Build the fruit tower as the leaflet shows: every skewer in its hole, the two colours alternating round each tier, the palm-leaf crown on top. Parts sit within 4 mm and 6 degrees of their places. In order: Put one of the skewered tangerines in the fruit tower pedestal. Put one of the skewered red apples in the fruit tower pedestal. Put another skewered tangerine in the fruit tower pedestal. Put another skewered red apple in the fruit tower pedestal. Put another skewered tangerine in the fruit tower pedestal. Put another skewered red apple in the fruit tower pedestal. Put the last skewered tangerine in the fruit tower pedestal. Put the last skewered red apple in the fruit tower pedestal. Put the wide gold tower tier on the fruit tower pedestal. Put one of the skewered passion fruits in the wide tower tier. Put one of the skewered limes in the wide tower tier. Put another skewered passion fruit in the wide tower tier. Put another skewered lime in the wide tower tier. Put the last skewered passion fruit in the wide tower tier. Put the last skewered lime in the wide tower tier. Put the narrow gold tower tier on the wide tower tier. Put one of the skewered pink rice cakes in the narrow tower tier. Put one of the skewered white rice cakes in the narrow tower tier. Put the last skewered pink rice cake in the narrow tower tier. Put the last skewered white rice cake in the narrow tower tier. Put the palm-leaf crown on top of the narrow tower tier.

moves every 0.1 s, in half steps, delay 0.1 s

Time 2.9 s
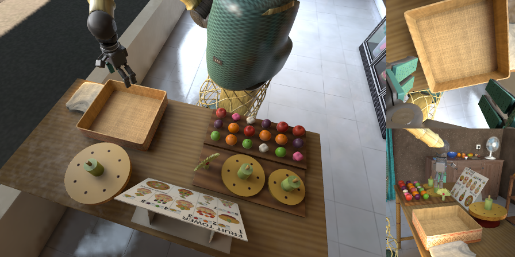C559 R421650406500600500429500571112e425537512

hold
R500496500
R500488500e500488500
R502476499e501476498
R502466499e501464498
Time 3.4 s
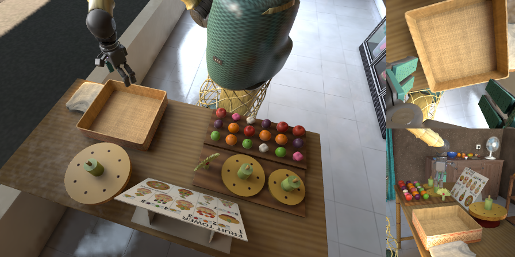C559 R421648405500600500429500571112e425534512

R502456501e502460501
R500446500e503456505
R500452500e501458502
R500458500e500458500
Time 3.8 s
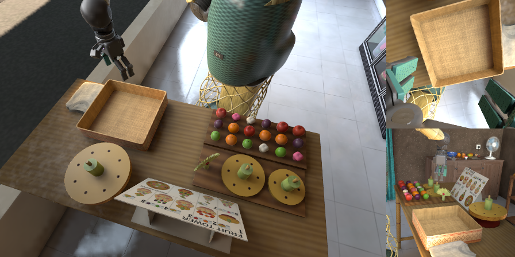C559 R421638406500600500429500571112e425528513

R501460498e501458498
R501458498e500458500
R502458501e500458500
R502460501e500458500
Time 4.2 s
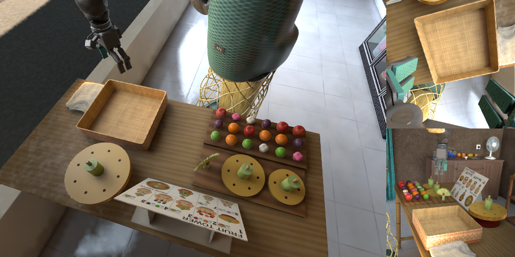C559 R421629405500600500429500571112e426519513

R500460500e500460500
R500460500e498460499
R500456500e500458500
R502456501e500458500
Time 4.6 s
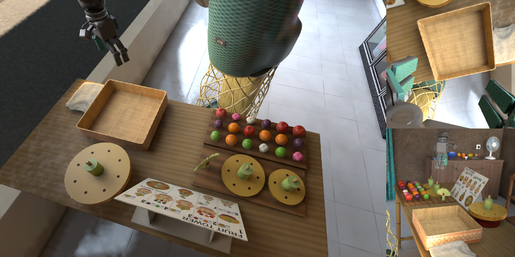C559 R421621406500600500429500571112e425510513

R502460499e501458498
R501460498e501458498
R500460500e500460500
R500460500e500462500
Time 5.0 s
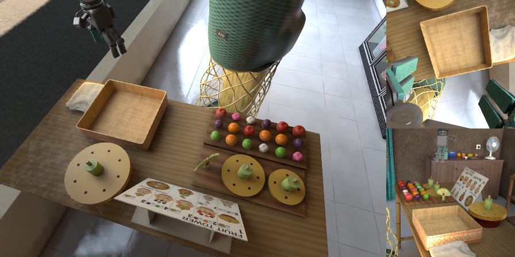C559 R421612405500600500429500571112e426501512

R502460501e500460500
R502464499e497460497
R501476498e495466495
R500488500e497480497
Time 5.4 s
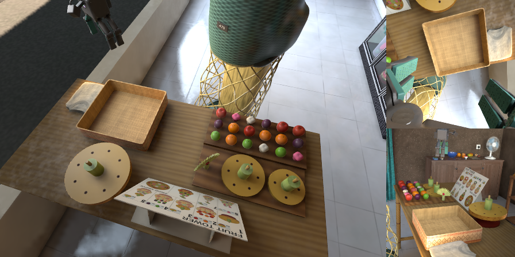C559 R421603405500600500429500571112e425490512

hold
hold
hold
hold
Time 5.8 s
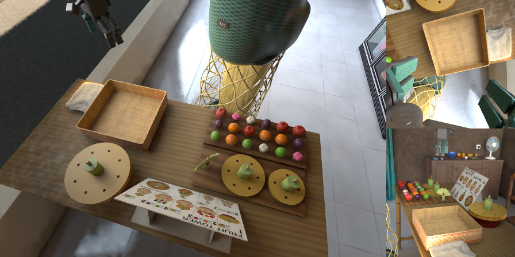C559 R421603406500600500429500571112e425490512

hold
B500500504
B499500515
B498500530
R503500495 B497500544
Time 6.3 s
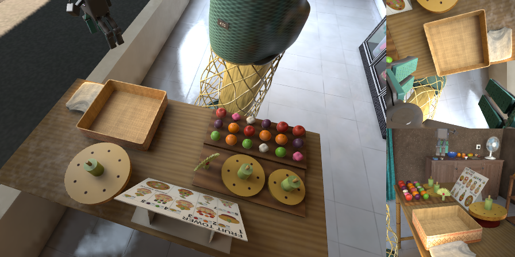C559 R423603402501600500427500569112e424490506

B496500555
R503498495 B495500565
B495500571
B495500574
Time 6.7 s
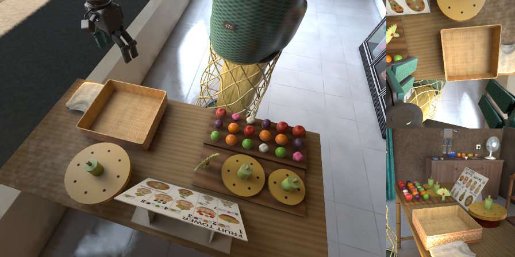C559 R441603380500600500416500555112e424490481

R502500499 B495500571
B495500568
B496500560
B497500550
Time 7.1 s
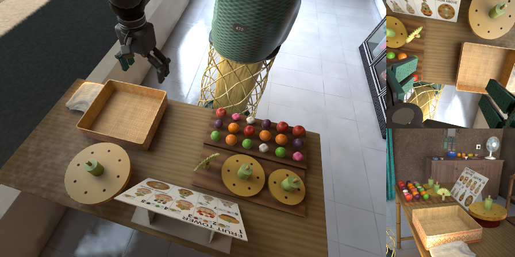C559 R468603358500600501407500536112e429489454

R499500502 B498500536
R497500503 B498500522
hold
R497498503
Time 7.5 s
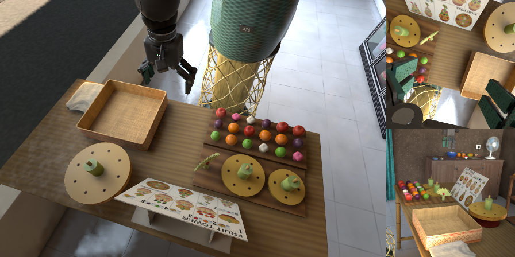C559 R481603350500600501404500527112e432489445

hold
hold
hold
hold
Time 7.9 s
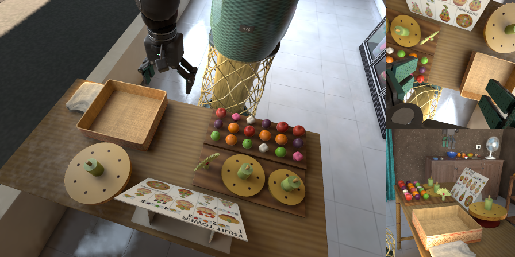C559 R480603351500600500404500528112e432490446

hold
hold
hold
R506482500
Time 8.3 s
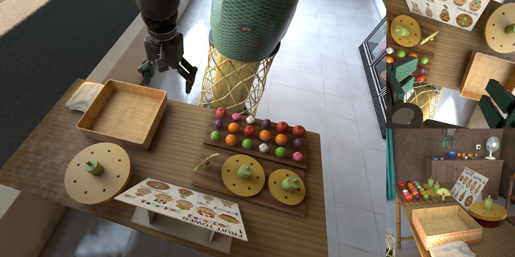C559 R480603351500600500404500528112e432490446

R516468502500500500495
R531486506
R547518509500500500489
R562558508e530498456
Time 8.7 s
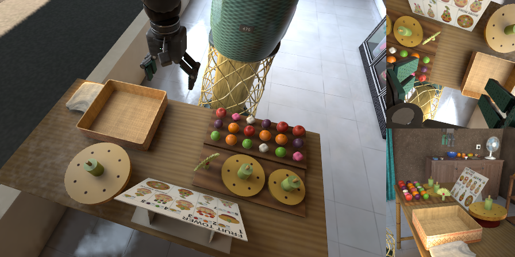C559 R484600352500600500404500528105e436487445

R572584511500500500493e539502438
R575598514e549504426
R579602515500500500494e559506418
R579604515e568512415
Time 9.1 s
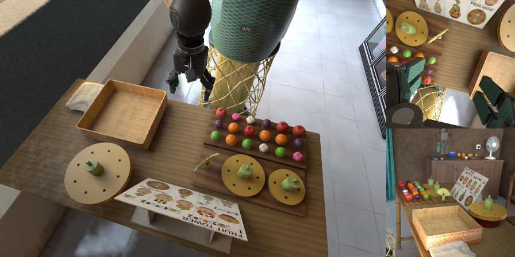C559 R497616354500600501404500528095e443487434

R577602512498498499493e577514413
R579604513e586518409
R579602513499500498493e595524409
R579604515e604530412
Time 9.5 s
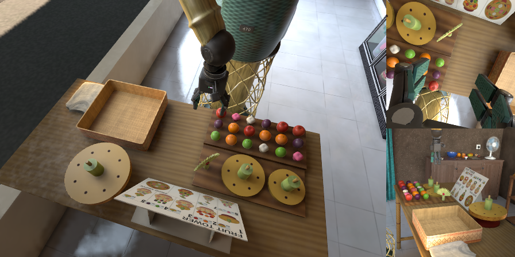C559 R516641357499600500404499527080e465492409

R577602512498500499494e614534415
R575602512
R575602514500500500495
R569602512
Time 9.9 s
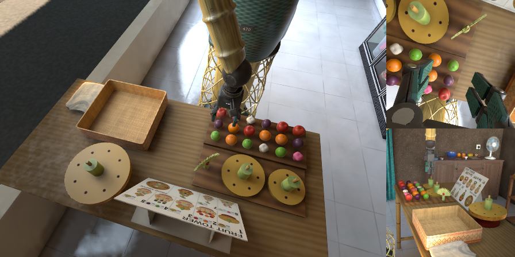C559 R531660359499600500404499527071e484498396

R560600510e623558444
R544598507e612562451
R529592506499498498500e602562459
R514574504e581552470
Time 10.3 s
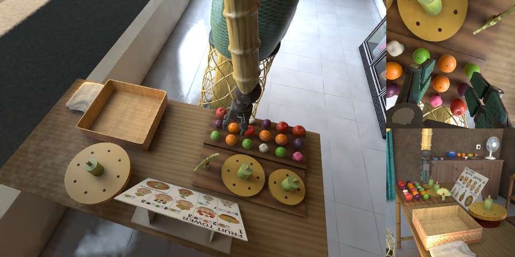C559 R544685362499600501404499527067e516514380

R504552501e555538481
R500528500e531520492
Re513506499
hold
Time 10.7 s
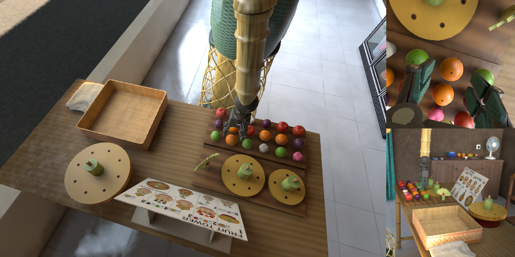C559 R545694362500600500404500527067e523519377

hold
hold
R500500500500500500497e488502497
Re473506493
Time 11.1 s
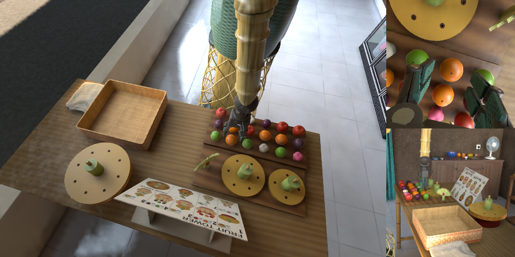C559 R545694362500600500404500527067e523519377

Re463508490
Re457508491
Re453512490
Re447514490
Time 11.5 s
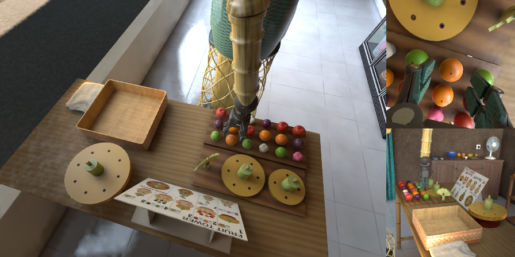C559 R545694362500600500404500527067e516521376

Re443516489
Re437522489
Re433526488
Re428530489
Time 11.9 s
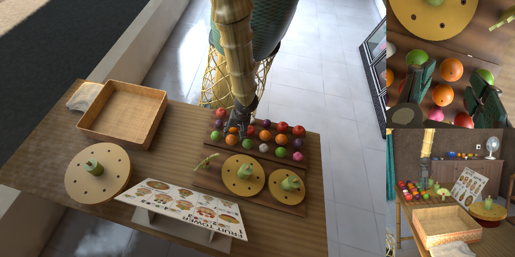C559 R545694362500600500404500527064e504524373

R498502499e430532490
R498516501e459536489
R498534501e496536484
R499546502e515536481
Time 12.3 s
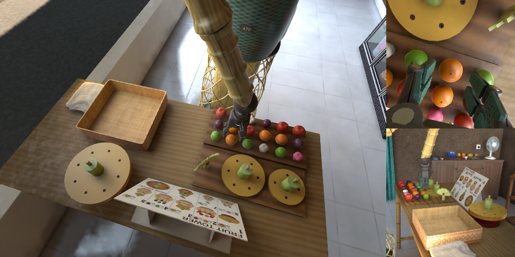C559 R545696362500600500404500527064e491531371

R502546501e524538481
R499544502e537526485
R500536500e538520489
R500522500
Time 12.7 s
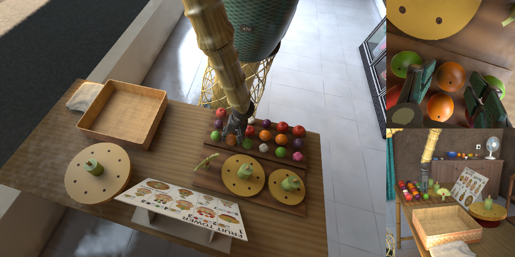C559 R545705362500600500404500527064e495538367

hold
R498500499
R499500502500500500484
hold
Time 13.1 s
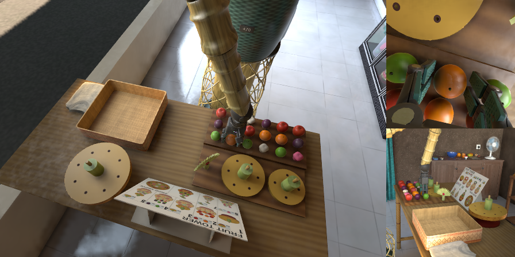C559 R544708362500600500404500527064e498540367

hold
hold
hold
R500486500500500500496
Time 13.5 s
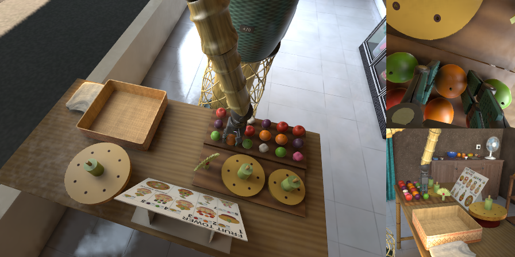C559 R545708362500600500404500527051e498540367

R500468500
R500450500
R500440500e477454523
R500440500e471456523
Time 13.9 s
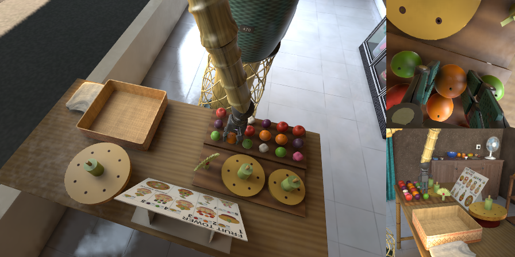C559 R545701362500600500404500527050e495532370

R502450501e474464520
R500470500e484480512
R500488500e493494504
Re498500499
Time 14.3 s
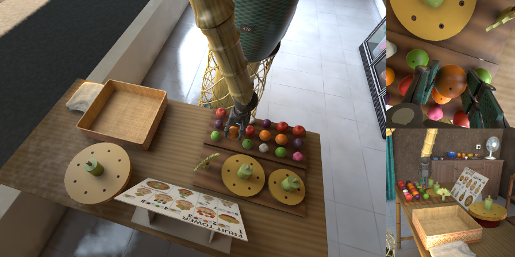C559 R545692362500600500404500527050e492527373

hold
R500498500
R492480500e483488510
R476458498e456472524
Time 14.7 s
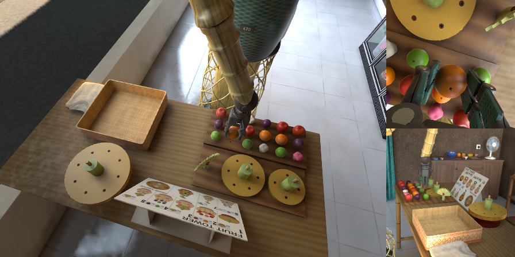C559 R545692362500600500404500527050e492527373

R444444491e426464536
R410442486e394464546
R387448482e375472556
R377458480e374480560
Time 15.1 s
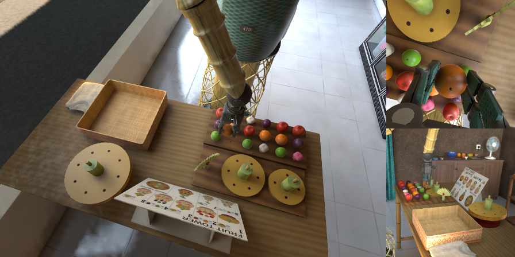C559 R533681360500600500404500527050e477519381

R373464479e380488563
R373468479e385494565
R375474481e393500567
R373474479e398504570
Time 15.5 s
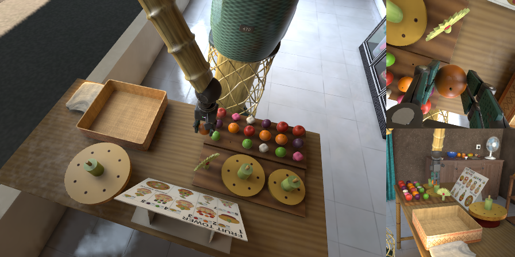C559 R506673356501600500404501527050e450516395

R373474479e404508572
R373474479e410512573
R372474476e419514571
R374474475e428516568
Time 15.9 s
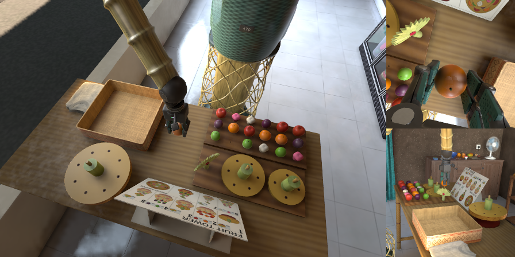C559 R475667351501600500404501527050e423519415

R373474470499500504500e435520563
R376474467e443524557
R378474461499500502500e452524547
R377474457e459526537
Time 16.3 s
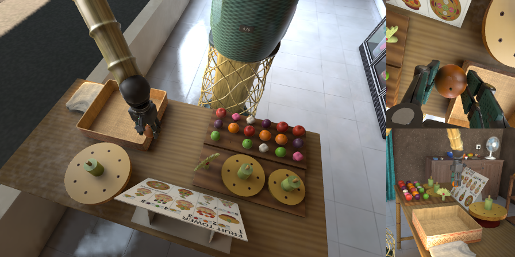C559 R448662345500600500404500527050e410525428

R382474452e469528525
R384472444e476530514
R388472437e484530500
R392474432e492530485
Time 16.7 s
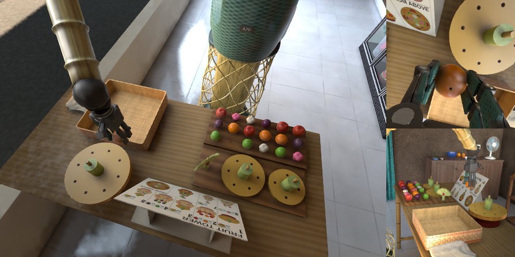C559 R425657336501600500404501527050e405530432

R393476428e497534474
R398480425e501538465
R402486426e506544456
R404492427
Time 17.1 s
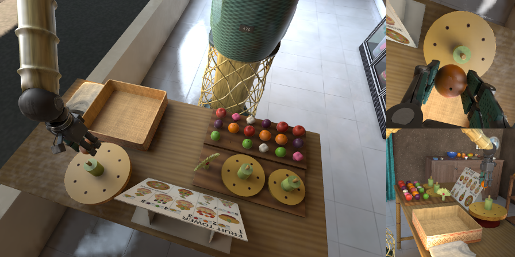C559 R402652322501600501404501527050e403538428

R409508430
R418524435
R435548448
R458570464e512570456
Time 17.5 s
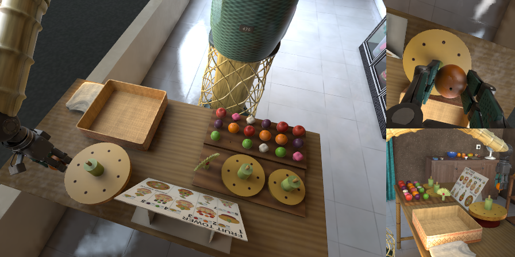C559 R381654307501600501404501527050e406550415

R480572480e506560471
R496558493
R505532497
R506510500
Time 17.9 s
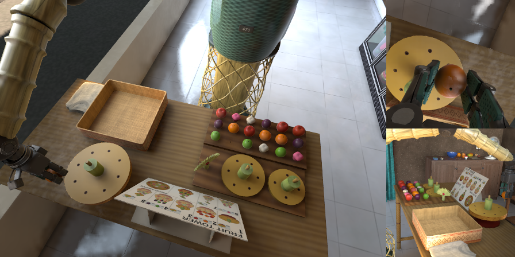C559 R374669303500600500404500527050e408563408

hold
hold
R502500499
hold
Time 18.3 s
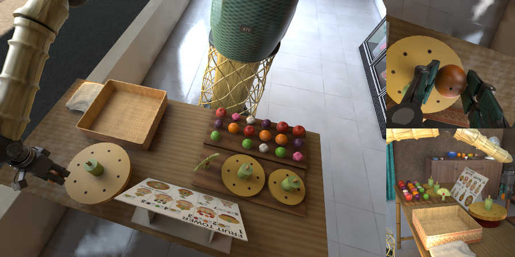C559 R375669303500600500404500527050e408563408

hold
R504496499
hold
hold
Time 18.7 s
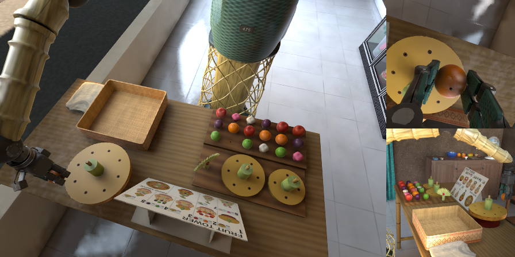C559 R375669302500600500404500527050e408563408

hold
R504520509
R506542518
R506556516
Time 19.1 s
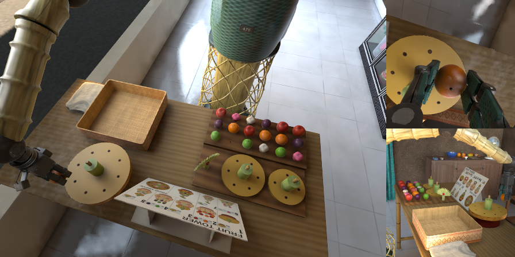C559 R375672304500600500404500527050e408563408

R504556509
R503548503
R502536501
R502528501e499522498
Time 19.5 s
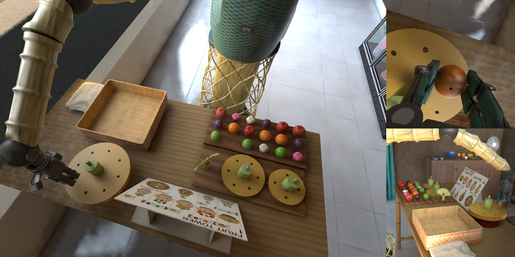C559 R376685305500600500404500527050e408570406

R501524502
R499528502
R502526499
R502516499
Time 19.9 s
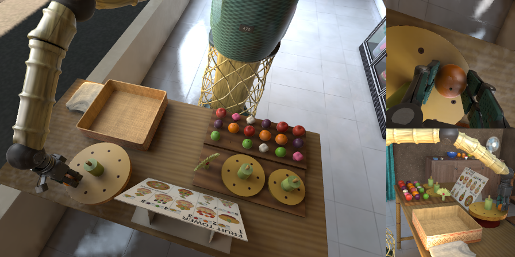C559 R376690305500600500404500527050e407573406

hold
hold
hold
hold
hold
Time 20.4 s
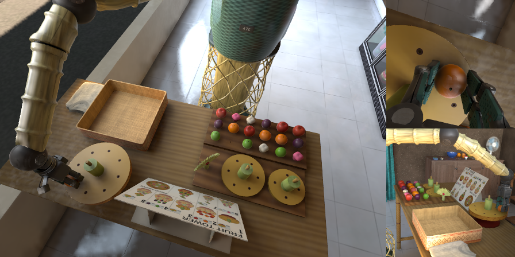C559 R376691305500600500404500527050e408574405

R499496502
hold
hold
hold
R502500501500500500510
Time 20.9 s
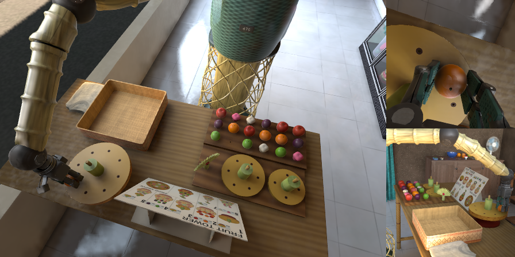C559 R376691305500600500404500527050e408574405

R502498501500500500509
hold
hold
R502488501
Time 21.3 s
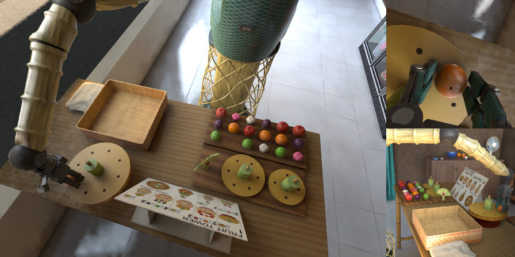C559 R376691305500600500404500527059e408574406

R502466501
R506436502
R511408507e489442526
R528396518500498500500e485424540
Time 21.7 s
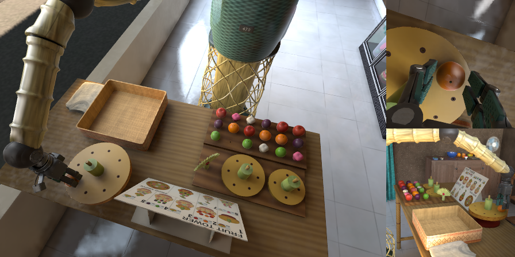C559 R376682306500600500404500527059e406566409

R551402532500496500500e487410550
R575422545e488414553
R593446556502496501500e490424553
R605468563502494499500e493432550
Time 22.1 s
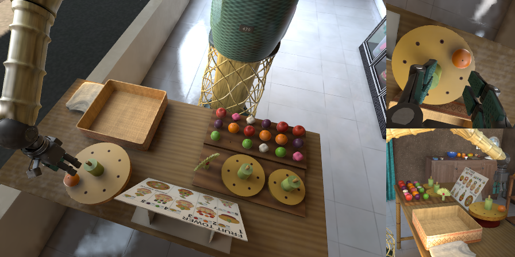C559 R386665312499600499403500525059e404551417

R608488568502494499500e497442543
R610500567502496499500e499454535
R610510567502496499500
R612514567502494499500
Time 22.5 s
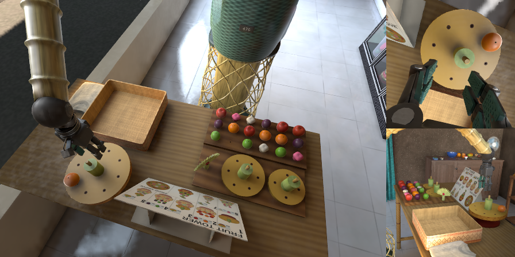C559 R408661325499600499402499521059e403538427

R610516567501494498500e512466509
R609514566501496498503e513470506
R610514567502496499500e519468497
R609516566502494499500e526468488
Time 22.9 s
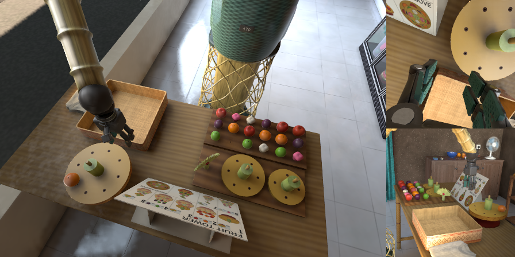C559 R431664339499600499402500518062e406530430

R609516566502494499500e529470483
R610514567501494498500e535470478
R610514567e541470470
R609516566500496500500e547472463
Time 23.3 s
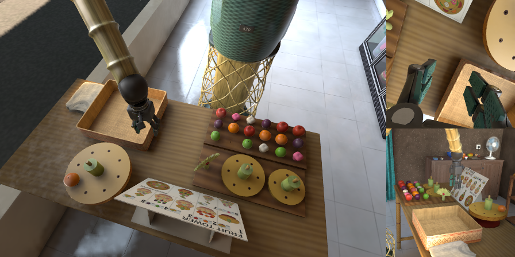C559 R455667353500600499401500514062e413522426

R609516566502494501500e553474456
R607514564502494499500e560476452
R607514564501496498500e566478447
R609514566501496498500e571482442
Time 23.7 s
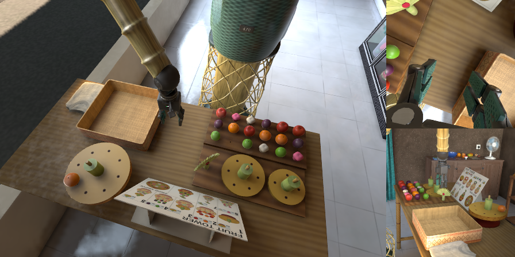C559 R478670367499600500401499510062e425516416

R610514567501494498500e574490439
R609516566501494498503e574500439
R605518565501494498500e570510438
R601518562e567524437
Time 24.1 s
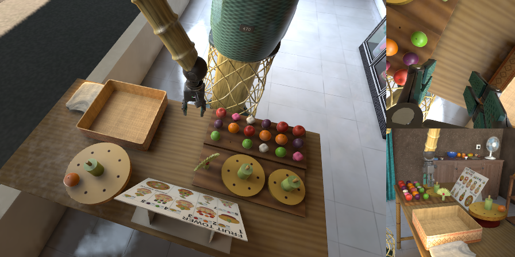C559 R501673381500600499400500507062e442513403

R600522560502496501500e561536434
R595528556502496499500
R589532555501496498500
R576540547501496498500
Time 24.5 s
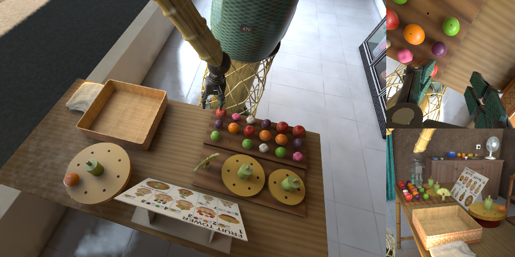C559 R525679395499600500400499503065e459523385

R559552534
R534554519501498498500
R512552507
R501536502
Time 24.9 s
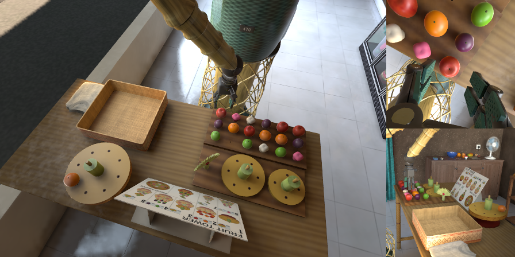C559 R535689402500600500400500501065e465539374

R499516502
hold
hold
hold
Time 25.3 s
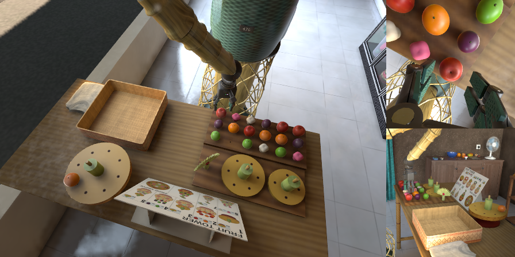C559 R535693402500600500400500501065e465542373

R501520498
R499540498
R499550498
R501546498
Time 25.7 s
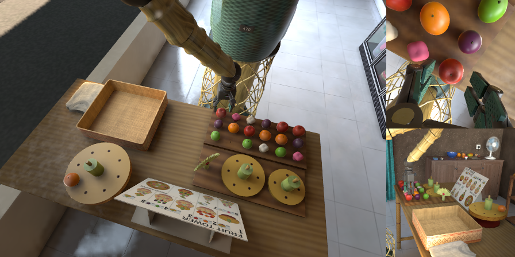C559 R535698402500600500400500501065e465549371

R500542500
R500536500
R499522502
R500506500
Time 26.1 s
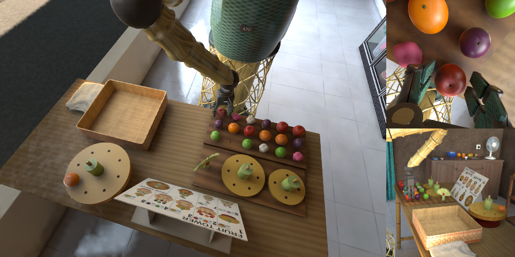C559 R535707402500600500400500501065e464558368

hold
R502498501498500499483
hold
hold
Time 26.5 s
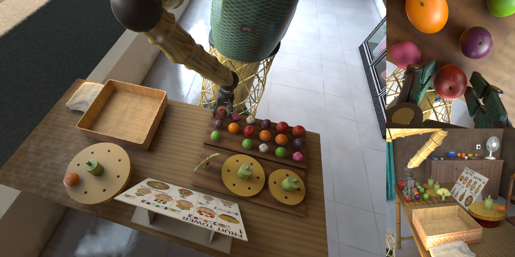C559 R535707402500600500400500501064e464558368

R500500500
R500498500
R500484500499500502495
R500464500
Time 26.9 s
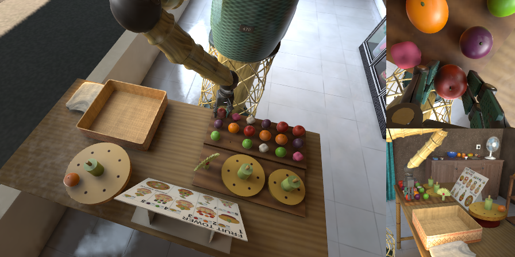C559 R535707402500600500400500501053e464558369

R502448501e511436513
R502438501e507426520
R500442500e503432521
R499452502
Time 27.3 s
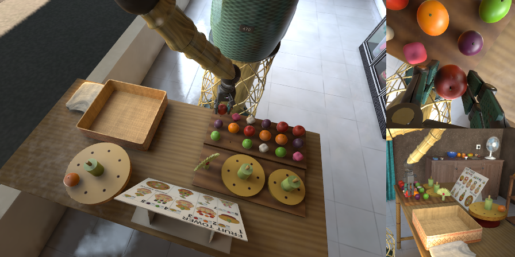C559 R535695402500600499400500501053e465543373

R500474500
R502492501
hold
R500500500
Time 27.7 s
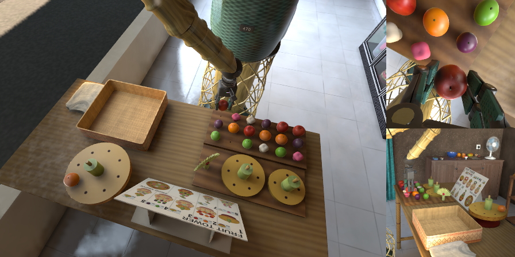C559 R535691402500600499400500501053e465539374

hold
hold
R500500500
hold
R500500500
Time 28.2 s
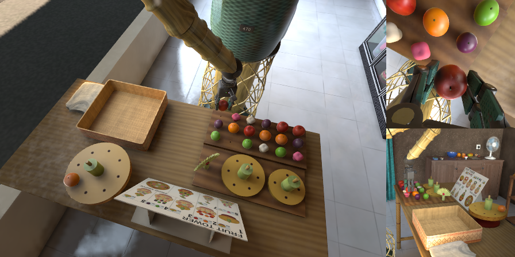C559 R535691402500600499400500501053e465539374

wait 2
R484488491
R462476479500498500500
R431468465502496499500
R407468454502494501500
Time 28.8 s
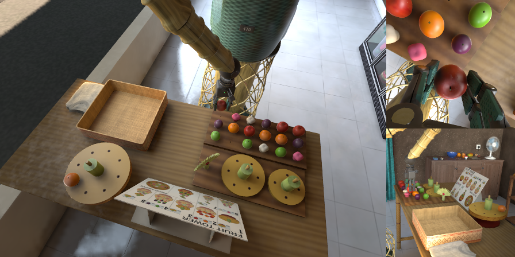C559 R531688400500600499400500501053e462535377

R393468444500494500500
R389472441499494502500
R388472439499494502500
R389474441499494502500
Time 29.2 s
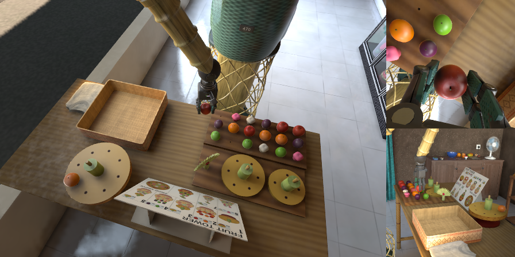C559 R509682389501600500400501496053e451519392

R387474441499494502500e462462558
R386476438499494502500e435484563
R384476438499494502500e413502570
R386476440499494502500e404518572
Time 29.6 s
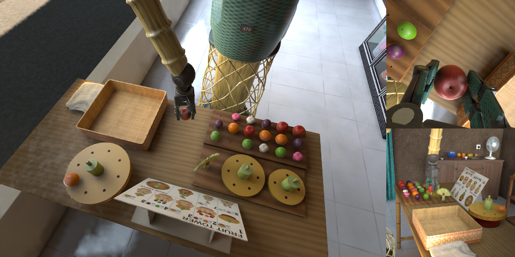C559 R482676375501600500400501491053e436511409

R388474439499492502500e407524570
R393476436499492502500e419530561
R392476432499494502500e430534552
R394476430499494502500e444536541
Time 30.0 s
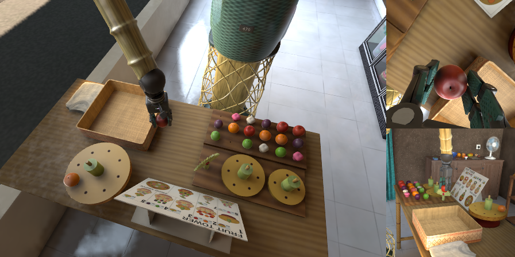C559 R461672363501600500401501487053e421516421

R398476425499492502500e455536529
R401476420499492502500e462538519
R404474416499494502500e472538505
R409476414499494502500e481538493
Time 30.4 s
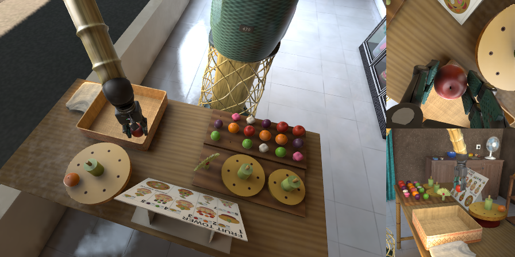C559 R436666345500600500402501481053e408527429

R415476407498494501500e491538481
R421476402498494501500e498540468
R425476399499494502500e505542458
R427478400499494502500
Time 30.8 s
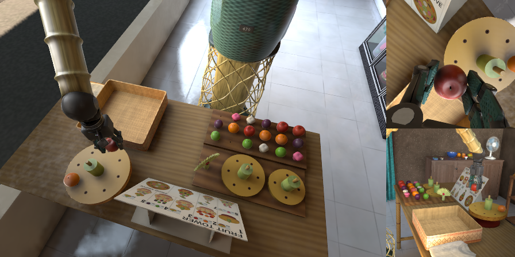C559 R417661325501600500403501477053e407536423

R429482400498494501500
R433486401498494501500
R436496406497494503500e523560436
R441506412497494503500e526568434
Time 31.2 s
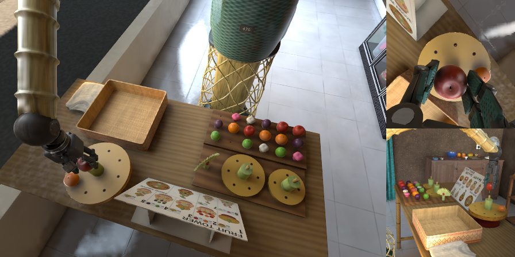C559 R402658307501600501404501473053e410544413

R455524430e524568442
R470536451499498502500
R486544474
R498544491
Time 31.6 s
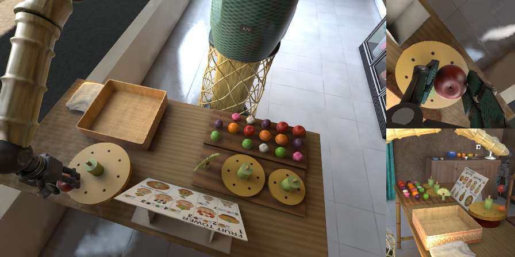C559 R391663292501600501405501470053e416561400

R504528499
hold
hold
hold
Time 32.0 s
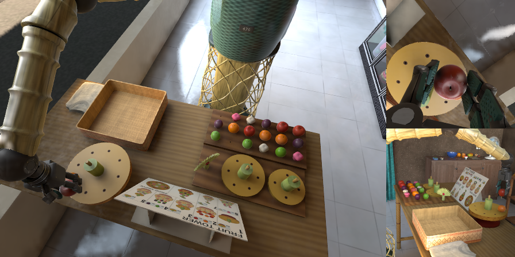C559 R391668291500600500405500470053e416562399

hold
hold
R504498501
hold
hold
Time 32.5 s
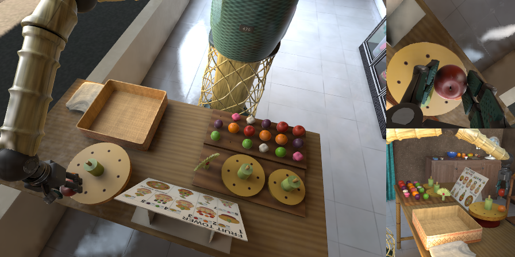C559 R391668291500600500405500470053e416562399

R502498499
hold
hold
R497518510
R495540517
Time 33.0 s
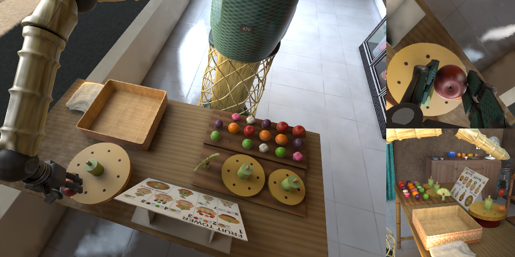C559 R391669291500600500405500470053e416563399

R496556515
R500558508
R501550502
R502536501
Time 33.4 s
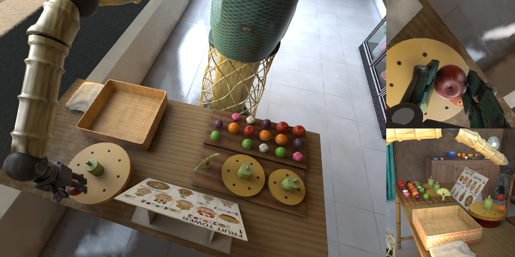C559 R390679294500600500405500470053e415567398

R502526501
R502526501
R500526500e498522499
R500526500
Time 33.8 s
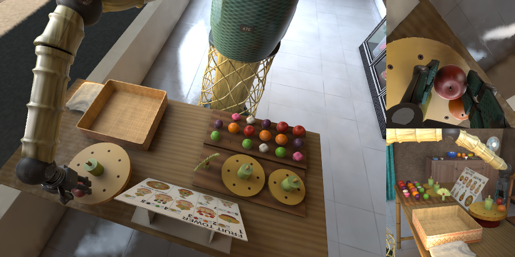C559 R390687294500600500405500470053e416573397

R501518502
hold
R502498501
hold
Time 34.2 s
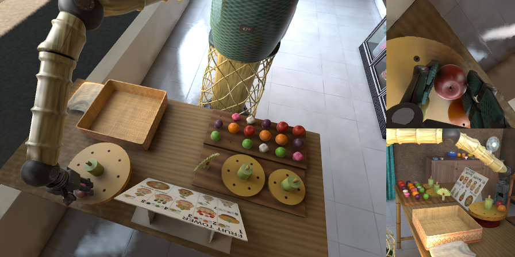C559 R390690294500600500405500470053e416575396

R502498501500500500510
R502498501498500499508
hold
hold
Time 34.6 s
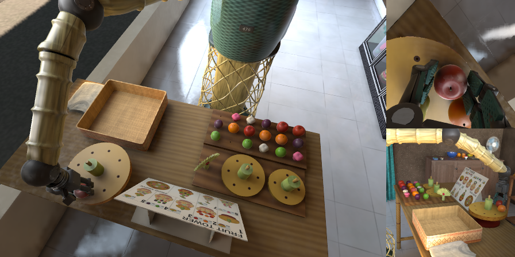C559 R390690294500600500405500470060e416574397

R501494498
R500474500
R502448501
R508414508
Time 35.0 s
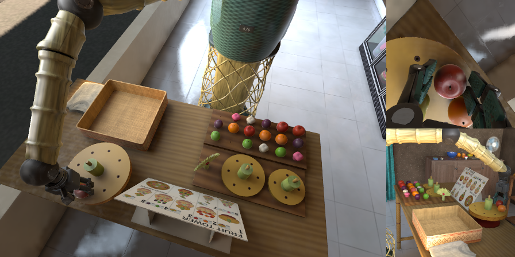C559 R390688294500600499405500470061e415573397

R516392517e484422535
R533390538502502501500e480406551
R552408560502506501500e479400563
R570438581500508500500e479402569
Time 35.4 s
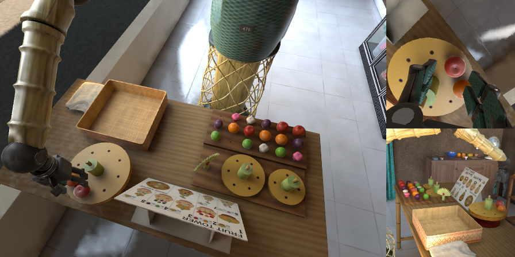C559 R394668298500600499404500471061e412557405

R582464594501510498500e481414570
R589490600502510499500e486432560
R592506597502510499500e493444550
R598514590502510499500e503450534
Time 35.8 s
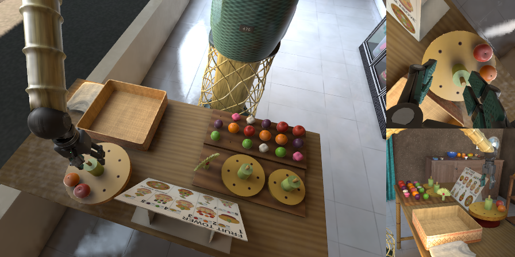C559 R410659316499600498403499477061e409538419

R606516584502510499500e513454520
R612518576502510499500e524454504
R616518568502510499500e534456488
R620518561502510499500e544458476
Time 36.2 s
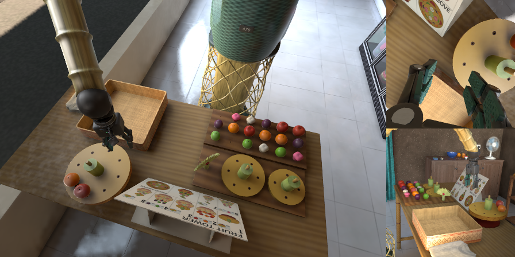C559 R432662334499600499401499484061e411527424

R621520559502510499500e552460468
R624518554501510498500e563462459
R623516551501510498500e573462453
R625518550501510498500e585466446
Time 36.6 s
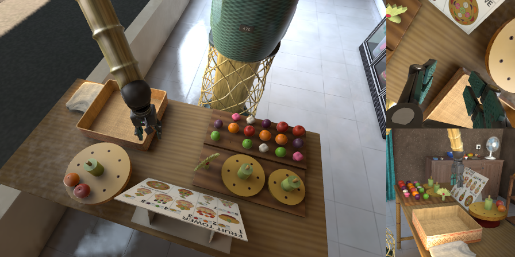C559 R461667348499600499400499493061e428515414

R628518547501510498503e597468441
R627518544502510499500e608470438
R625516544502510501500e618474438
R627518544500510500500e630476441
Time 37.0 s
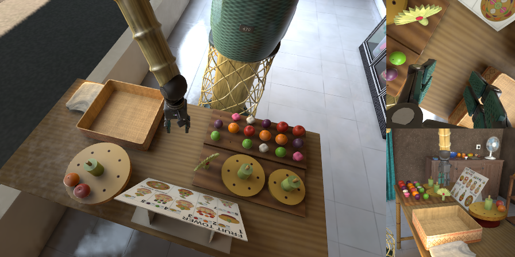C559 R485670357500600499400500500064e445509404

R627516544501510498500
R621516543501510498500
R619518542501510498500
R617520542501508498500e663492471
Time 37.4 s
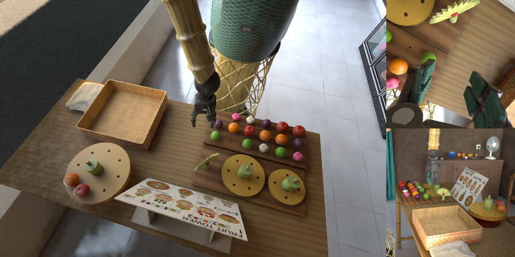C559 R511674366499600500400499508064e476504392

R609522540501508498500e634506478
R606530539501508498500e602522475
R602536538501508498500e570538471
R585546531501508498500e539552461
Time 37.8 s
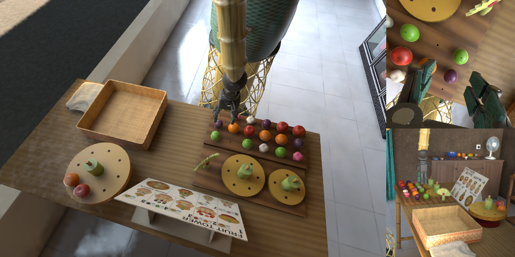C559 R535679374499600500401499514064e507505386

R565554521e507568452
R536556512499504498500e474576450
R514552504e450574454
R501532498e458550470
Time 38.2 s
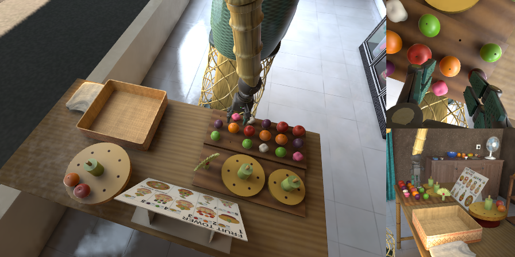C559 R550691379500600500402500519064e508522375

R498512499500500500500e478522488
hold
hold
hold
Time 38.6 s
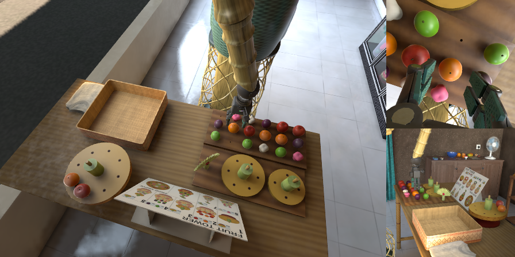C559 R550694379500600500402500519064e505525373

hold
hold
R498500499
hold
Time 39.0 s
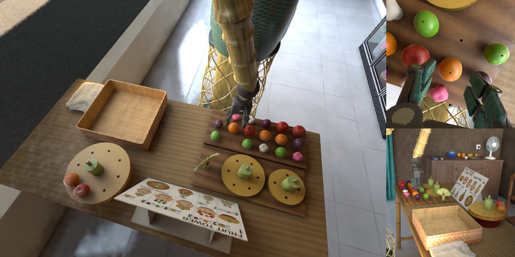C559 R550694379500600500402500519064e505525373

hold
hold
R502520501
R502540501
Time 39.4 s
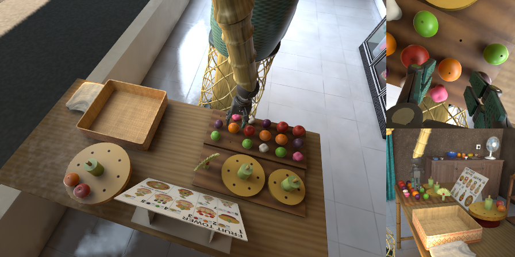C559 R549694379500600500402500519064e505526372

R502550499
R501548498
R499544502
R500534500
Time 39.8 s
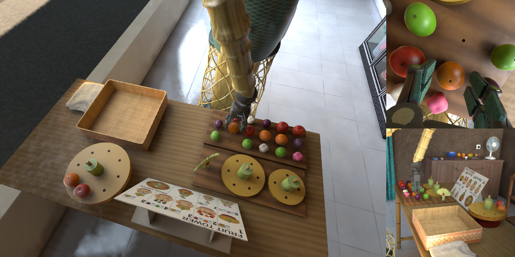C559 R550704379500600500402500519064e505535368

R500520500
hold
R500500500
R500498500500500500485
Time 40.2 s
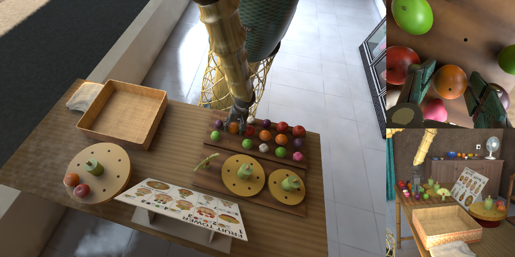C559 R550709379500600500402500519064e503541366

R500500500
hold
hold
R500498500
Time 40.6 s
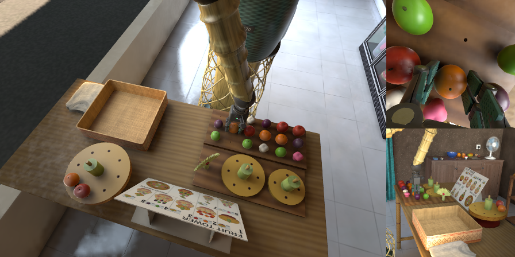C559 R550708379500600500402500519052e503540366

R500484500500500500495
R502466501
R501448502
R501438502e516430533
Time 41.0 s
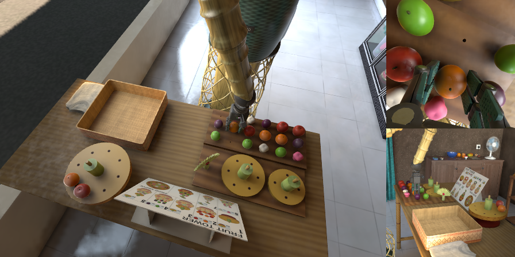C559 R550705379500600500402500519051e504537367

R500440500
R500452500
R500474500
R500492500
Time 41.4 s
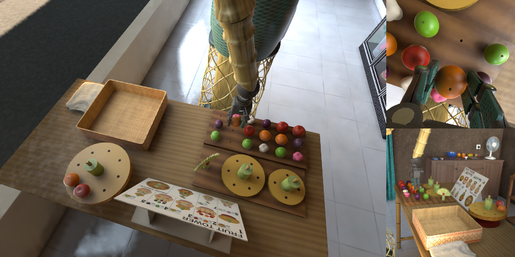C559 R550693379500600499402500519051e506523374

hold
hold
hold
hold
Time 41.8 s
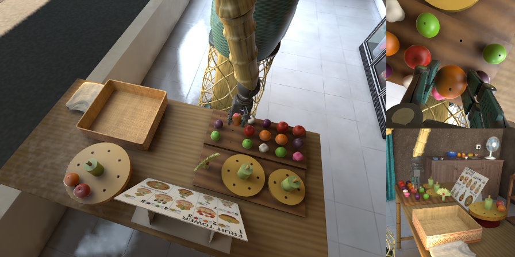C559 R550692379500600500402500519051e506522375

R501500502
hold
hold
hold
R488478497
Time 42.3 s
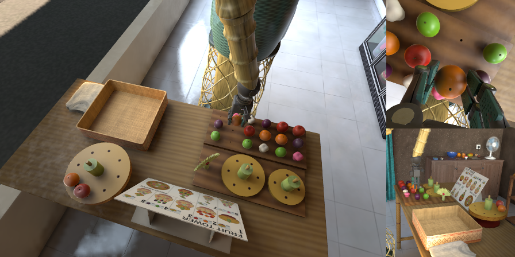C559 R550692379500600500402500519051e506522375

R472456495500502500500
R438444492500508500500
R407446485500510500500e410448542
R385454482500512500500e387458544
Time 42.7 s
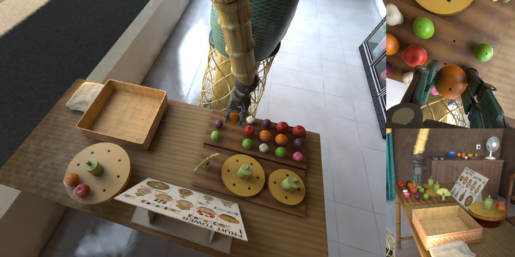C559 R543685378500600500402500521051e500514380

R377464480500514500500e380470545
R377472482500514500500e379480548
R377476480501512502500e381488551
R375480479501512502500e382494555
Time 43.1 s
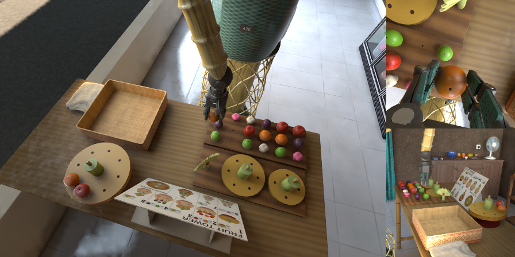C559 R515676374501600499405501531051e468507393

R373482479499514502500e382500562
R373482479499514502500e384504568
R374480477499514502500e387508573
R376480475499514502500e395512573
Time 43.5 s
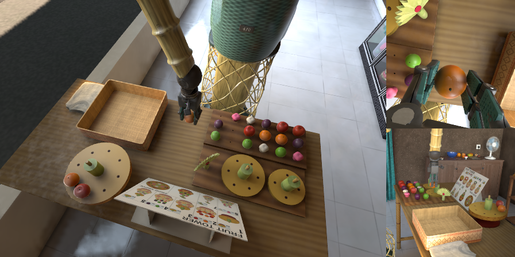C559 R491672370501600500408501539051e447507404

R376480469499514502500e406516572
R378480461499514502500e415522568
R380480453501514502500e426526559
R387480443501514502500e440530546
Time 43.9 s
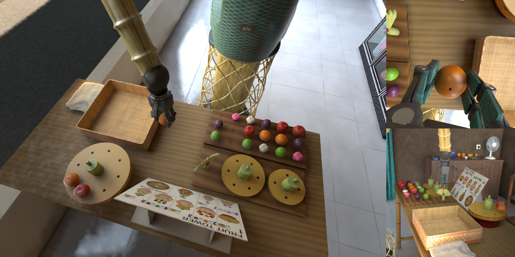C559 R464668364501600499413501548051e426511421

R394478432499514502500e452532531
R403478422499514502500e465532514
R410478412499514502500e478534496
R421480400499514502500e489536478
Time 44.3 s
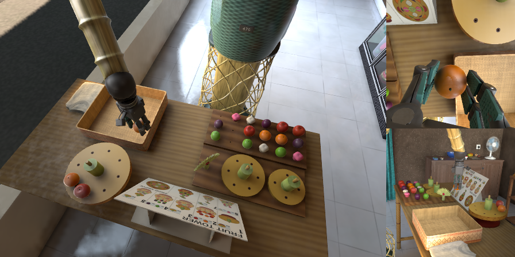C559 R441664350501600500418500557051e414519429

R431482393498514501500e500538463
R439482388498512501500e507538452
R445484390498512501500e513542445
R446488390498512501500e518546441
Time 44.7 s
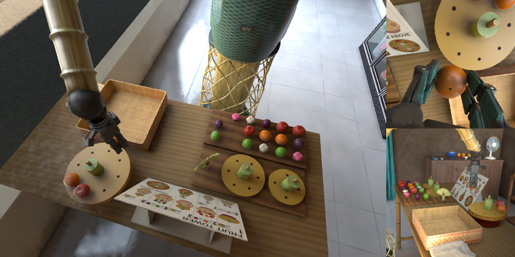C559 R424660329501600501424500565051e412527422

R448492393498512501500e521550437
R449500395498512501500e523556436
R455510403498510501500e526560434
R466526425498508501500e521562444
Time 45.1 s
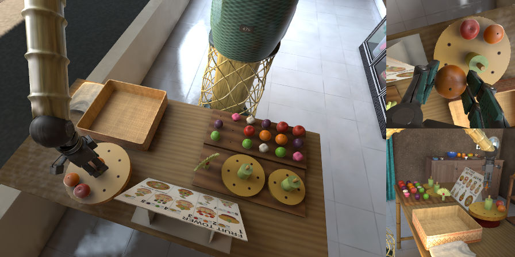C559 R410659304501600501431500572051e417542405

R479538447e516556455
R491546473e510544470
R501542490e505528483
R504526499
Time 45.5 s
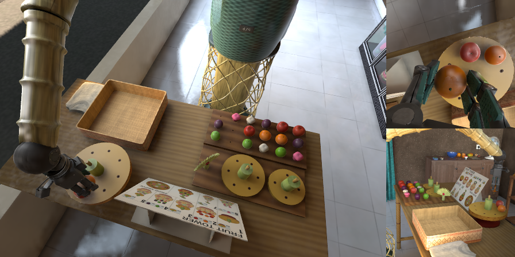C559 R406666294501600500433500574051e419551399

R504508501
hold
hold
hold
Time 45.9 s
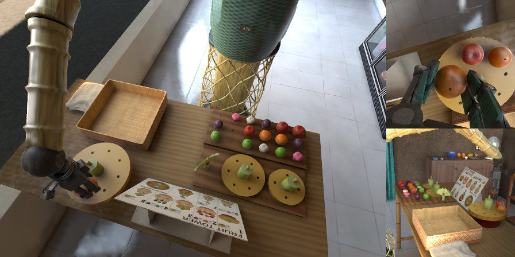C559 R406670294500600499433501574051e420552398

hold
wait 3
R509518506
R513540514
R511556513
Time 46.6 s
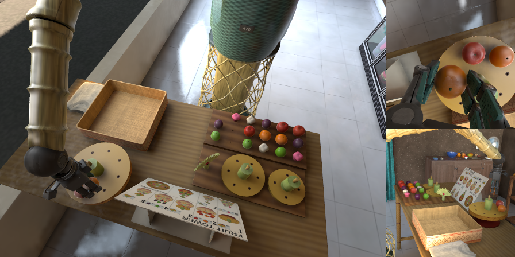C559 R407673295500600500433500574051e420553398

R507556506500502500500
R503548503
R502534501e500524492
R502526501e497522497
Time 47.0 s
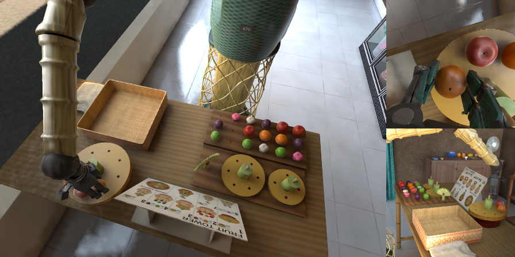C559 R408685296500600500434500575051e420559396

R502526501
R502526499
R502526499
R502516501
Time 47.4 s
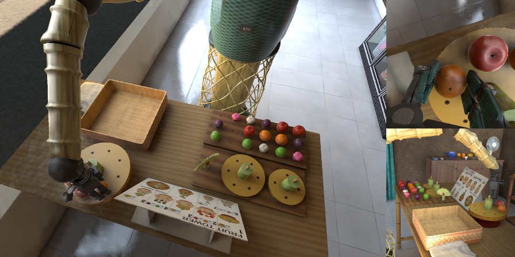C559 R408691296500600500434500575051e420563394

hold
hold
hold
hold
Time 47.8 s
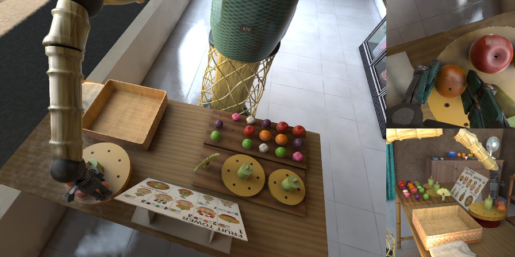C559 R408691296500600500434500575051e420564394

R500500500500500500510
R502500501500500500508
R502498501
hold
R500486500
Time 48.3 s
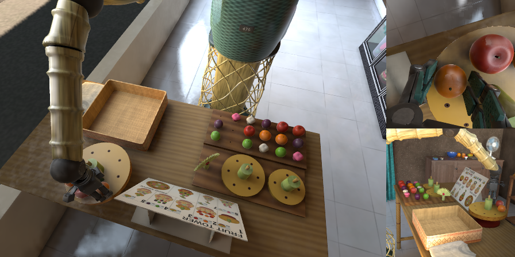C559 R408691296500600500434500575059e420564394

R500466500
R504438507
R510418517500498500500e488440530
R521412537500496500500e482424545
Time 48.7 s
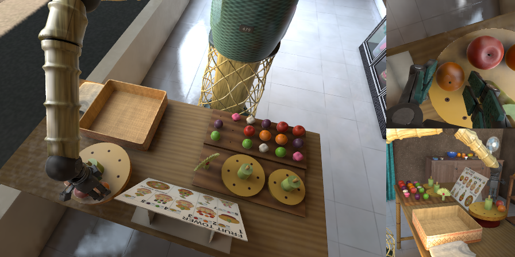C559 R408682297500600500434500575059e419555398

R534428567500494500500e481414557
R546448591502492501500e481414565
R555468606502492501500e480422567
R559482611502492501500e483430564
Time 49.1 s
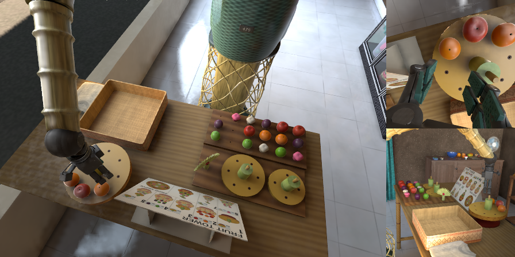C559 R415669310500600499430500572059e416541408

R560496615502490499500
R566504611502490499500
R573508605502490499500e507452535
R587508594502490499500e515456521
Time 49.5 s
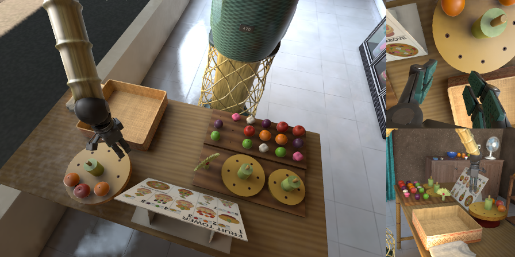C559 R428668333500600499426500567059e414527420

R601508581502488499500e529458501
R609508566502488501500e547460479
R616512556502488501500e557464466
R620510547502488499500e568466456
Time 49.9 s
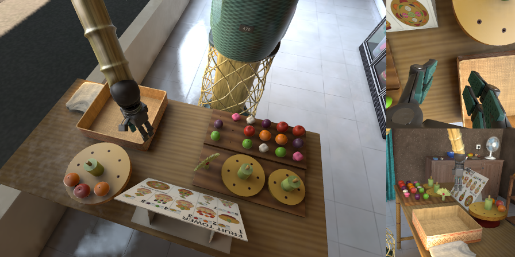C559 R448669351499600499420500561059e421517420

R622508541501490498500e578470448
R623508535501490498503e588476443
R627510530501488498500e595480438
R628510524502488501500e601484438
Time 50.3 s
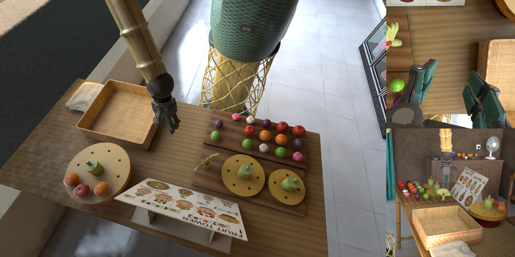C559 R474671360500600499416500554061e439509409

R629510520502488501500e607488442
R628508518501490498500e611490449
R627508520501490498500e614492454
R628508518501488498500e615496458
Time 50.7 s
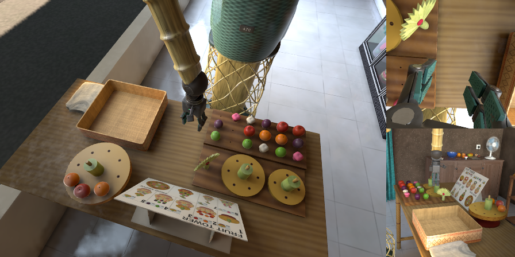C559 R501673364499600500412499547062e463506396

R626508517501488498500e613500464
R626508517501488498503e612502470
R623510518501490498500e608508475
R621512518499490498500e603512480
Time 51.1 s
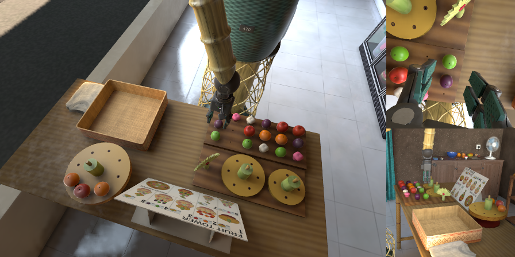C559 R532675368499600500407499538065e495506386

R620516517498490499500e600516481
R612520515500490500500e596522482
R608528514501490498500e575536476
R590538514501492498500e534556466
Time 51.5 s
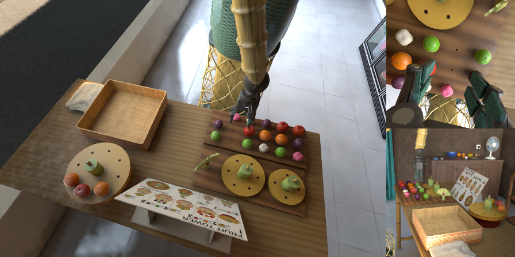C559 R554678371499600500405499532065e512509383

R566548509501494498500e504572455
R538552504e488576453
R516550500e478566459
R504536501e478546473
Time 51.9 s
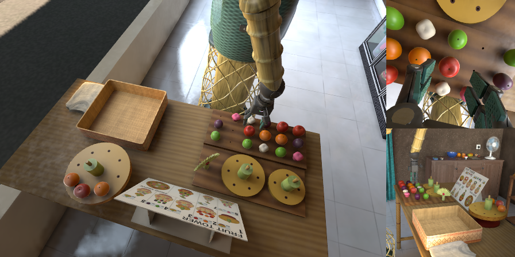C559 R569689373499600501404499528065e514526372

R500516500e489522489
Re495504497
hold
hold
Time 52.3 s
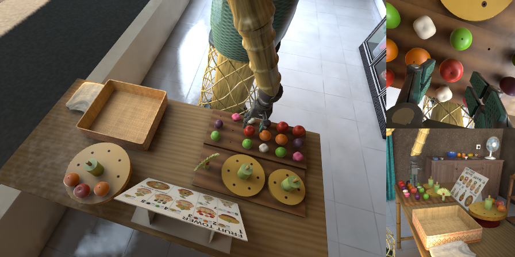C559 R569693373500600500404500528065e512529371

hold
hold
R498500501
hold
hold
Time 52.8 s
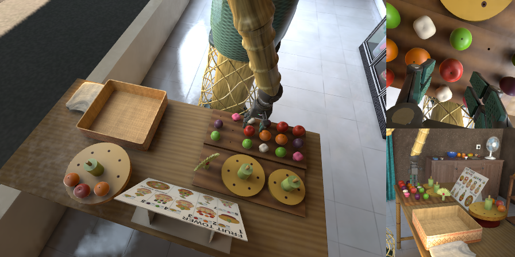C559 R569693374500600500404500528065e512529371

hold
R500520500e485532486
R498540499e468558473
R498550499e461572469
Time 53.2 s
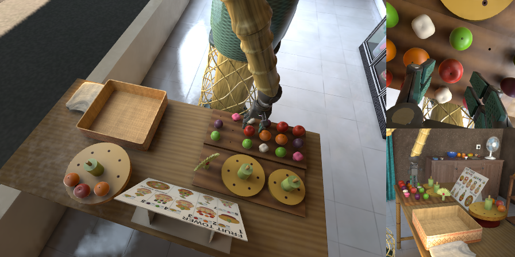C559 R569696374500600500404500527065e511531370

R498546499e464570474
R502542501e480558480
R502536501e499540487
R502522501e506520493
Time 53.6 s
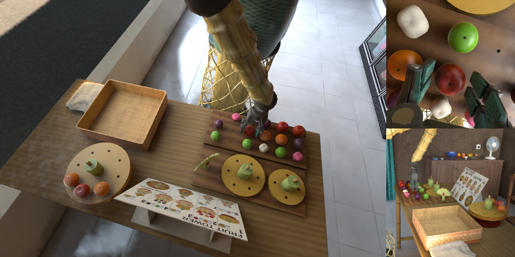C559 R569705373500600500404500528065e504546364

hold
hold
R498498501500500500483
hold
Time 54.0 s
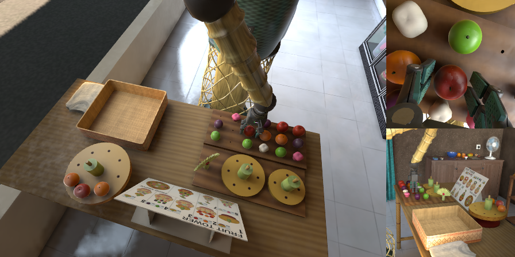C559 R569707374500600500404500528065e505548363

R500500500
hold
R500498500
R500484500498500499496
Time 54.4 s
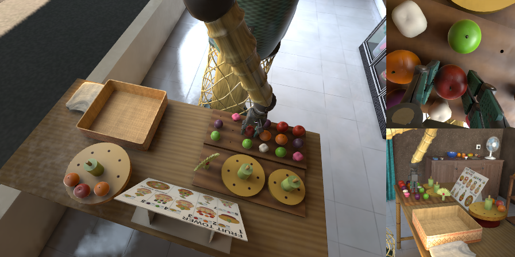C559 R569707374500600500404500528052e505548363

R500464500
R502446501
R501438502e481456518
R500442500
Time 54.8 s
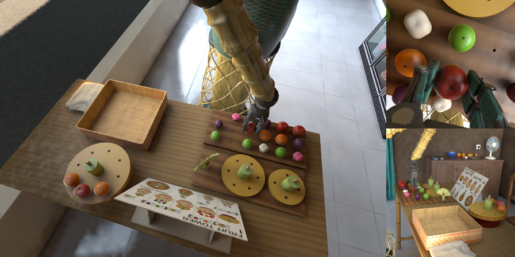C559 R569699374500600499404500527051e504542365

R500452500
R500474500502500501500
hold
hold
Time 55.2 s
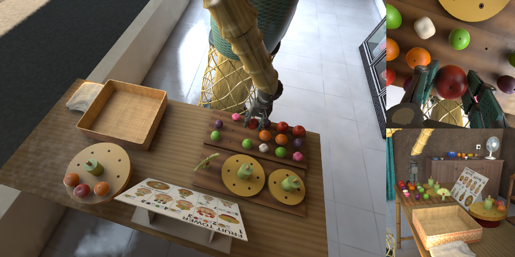C559 R569691374500600500404500527051e500534369

hold
R482488499
R459476499
R428468499e430468523
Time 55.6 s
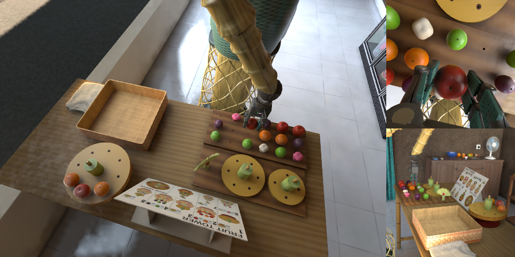C559 R566689373500600500404500527051e499534369

R401468498e407466531
R383470496e397464539
R377472496e394462546
R377474496e395466551
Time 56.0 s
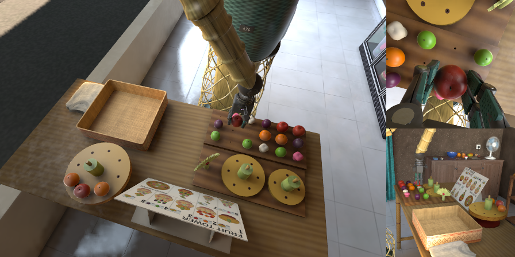C559 R545683373501600500404501527051e481526376

R377474496e396470557
R377476494e399474560
R375476496e399476566
R375476496e402480573
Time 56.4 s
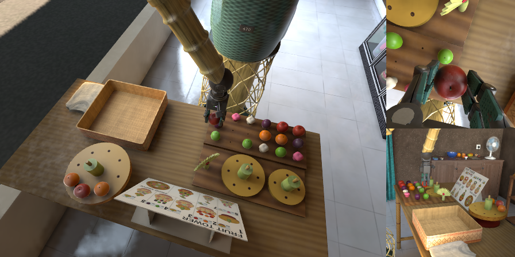C559 R515677372501600500404501527051e452518392

R375476494e402482579
R379476488499498502500e408490581
R379474482e409494583
R379474474e414502583
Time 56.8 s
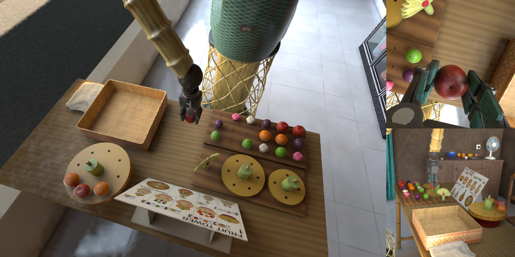C559 R492672371501600500404501526051e436516405

R378474467e421510580
R381474456e431514573
R388474447e443520559
R395474435e456524540
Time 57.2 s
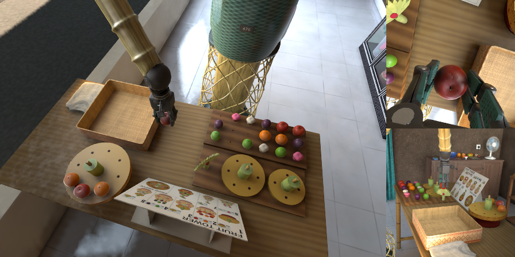C559 R466667363501600500404501526051e418518423

R405474423e467526522
R414474411e481528503
R423476403e489530487
R429478400499500502500e497532474
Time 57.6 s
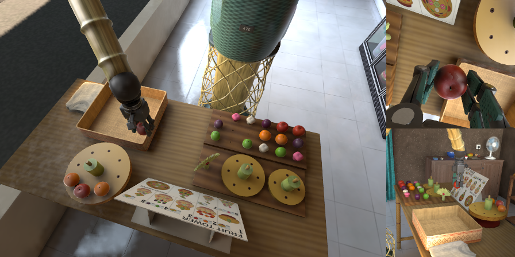C559 R444661344501600500404501526051e409526429

R432480399e503532466
R435484402e504536464
R437488402e507538456
R442498408e510540453
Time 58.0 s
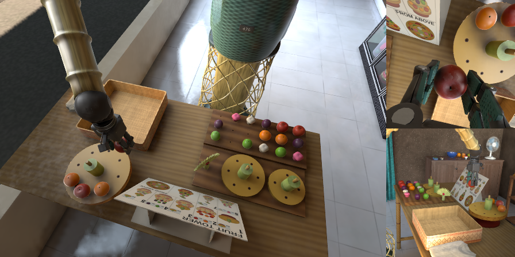C559 R429658323501600501404500526051e409534421

R445508413e513544450
R458522431e514544454
R475536454e512538464
R489544478e507530475
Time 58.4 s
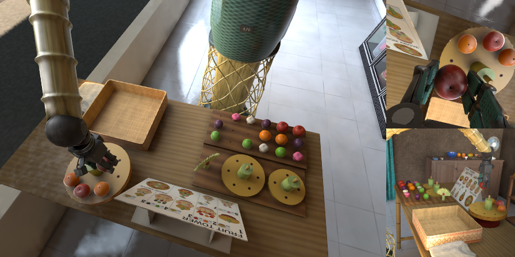C559 R419663309500600501404500526051e412543412

R498542493e502524484
R502526501
hold
hold
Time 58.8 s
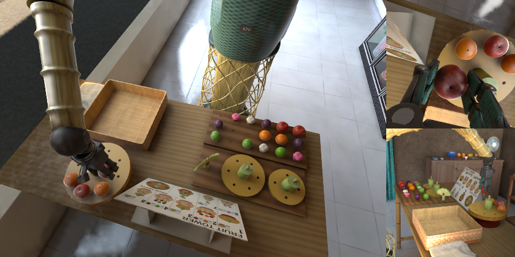C559 R418669308500600500404500526051e412547409

hold
hold
hold
R504498501
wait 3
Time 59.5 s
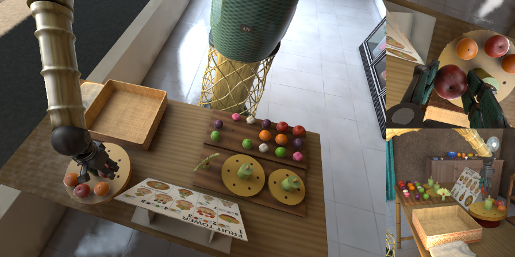C559 R419669308500600500404500526051e412546409

R504520509
R506542516
R504556516
R504556507e497532489
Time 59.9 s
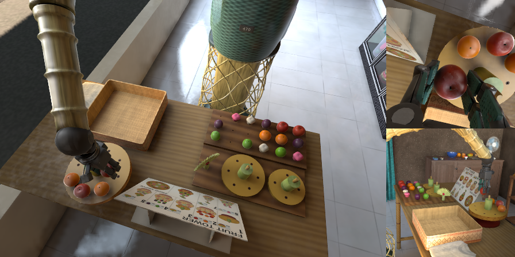C559 R419673310500600500404500526051e412548409

R503548503
R501536502
R500524500
R502524501
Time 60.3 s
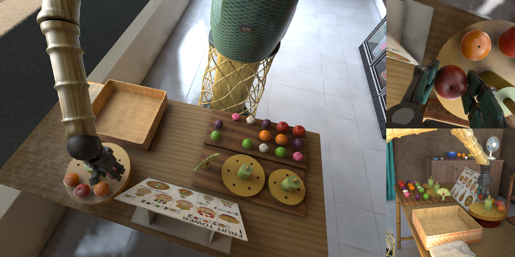C559 R419684311500600500404500526051e412554407

R502526499
R500528500
R500518500
hold
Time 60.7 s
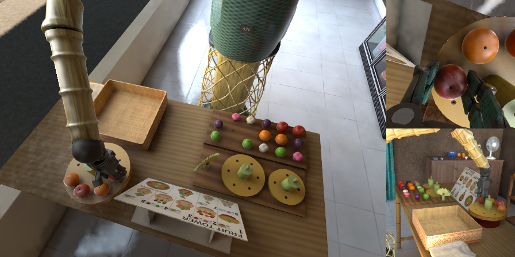C559 R419690311500600500404500526051e412557404

hold
R502500501500500500510
R502500501500500500509
hold
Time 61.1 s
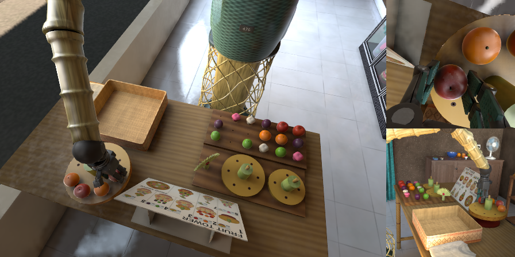C559 R419691311500600500404500526061e412557404

hold
R502494501
R502474501
R500448500e493474517
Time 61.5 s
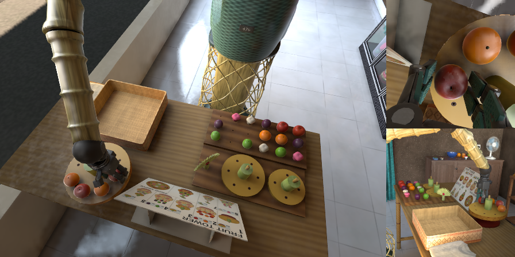C559 R419690311500600500404500526061e412557404

R500416500e493456525
R504390501e493442533
R515374504e498430537
R528376510e502428538
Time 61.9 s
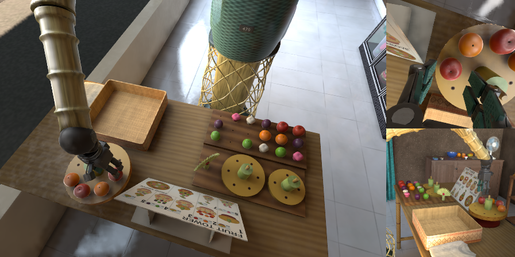C559 R420671311500600500404500526061e411548410

R555388519e510428534
R582408528e517428529
R606432537e524434519
R620452540e528442510
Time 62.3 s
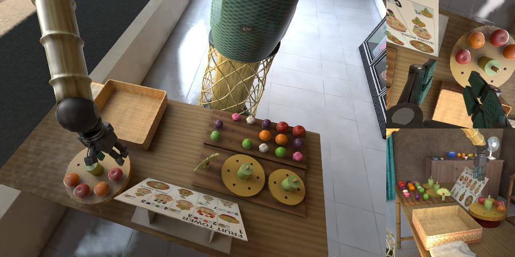C559 R433648315500600499404500526061e413532417

R625474542e533450499
R625488544e539456492
R627496544e543460485
R627500544e547464479
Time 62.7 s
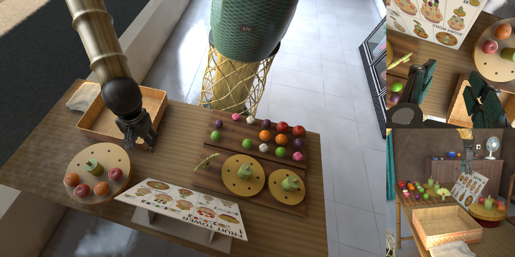C559 R459643324499600500404499526061e420520418

R627502542e552466475
R627508544e558470470
R627512544e563472465
R627516544e570474461
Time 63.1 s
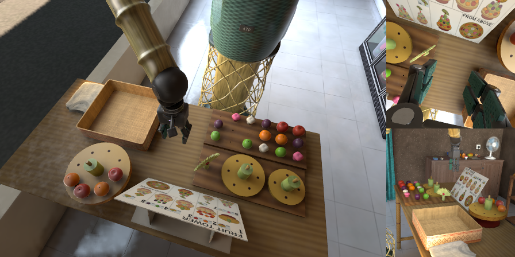C559 R486644333499600500404499526061e432512412

R625522542e575480458
R623528543e581484453
R621532543e587488453
R621534543e596492451
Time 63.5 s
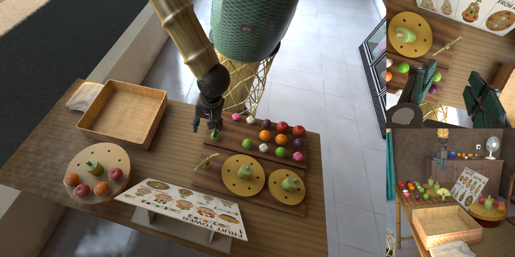C559 R513649342499600500404499527061e449507403

R621540543e602498451
R618542540501500498503e608502452
R620548540e616508452
R618548540e622512456
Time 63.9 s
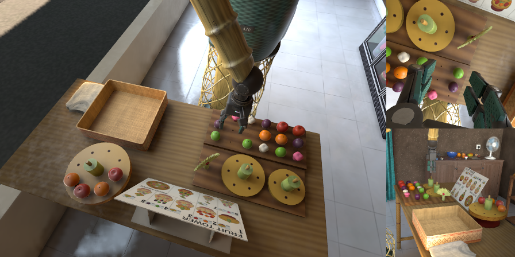C559 R542659352499600500404499527064e479506389

R614548539e622516462
R614550539e625520467
R608550537e623524475
R604554538e622530479
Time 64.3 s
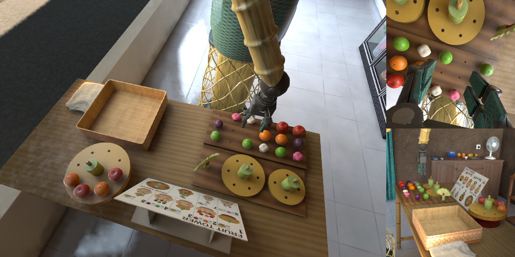C559 R566670360499600500404499527064e506510382

R598556535e596544474
R589560530e556568461
R570566525e518588449
R551570518e494598447
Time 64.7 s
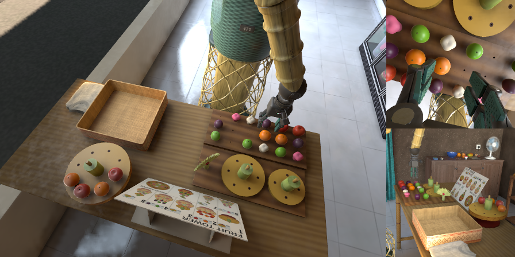C559 R585683367499600501404499527064e520525374

R527562509e481592454
R508550502e476572467
R500528500498502499500e482538483
hold
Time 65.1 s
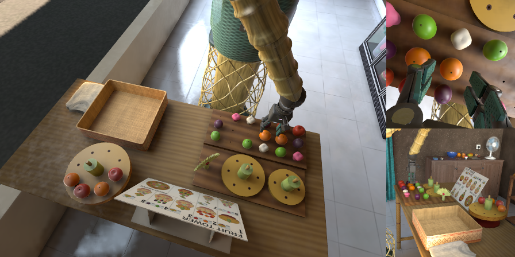C559 R588694368499600501404499527064e517538367

hold
hold
hold
hold
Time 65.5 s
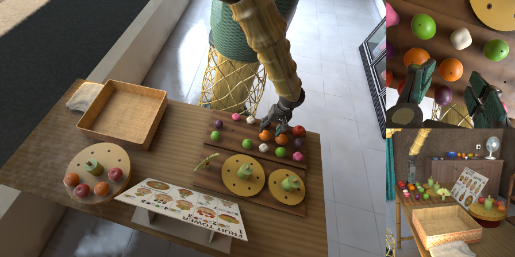C559 R588694368500600500404500527064e517540366

R498500499
hold
R498500499
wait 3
R499520502e487528488
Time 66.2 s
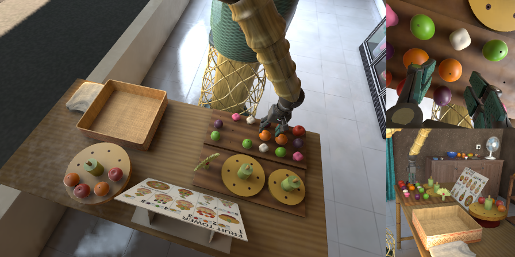C559 R588694368500600500404500527064e516540366

R499540502e475560477
R499550502e468576473
R500548500e471572478
R501542502e481556485
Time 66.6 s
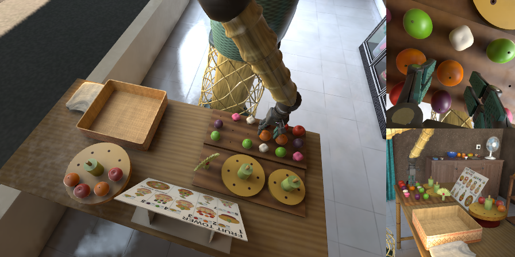C559 R588701368500600500404500527064e512550363

R501536502e485552488
R500522500e486534492
Re490512497
hold
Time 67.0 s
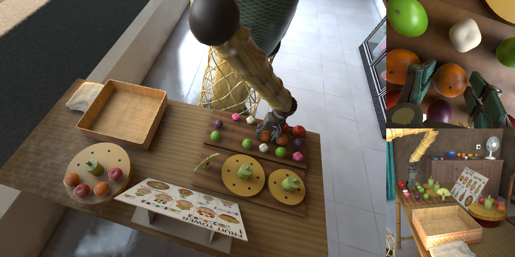C559 R588709368500600500404500527064e508562360

R502498501500500500485
hold
R500500500
hold
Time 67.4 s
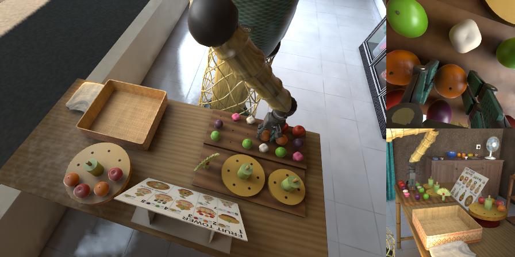C559 R588709368500600500404500527052e508562360

R500498500
R500484500500500500496
R500464500
R500446500
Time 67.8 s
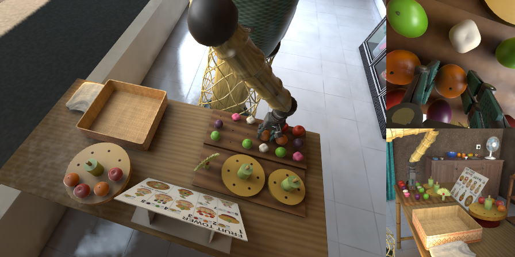C559 R588706368500600500404500527051e507559361

R500438500e483458510
R499442502e481464509
R500454500
R500474500
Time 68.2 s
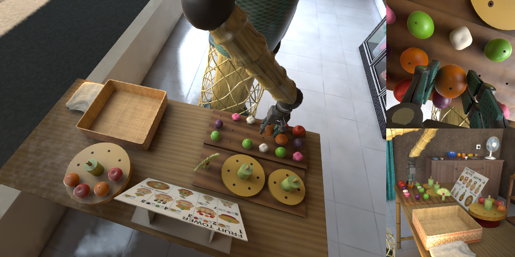C559 R588694368500600500404500527050e504550363

hold
hold
hold
R483488495
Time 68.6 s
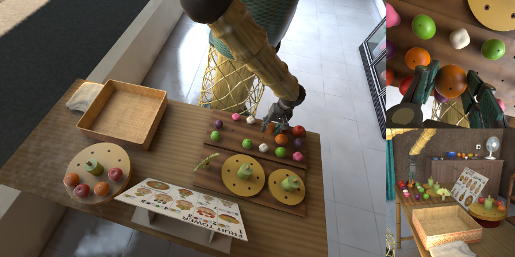C559 R588692368500600500404500527050e503549363

R461476492
R430468483e426472515
R405468477e406474520
R388470470e393468527
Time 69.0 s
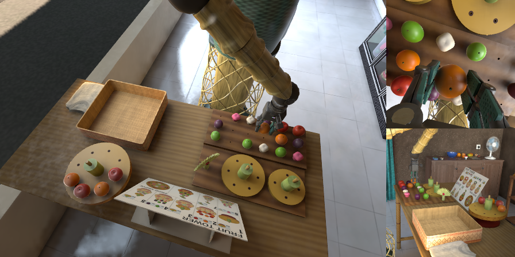C559 R577687366500600500404500527050e495545365

R382472468e392468533
R382474470e392474539
R382476470e397478543
R382476468e398480547
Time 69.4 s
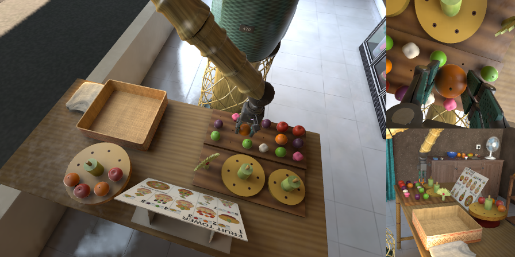C559 R549681359500600500404500527050e465538375

R382476468e399482552
R382476470e405486555
R380476470e405486560
R382476470e409492563
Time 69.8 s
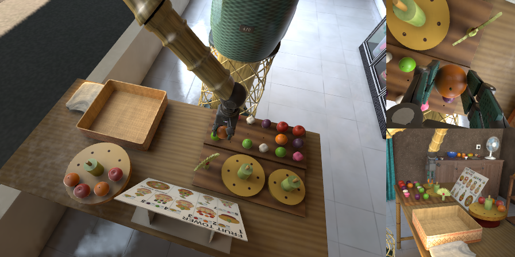C559 R526676353500600500404500527050e449535384

R380476470e415496564
R382476468499498502500e421496564
R382476468e425500565
R384476469e431504564
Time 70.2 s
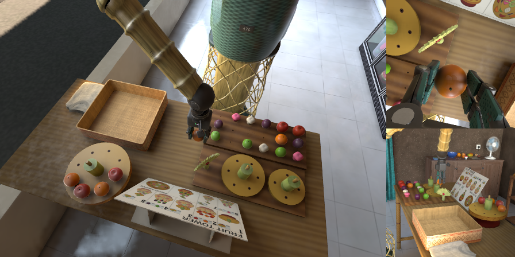C559 R497671346500600500404500526050e425534402

R382476468e435506563
R382476468e440508561
R382476468e447510558
R384476469e453512554
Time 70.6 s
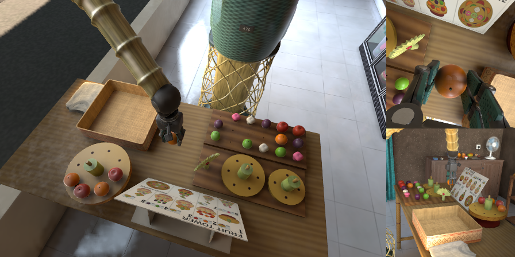C559 R474666340500600500404500526050e415536413

R382476470e457514551
R384476469e463514544
R384480469e469514539
R390484471e475514531
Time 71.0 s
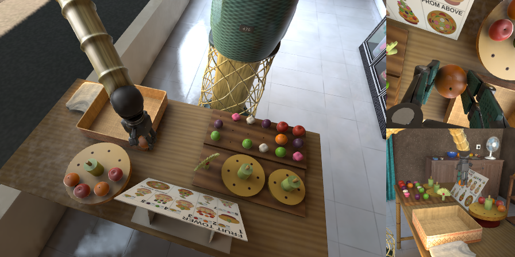C559 R446661333500600500404500526050e403540426

R394488472e477520525
R396494472e478526519
R403504474
R425522480
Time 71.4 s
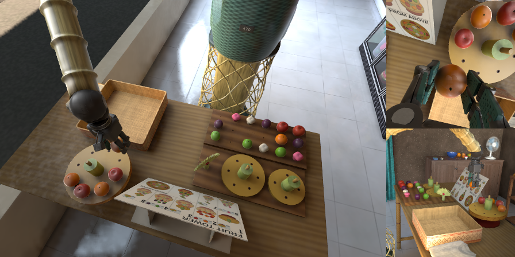C559 R425660328501600500404500526050e399544430

R452538487
R479544494
R496540499e499522487
R502524501
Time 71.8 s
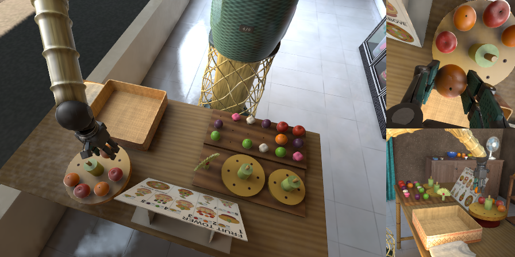C559 R416669326500600500404500526050e398550428

hold
hold
hold
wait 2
R504498499
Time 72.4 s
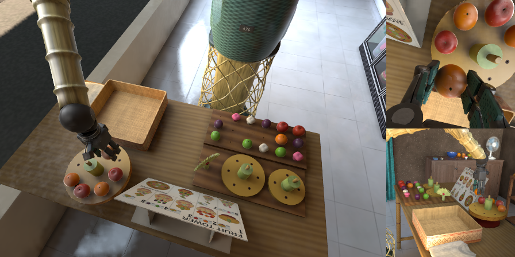C559 R416670326500600500404500526050e398551428

hold
hold
hold
R503518511
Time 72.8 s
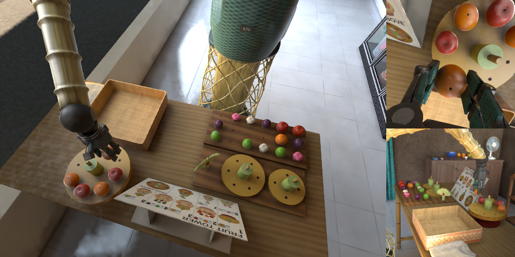C559 R416670326500600500404500526050e398550428

R506540518
R506556518e495524495
R504556509e497530489
R501548504
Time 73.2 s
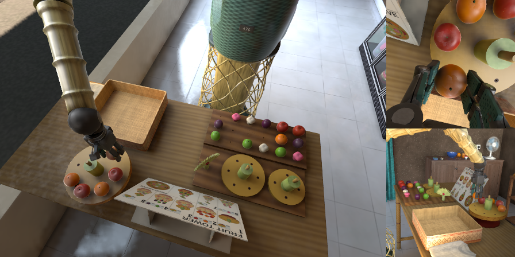C559 R417679329500600500404500526050e398553427

R502534501
R502526501
R502524501
R502526501
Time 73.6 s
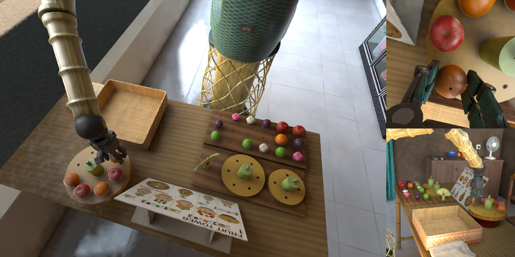C559 R417687329500600500404500526050e398558424

R502528501
R500516500
hold
R502498501
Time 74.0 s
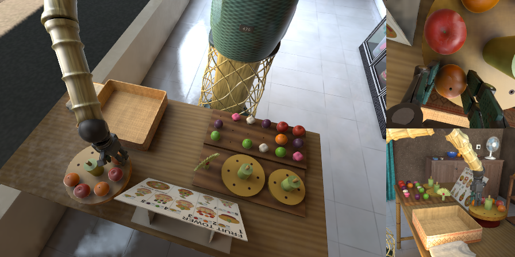C559 R417691329500600500404500526050e399560422

hold
R502500499500500500510
R502498499500500500509
R502498501
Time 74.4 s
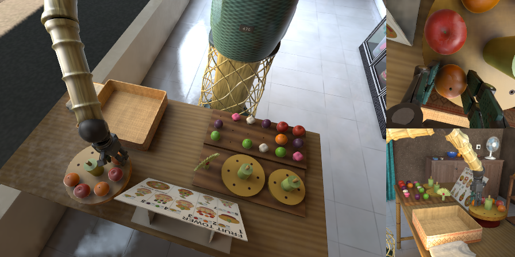C559 R417691329500600500404500526055e399560422

hold
R500496500
R500476500e495494511
R504452501e493482519
R515438504e497468520
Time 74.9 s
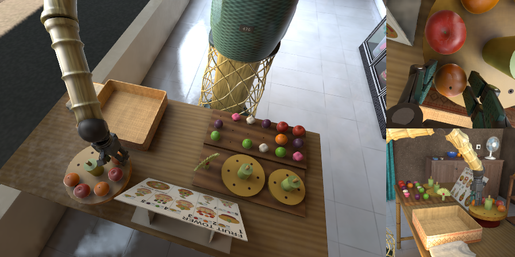C559 R417688329500600500404500527060e398558424

R535438509e502462517
R570448519e508460508
R600460527e516458496
R618476532e523460483
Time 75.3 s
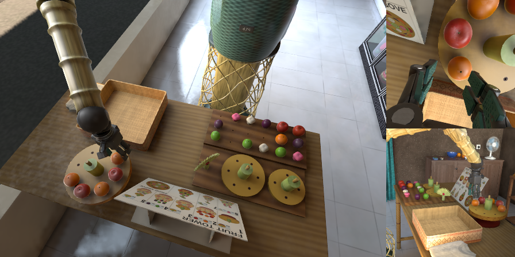C559 R428676332500600499404500527059e399549426

R626488534e527466476
R628496534e534472466
R628498534e538474460
R628502534e543476454
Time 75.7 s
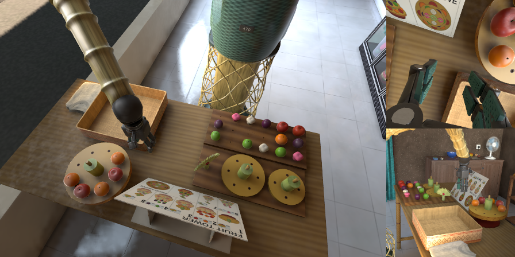C559 R451674338499600499404499527059e404543422

R628502534501500498503e549478449
R628502534e554480444
R628502534e559480443
R628504534e566486439
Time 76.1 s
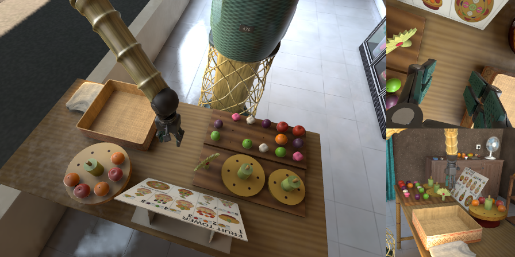C559 R482674346499600500404499527062e419537407

R628504534e570490438
R630504533e577490436
R629504535e581494437
R625504536e584496440
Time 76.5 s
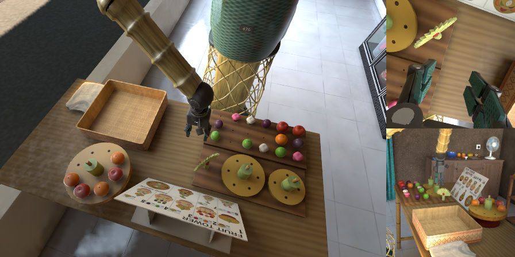C559 R509675353499600500404499527062e436534393

R626504534e590498441
R628504534e596500443
R629502535e601502446
R628502534e602506451
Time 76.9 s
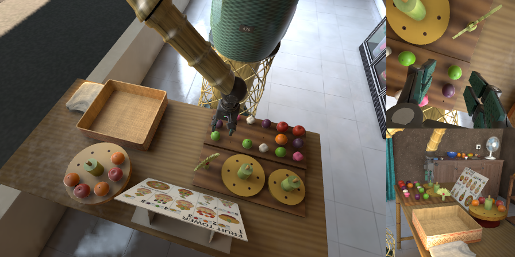C559 R533676359499600500404499527062e451534383

R628504534501500498503e606510454
R626504534501500498503e606510460
R626504534e609512465
R625504536e610516469
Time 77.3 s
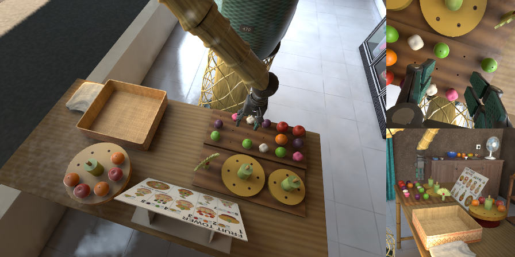C559 R560676366499600500404499527066e475535373

R625504536e611518474
R620508532e607522479
R616512531e604526484
R608520531e601532488
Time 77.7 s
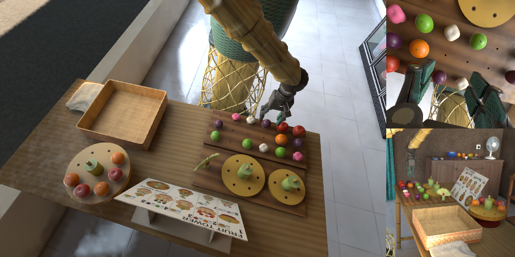C559 R590678374499600500404499527066e505540366

R602526529e592540489
R581538522e559570481
R558548515e522600473
R527552507e493604473
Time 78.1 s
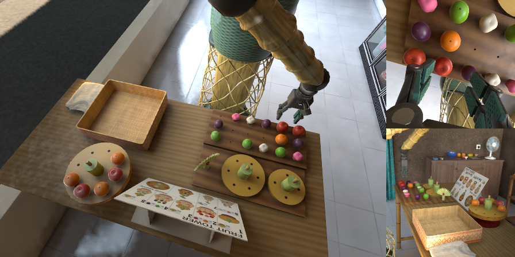C559 R609683379499600500404499527066e518549363

R506548502e480588480
R499528498e484554490
hold
hold
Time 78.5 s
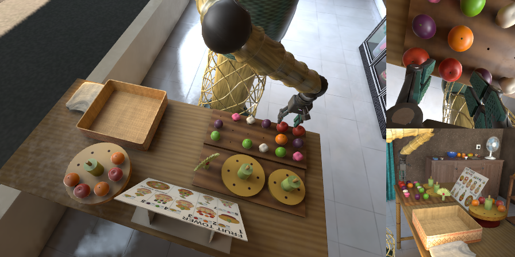C559 R612693380500600500404500527066e516567359

R499500502
hold
hold
R498500499
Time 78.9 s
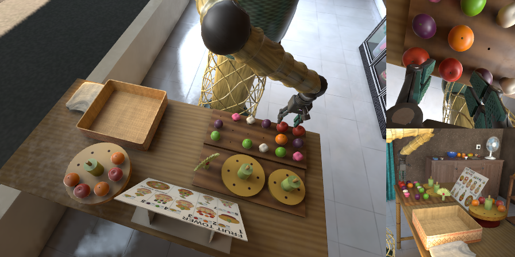C559 R612693380500600500404500527066e516567359

hold
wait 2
R499520502
R499540502e493550494
R499550502e482576491
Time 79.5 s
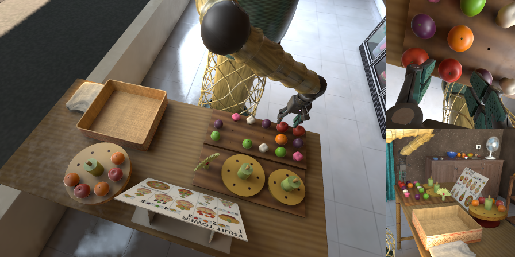C559 R612694380500600500404500527066e516568359

R498548499e493562494
R501542498e505536497
R502536501e506528500
R501522502
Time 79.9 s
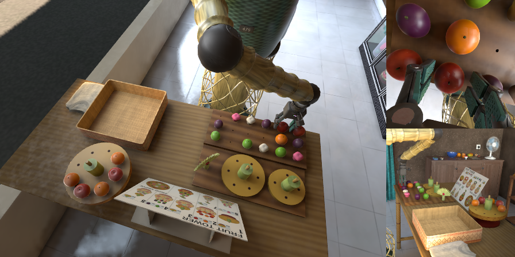C559 R612706380500600500404500527066e515582358

hold
hold
R500500500500502500483
hold
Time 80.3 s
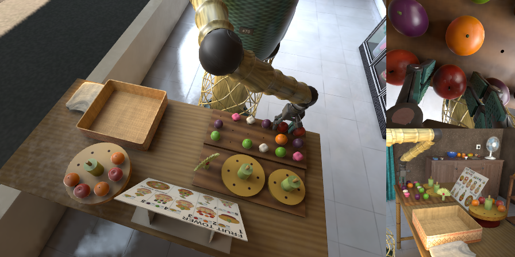C559 R612707380500600500404500527066e515582358

R500500500500500500500
hold
R500496500
R500482500500500500496
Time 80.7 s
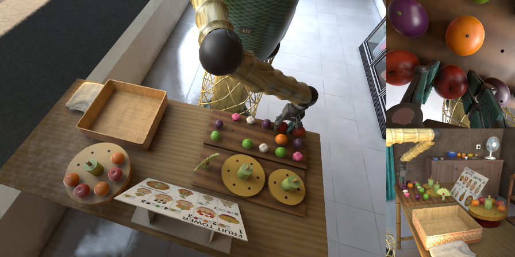C559 R612707380500600500404500527052e515582358

R500466500
R499448502e490468499
R499438502e487464501
R500442500e485464502
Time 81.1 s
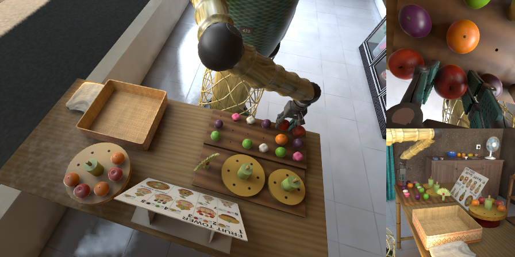C559 R612698380500600500404500527051e513575358

R502456501
R500472500
hold
hold
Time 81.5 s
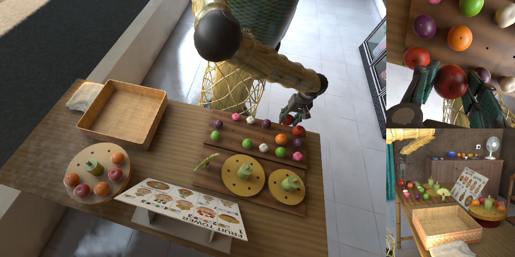C559 R612691380500600500404500527051e511571358

hold
hold
hold
R488478499
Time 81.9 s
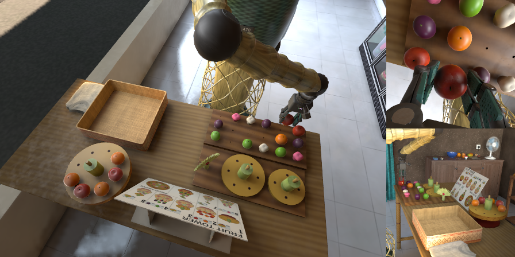C559 R612691380500600500404500527051e511571358

R471456494500498500500e460466504
R436444485500494500500e426458507
R404446480500492500500e399456512
R386458476500490500500e383456518
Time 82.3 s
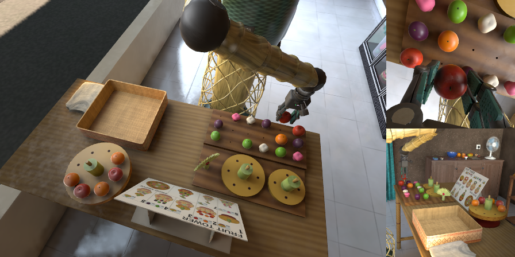C559 R602682378500600500403500524051e503565359

R379468474502490501500e379462526
R375474473501490502500e373464532
R373478472499490502500e378470540
R371484472499490502500e378474546
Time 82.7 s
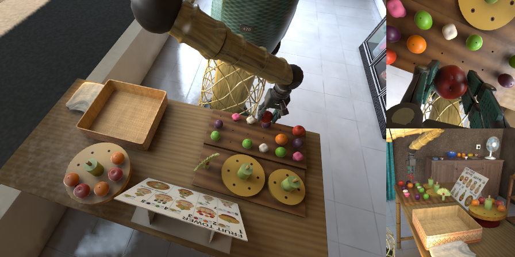C559 R576675373500600500401500517051e476556365

R371484472501490502500e378476552
R373484472501490502500e383478558
R375484473499490502500e385480565
R373484472499490502500e392482571
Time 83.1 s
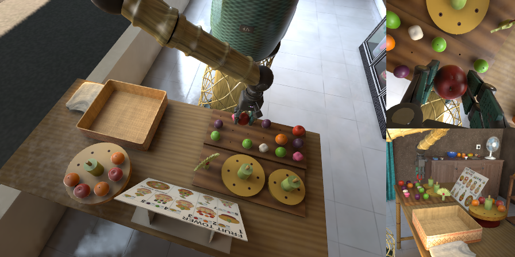C559 R545671366500600500400500508051e443551380

R374484475499490502500e399486575
R373482472500490500500e399486583
R375484473502490501500e407492583
R373484472501490502500e413496584
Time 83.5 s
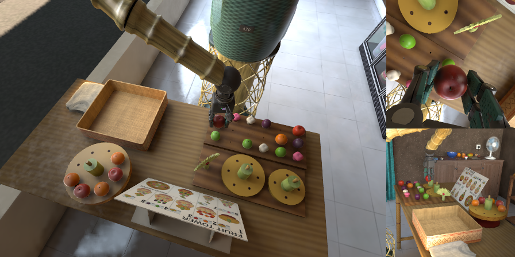C559 R521668361501600500400501502051e426549394

R374484475499490502500e421500585
R375482473499490502500e427502586
R375484471499490502500e434504584
R373484470499490502500e441508582
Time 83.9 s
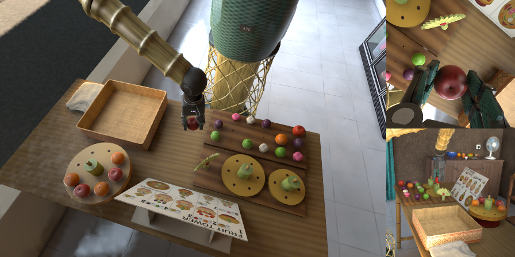C559 R494665356501600500400501494051e408549413

R373482472499492502500e448508577
R375484473499492502500e456512571
R375484473499490502500e462514566
R375484473501490502500e467512560
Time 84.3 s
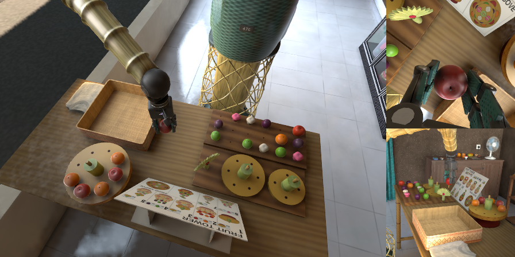C559 R466661350501600500401501487051e396551431

R373482472499490502500e473512555
R377484471499490502500e477514546
R377484471499490502500e481514539
R381488472499490502500e486512529
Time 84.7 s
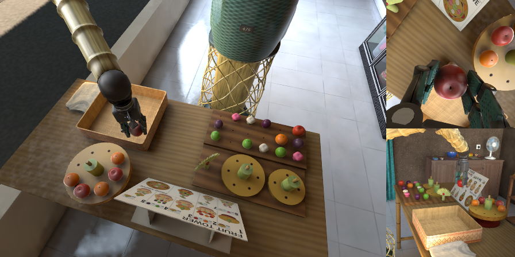C559 R439658345501600500402501479051e390554443

R383494473499490502500e487516524
R389500474499492502500e490520514
R395510476499492502500
R418526480499494502500
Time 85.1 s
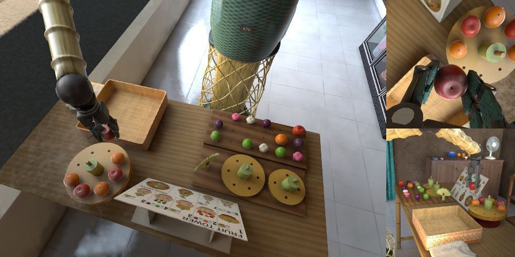C559 R411658339501600500404501472051e387559449

R446538486499496502500
R473546491
R495542497
R504526501e499514496
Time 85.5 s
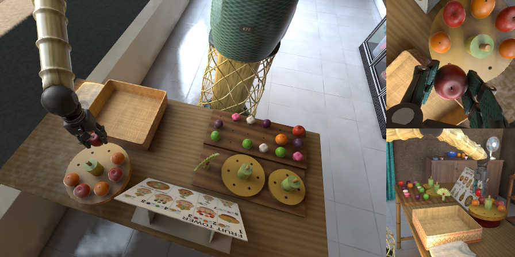C559 R403668337500600500405500470051e387562446

hold
R502498501
hold
hold
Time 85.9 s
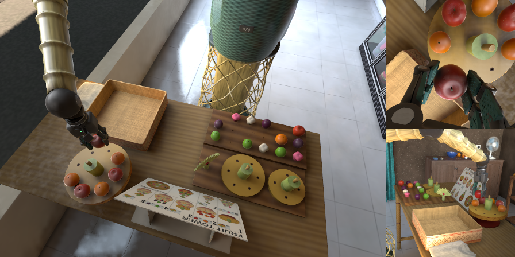C559 R403669338500600500405500470051e387563447

hold
hold
R504496499
hold
hold
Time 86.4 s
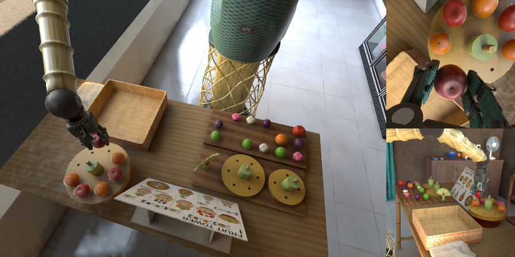C559 R404668337500600500405500470051e387563446

hold
hold
R500516508498500508500
R498534514496500514500
R498548514497498512500
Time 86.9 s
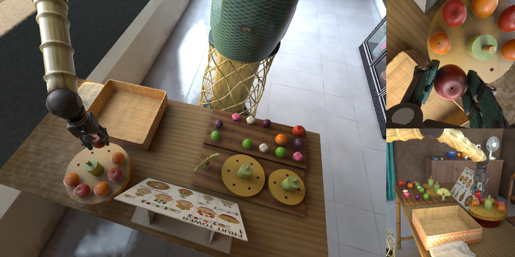C559 R403670338498600500405498470051e387563446

R497550510498498508500
R498548506499500504500e498522493
R501540502e500518492
R502528501e500514494
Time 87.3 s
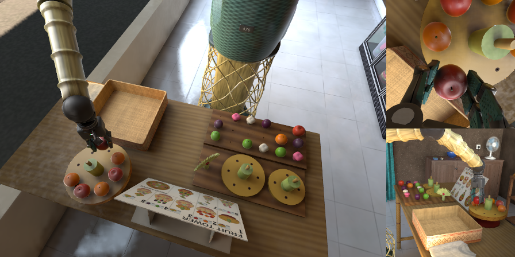C559 R403681340492600498405492470051e387566444

R502516501e502506494
R502510501e501502496
R502510501e501504496
Re501502496
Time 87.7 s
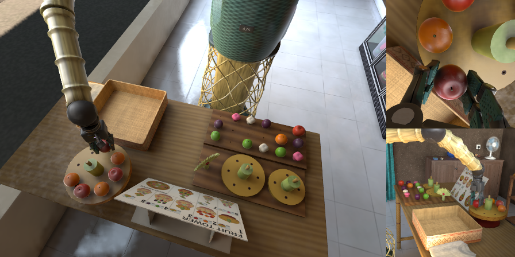C559 R403686340492600498405492470051e387568443

R502502501
hold
hold
R501506498
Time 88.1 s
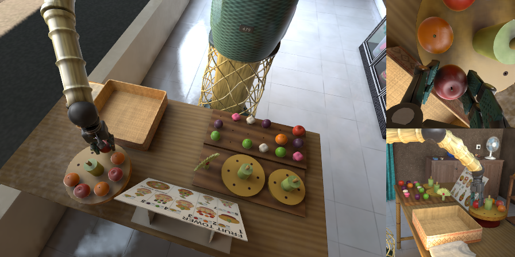C559 R403686340492600498405492470051e387568443

R501516498
R502520501
R501516502
R501508502
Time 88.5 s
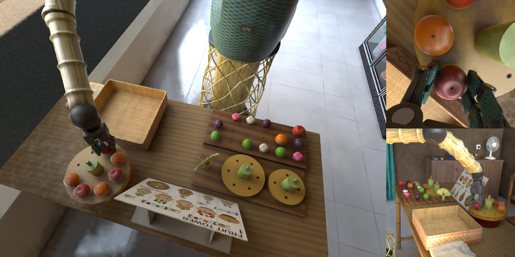C559 R403690340492600498405492470051e387569442

R502502501
hold
hold
R502502501500500500510
R502502501500500500509
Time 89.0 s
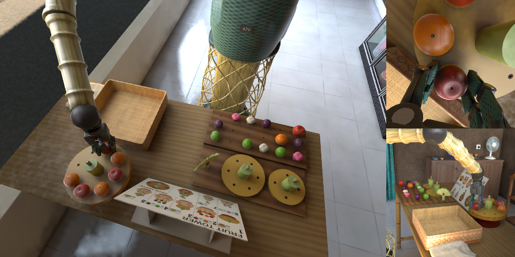C559 R403690340492600498405492470051e388569441

hold
hold
R500484500
R500462500e496488515
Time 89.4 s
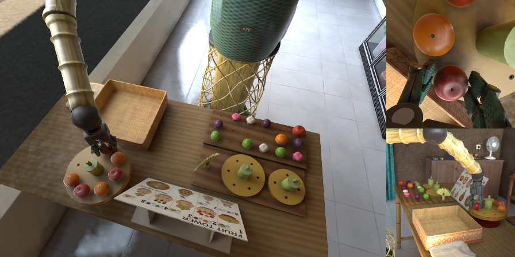C559 R403691340492600498405492470060e388569441

R510444501e494482521
R526436505e497476520
R557440505e501472511
R592456510500498500500e508472494
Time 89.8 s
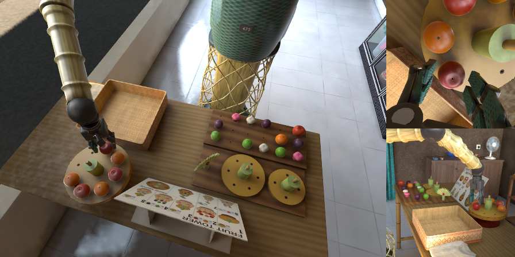C559 R406679341492600498405491470060e387564445

R619470513501498498500e511476482
R630484516501498498500e517480469
R632494517502498499500e522482456
R635500515502498499500e527486445
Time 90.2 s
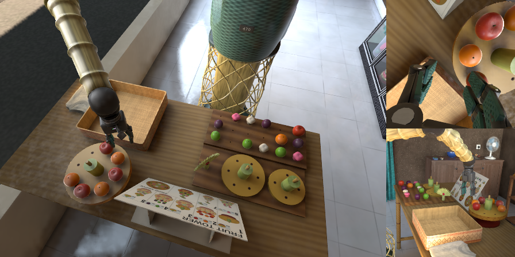C559 R428673343492600497405492469060e389560442

R635504515501498496500e530488442
R637506516501498496500e533490438
R634504517501498496500e538492434
R635504515501496498500e547492426
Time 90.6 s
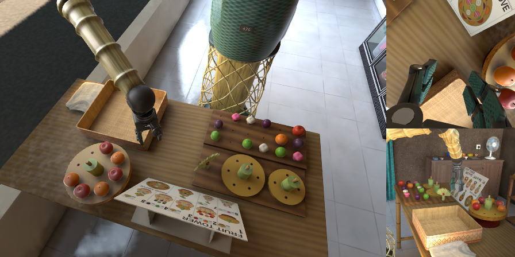C559 R456674346493600498406493467060e395557429

R635504515501496498503e552492423
R635506515501498496500e556496422
R632506517e560500421
R632504517501498496500e569500419
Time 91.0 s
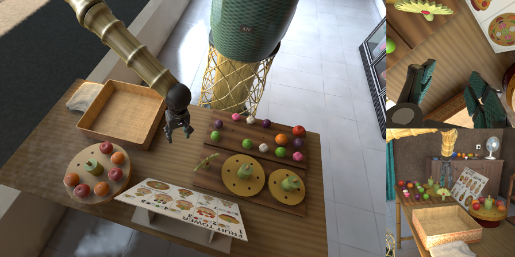C559 R489675350495600498406494465063e410555408

R632504517e573502420
R635504515501498498500e579506420
R633504515501496498500e585508421
R630506516e588510426
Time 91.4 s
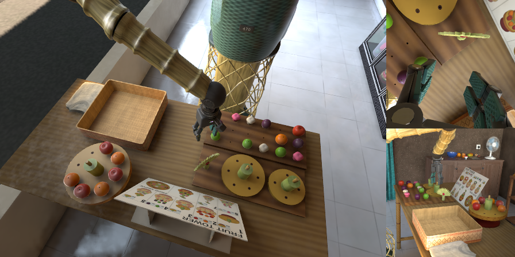C559 R514676353495600499407495464063e423555394

R632506517501498496500e593510430
R632504517501498496500e601512434
R634504517e604516437
R632504517501498498500e609518442
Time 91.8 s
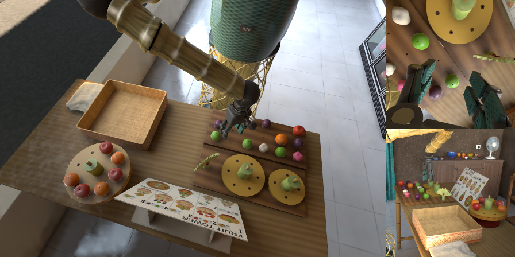C559 R546677356497600499407497462063e449558375

R633504515e607520448
R630506516499498496500e609524455
R628508516499498496500e610524461
R624510515501496496500e608524467
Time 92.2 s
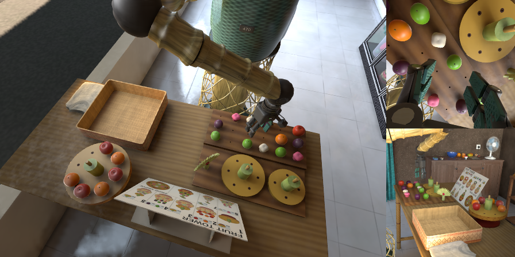C559 R570678359498600500408498461063e467561367

R620518516e605528472
R614522514e601532477
R598534512e590542483
R574546509499498498500
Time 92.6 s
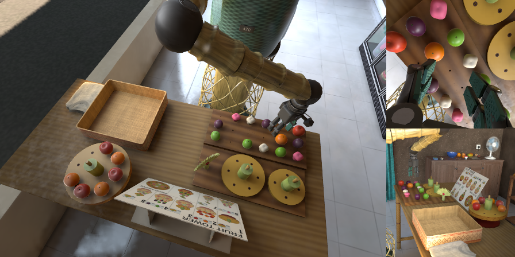C559 R597682362499600500409499460063e491567360

R544554506
R516552500
R501538498e507526498
R496518499e494520498
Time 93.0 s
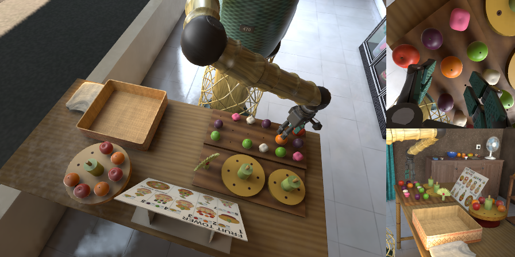C559 R608692363499600500409499459063e503575358

Re498506499
hold
hold
hold
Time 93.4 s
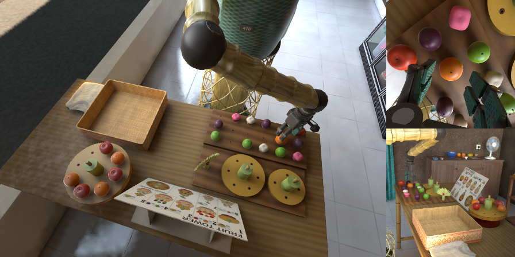C559 R608694363500600500409500459063e503577358

hold
R498500499
R498500501
hold
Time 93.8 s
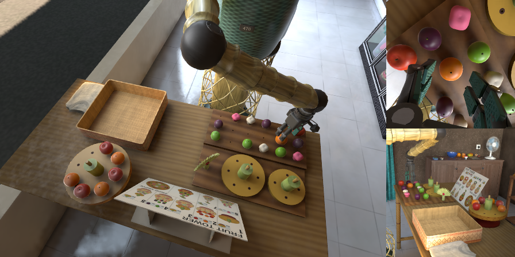C559 R607694363500600500409500459063e503577358

hold
hold
R501520496
R502540494
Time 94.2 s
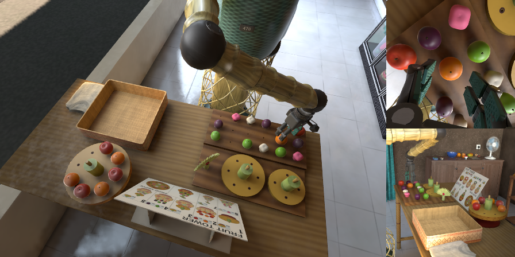C559 R607695363500600500409500459063e503577358

R501548496e509534498
R501546498e504534499
R499540502e509530498
R499534502e509526498
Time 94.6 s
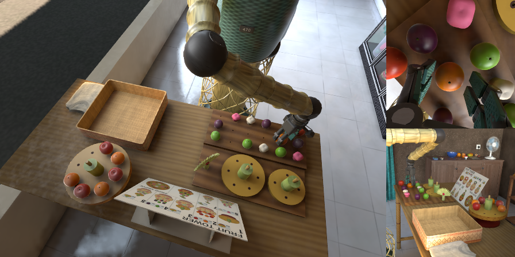C559 R607705362500600500409500459063e505584358

R500520500
hold
hold
R500498500500500500485
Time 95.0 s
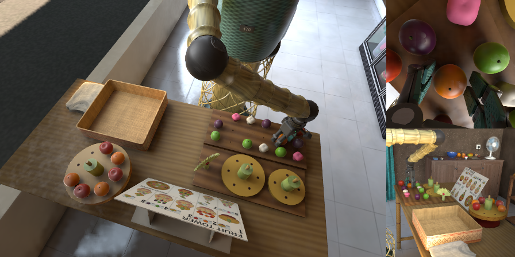C559 R607709363500600500409500459063e506587357

hold
hold
hold
R500498500
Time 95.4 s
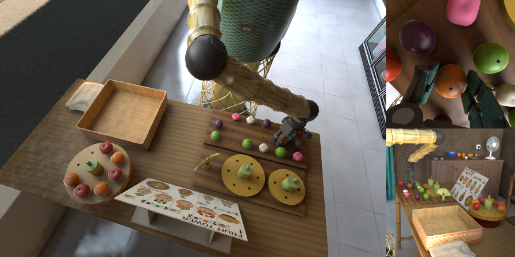C559 R607708362500600500409500459051e506587357

R500484500500500500496
R500466500
R500448500e487466501
R500438500e485462502
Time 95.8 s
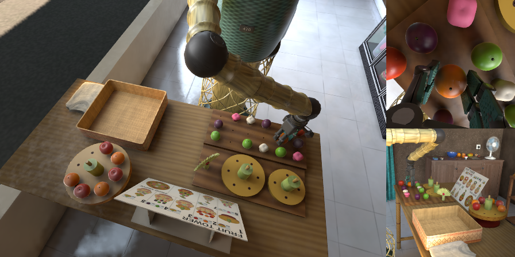C559 R607702362500600500409500459051e504582358

R501440502e491466502
R500452500
R500472500
hold
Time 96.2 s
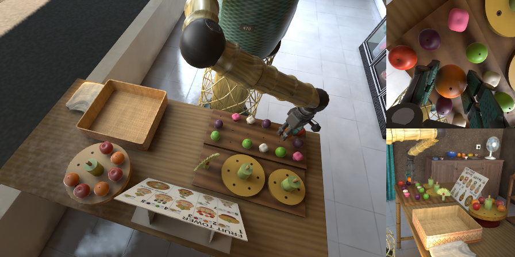C559 R607692362500600500409500459050e503576358

hold
hold
R482488497500498500500
R458478495500496500500
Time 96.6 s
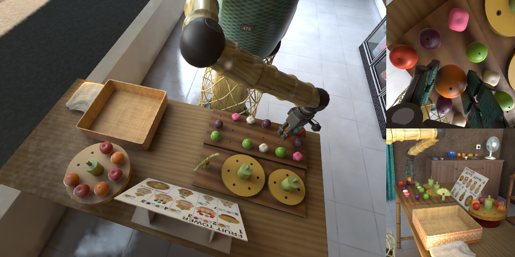C559 R606691362500600500409500458050e501575358

R426472491500494500500e425472509
R400472488500492500500e401476515
R384474484502490501500e389468522
R376476483502490501500e385462529
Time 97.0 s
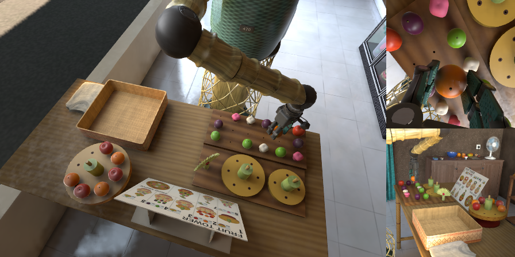C559 R590686360500600499411500454050e488570360

R376478483499490502500e383466535
R378478484499488502500e388472540
R376480485501488502500e388472547
R376480483502490501500e393474552
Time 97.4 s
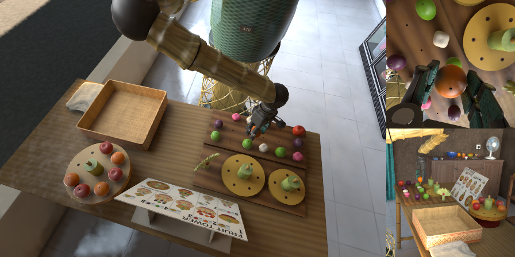C559 R559681357500600500416500446050e457562371

R378480484502490501500e396476557
R376480483499490502500e401476562
R376480483499490502500e403480567
R376482483499490502500e402484573
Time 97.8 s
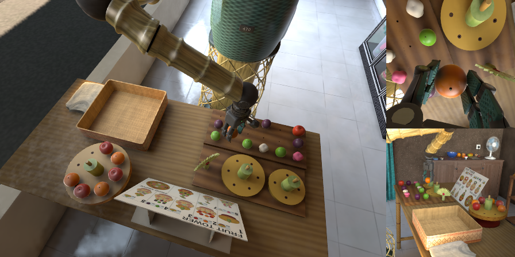C559 R532677354500600500420500439050e434557385

R376480483499488502500e410488575
R376480485501488502500e415488579
R378480484502490501500e423492579
R378482484500490500500e429492580
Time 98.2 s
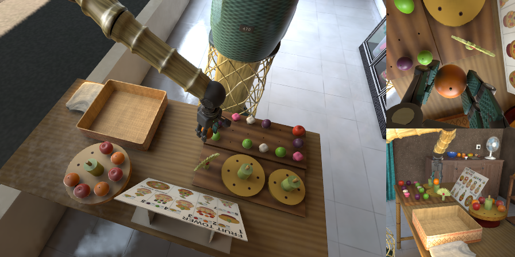C559 R509673351500600500425500433050e419555398

R376480483499490502500e433494581
R376478483499490502500e439500581
R378480484499490502500e443502580
R378480484499490502500e451504576
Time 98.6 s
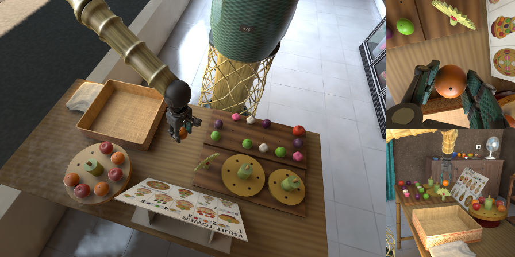C559 R482669348500600500431500428050e404555416

R378480484499488502500e456504573
R376480483499488502500e461506570
R378480484501490502500e467508562
R378480484501490502500e473508555
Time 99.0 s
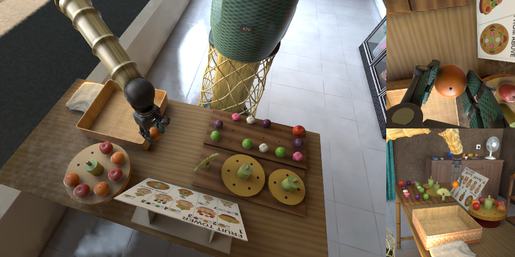C559 R455665345500600500437500422050e394556433

R376480483499490502500e476510552
R380480484500490500500e479510546
R380480484499490502500e483510539
R382482485499490502500e485514533
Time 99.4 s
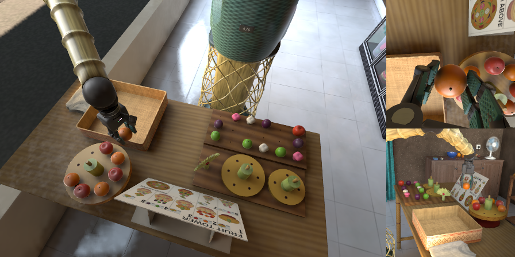C559 R425660341501600500444500417050e388559447

R382486485499490502500e489510526
R386492484499490502500e491512516
R390498485499490502500e494516507
R398508485499490502500e496518499
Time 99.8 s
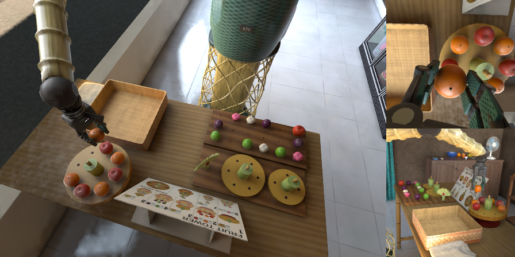C559 R400659338501600500451501413050e385562451

R423524488499492502500
R448538492
R476544496499498502500
R496542499
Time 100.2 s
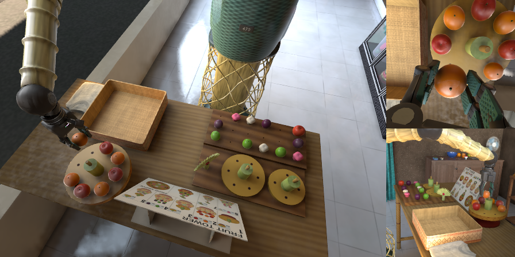C559 R387665337500600500454501411050e385565450

R504526499
hold
hold
hold
hold
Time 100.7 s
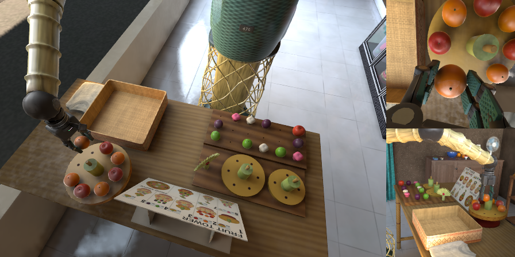C559 R387670336500600500454500411050e385567448

hold
R504498501
hold
R504496501
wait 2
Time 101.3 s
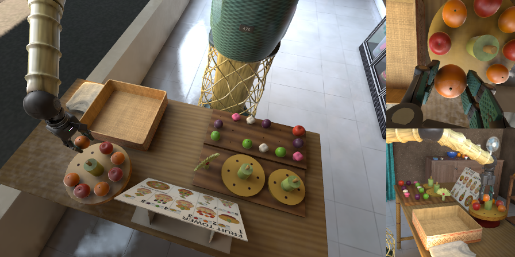C559 R387670336500600500454500411050e385567448

R493520502
R486542507
R488556507e497530495
R495556503
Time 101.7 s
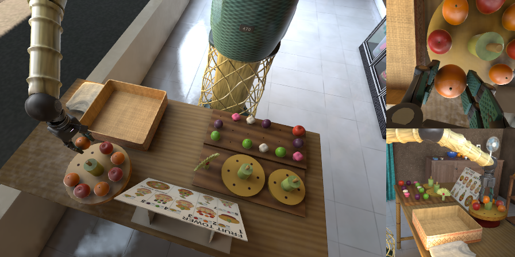C559 R386674337500600500454500411050e385568447

R499548502
R502534501
R502526501
R502524501
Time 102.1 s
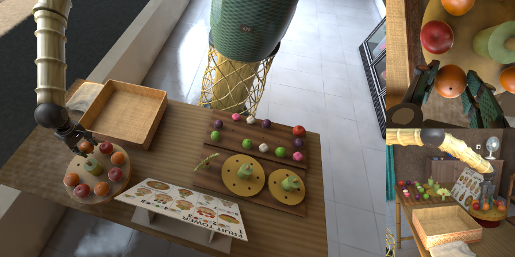C559 R385685338500600500454500411050e386573445

R502528501
R502528501
R502516501
hold
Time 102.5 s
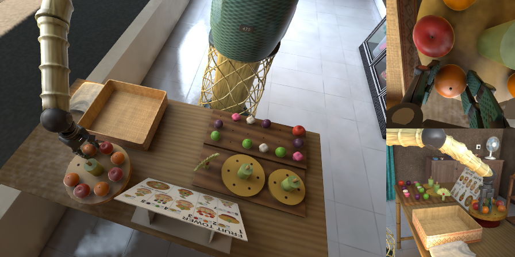C559 R385691338500600500454500411050e386575443

hold
R500500500500500500510
R500500500500500500509
hold
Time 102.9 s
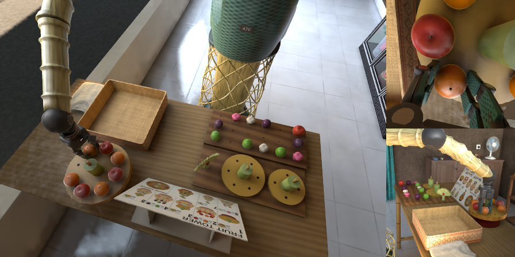C559 R385691338500600500454500411058e386575443

hold
R502486499
R502464499e496490514
R508438502e494480521
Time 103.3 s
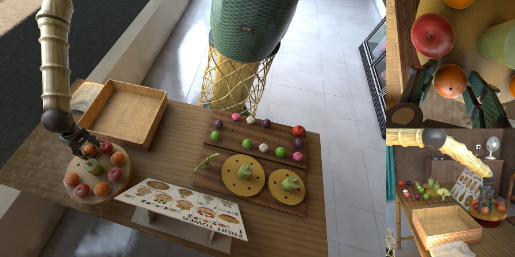C559 R385690337500600500454500411059e386574444

R519418505500502500500e494466529
R545416508500504500500e495466526
R578428510500506500500
R604448515502508501500
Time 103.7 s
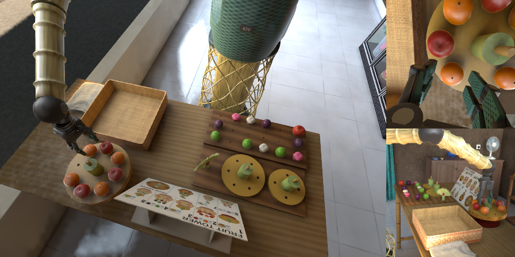C559 R390675338500600499453499412059e385569449

R620466517502508501500e504476499
R627482520502508501500
R627494520501510498500
R629502520501510498500e511486476
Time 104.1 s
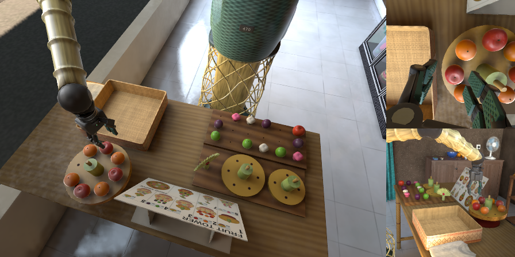C559 R413667342499600500448499415059e386563449

R629506520501510498500e516490463
R629506520501510498500e520488456
R629508520501510498500e524486450
R627508520501510498503e527488445
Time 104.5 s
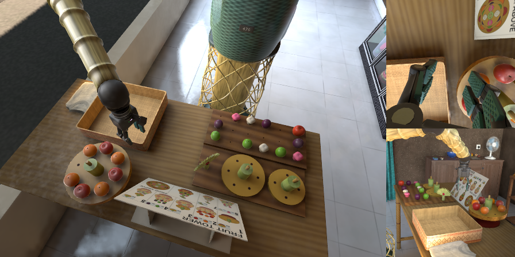C559 R444668346499600499441499420059e390559439

R627506521501510498503e533486438
R629506520501510498503e539488430
R627506520501510498503e542490428
R629508520501508498500e550492422
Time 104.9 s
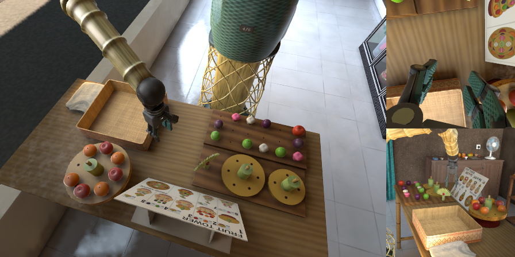C559 R468669350499600500435499424059e396556429

R627506520501508498500e554494421
R627506521501510498500e561498419
R629506520500510500500e568500415
R627506520500510500500e574496416
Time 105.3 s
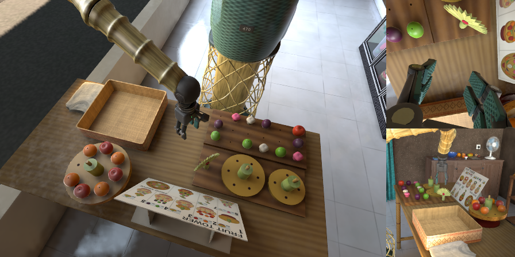C559 R495671354499600500430500429062e408554411

R627508520501510498500e577500419
R627506520501510498500e581506420
R625506521501510498500e589506422
R625506521501510498500e592506427
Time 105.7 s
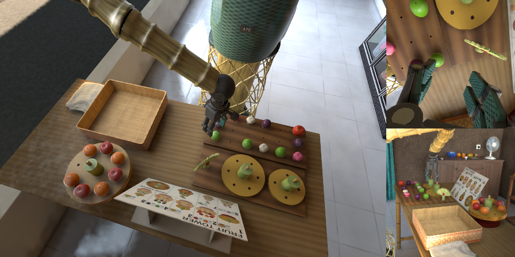C559 R523672358499600500425499434062e425554392

R625506519499508498500e599510431
R625506519498508499500e604512435
R627506520500510500500e608518438
R627508521501510498500e610518445
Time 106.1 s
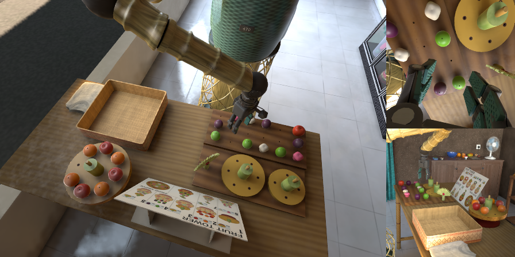C559 R553674363499600500420499440062e453557373

R627506521501510498500e612516451
R625506521501510498500e615518458
R625506521499510498500e615520465
R625506521498508499503e618522469
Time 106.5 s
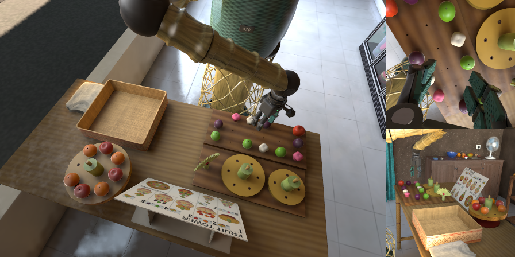C559 R577675367499600500416500446062e472560365

R625508521500508500500e618524476
R621510518501510498500e614524483
R615514518499510498500e606526489
R611518519499508498500e607532493
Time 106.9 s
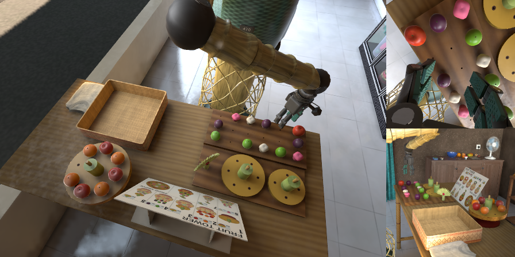C559 R607677371499600500412499453065e504566359

R607526518499508498500e600534498
R590534514498508499500e591538501
R568548510e572542503
R540552505501502498500e541552501
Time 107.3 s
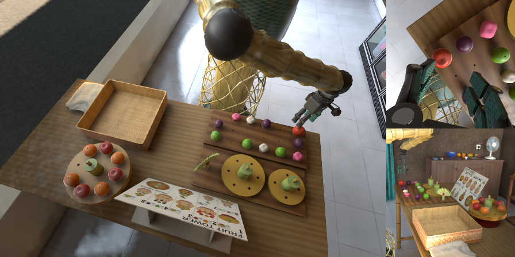C559 R626683374499600500409499458065e520572359

R514550502e501564496
R498536499e487560494
R496518499
R498504499
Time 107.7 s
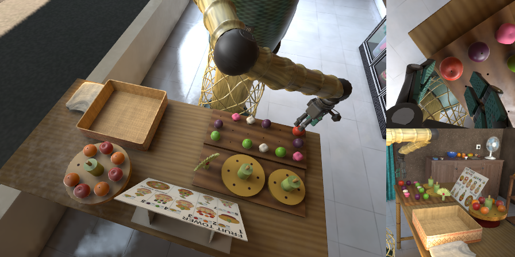C559 R632692375500600501409500459065e524584358

hold
hold
hold
hold
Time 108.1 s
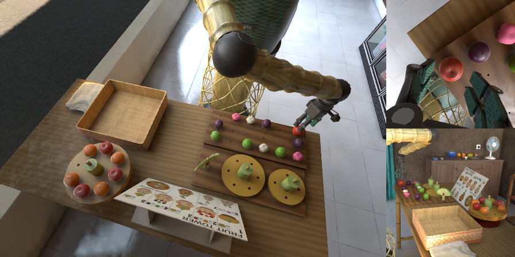C559 R632693375500600500409500459065e524585358

R498500499
hold
hold
R498500499
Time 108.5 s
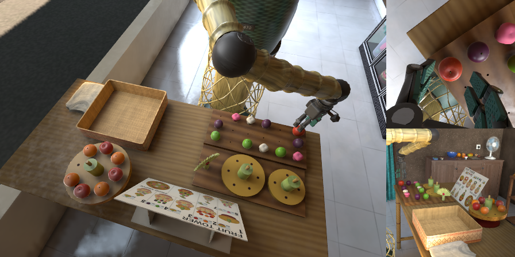C559 R631693375500600500409500459065e524585358

hold
R500504500
R502520501e504516499
R504538499
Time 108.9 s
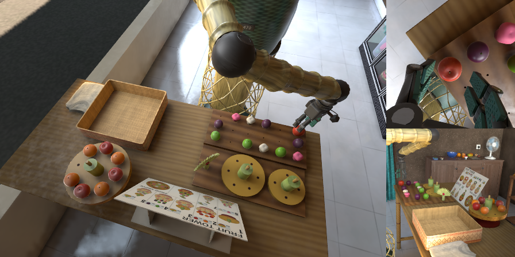C559 R631695375500600500409500459065e524586358

R502546499e496558501
R501542498e489570501
R499544502e495558503
R500536500e503532503
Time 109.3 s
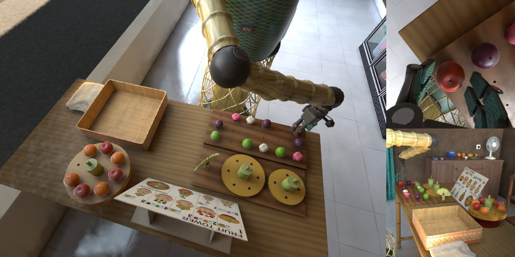C559 R632704374500600501409500459065e523596359

R500520500e499518502
Re502504501
hold
R500498500500500500483
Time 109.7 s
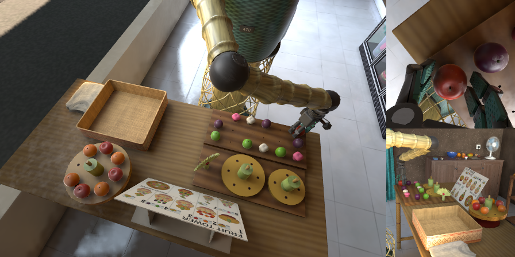C559 R632707374500600500409500459065e523600359

hold
hold
hold
R500498500
R500482500500500500496
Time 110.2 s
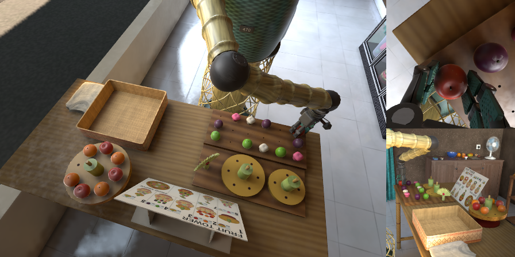C559 R632707374500600500409500459051e523600359

R499464502e490482497
R499448502e488476497
R499440502e488470497
R500442500
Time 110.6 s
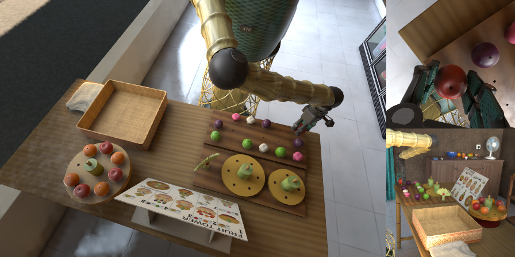C559 R632701375500600500409500459051e522596359

R502452501
R502474501
hold
hold
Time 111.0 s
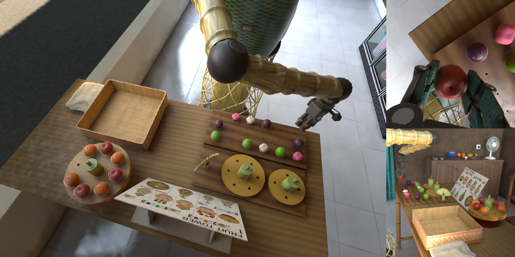C559 R632691375500600500409500459051e521590358

hold
hold
hold
R501498502
hold
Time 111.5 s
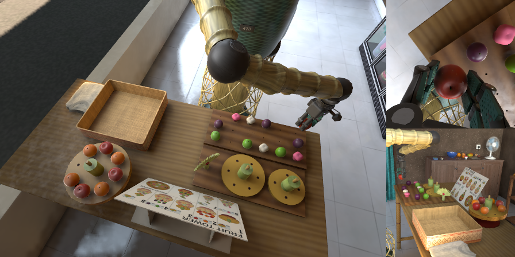C559 R632691375500600500409500459051e521590358

hold
R500500500
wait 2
R482488497500502500500e481496495
R459478491e456484494
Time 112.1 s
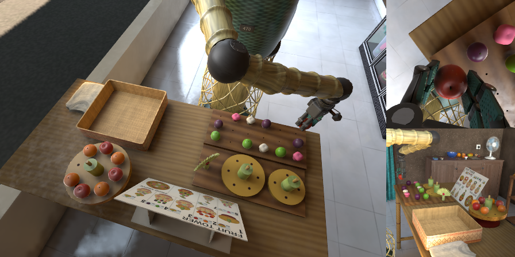C559 R632691375500600500409500459051e521590358

R426472482500504500500e425478494
R400474478500506500500
R384478475500506500500e384470502
R378482476500506500500e378474509
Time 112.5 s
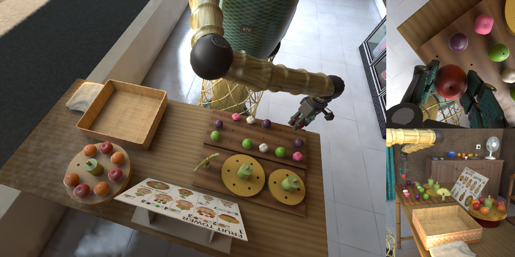C559 R614685371500600500408500462051e500584358

R377480471501506502500e376474514
R377480471501506502500e383470520
R379484474501508502500e383470527
R377484473500508500500e383472535
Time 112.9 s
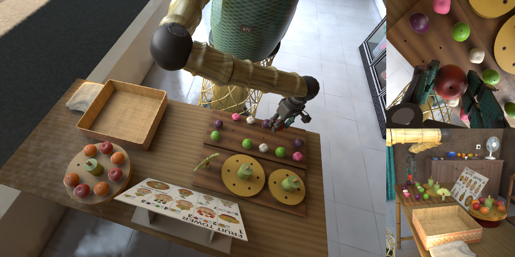C559 R588681365500600500406500466051e473578362

R375484473500506500500e381476543
R377482473499506502500e388476547
R377482473501506502500e389478553
R377484471501506502500e391478558
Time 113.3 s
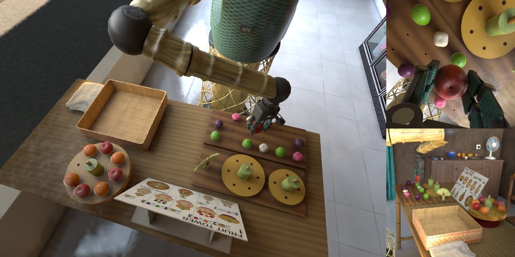C559 R564678361500600500404500470051e454574370

R377484471500508500500e394480565
R377482471500508500500e401480569
R379484474499506502500e411484569
R379484474499506502500e412486574
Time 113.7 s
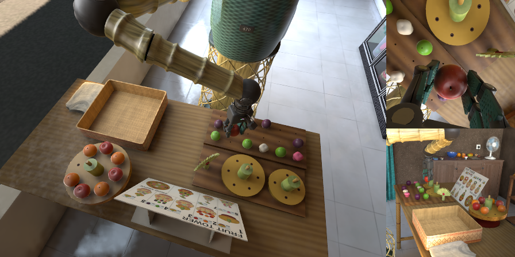C559 R534674354501600500403501476051e426569388

R379482474499506502500e418486575
R379484474499506502500e426488575
R379484474499508502500e432492577
R377482471502508501500e436492578
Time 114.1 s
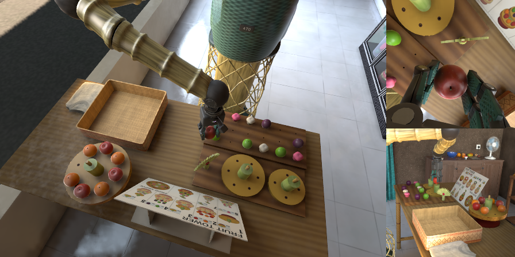C559 R508671349500600499402500480051e409567405

R377482471502506501500e443496574
R377482473499506502500e450498571
R379484474499506502500e455500569
R379484474499506502500e460498566
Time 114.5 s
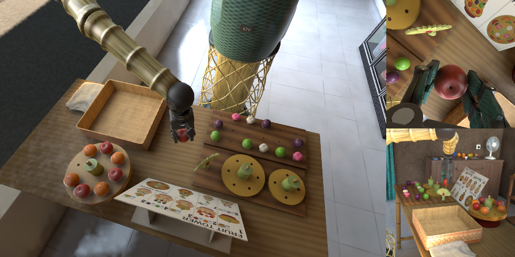C559 R484668344500600500401500485051e400566418

R379484474499508502500e466500559
R379482474499508502500e471504552
R379482472499506502500e474504549
R379482472499506502500e481502540
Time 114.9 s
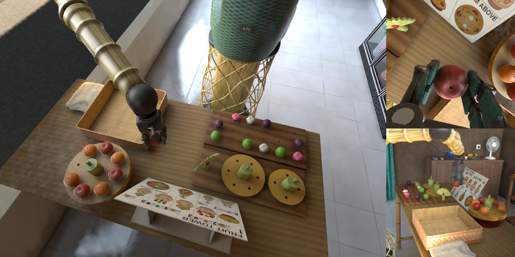C559 R458664338500600500400500490051e392567431

R379482472499506502500e485502533
R379482474500508500500e485504533
R381482474500508500500e490504522
R379484474499506502500e494502515
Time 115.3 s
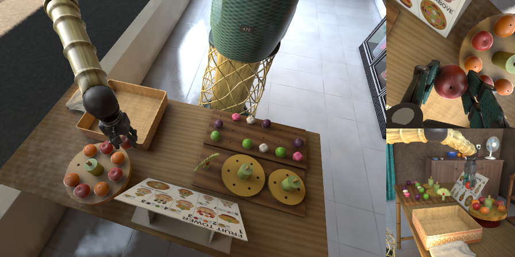C559 R428660332501600500400501496051e388568441

R379484472499506502500e495506509
R381484472499506502500e497508503
R385488473499506502500e501504498
R387494474499506504500e503510490
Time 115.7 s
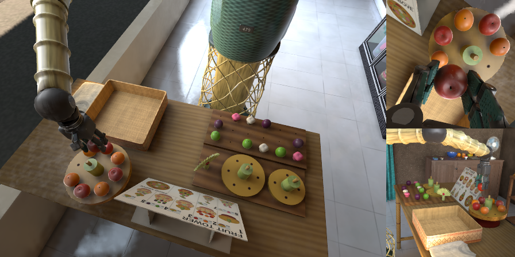C559 R405658327501600500400501500051e387569442

R393502474499506504500
R403512476499506502500
R424526482
R449538489499504502500
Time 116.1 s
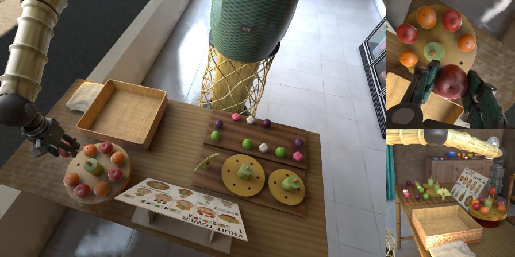C559 R381658322501600500400501504051e388572439

R477544494
R497542497e502522494
R505524497
hold
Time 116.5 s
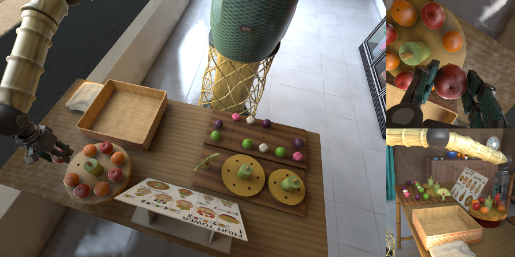C559 R373667321500600500400500506051e389576435

hold
R504498501
hold
hold
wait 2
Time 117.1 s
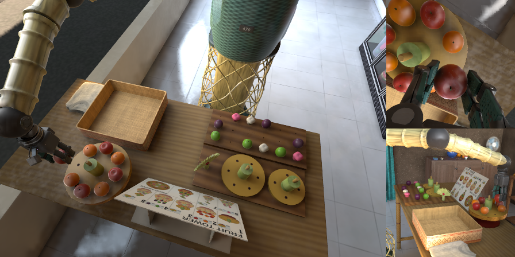C559 R374669321500600500400500506051e389577435

hold
R502518507
R502540515
R500556515
R500558508
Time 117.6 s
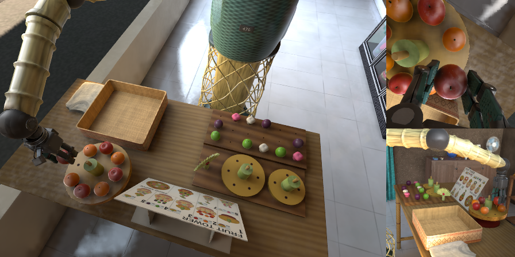C559 R374674323500600500400500506051e389578435

R501546502e501524496
R504532501
R502526501
R502522501
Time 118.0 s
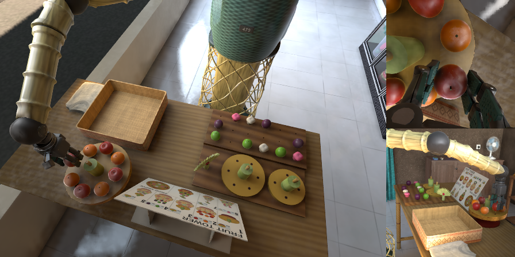C559 R374684323500600500400500506051e389583434

R502528501
R502528501
R502516501
hold
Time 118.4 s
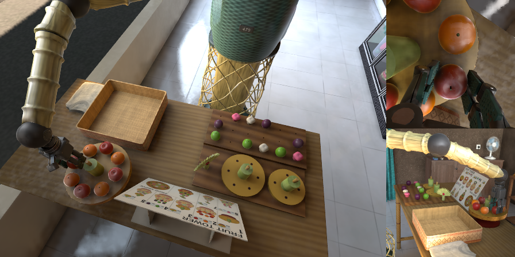C559 R374690323500600500400500506051e390585433

hold
R502498501500500500510
R502498501500500500509
hold
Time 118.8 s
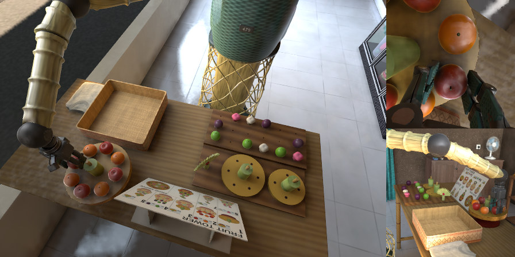C559 R374690323500600500400500506057e390585433

hold
R500494500
R501474498
R504448499e494484515
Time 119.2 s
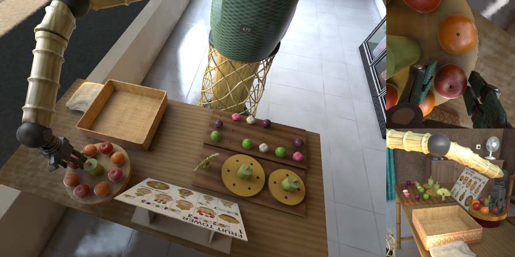C559 R374689323500600500400500506060e390585433

R512416503
R525396507
R554390508e490452530
R585408514
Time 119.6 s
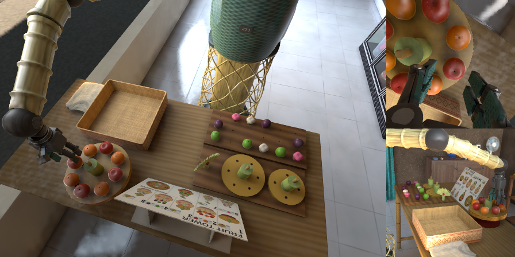C559 R377671324500600500400500506060e388578437

R609436519
R625460521e498472516
R631482522e500482508
R634494524e502488499
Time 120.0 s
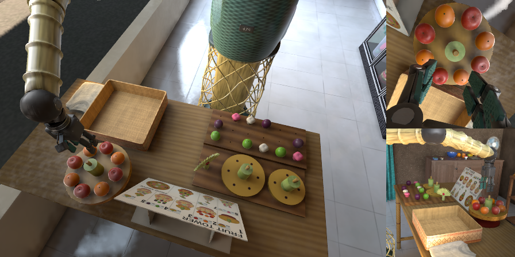C559 R401659328499600500400499506060e387570443

R634504524e505494489
R637508522e510492478
R635512522e511494474
R636512524e515492467
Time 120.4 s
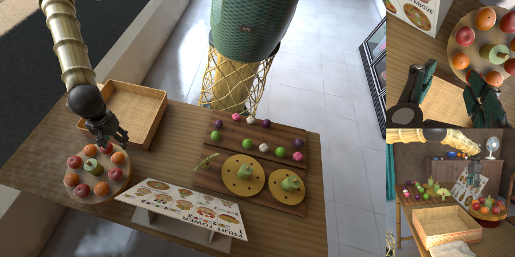C559 R429660332499600500400499506060e388568441

R635512522e519490460
R634512519e527494447
R635512515e530494442
R634512511e539492432
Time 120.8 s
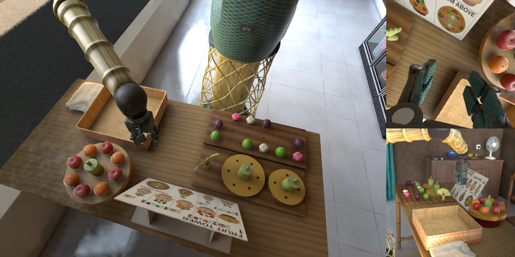C559 R457662337499600500400499506060e392566432

R635510507e545494425
R636512503501500498503e553496419
R635512497e563498413
R636510489500500500505e569500411
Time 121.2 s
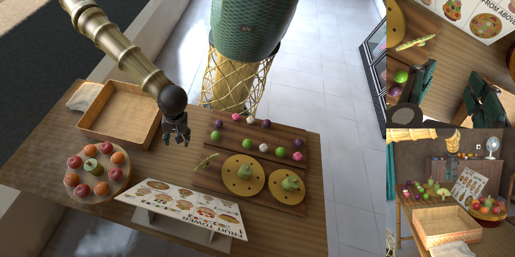C559 R486665338499600500400499506063e402564416

R631510481e576504411
R629510474499500498503e581504414
R628512470e589510414
R627512468e592512419
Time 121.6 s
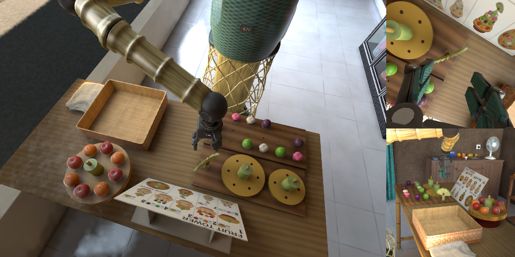C559 R514667333499600500400499506069e418564396

R625516467e597516423
R619518466500498500504e595522430
R612524468e593526438
R603532472e589526447
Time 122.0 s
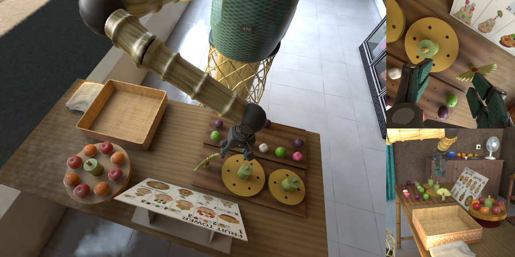C559 R543671325499600501400499505073e444569376

R583544477e575532458
R559552483e553540471
R528554489
R507550498
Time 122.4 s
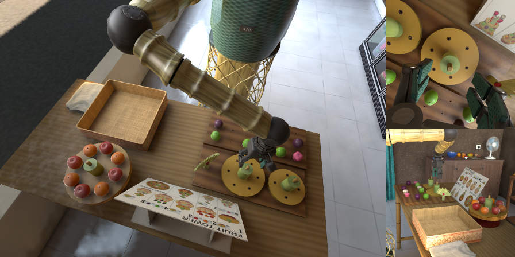C559 R556682321499600501400499505073e457577368

R498528499
hold
R498500501
hold
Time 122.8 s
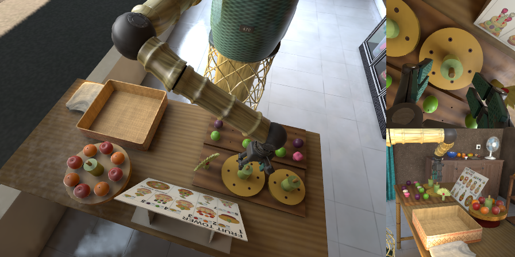C559 R556685321499600500400499505073e458578368

hold
R500500500
R500500500
R498500499
hold
R500500500
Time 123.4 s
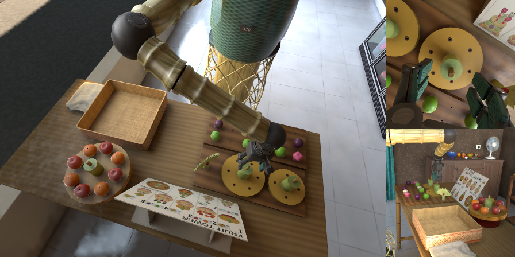C559 R556686321499600500400499505073e457578368

hold
hold
R500520500
R501540498e501528498
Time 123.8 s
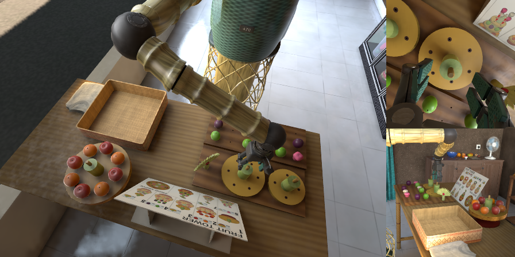C559 R556686321499600500400499505073e457578368

R501554498e504538493
R499558498
R500560500
R501552498
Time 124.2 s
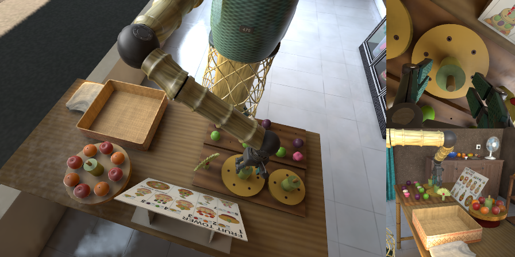C559 R556698320499600500400499505073e459585367

R500548500e504538499
R500538500
R500520500
hold
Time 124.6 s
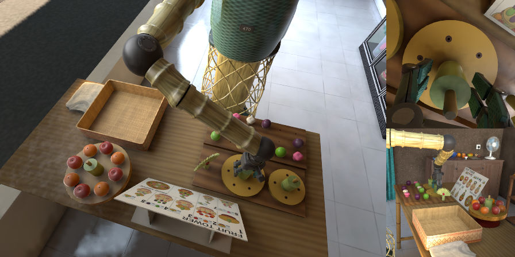C559 R556707320499600500400499505073e461592366

hold
R500500500500500500470
hold
R500500500
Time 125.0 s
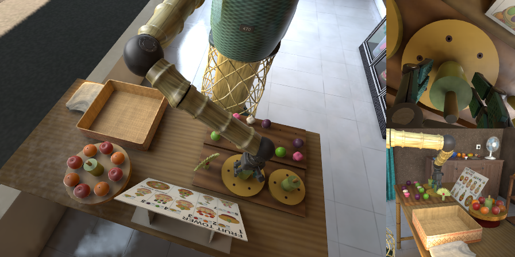C559 R556708320499600500400499505065e461592366

hold
R500496500
R500478500
R500458500
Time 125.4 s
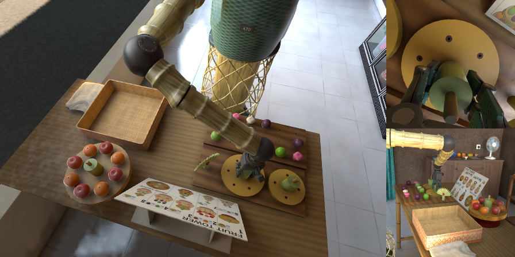C559 R556707320500600500400500505051e461592366

R502444501e489466503
R501444502e486474505
R500462500
hold
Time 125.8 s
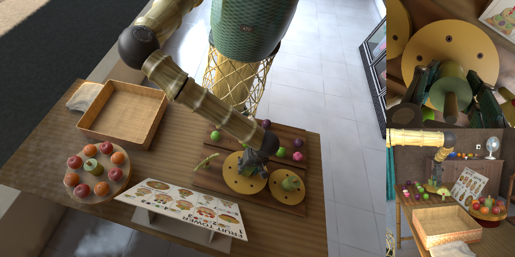C559 R556696320500600500400500505051e459585367

hold
hold
R502470501
R500440500e486466507
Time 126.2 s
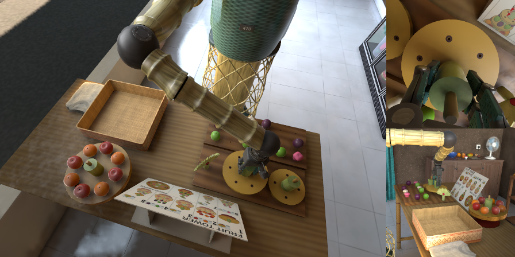C559 R556696320499600500400499505051e459585367

R498408501e478448511
R493392504e473436516
R479382509e465428522
R458390518e450432532
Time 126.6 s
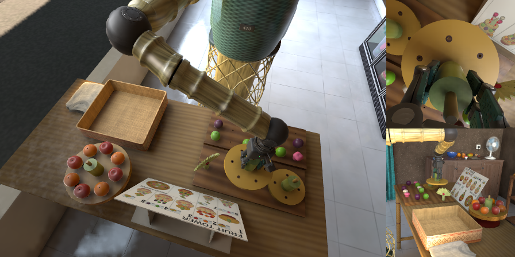C559 R555676321500600500400500505051e455575369

R438400525e432436544
R419416532500502500500e417450554
R405432537e411458563
R398442539e409462571
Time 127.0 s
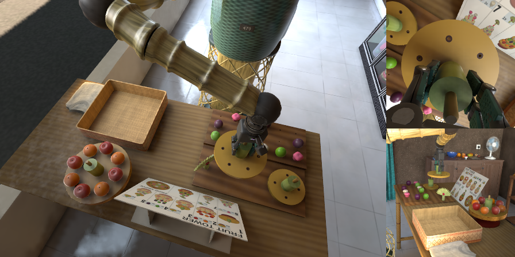C559 R537655328500600499400500506051e436560382

R394456542e410472575
R389462543e408482581
R387470542e411488586
R389472543e416490589
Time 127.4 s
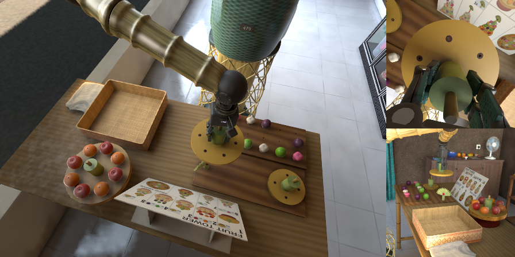C559 R517648336500600499400500506051e422556395

R387474544e418492596
R387474542e424496598
R386474540502502501500e427502603
R385474535e436504601
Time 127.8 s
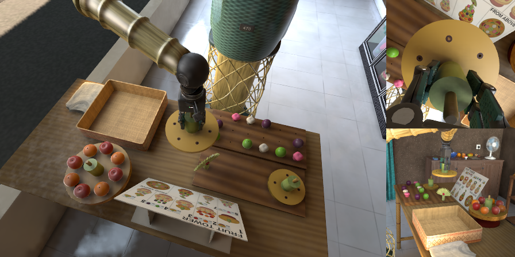C559 R493642345500600500400500506051e404555415

R381474528e442508600
R381472520e449506598
R382472508e458510586
R381472497e468512574
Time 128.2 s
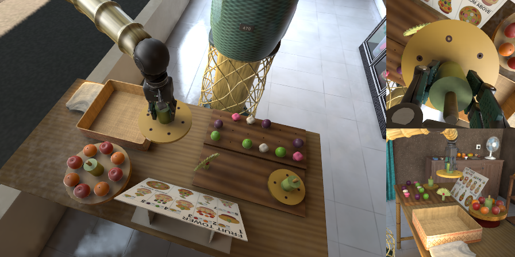C559 R468637350500600500400500506051e392556437

R382472485e475510562
R385474473e485508541
R389474458499502502500e492504523
R395474445e499498504
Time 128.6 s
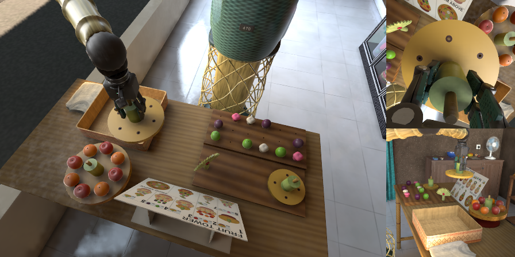C559 R443632346500600500400500507051e386559450

R399476438e503500490
R402480434
R404490435
R405500437
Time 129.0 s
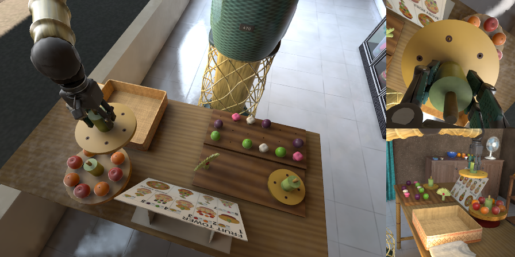C559 R421627334501600500400500507051e386559449

R411516439e512510464
R418532443e511522459
R432554453
R449570466
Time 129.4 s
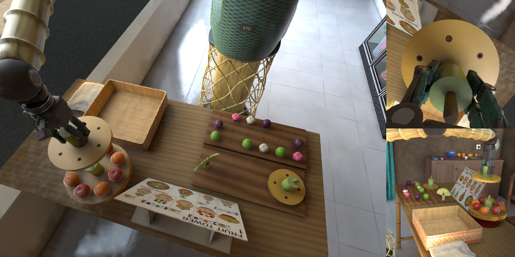C559 R401635320501600501400500507051e389562439

R468584479
R486584490e502534486
R497572497e499536487
R500552500
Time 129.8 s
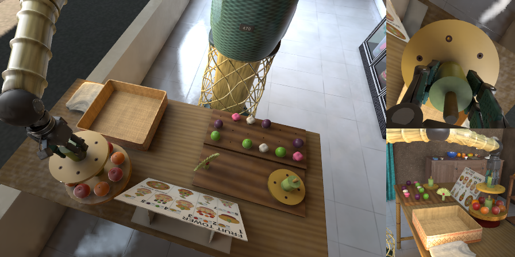C559 R396650317500600500400500507051e390567435

R502528501
hold
hold
hold
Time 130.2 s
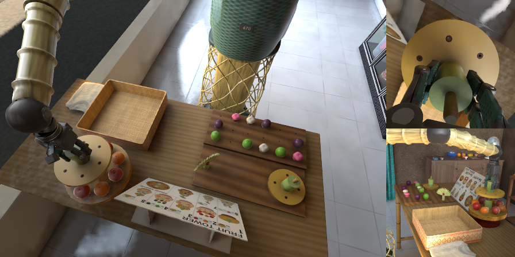C559 R396656317500600500400500507051e390571434

hold
hold
hold
R504494501
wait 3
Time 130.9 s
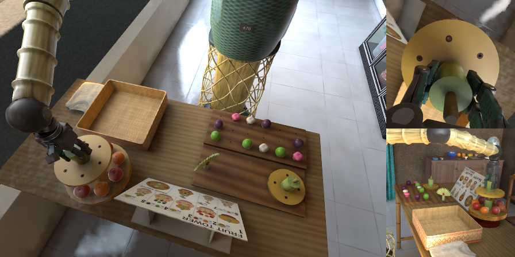C559 R397656317500600500400500507051e390571434

R500510500
R500524500
R500526500
R502520501
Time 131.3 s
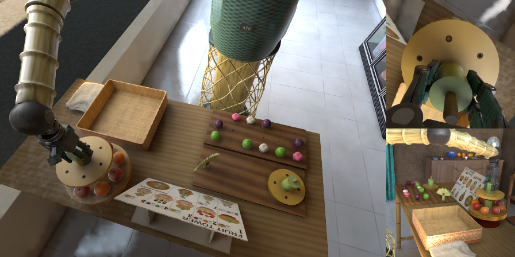C559 R396660317500600500400500507051e390572434

R502522501
R502528501
R502526501
R502520501
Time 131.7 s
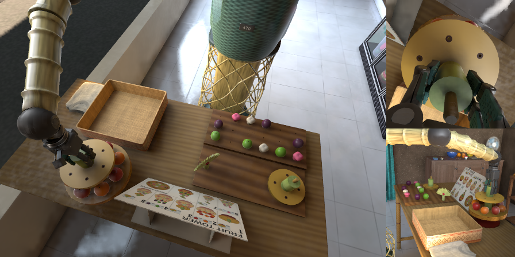C559 R396666317500600500400500507051e391573433

R502508501e498514499
Re499506504
hold
hold
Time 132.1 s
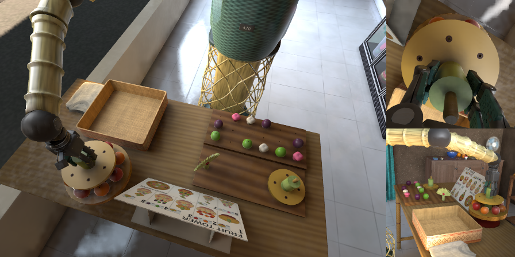C559 R396668317500600500400500507051e391575432

R502502501500500500515
hold
hold
hold
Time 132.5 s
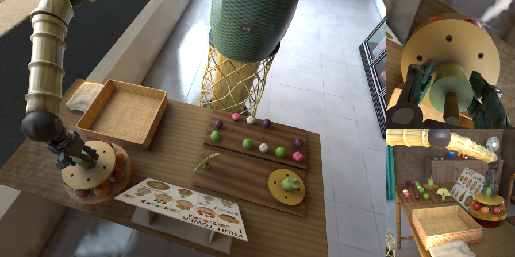C559 R396668317500600500400500507066e391575432

R500494500
R502474501
R502448501
R502418501e497470512
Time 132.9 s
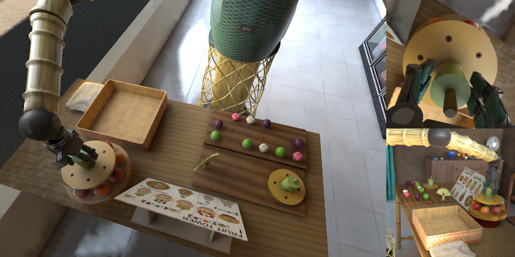C559 R396663317500600500400500507066e390573433

R506396502e496468515
R516398509
R533414517500502500500
R562442531
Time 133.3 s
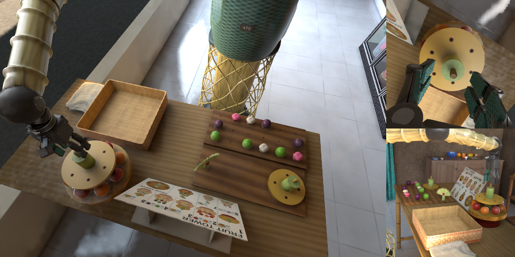C559 R398645318500600499400500508066e390567436

R590470545502502501500e490486528
R608494554e491494525
R613514557501502498497e492498523
R615528558501504498500e494502515
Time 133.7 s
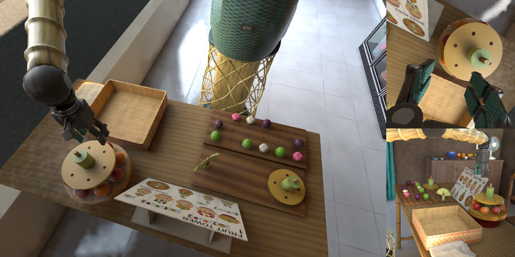C559 R418639328499600499400499509066e388563442

R615534558e497506505
R613538557502502499500e501504496
R613542557502502499500e503506490
R614542555501502498500e504508485
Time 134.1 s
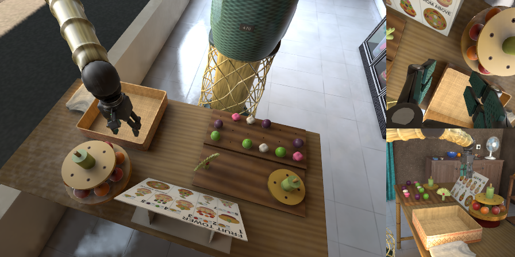C559 R442647340499600500401499511063e387563444

R609540556501502498500e508508477
R611540557501504498497e513506468
R614542555e514506462
R612542555501502498500e518508455
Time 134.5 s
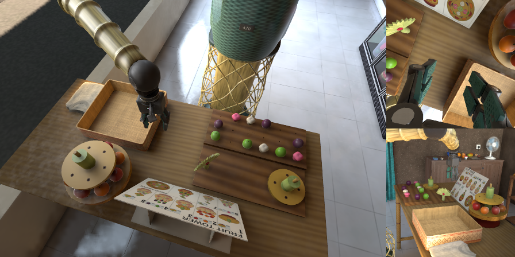C559 R468656353499600499401499514060e390564437

R613540557e522510448
R609538556501502498500e528510441
R611540557501504498500e535512433
R610540554e543516425
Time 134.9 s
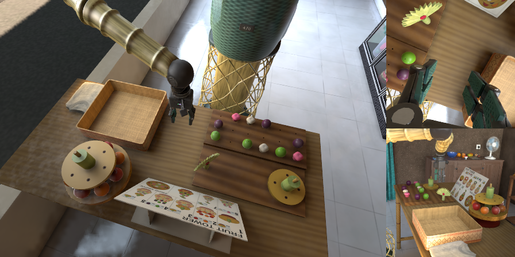C559 R492665365499600499401499516060e396566424

R610542554501502498497e548520420
R604544553e553524419
R599544549501502498500e557532420
R593548546e562542421
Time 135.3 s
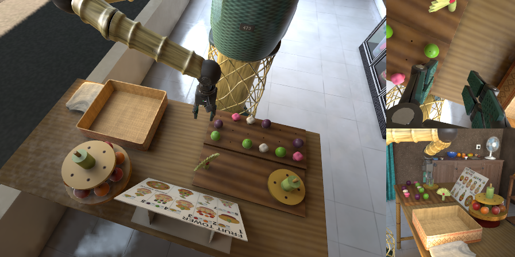C559 R512673375499600499401499517057e404569410

R588554544501502498500e563552426
R569560535e558554439
R549564526e543552456
R525560515e525550476
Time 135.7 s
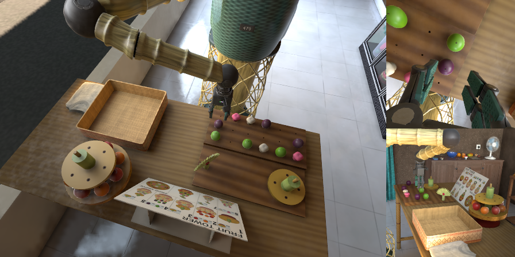C559 R529685383500600500402500518057e417579394

R507548504e511538489
R500528500500500500500
hold
hold
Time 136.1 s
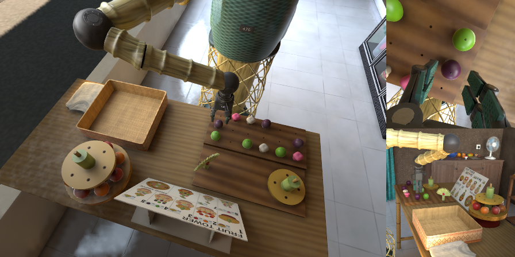C559 R531694384500600500402500518057e421587390

hold
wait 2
R500500500
R498500499
hold
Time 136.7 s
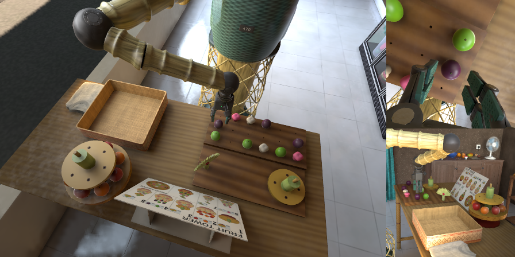C559 R531694384500600500402500518057e421587390

hold
hold
R502522501
R502542501
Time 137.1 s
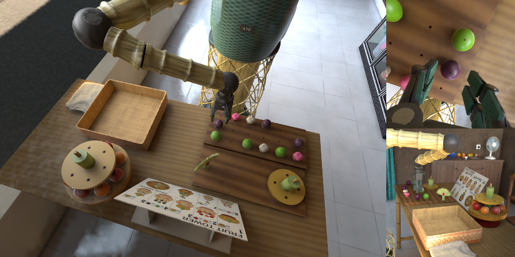C559 R530694384500600500402500518057e421587391

R500550500e502538499
R501546498
R500544500
R501538502
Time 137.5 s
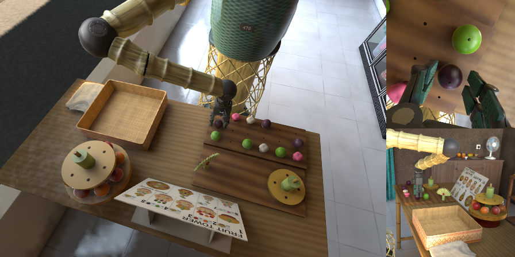C559 R530705384500600500402500518057e422594390

R502522501
hold
hold
R500498500500500500483
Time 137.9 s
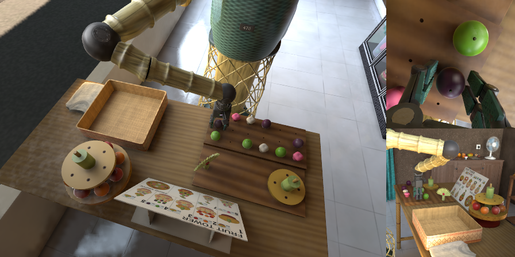C559 R531709384500600500402500518057e424597389

hold
hold
hold
R500498500
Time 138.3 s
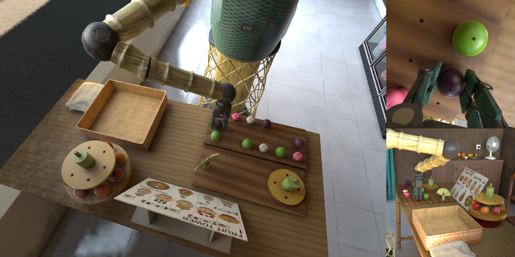C559 R531708384500600500402500518043e423597389

R500482500500500500495
R500464500e493480504
R502448501e490472506
R501440502
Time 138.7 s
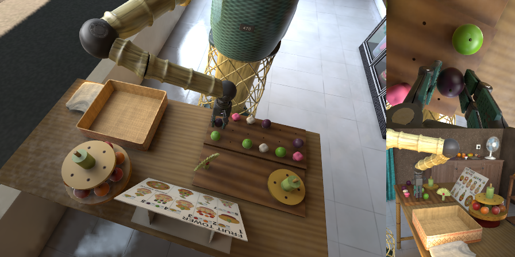C559 R530703384500600500402500518043e423594390

R500442500
R502454501
R502472501
hold
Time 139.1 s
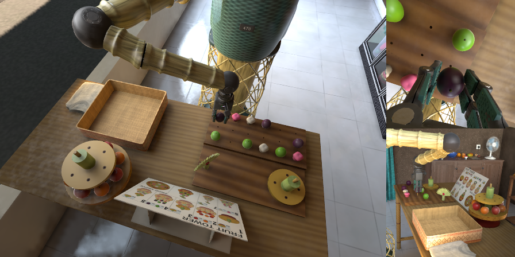C559 R531692384500600500402500518043e421585391

hold
hold
R484486491
R466470481500502500500e465476532
R439456465e446466554
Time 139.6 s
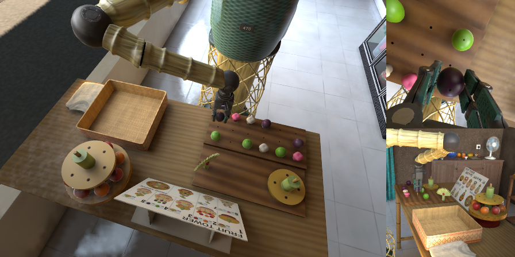C559 R529691384500600500402500518043e420584391

R419452456e439454566
R405450446e436448576
R401452443500502500500e440456579
R401452443e449466575
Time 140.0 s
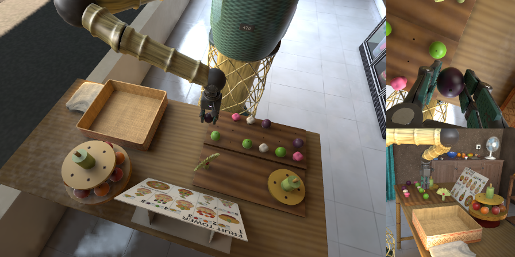C559 R513681375500600500402500519043e407575406

R398452442499502502500e454472573
R398454442499502502500e459478570
R400456442e467480562
R400456442499502502500e473480555
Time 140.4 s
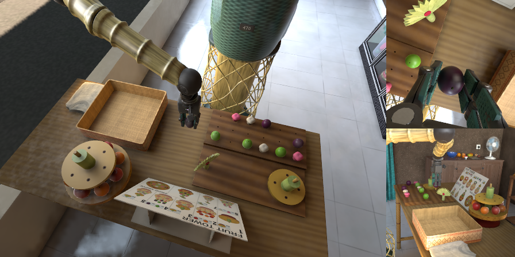C559 R491671362501600500402501521042e397569422

R398454440e476482550
R400456442499502502500e480490542
R401456443e484490535
R399456444499502502500e488490530
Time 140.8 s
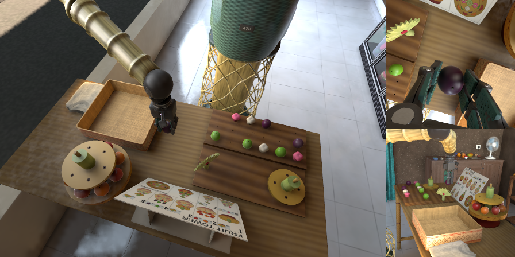C559 R469662350500600500402500522042e391566433

R400454442e492490523
R400454442500502500500e493494517
R401456443e498492508
R400456440499502502500e502490501
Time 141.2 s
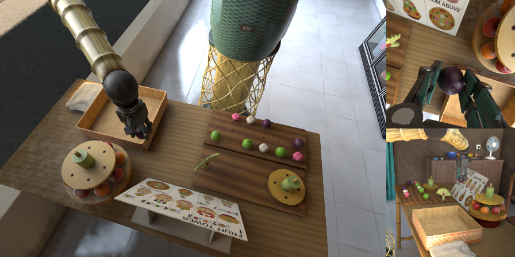C559 R447652338501600500403501523042e389564439

R400456440e503494497
R401454443
R400454442499502502500
R401456443
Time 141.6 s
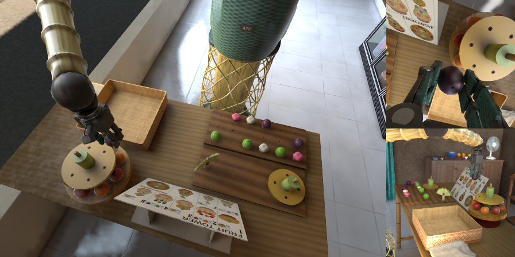C559 R422641324501600500403501524042e390562437

R402460441e514498471
R402468441499502504500e516506463
R403480443
R411498447
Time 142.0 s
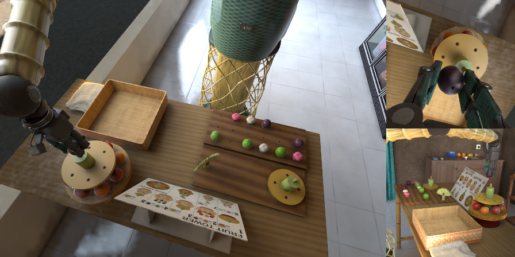C559 R403634313501600501403501525042e393562432

R422516452498502501500
R443542464
R466564479e509536473
R486564490e504532486
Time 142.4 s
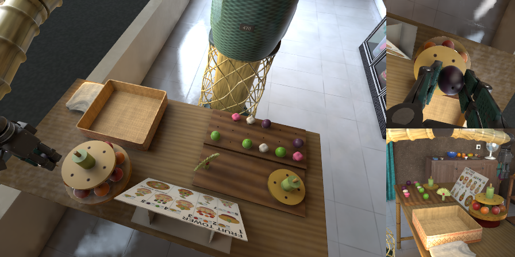C559 R385638304501600500403501526042e397565422

R497552497e500526492
R502528501
hold
hold
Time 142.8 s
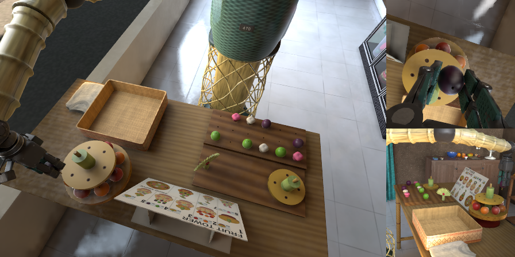C559 R383649302500600500403500526042e398570420

hold
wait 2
R504498501
hold
hold
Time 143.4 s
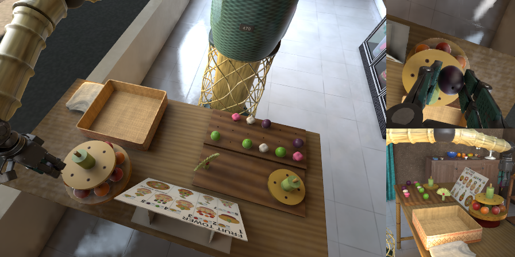C559 R383648302500600500403500526042e398570420

R502498499
hold
hold
R506518510504500509500
R510540517507500519500
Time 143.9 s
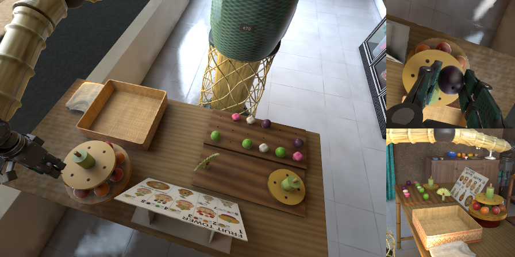C559 R383648302500600500403500526042e398570420

R508554515508500517500
R506554508504500509500e502518492
R503542503
R501528502
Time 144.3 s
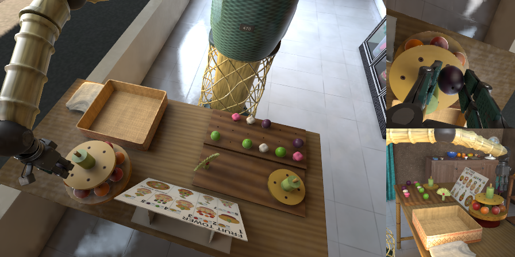C559 R385660305490599504404489526042e398572419

R502516501500500500500
R504512501
R502506501
hold
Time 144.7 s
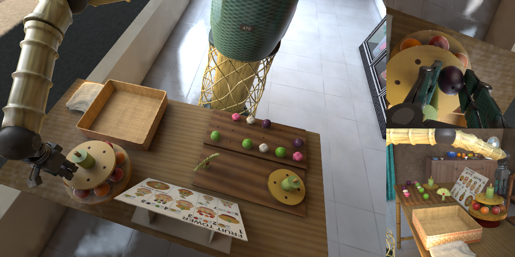C559 R385664305490599504404489526042e399573418

hold
hold
R502506499
R502516499
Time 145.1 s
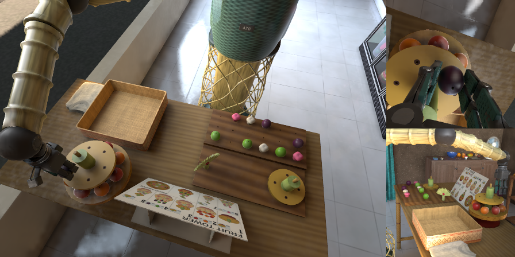C559 R385664305490599504404489526042e399574418

R502520501
R502518501
R502510501
hold
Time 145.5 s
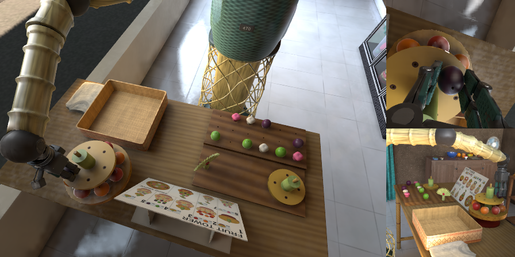C559 R385669305490599505404489526042e399575417

hold
R502498501500500500510
R502498501500500500509
hold
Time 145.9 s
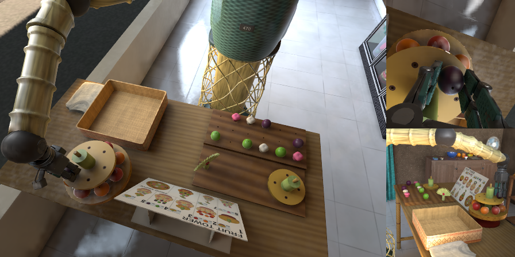C559 R385669305490599504404489526043e399575417

hold
R502496501
R502478501e497496505
R502454501e495486509
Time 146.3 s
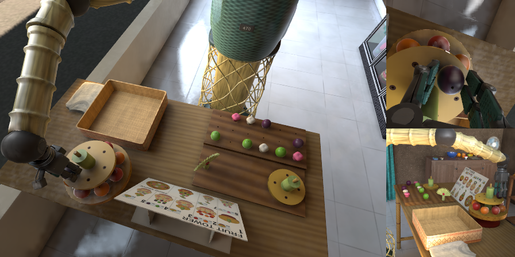C559 R385668305490599504404489526051e399575417

R507424506e494466515
R516402510500498500500e492454523
R536400526500496500500e484452537
R559420543501494498500e478458550
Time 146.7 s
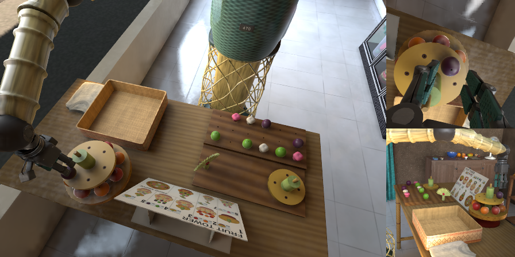C559 R389649308489599504404489524051e396566423

R580452559501492498500e474470557
R595478569501490498500e473480561
R602502575501488496500e475492555
R604516575501488496500e479498546
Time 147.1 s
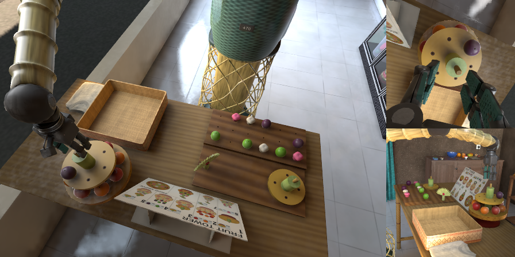C559 R407643321490599502402490517051e391561436

R602528575501488496500e480506542
R604536575501488496500e485508533
R604538575502488494500e486512529
R601538572502488494500
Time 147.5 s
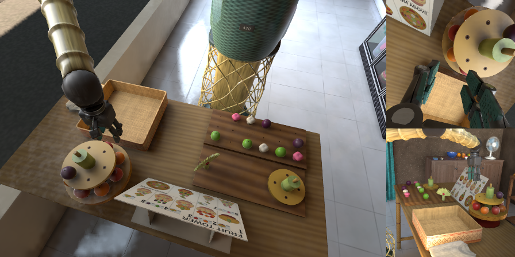C559 R426648335491600501401491510051e388562442

R603538571501488496500
R608540568501488496500e498510499
R610538562501488496500e504510486
R611538559501488496500e509508475
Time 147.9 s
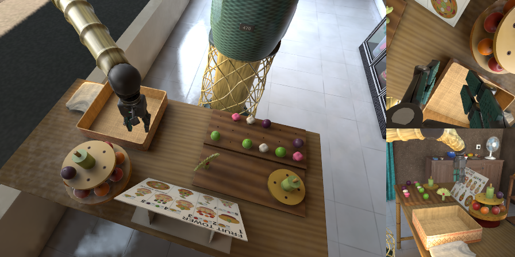C559 R448656350493600500400493501051e387564445

R615536551501488496500e515510460
R616536546502488494500e520510449
R618538538502488494500e530510434
R620538530501490496503e538510421
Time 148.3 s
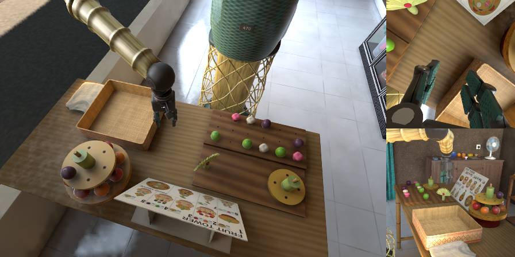C559 R476665361496600500400496491051e391566433

R622538522501490496500e544514412
R620536516501488496504e551516408
R619538513501488496500e558520406
R613540512501490496500e564528409
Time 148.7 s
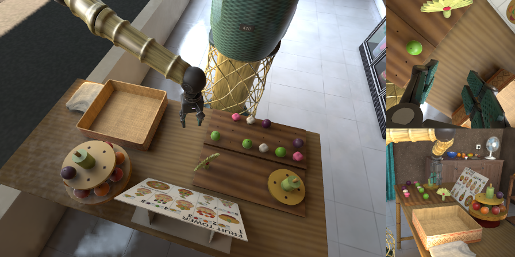C559 R498672364497600500401497484055e399568418

R607546512499490496500e569534413
R597550509499492498500e562534421
R578558509499494498500e554542436
R558564507501494498500e544546452
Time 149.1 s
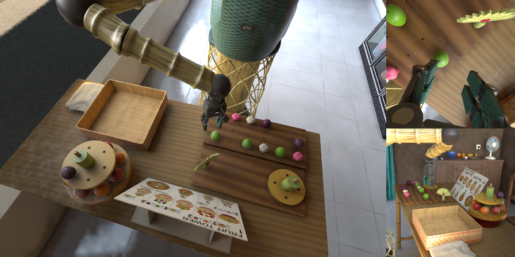C559 R522683367499600500403499477055e417576395

R532562504e531544469
R508548500e511536489
R498528499e498518499
hold
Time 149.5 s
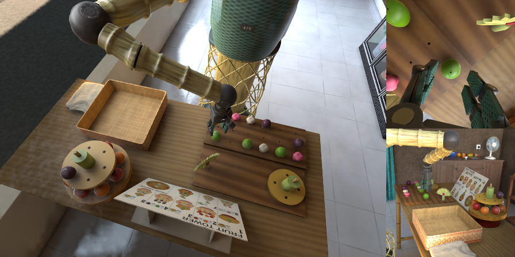C559 R526694367499600500403499475055e421583391

hold
R502500499
R502502499
R500518500e498520501
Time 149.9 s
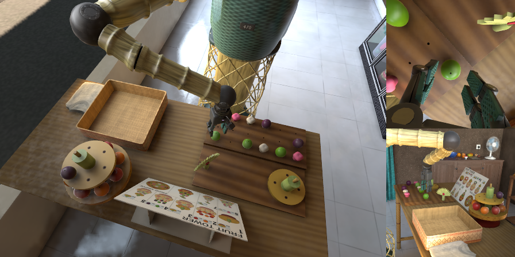C559 R526694367500600500403500475055e421584391

R500538500
R500548500
R501546498
R500544500
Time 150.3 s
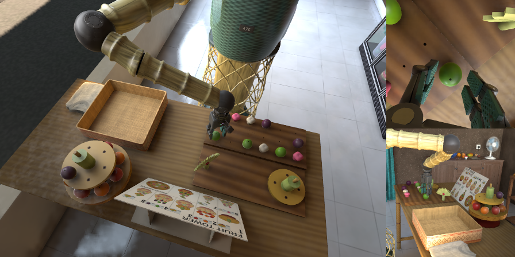C559 R526702367500600500403500475055e422588390

R502538501e502530499
R500524500e499524502
R500508500e500506500
hold
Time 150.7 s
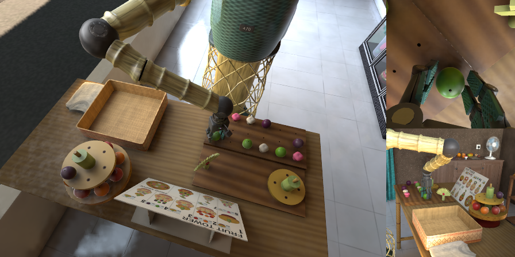C559 R526709367500600500403500475055e423594389

R501498502500500500484
hold
R500500500
hold
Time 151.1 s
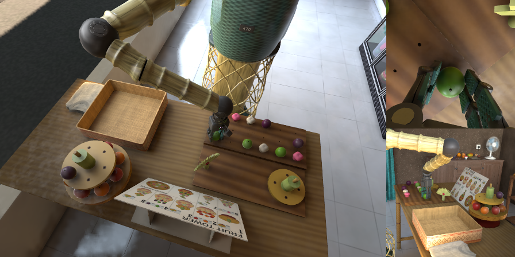C559 R526709367500600500403500475043e423594389

R501498498
R500486500500500500495
R500468500
R502448501e490466506
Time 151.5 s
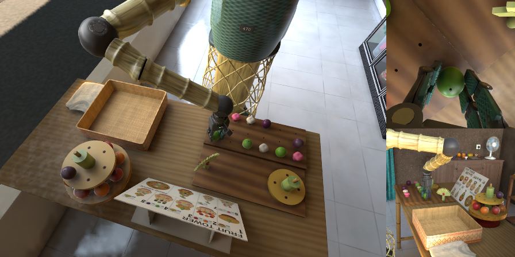C559 R526705367500600500403500475043e422591390

R502438501e488462507
R502440501
R500452500
R500470500
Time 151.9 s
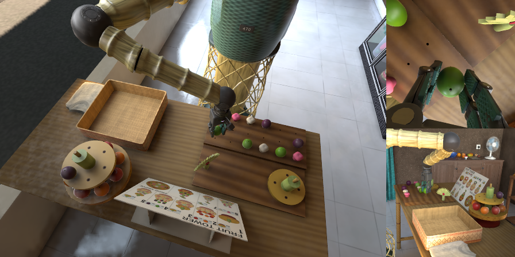C559 R526694367500600500403500475043e421585391

Re497500503
hold
hold
hold
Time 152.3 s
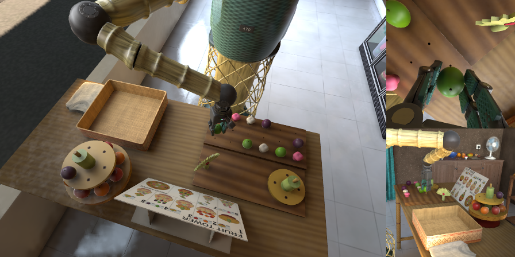C559 R526692367500600500403500475043e420583392

hold
hold
R500502500
hold
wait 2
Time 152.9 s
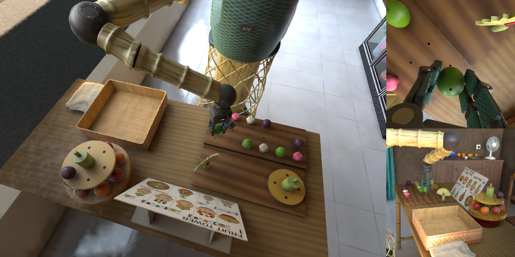C559 R526692367500600500403500475043e420583392

R485484496500498500500
R461468490500496500500
R433456480500494500500e449466553
R410452474500492500500e436462570
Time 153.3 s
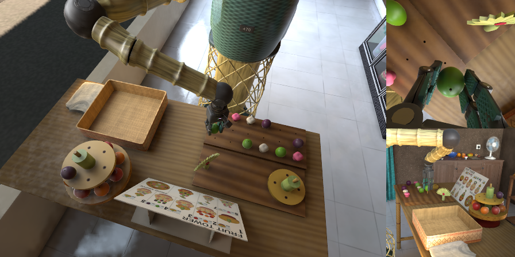C559 R518687365500600500404500473043e414578398

R394450470500490500500e433460581
R390450469500490500500e436462584
R388452468499488502500e440470585
R389452466499488502500e450474580
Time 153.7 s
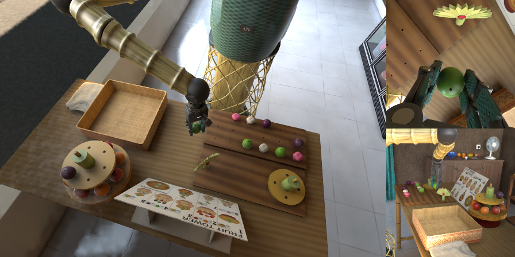C559 R497677359501600500406501466043e403572412

R389456466501490502500e455480575
R387454466500490500500e462482573
R389454464499488502500e468486566
R392454463499488502500e474490557
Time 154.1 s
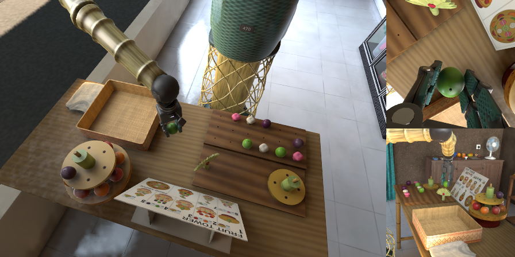C559 R473668352501600500409501458043e393568429

R392452457499488502500e478490550
R395454453499490502500e486490536
R396454447499490502500e492492523
R402454441499488502500e497492510
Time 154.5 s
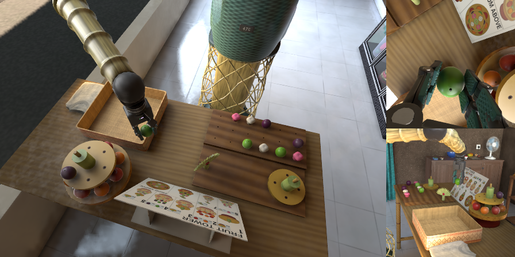C559 R449658343500600500413500451043e388566440

R406454433499488502500e503492495
R411454424499488502500
R418456418499490502500
R424456413499490502500e523490454
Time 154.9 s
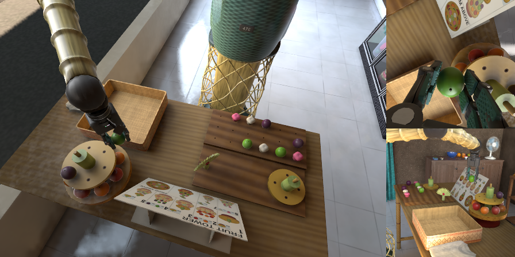C559 R427647326501600500418501443043e390563437

R428460412499490502500e527494447
R430468415499490502500e528502443
R433478418499490502500e530506442
R436488421498490501500e533508438
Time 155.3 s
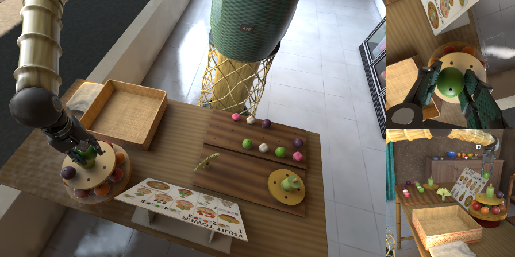C559 R412640310501600501422501437043e394563429

R454510440497492503500e527512451
R471530461e519520461
R489542480
R500542494
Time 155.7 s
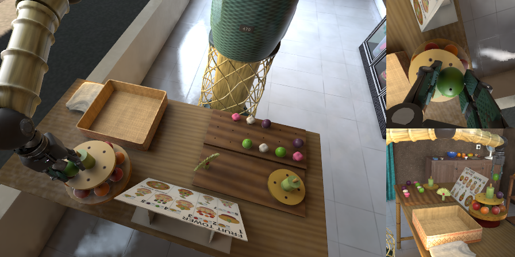C559 R402644299500600500425500433043e400566418

R504528499
R504508501500500500500
hold
hold
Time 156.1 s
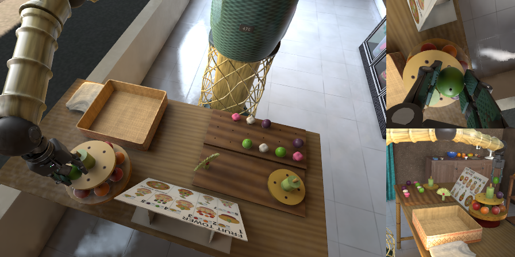C559 R403648299500600500425500433043e400568417

R502500501
hold
R499510504
R493530511
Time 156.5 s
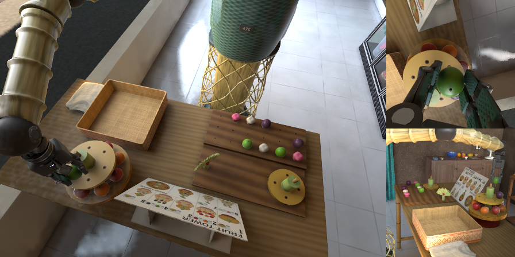C559 R402649299500600500425500433043e400568417

R491548512
R494556509e493532502
R499550504
R501542502
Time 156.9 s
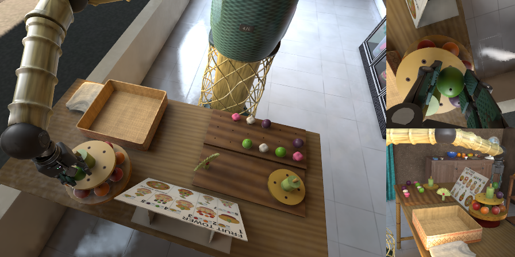C559 R401659301500600500425500434043e399572418

R502528501
R502524501
R502526501
R502528501
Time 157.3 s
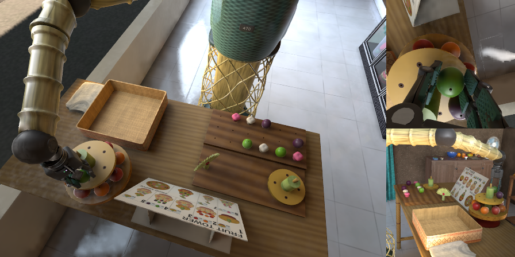C559 R401666301500600500425500434043e399576417

R502522501
hold
R502500501
hold
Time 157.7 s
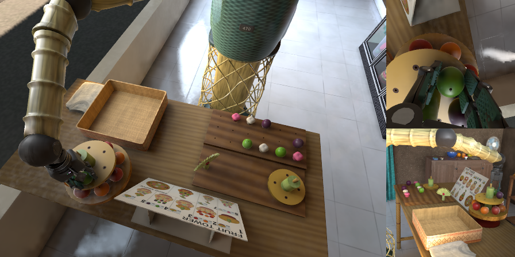C559 R401670301500600500425500434043e400577416

hold
R500500500500500500510
R500500500500500500508
hold
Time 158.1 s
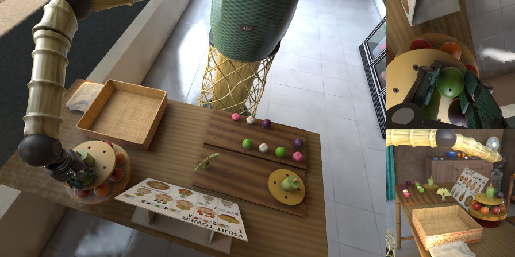C559 R401670301500600500425500434050e399577416

hold
R502486501
R502462501e497490505
R510434503500498500500e495476511
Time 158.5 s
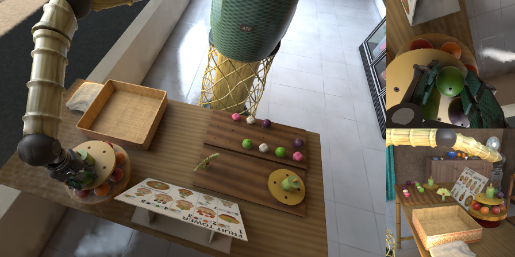C559 R401668301500600500425500434051e399577416

R520414510e493460519
R544412520500496500500e489456524
R578422533502494501500e488458530
R602444544502492501500
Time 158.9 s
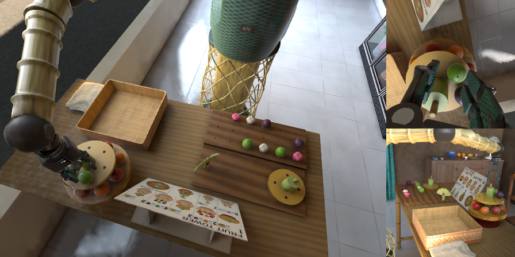C559 R408651304500600499427500432051e398570420

R615464551500490500500
R620480555501490498500e492480521
R622490555502490499500e497488512
R622496553502490499500e501488502
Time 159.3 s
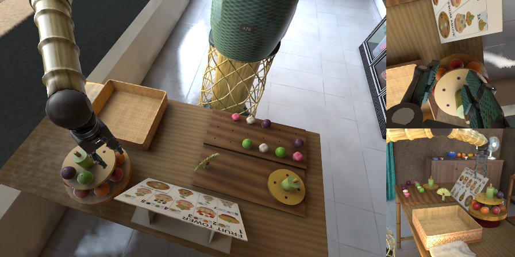C559 R432644315500600499432499427051e395562427

R622500553502490499500e505486497
R624502556502490499500e509488488
R626502556501488498500e513488483
R622504553501490498500e516488477
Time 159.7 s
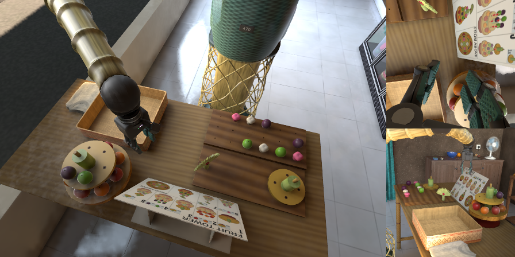C559 R458644326499600499437499422051e396560426

R622508553502490499500e521494468
R624512554502490499500e524492463
R622516553501490498500e530494456
R624518556501488498500e539494448
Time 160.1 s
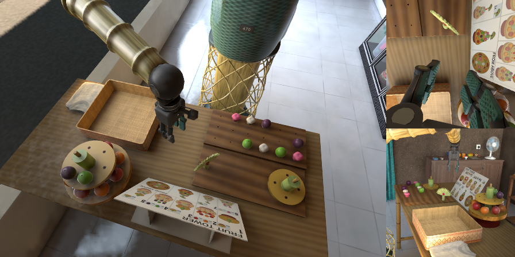C559 R487646339499600499444499417051e402556418

R620520553501490498500e542496445
R620524553501490498500e547498440
R618528552502490499500e555502434
R618532552502490499503e562504430
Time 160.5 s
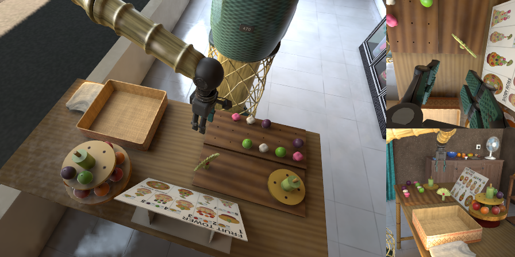C559 R509650349499600499450499413051e409555408

R618536552501490498500e572508426
R617538552500490500500e574516425
R615538551500490500500e582520425
R616542554501490498500e590524425
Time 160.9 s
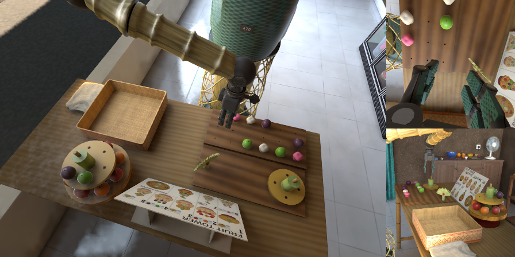C559 R535658360499600500457499410054e424557392

R617542552501490498500e598526427
R617542552501490498500e603528430
R613542551501490498500e610532436
R609542550501492498500e609538442
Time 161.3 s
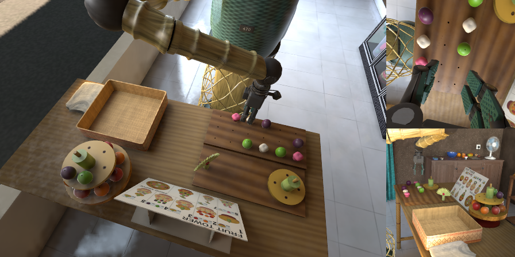C559 R559667371499600500464500407054e446562376

R605546549501492498500e611542449
R600550545500492500503e611546455
R594552542498492499500e603550463
R579556536499492498500
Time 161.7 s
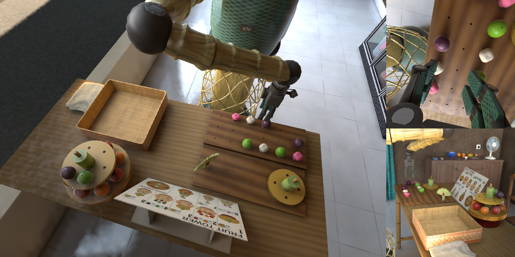C559 R584679382499600500470500405057e476573362

R561564529501494498500
R539564519e555548488
R517558507e524546494
R502540501e507528496
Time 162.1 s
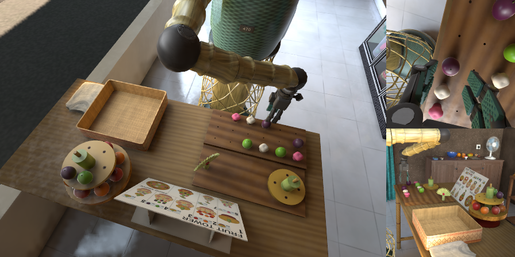C559 R593690386499600500473500404057e487581359

R498520501e498514499
Re499500498
hold
hold
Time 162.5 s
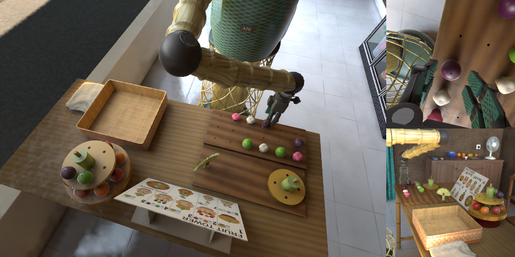C559 R593694386500600500473500404057e488585359

hold
hold
R501498498
R501498498
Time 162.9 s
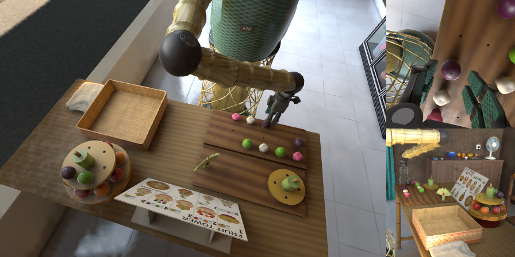C559 R593694386500600500473500404057e488584359

hold
hold
R500520500e501516498
R498540499
R499548502e506536500
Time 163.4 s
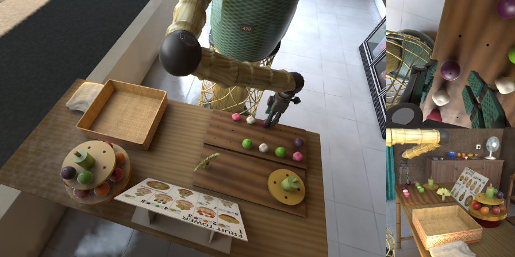C559 R593697385500600500473500404057e489587359

R500546500e508534500
R500542500e508528500
R500536500e504526501
R500522500
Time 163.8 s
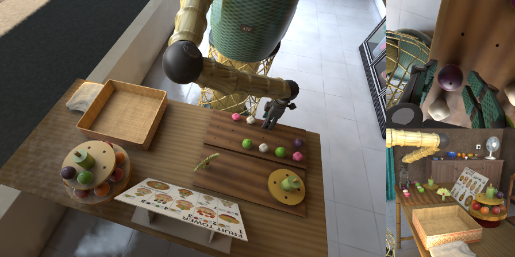C559 R593706386500600500473500404057e490592359

hold
hold
R500498500500500500483
hold
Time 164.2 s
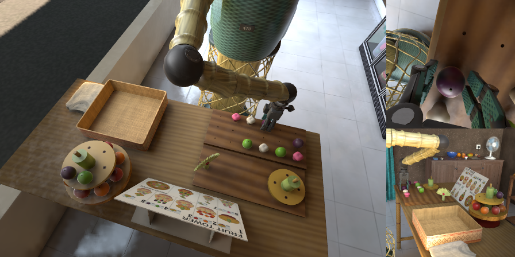C559 R593708386500600500473500404057e490595359

hold
hold
R500498500
R500482500500500500494
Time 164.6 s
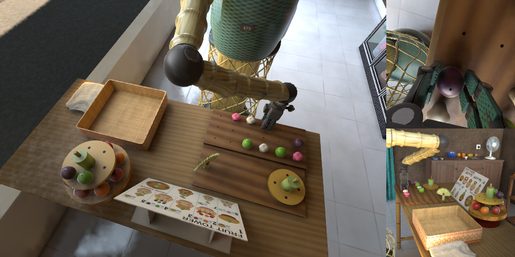C559 R593708385500600500473500404044e490594359

R500464500
R500448500e490464499
R502440501e492462500
R499444502
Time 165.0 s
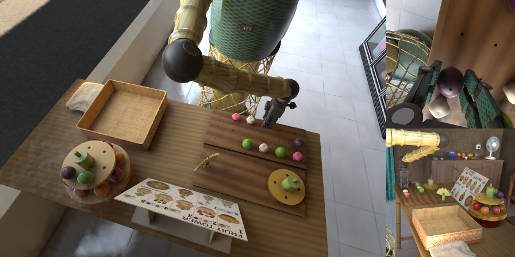C559 R593701385500600500473500404043e489589359

R500452500e491472502
R502472501e496484501
Re500496500
hold
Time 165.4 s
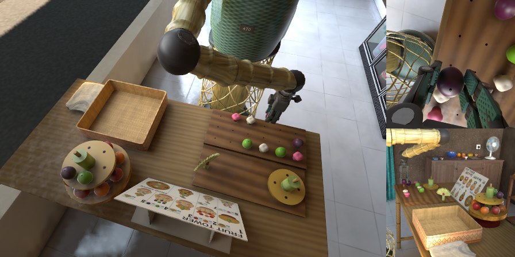C559 R593692386500600500473500404043e487583359

hold
R481486493500498500500
R460470485500496500500
R431460471500494500500e421460518
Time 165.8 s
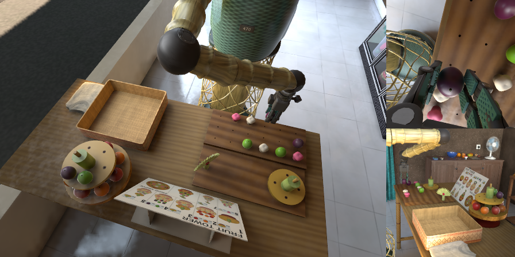C559 R591690384500600500474500404043e483580360

R408460463500492500500e402460528
R394460455500492500500e382454537
R388460454500492500500e382450545
R388464454499492502500e387456551
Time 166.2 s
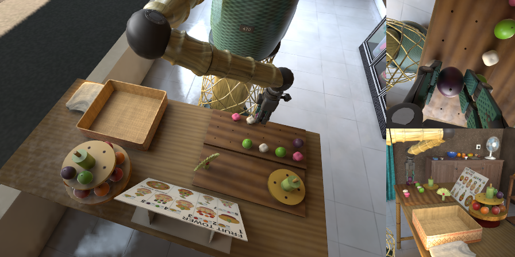C559 R574682378501600500478500402043e466573365

R386462453499492502500e391458558
R386464453501492502500e394464563
R387464451501490502500e399466566
R387466451499490502500e409470569
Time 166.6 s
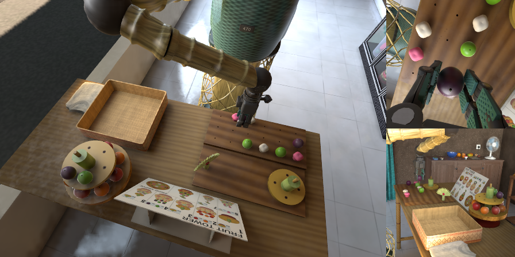C559 R549674368500600500484500401043e441564378

R388466454500492500500e412474574
R387464451500492500500e415478577
R388464454499492502500e425484573
R388464454499492502500e433486571
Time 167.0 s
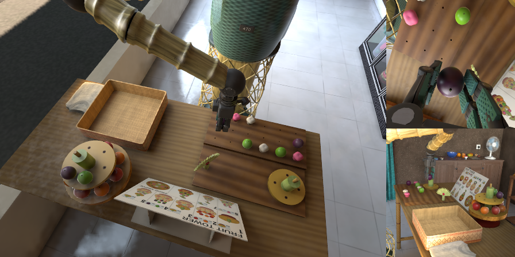C559 R524667358501600500491500400043e421559394

R389464452499492502500e440488571
R386464453499490502500e446490569
R386464453499490502500e452496564
R389464452499492502500e457496559
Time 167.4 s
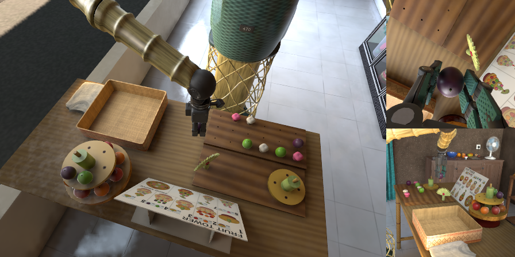C559 R500659348500600500498500400043e407556410

R389464452499492502500e462496556
R389464452499492502500e468498549
R388464454500490500500e474498545
R387464451500490500500e477500539
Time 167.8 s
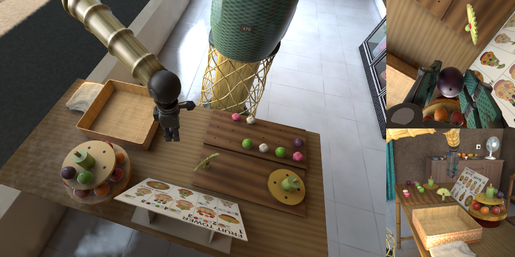C559 R472651336500600500505500400043e398556425

R386464453499492502500e481504532
R390466454499492502500e488502522
R393466453499492502500e491500516
R393470453499492502500e493504511
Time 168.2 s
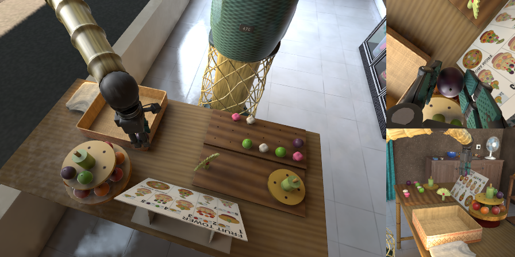C559 R451644328501600500511500401043e395557430

R394476455499492502500e497504503
R399488459499492502500e498510499
R405496460499492502500
R428514468499494502500
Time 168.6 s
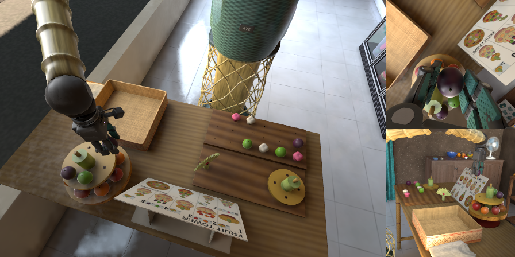C559 R428639318501600500518500402043e394558431

R454530477
R480542489497498503500
R497542497
R504526501
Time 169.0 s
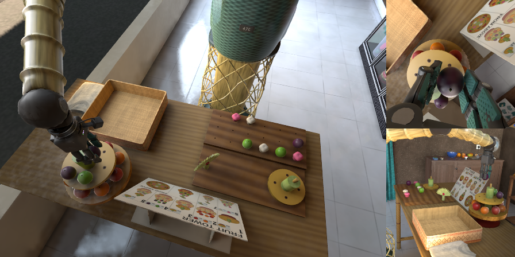C559 R416645313500600500521500402043e394561429

R504508501500500500500e499510498
hold
hold
hold
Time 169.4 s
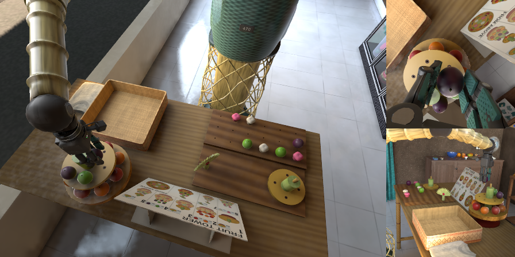C559 R416648313500600500521500402043e394563429

hold
hold
R504498501
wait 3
R494518498
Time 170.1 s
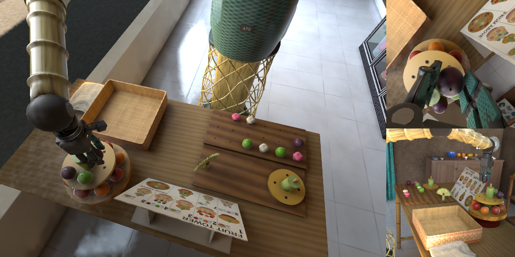C559 R416648314500600500521500402043e394563429

R486540496
R486556496
R490558497e501526490
R498548499e500524494
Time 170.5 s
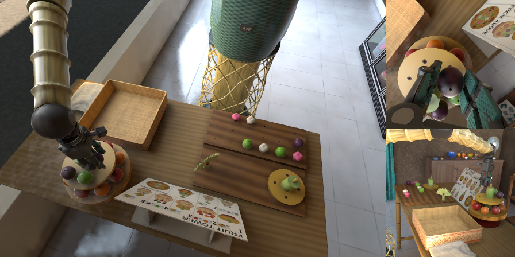C559 R413657313500600500521500402043e394565427

R502532501e499518496
R504526501
R502526501
R500528500
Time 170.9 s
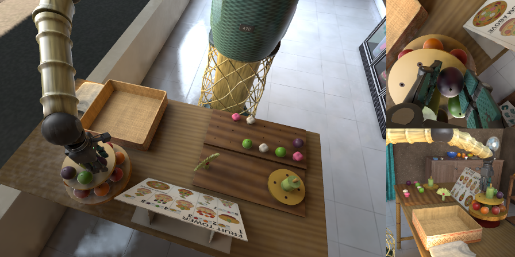C559 R413665313500600500521500402043e394570426

R500526500
R502516501
hold
hold
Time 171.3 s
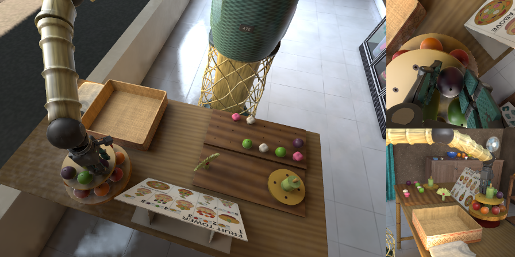C559 R413670313500600500521500402043e395572425

hold
R502500501500500500510
R502500501500500500508
hold
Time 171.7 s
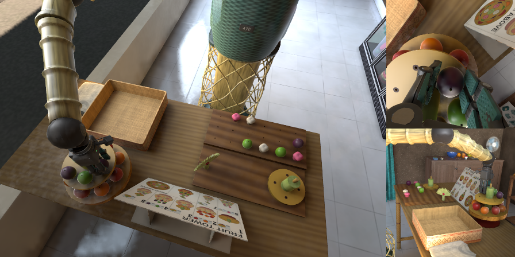C559 R413670313500600500521500402050e395571425

hold
R500494500
R500476500
R502452501e498484508
R514428504e496474515
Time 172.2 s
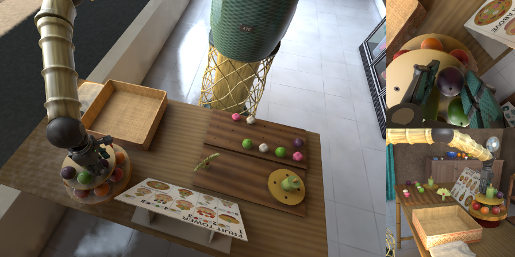C559 R413668313500600500521500402051e395571425

R528414510500498500500e495468517
R560416516500494500500
R588434526502490501500
R608454531502488501500e505470503
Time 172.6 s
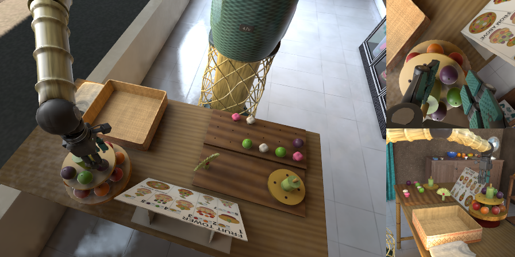C559 R420651315500600499523499403051e394564429

R617470533501488498500e507478498
R621484536501486498500e508484492
R623492537502486501500e513484483
R627498536502488501500e520486470
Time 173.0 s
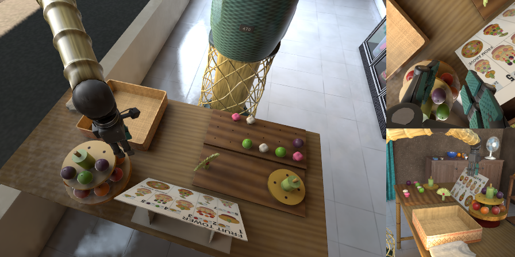C559 R447644323500600499533499406051e396557427

R627500536502488499500e523486467
R625506536501486498500e524490465
R625512537501486498500e530492456
R623520535501488498500e534494451
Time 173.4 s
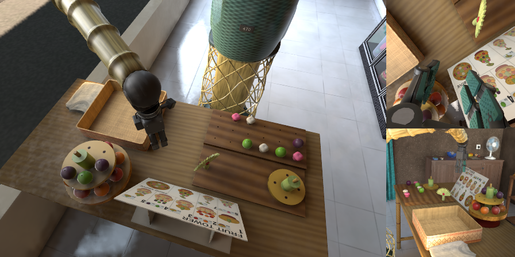C559 R473644330499600499542500409051e402554419

R621526534501488498500e542498443
R619530534501486498500e545502442
R619536536501486498503e550506437
R617540535501488498500e555508434
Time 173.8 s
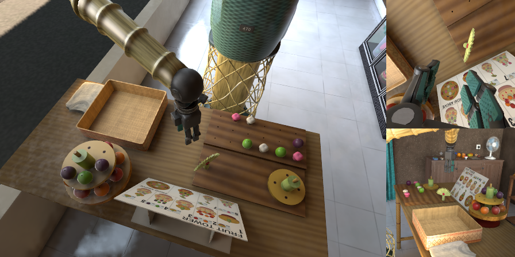C559 R499650338500600499551500414051e411554407

R615544533501488498500e560514431
R613548532500488500500e567518429
R612550532500488500500e571526428
R611552534501488498500e574526431
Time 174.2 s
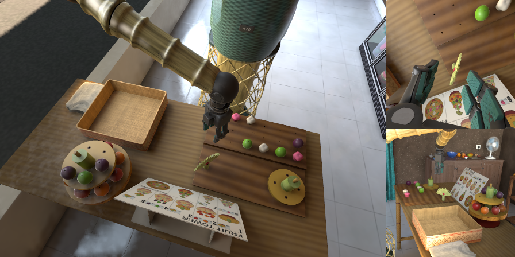C559 R520659344499600500557500418054e422556395

R607554533501490498500e578528434
R602554529500490500500e581532437
R598556528500490500503e582536441
R592558527501490498503e578540448
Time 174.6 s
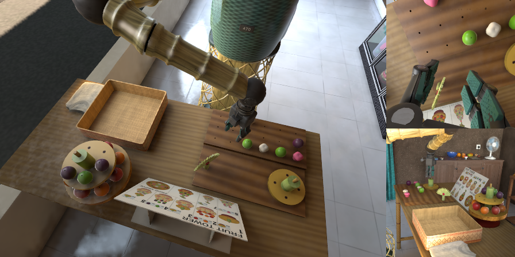C559 R544670350499600500564501423054e439562380

R584562527501490498500e574546454
R567566520499492498500e564548463
R546568514498496499500e547548473
R523562508e529544483
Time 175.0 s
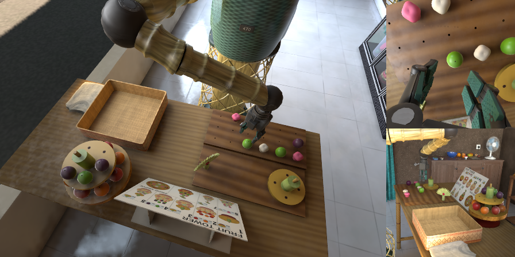C559 R561683355500600500569500428057e455571370

R508548502e510536492
R500526500e501516498
R499510502
R500500500500498500500
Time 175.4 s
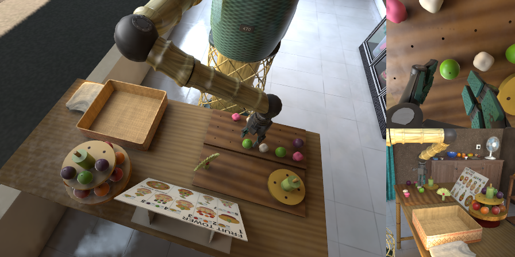C559 R564694356500600500569500428057e460579367

hold
hold
hold
hold
hold
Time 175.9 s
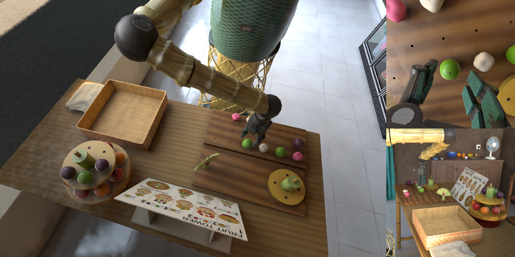C559 R565694356500600500570500429057e460579367

R498500499
hold
hold
hold
R501520502
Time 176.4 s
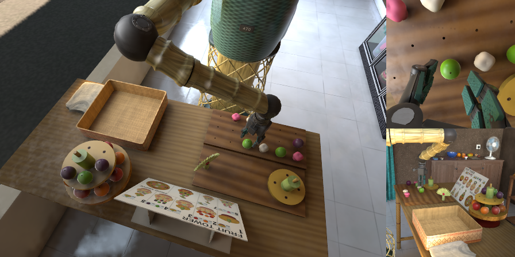C559 R564694356500600500570500429057e459579367

R501540504e503528497
R501550502e503538497
R500548500
R500544500
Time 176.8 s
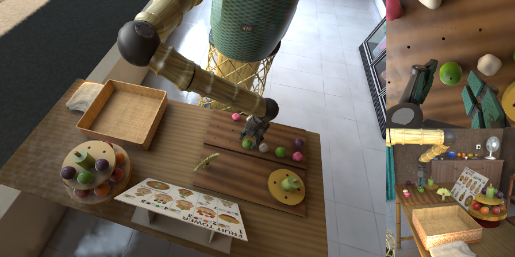C559 R564701357500600500570500429057e460584366

R500536500
R500520500
R500506500
hold
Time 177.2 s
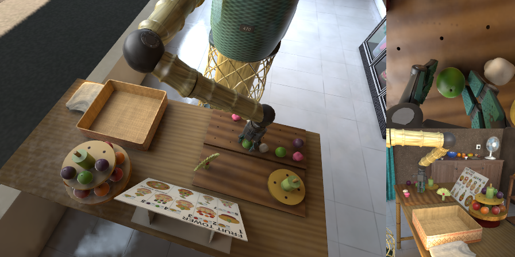C559 R564709357500600500570500429057e462588366

R500500500500500500482
hold
hold
hold
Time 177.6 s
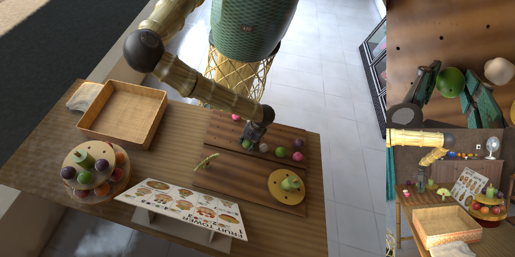C559 R564709357500600500570500429043e462588366

R500496500
R500482500500500500495e494494500
R500464500e489484503
R500448500
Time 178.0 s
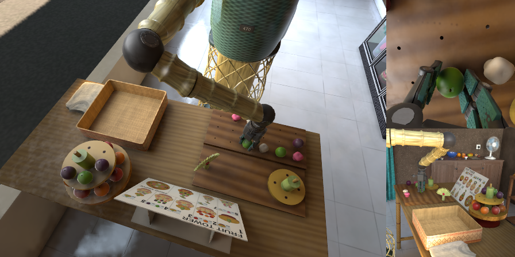C559 R564707357500600500570500429042e462587366

R502438501
R501444502e490466506
R502452501
R500472500
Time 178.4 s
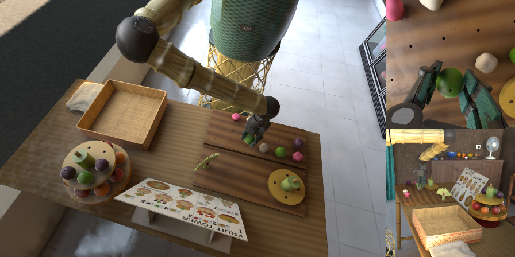C559 R564695357500600500570500429042e460579367

hold
hold
hold
hold
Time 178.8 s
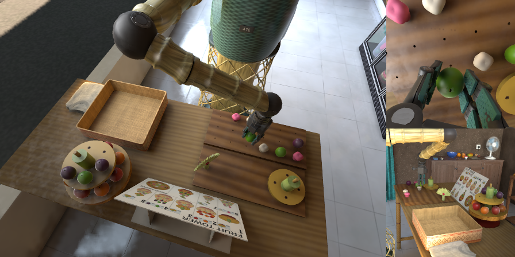C559 R564692357500600500570500429042e459577367

hold
R482484497
R458468493500496500500e457474520
R423454488500492500500e424464538
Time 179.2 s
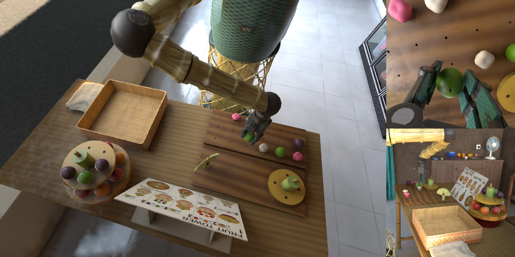C559 R562690356500600500570500429042e458576368

R398452487500492500500e403460553
R383452481500490500500e394458565
R377452480500488500500e398458572
R377452480502490501500e401462577
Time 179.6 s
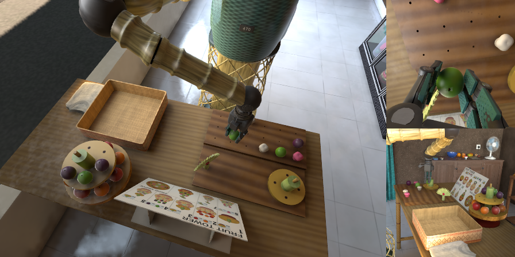C559 R539680353500600499575499434042e439568379

R379454482501490502500e408468579
R375454479499488502500e416470583
R375456479499488502500e419474586
R377456480502490501500e425482586
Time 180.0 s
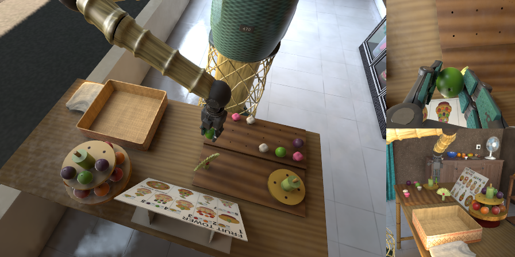C559 R509669348501600499581499442042e414560402

R377456480501490502500e432486585
R377456480499488502500e440488583
R375456479499488502500e445490583
R377456480500490500500e452494578
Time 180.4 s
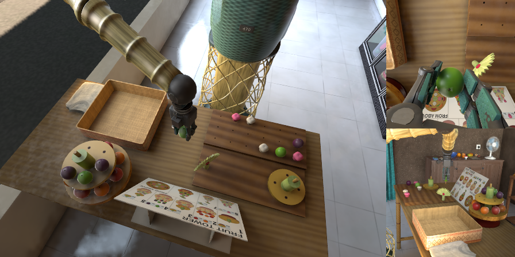C559 R486661345500600500585499448042e403558416

R377456480501490502500e458496574
R380454478499490502500e465498567
R380454478499488502500e468500564
R377456480499488502500e475502555
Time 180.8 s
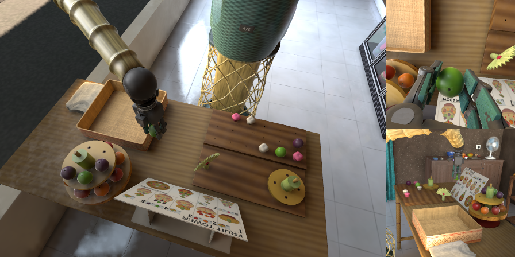C559 R459651340501600500589499455042e394557433

R379458480499490502500e478502550
R381462481501490502500e483502541
R383464479501490502500e487502532
R388472478499490502500e488506528
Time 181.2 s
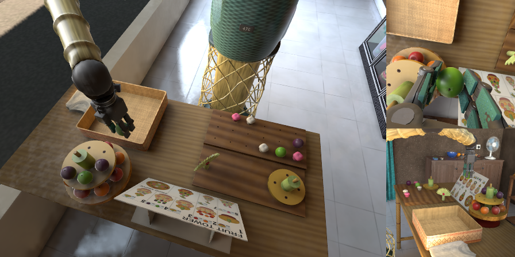C559 R432643337500600500593500462042e388558444

R393484482499490502500
R415506486499492502500
R443526489
R473540493499498502500
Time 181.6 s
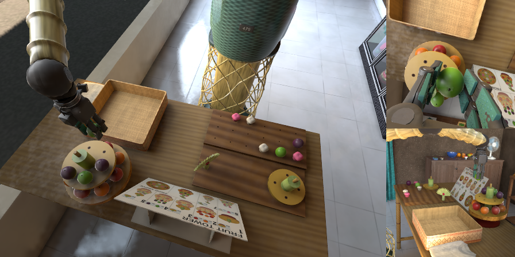C559 R411641333501600500595499468042e387559449

R495542497
R504528501
R504510501
hold
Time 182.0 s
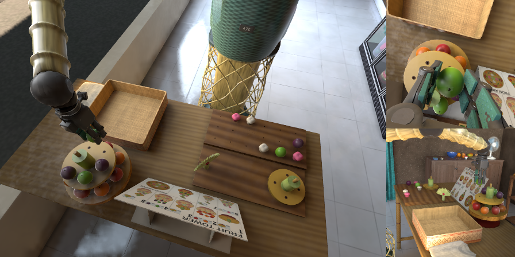C559 R409649333500600500595500469042e387562447

hold
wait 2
R504496499
hold
R504498499
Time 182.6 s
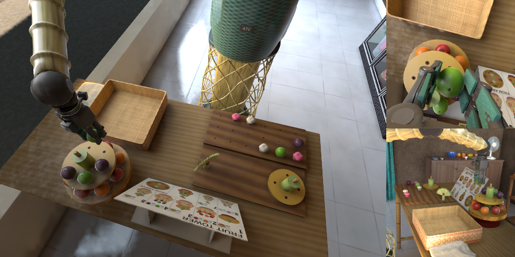C559 R409649333500600500595500469042e387562447

hold
hold
R498520491503500505500e505510481
R496544482506500508500e513512460
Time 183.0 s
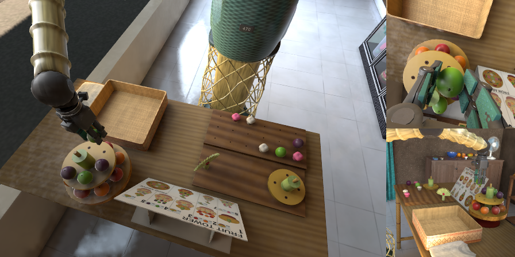C559 R410649333500600500595500469042e387562446

R496560482506500508500e513514458
R497560489e507518473
R500546500e501518488
R501528502e499514498
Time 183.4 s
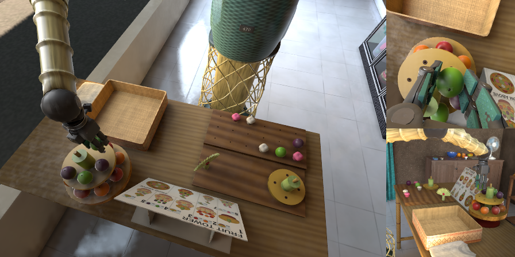C559 R409660329495600504595506469042e389565440

R502516501
R502514501
R502508501
R502502501
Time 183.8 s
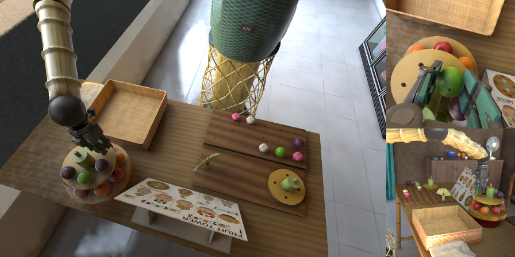C559 R409665330495600503595505469042e389567439

hold
hold
R502506501
R502516501
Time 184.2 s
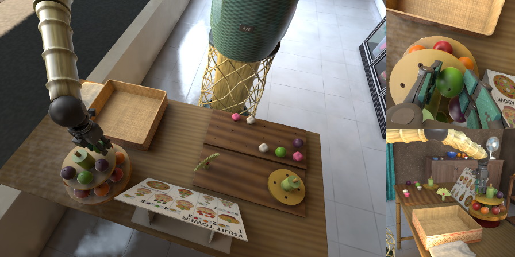C559 R409666330495600503595505469042e389567439

R502520501
R502518501
hold
R502502501
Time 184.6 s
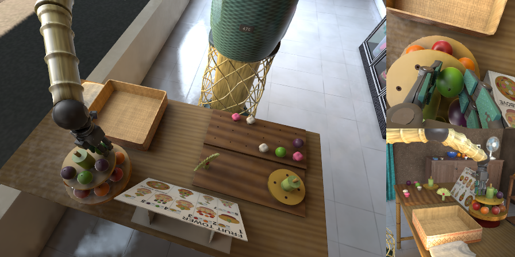C559 R409669330496600503595505469042e389568438

R502500501
hold
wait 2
R502500501500500500510
R502500501502500501509
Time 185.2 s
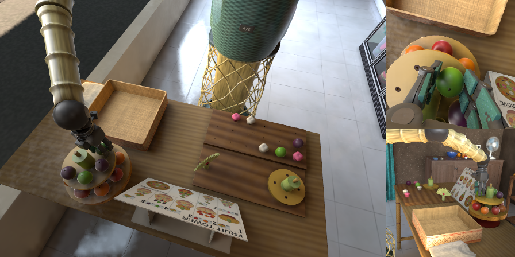C559 R409670330495600503595505469042e389568438

hold
hold
hold
hold
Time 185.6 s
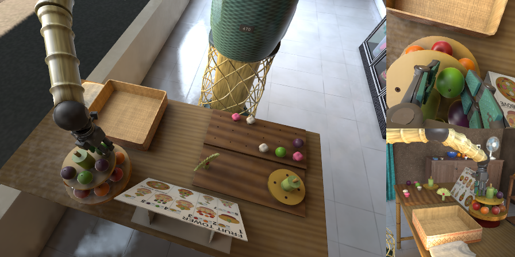C559 R409670330495600504595506469051e389568437

R500486500
R500464500
R508446500e496486515
R520440503e499480512
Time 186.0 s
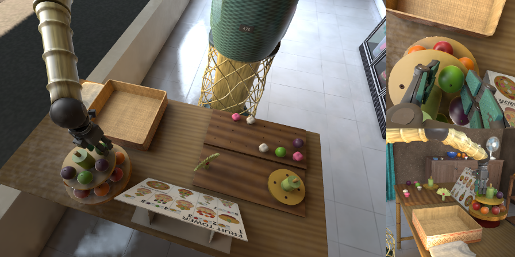C559 R409665330495600504595506469051e389567438

R546448506500504500500e503474505
R582462510500508500500e505480497
R610478513500510500500
R624492517500510500500
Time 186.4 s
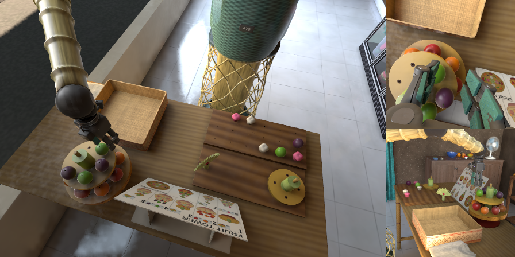C559 R421655331495600504594506465051e389563439

R628500518501510498500e517488469
R628508518499510498500e521492462
R626514517499512498500e525492455
R626514517501512498500e531492446
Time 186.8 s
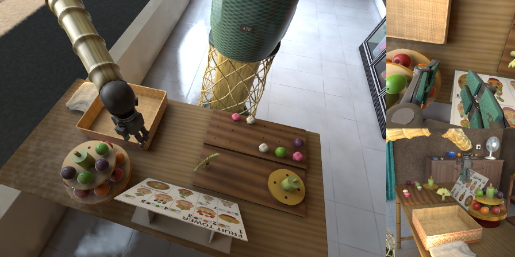C559 R452656335496600503590505457051e395559430

R628514516501510498500e534494443
R628516516499510498500e539498438
R626516517499512498500e544496435
R627516520501512498500e550498430
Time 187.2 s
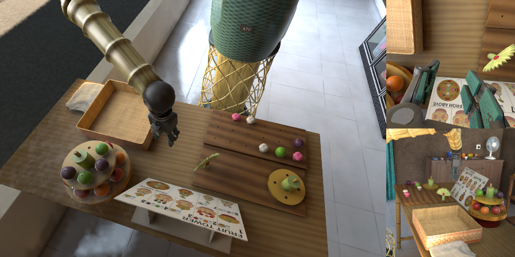C559 R475659338497600503587504451051e400557420

R628516518501510498500e554498430
R626516515499510498500e558496431
R626516517499510498503e562500430
R626514517499510498500e569504427
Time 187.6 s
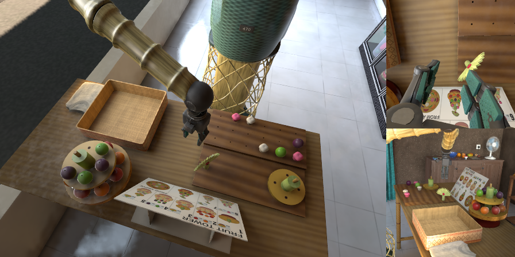C559 R503663342497600503583504444051e412556405

R626516517499510498500e577502428
R626516517499512498500e583504429
R626516517501512498500e585510432
R626514517501510498500e590512433
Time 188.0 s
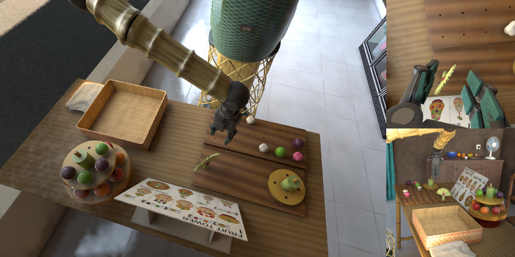C559 R533667346498600503577503436054e433557385

R626514517498510499500e596512437
R626516517498510499500e598514441
R626516517499510498500e601516446
R626514517499512498500e604516451
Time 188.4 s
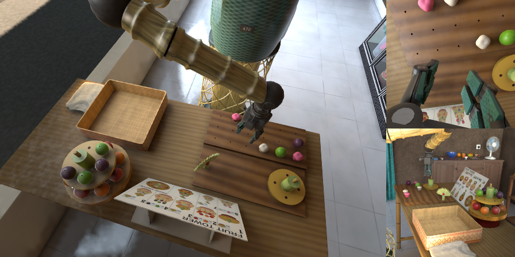C559 R557670349498600502573503431054e450559374

R624514517499512498500e607518456
R626516517499510498500e610518461
R625516519498510499500e613522466
R621518518498510499500e613522472
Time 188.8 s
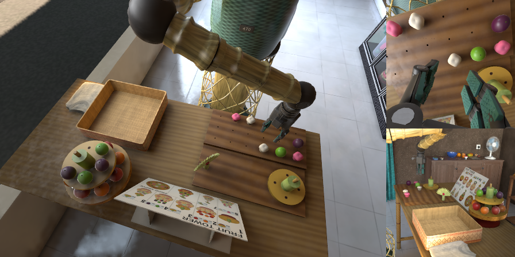C559 R584673352499600502567502425054e473563364

R618520515499510498500e607522479
R614522516499510498500e604526484
R612526515499510498503e604532489
R604532513498508499500e601534494
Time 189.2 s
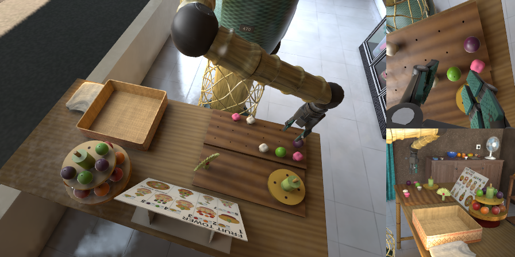C559 R612678356500600501560501420056e503570359

R588542511498506499500e585536498
R566550509499506498500e568542500
R540554505499504498500e546542500
R515552500e523532500
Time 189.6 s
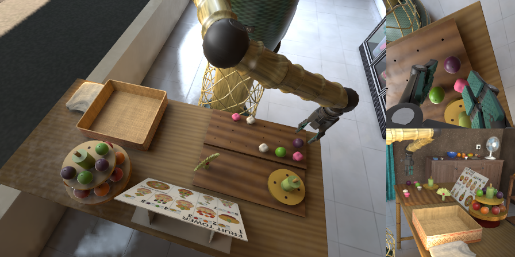C559 R627687358500600501556501417057e517576358

R500538500e506520500
Re498510499
R498502499
hold
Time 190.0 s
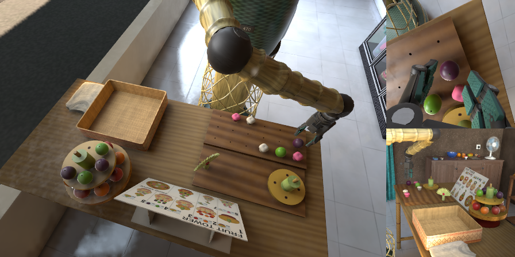C559 R628694358500600500556500417057e520581358

hold
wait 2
R496502501
hold
hold
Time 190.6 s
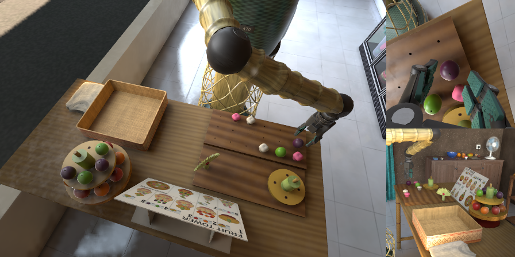C559 R627694358500600500556500417057e520582358

hold
R500520500
R498540499e508524500
R500550500e508532500
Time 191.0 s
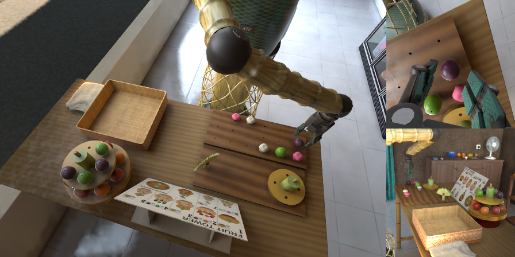C559 R627695357500600500556500417057e520582358

R500546500
R500542500e504530501
R499536502e494544500
R500522500e494532500
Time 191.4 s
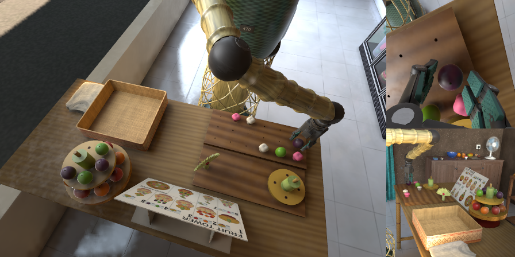C559 R627705357500600500556500417057e522589358

R500508500e500514500
Re500502500
R501500502500500500482
R500498500
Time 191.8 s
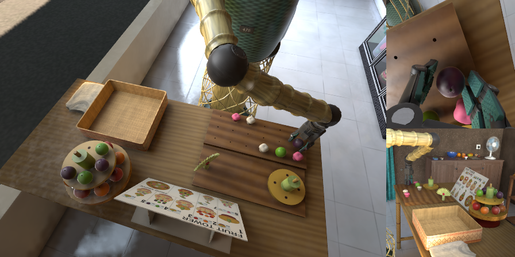C559 R627708358500600500556500417057e521594358

hold
hold
R500496500
R500482500500500500496
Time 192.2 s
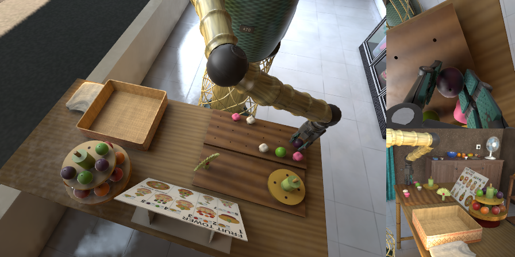C559 R627708358500600500556500417043e521594358

R500466500
R500448500e491468495
R499440502e486466496
R500442500e490466499
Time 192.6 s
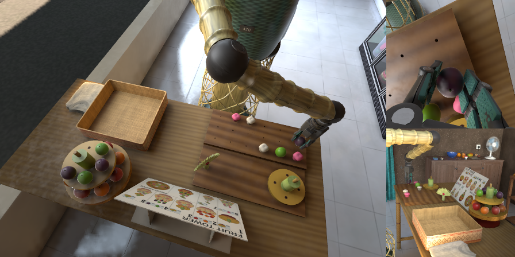C559 R627700358500600500556500417042e519587358

R500452500e490474499
R500474500
hold
R500500500
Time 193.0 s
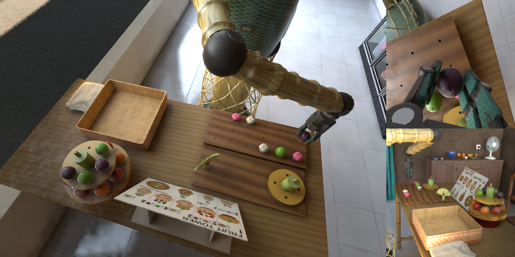C559 R627692358500600500556500417042e518583358

hold
R496498499
R482488497500504500500
R460474495500508500500
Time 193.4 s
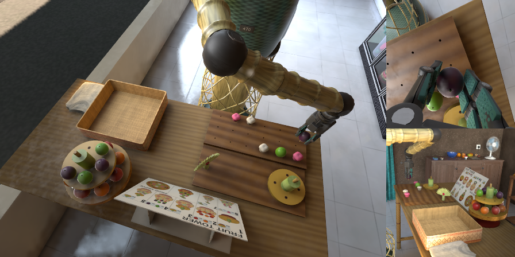C559 R625691357500600500555500417042e516582358

R427466493500512500500e426466499
R400464488500516500500e404468501
R384466485500520500500e386466507
R377466486502522501500e387464513
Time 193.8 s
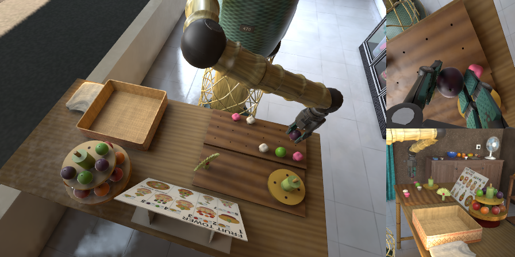C559 R609684355501600500547499412042e503576358

R377468486501520502500e387460520
R376470485501520502500e388460526
R374470485502522501500e384466533
R376470485502522501500e382472539
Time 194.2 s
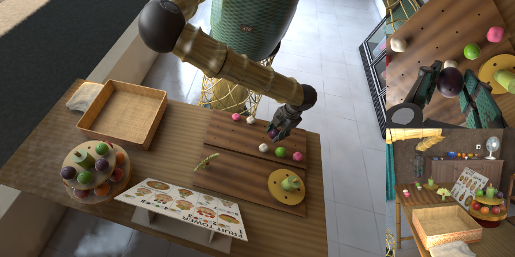C559 R583678353500600500533500406042e478568362

R376470485499522502500e387472544
R376470485499522502500e389470551
R376470485502522501500e391470558
R376470483502520501500e394474563
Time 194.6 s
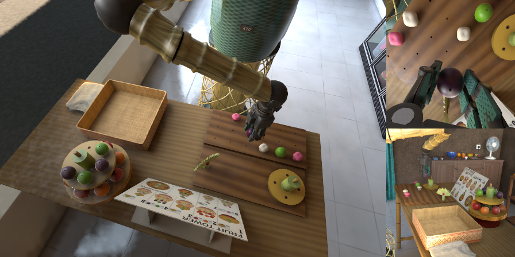C559 R556671350501600499517499401042e453562372

R376470483499520502500e404476565
R378472484499522502500e405480570
R377472486501522502500e410484573
R377470486501520502500e415482577
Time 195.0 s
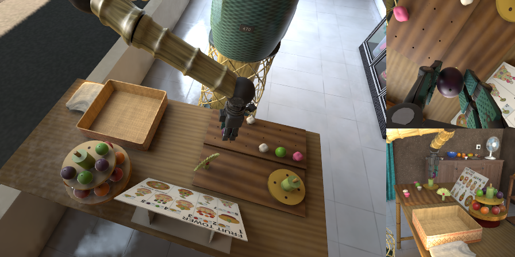C559 R526664346500600500499500400042e426556391

R377470486500520500500e419490580
R378470484500522500500e424490581
R377472486501522502500e434494578
R376470483501522502500e437494580
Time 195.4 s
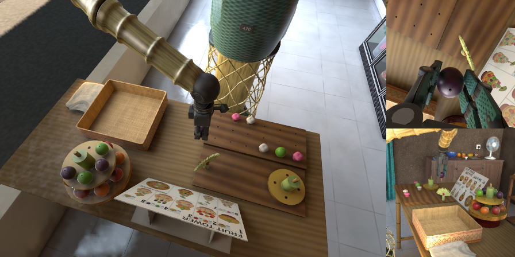C559 R502659344501600500486500401042e413555405

R376470483499520502500e444496578
R377470486499520502500e448498577
R377470486499522502500e456500573
R377470486500522500500e461502570
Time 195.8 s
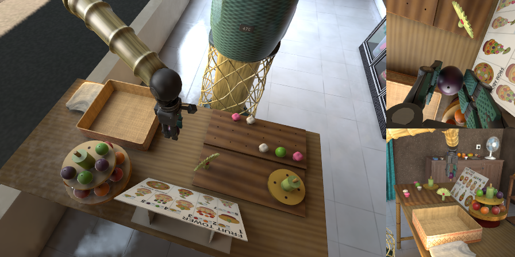C559 R472652341500600500468500405042e398554427

R378470484500520500500e466502563
R378470484499520502500e470504558
R377470486501522502500e476504552
R378470484499522502500e479504548
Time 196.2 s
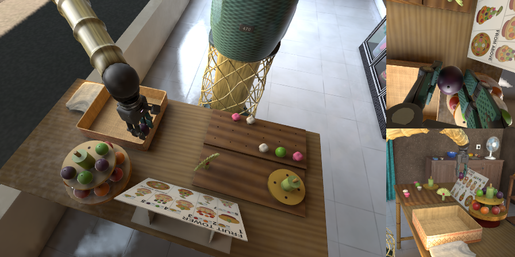C559 R445645338501600500454500411042e391555440

R380470484499520502500e483506541
R380472484499520502500e487504534
R382476485499520502500e488506528
R388480487499520502500e490508520
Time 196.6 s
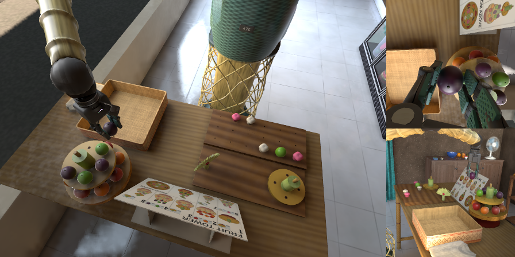C559 R422640335501600500442500418042e388556447

R392490488501520502500
R398500487499518502500
R421518487499514502500
R448534492499510502500
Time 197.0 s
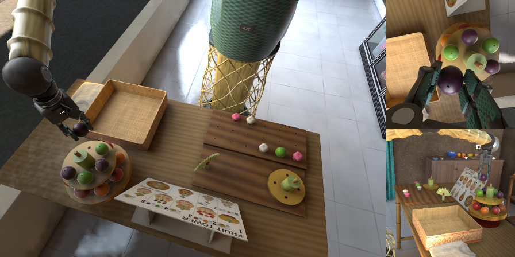C559 R397640333501600500431501428042e386558450

R476542496e498520493
R496542499e497520495
R502526499
hold
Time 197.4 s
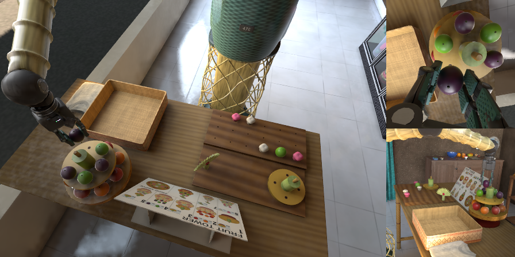C559 R394648332500600500429500429042e386561449

hold
hold
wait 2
R504498501
hold
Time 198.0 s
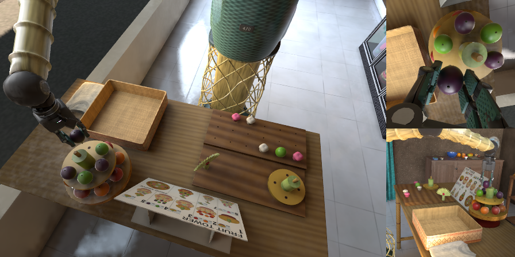C559 R394648332500600500429500429042e386562449

R504496499
hold
hold
R495522505507500496500
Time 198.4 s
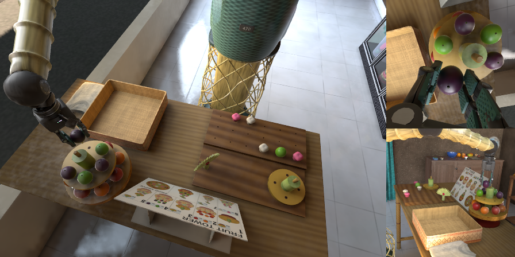C559 R395648332500600500429500429042e386561448

R487544509515500492500
R488558507515500492500
R493558502e504524478
R498544501502500499500e501522490
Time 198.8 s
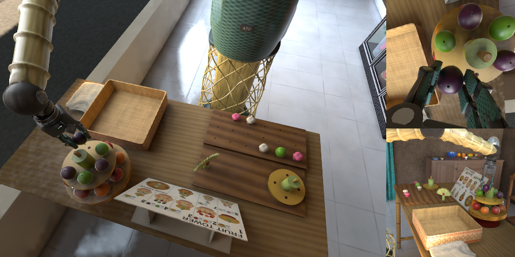C559 R392658333506599509430510430042e387565443

R501526502e499516496
R502516501
R502514501
R502508501
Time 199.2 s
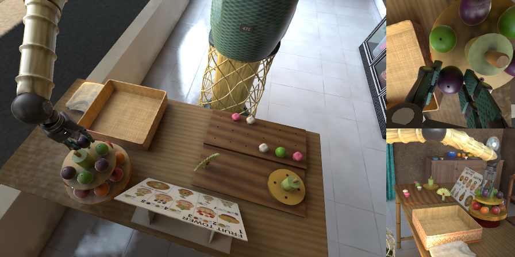C559 R392663333506599509430511430042e387568442

hold
hold
hold
R502506499
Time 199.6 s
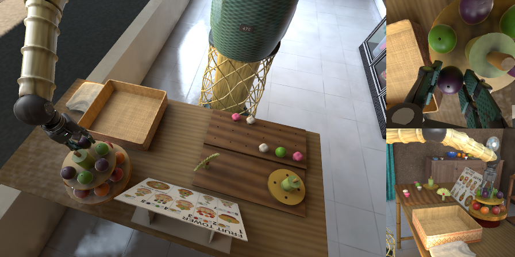C559 R392665334506599509430511430042e387568442

R502516501
R502520501
R502516501
R502510501
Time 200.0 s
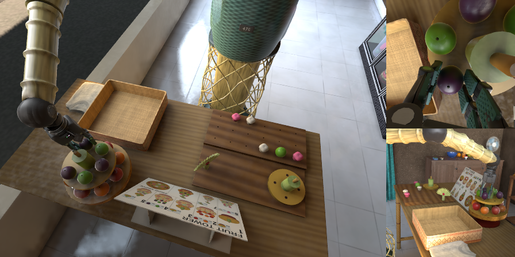C559 R392668333506599509430511430042e387569441

hold
hold
R502502501500500500510
R502502501500500500509
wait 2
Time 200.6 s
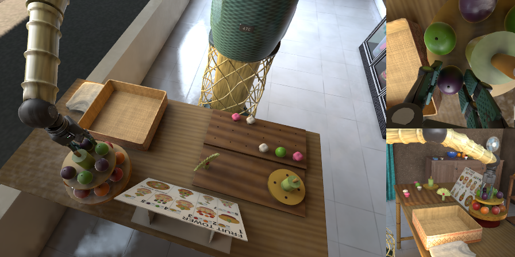C559 R392668333506599509430510430042e387569441

hold
hold
hold
hold
R502486501
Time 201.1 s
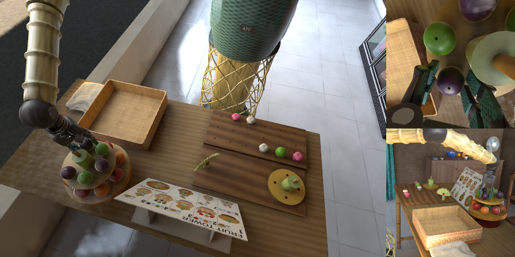C559 R392669333506599509430510430051e388569441

R500462500
R508436502e498478516
R522418504e497474518
R549420511e498468522
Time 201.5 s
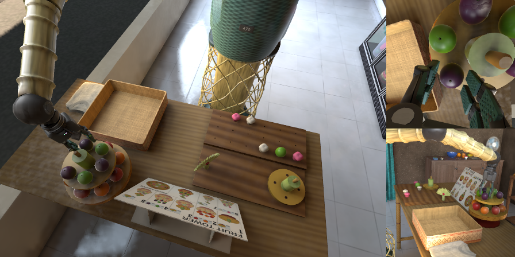C559 R392662334506599509430510430051e387567443

R582436518e499470520
R611462526499500502500e498480514
R625484527
R631500529
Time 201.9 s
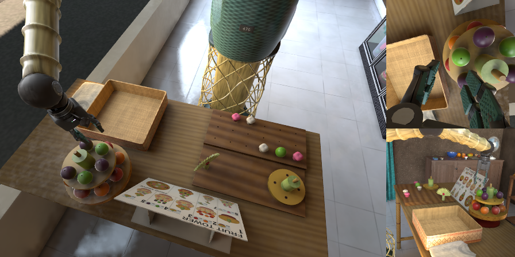C559 R412648338504600508429509430051e387560447

R631514529500500500500e507490488
R631518529498500499500e510496478
R631522529e512496472
R629522528e517492461
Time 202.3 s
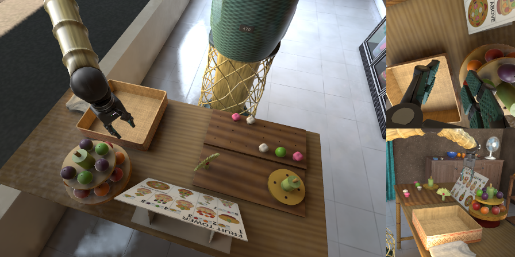C559 R439651344504600507429507429051e389557443

R631524529498502499500e520492456
R631522529e527490447
R631522529e534494437
R632522527e539492430
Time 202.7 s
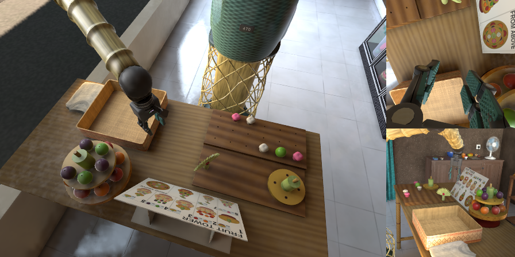C559 R463655349503600506429506430051e393556435

R630524524498500499500e545492425
R631524522e553494417
R631522521498500499500e563496411
R632524517e570496409
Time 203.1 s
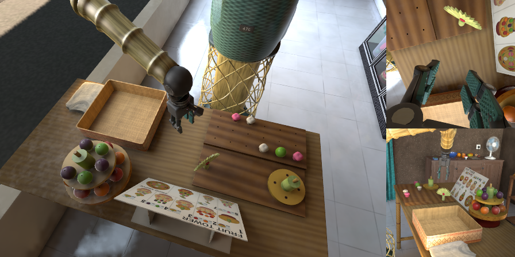C559 R491660354502600505429505430051e402553419

R631524512e579502407
R632522508498500499500e587506405
R631522504e593510407
R631522498498500499500e600512411
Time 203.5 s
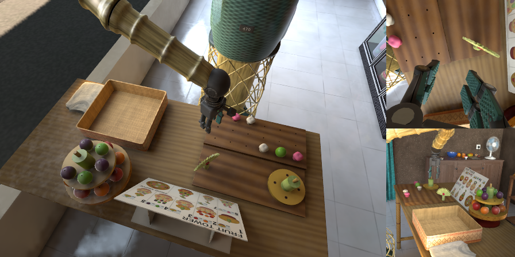C559 R519665357502600504429504430051e420553398

R630522493e608516415
R634522488498500499503e612520420
R631520483e617522428
R627522480498500499500e617524436
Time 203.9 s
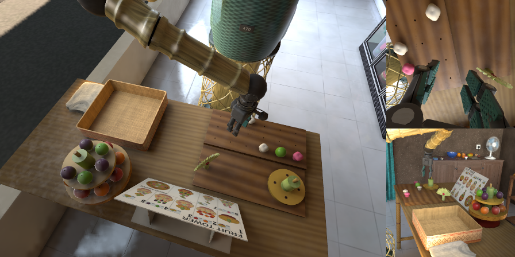C559 R551670355501600503429503430054e449557375

R626522478496500499500e616524444
R624526479e619532451
R620526478498500499500e610532459
R615530479e611536465
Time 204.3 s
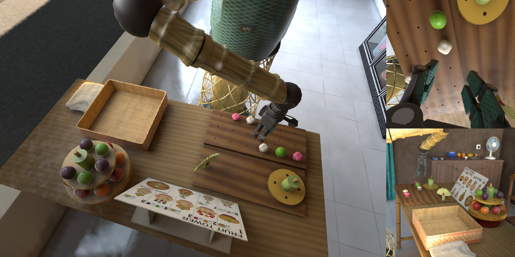C559 R574674351500600502429502430054e468561366

R609536479496500501500e605538472
R594546482e591546479
R572556486
R544558491
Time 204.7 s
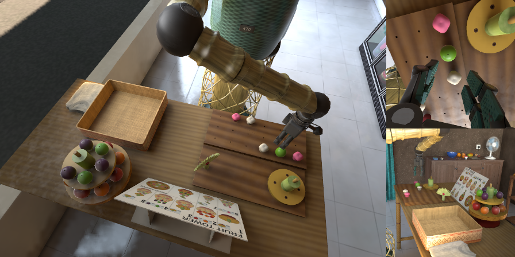C559 R597682347499600501429500430054e491570360

R516554494
R503540497e505530497
R497518497e496516499
hold
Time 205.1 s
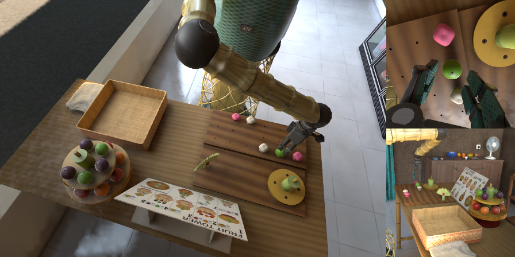C559 R603693346500600500429500430054e499578358

hold
hold
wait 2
R498502499
hold
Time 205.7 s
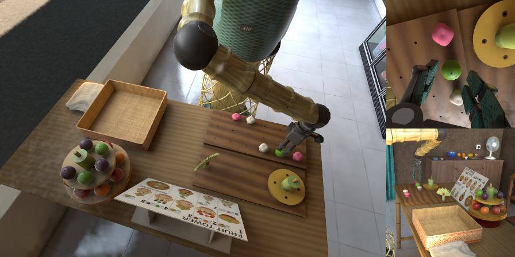C559 R603694346500600500429500430054e498578358

hold
hold
R500520500
R498540499
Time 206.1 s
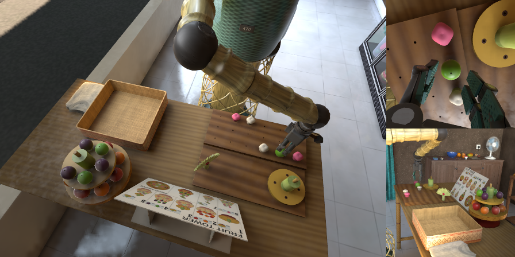C559 R603694346500600500429500430054e498578358

R498550499e509532498
R499546498
R500544500e507534498
R502536501
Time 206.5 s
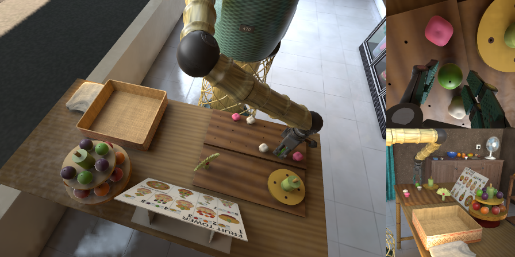C559 R602705345500600500429500430054e500584358

R500522500
R500508500
hold
R500498500500500500485
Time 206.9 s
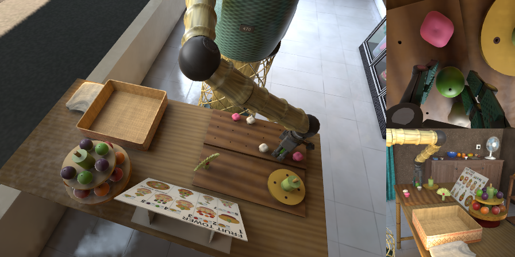C559 R603709345500600500429500430054e501588358

R500498500
hold
hold
R500496500
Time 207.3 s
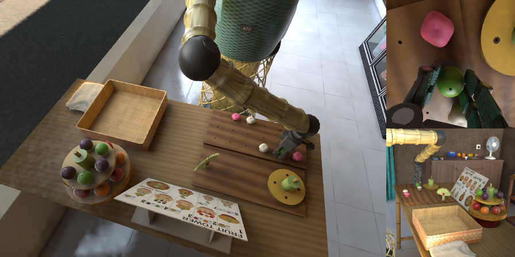C559 R603709345500600500429500430043e501587358

R500482500500500500495
R500466500
R500448500e489468501
R499438502e485464502
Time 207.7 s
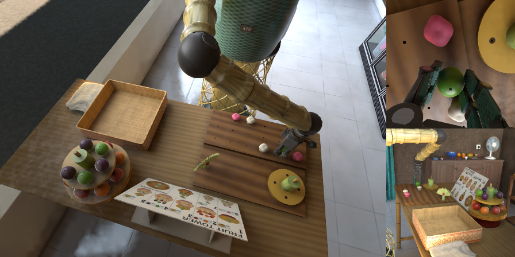C559 R603704345500600500429500430042e501585358

R501442502e485468502
R500452500e491472502
R500474500
hold
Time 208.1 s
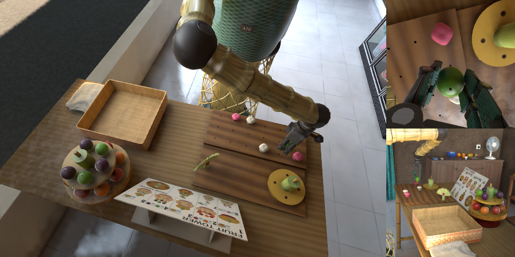C559 R603692345500600500429500430042e498578358

hold
R482486497
R458470495
R424460490e422466512
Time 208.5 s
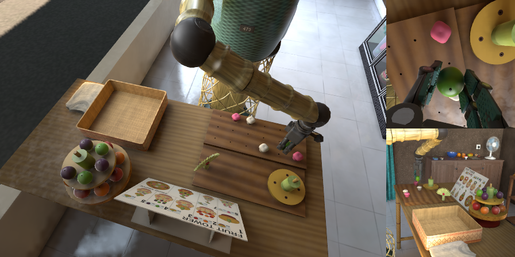C559 R600690345500600500429500430042e496576358

R397458489e400468519
R382458485e389464526
R378460484e387458534
R377462486e390464539
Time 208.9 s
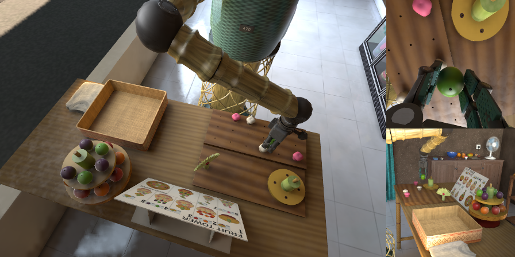C559 R578681342501600500429500430042e477568363

R374462485e391466545
R372462482e391468552
R374464483e394472556
R376464485e399474560
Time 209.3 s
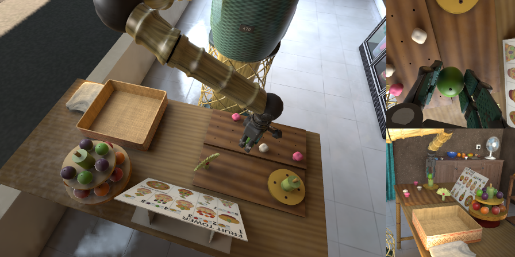C559 R548672339501600500429500430042e447559376

R376464485e404478563
R377464486e410480567
R374462483e412482572
R376464483e418482573
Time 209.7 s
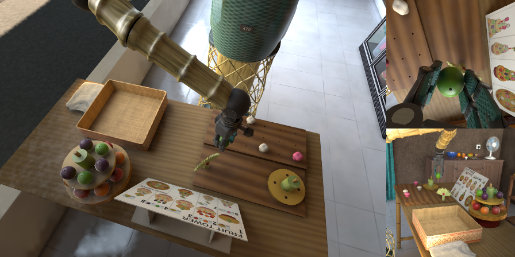C559 R524666336501600500429500430042e431556387

R376464483e425486573
R378464484e431490573
R376462483e435494574
R378464484e442496571
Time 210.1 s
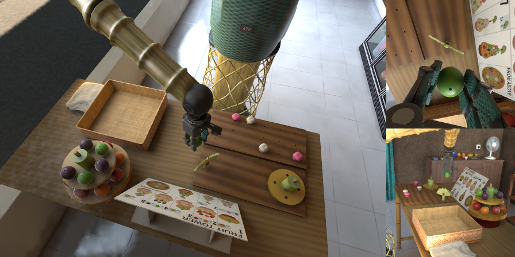C559 R497658333501600500429500430042e414553403

R376464483e446496570
R376462483e453498566
R378462484e458500563
R377464486e464502559
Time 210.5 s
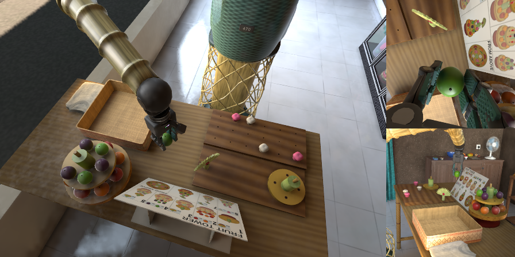C559 R470650330501600500429500430042e402553419

R378464484e470502552
R376462483e473502549
R378464484e476504543
R378464484e479506540
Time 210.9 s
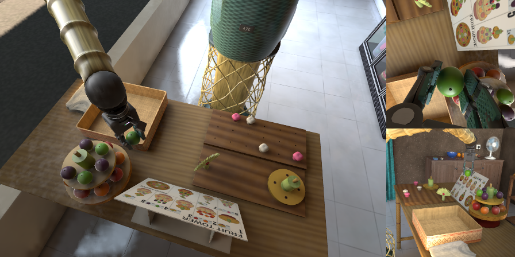C559 R443642327501600500429501430042e395554431

R378464484e486502529
R378464484e489500524
R380468484e491504518
R382476485e493508511
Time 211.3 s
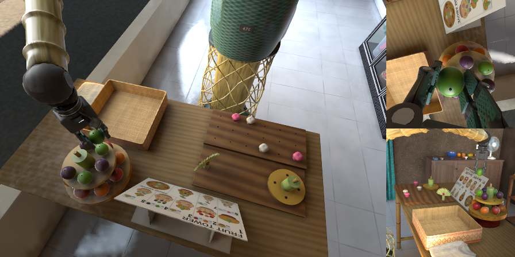C559 R416635324501600500429501430042e392554439

R386486486e497506505
R390502485e497516495
R400520486499498502500
R425546488
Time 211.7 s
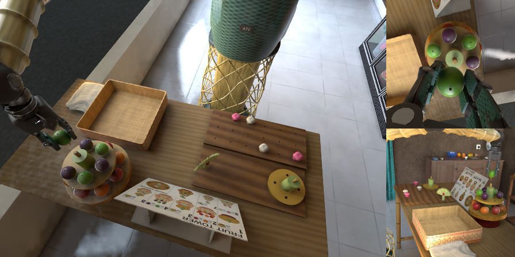C559 R389634321501600500429501430042e390558439

R455566492
R481566495
R497554497e498526491
R504528499
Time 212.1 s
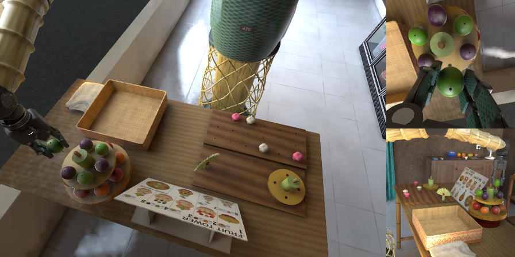C559 R382647320500600500429500429042e390563437

hold
hold
hold
hold
R504498499
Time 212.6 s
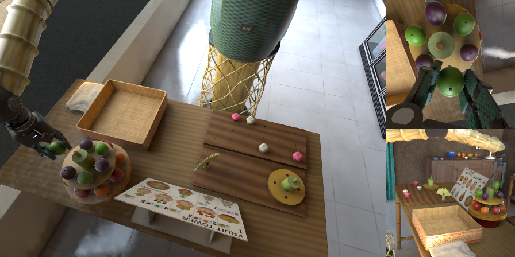C559 R382648320500600500429500429042e390564437

hold
hold
R504498501
hold
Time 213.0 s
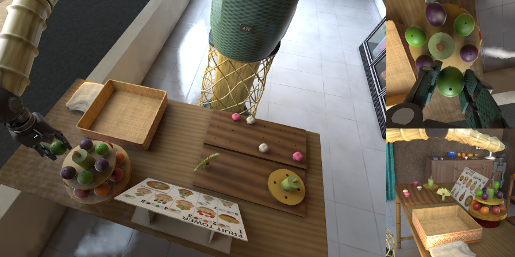C559 R383648320500600500429500429042e390564437

hold
R495518505
R487540511
R487556511
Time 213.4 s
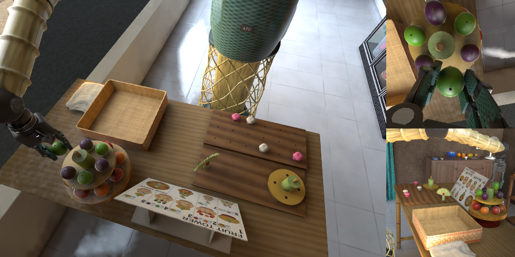C559 R381653321500600500429500429042e390565437

R494556507
R499544502
R504532501e499518496
R504526501e499518498
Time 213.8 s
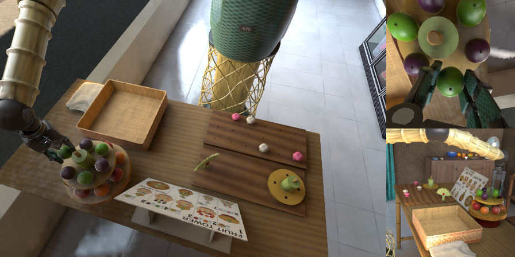C559 R380663321500600500429500429042e390569436

R502526501
R500528500
R502526501
R502514501
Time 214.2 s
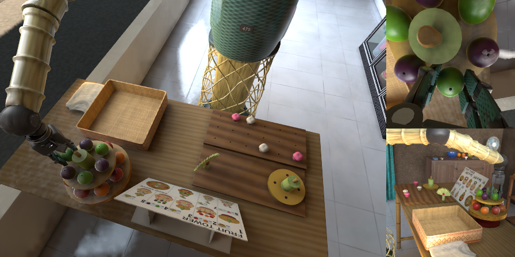C559 R380669322500600500429500429042e390571435

R502504501
hold
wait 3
R502500501500500500510
R502500501500500500508
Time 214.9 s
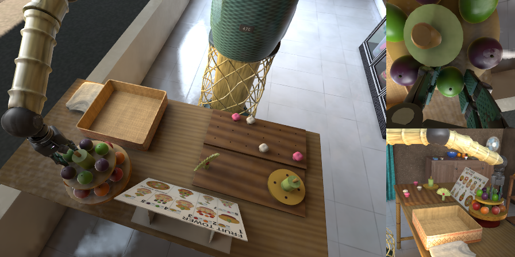C559 R380670322500600500429500429042e390572435

hold
hold
R502484501
R502462501
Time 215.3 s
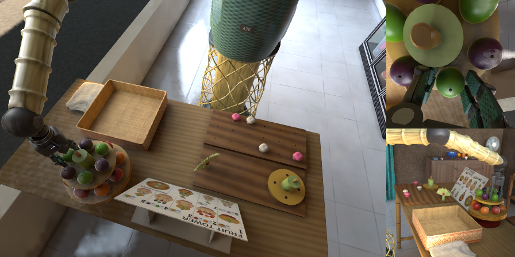C559 R380670322500600500429500429050e390572435

R506430500e497478512
R516402500e497466520
R540396505500502500500e499456520
R571402506500504500500e501452519
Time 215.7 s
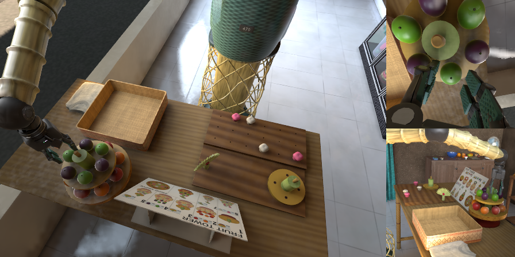C559 R381657322500600500429500429050e389567438

R601428508502504501500e503462511
R620456509502504501500e506470502
R632482510502504501500e508478494
R634498511501506498500e510482486
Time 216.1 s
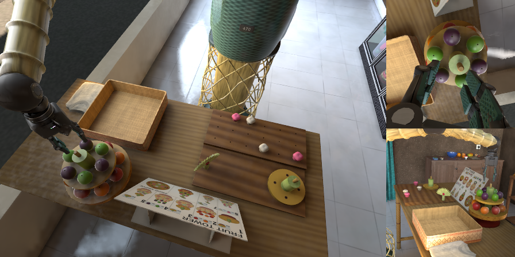C559 R404641324499600500427499432050e390558440

R636510511501506498500e515484475
R633518513501504498500e517488469
R634520511501504498500e521490462
R636520511501506498500e524490457
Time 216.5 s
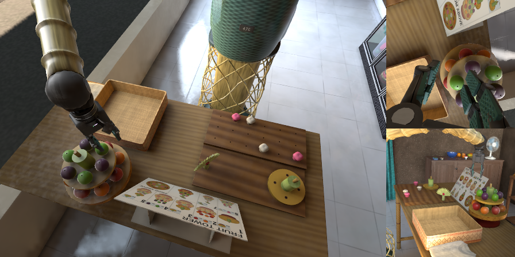C559 R429642326499600500425499434050e392555436

R634522511501506498500e527492451
R633522513501504498500e530492448
R634520511501504498500e536490443
R632520510501506498500e544488437
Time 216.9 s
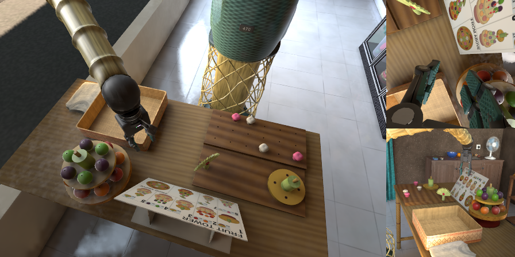C559 R460647328500600500422499438050e400552423

R635522507501506498500e550492430
R633522507500506500500e555496428
R634522503500504500503e562496423
R634520501501504498500e568498423
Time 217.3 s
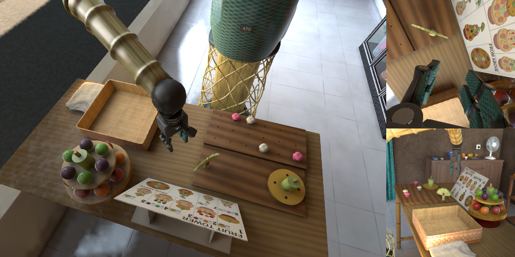C559 R489652330499600500419499441050e412550407

R633520498501506498503e575500423
R632520494501506498500e581504422
R629520489499504498500e586502426
R630520487498504499500e592508427
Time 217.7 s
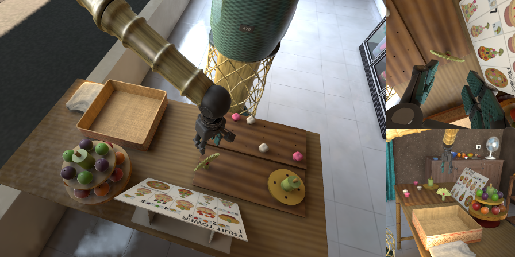C559 R514656329500600500417500444054e425550394

R629520483500506500505e598514429
R628520476501506498500e603516432
R630520471499504498504e606520437
R627520468498504499500e606524444
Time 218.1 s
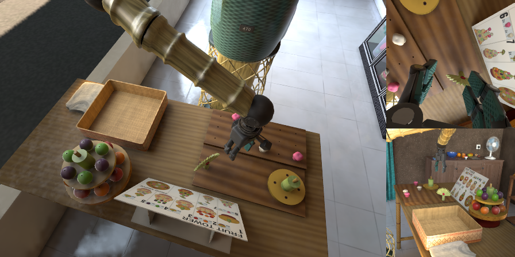C559 R542660325500600501415500447059e447552378

R625520467498504499504e609528448
R623520465499506498500e609530455
R621522464499506498503e610532461
R617526465498504499500e613536466
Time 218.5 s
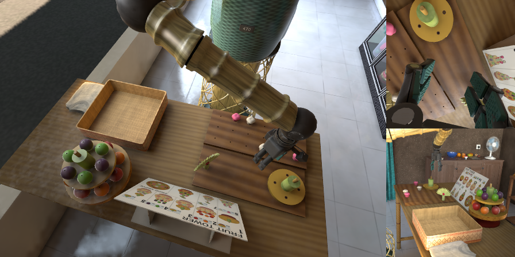C559 R569665317500600500413500451067e471558366

R613530466498504499503e611540472
R605534470498504499500e603546478
R590542474498504499500e591544485
R570554479e575550489
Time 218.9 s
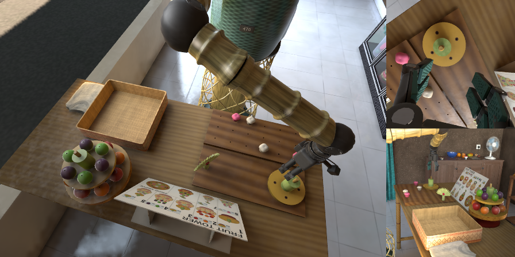C559 R596672310500600501411500454073e499570359

R543558485e552546493
R515554492e524536496
R499538496e507524498
R496518499
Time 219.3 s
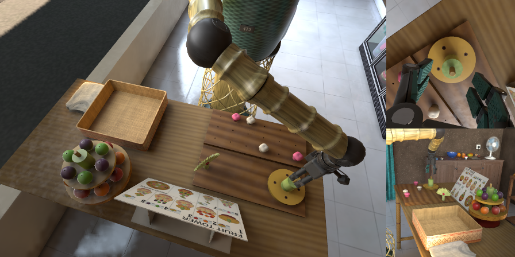C559 R604684307499600501411500454073e507578358

hold
hold
hold
R498500499
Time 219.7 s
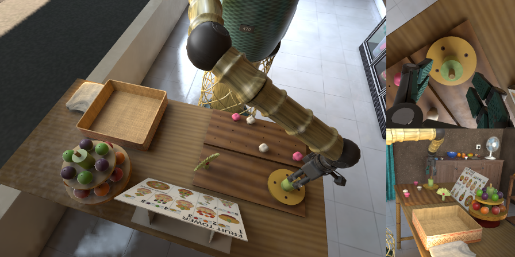C559 R604685307500600500411500454073e507578358

R496500499
R494500500
hold
hold
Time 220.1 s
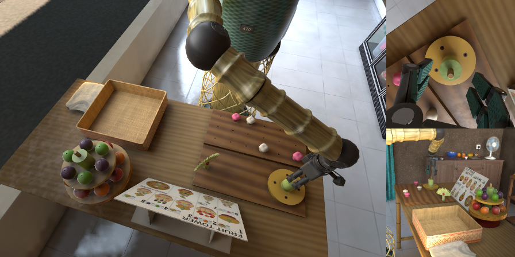C559 R603685307500600500411500454073e506578358

hold
R502520501
R502542501
R502556501e506538500
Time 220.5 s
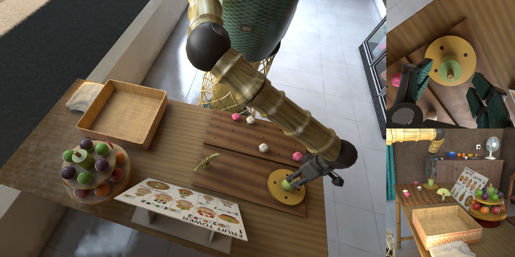C559 R603690307500600500411500454073e507580358

R501556498
R502558501
R500556500
R499550502e508538500
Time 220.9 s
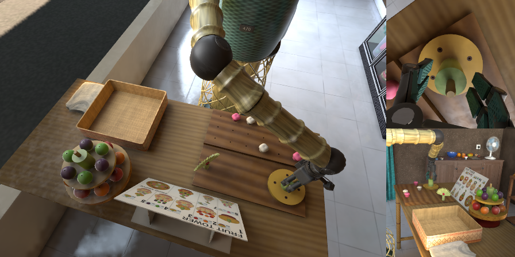C559 R603701307500600500411500454073e509587357

R500538500
R500522500
hold
hold
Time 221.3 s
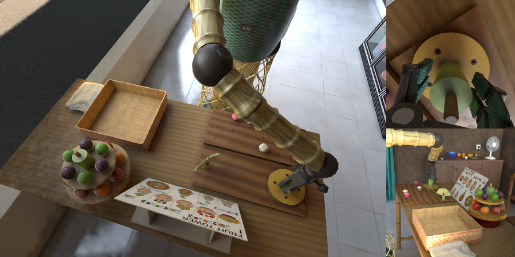C559 R603708307500600500411500454073e511593358

R498498499500502500470
hold
R500500500500500500500
hold
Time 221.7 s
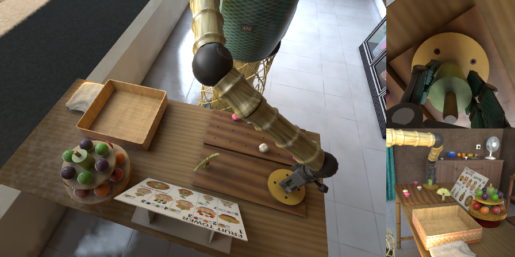C559 R603708307500600500411500455051e511593358

R501496502
R499480502
R500458500
R501444498e488466497
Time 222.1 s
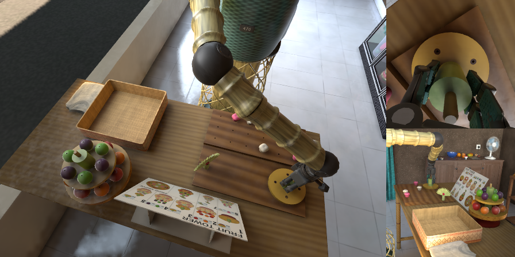C559 R603705307500600500411500455051e510591358

R499444502
R500464500
hold
hold
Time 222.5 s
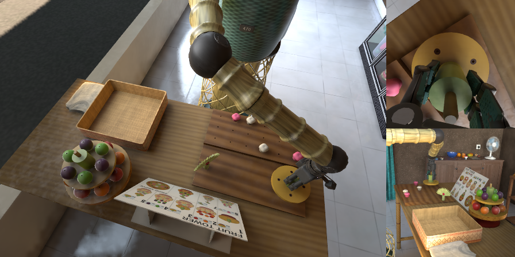C559 R603696307500600500411500455051e508585357

hold
hold
R499496502
R490488506
R472476511
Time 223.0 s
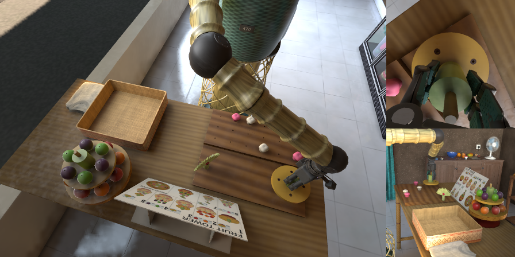C559 R603696307500600500411500455051e508585357

R445462520e435464503
R418454530e407454508
R399454537e397444514
R390454541e391442521
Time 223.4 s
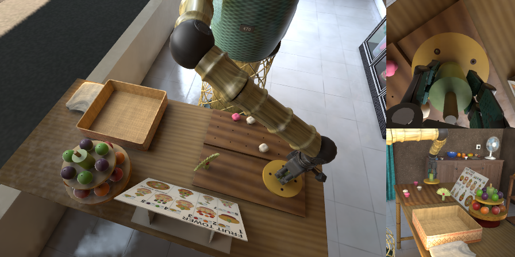C559 R587687313500600499411500455051e490574359

R388456540e389450526
R388456540e392448533
R385460542502498501500e395452538
R385458542e395454544
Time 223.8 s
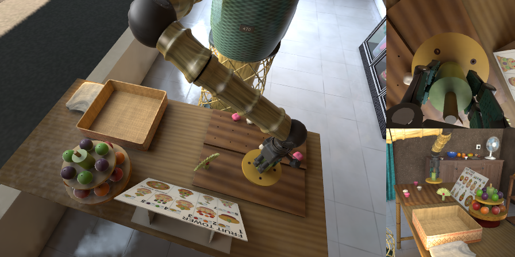C559 R566680321500600499411500455051e473565364

R387458542e398458549
R387460542e398460556
R385460544e399464562
R385460542e399466568
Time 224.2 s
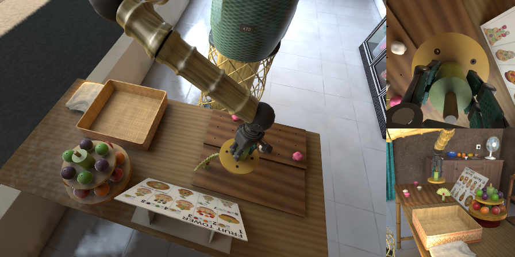C559 R542671330500600499411500454051e450556375

R388460540e402470573
R386458538e407474579
R385458535e409476585
R384458531e412480590
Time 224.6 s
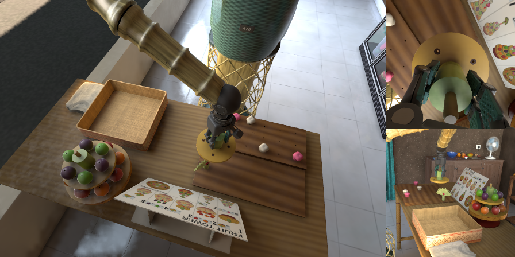C559 R518663339501600499411500454051e429549391

R383458527e415484593
R383458520e421488595
R380458514501498502500e430492593
R380458507e436498593
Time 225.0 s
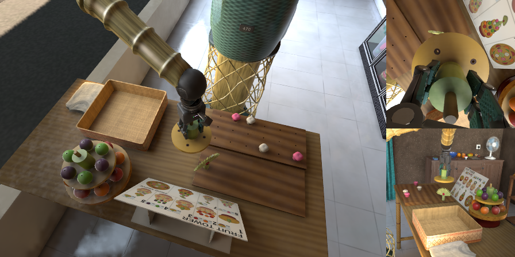C559 R493654344501600500411500454051e410546411

R380458501e443500588
R379458495e451502582
R382458485e460504572
R384458475e467506562
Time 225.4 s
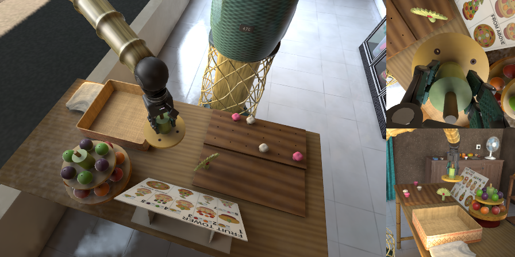C559 R467646344500600500412500453051e398546431

R385458465e478506544
R385458457e485502531
R388460454e490504520
R391462452
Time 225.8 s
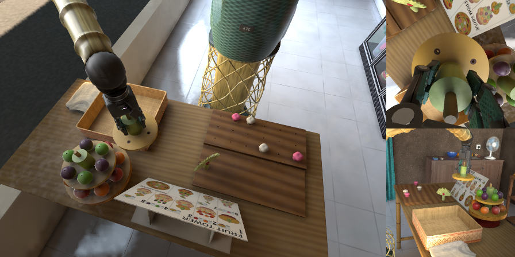C559 R443638337500600500412500453051e393548441

R391462452
R393464453e499504498
R395470453499498502500e501508490
R395476453e504508485
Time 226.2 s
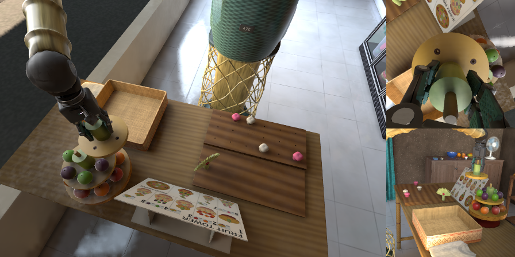C559 R419630327500600500412501453051e392548442

R404486458
R415502463
R437518471
R467530483
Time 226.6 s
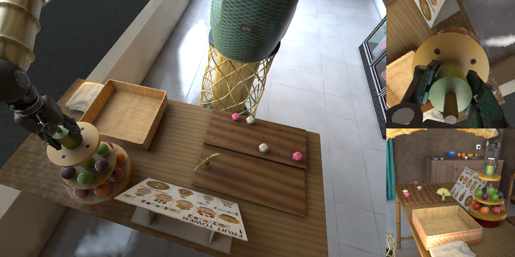C559 R399630319500600501412501452051e393550438

R489528495
R500512500
hold
hold
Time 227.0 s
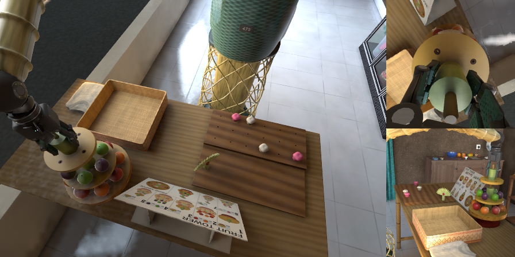C559 R396634318500600500412500452051e393552435

hold
hold
R504496499
R506496500
hold
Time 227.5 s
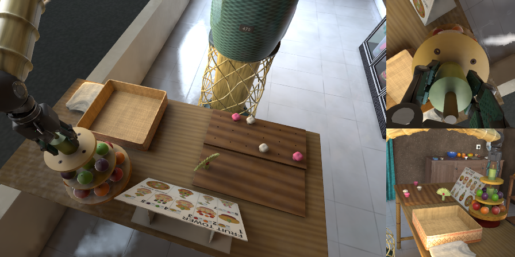C559 R397634317500600500412500452051e394552435

hold
hold
R500510500
R501524498e497518497
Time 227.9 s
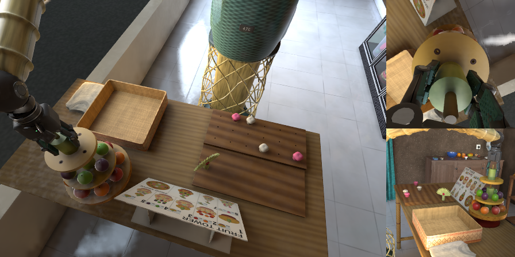C559 R397634317500600500412500452051e394552435

R501526498
R500522500
R502522501
R504528501
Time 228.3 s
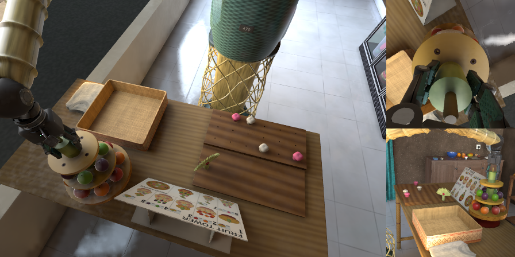C559 R396640317500600500412500452051e393555434

R504528501
R502520501
R502508501
hold
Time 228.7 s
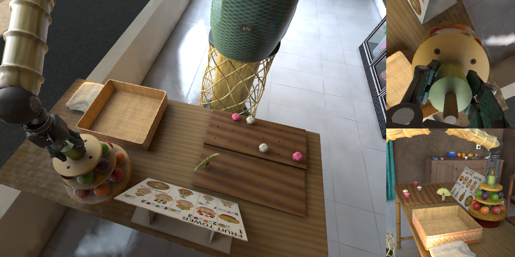C559 R396646317500600500412500452051e393557433

hold
R502500501500500500515
hold
hold
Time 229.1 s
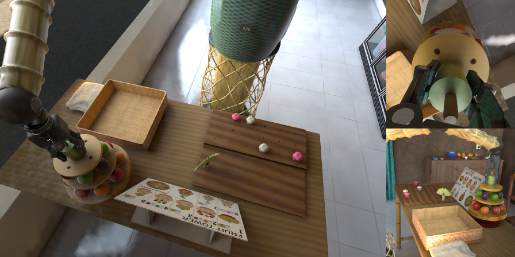C559 R397646317500600500412500452054e393557433

hold
R502486501
R502462501
R502432501e501478513
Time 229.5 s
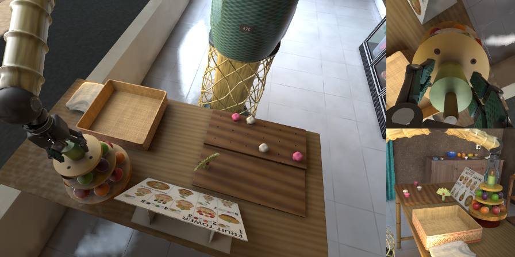C559 R396644317500600500412500452066e393556434

R502404501e502470515
R509394505e504462516
R524404511500496500500e504462518
R552434524500492500500e498472524
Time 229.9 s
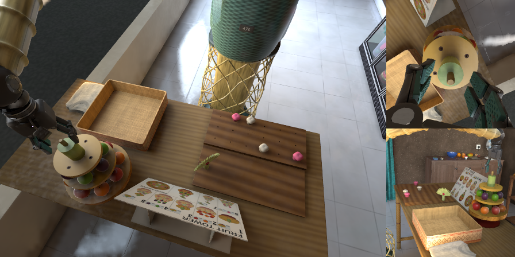C559 R398625318500600500412500452066e394549438

R580462540500490500500e494478531
R600492552502486501497e491488533
R613516557502484499500e490496528
R617532558501484498500e492500521
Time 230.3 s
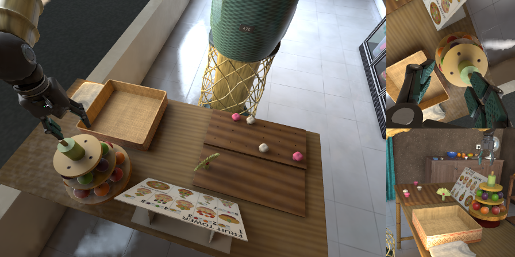C559 R415619327499600500417499444063e392545444

R615542558501484498500e491506516
R611546557501484498500e497506505
R613550557502484499500e499504496
R612550555502484499500e503502488
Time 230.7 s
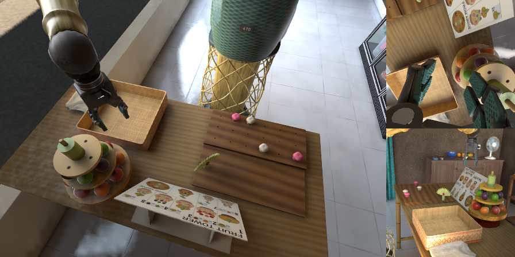C559 R437626337499600499423499436063e391546446

R614550555501484498497e507502481
R613550557501484498500e509504475
R611550557501484498500e513502466
R613550557501484498500e518502457
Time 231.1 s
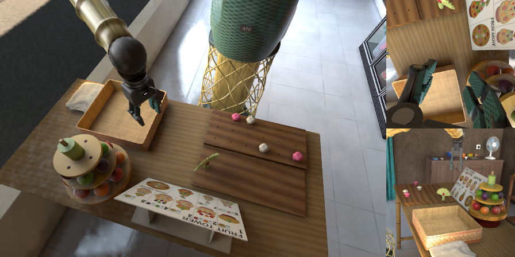C559 R463638351499600499432499426060e393546441

R612550555501484498500e524500448
R611550557502484499500e529502439
R613550557502484499500e535502431
R614548555501484498497e543504425
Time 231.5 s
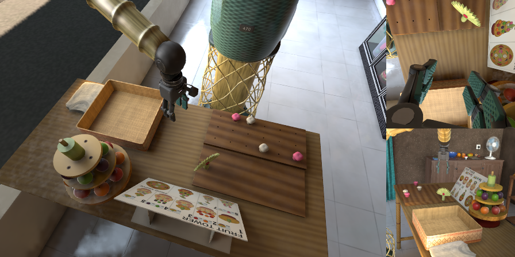C559 R487648362499600500442500419060e400545428

R612548555501484498500e548506420
R611550557501484498496e559510412
R611548557501484498500e568512407
R611550557501484498500e576518402
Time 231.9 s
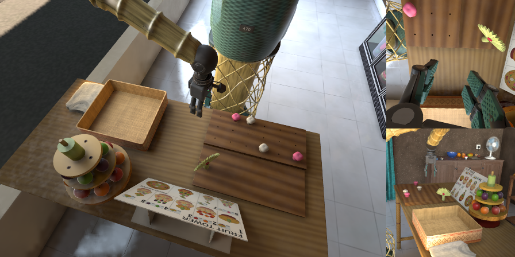C559 R508657373499600500450500413056e409546414

R610548554501484498500e582528402
R606550553501484498500e590536404
R604554553501484498500e600542405
R599556549501486498497e598550412
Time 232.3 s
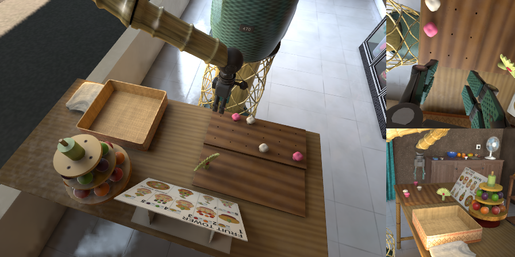C559 R531668384500600500461500408056e427551392

R591558545500488500500e600558419
R578564540500490500500e591564431
R562568531501492498500e576566448
R538566521499494498500e551562466
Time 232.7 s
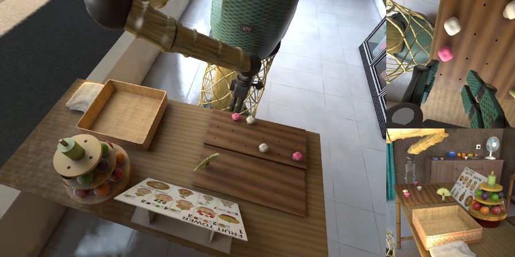C559 R550681394499600500470500405053e448563374

R516558509e524554481
R503540503
R500518500
hold
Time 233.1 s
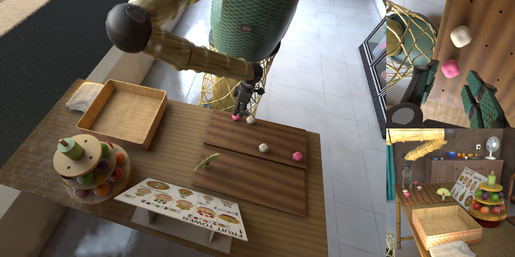C559 R555693397500600500473500404053e456574369

hold
hold
hold
R498500499
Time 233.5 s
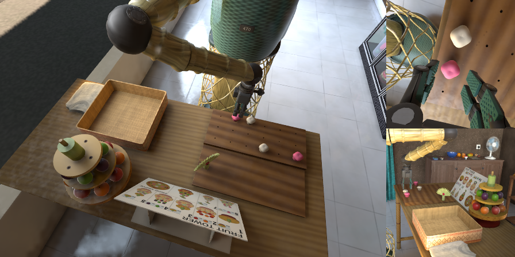C559 R555693397500600500473500404053e456574369

hold
R498500499
hold
hold
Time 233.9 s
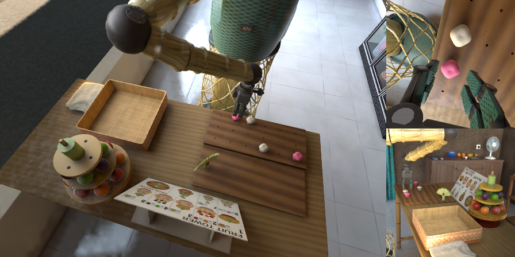C559 R555693396500600500473500404053e455574369

hold
R502520501
R502542501
R500552500e508542494
R500546500e501540496
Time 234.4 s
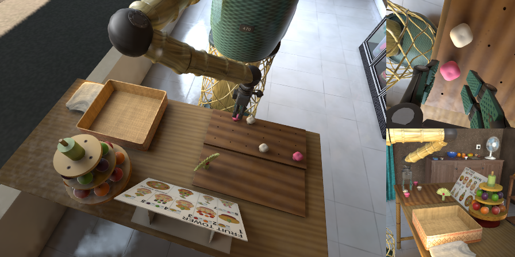C559 R555698396500600500472500404053e456577368

R499544502e503538497
R499536502e507532496
R502522501e502520499
hold
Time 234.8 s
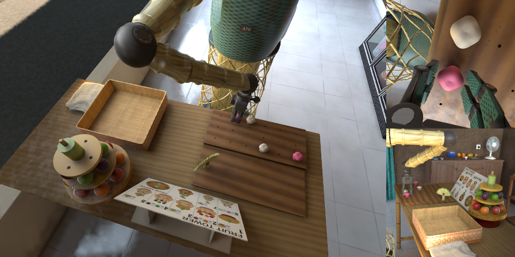C559 R555708397500600500473500404053e458586368

R500500500
R500498500500500500485
hold
hold
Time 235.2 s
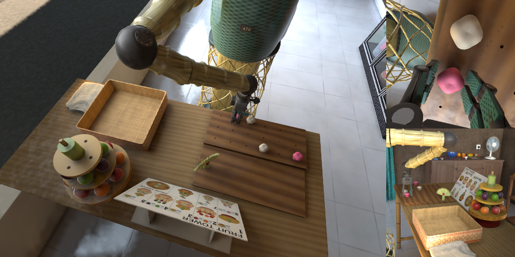C559 R555708397500600500473500404053e457586368

hold
hold
hold
hold
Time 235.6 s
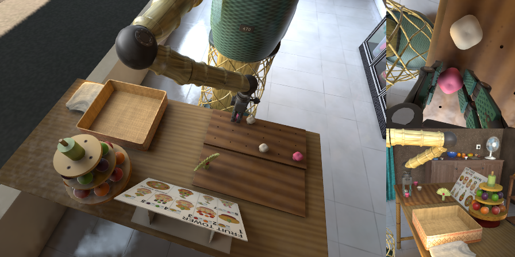C559 R555708396500600500473500404040e458586368

hold
hold
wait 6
R500482500
R500464500
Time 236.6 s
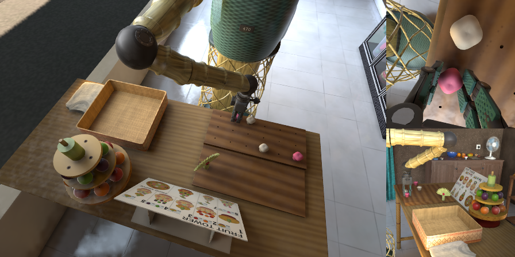C559 R555708396500600500473500404039e458586368

R500446500e495456505
R501440502e492454506
R500444500e490458508
R502454501
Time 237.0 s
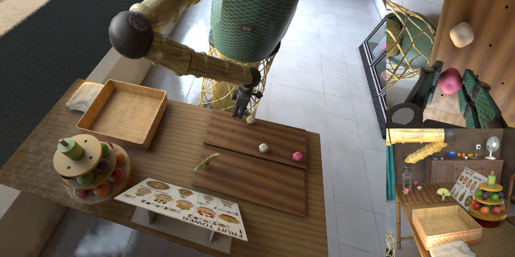C559 R555695396500600499472500404039e456576369

R499472502
hold
hold
hold
R483484493
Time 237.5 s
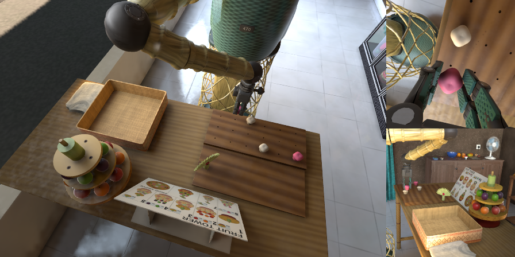C559 R555692397500600500473500404039e455573369

R461466490
R430454481e421446549
R405448477e394440571
R390446471e385438589
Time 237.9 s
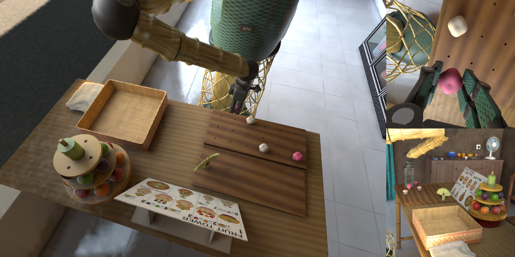C559 R544684394500600499473500404039e439562380

R386446470e386436600
R386450470e392444608
R384448469e399450616
R384450471e408460620
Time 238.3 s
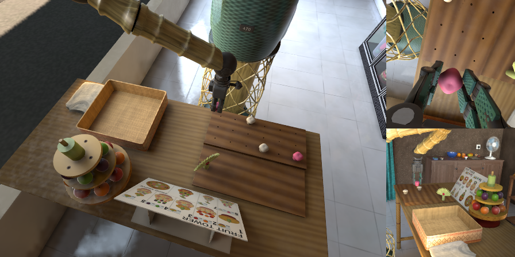C559 R523674388501600499473500404039e421552397

R382450470e417468623
R384452469501498502500e424478621
R383452467e434486617
R383450467e440494614
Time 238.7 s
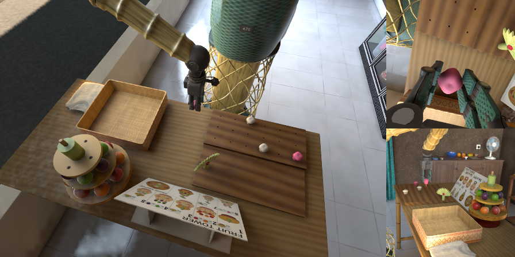C559 R498664382501600500473500404039e402546424

R383450467e450500609
R384450463e459504599
R385452459e470506583
R386450455e475508572
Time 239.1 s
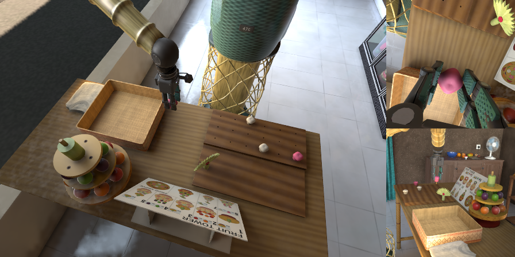C559 R473653375501600500474500404039e391546448

R388450454e483506556
R390448448e489502541
R391450444e493502527
R394450439e499496510
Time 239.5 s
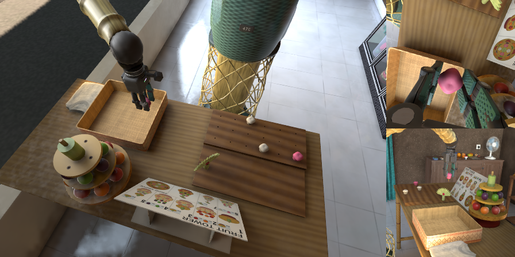C559 R449642366501600500474500404039e386548462

R397450435e502492499
R401450428e507490483
R404450425e512486470
R407450421e515484460
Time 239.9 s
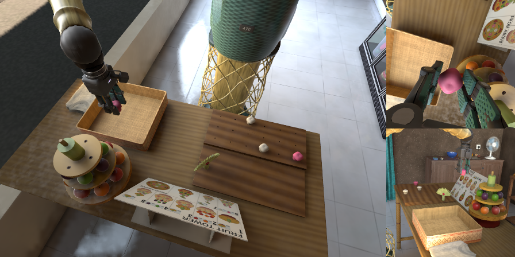C559 R424630350501600500474500404039e387546461

R412452420e516486455
R412456420
R413464423
R416472426
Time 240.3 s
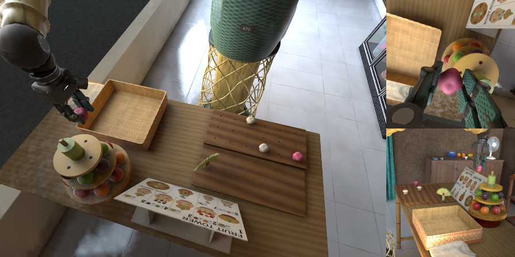C559 R406622336501600500474501404039e390544454

R422482427e520506439
R442504445e516512448
R458526462e510516461
R480538480
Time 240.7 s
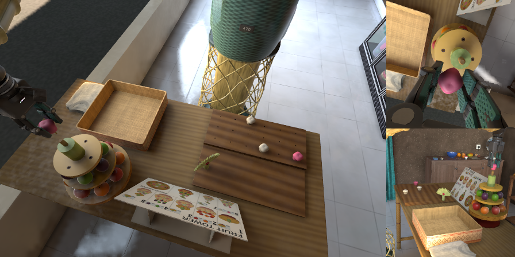C559 R390619323501600501474501404039e394545441

R496542493
R504526499
R504510499
hold
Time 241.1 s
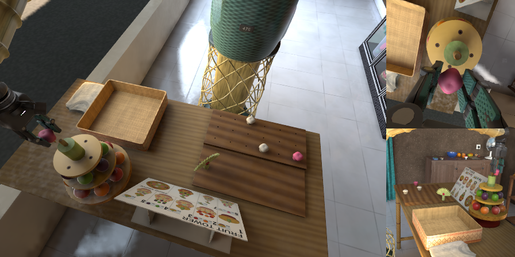C559 R387626320500600500474500404039e394547438

hold
R502498501
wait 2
R504496501
hold
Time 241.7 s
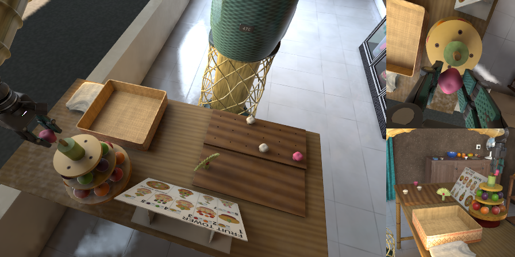C559 R387626320500600500473500404039e394547438

hold
hold
R493520502
R484542504
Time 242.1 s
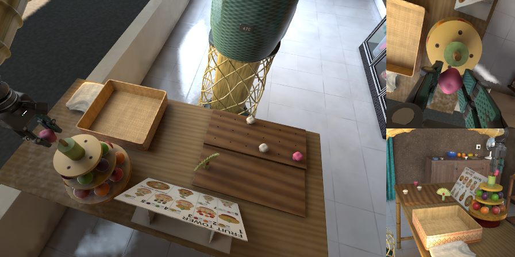C559 R387626320500600500474500404039e394547438

R484556504
R491556502e492530498
R499548502e494524498
R504536501e497516497
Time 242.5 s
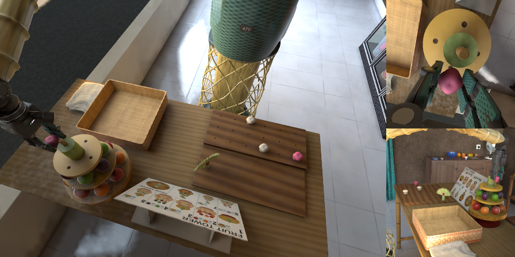C559 R384638321500600500473500404039e393552437

R504526501
R502524501
R500528500
R502528501
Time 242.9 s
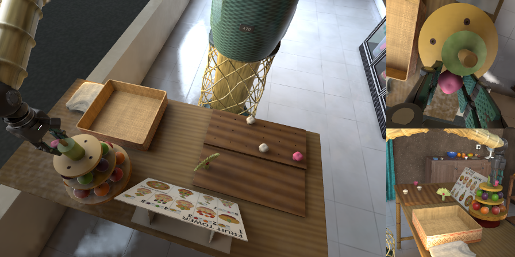C559 R384645321500600500473500404039e392555437

R502518501
hold
hold
R502496501500500500508
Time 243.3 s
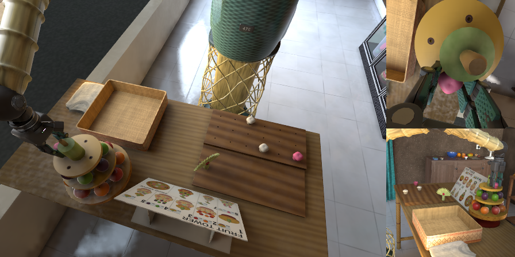C559 R384648321500600500473500404039e392556436

hold
hold
hold
R502494501
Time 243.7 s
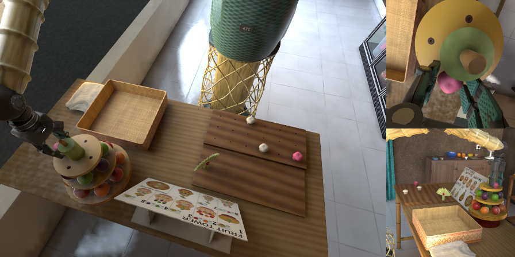C559 R384648321500600500473500404047e392556436

R502474499
R504448499
R513418499e503472513
R525398498e507462514
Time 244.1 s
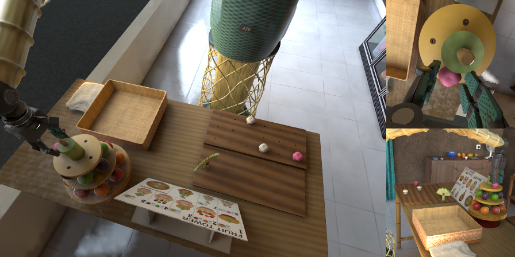C559 R384641321500600500473500404047e393553437

R552404493e511460505
R580426486e516462494
R608460481e522468481
R626488478e525474469
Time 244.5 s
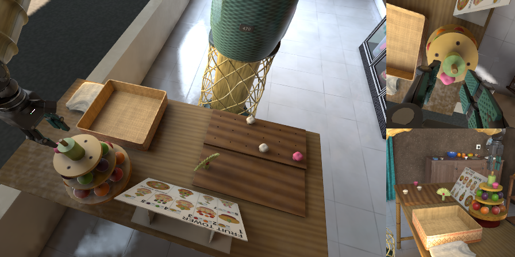C559 R397622319500600500473500404047e395546438

R630512479e526482464
R629526481e528488458
R627536488e525494459
R628538495e527490460
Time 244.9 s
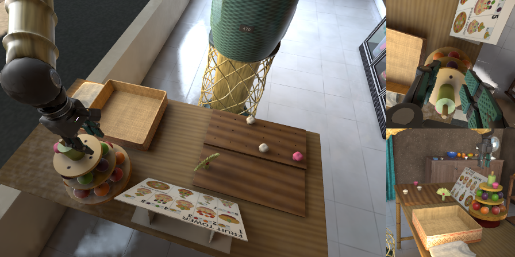C559 R425626314499600500473500404047e400541430

R628540503e527492460
R630542510e527496462
R628542516e529494462
R625540521e531494461
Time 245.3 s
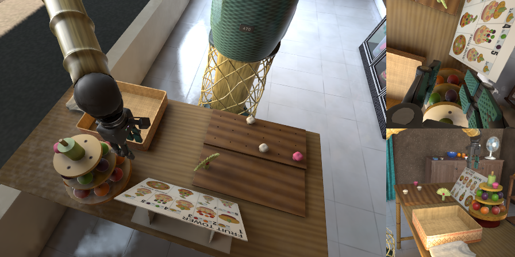C559 R455635315499600500473500404047e408539419

R626540525e534494459
R623540527e536494458
R624540531e542494453
R624540533e546496450
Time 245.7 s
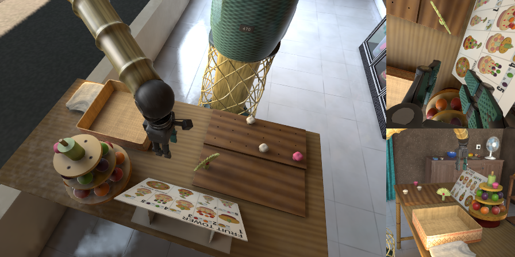C559 R479643320499600500473500404047e414537412

R623540535e551496449
R623542535499500498503e556498447
R623540537e563500444
R621538536e567502443
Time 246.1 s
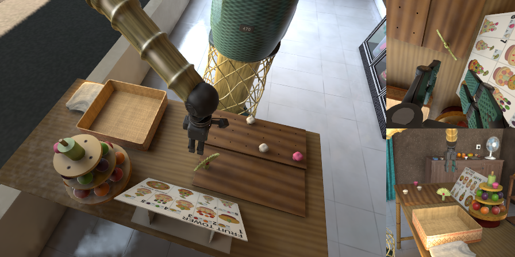C559 R509653329500600500473500404050e429536397

R621540536e574506441
R622542539e580506441
R621540536e586510440
R621538536e590514443
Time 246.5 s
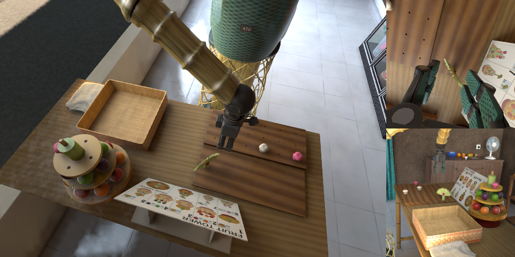C559 R535662336500600500473500404050e447537384

R620540538e593516446
R618540538e598520450
R615542535e600524452
R609546535e599532456
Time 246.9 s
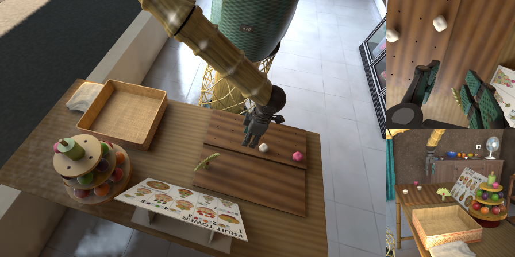C559 R557670343500600500473500404050e463540375

R601548531e597532462
R596554530501500498503e592538467
R578562525e578544471
R557566519e564548476
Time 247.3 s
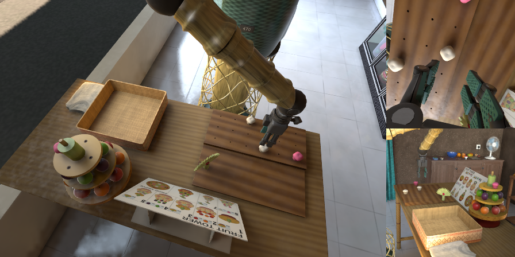C559 R578681350500600500473500404053e484547366

R529560508e544542483
R508550502e520534489
R500528500e503520495
Re501508498
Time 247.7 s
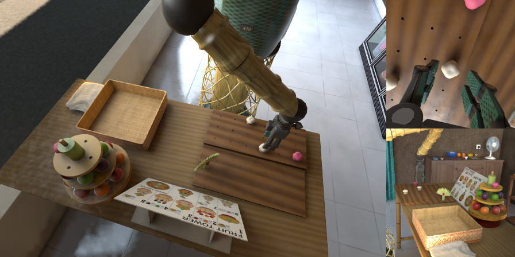C559 R584693351500600500473500404053e494556362

hold
hold
hold
R498500499
R498500499
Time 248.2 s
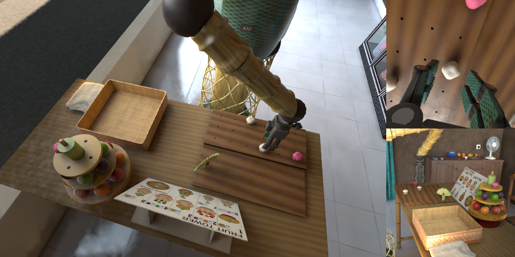C559 R584693351500600500473500404053e494557362

R496502499
hold
hold
hold
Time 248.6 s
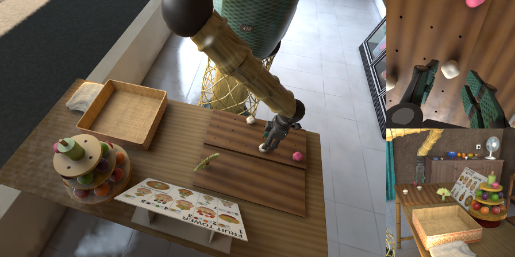C559 R584694351501600500473500404053e493557362

R500520500
R498540499
R498550499e515538492
R500548500e510536492
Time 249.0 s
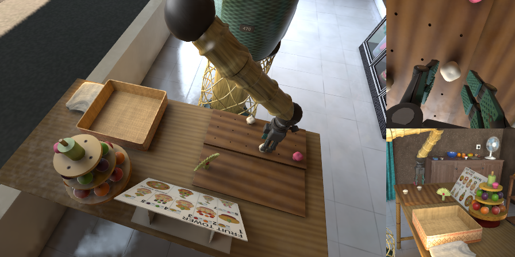C559 R583699351500600500473500404053e495559361

R500544500e508532494
R500536500e512526495
R502520501e505516497
hold
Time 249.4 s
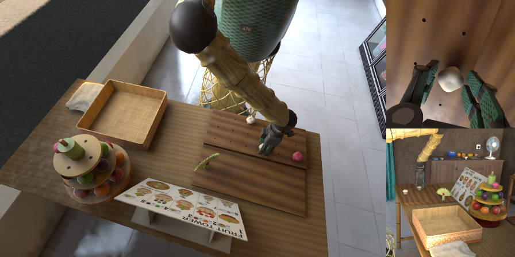C559 R583708351500600500473500404053e497567359

R500500500
R499500502500502500485
hold
hold
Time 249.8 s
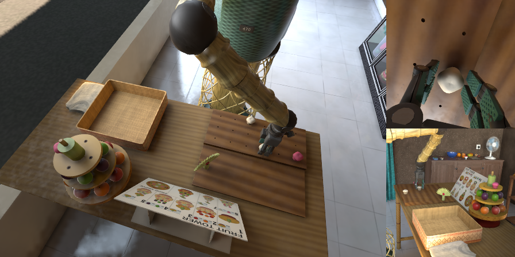C559 R583708351500600500472500404048e497567359

hold
hold
hold
hold
hold
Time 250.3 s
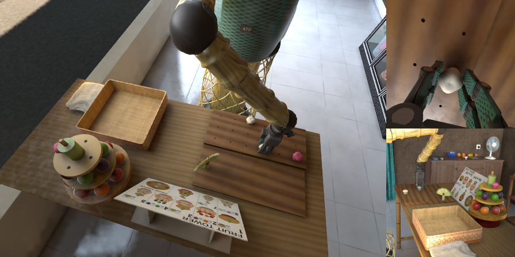C559 R584708351500600500472500404039e497567359

R502500501
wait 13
R500498500499500502505
hold
hold
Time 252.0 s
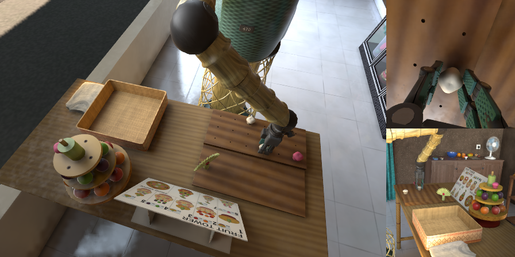C559 R584708351500600500472500404044e498567359

hold
R500500500500500500493
hold
hold
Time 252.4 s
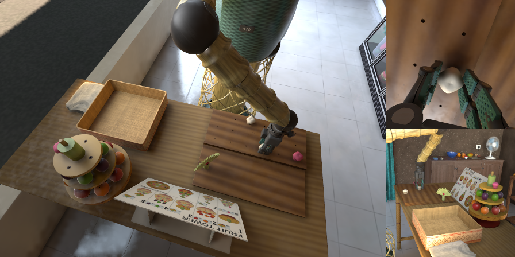C559 R584708351500600500472500404041e498567359

hold
R500500500500500500496
hold
hold
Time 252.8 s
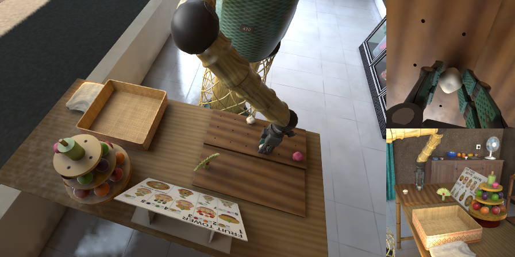C559 R584708351500600500472500404038e498567359

hold
R500500500500500500496
R500500500500500500509
R500500500500500500490
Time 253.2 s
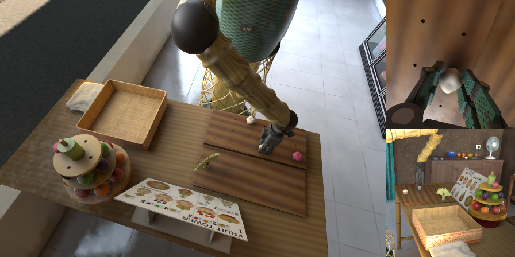C559 R584708351500600500472500404037e498567359

hold
R500500500500500500510
hold
hold
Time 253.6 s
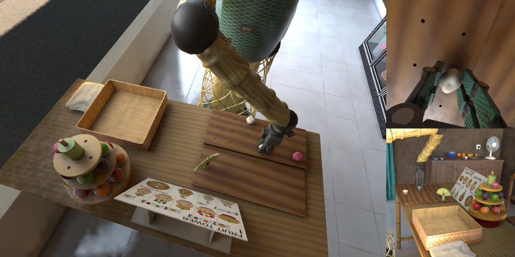C559 R584708351500600500472500404046e498567359

R500500500500500500491
hold
hold
hold
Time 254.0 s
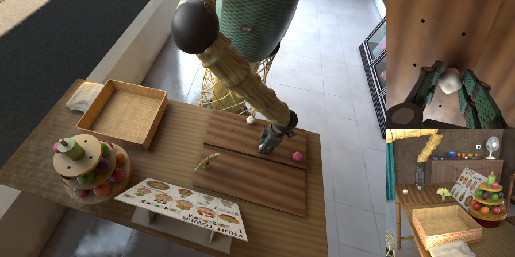C559 R584708351500600500472500404039e498567359

hold
hold
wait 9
R500484500
R500464500
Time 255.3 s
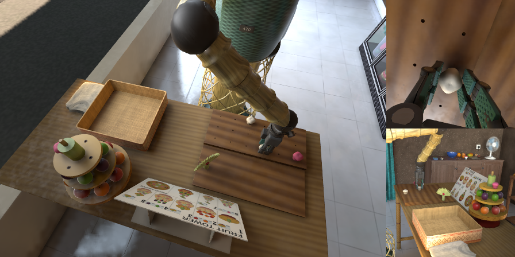C559 R584708351500600500472500404038e498567359

R500446500e481464507
R501438502e479462509
R501444502e481460509
R502454501
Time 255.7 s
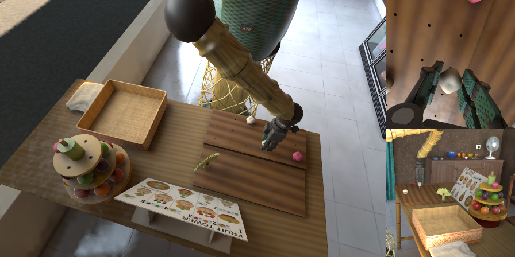C559 R584695351500600500472500404038e494558361

R500474500
hold
hold
hold
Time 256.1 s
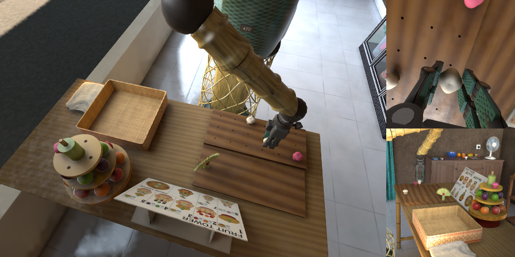C559 R584691351500600500472500404038e493555362

R485484496500504500500
R463468492500508500500
R432454482501514498500e430464521
R407450475501522498500e407462529
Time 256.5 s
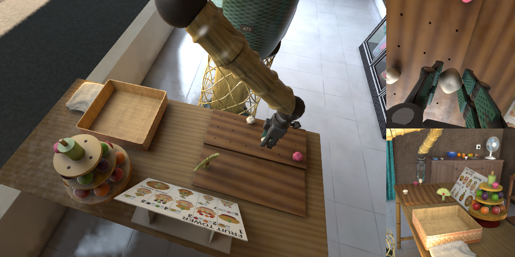C559 R578687350500600500468500405038e490552363

R392450471500526500500e399460535
R388450470500526500500e400460542
R388452470500526500500e403462546
R386452470499526502500e406466549
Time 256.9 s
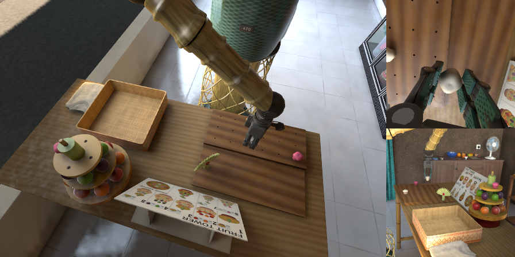C559 R552675343501600500449500414038e464541374

R384452469501528502500e407468554
R384454469502528501500e413472555
R386454470500526500500e418474559
R388454470499526502500e424478558
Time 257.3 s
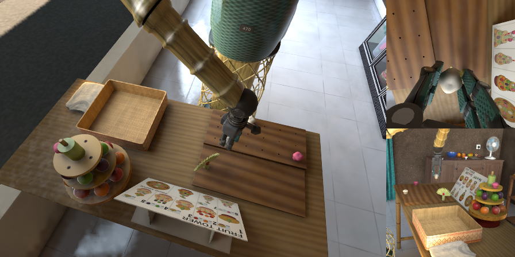C559 R527665337501600500433501426038e444535386

R384452469499528502500e426482561
R386452470501528502500e432482561
R386452470501526502500e436486560
R386454470500526500500
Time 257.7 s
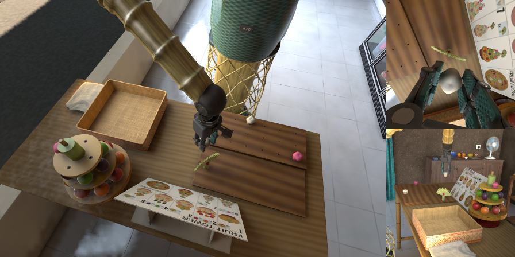C559 R506656331500600500421500439038e432532396

R386454470500526500500
R386454470499528502500e453492554
R388452470499528502500e458496549
R386454470499528502500e463496546
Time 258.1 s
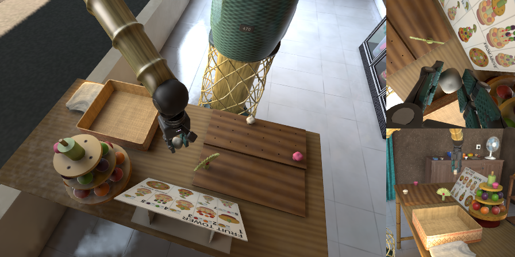C559 R478645324500600500409500459038e418530412

R386454470499526502500e468498541
R387452468499526502500e472500536
R387452468500526500500e477500531
R386452470500528500500e481500526
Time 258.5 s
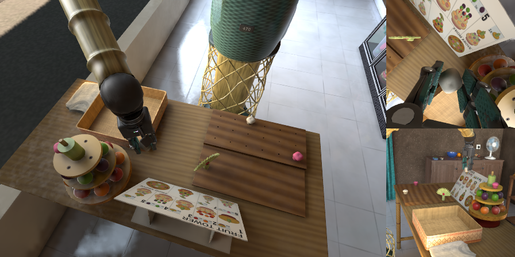C559 R456636318500600500403500475038e413530419

R386452470501528502500e484502521
R388452470499526502500e490502514
R388454470499526502500e493502511
R392456471499526502500e495506503
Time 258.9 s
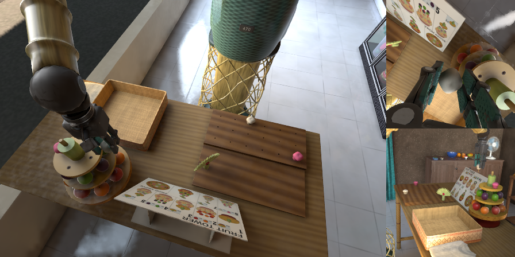C559 R428625311501600500400501497038e408531424

R392460469499526502500e497508495
R394466470499526502500e501510490
R396474470499526502500e505514483
R403486474499524502500e504520478
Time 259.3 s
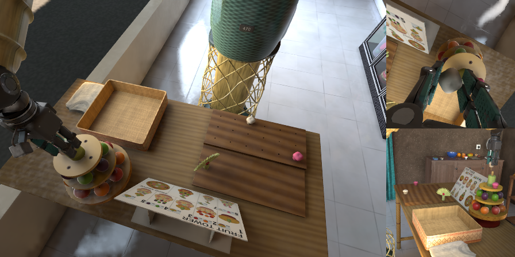C559 R407618306501600500401501515038e408533424

R427508480499516502500
R454526486499510502500
R481542493499506502500
R497540497
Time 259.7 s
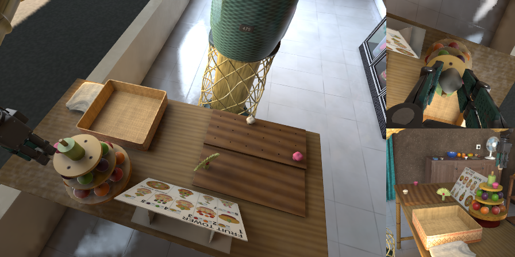C559 R392621302501600500403500526038e408538419

R504526501
hold
R502498501
hold
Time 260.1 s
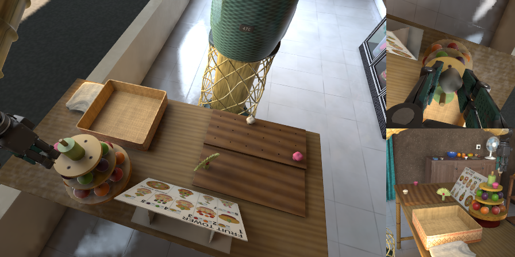C559 R392626302500600500404500526038e408540418

hold
hold
hold
R504498499
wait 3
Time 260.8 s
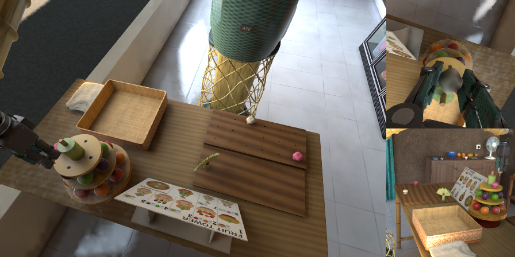C559 R393626302500600500404500526038e408540418

R501518511
R502540517e487514511
R502556515e486524507
R502558509e490524497
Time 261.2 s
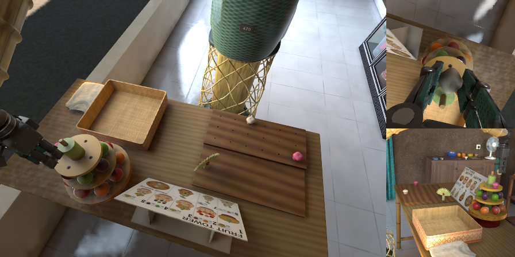C559 R393630304500600500404500526038e407541419

R503550503e495518495
R502536501e498516493
R502526501e497514495
R501526502
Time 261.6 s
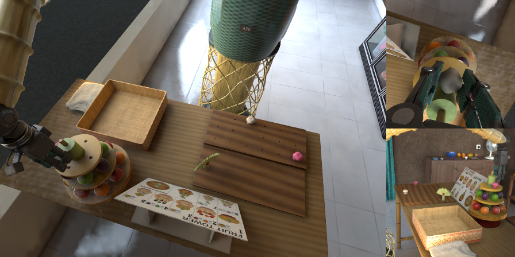C559 R393641304500600500404500526038e406545418

R502528501
R500528500
R502516501
hold
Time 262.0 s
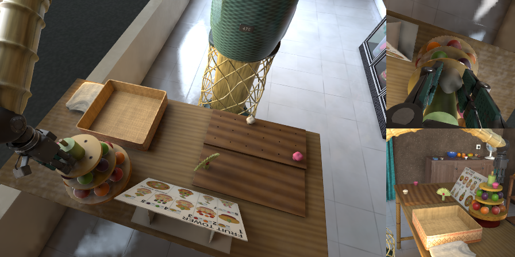C559 R393647305500600500404500526038e405548417

hold
hold
R502500499500500500509
hold
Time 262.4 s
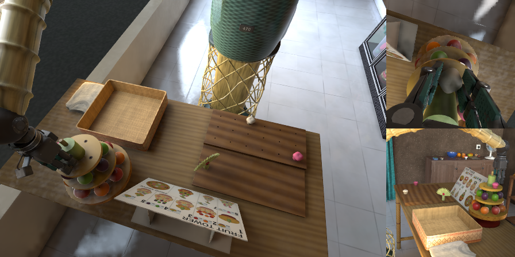C559 R393648305500600500404500526039e405548417

hold
hold
R502494501
R500474500
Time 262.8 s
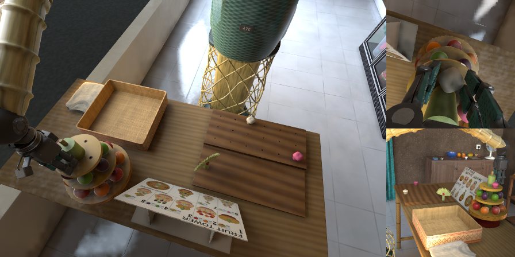C559 R393647305500600500404500526047e405548417

R502448501
R512414501e504464516
R527396501e507456519
R555402502e513450514
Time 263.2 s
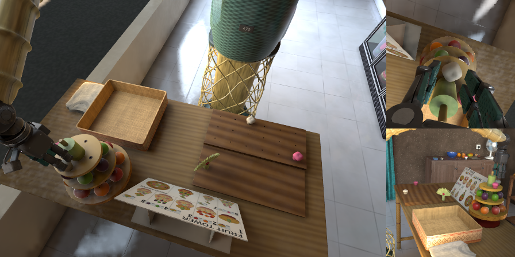C559 R394635305500600500404500526047e406544419

R584426502e518450509
R609458502e523454500
R626486503e525464490
R632508502e527474482
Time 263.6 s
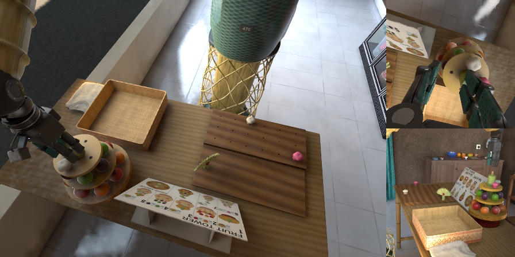C559 R413621305500600500404500526047e409533422

R632522502e530480475
R630530502e533484469
R630534502e536488464
R630536502e539490461
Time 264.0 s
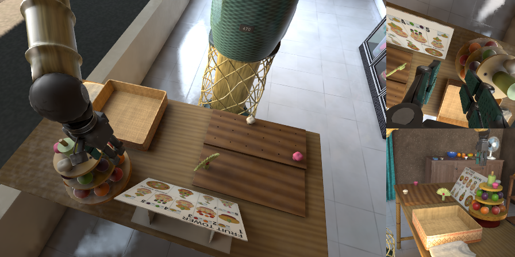C559 R441626305499600500404499526047e416528417

R630534502e544490458
R631536504e550492453
R628536503e552494452
R628536503e557496449
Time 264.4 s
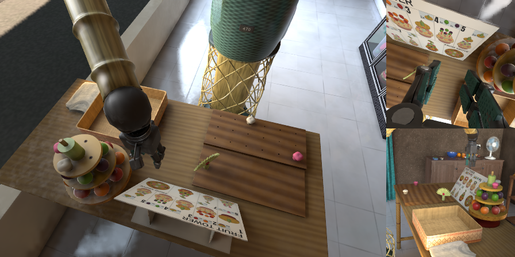C559 R469634306499600500404499526047e426525407

R629536504e561498450
R629536505e565500449
R628534507e569500450
R626534509e571502453
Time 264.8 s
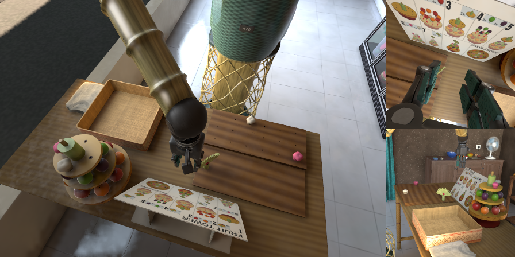C559 R497642306499600500404499526047e439524396

R627536513e575504452
R626536515e576506454
R626534517e580506457
R625534521e583508460
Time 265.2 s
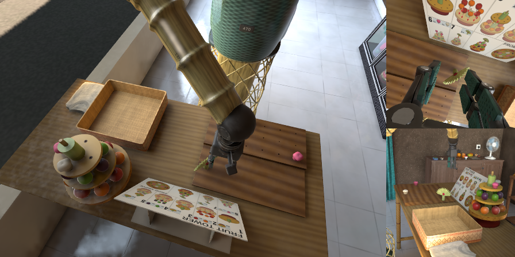C559 R527651309499600500404499527047e461525383

R626534525e586508463
R627536530e590510464
R624536531501500498503e591512468
R621536536e592512473
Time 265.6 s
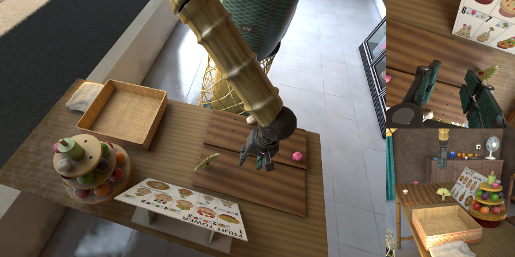C559 R554658315499600500404499527047e480527375

R620534540e593512477
R621534545e596512480
R620536547e598518483
R618536548e599520487
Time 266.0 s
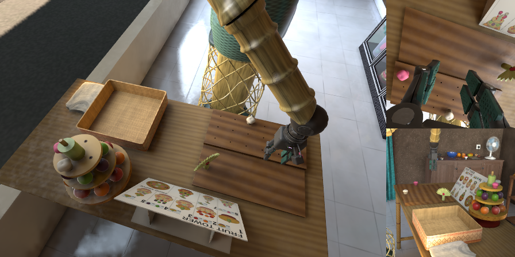C559 R580666324500600500404499527050e502530370

R614536545e598522491
R610538544e586536488
R608542543498500499503e552570475
R601546541e526598465
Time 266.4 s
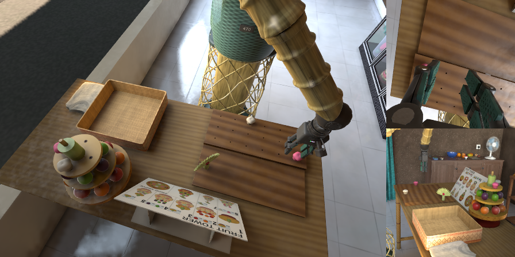C559 R602673332499600500404499527050e517535368

R592550537e518612465
R575558530501502498500e511624468
R556564523e501624473
R530562512e502592484
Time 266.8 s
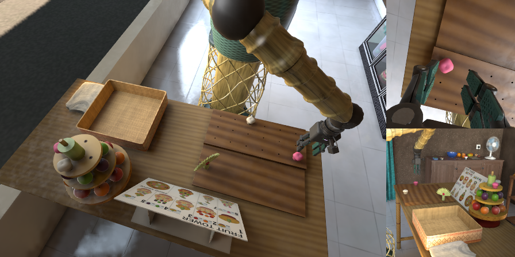C559 R620685339499600501404499527053e521558361

R508550502e506550493
R500528500e501520498
hold
hold
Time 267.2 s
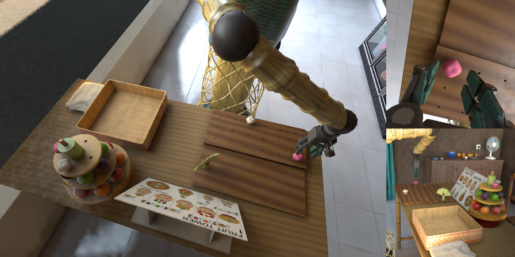C559 R623693340500600500404500527053e522572359

hold
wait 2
R498500501
hold
hold
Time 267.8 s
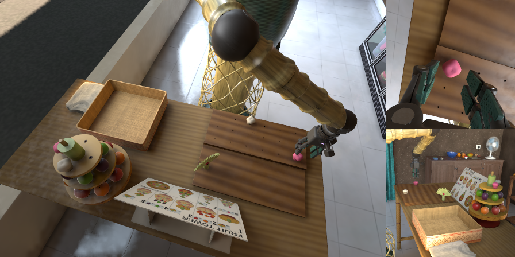C559 R622693340500600500404500527053e522572359

R500500500
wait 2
R498522499e493530496
R496542499500498500500e488562493
R496552499e489560495
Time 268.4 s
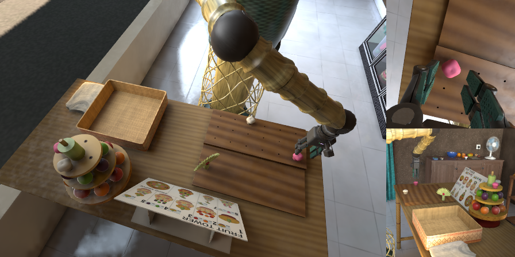C559 R622696340500600500404500527053e520578358

R501546498e502540499
R502542501
R501536502
R499524502
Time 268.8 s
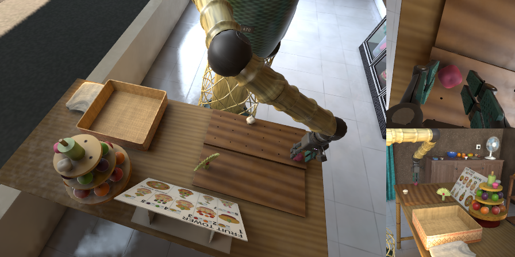C559 R622705340500600500404500527053e521584358

hold
hold
R500498500500500500485
hold
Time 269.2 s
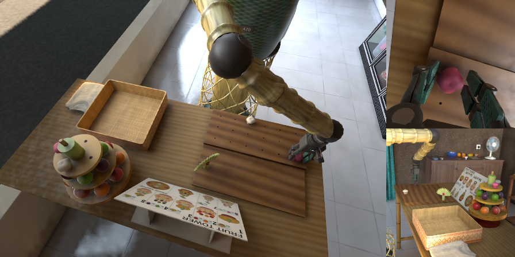C559 R622708340500600500404500527053e522586358

R500500500
hold
hold
hold
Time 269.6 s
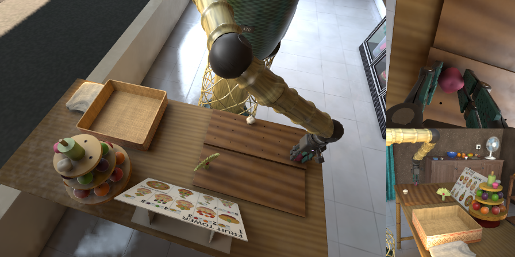C559 R622708340500600500404500527040e522586358

hold
hold
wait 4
R500482500e482512497
R500464500e476502498
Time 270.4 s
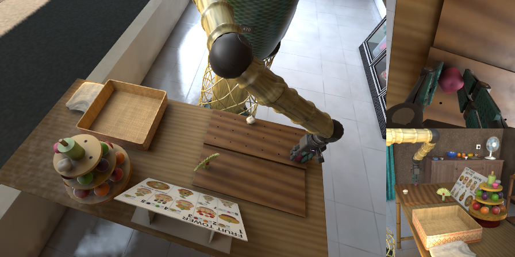C559 R622708340500600500404500527039e521586358

R500448500
R501440502
R502440501e487460501
R500454500e487472501
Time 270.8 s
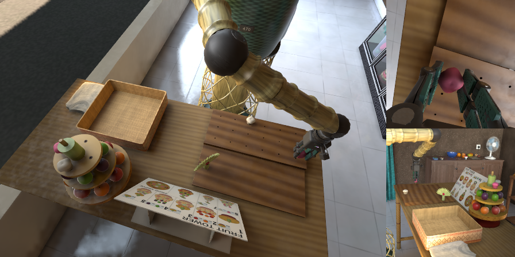C559 R622698340500600500404500527039e518581358

R498474499e494486500
Re500498500
R502500501
hold
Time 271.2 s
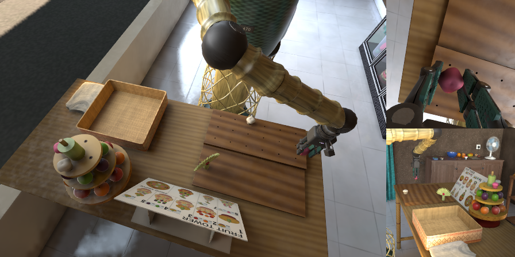C559 R621692340500600500404500527039e517578358

R498496499
R482484499500504500500
R460470495500510500500e461472500
R428458491500516500500e427462501
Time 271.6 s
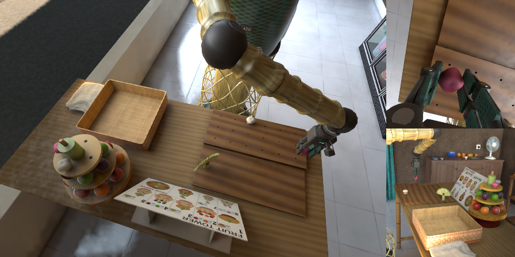C559 R619690340500600500404500529039e513574358

R402454486500520500500e410454505
R386452484500522500500e394450511
R382452485500524500500e390454516
R378452484500526500500e390452522
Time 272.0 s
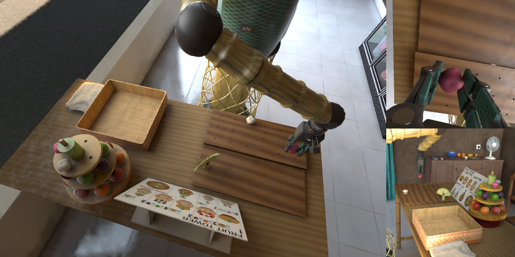C559 R601681338500600500409500541039e497567359

R377454486502526501500e391454529
R377456486502526501500e394460534
R376456483501526502500e395462538
R378458484501524502500e402464542
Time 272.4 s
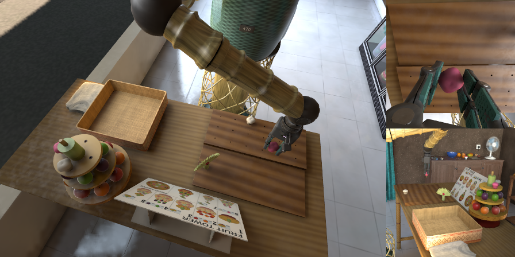C559 R575671335501600499418501557039e473557366

R378456484502524501500e400464550
R378456484502526501500e403468553
R376454483499526502500e404472557
R378458484499526502500e412474559
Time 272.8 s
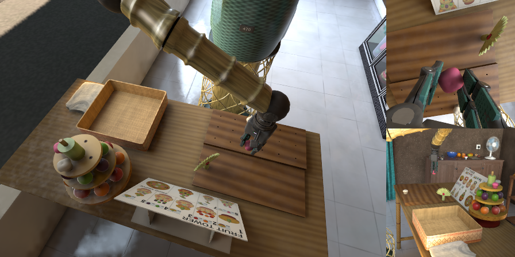C559 R545660331500600500432500573039e446548380

R377458486502526501500e417474563
R380456484502524501500e421478564
R380454484499524502500e424482567
R380456484499526502500e431484566
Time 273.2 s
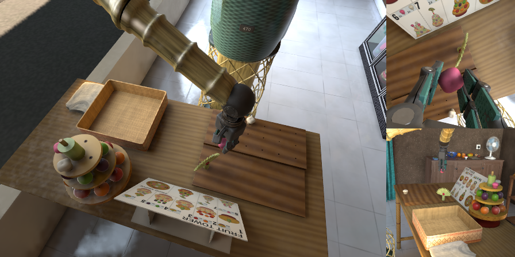C559 R522652328501600500445500583039e432544390

R378456484500526500500e434486567
R380456484502526501500e441488565
R380456484501526502500e446490564
R380456484499526502500e450492561
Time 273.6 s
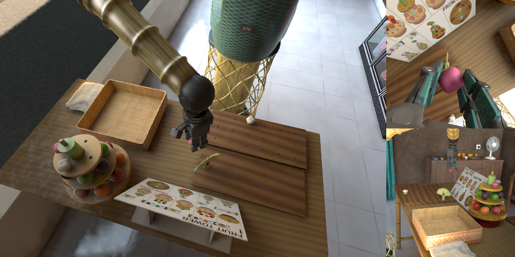C559 R493642325501600500464500593039e415541409

R380456484499524502500e455494558
R378456484499524502500e460496556
R380456484500526500500e465496553
R380456484500526500500e471496548
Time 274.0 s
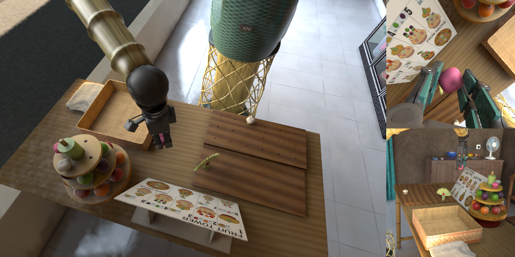C559 R470634322500600500480500598039e407540419

R380456484501526502500e474500543
R382456485501524502500e478502536
R384460484499524502500e481500532
R384462484499524502500e485500527
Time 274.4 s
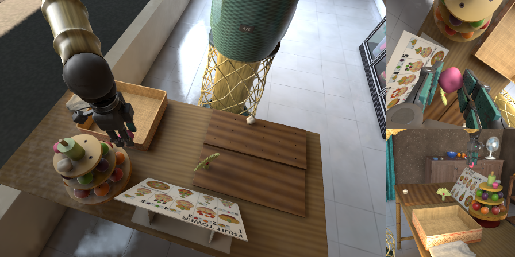C559 R444624319501600500499500600039e401541429

R386466486499524502500e489502520
R390476485499524502500e492504514
R398488487499522502500e494508507
R422508490499516502500e494514500
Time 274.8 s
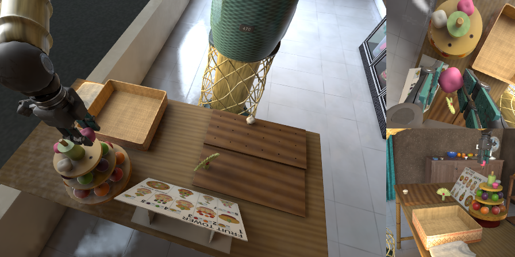C559 R419618316501600500517500599039e398541433

R448528492499510502500
R476540496499506502500
R494542498
R502526499
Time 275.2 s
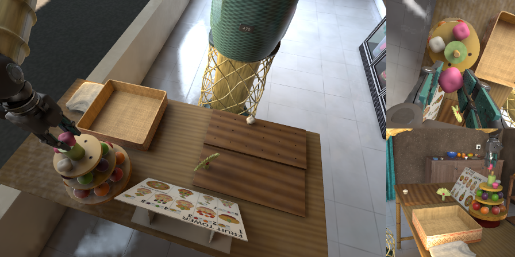C559 R406622315501600500526500597039e397545433

hold
R504498501
hold
hold
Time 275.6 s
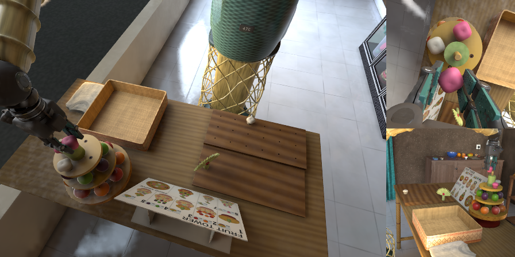C559 R406626315500600500526500597039e397545433

hold
hold
R504498499
hold
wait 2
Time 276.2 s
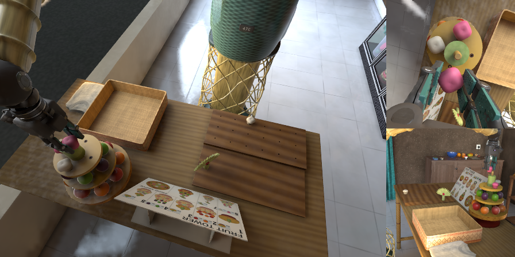C559 R406626315500600500526500597039e397545432

R511520499
R517542498e499518489
R515556498e497526489
R509558498e497524489
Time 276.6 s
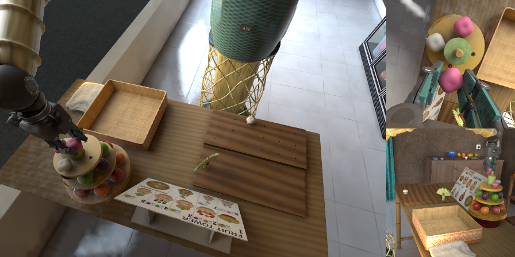C559 R408632314500600500526500597039e397548431

R504548499e498518491
R502536501
R502528501
R501526502
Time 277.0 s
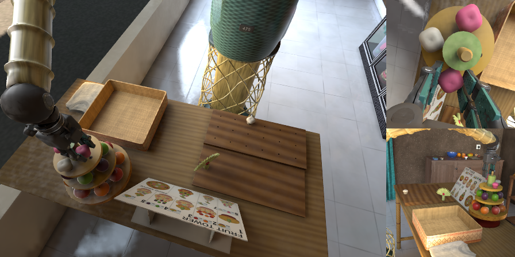C559 R409642314500600500526500597039e397552429

R502528501
R502528501
R502516501
hold
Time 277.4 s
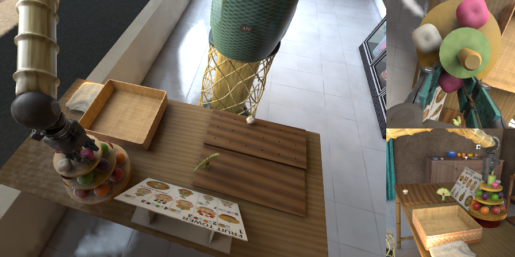C559 R409648314500600500526500597039e397553428

R502498501
hold
R502500501500500500508
hold
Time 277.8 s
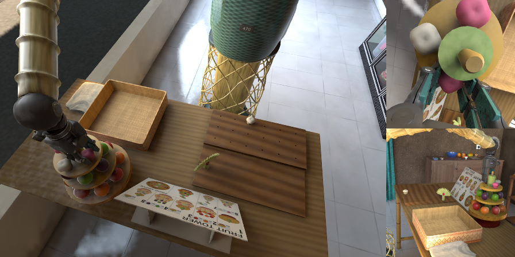C559 R409648314500600500526500597039e397553428

R502498501
hold
R502494499
R502474499e499496504
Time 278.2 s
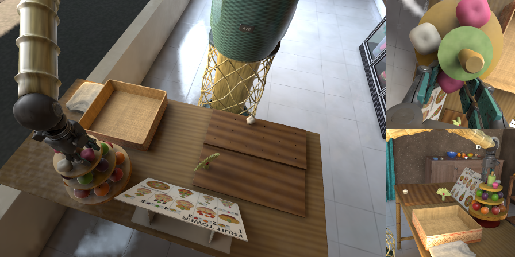C559 R409648314500600500526500597047e397553428

R504452501e499486510
R512442507500496500500e500476515
R529446514500492500500e500474516
R561464529502484501500e497480520
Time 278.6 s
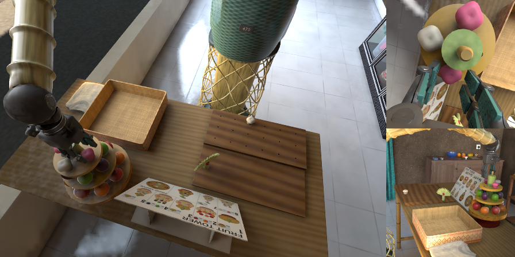C559 R410640315500600500525500597047e397550430

R590486543502476501500e494484521
R610506552500470500500e495488519
R618516554500468500500e497492512
R619526557502468501500e502494501
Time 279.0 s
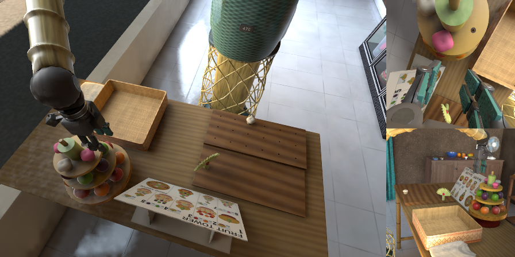C559 R430636324499600499506501600047e396546435

R618530554501468498503e503498495
R618534554501468498503e508500486
R618534554501468498500e512500478
R618534554502470499500e517498469
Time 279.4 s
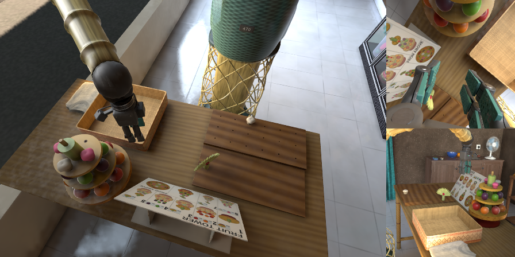C559 R452642334499600499485500599050e397545434

R618536554502470499500e521500462
R618536554501468498500e526498455
R617536556501468498500e530500450
R616534556501468498500e535500445
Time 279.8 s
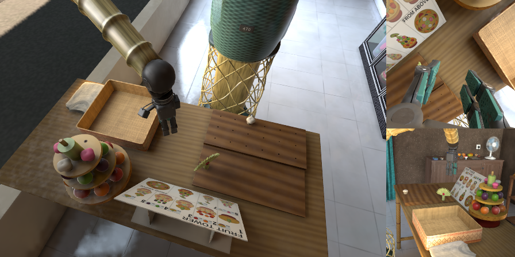C559 R477650346499600500463500593050e401545426

R616534554500468500500e544504435
R616534554500468500500e552504429
R618536554501470498500e559504425
R618536554501470498500e567508421
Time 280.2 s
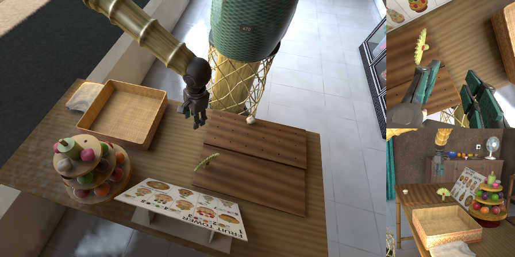C559 R502657358499600499442500581050e410544412

R616534554502468499500e574512418
R616534554501468498500e582514418
R616536554501470498500e591522417
R616536556501470498500e596524418
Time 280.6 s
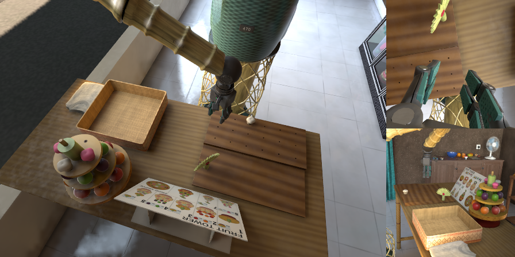C559 R527664369499600500425500566050e427546394

R614536553501468498503e606526421
R608538552500470500503e606530427
R605540549500472500500e611536432
R601544548501474498500e609544440
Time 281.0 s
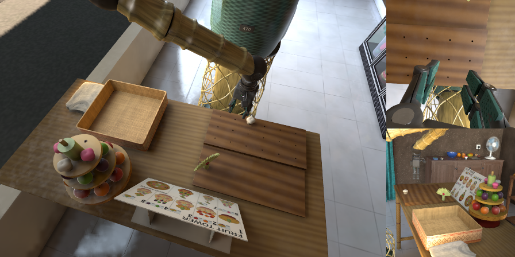C559 R551672380499600500412499547053e449551377

R590548543501476498500e600546450
R572558534501480498500e589552460
R552564524501486498500e570552469
R526560513500492500500e543550480
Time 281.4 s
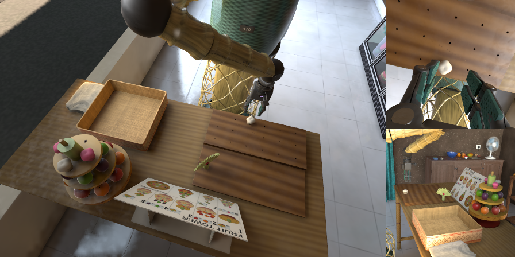C559 R572685390499600500404499529053e476564363

R507548504e515542490
R499528502
hold
hold
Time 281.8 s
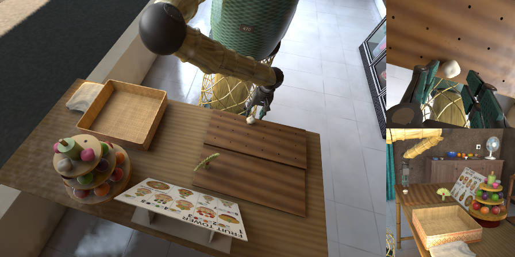C559 R574694391499600500404499527053e478570362

hold
R498520499501498498500
R496542499
R498550501500498500500
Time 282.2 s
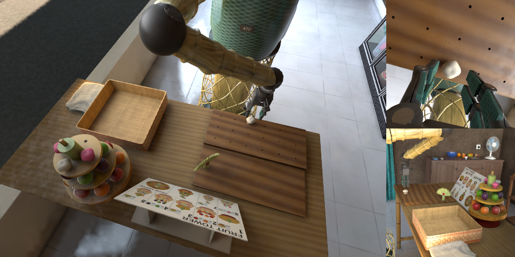C559 R574696391500600500403500526053e478573362

R500546500
R500542500e509534496
R500538500e505534497
R500520500e502518499
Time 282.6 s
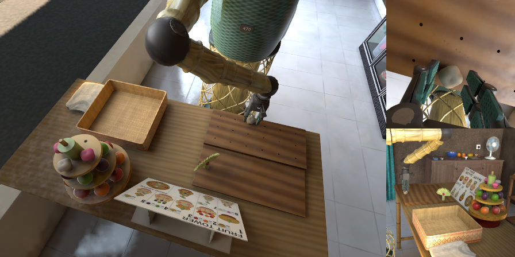C559 R574705391500600500403500525053e480578361

R499506502e500508500
hold
R500500500500500500486
hold
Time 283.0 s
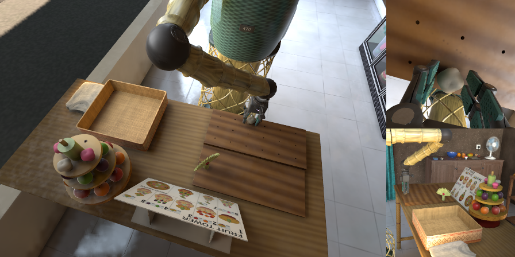C559 R574708391500600500403500526053e480581361

hold
R500500500500500500497
hold
hold
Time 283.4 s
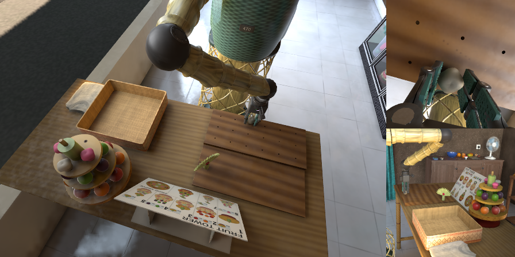C559 R574708391500600500403500525040e480581361

hold
hold
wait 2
R499500502
hold
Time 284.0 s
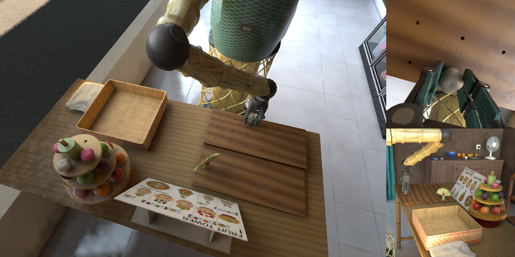C559 R574708391500600500403500525038e480581361

hold
hold
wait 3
R498484499
R498464499
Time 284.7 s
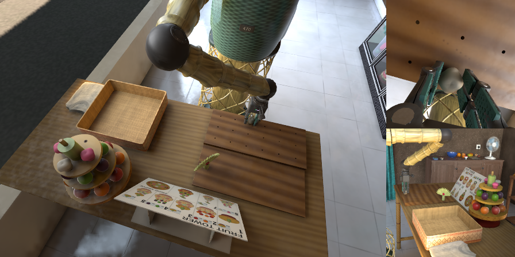C559 R573708391500600500403500525038e480581361

R500448500
R501440502e488456507
R502442501e488458507
R500454500e494464507
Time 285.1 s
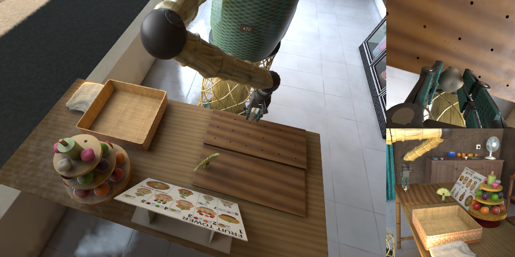C559 R573697391500600500403500525038e478573362

R501472498e493480504
Re498496501
hold
hold
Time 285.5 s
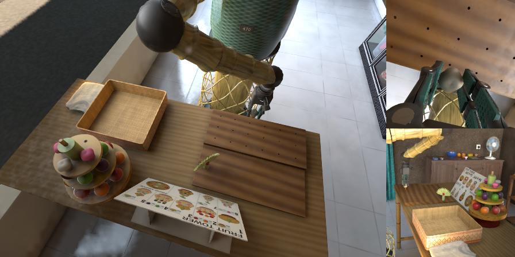C559 R573692391500600500403500525038e477568363

hold
hold
R483484493
R462466486
R432454476e421452533
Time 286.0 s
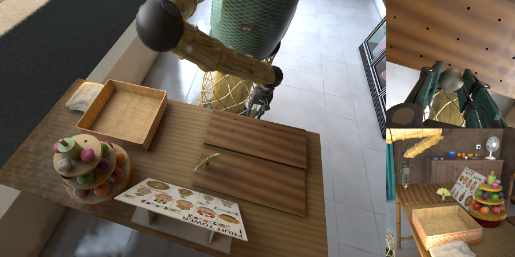C559 R572691391500600500403500525038e476567363

R407448467e398446547
R396446462e383442560
R393448459e384444568
R389448458e386448577
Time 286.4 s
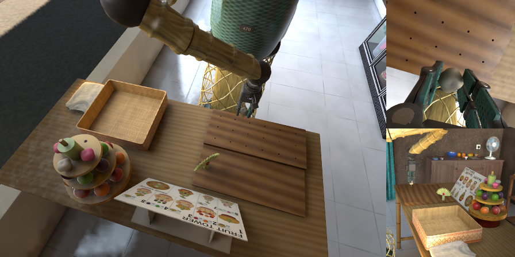C559 R554680384500600500403500525038e455555373

R389450458e393452583
R387450457e398460589
R387450457e403466592
R388450455e409472594
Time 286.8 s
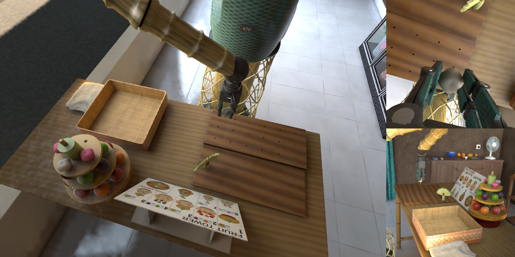C559 R530669376501600500403501525038e431545391

R390452456e417478594
R387450457e425486594
R387450457e432490592
R387450457e439492589
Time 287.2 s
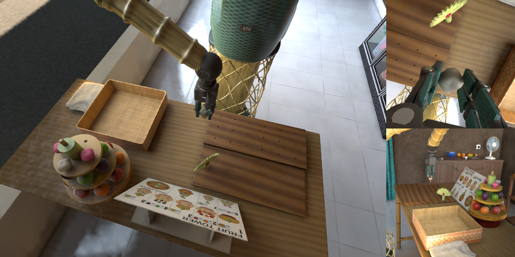C559 R503657366501600500403501525038e408540418

R389452458e449496582
R388450455e455500577
R390450456e461502568
R390450456499502502500e467504562
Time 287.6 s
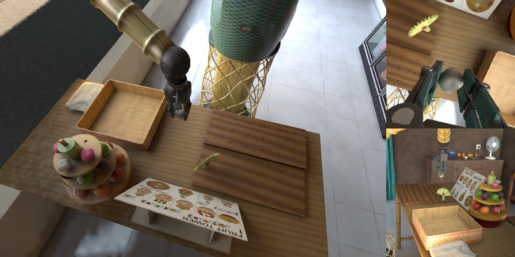C559 R482648358501600500403501525038e400540431

R389452458e473504555
R388450455e479504548
R388450455e483504539
R390450456e487502532
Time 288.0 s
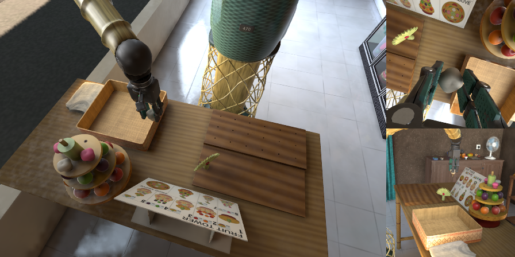C559 R458637349501600500403501526038e394542444

R391450458e489504524
R391452458e494502515
R390452456e498500508
R393458457
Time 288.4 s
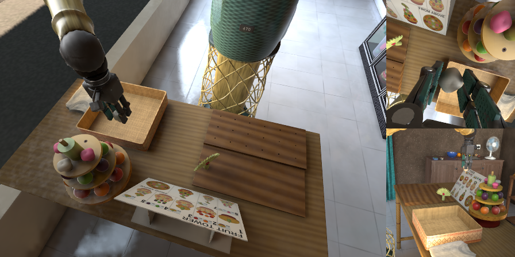C559 R433627340501600500403501526038e391543450

R395462458
R399470459e502506486
R405480462
R427506470
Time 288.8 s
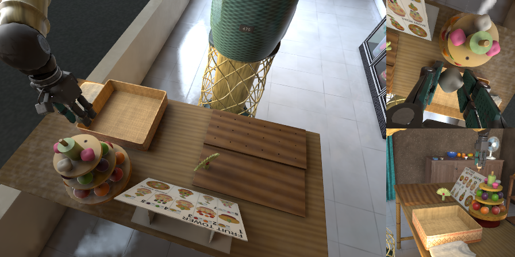C559 R410619332501600500403501526038e391543449

R452526479
R478538488
R497540497
R502526501
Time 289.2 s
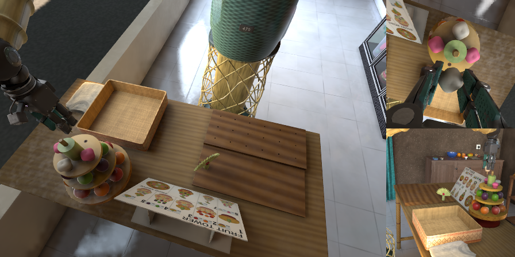C559 R398623327501600500403501526038e391546446

R502508501
hold
hold
hold
hold
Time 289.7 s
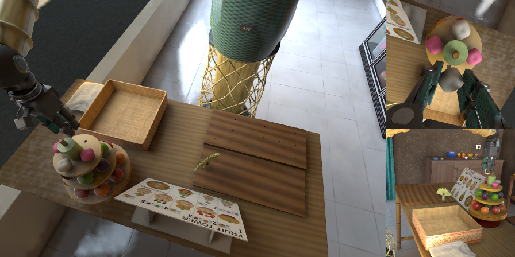C559 R398626327500600500403500526038e391547445

R504498499
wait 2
R502498501
hold
R501502502
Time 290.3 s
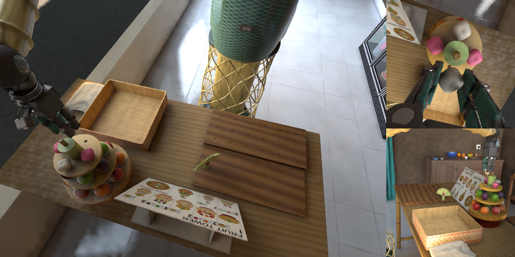C559 R399626327500600500403500526038e391546445

R504518509e492516506
R507538514
R505554514
R502556507
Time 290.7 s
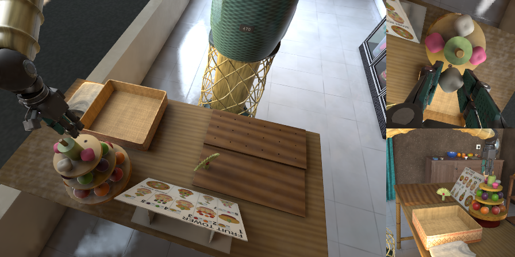C559 R400632329500600500403500526038e390549446

R503546503
R504534501
R504526501
R502526501e497514497
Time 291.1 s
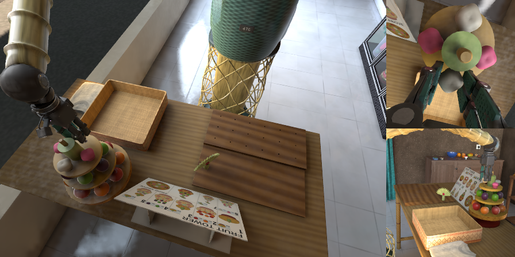C559 R400642330500600500403500526038e390552445

R502528501e497516497
R502528501
R502516501
hold
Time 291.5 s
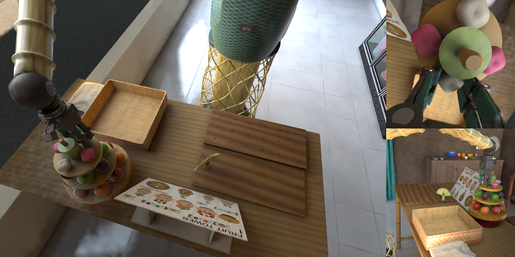C559 R400648330500600500403500526038e389554444

hold
R500498500500500500509
hold
hold
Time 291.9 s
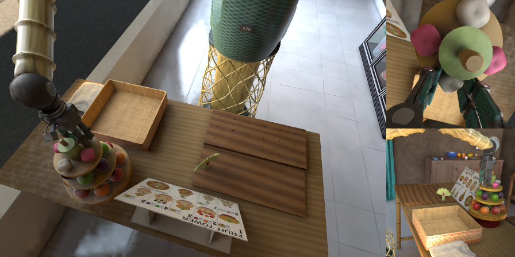C559 R400648330501600500403500526043e389554444

hold
R504486501
R504466501
R508448502
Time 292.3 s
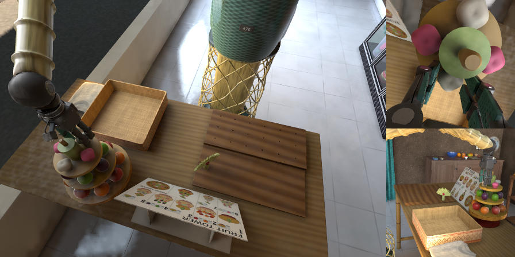C559 R400646330501600500403500526047e389554445

R517444505500502500500e501482513
R540454513500508500500e501482513
R571476521500514500500e501482511
R598498528502518501500e502484507
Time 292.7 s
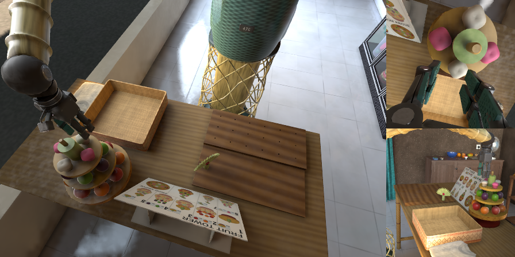C559 R408636332500600500405500531047e390549448

R615514533500520500500e504488499
R621526536500520500500e508486492
R619534536500520500500e511488482
R617536533501520498500e513490474
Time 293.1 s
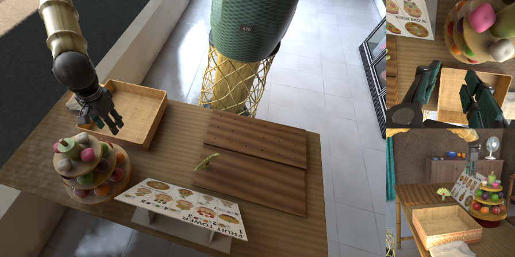C559 R430639339499600500410500543047e391547447

R617540533501520498500e515494467
R619540528501522498500e523492454
R619540519501522498500e530488442
R621542512501522498500e538490427
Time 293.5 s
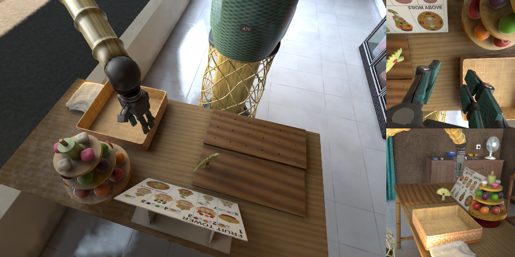C559 R458649345500600500419500559047e396543437

R620542501501520498500e547492417
R621542487501520498500e558494406
R619540474501520498500e566500400
R614538462501520498500e573506397
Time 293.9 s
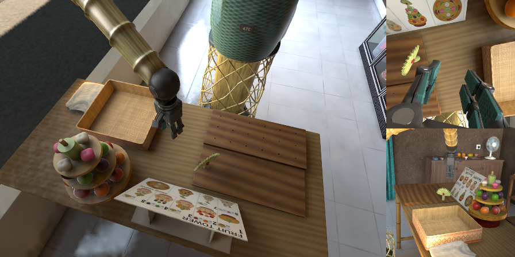C559 R480657344500600500428500569047e405542422

R609540457498518499500e576512402
R605546458498518499503e577520407
R594550459499516498500e574526416
R578558465499514498500e565534428
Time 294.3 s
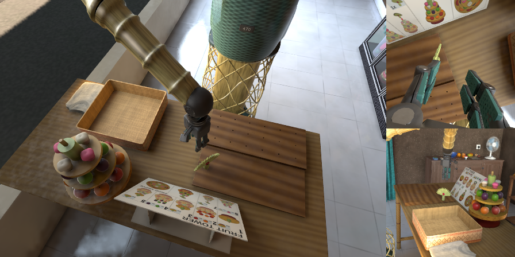C559 R503666335499600500438499579050e421544401

R559568474500510500500e553540440
R538566483498506499500e539538456
R515558490e519534474
R502538499
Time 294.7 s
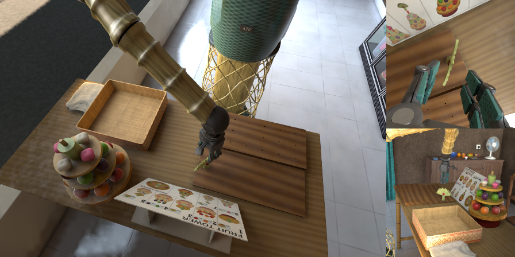C559 R514680330500600500444500583050e433551387

R498516499
hold
hold
hold
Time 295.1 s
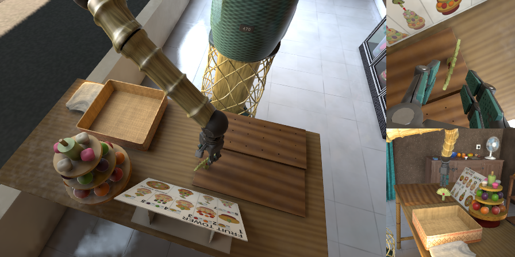C559 R514683330500600500444500583050e434555385

hold
hold
R498500499
hold
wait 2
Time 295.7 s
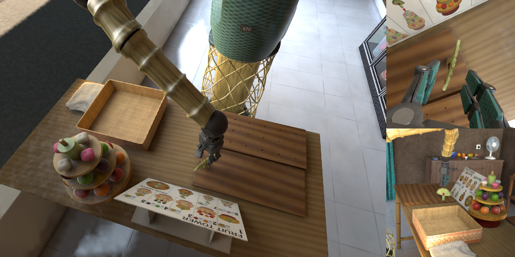C559 R513683330500600500444500583050e434555386

R501526502
R501554502500502500500e506536485
R499574502e511546480
R500582500e514552479
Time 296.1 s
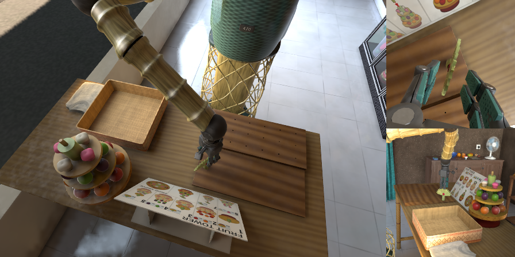C559 R513693330500600500444500583050e435561383

R502584501e514556479
R502578501500500500500e513554481
R499564502
R499546502
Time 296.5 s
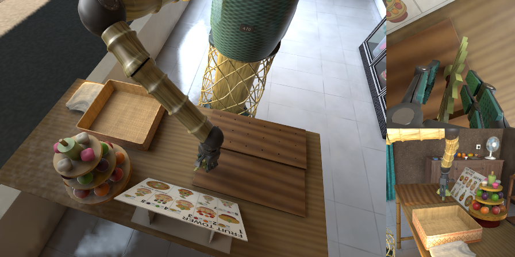C559 R513710331500600500444500583050e438572379

R500520500
hold
hold
R500500500500500500467
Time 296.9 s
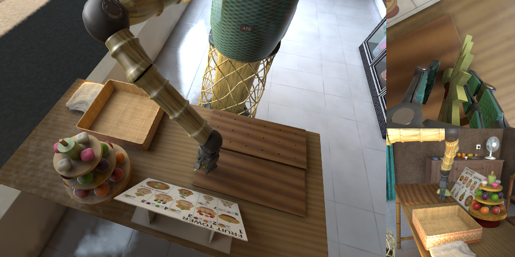C559 R513712331500600500444500583050e439573378

hold
hold
hold
R502496501
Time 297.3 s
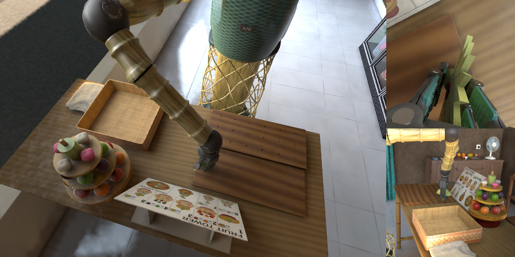C559 R513713330500600500444500583022e439573378

R500478500
R500460500e491472510
R499448502500500500496e488466513
R501448502e488468513
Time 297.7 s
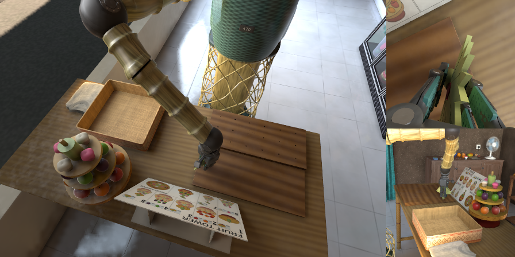C559 R513706331500600500444500583020e437568380

R502466501e492480508
R502488499
R500500500
hold
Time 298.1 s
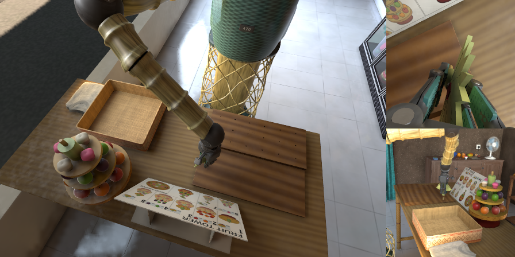C559 R513701330500600500444500583019e437566381

hold
hold
R488478499500502500500
R472456497500506500500
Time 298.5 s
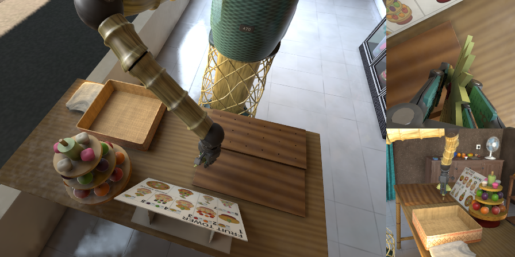C559 R513701331500600500444500583019e436566381

R452432495500510500500e459460539
R433416495500514500500e447456552
R422408491500516500500e442450561
R418406490502516501500e443450566
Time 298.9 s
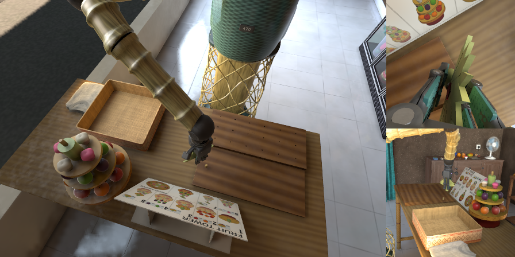C559 R501686329500600500452500588019e428557389

R418408490502518501500e447454567
R416408490502518501500e451456568
R415410492502518501500e456460565
R415410492501518502500e460464564
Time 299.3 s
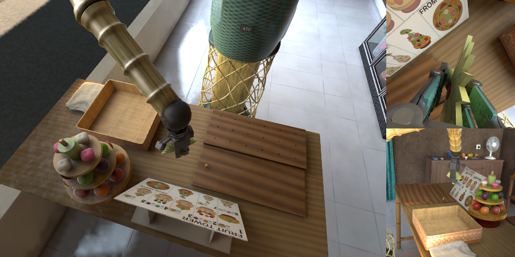C559 R483666328500600501463500593019e417547404

R414410489501518502500e465466563
R412412489502518501500e467472560
R408416490502520501500e470474558
R407418492501520502500e473478555
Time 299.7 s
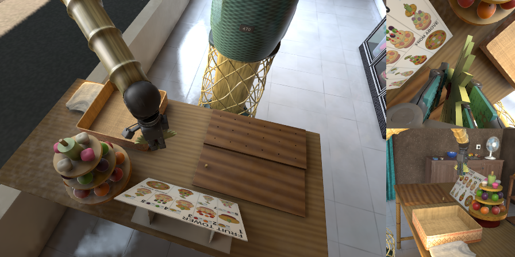C559 R461644326500600501478499598019e407539421

R406422489501520502500e476482550
R402426488500520500500e480486544
R397432489500522500500e483488541
R395436489501522502500e487492534
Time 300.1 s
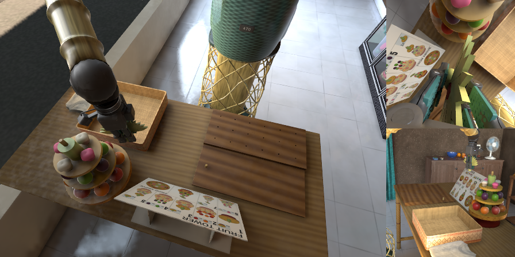C559 R443630324501600501491499600019e403537429

R393442488501522502500e489494526
R392446488501522502500e490496522
R391450489502524501500e491500516
R393456490502524501500e495500509
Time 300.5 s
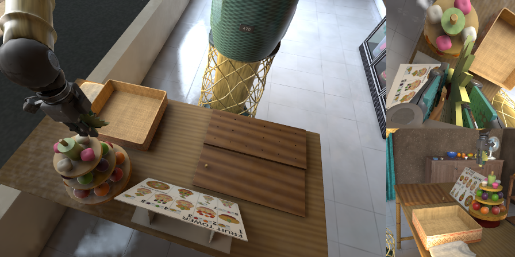C559 R419618322501600502508498600019e400535436

R395464489501522502500e497504503
R402474488499520502500
R424496490499516502500
R444514493499512502500
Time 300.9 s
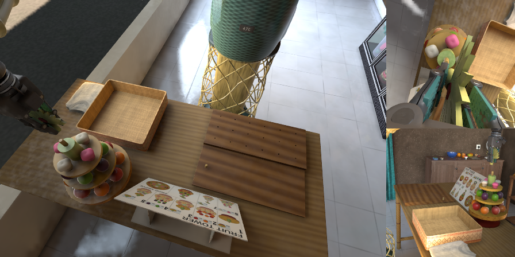C559 R397611320502600503524497597019e399536437

R470532496
R492538498499502502500
R502524499
hold
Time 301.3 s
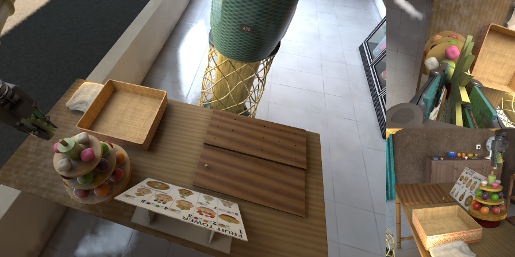C559 R391618319501600503528497596019e398539436

R504498501
hold
hold
hold
hold
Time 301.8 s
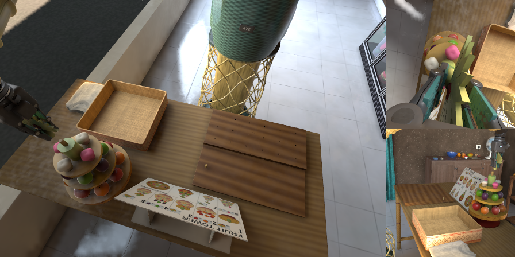C559 R391618319501600503528497596019e398539436

R504498499e498506499
hold
hold
hold
R519506497
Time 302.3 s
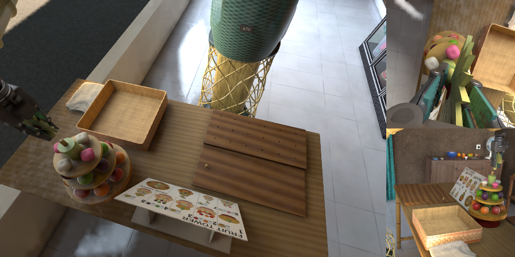C559 R391618319501600503528497596019e398540436

R533514492
R529520493
R515522498
R504524501
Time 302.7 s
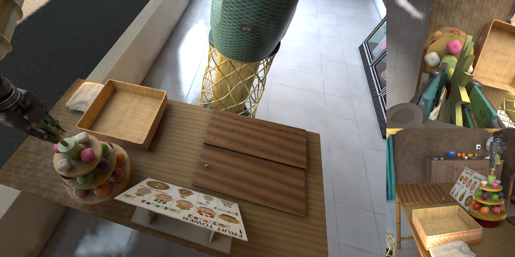C559 R396622317501600503528497596019e399540434

R500524500e495514495
R502530501e495516495
R502538501e497514495
R499532502502500501505e498514493
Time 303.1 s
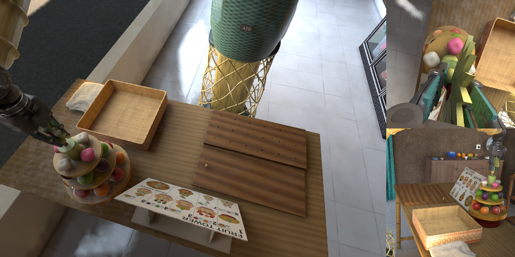C559 R396626317501600502528498596020e398542433

R501522502
R501512502
hold
hold
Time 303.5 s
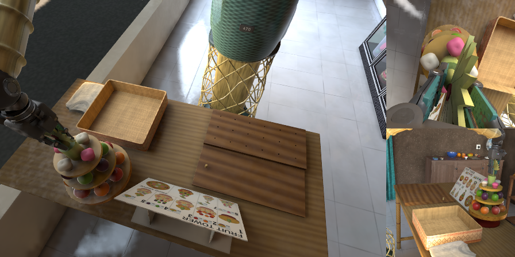C559 R396631317500600502528498596020e398543433

hold
hold
R499504502502500501526
hold
hold
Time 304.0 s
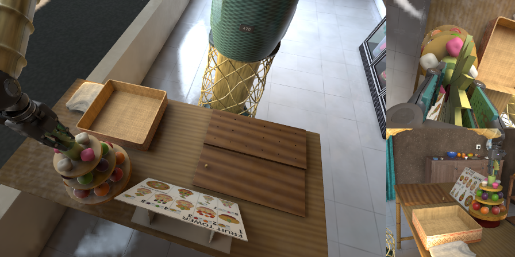C559 R396631318500600503528497596036e398544433

hold
R502488499
R502466499
R502440499
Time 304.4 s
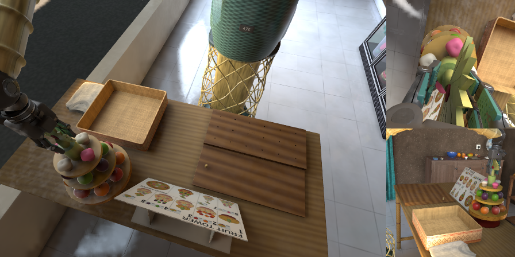C559 R396630318500600503528497596046e398543432

R504416501e505474512
R504400501e507470514
R502392501e511464511
R507398506500500500505e511462511
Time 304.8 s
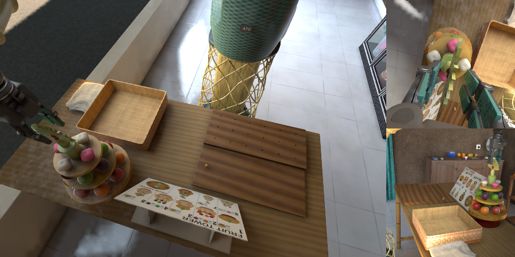C559 R396612318500600503528497596046e399538435

R517412515e507466519
R531434531500500500516
R547456548
R552474553502500499509
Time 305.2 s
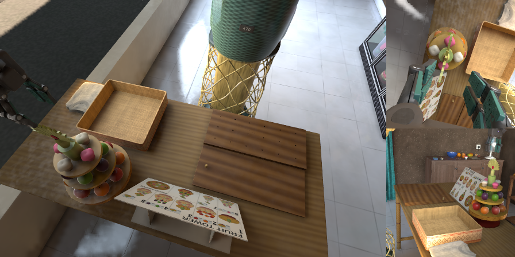C559 R402594324500600502528498596064e400529442

R544486545502500499500e488494538
R526496526
R512500509
hold
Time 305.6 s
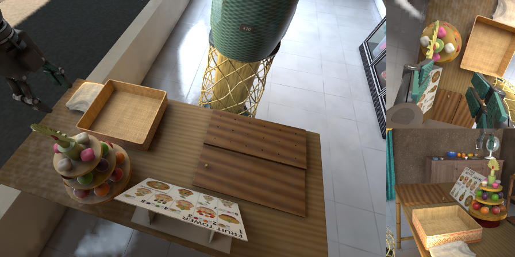C559 R409592330500600503528497596070e399528448

hold
hold
hold
hold
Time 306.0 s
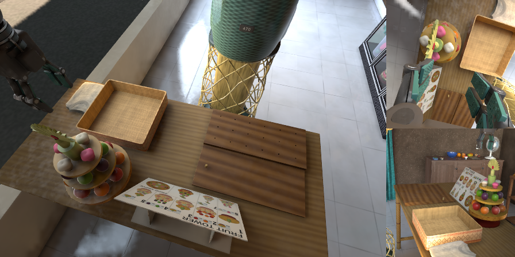C559 R409592330501600503528497596070e399528448

hold
hold
hold
hold
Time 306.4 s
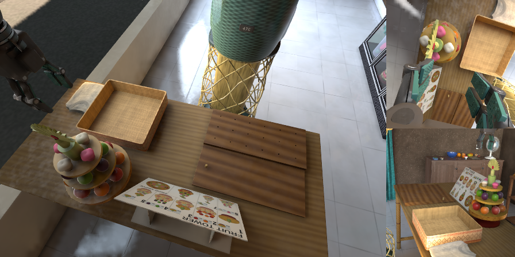C559 R409592330501600503528497596070e399528448

hold
hold
hold
hold
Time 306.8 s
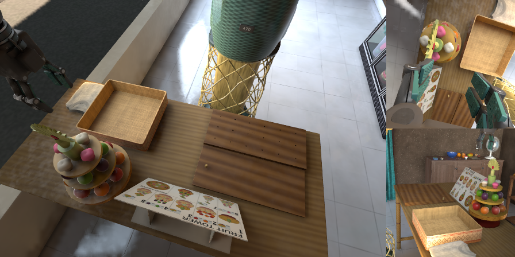C559 R409592330501600503528497596070e399528448

done
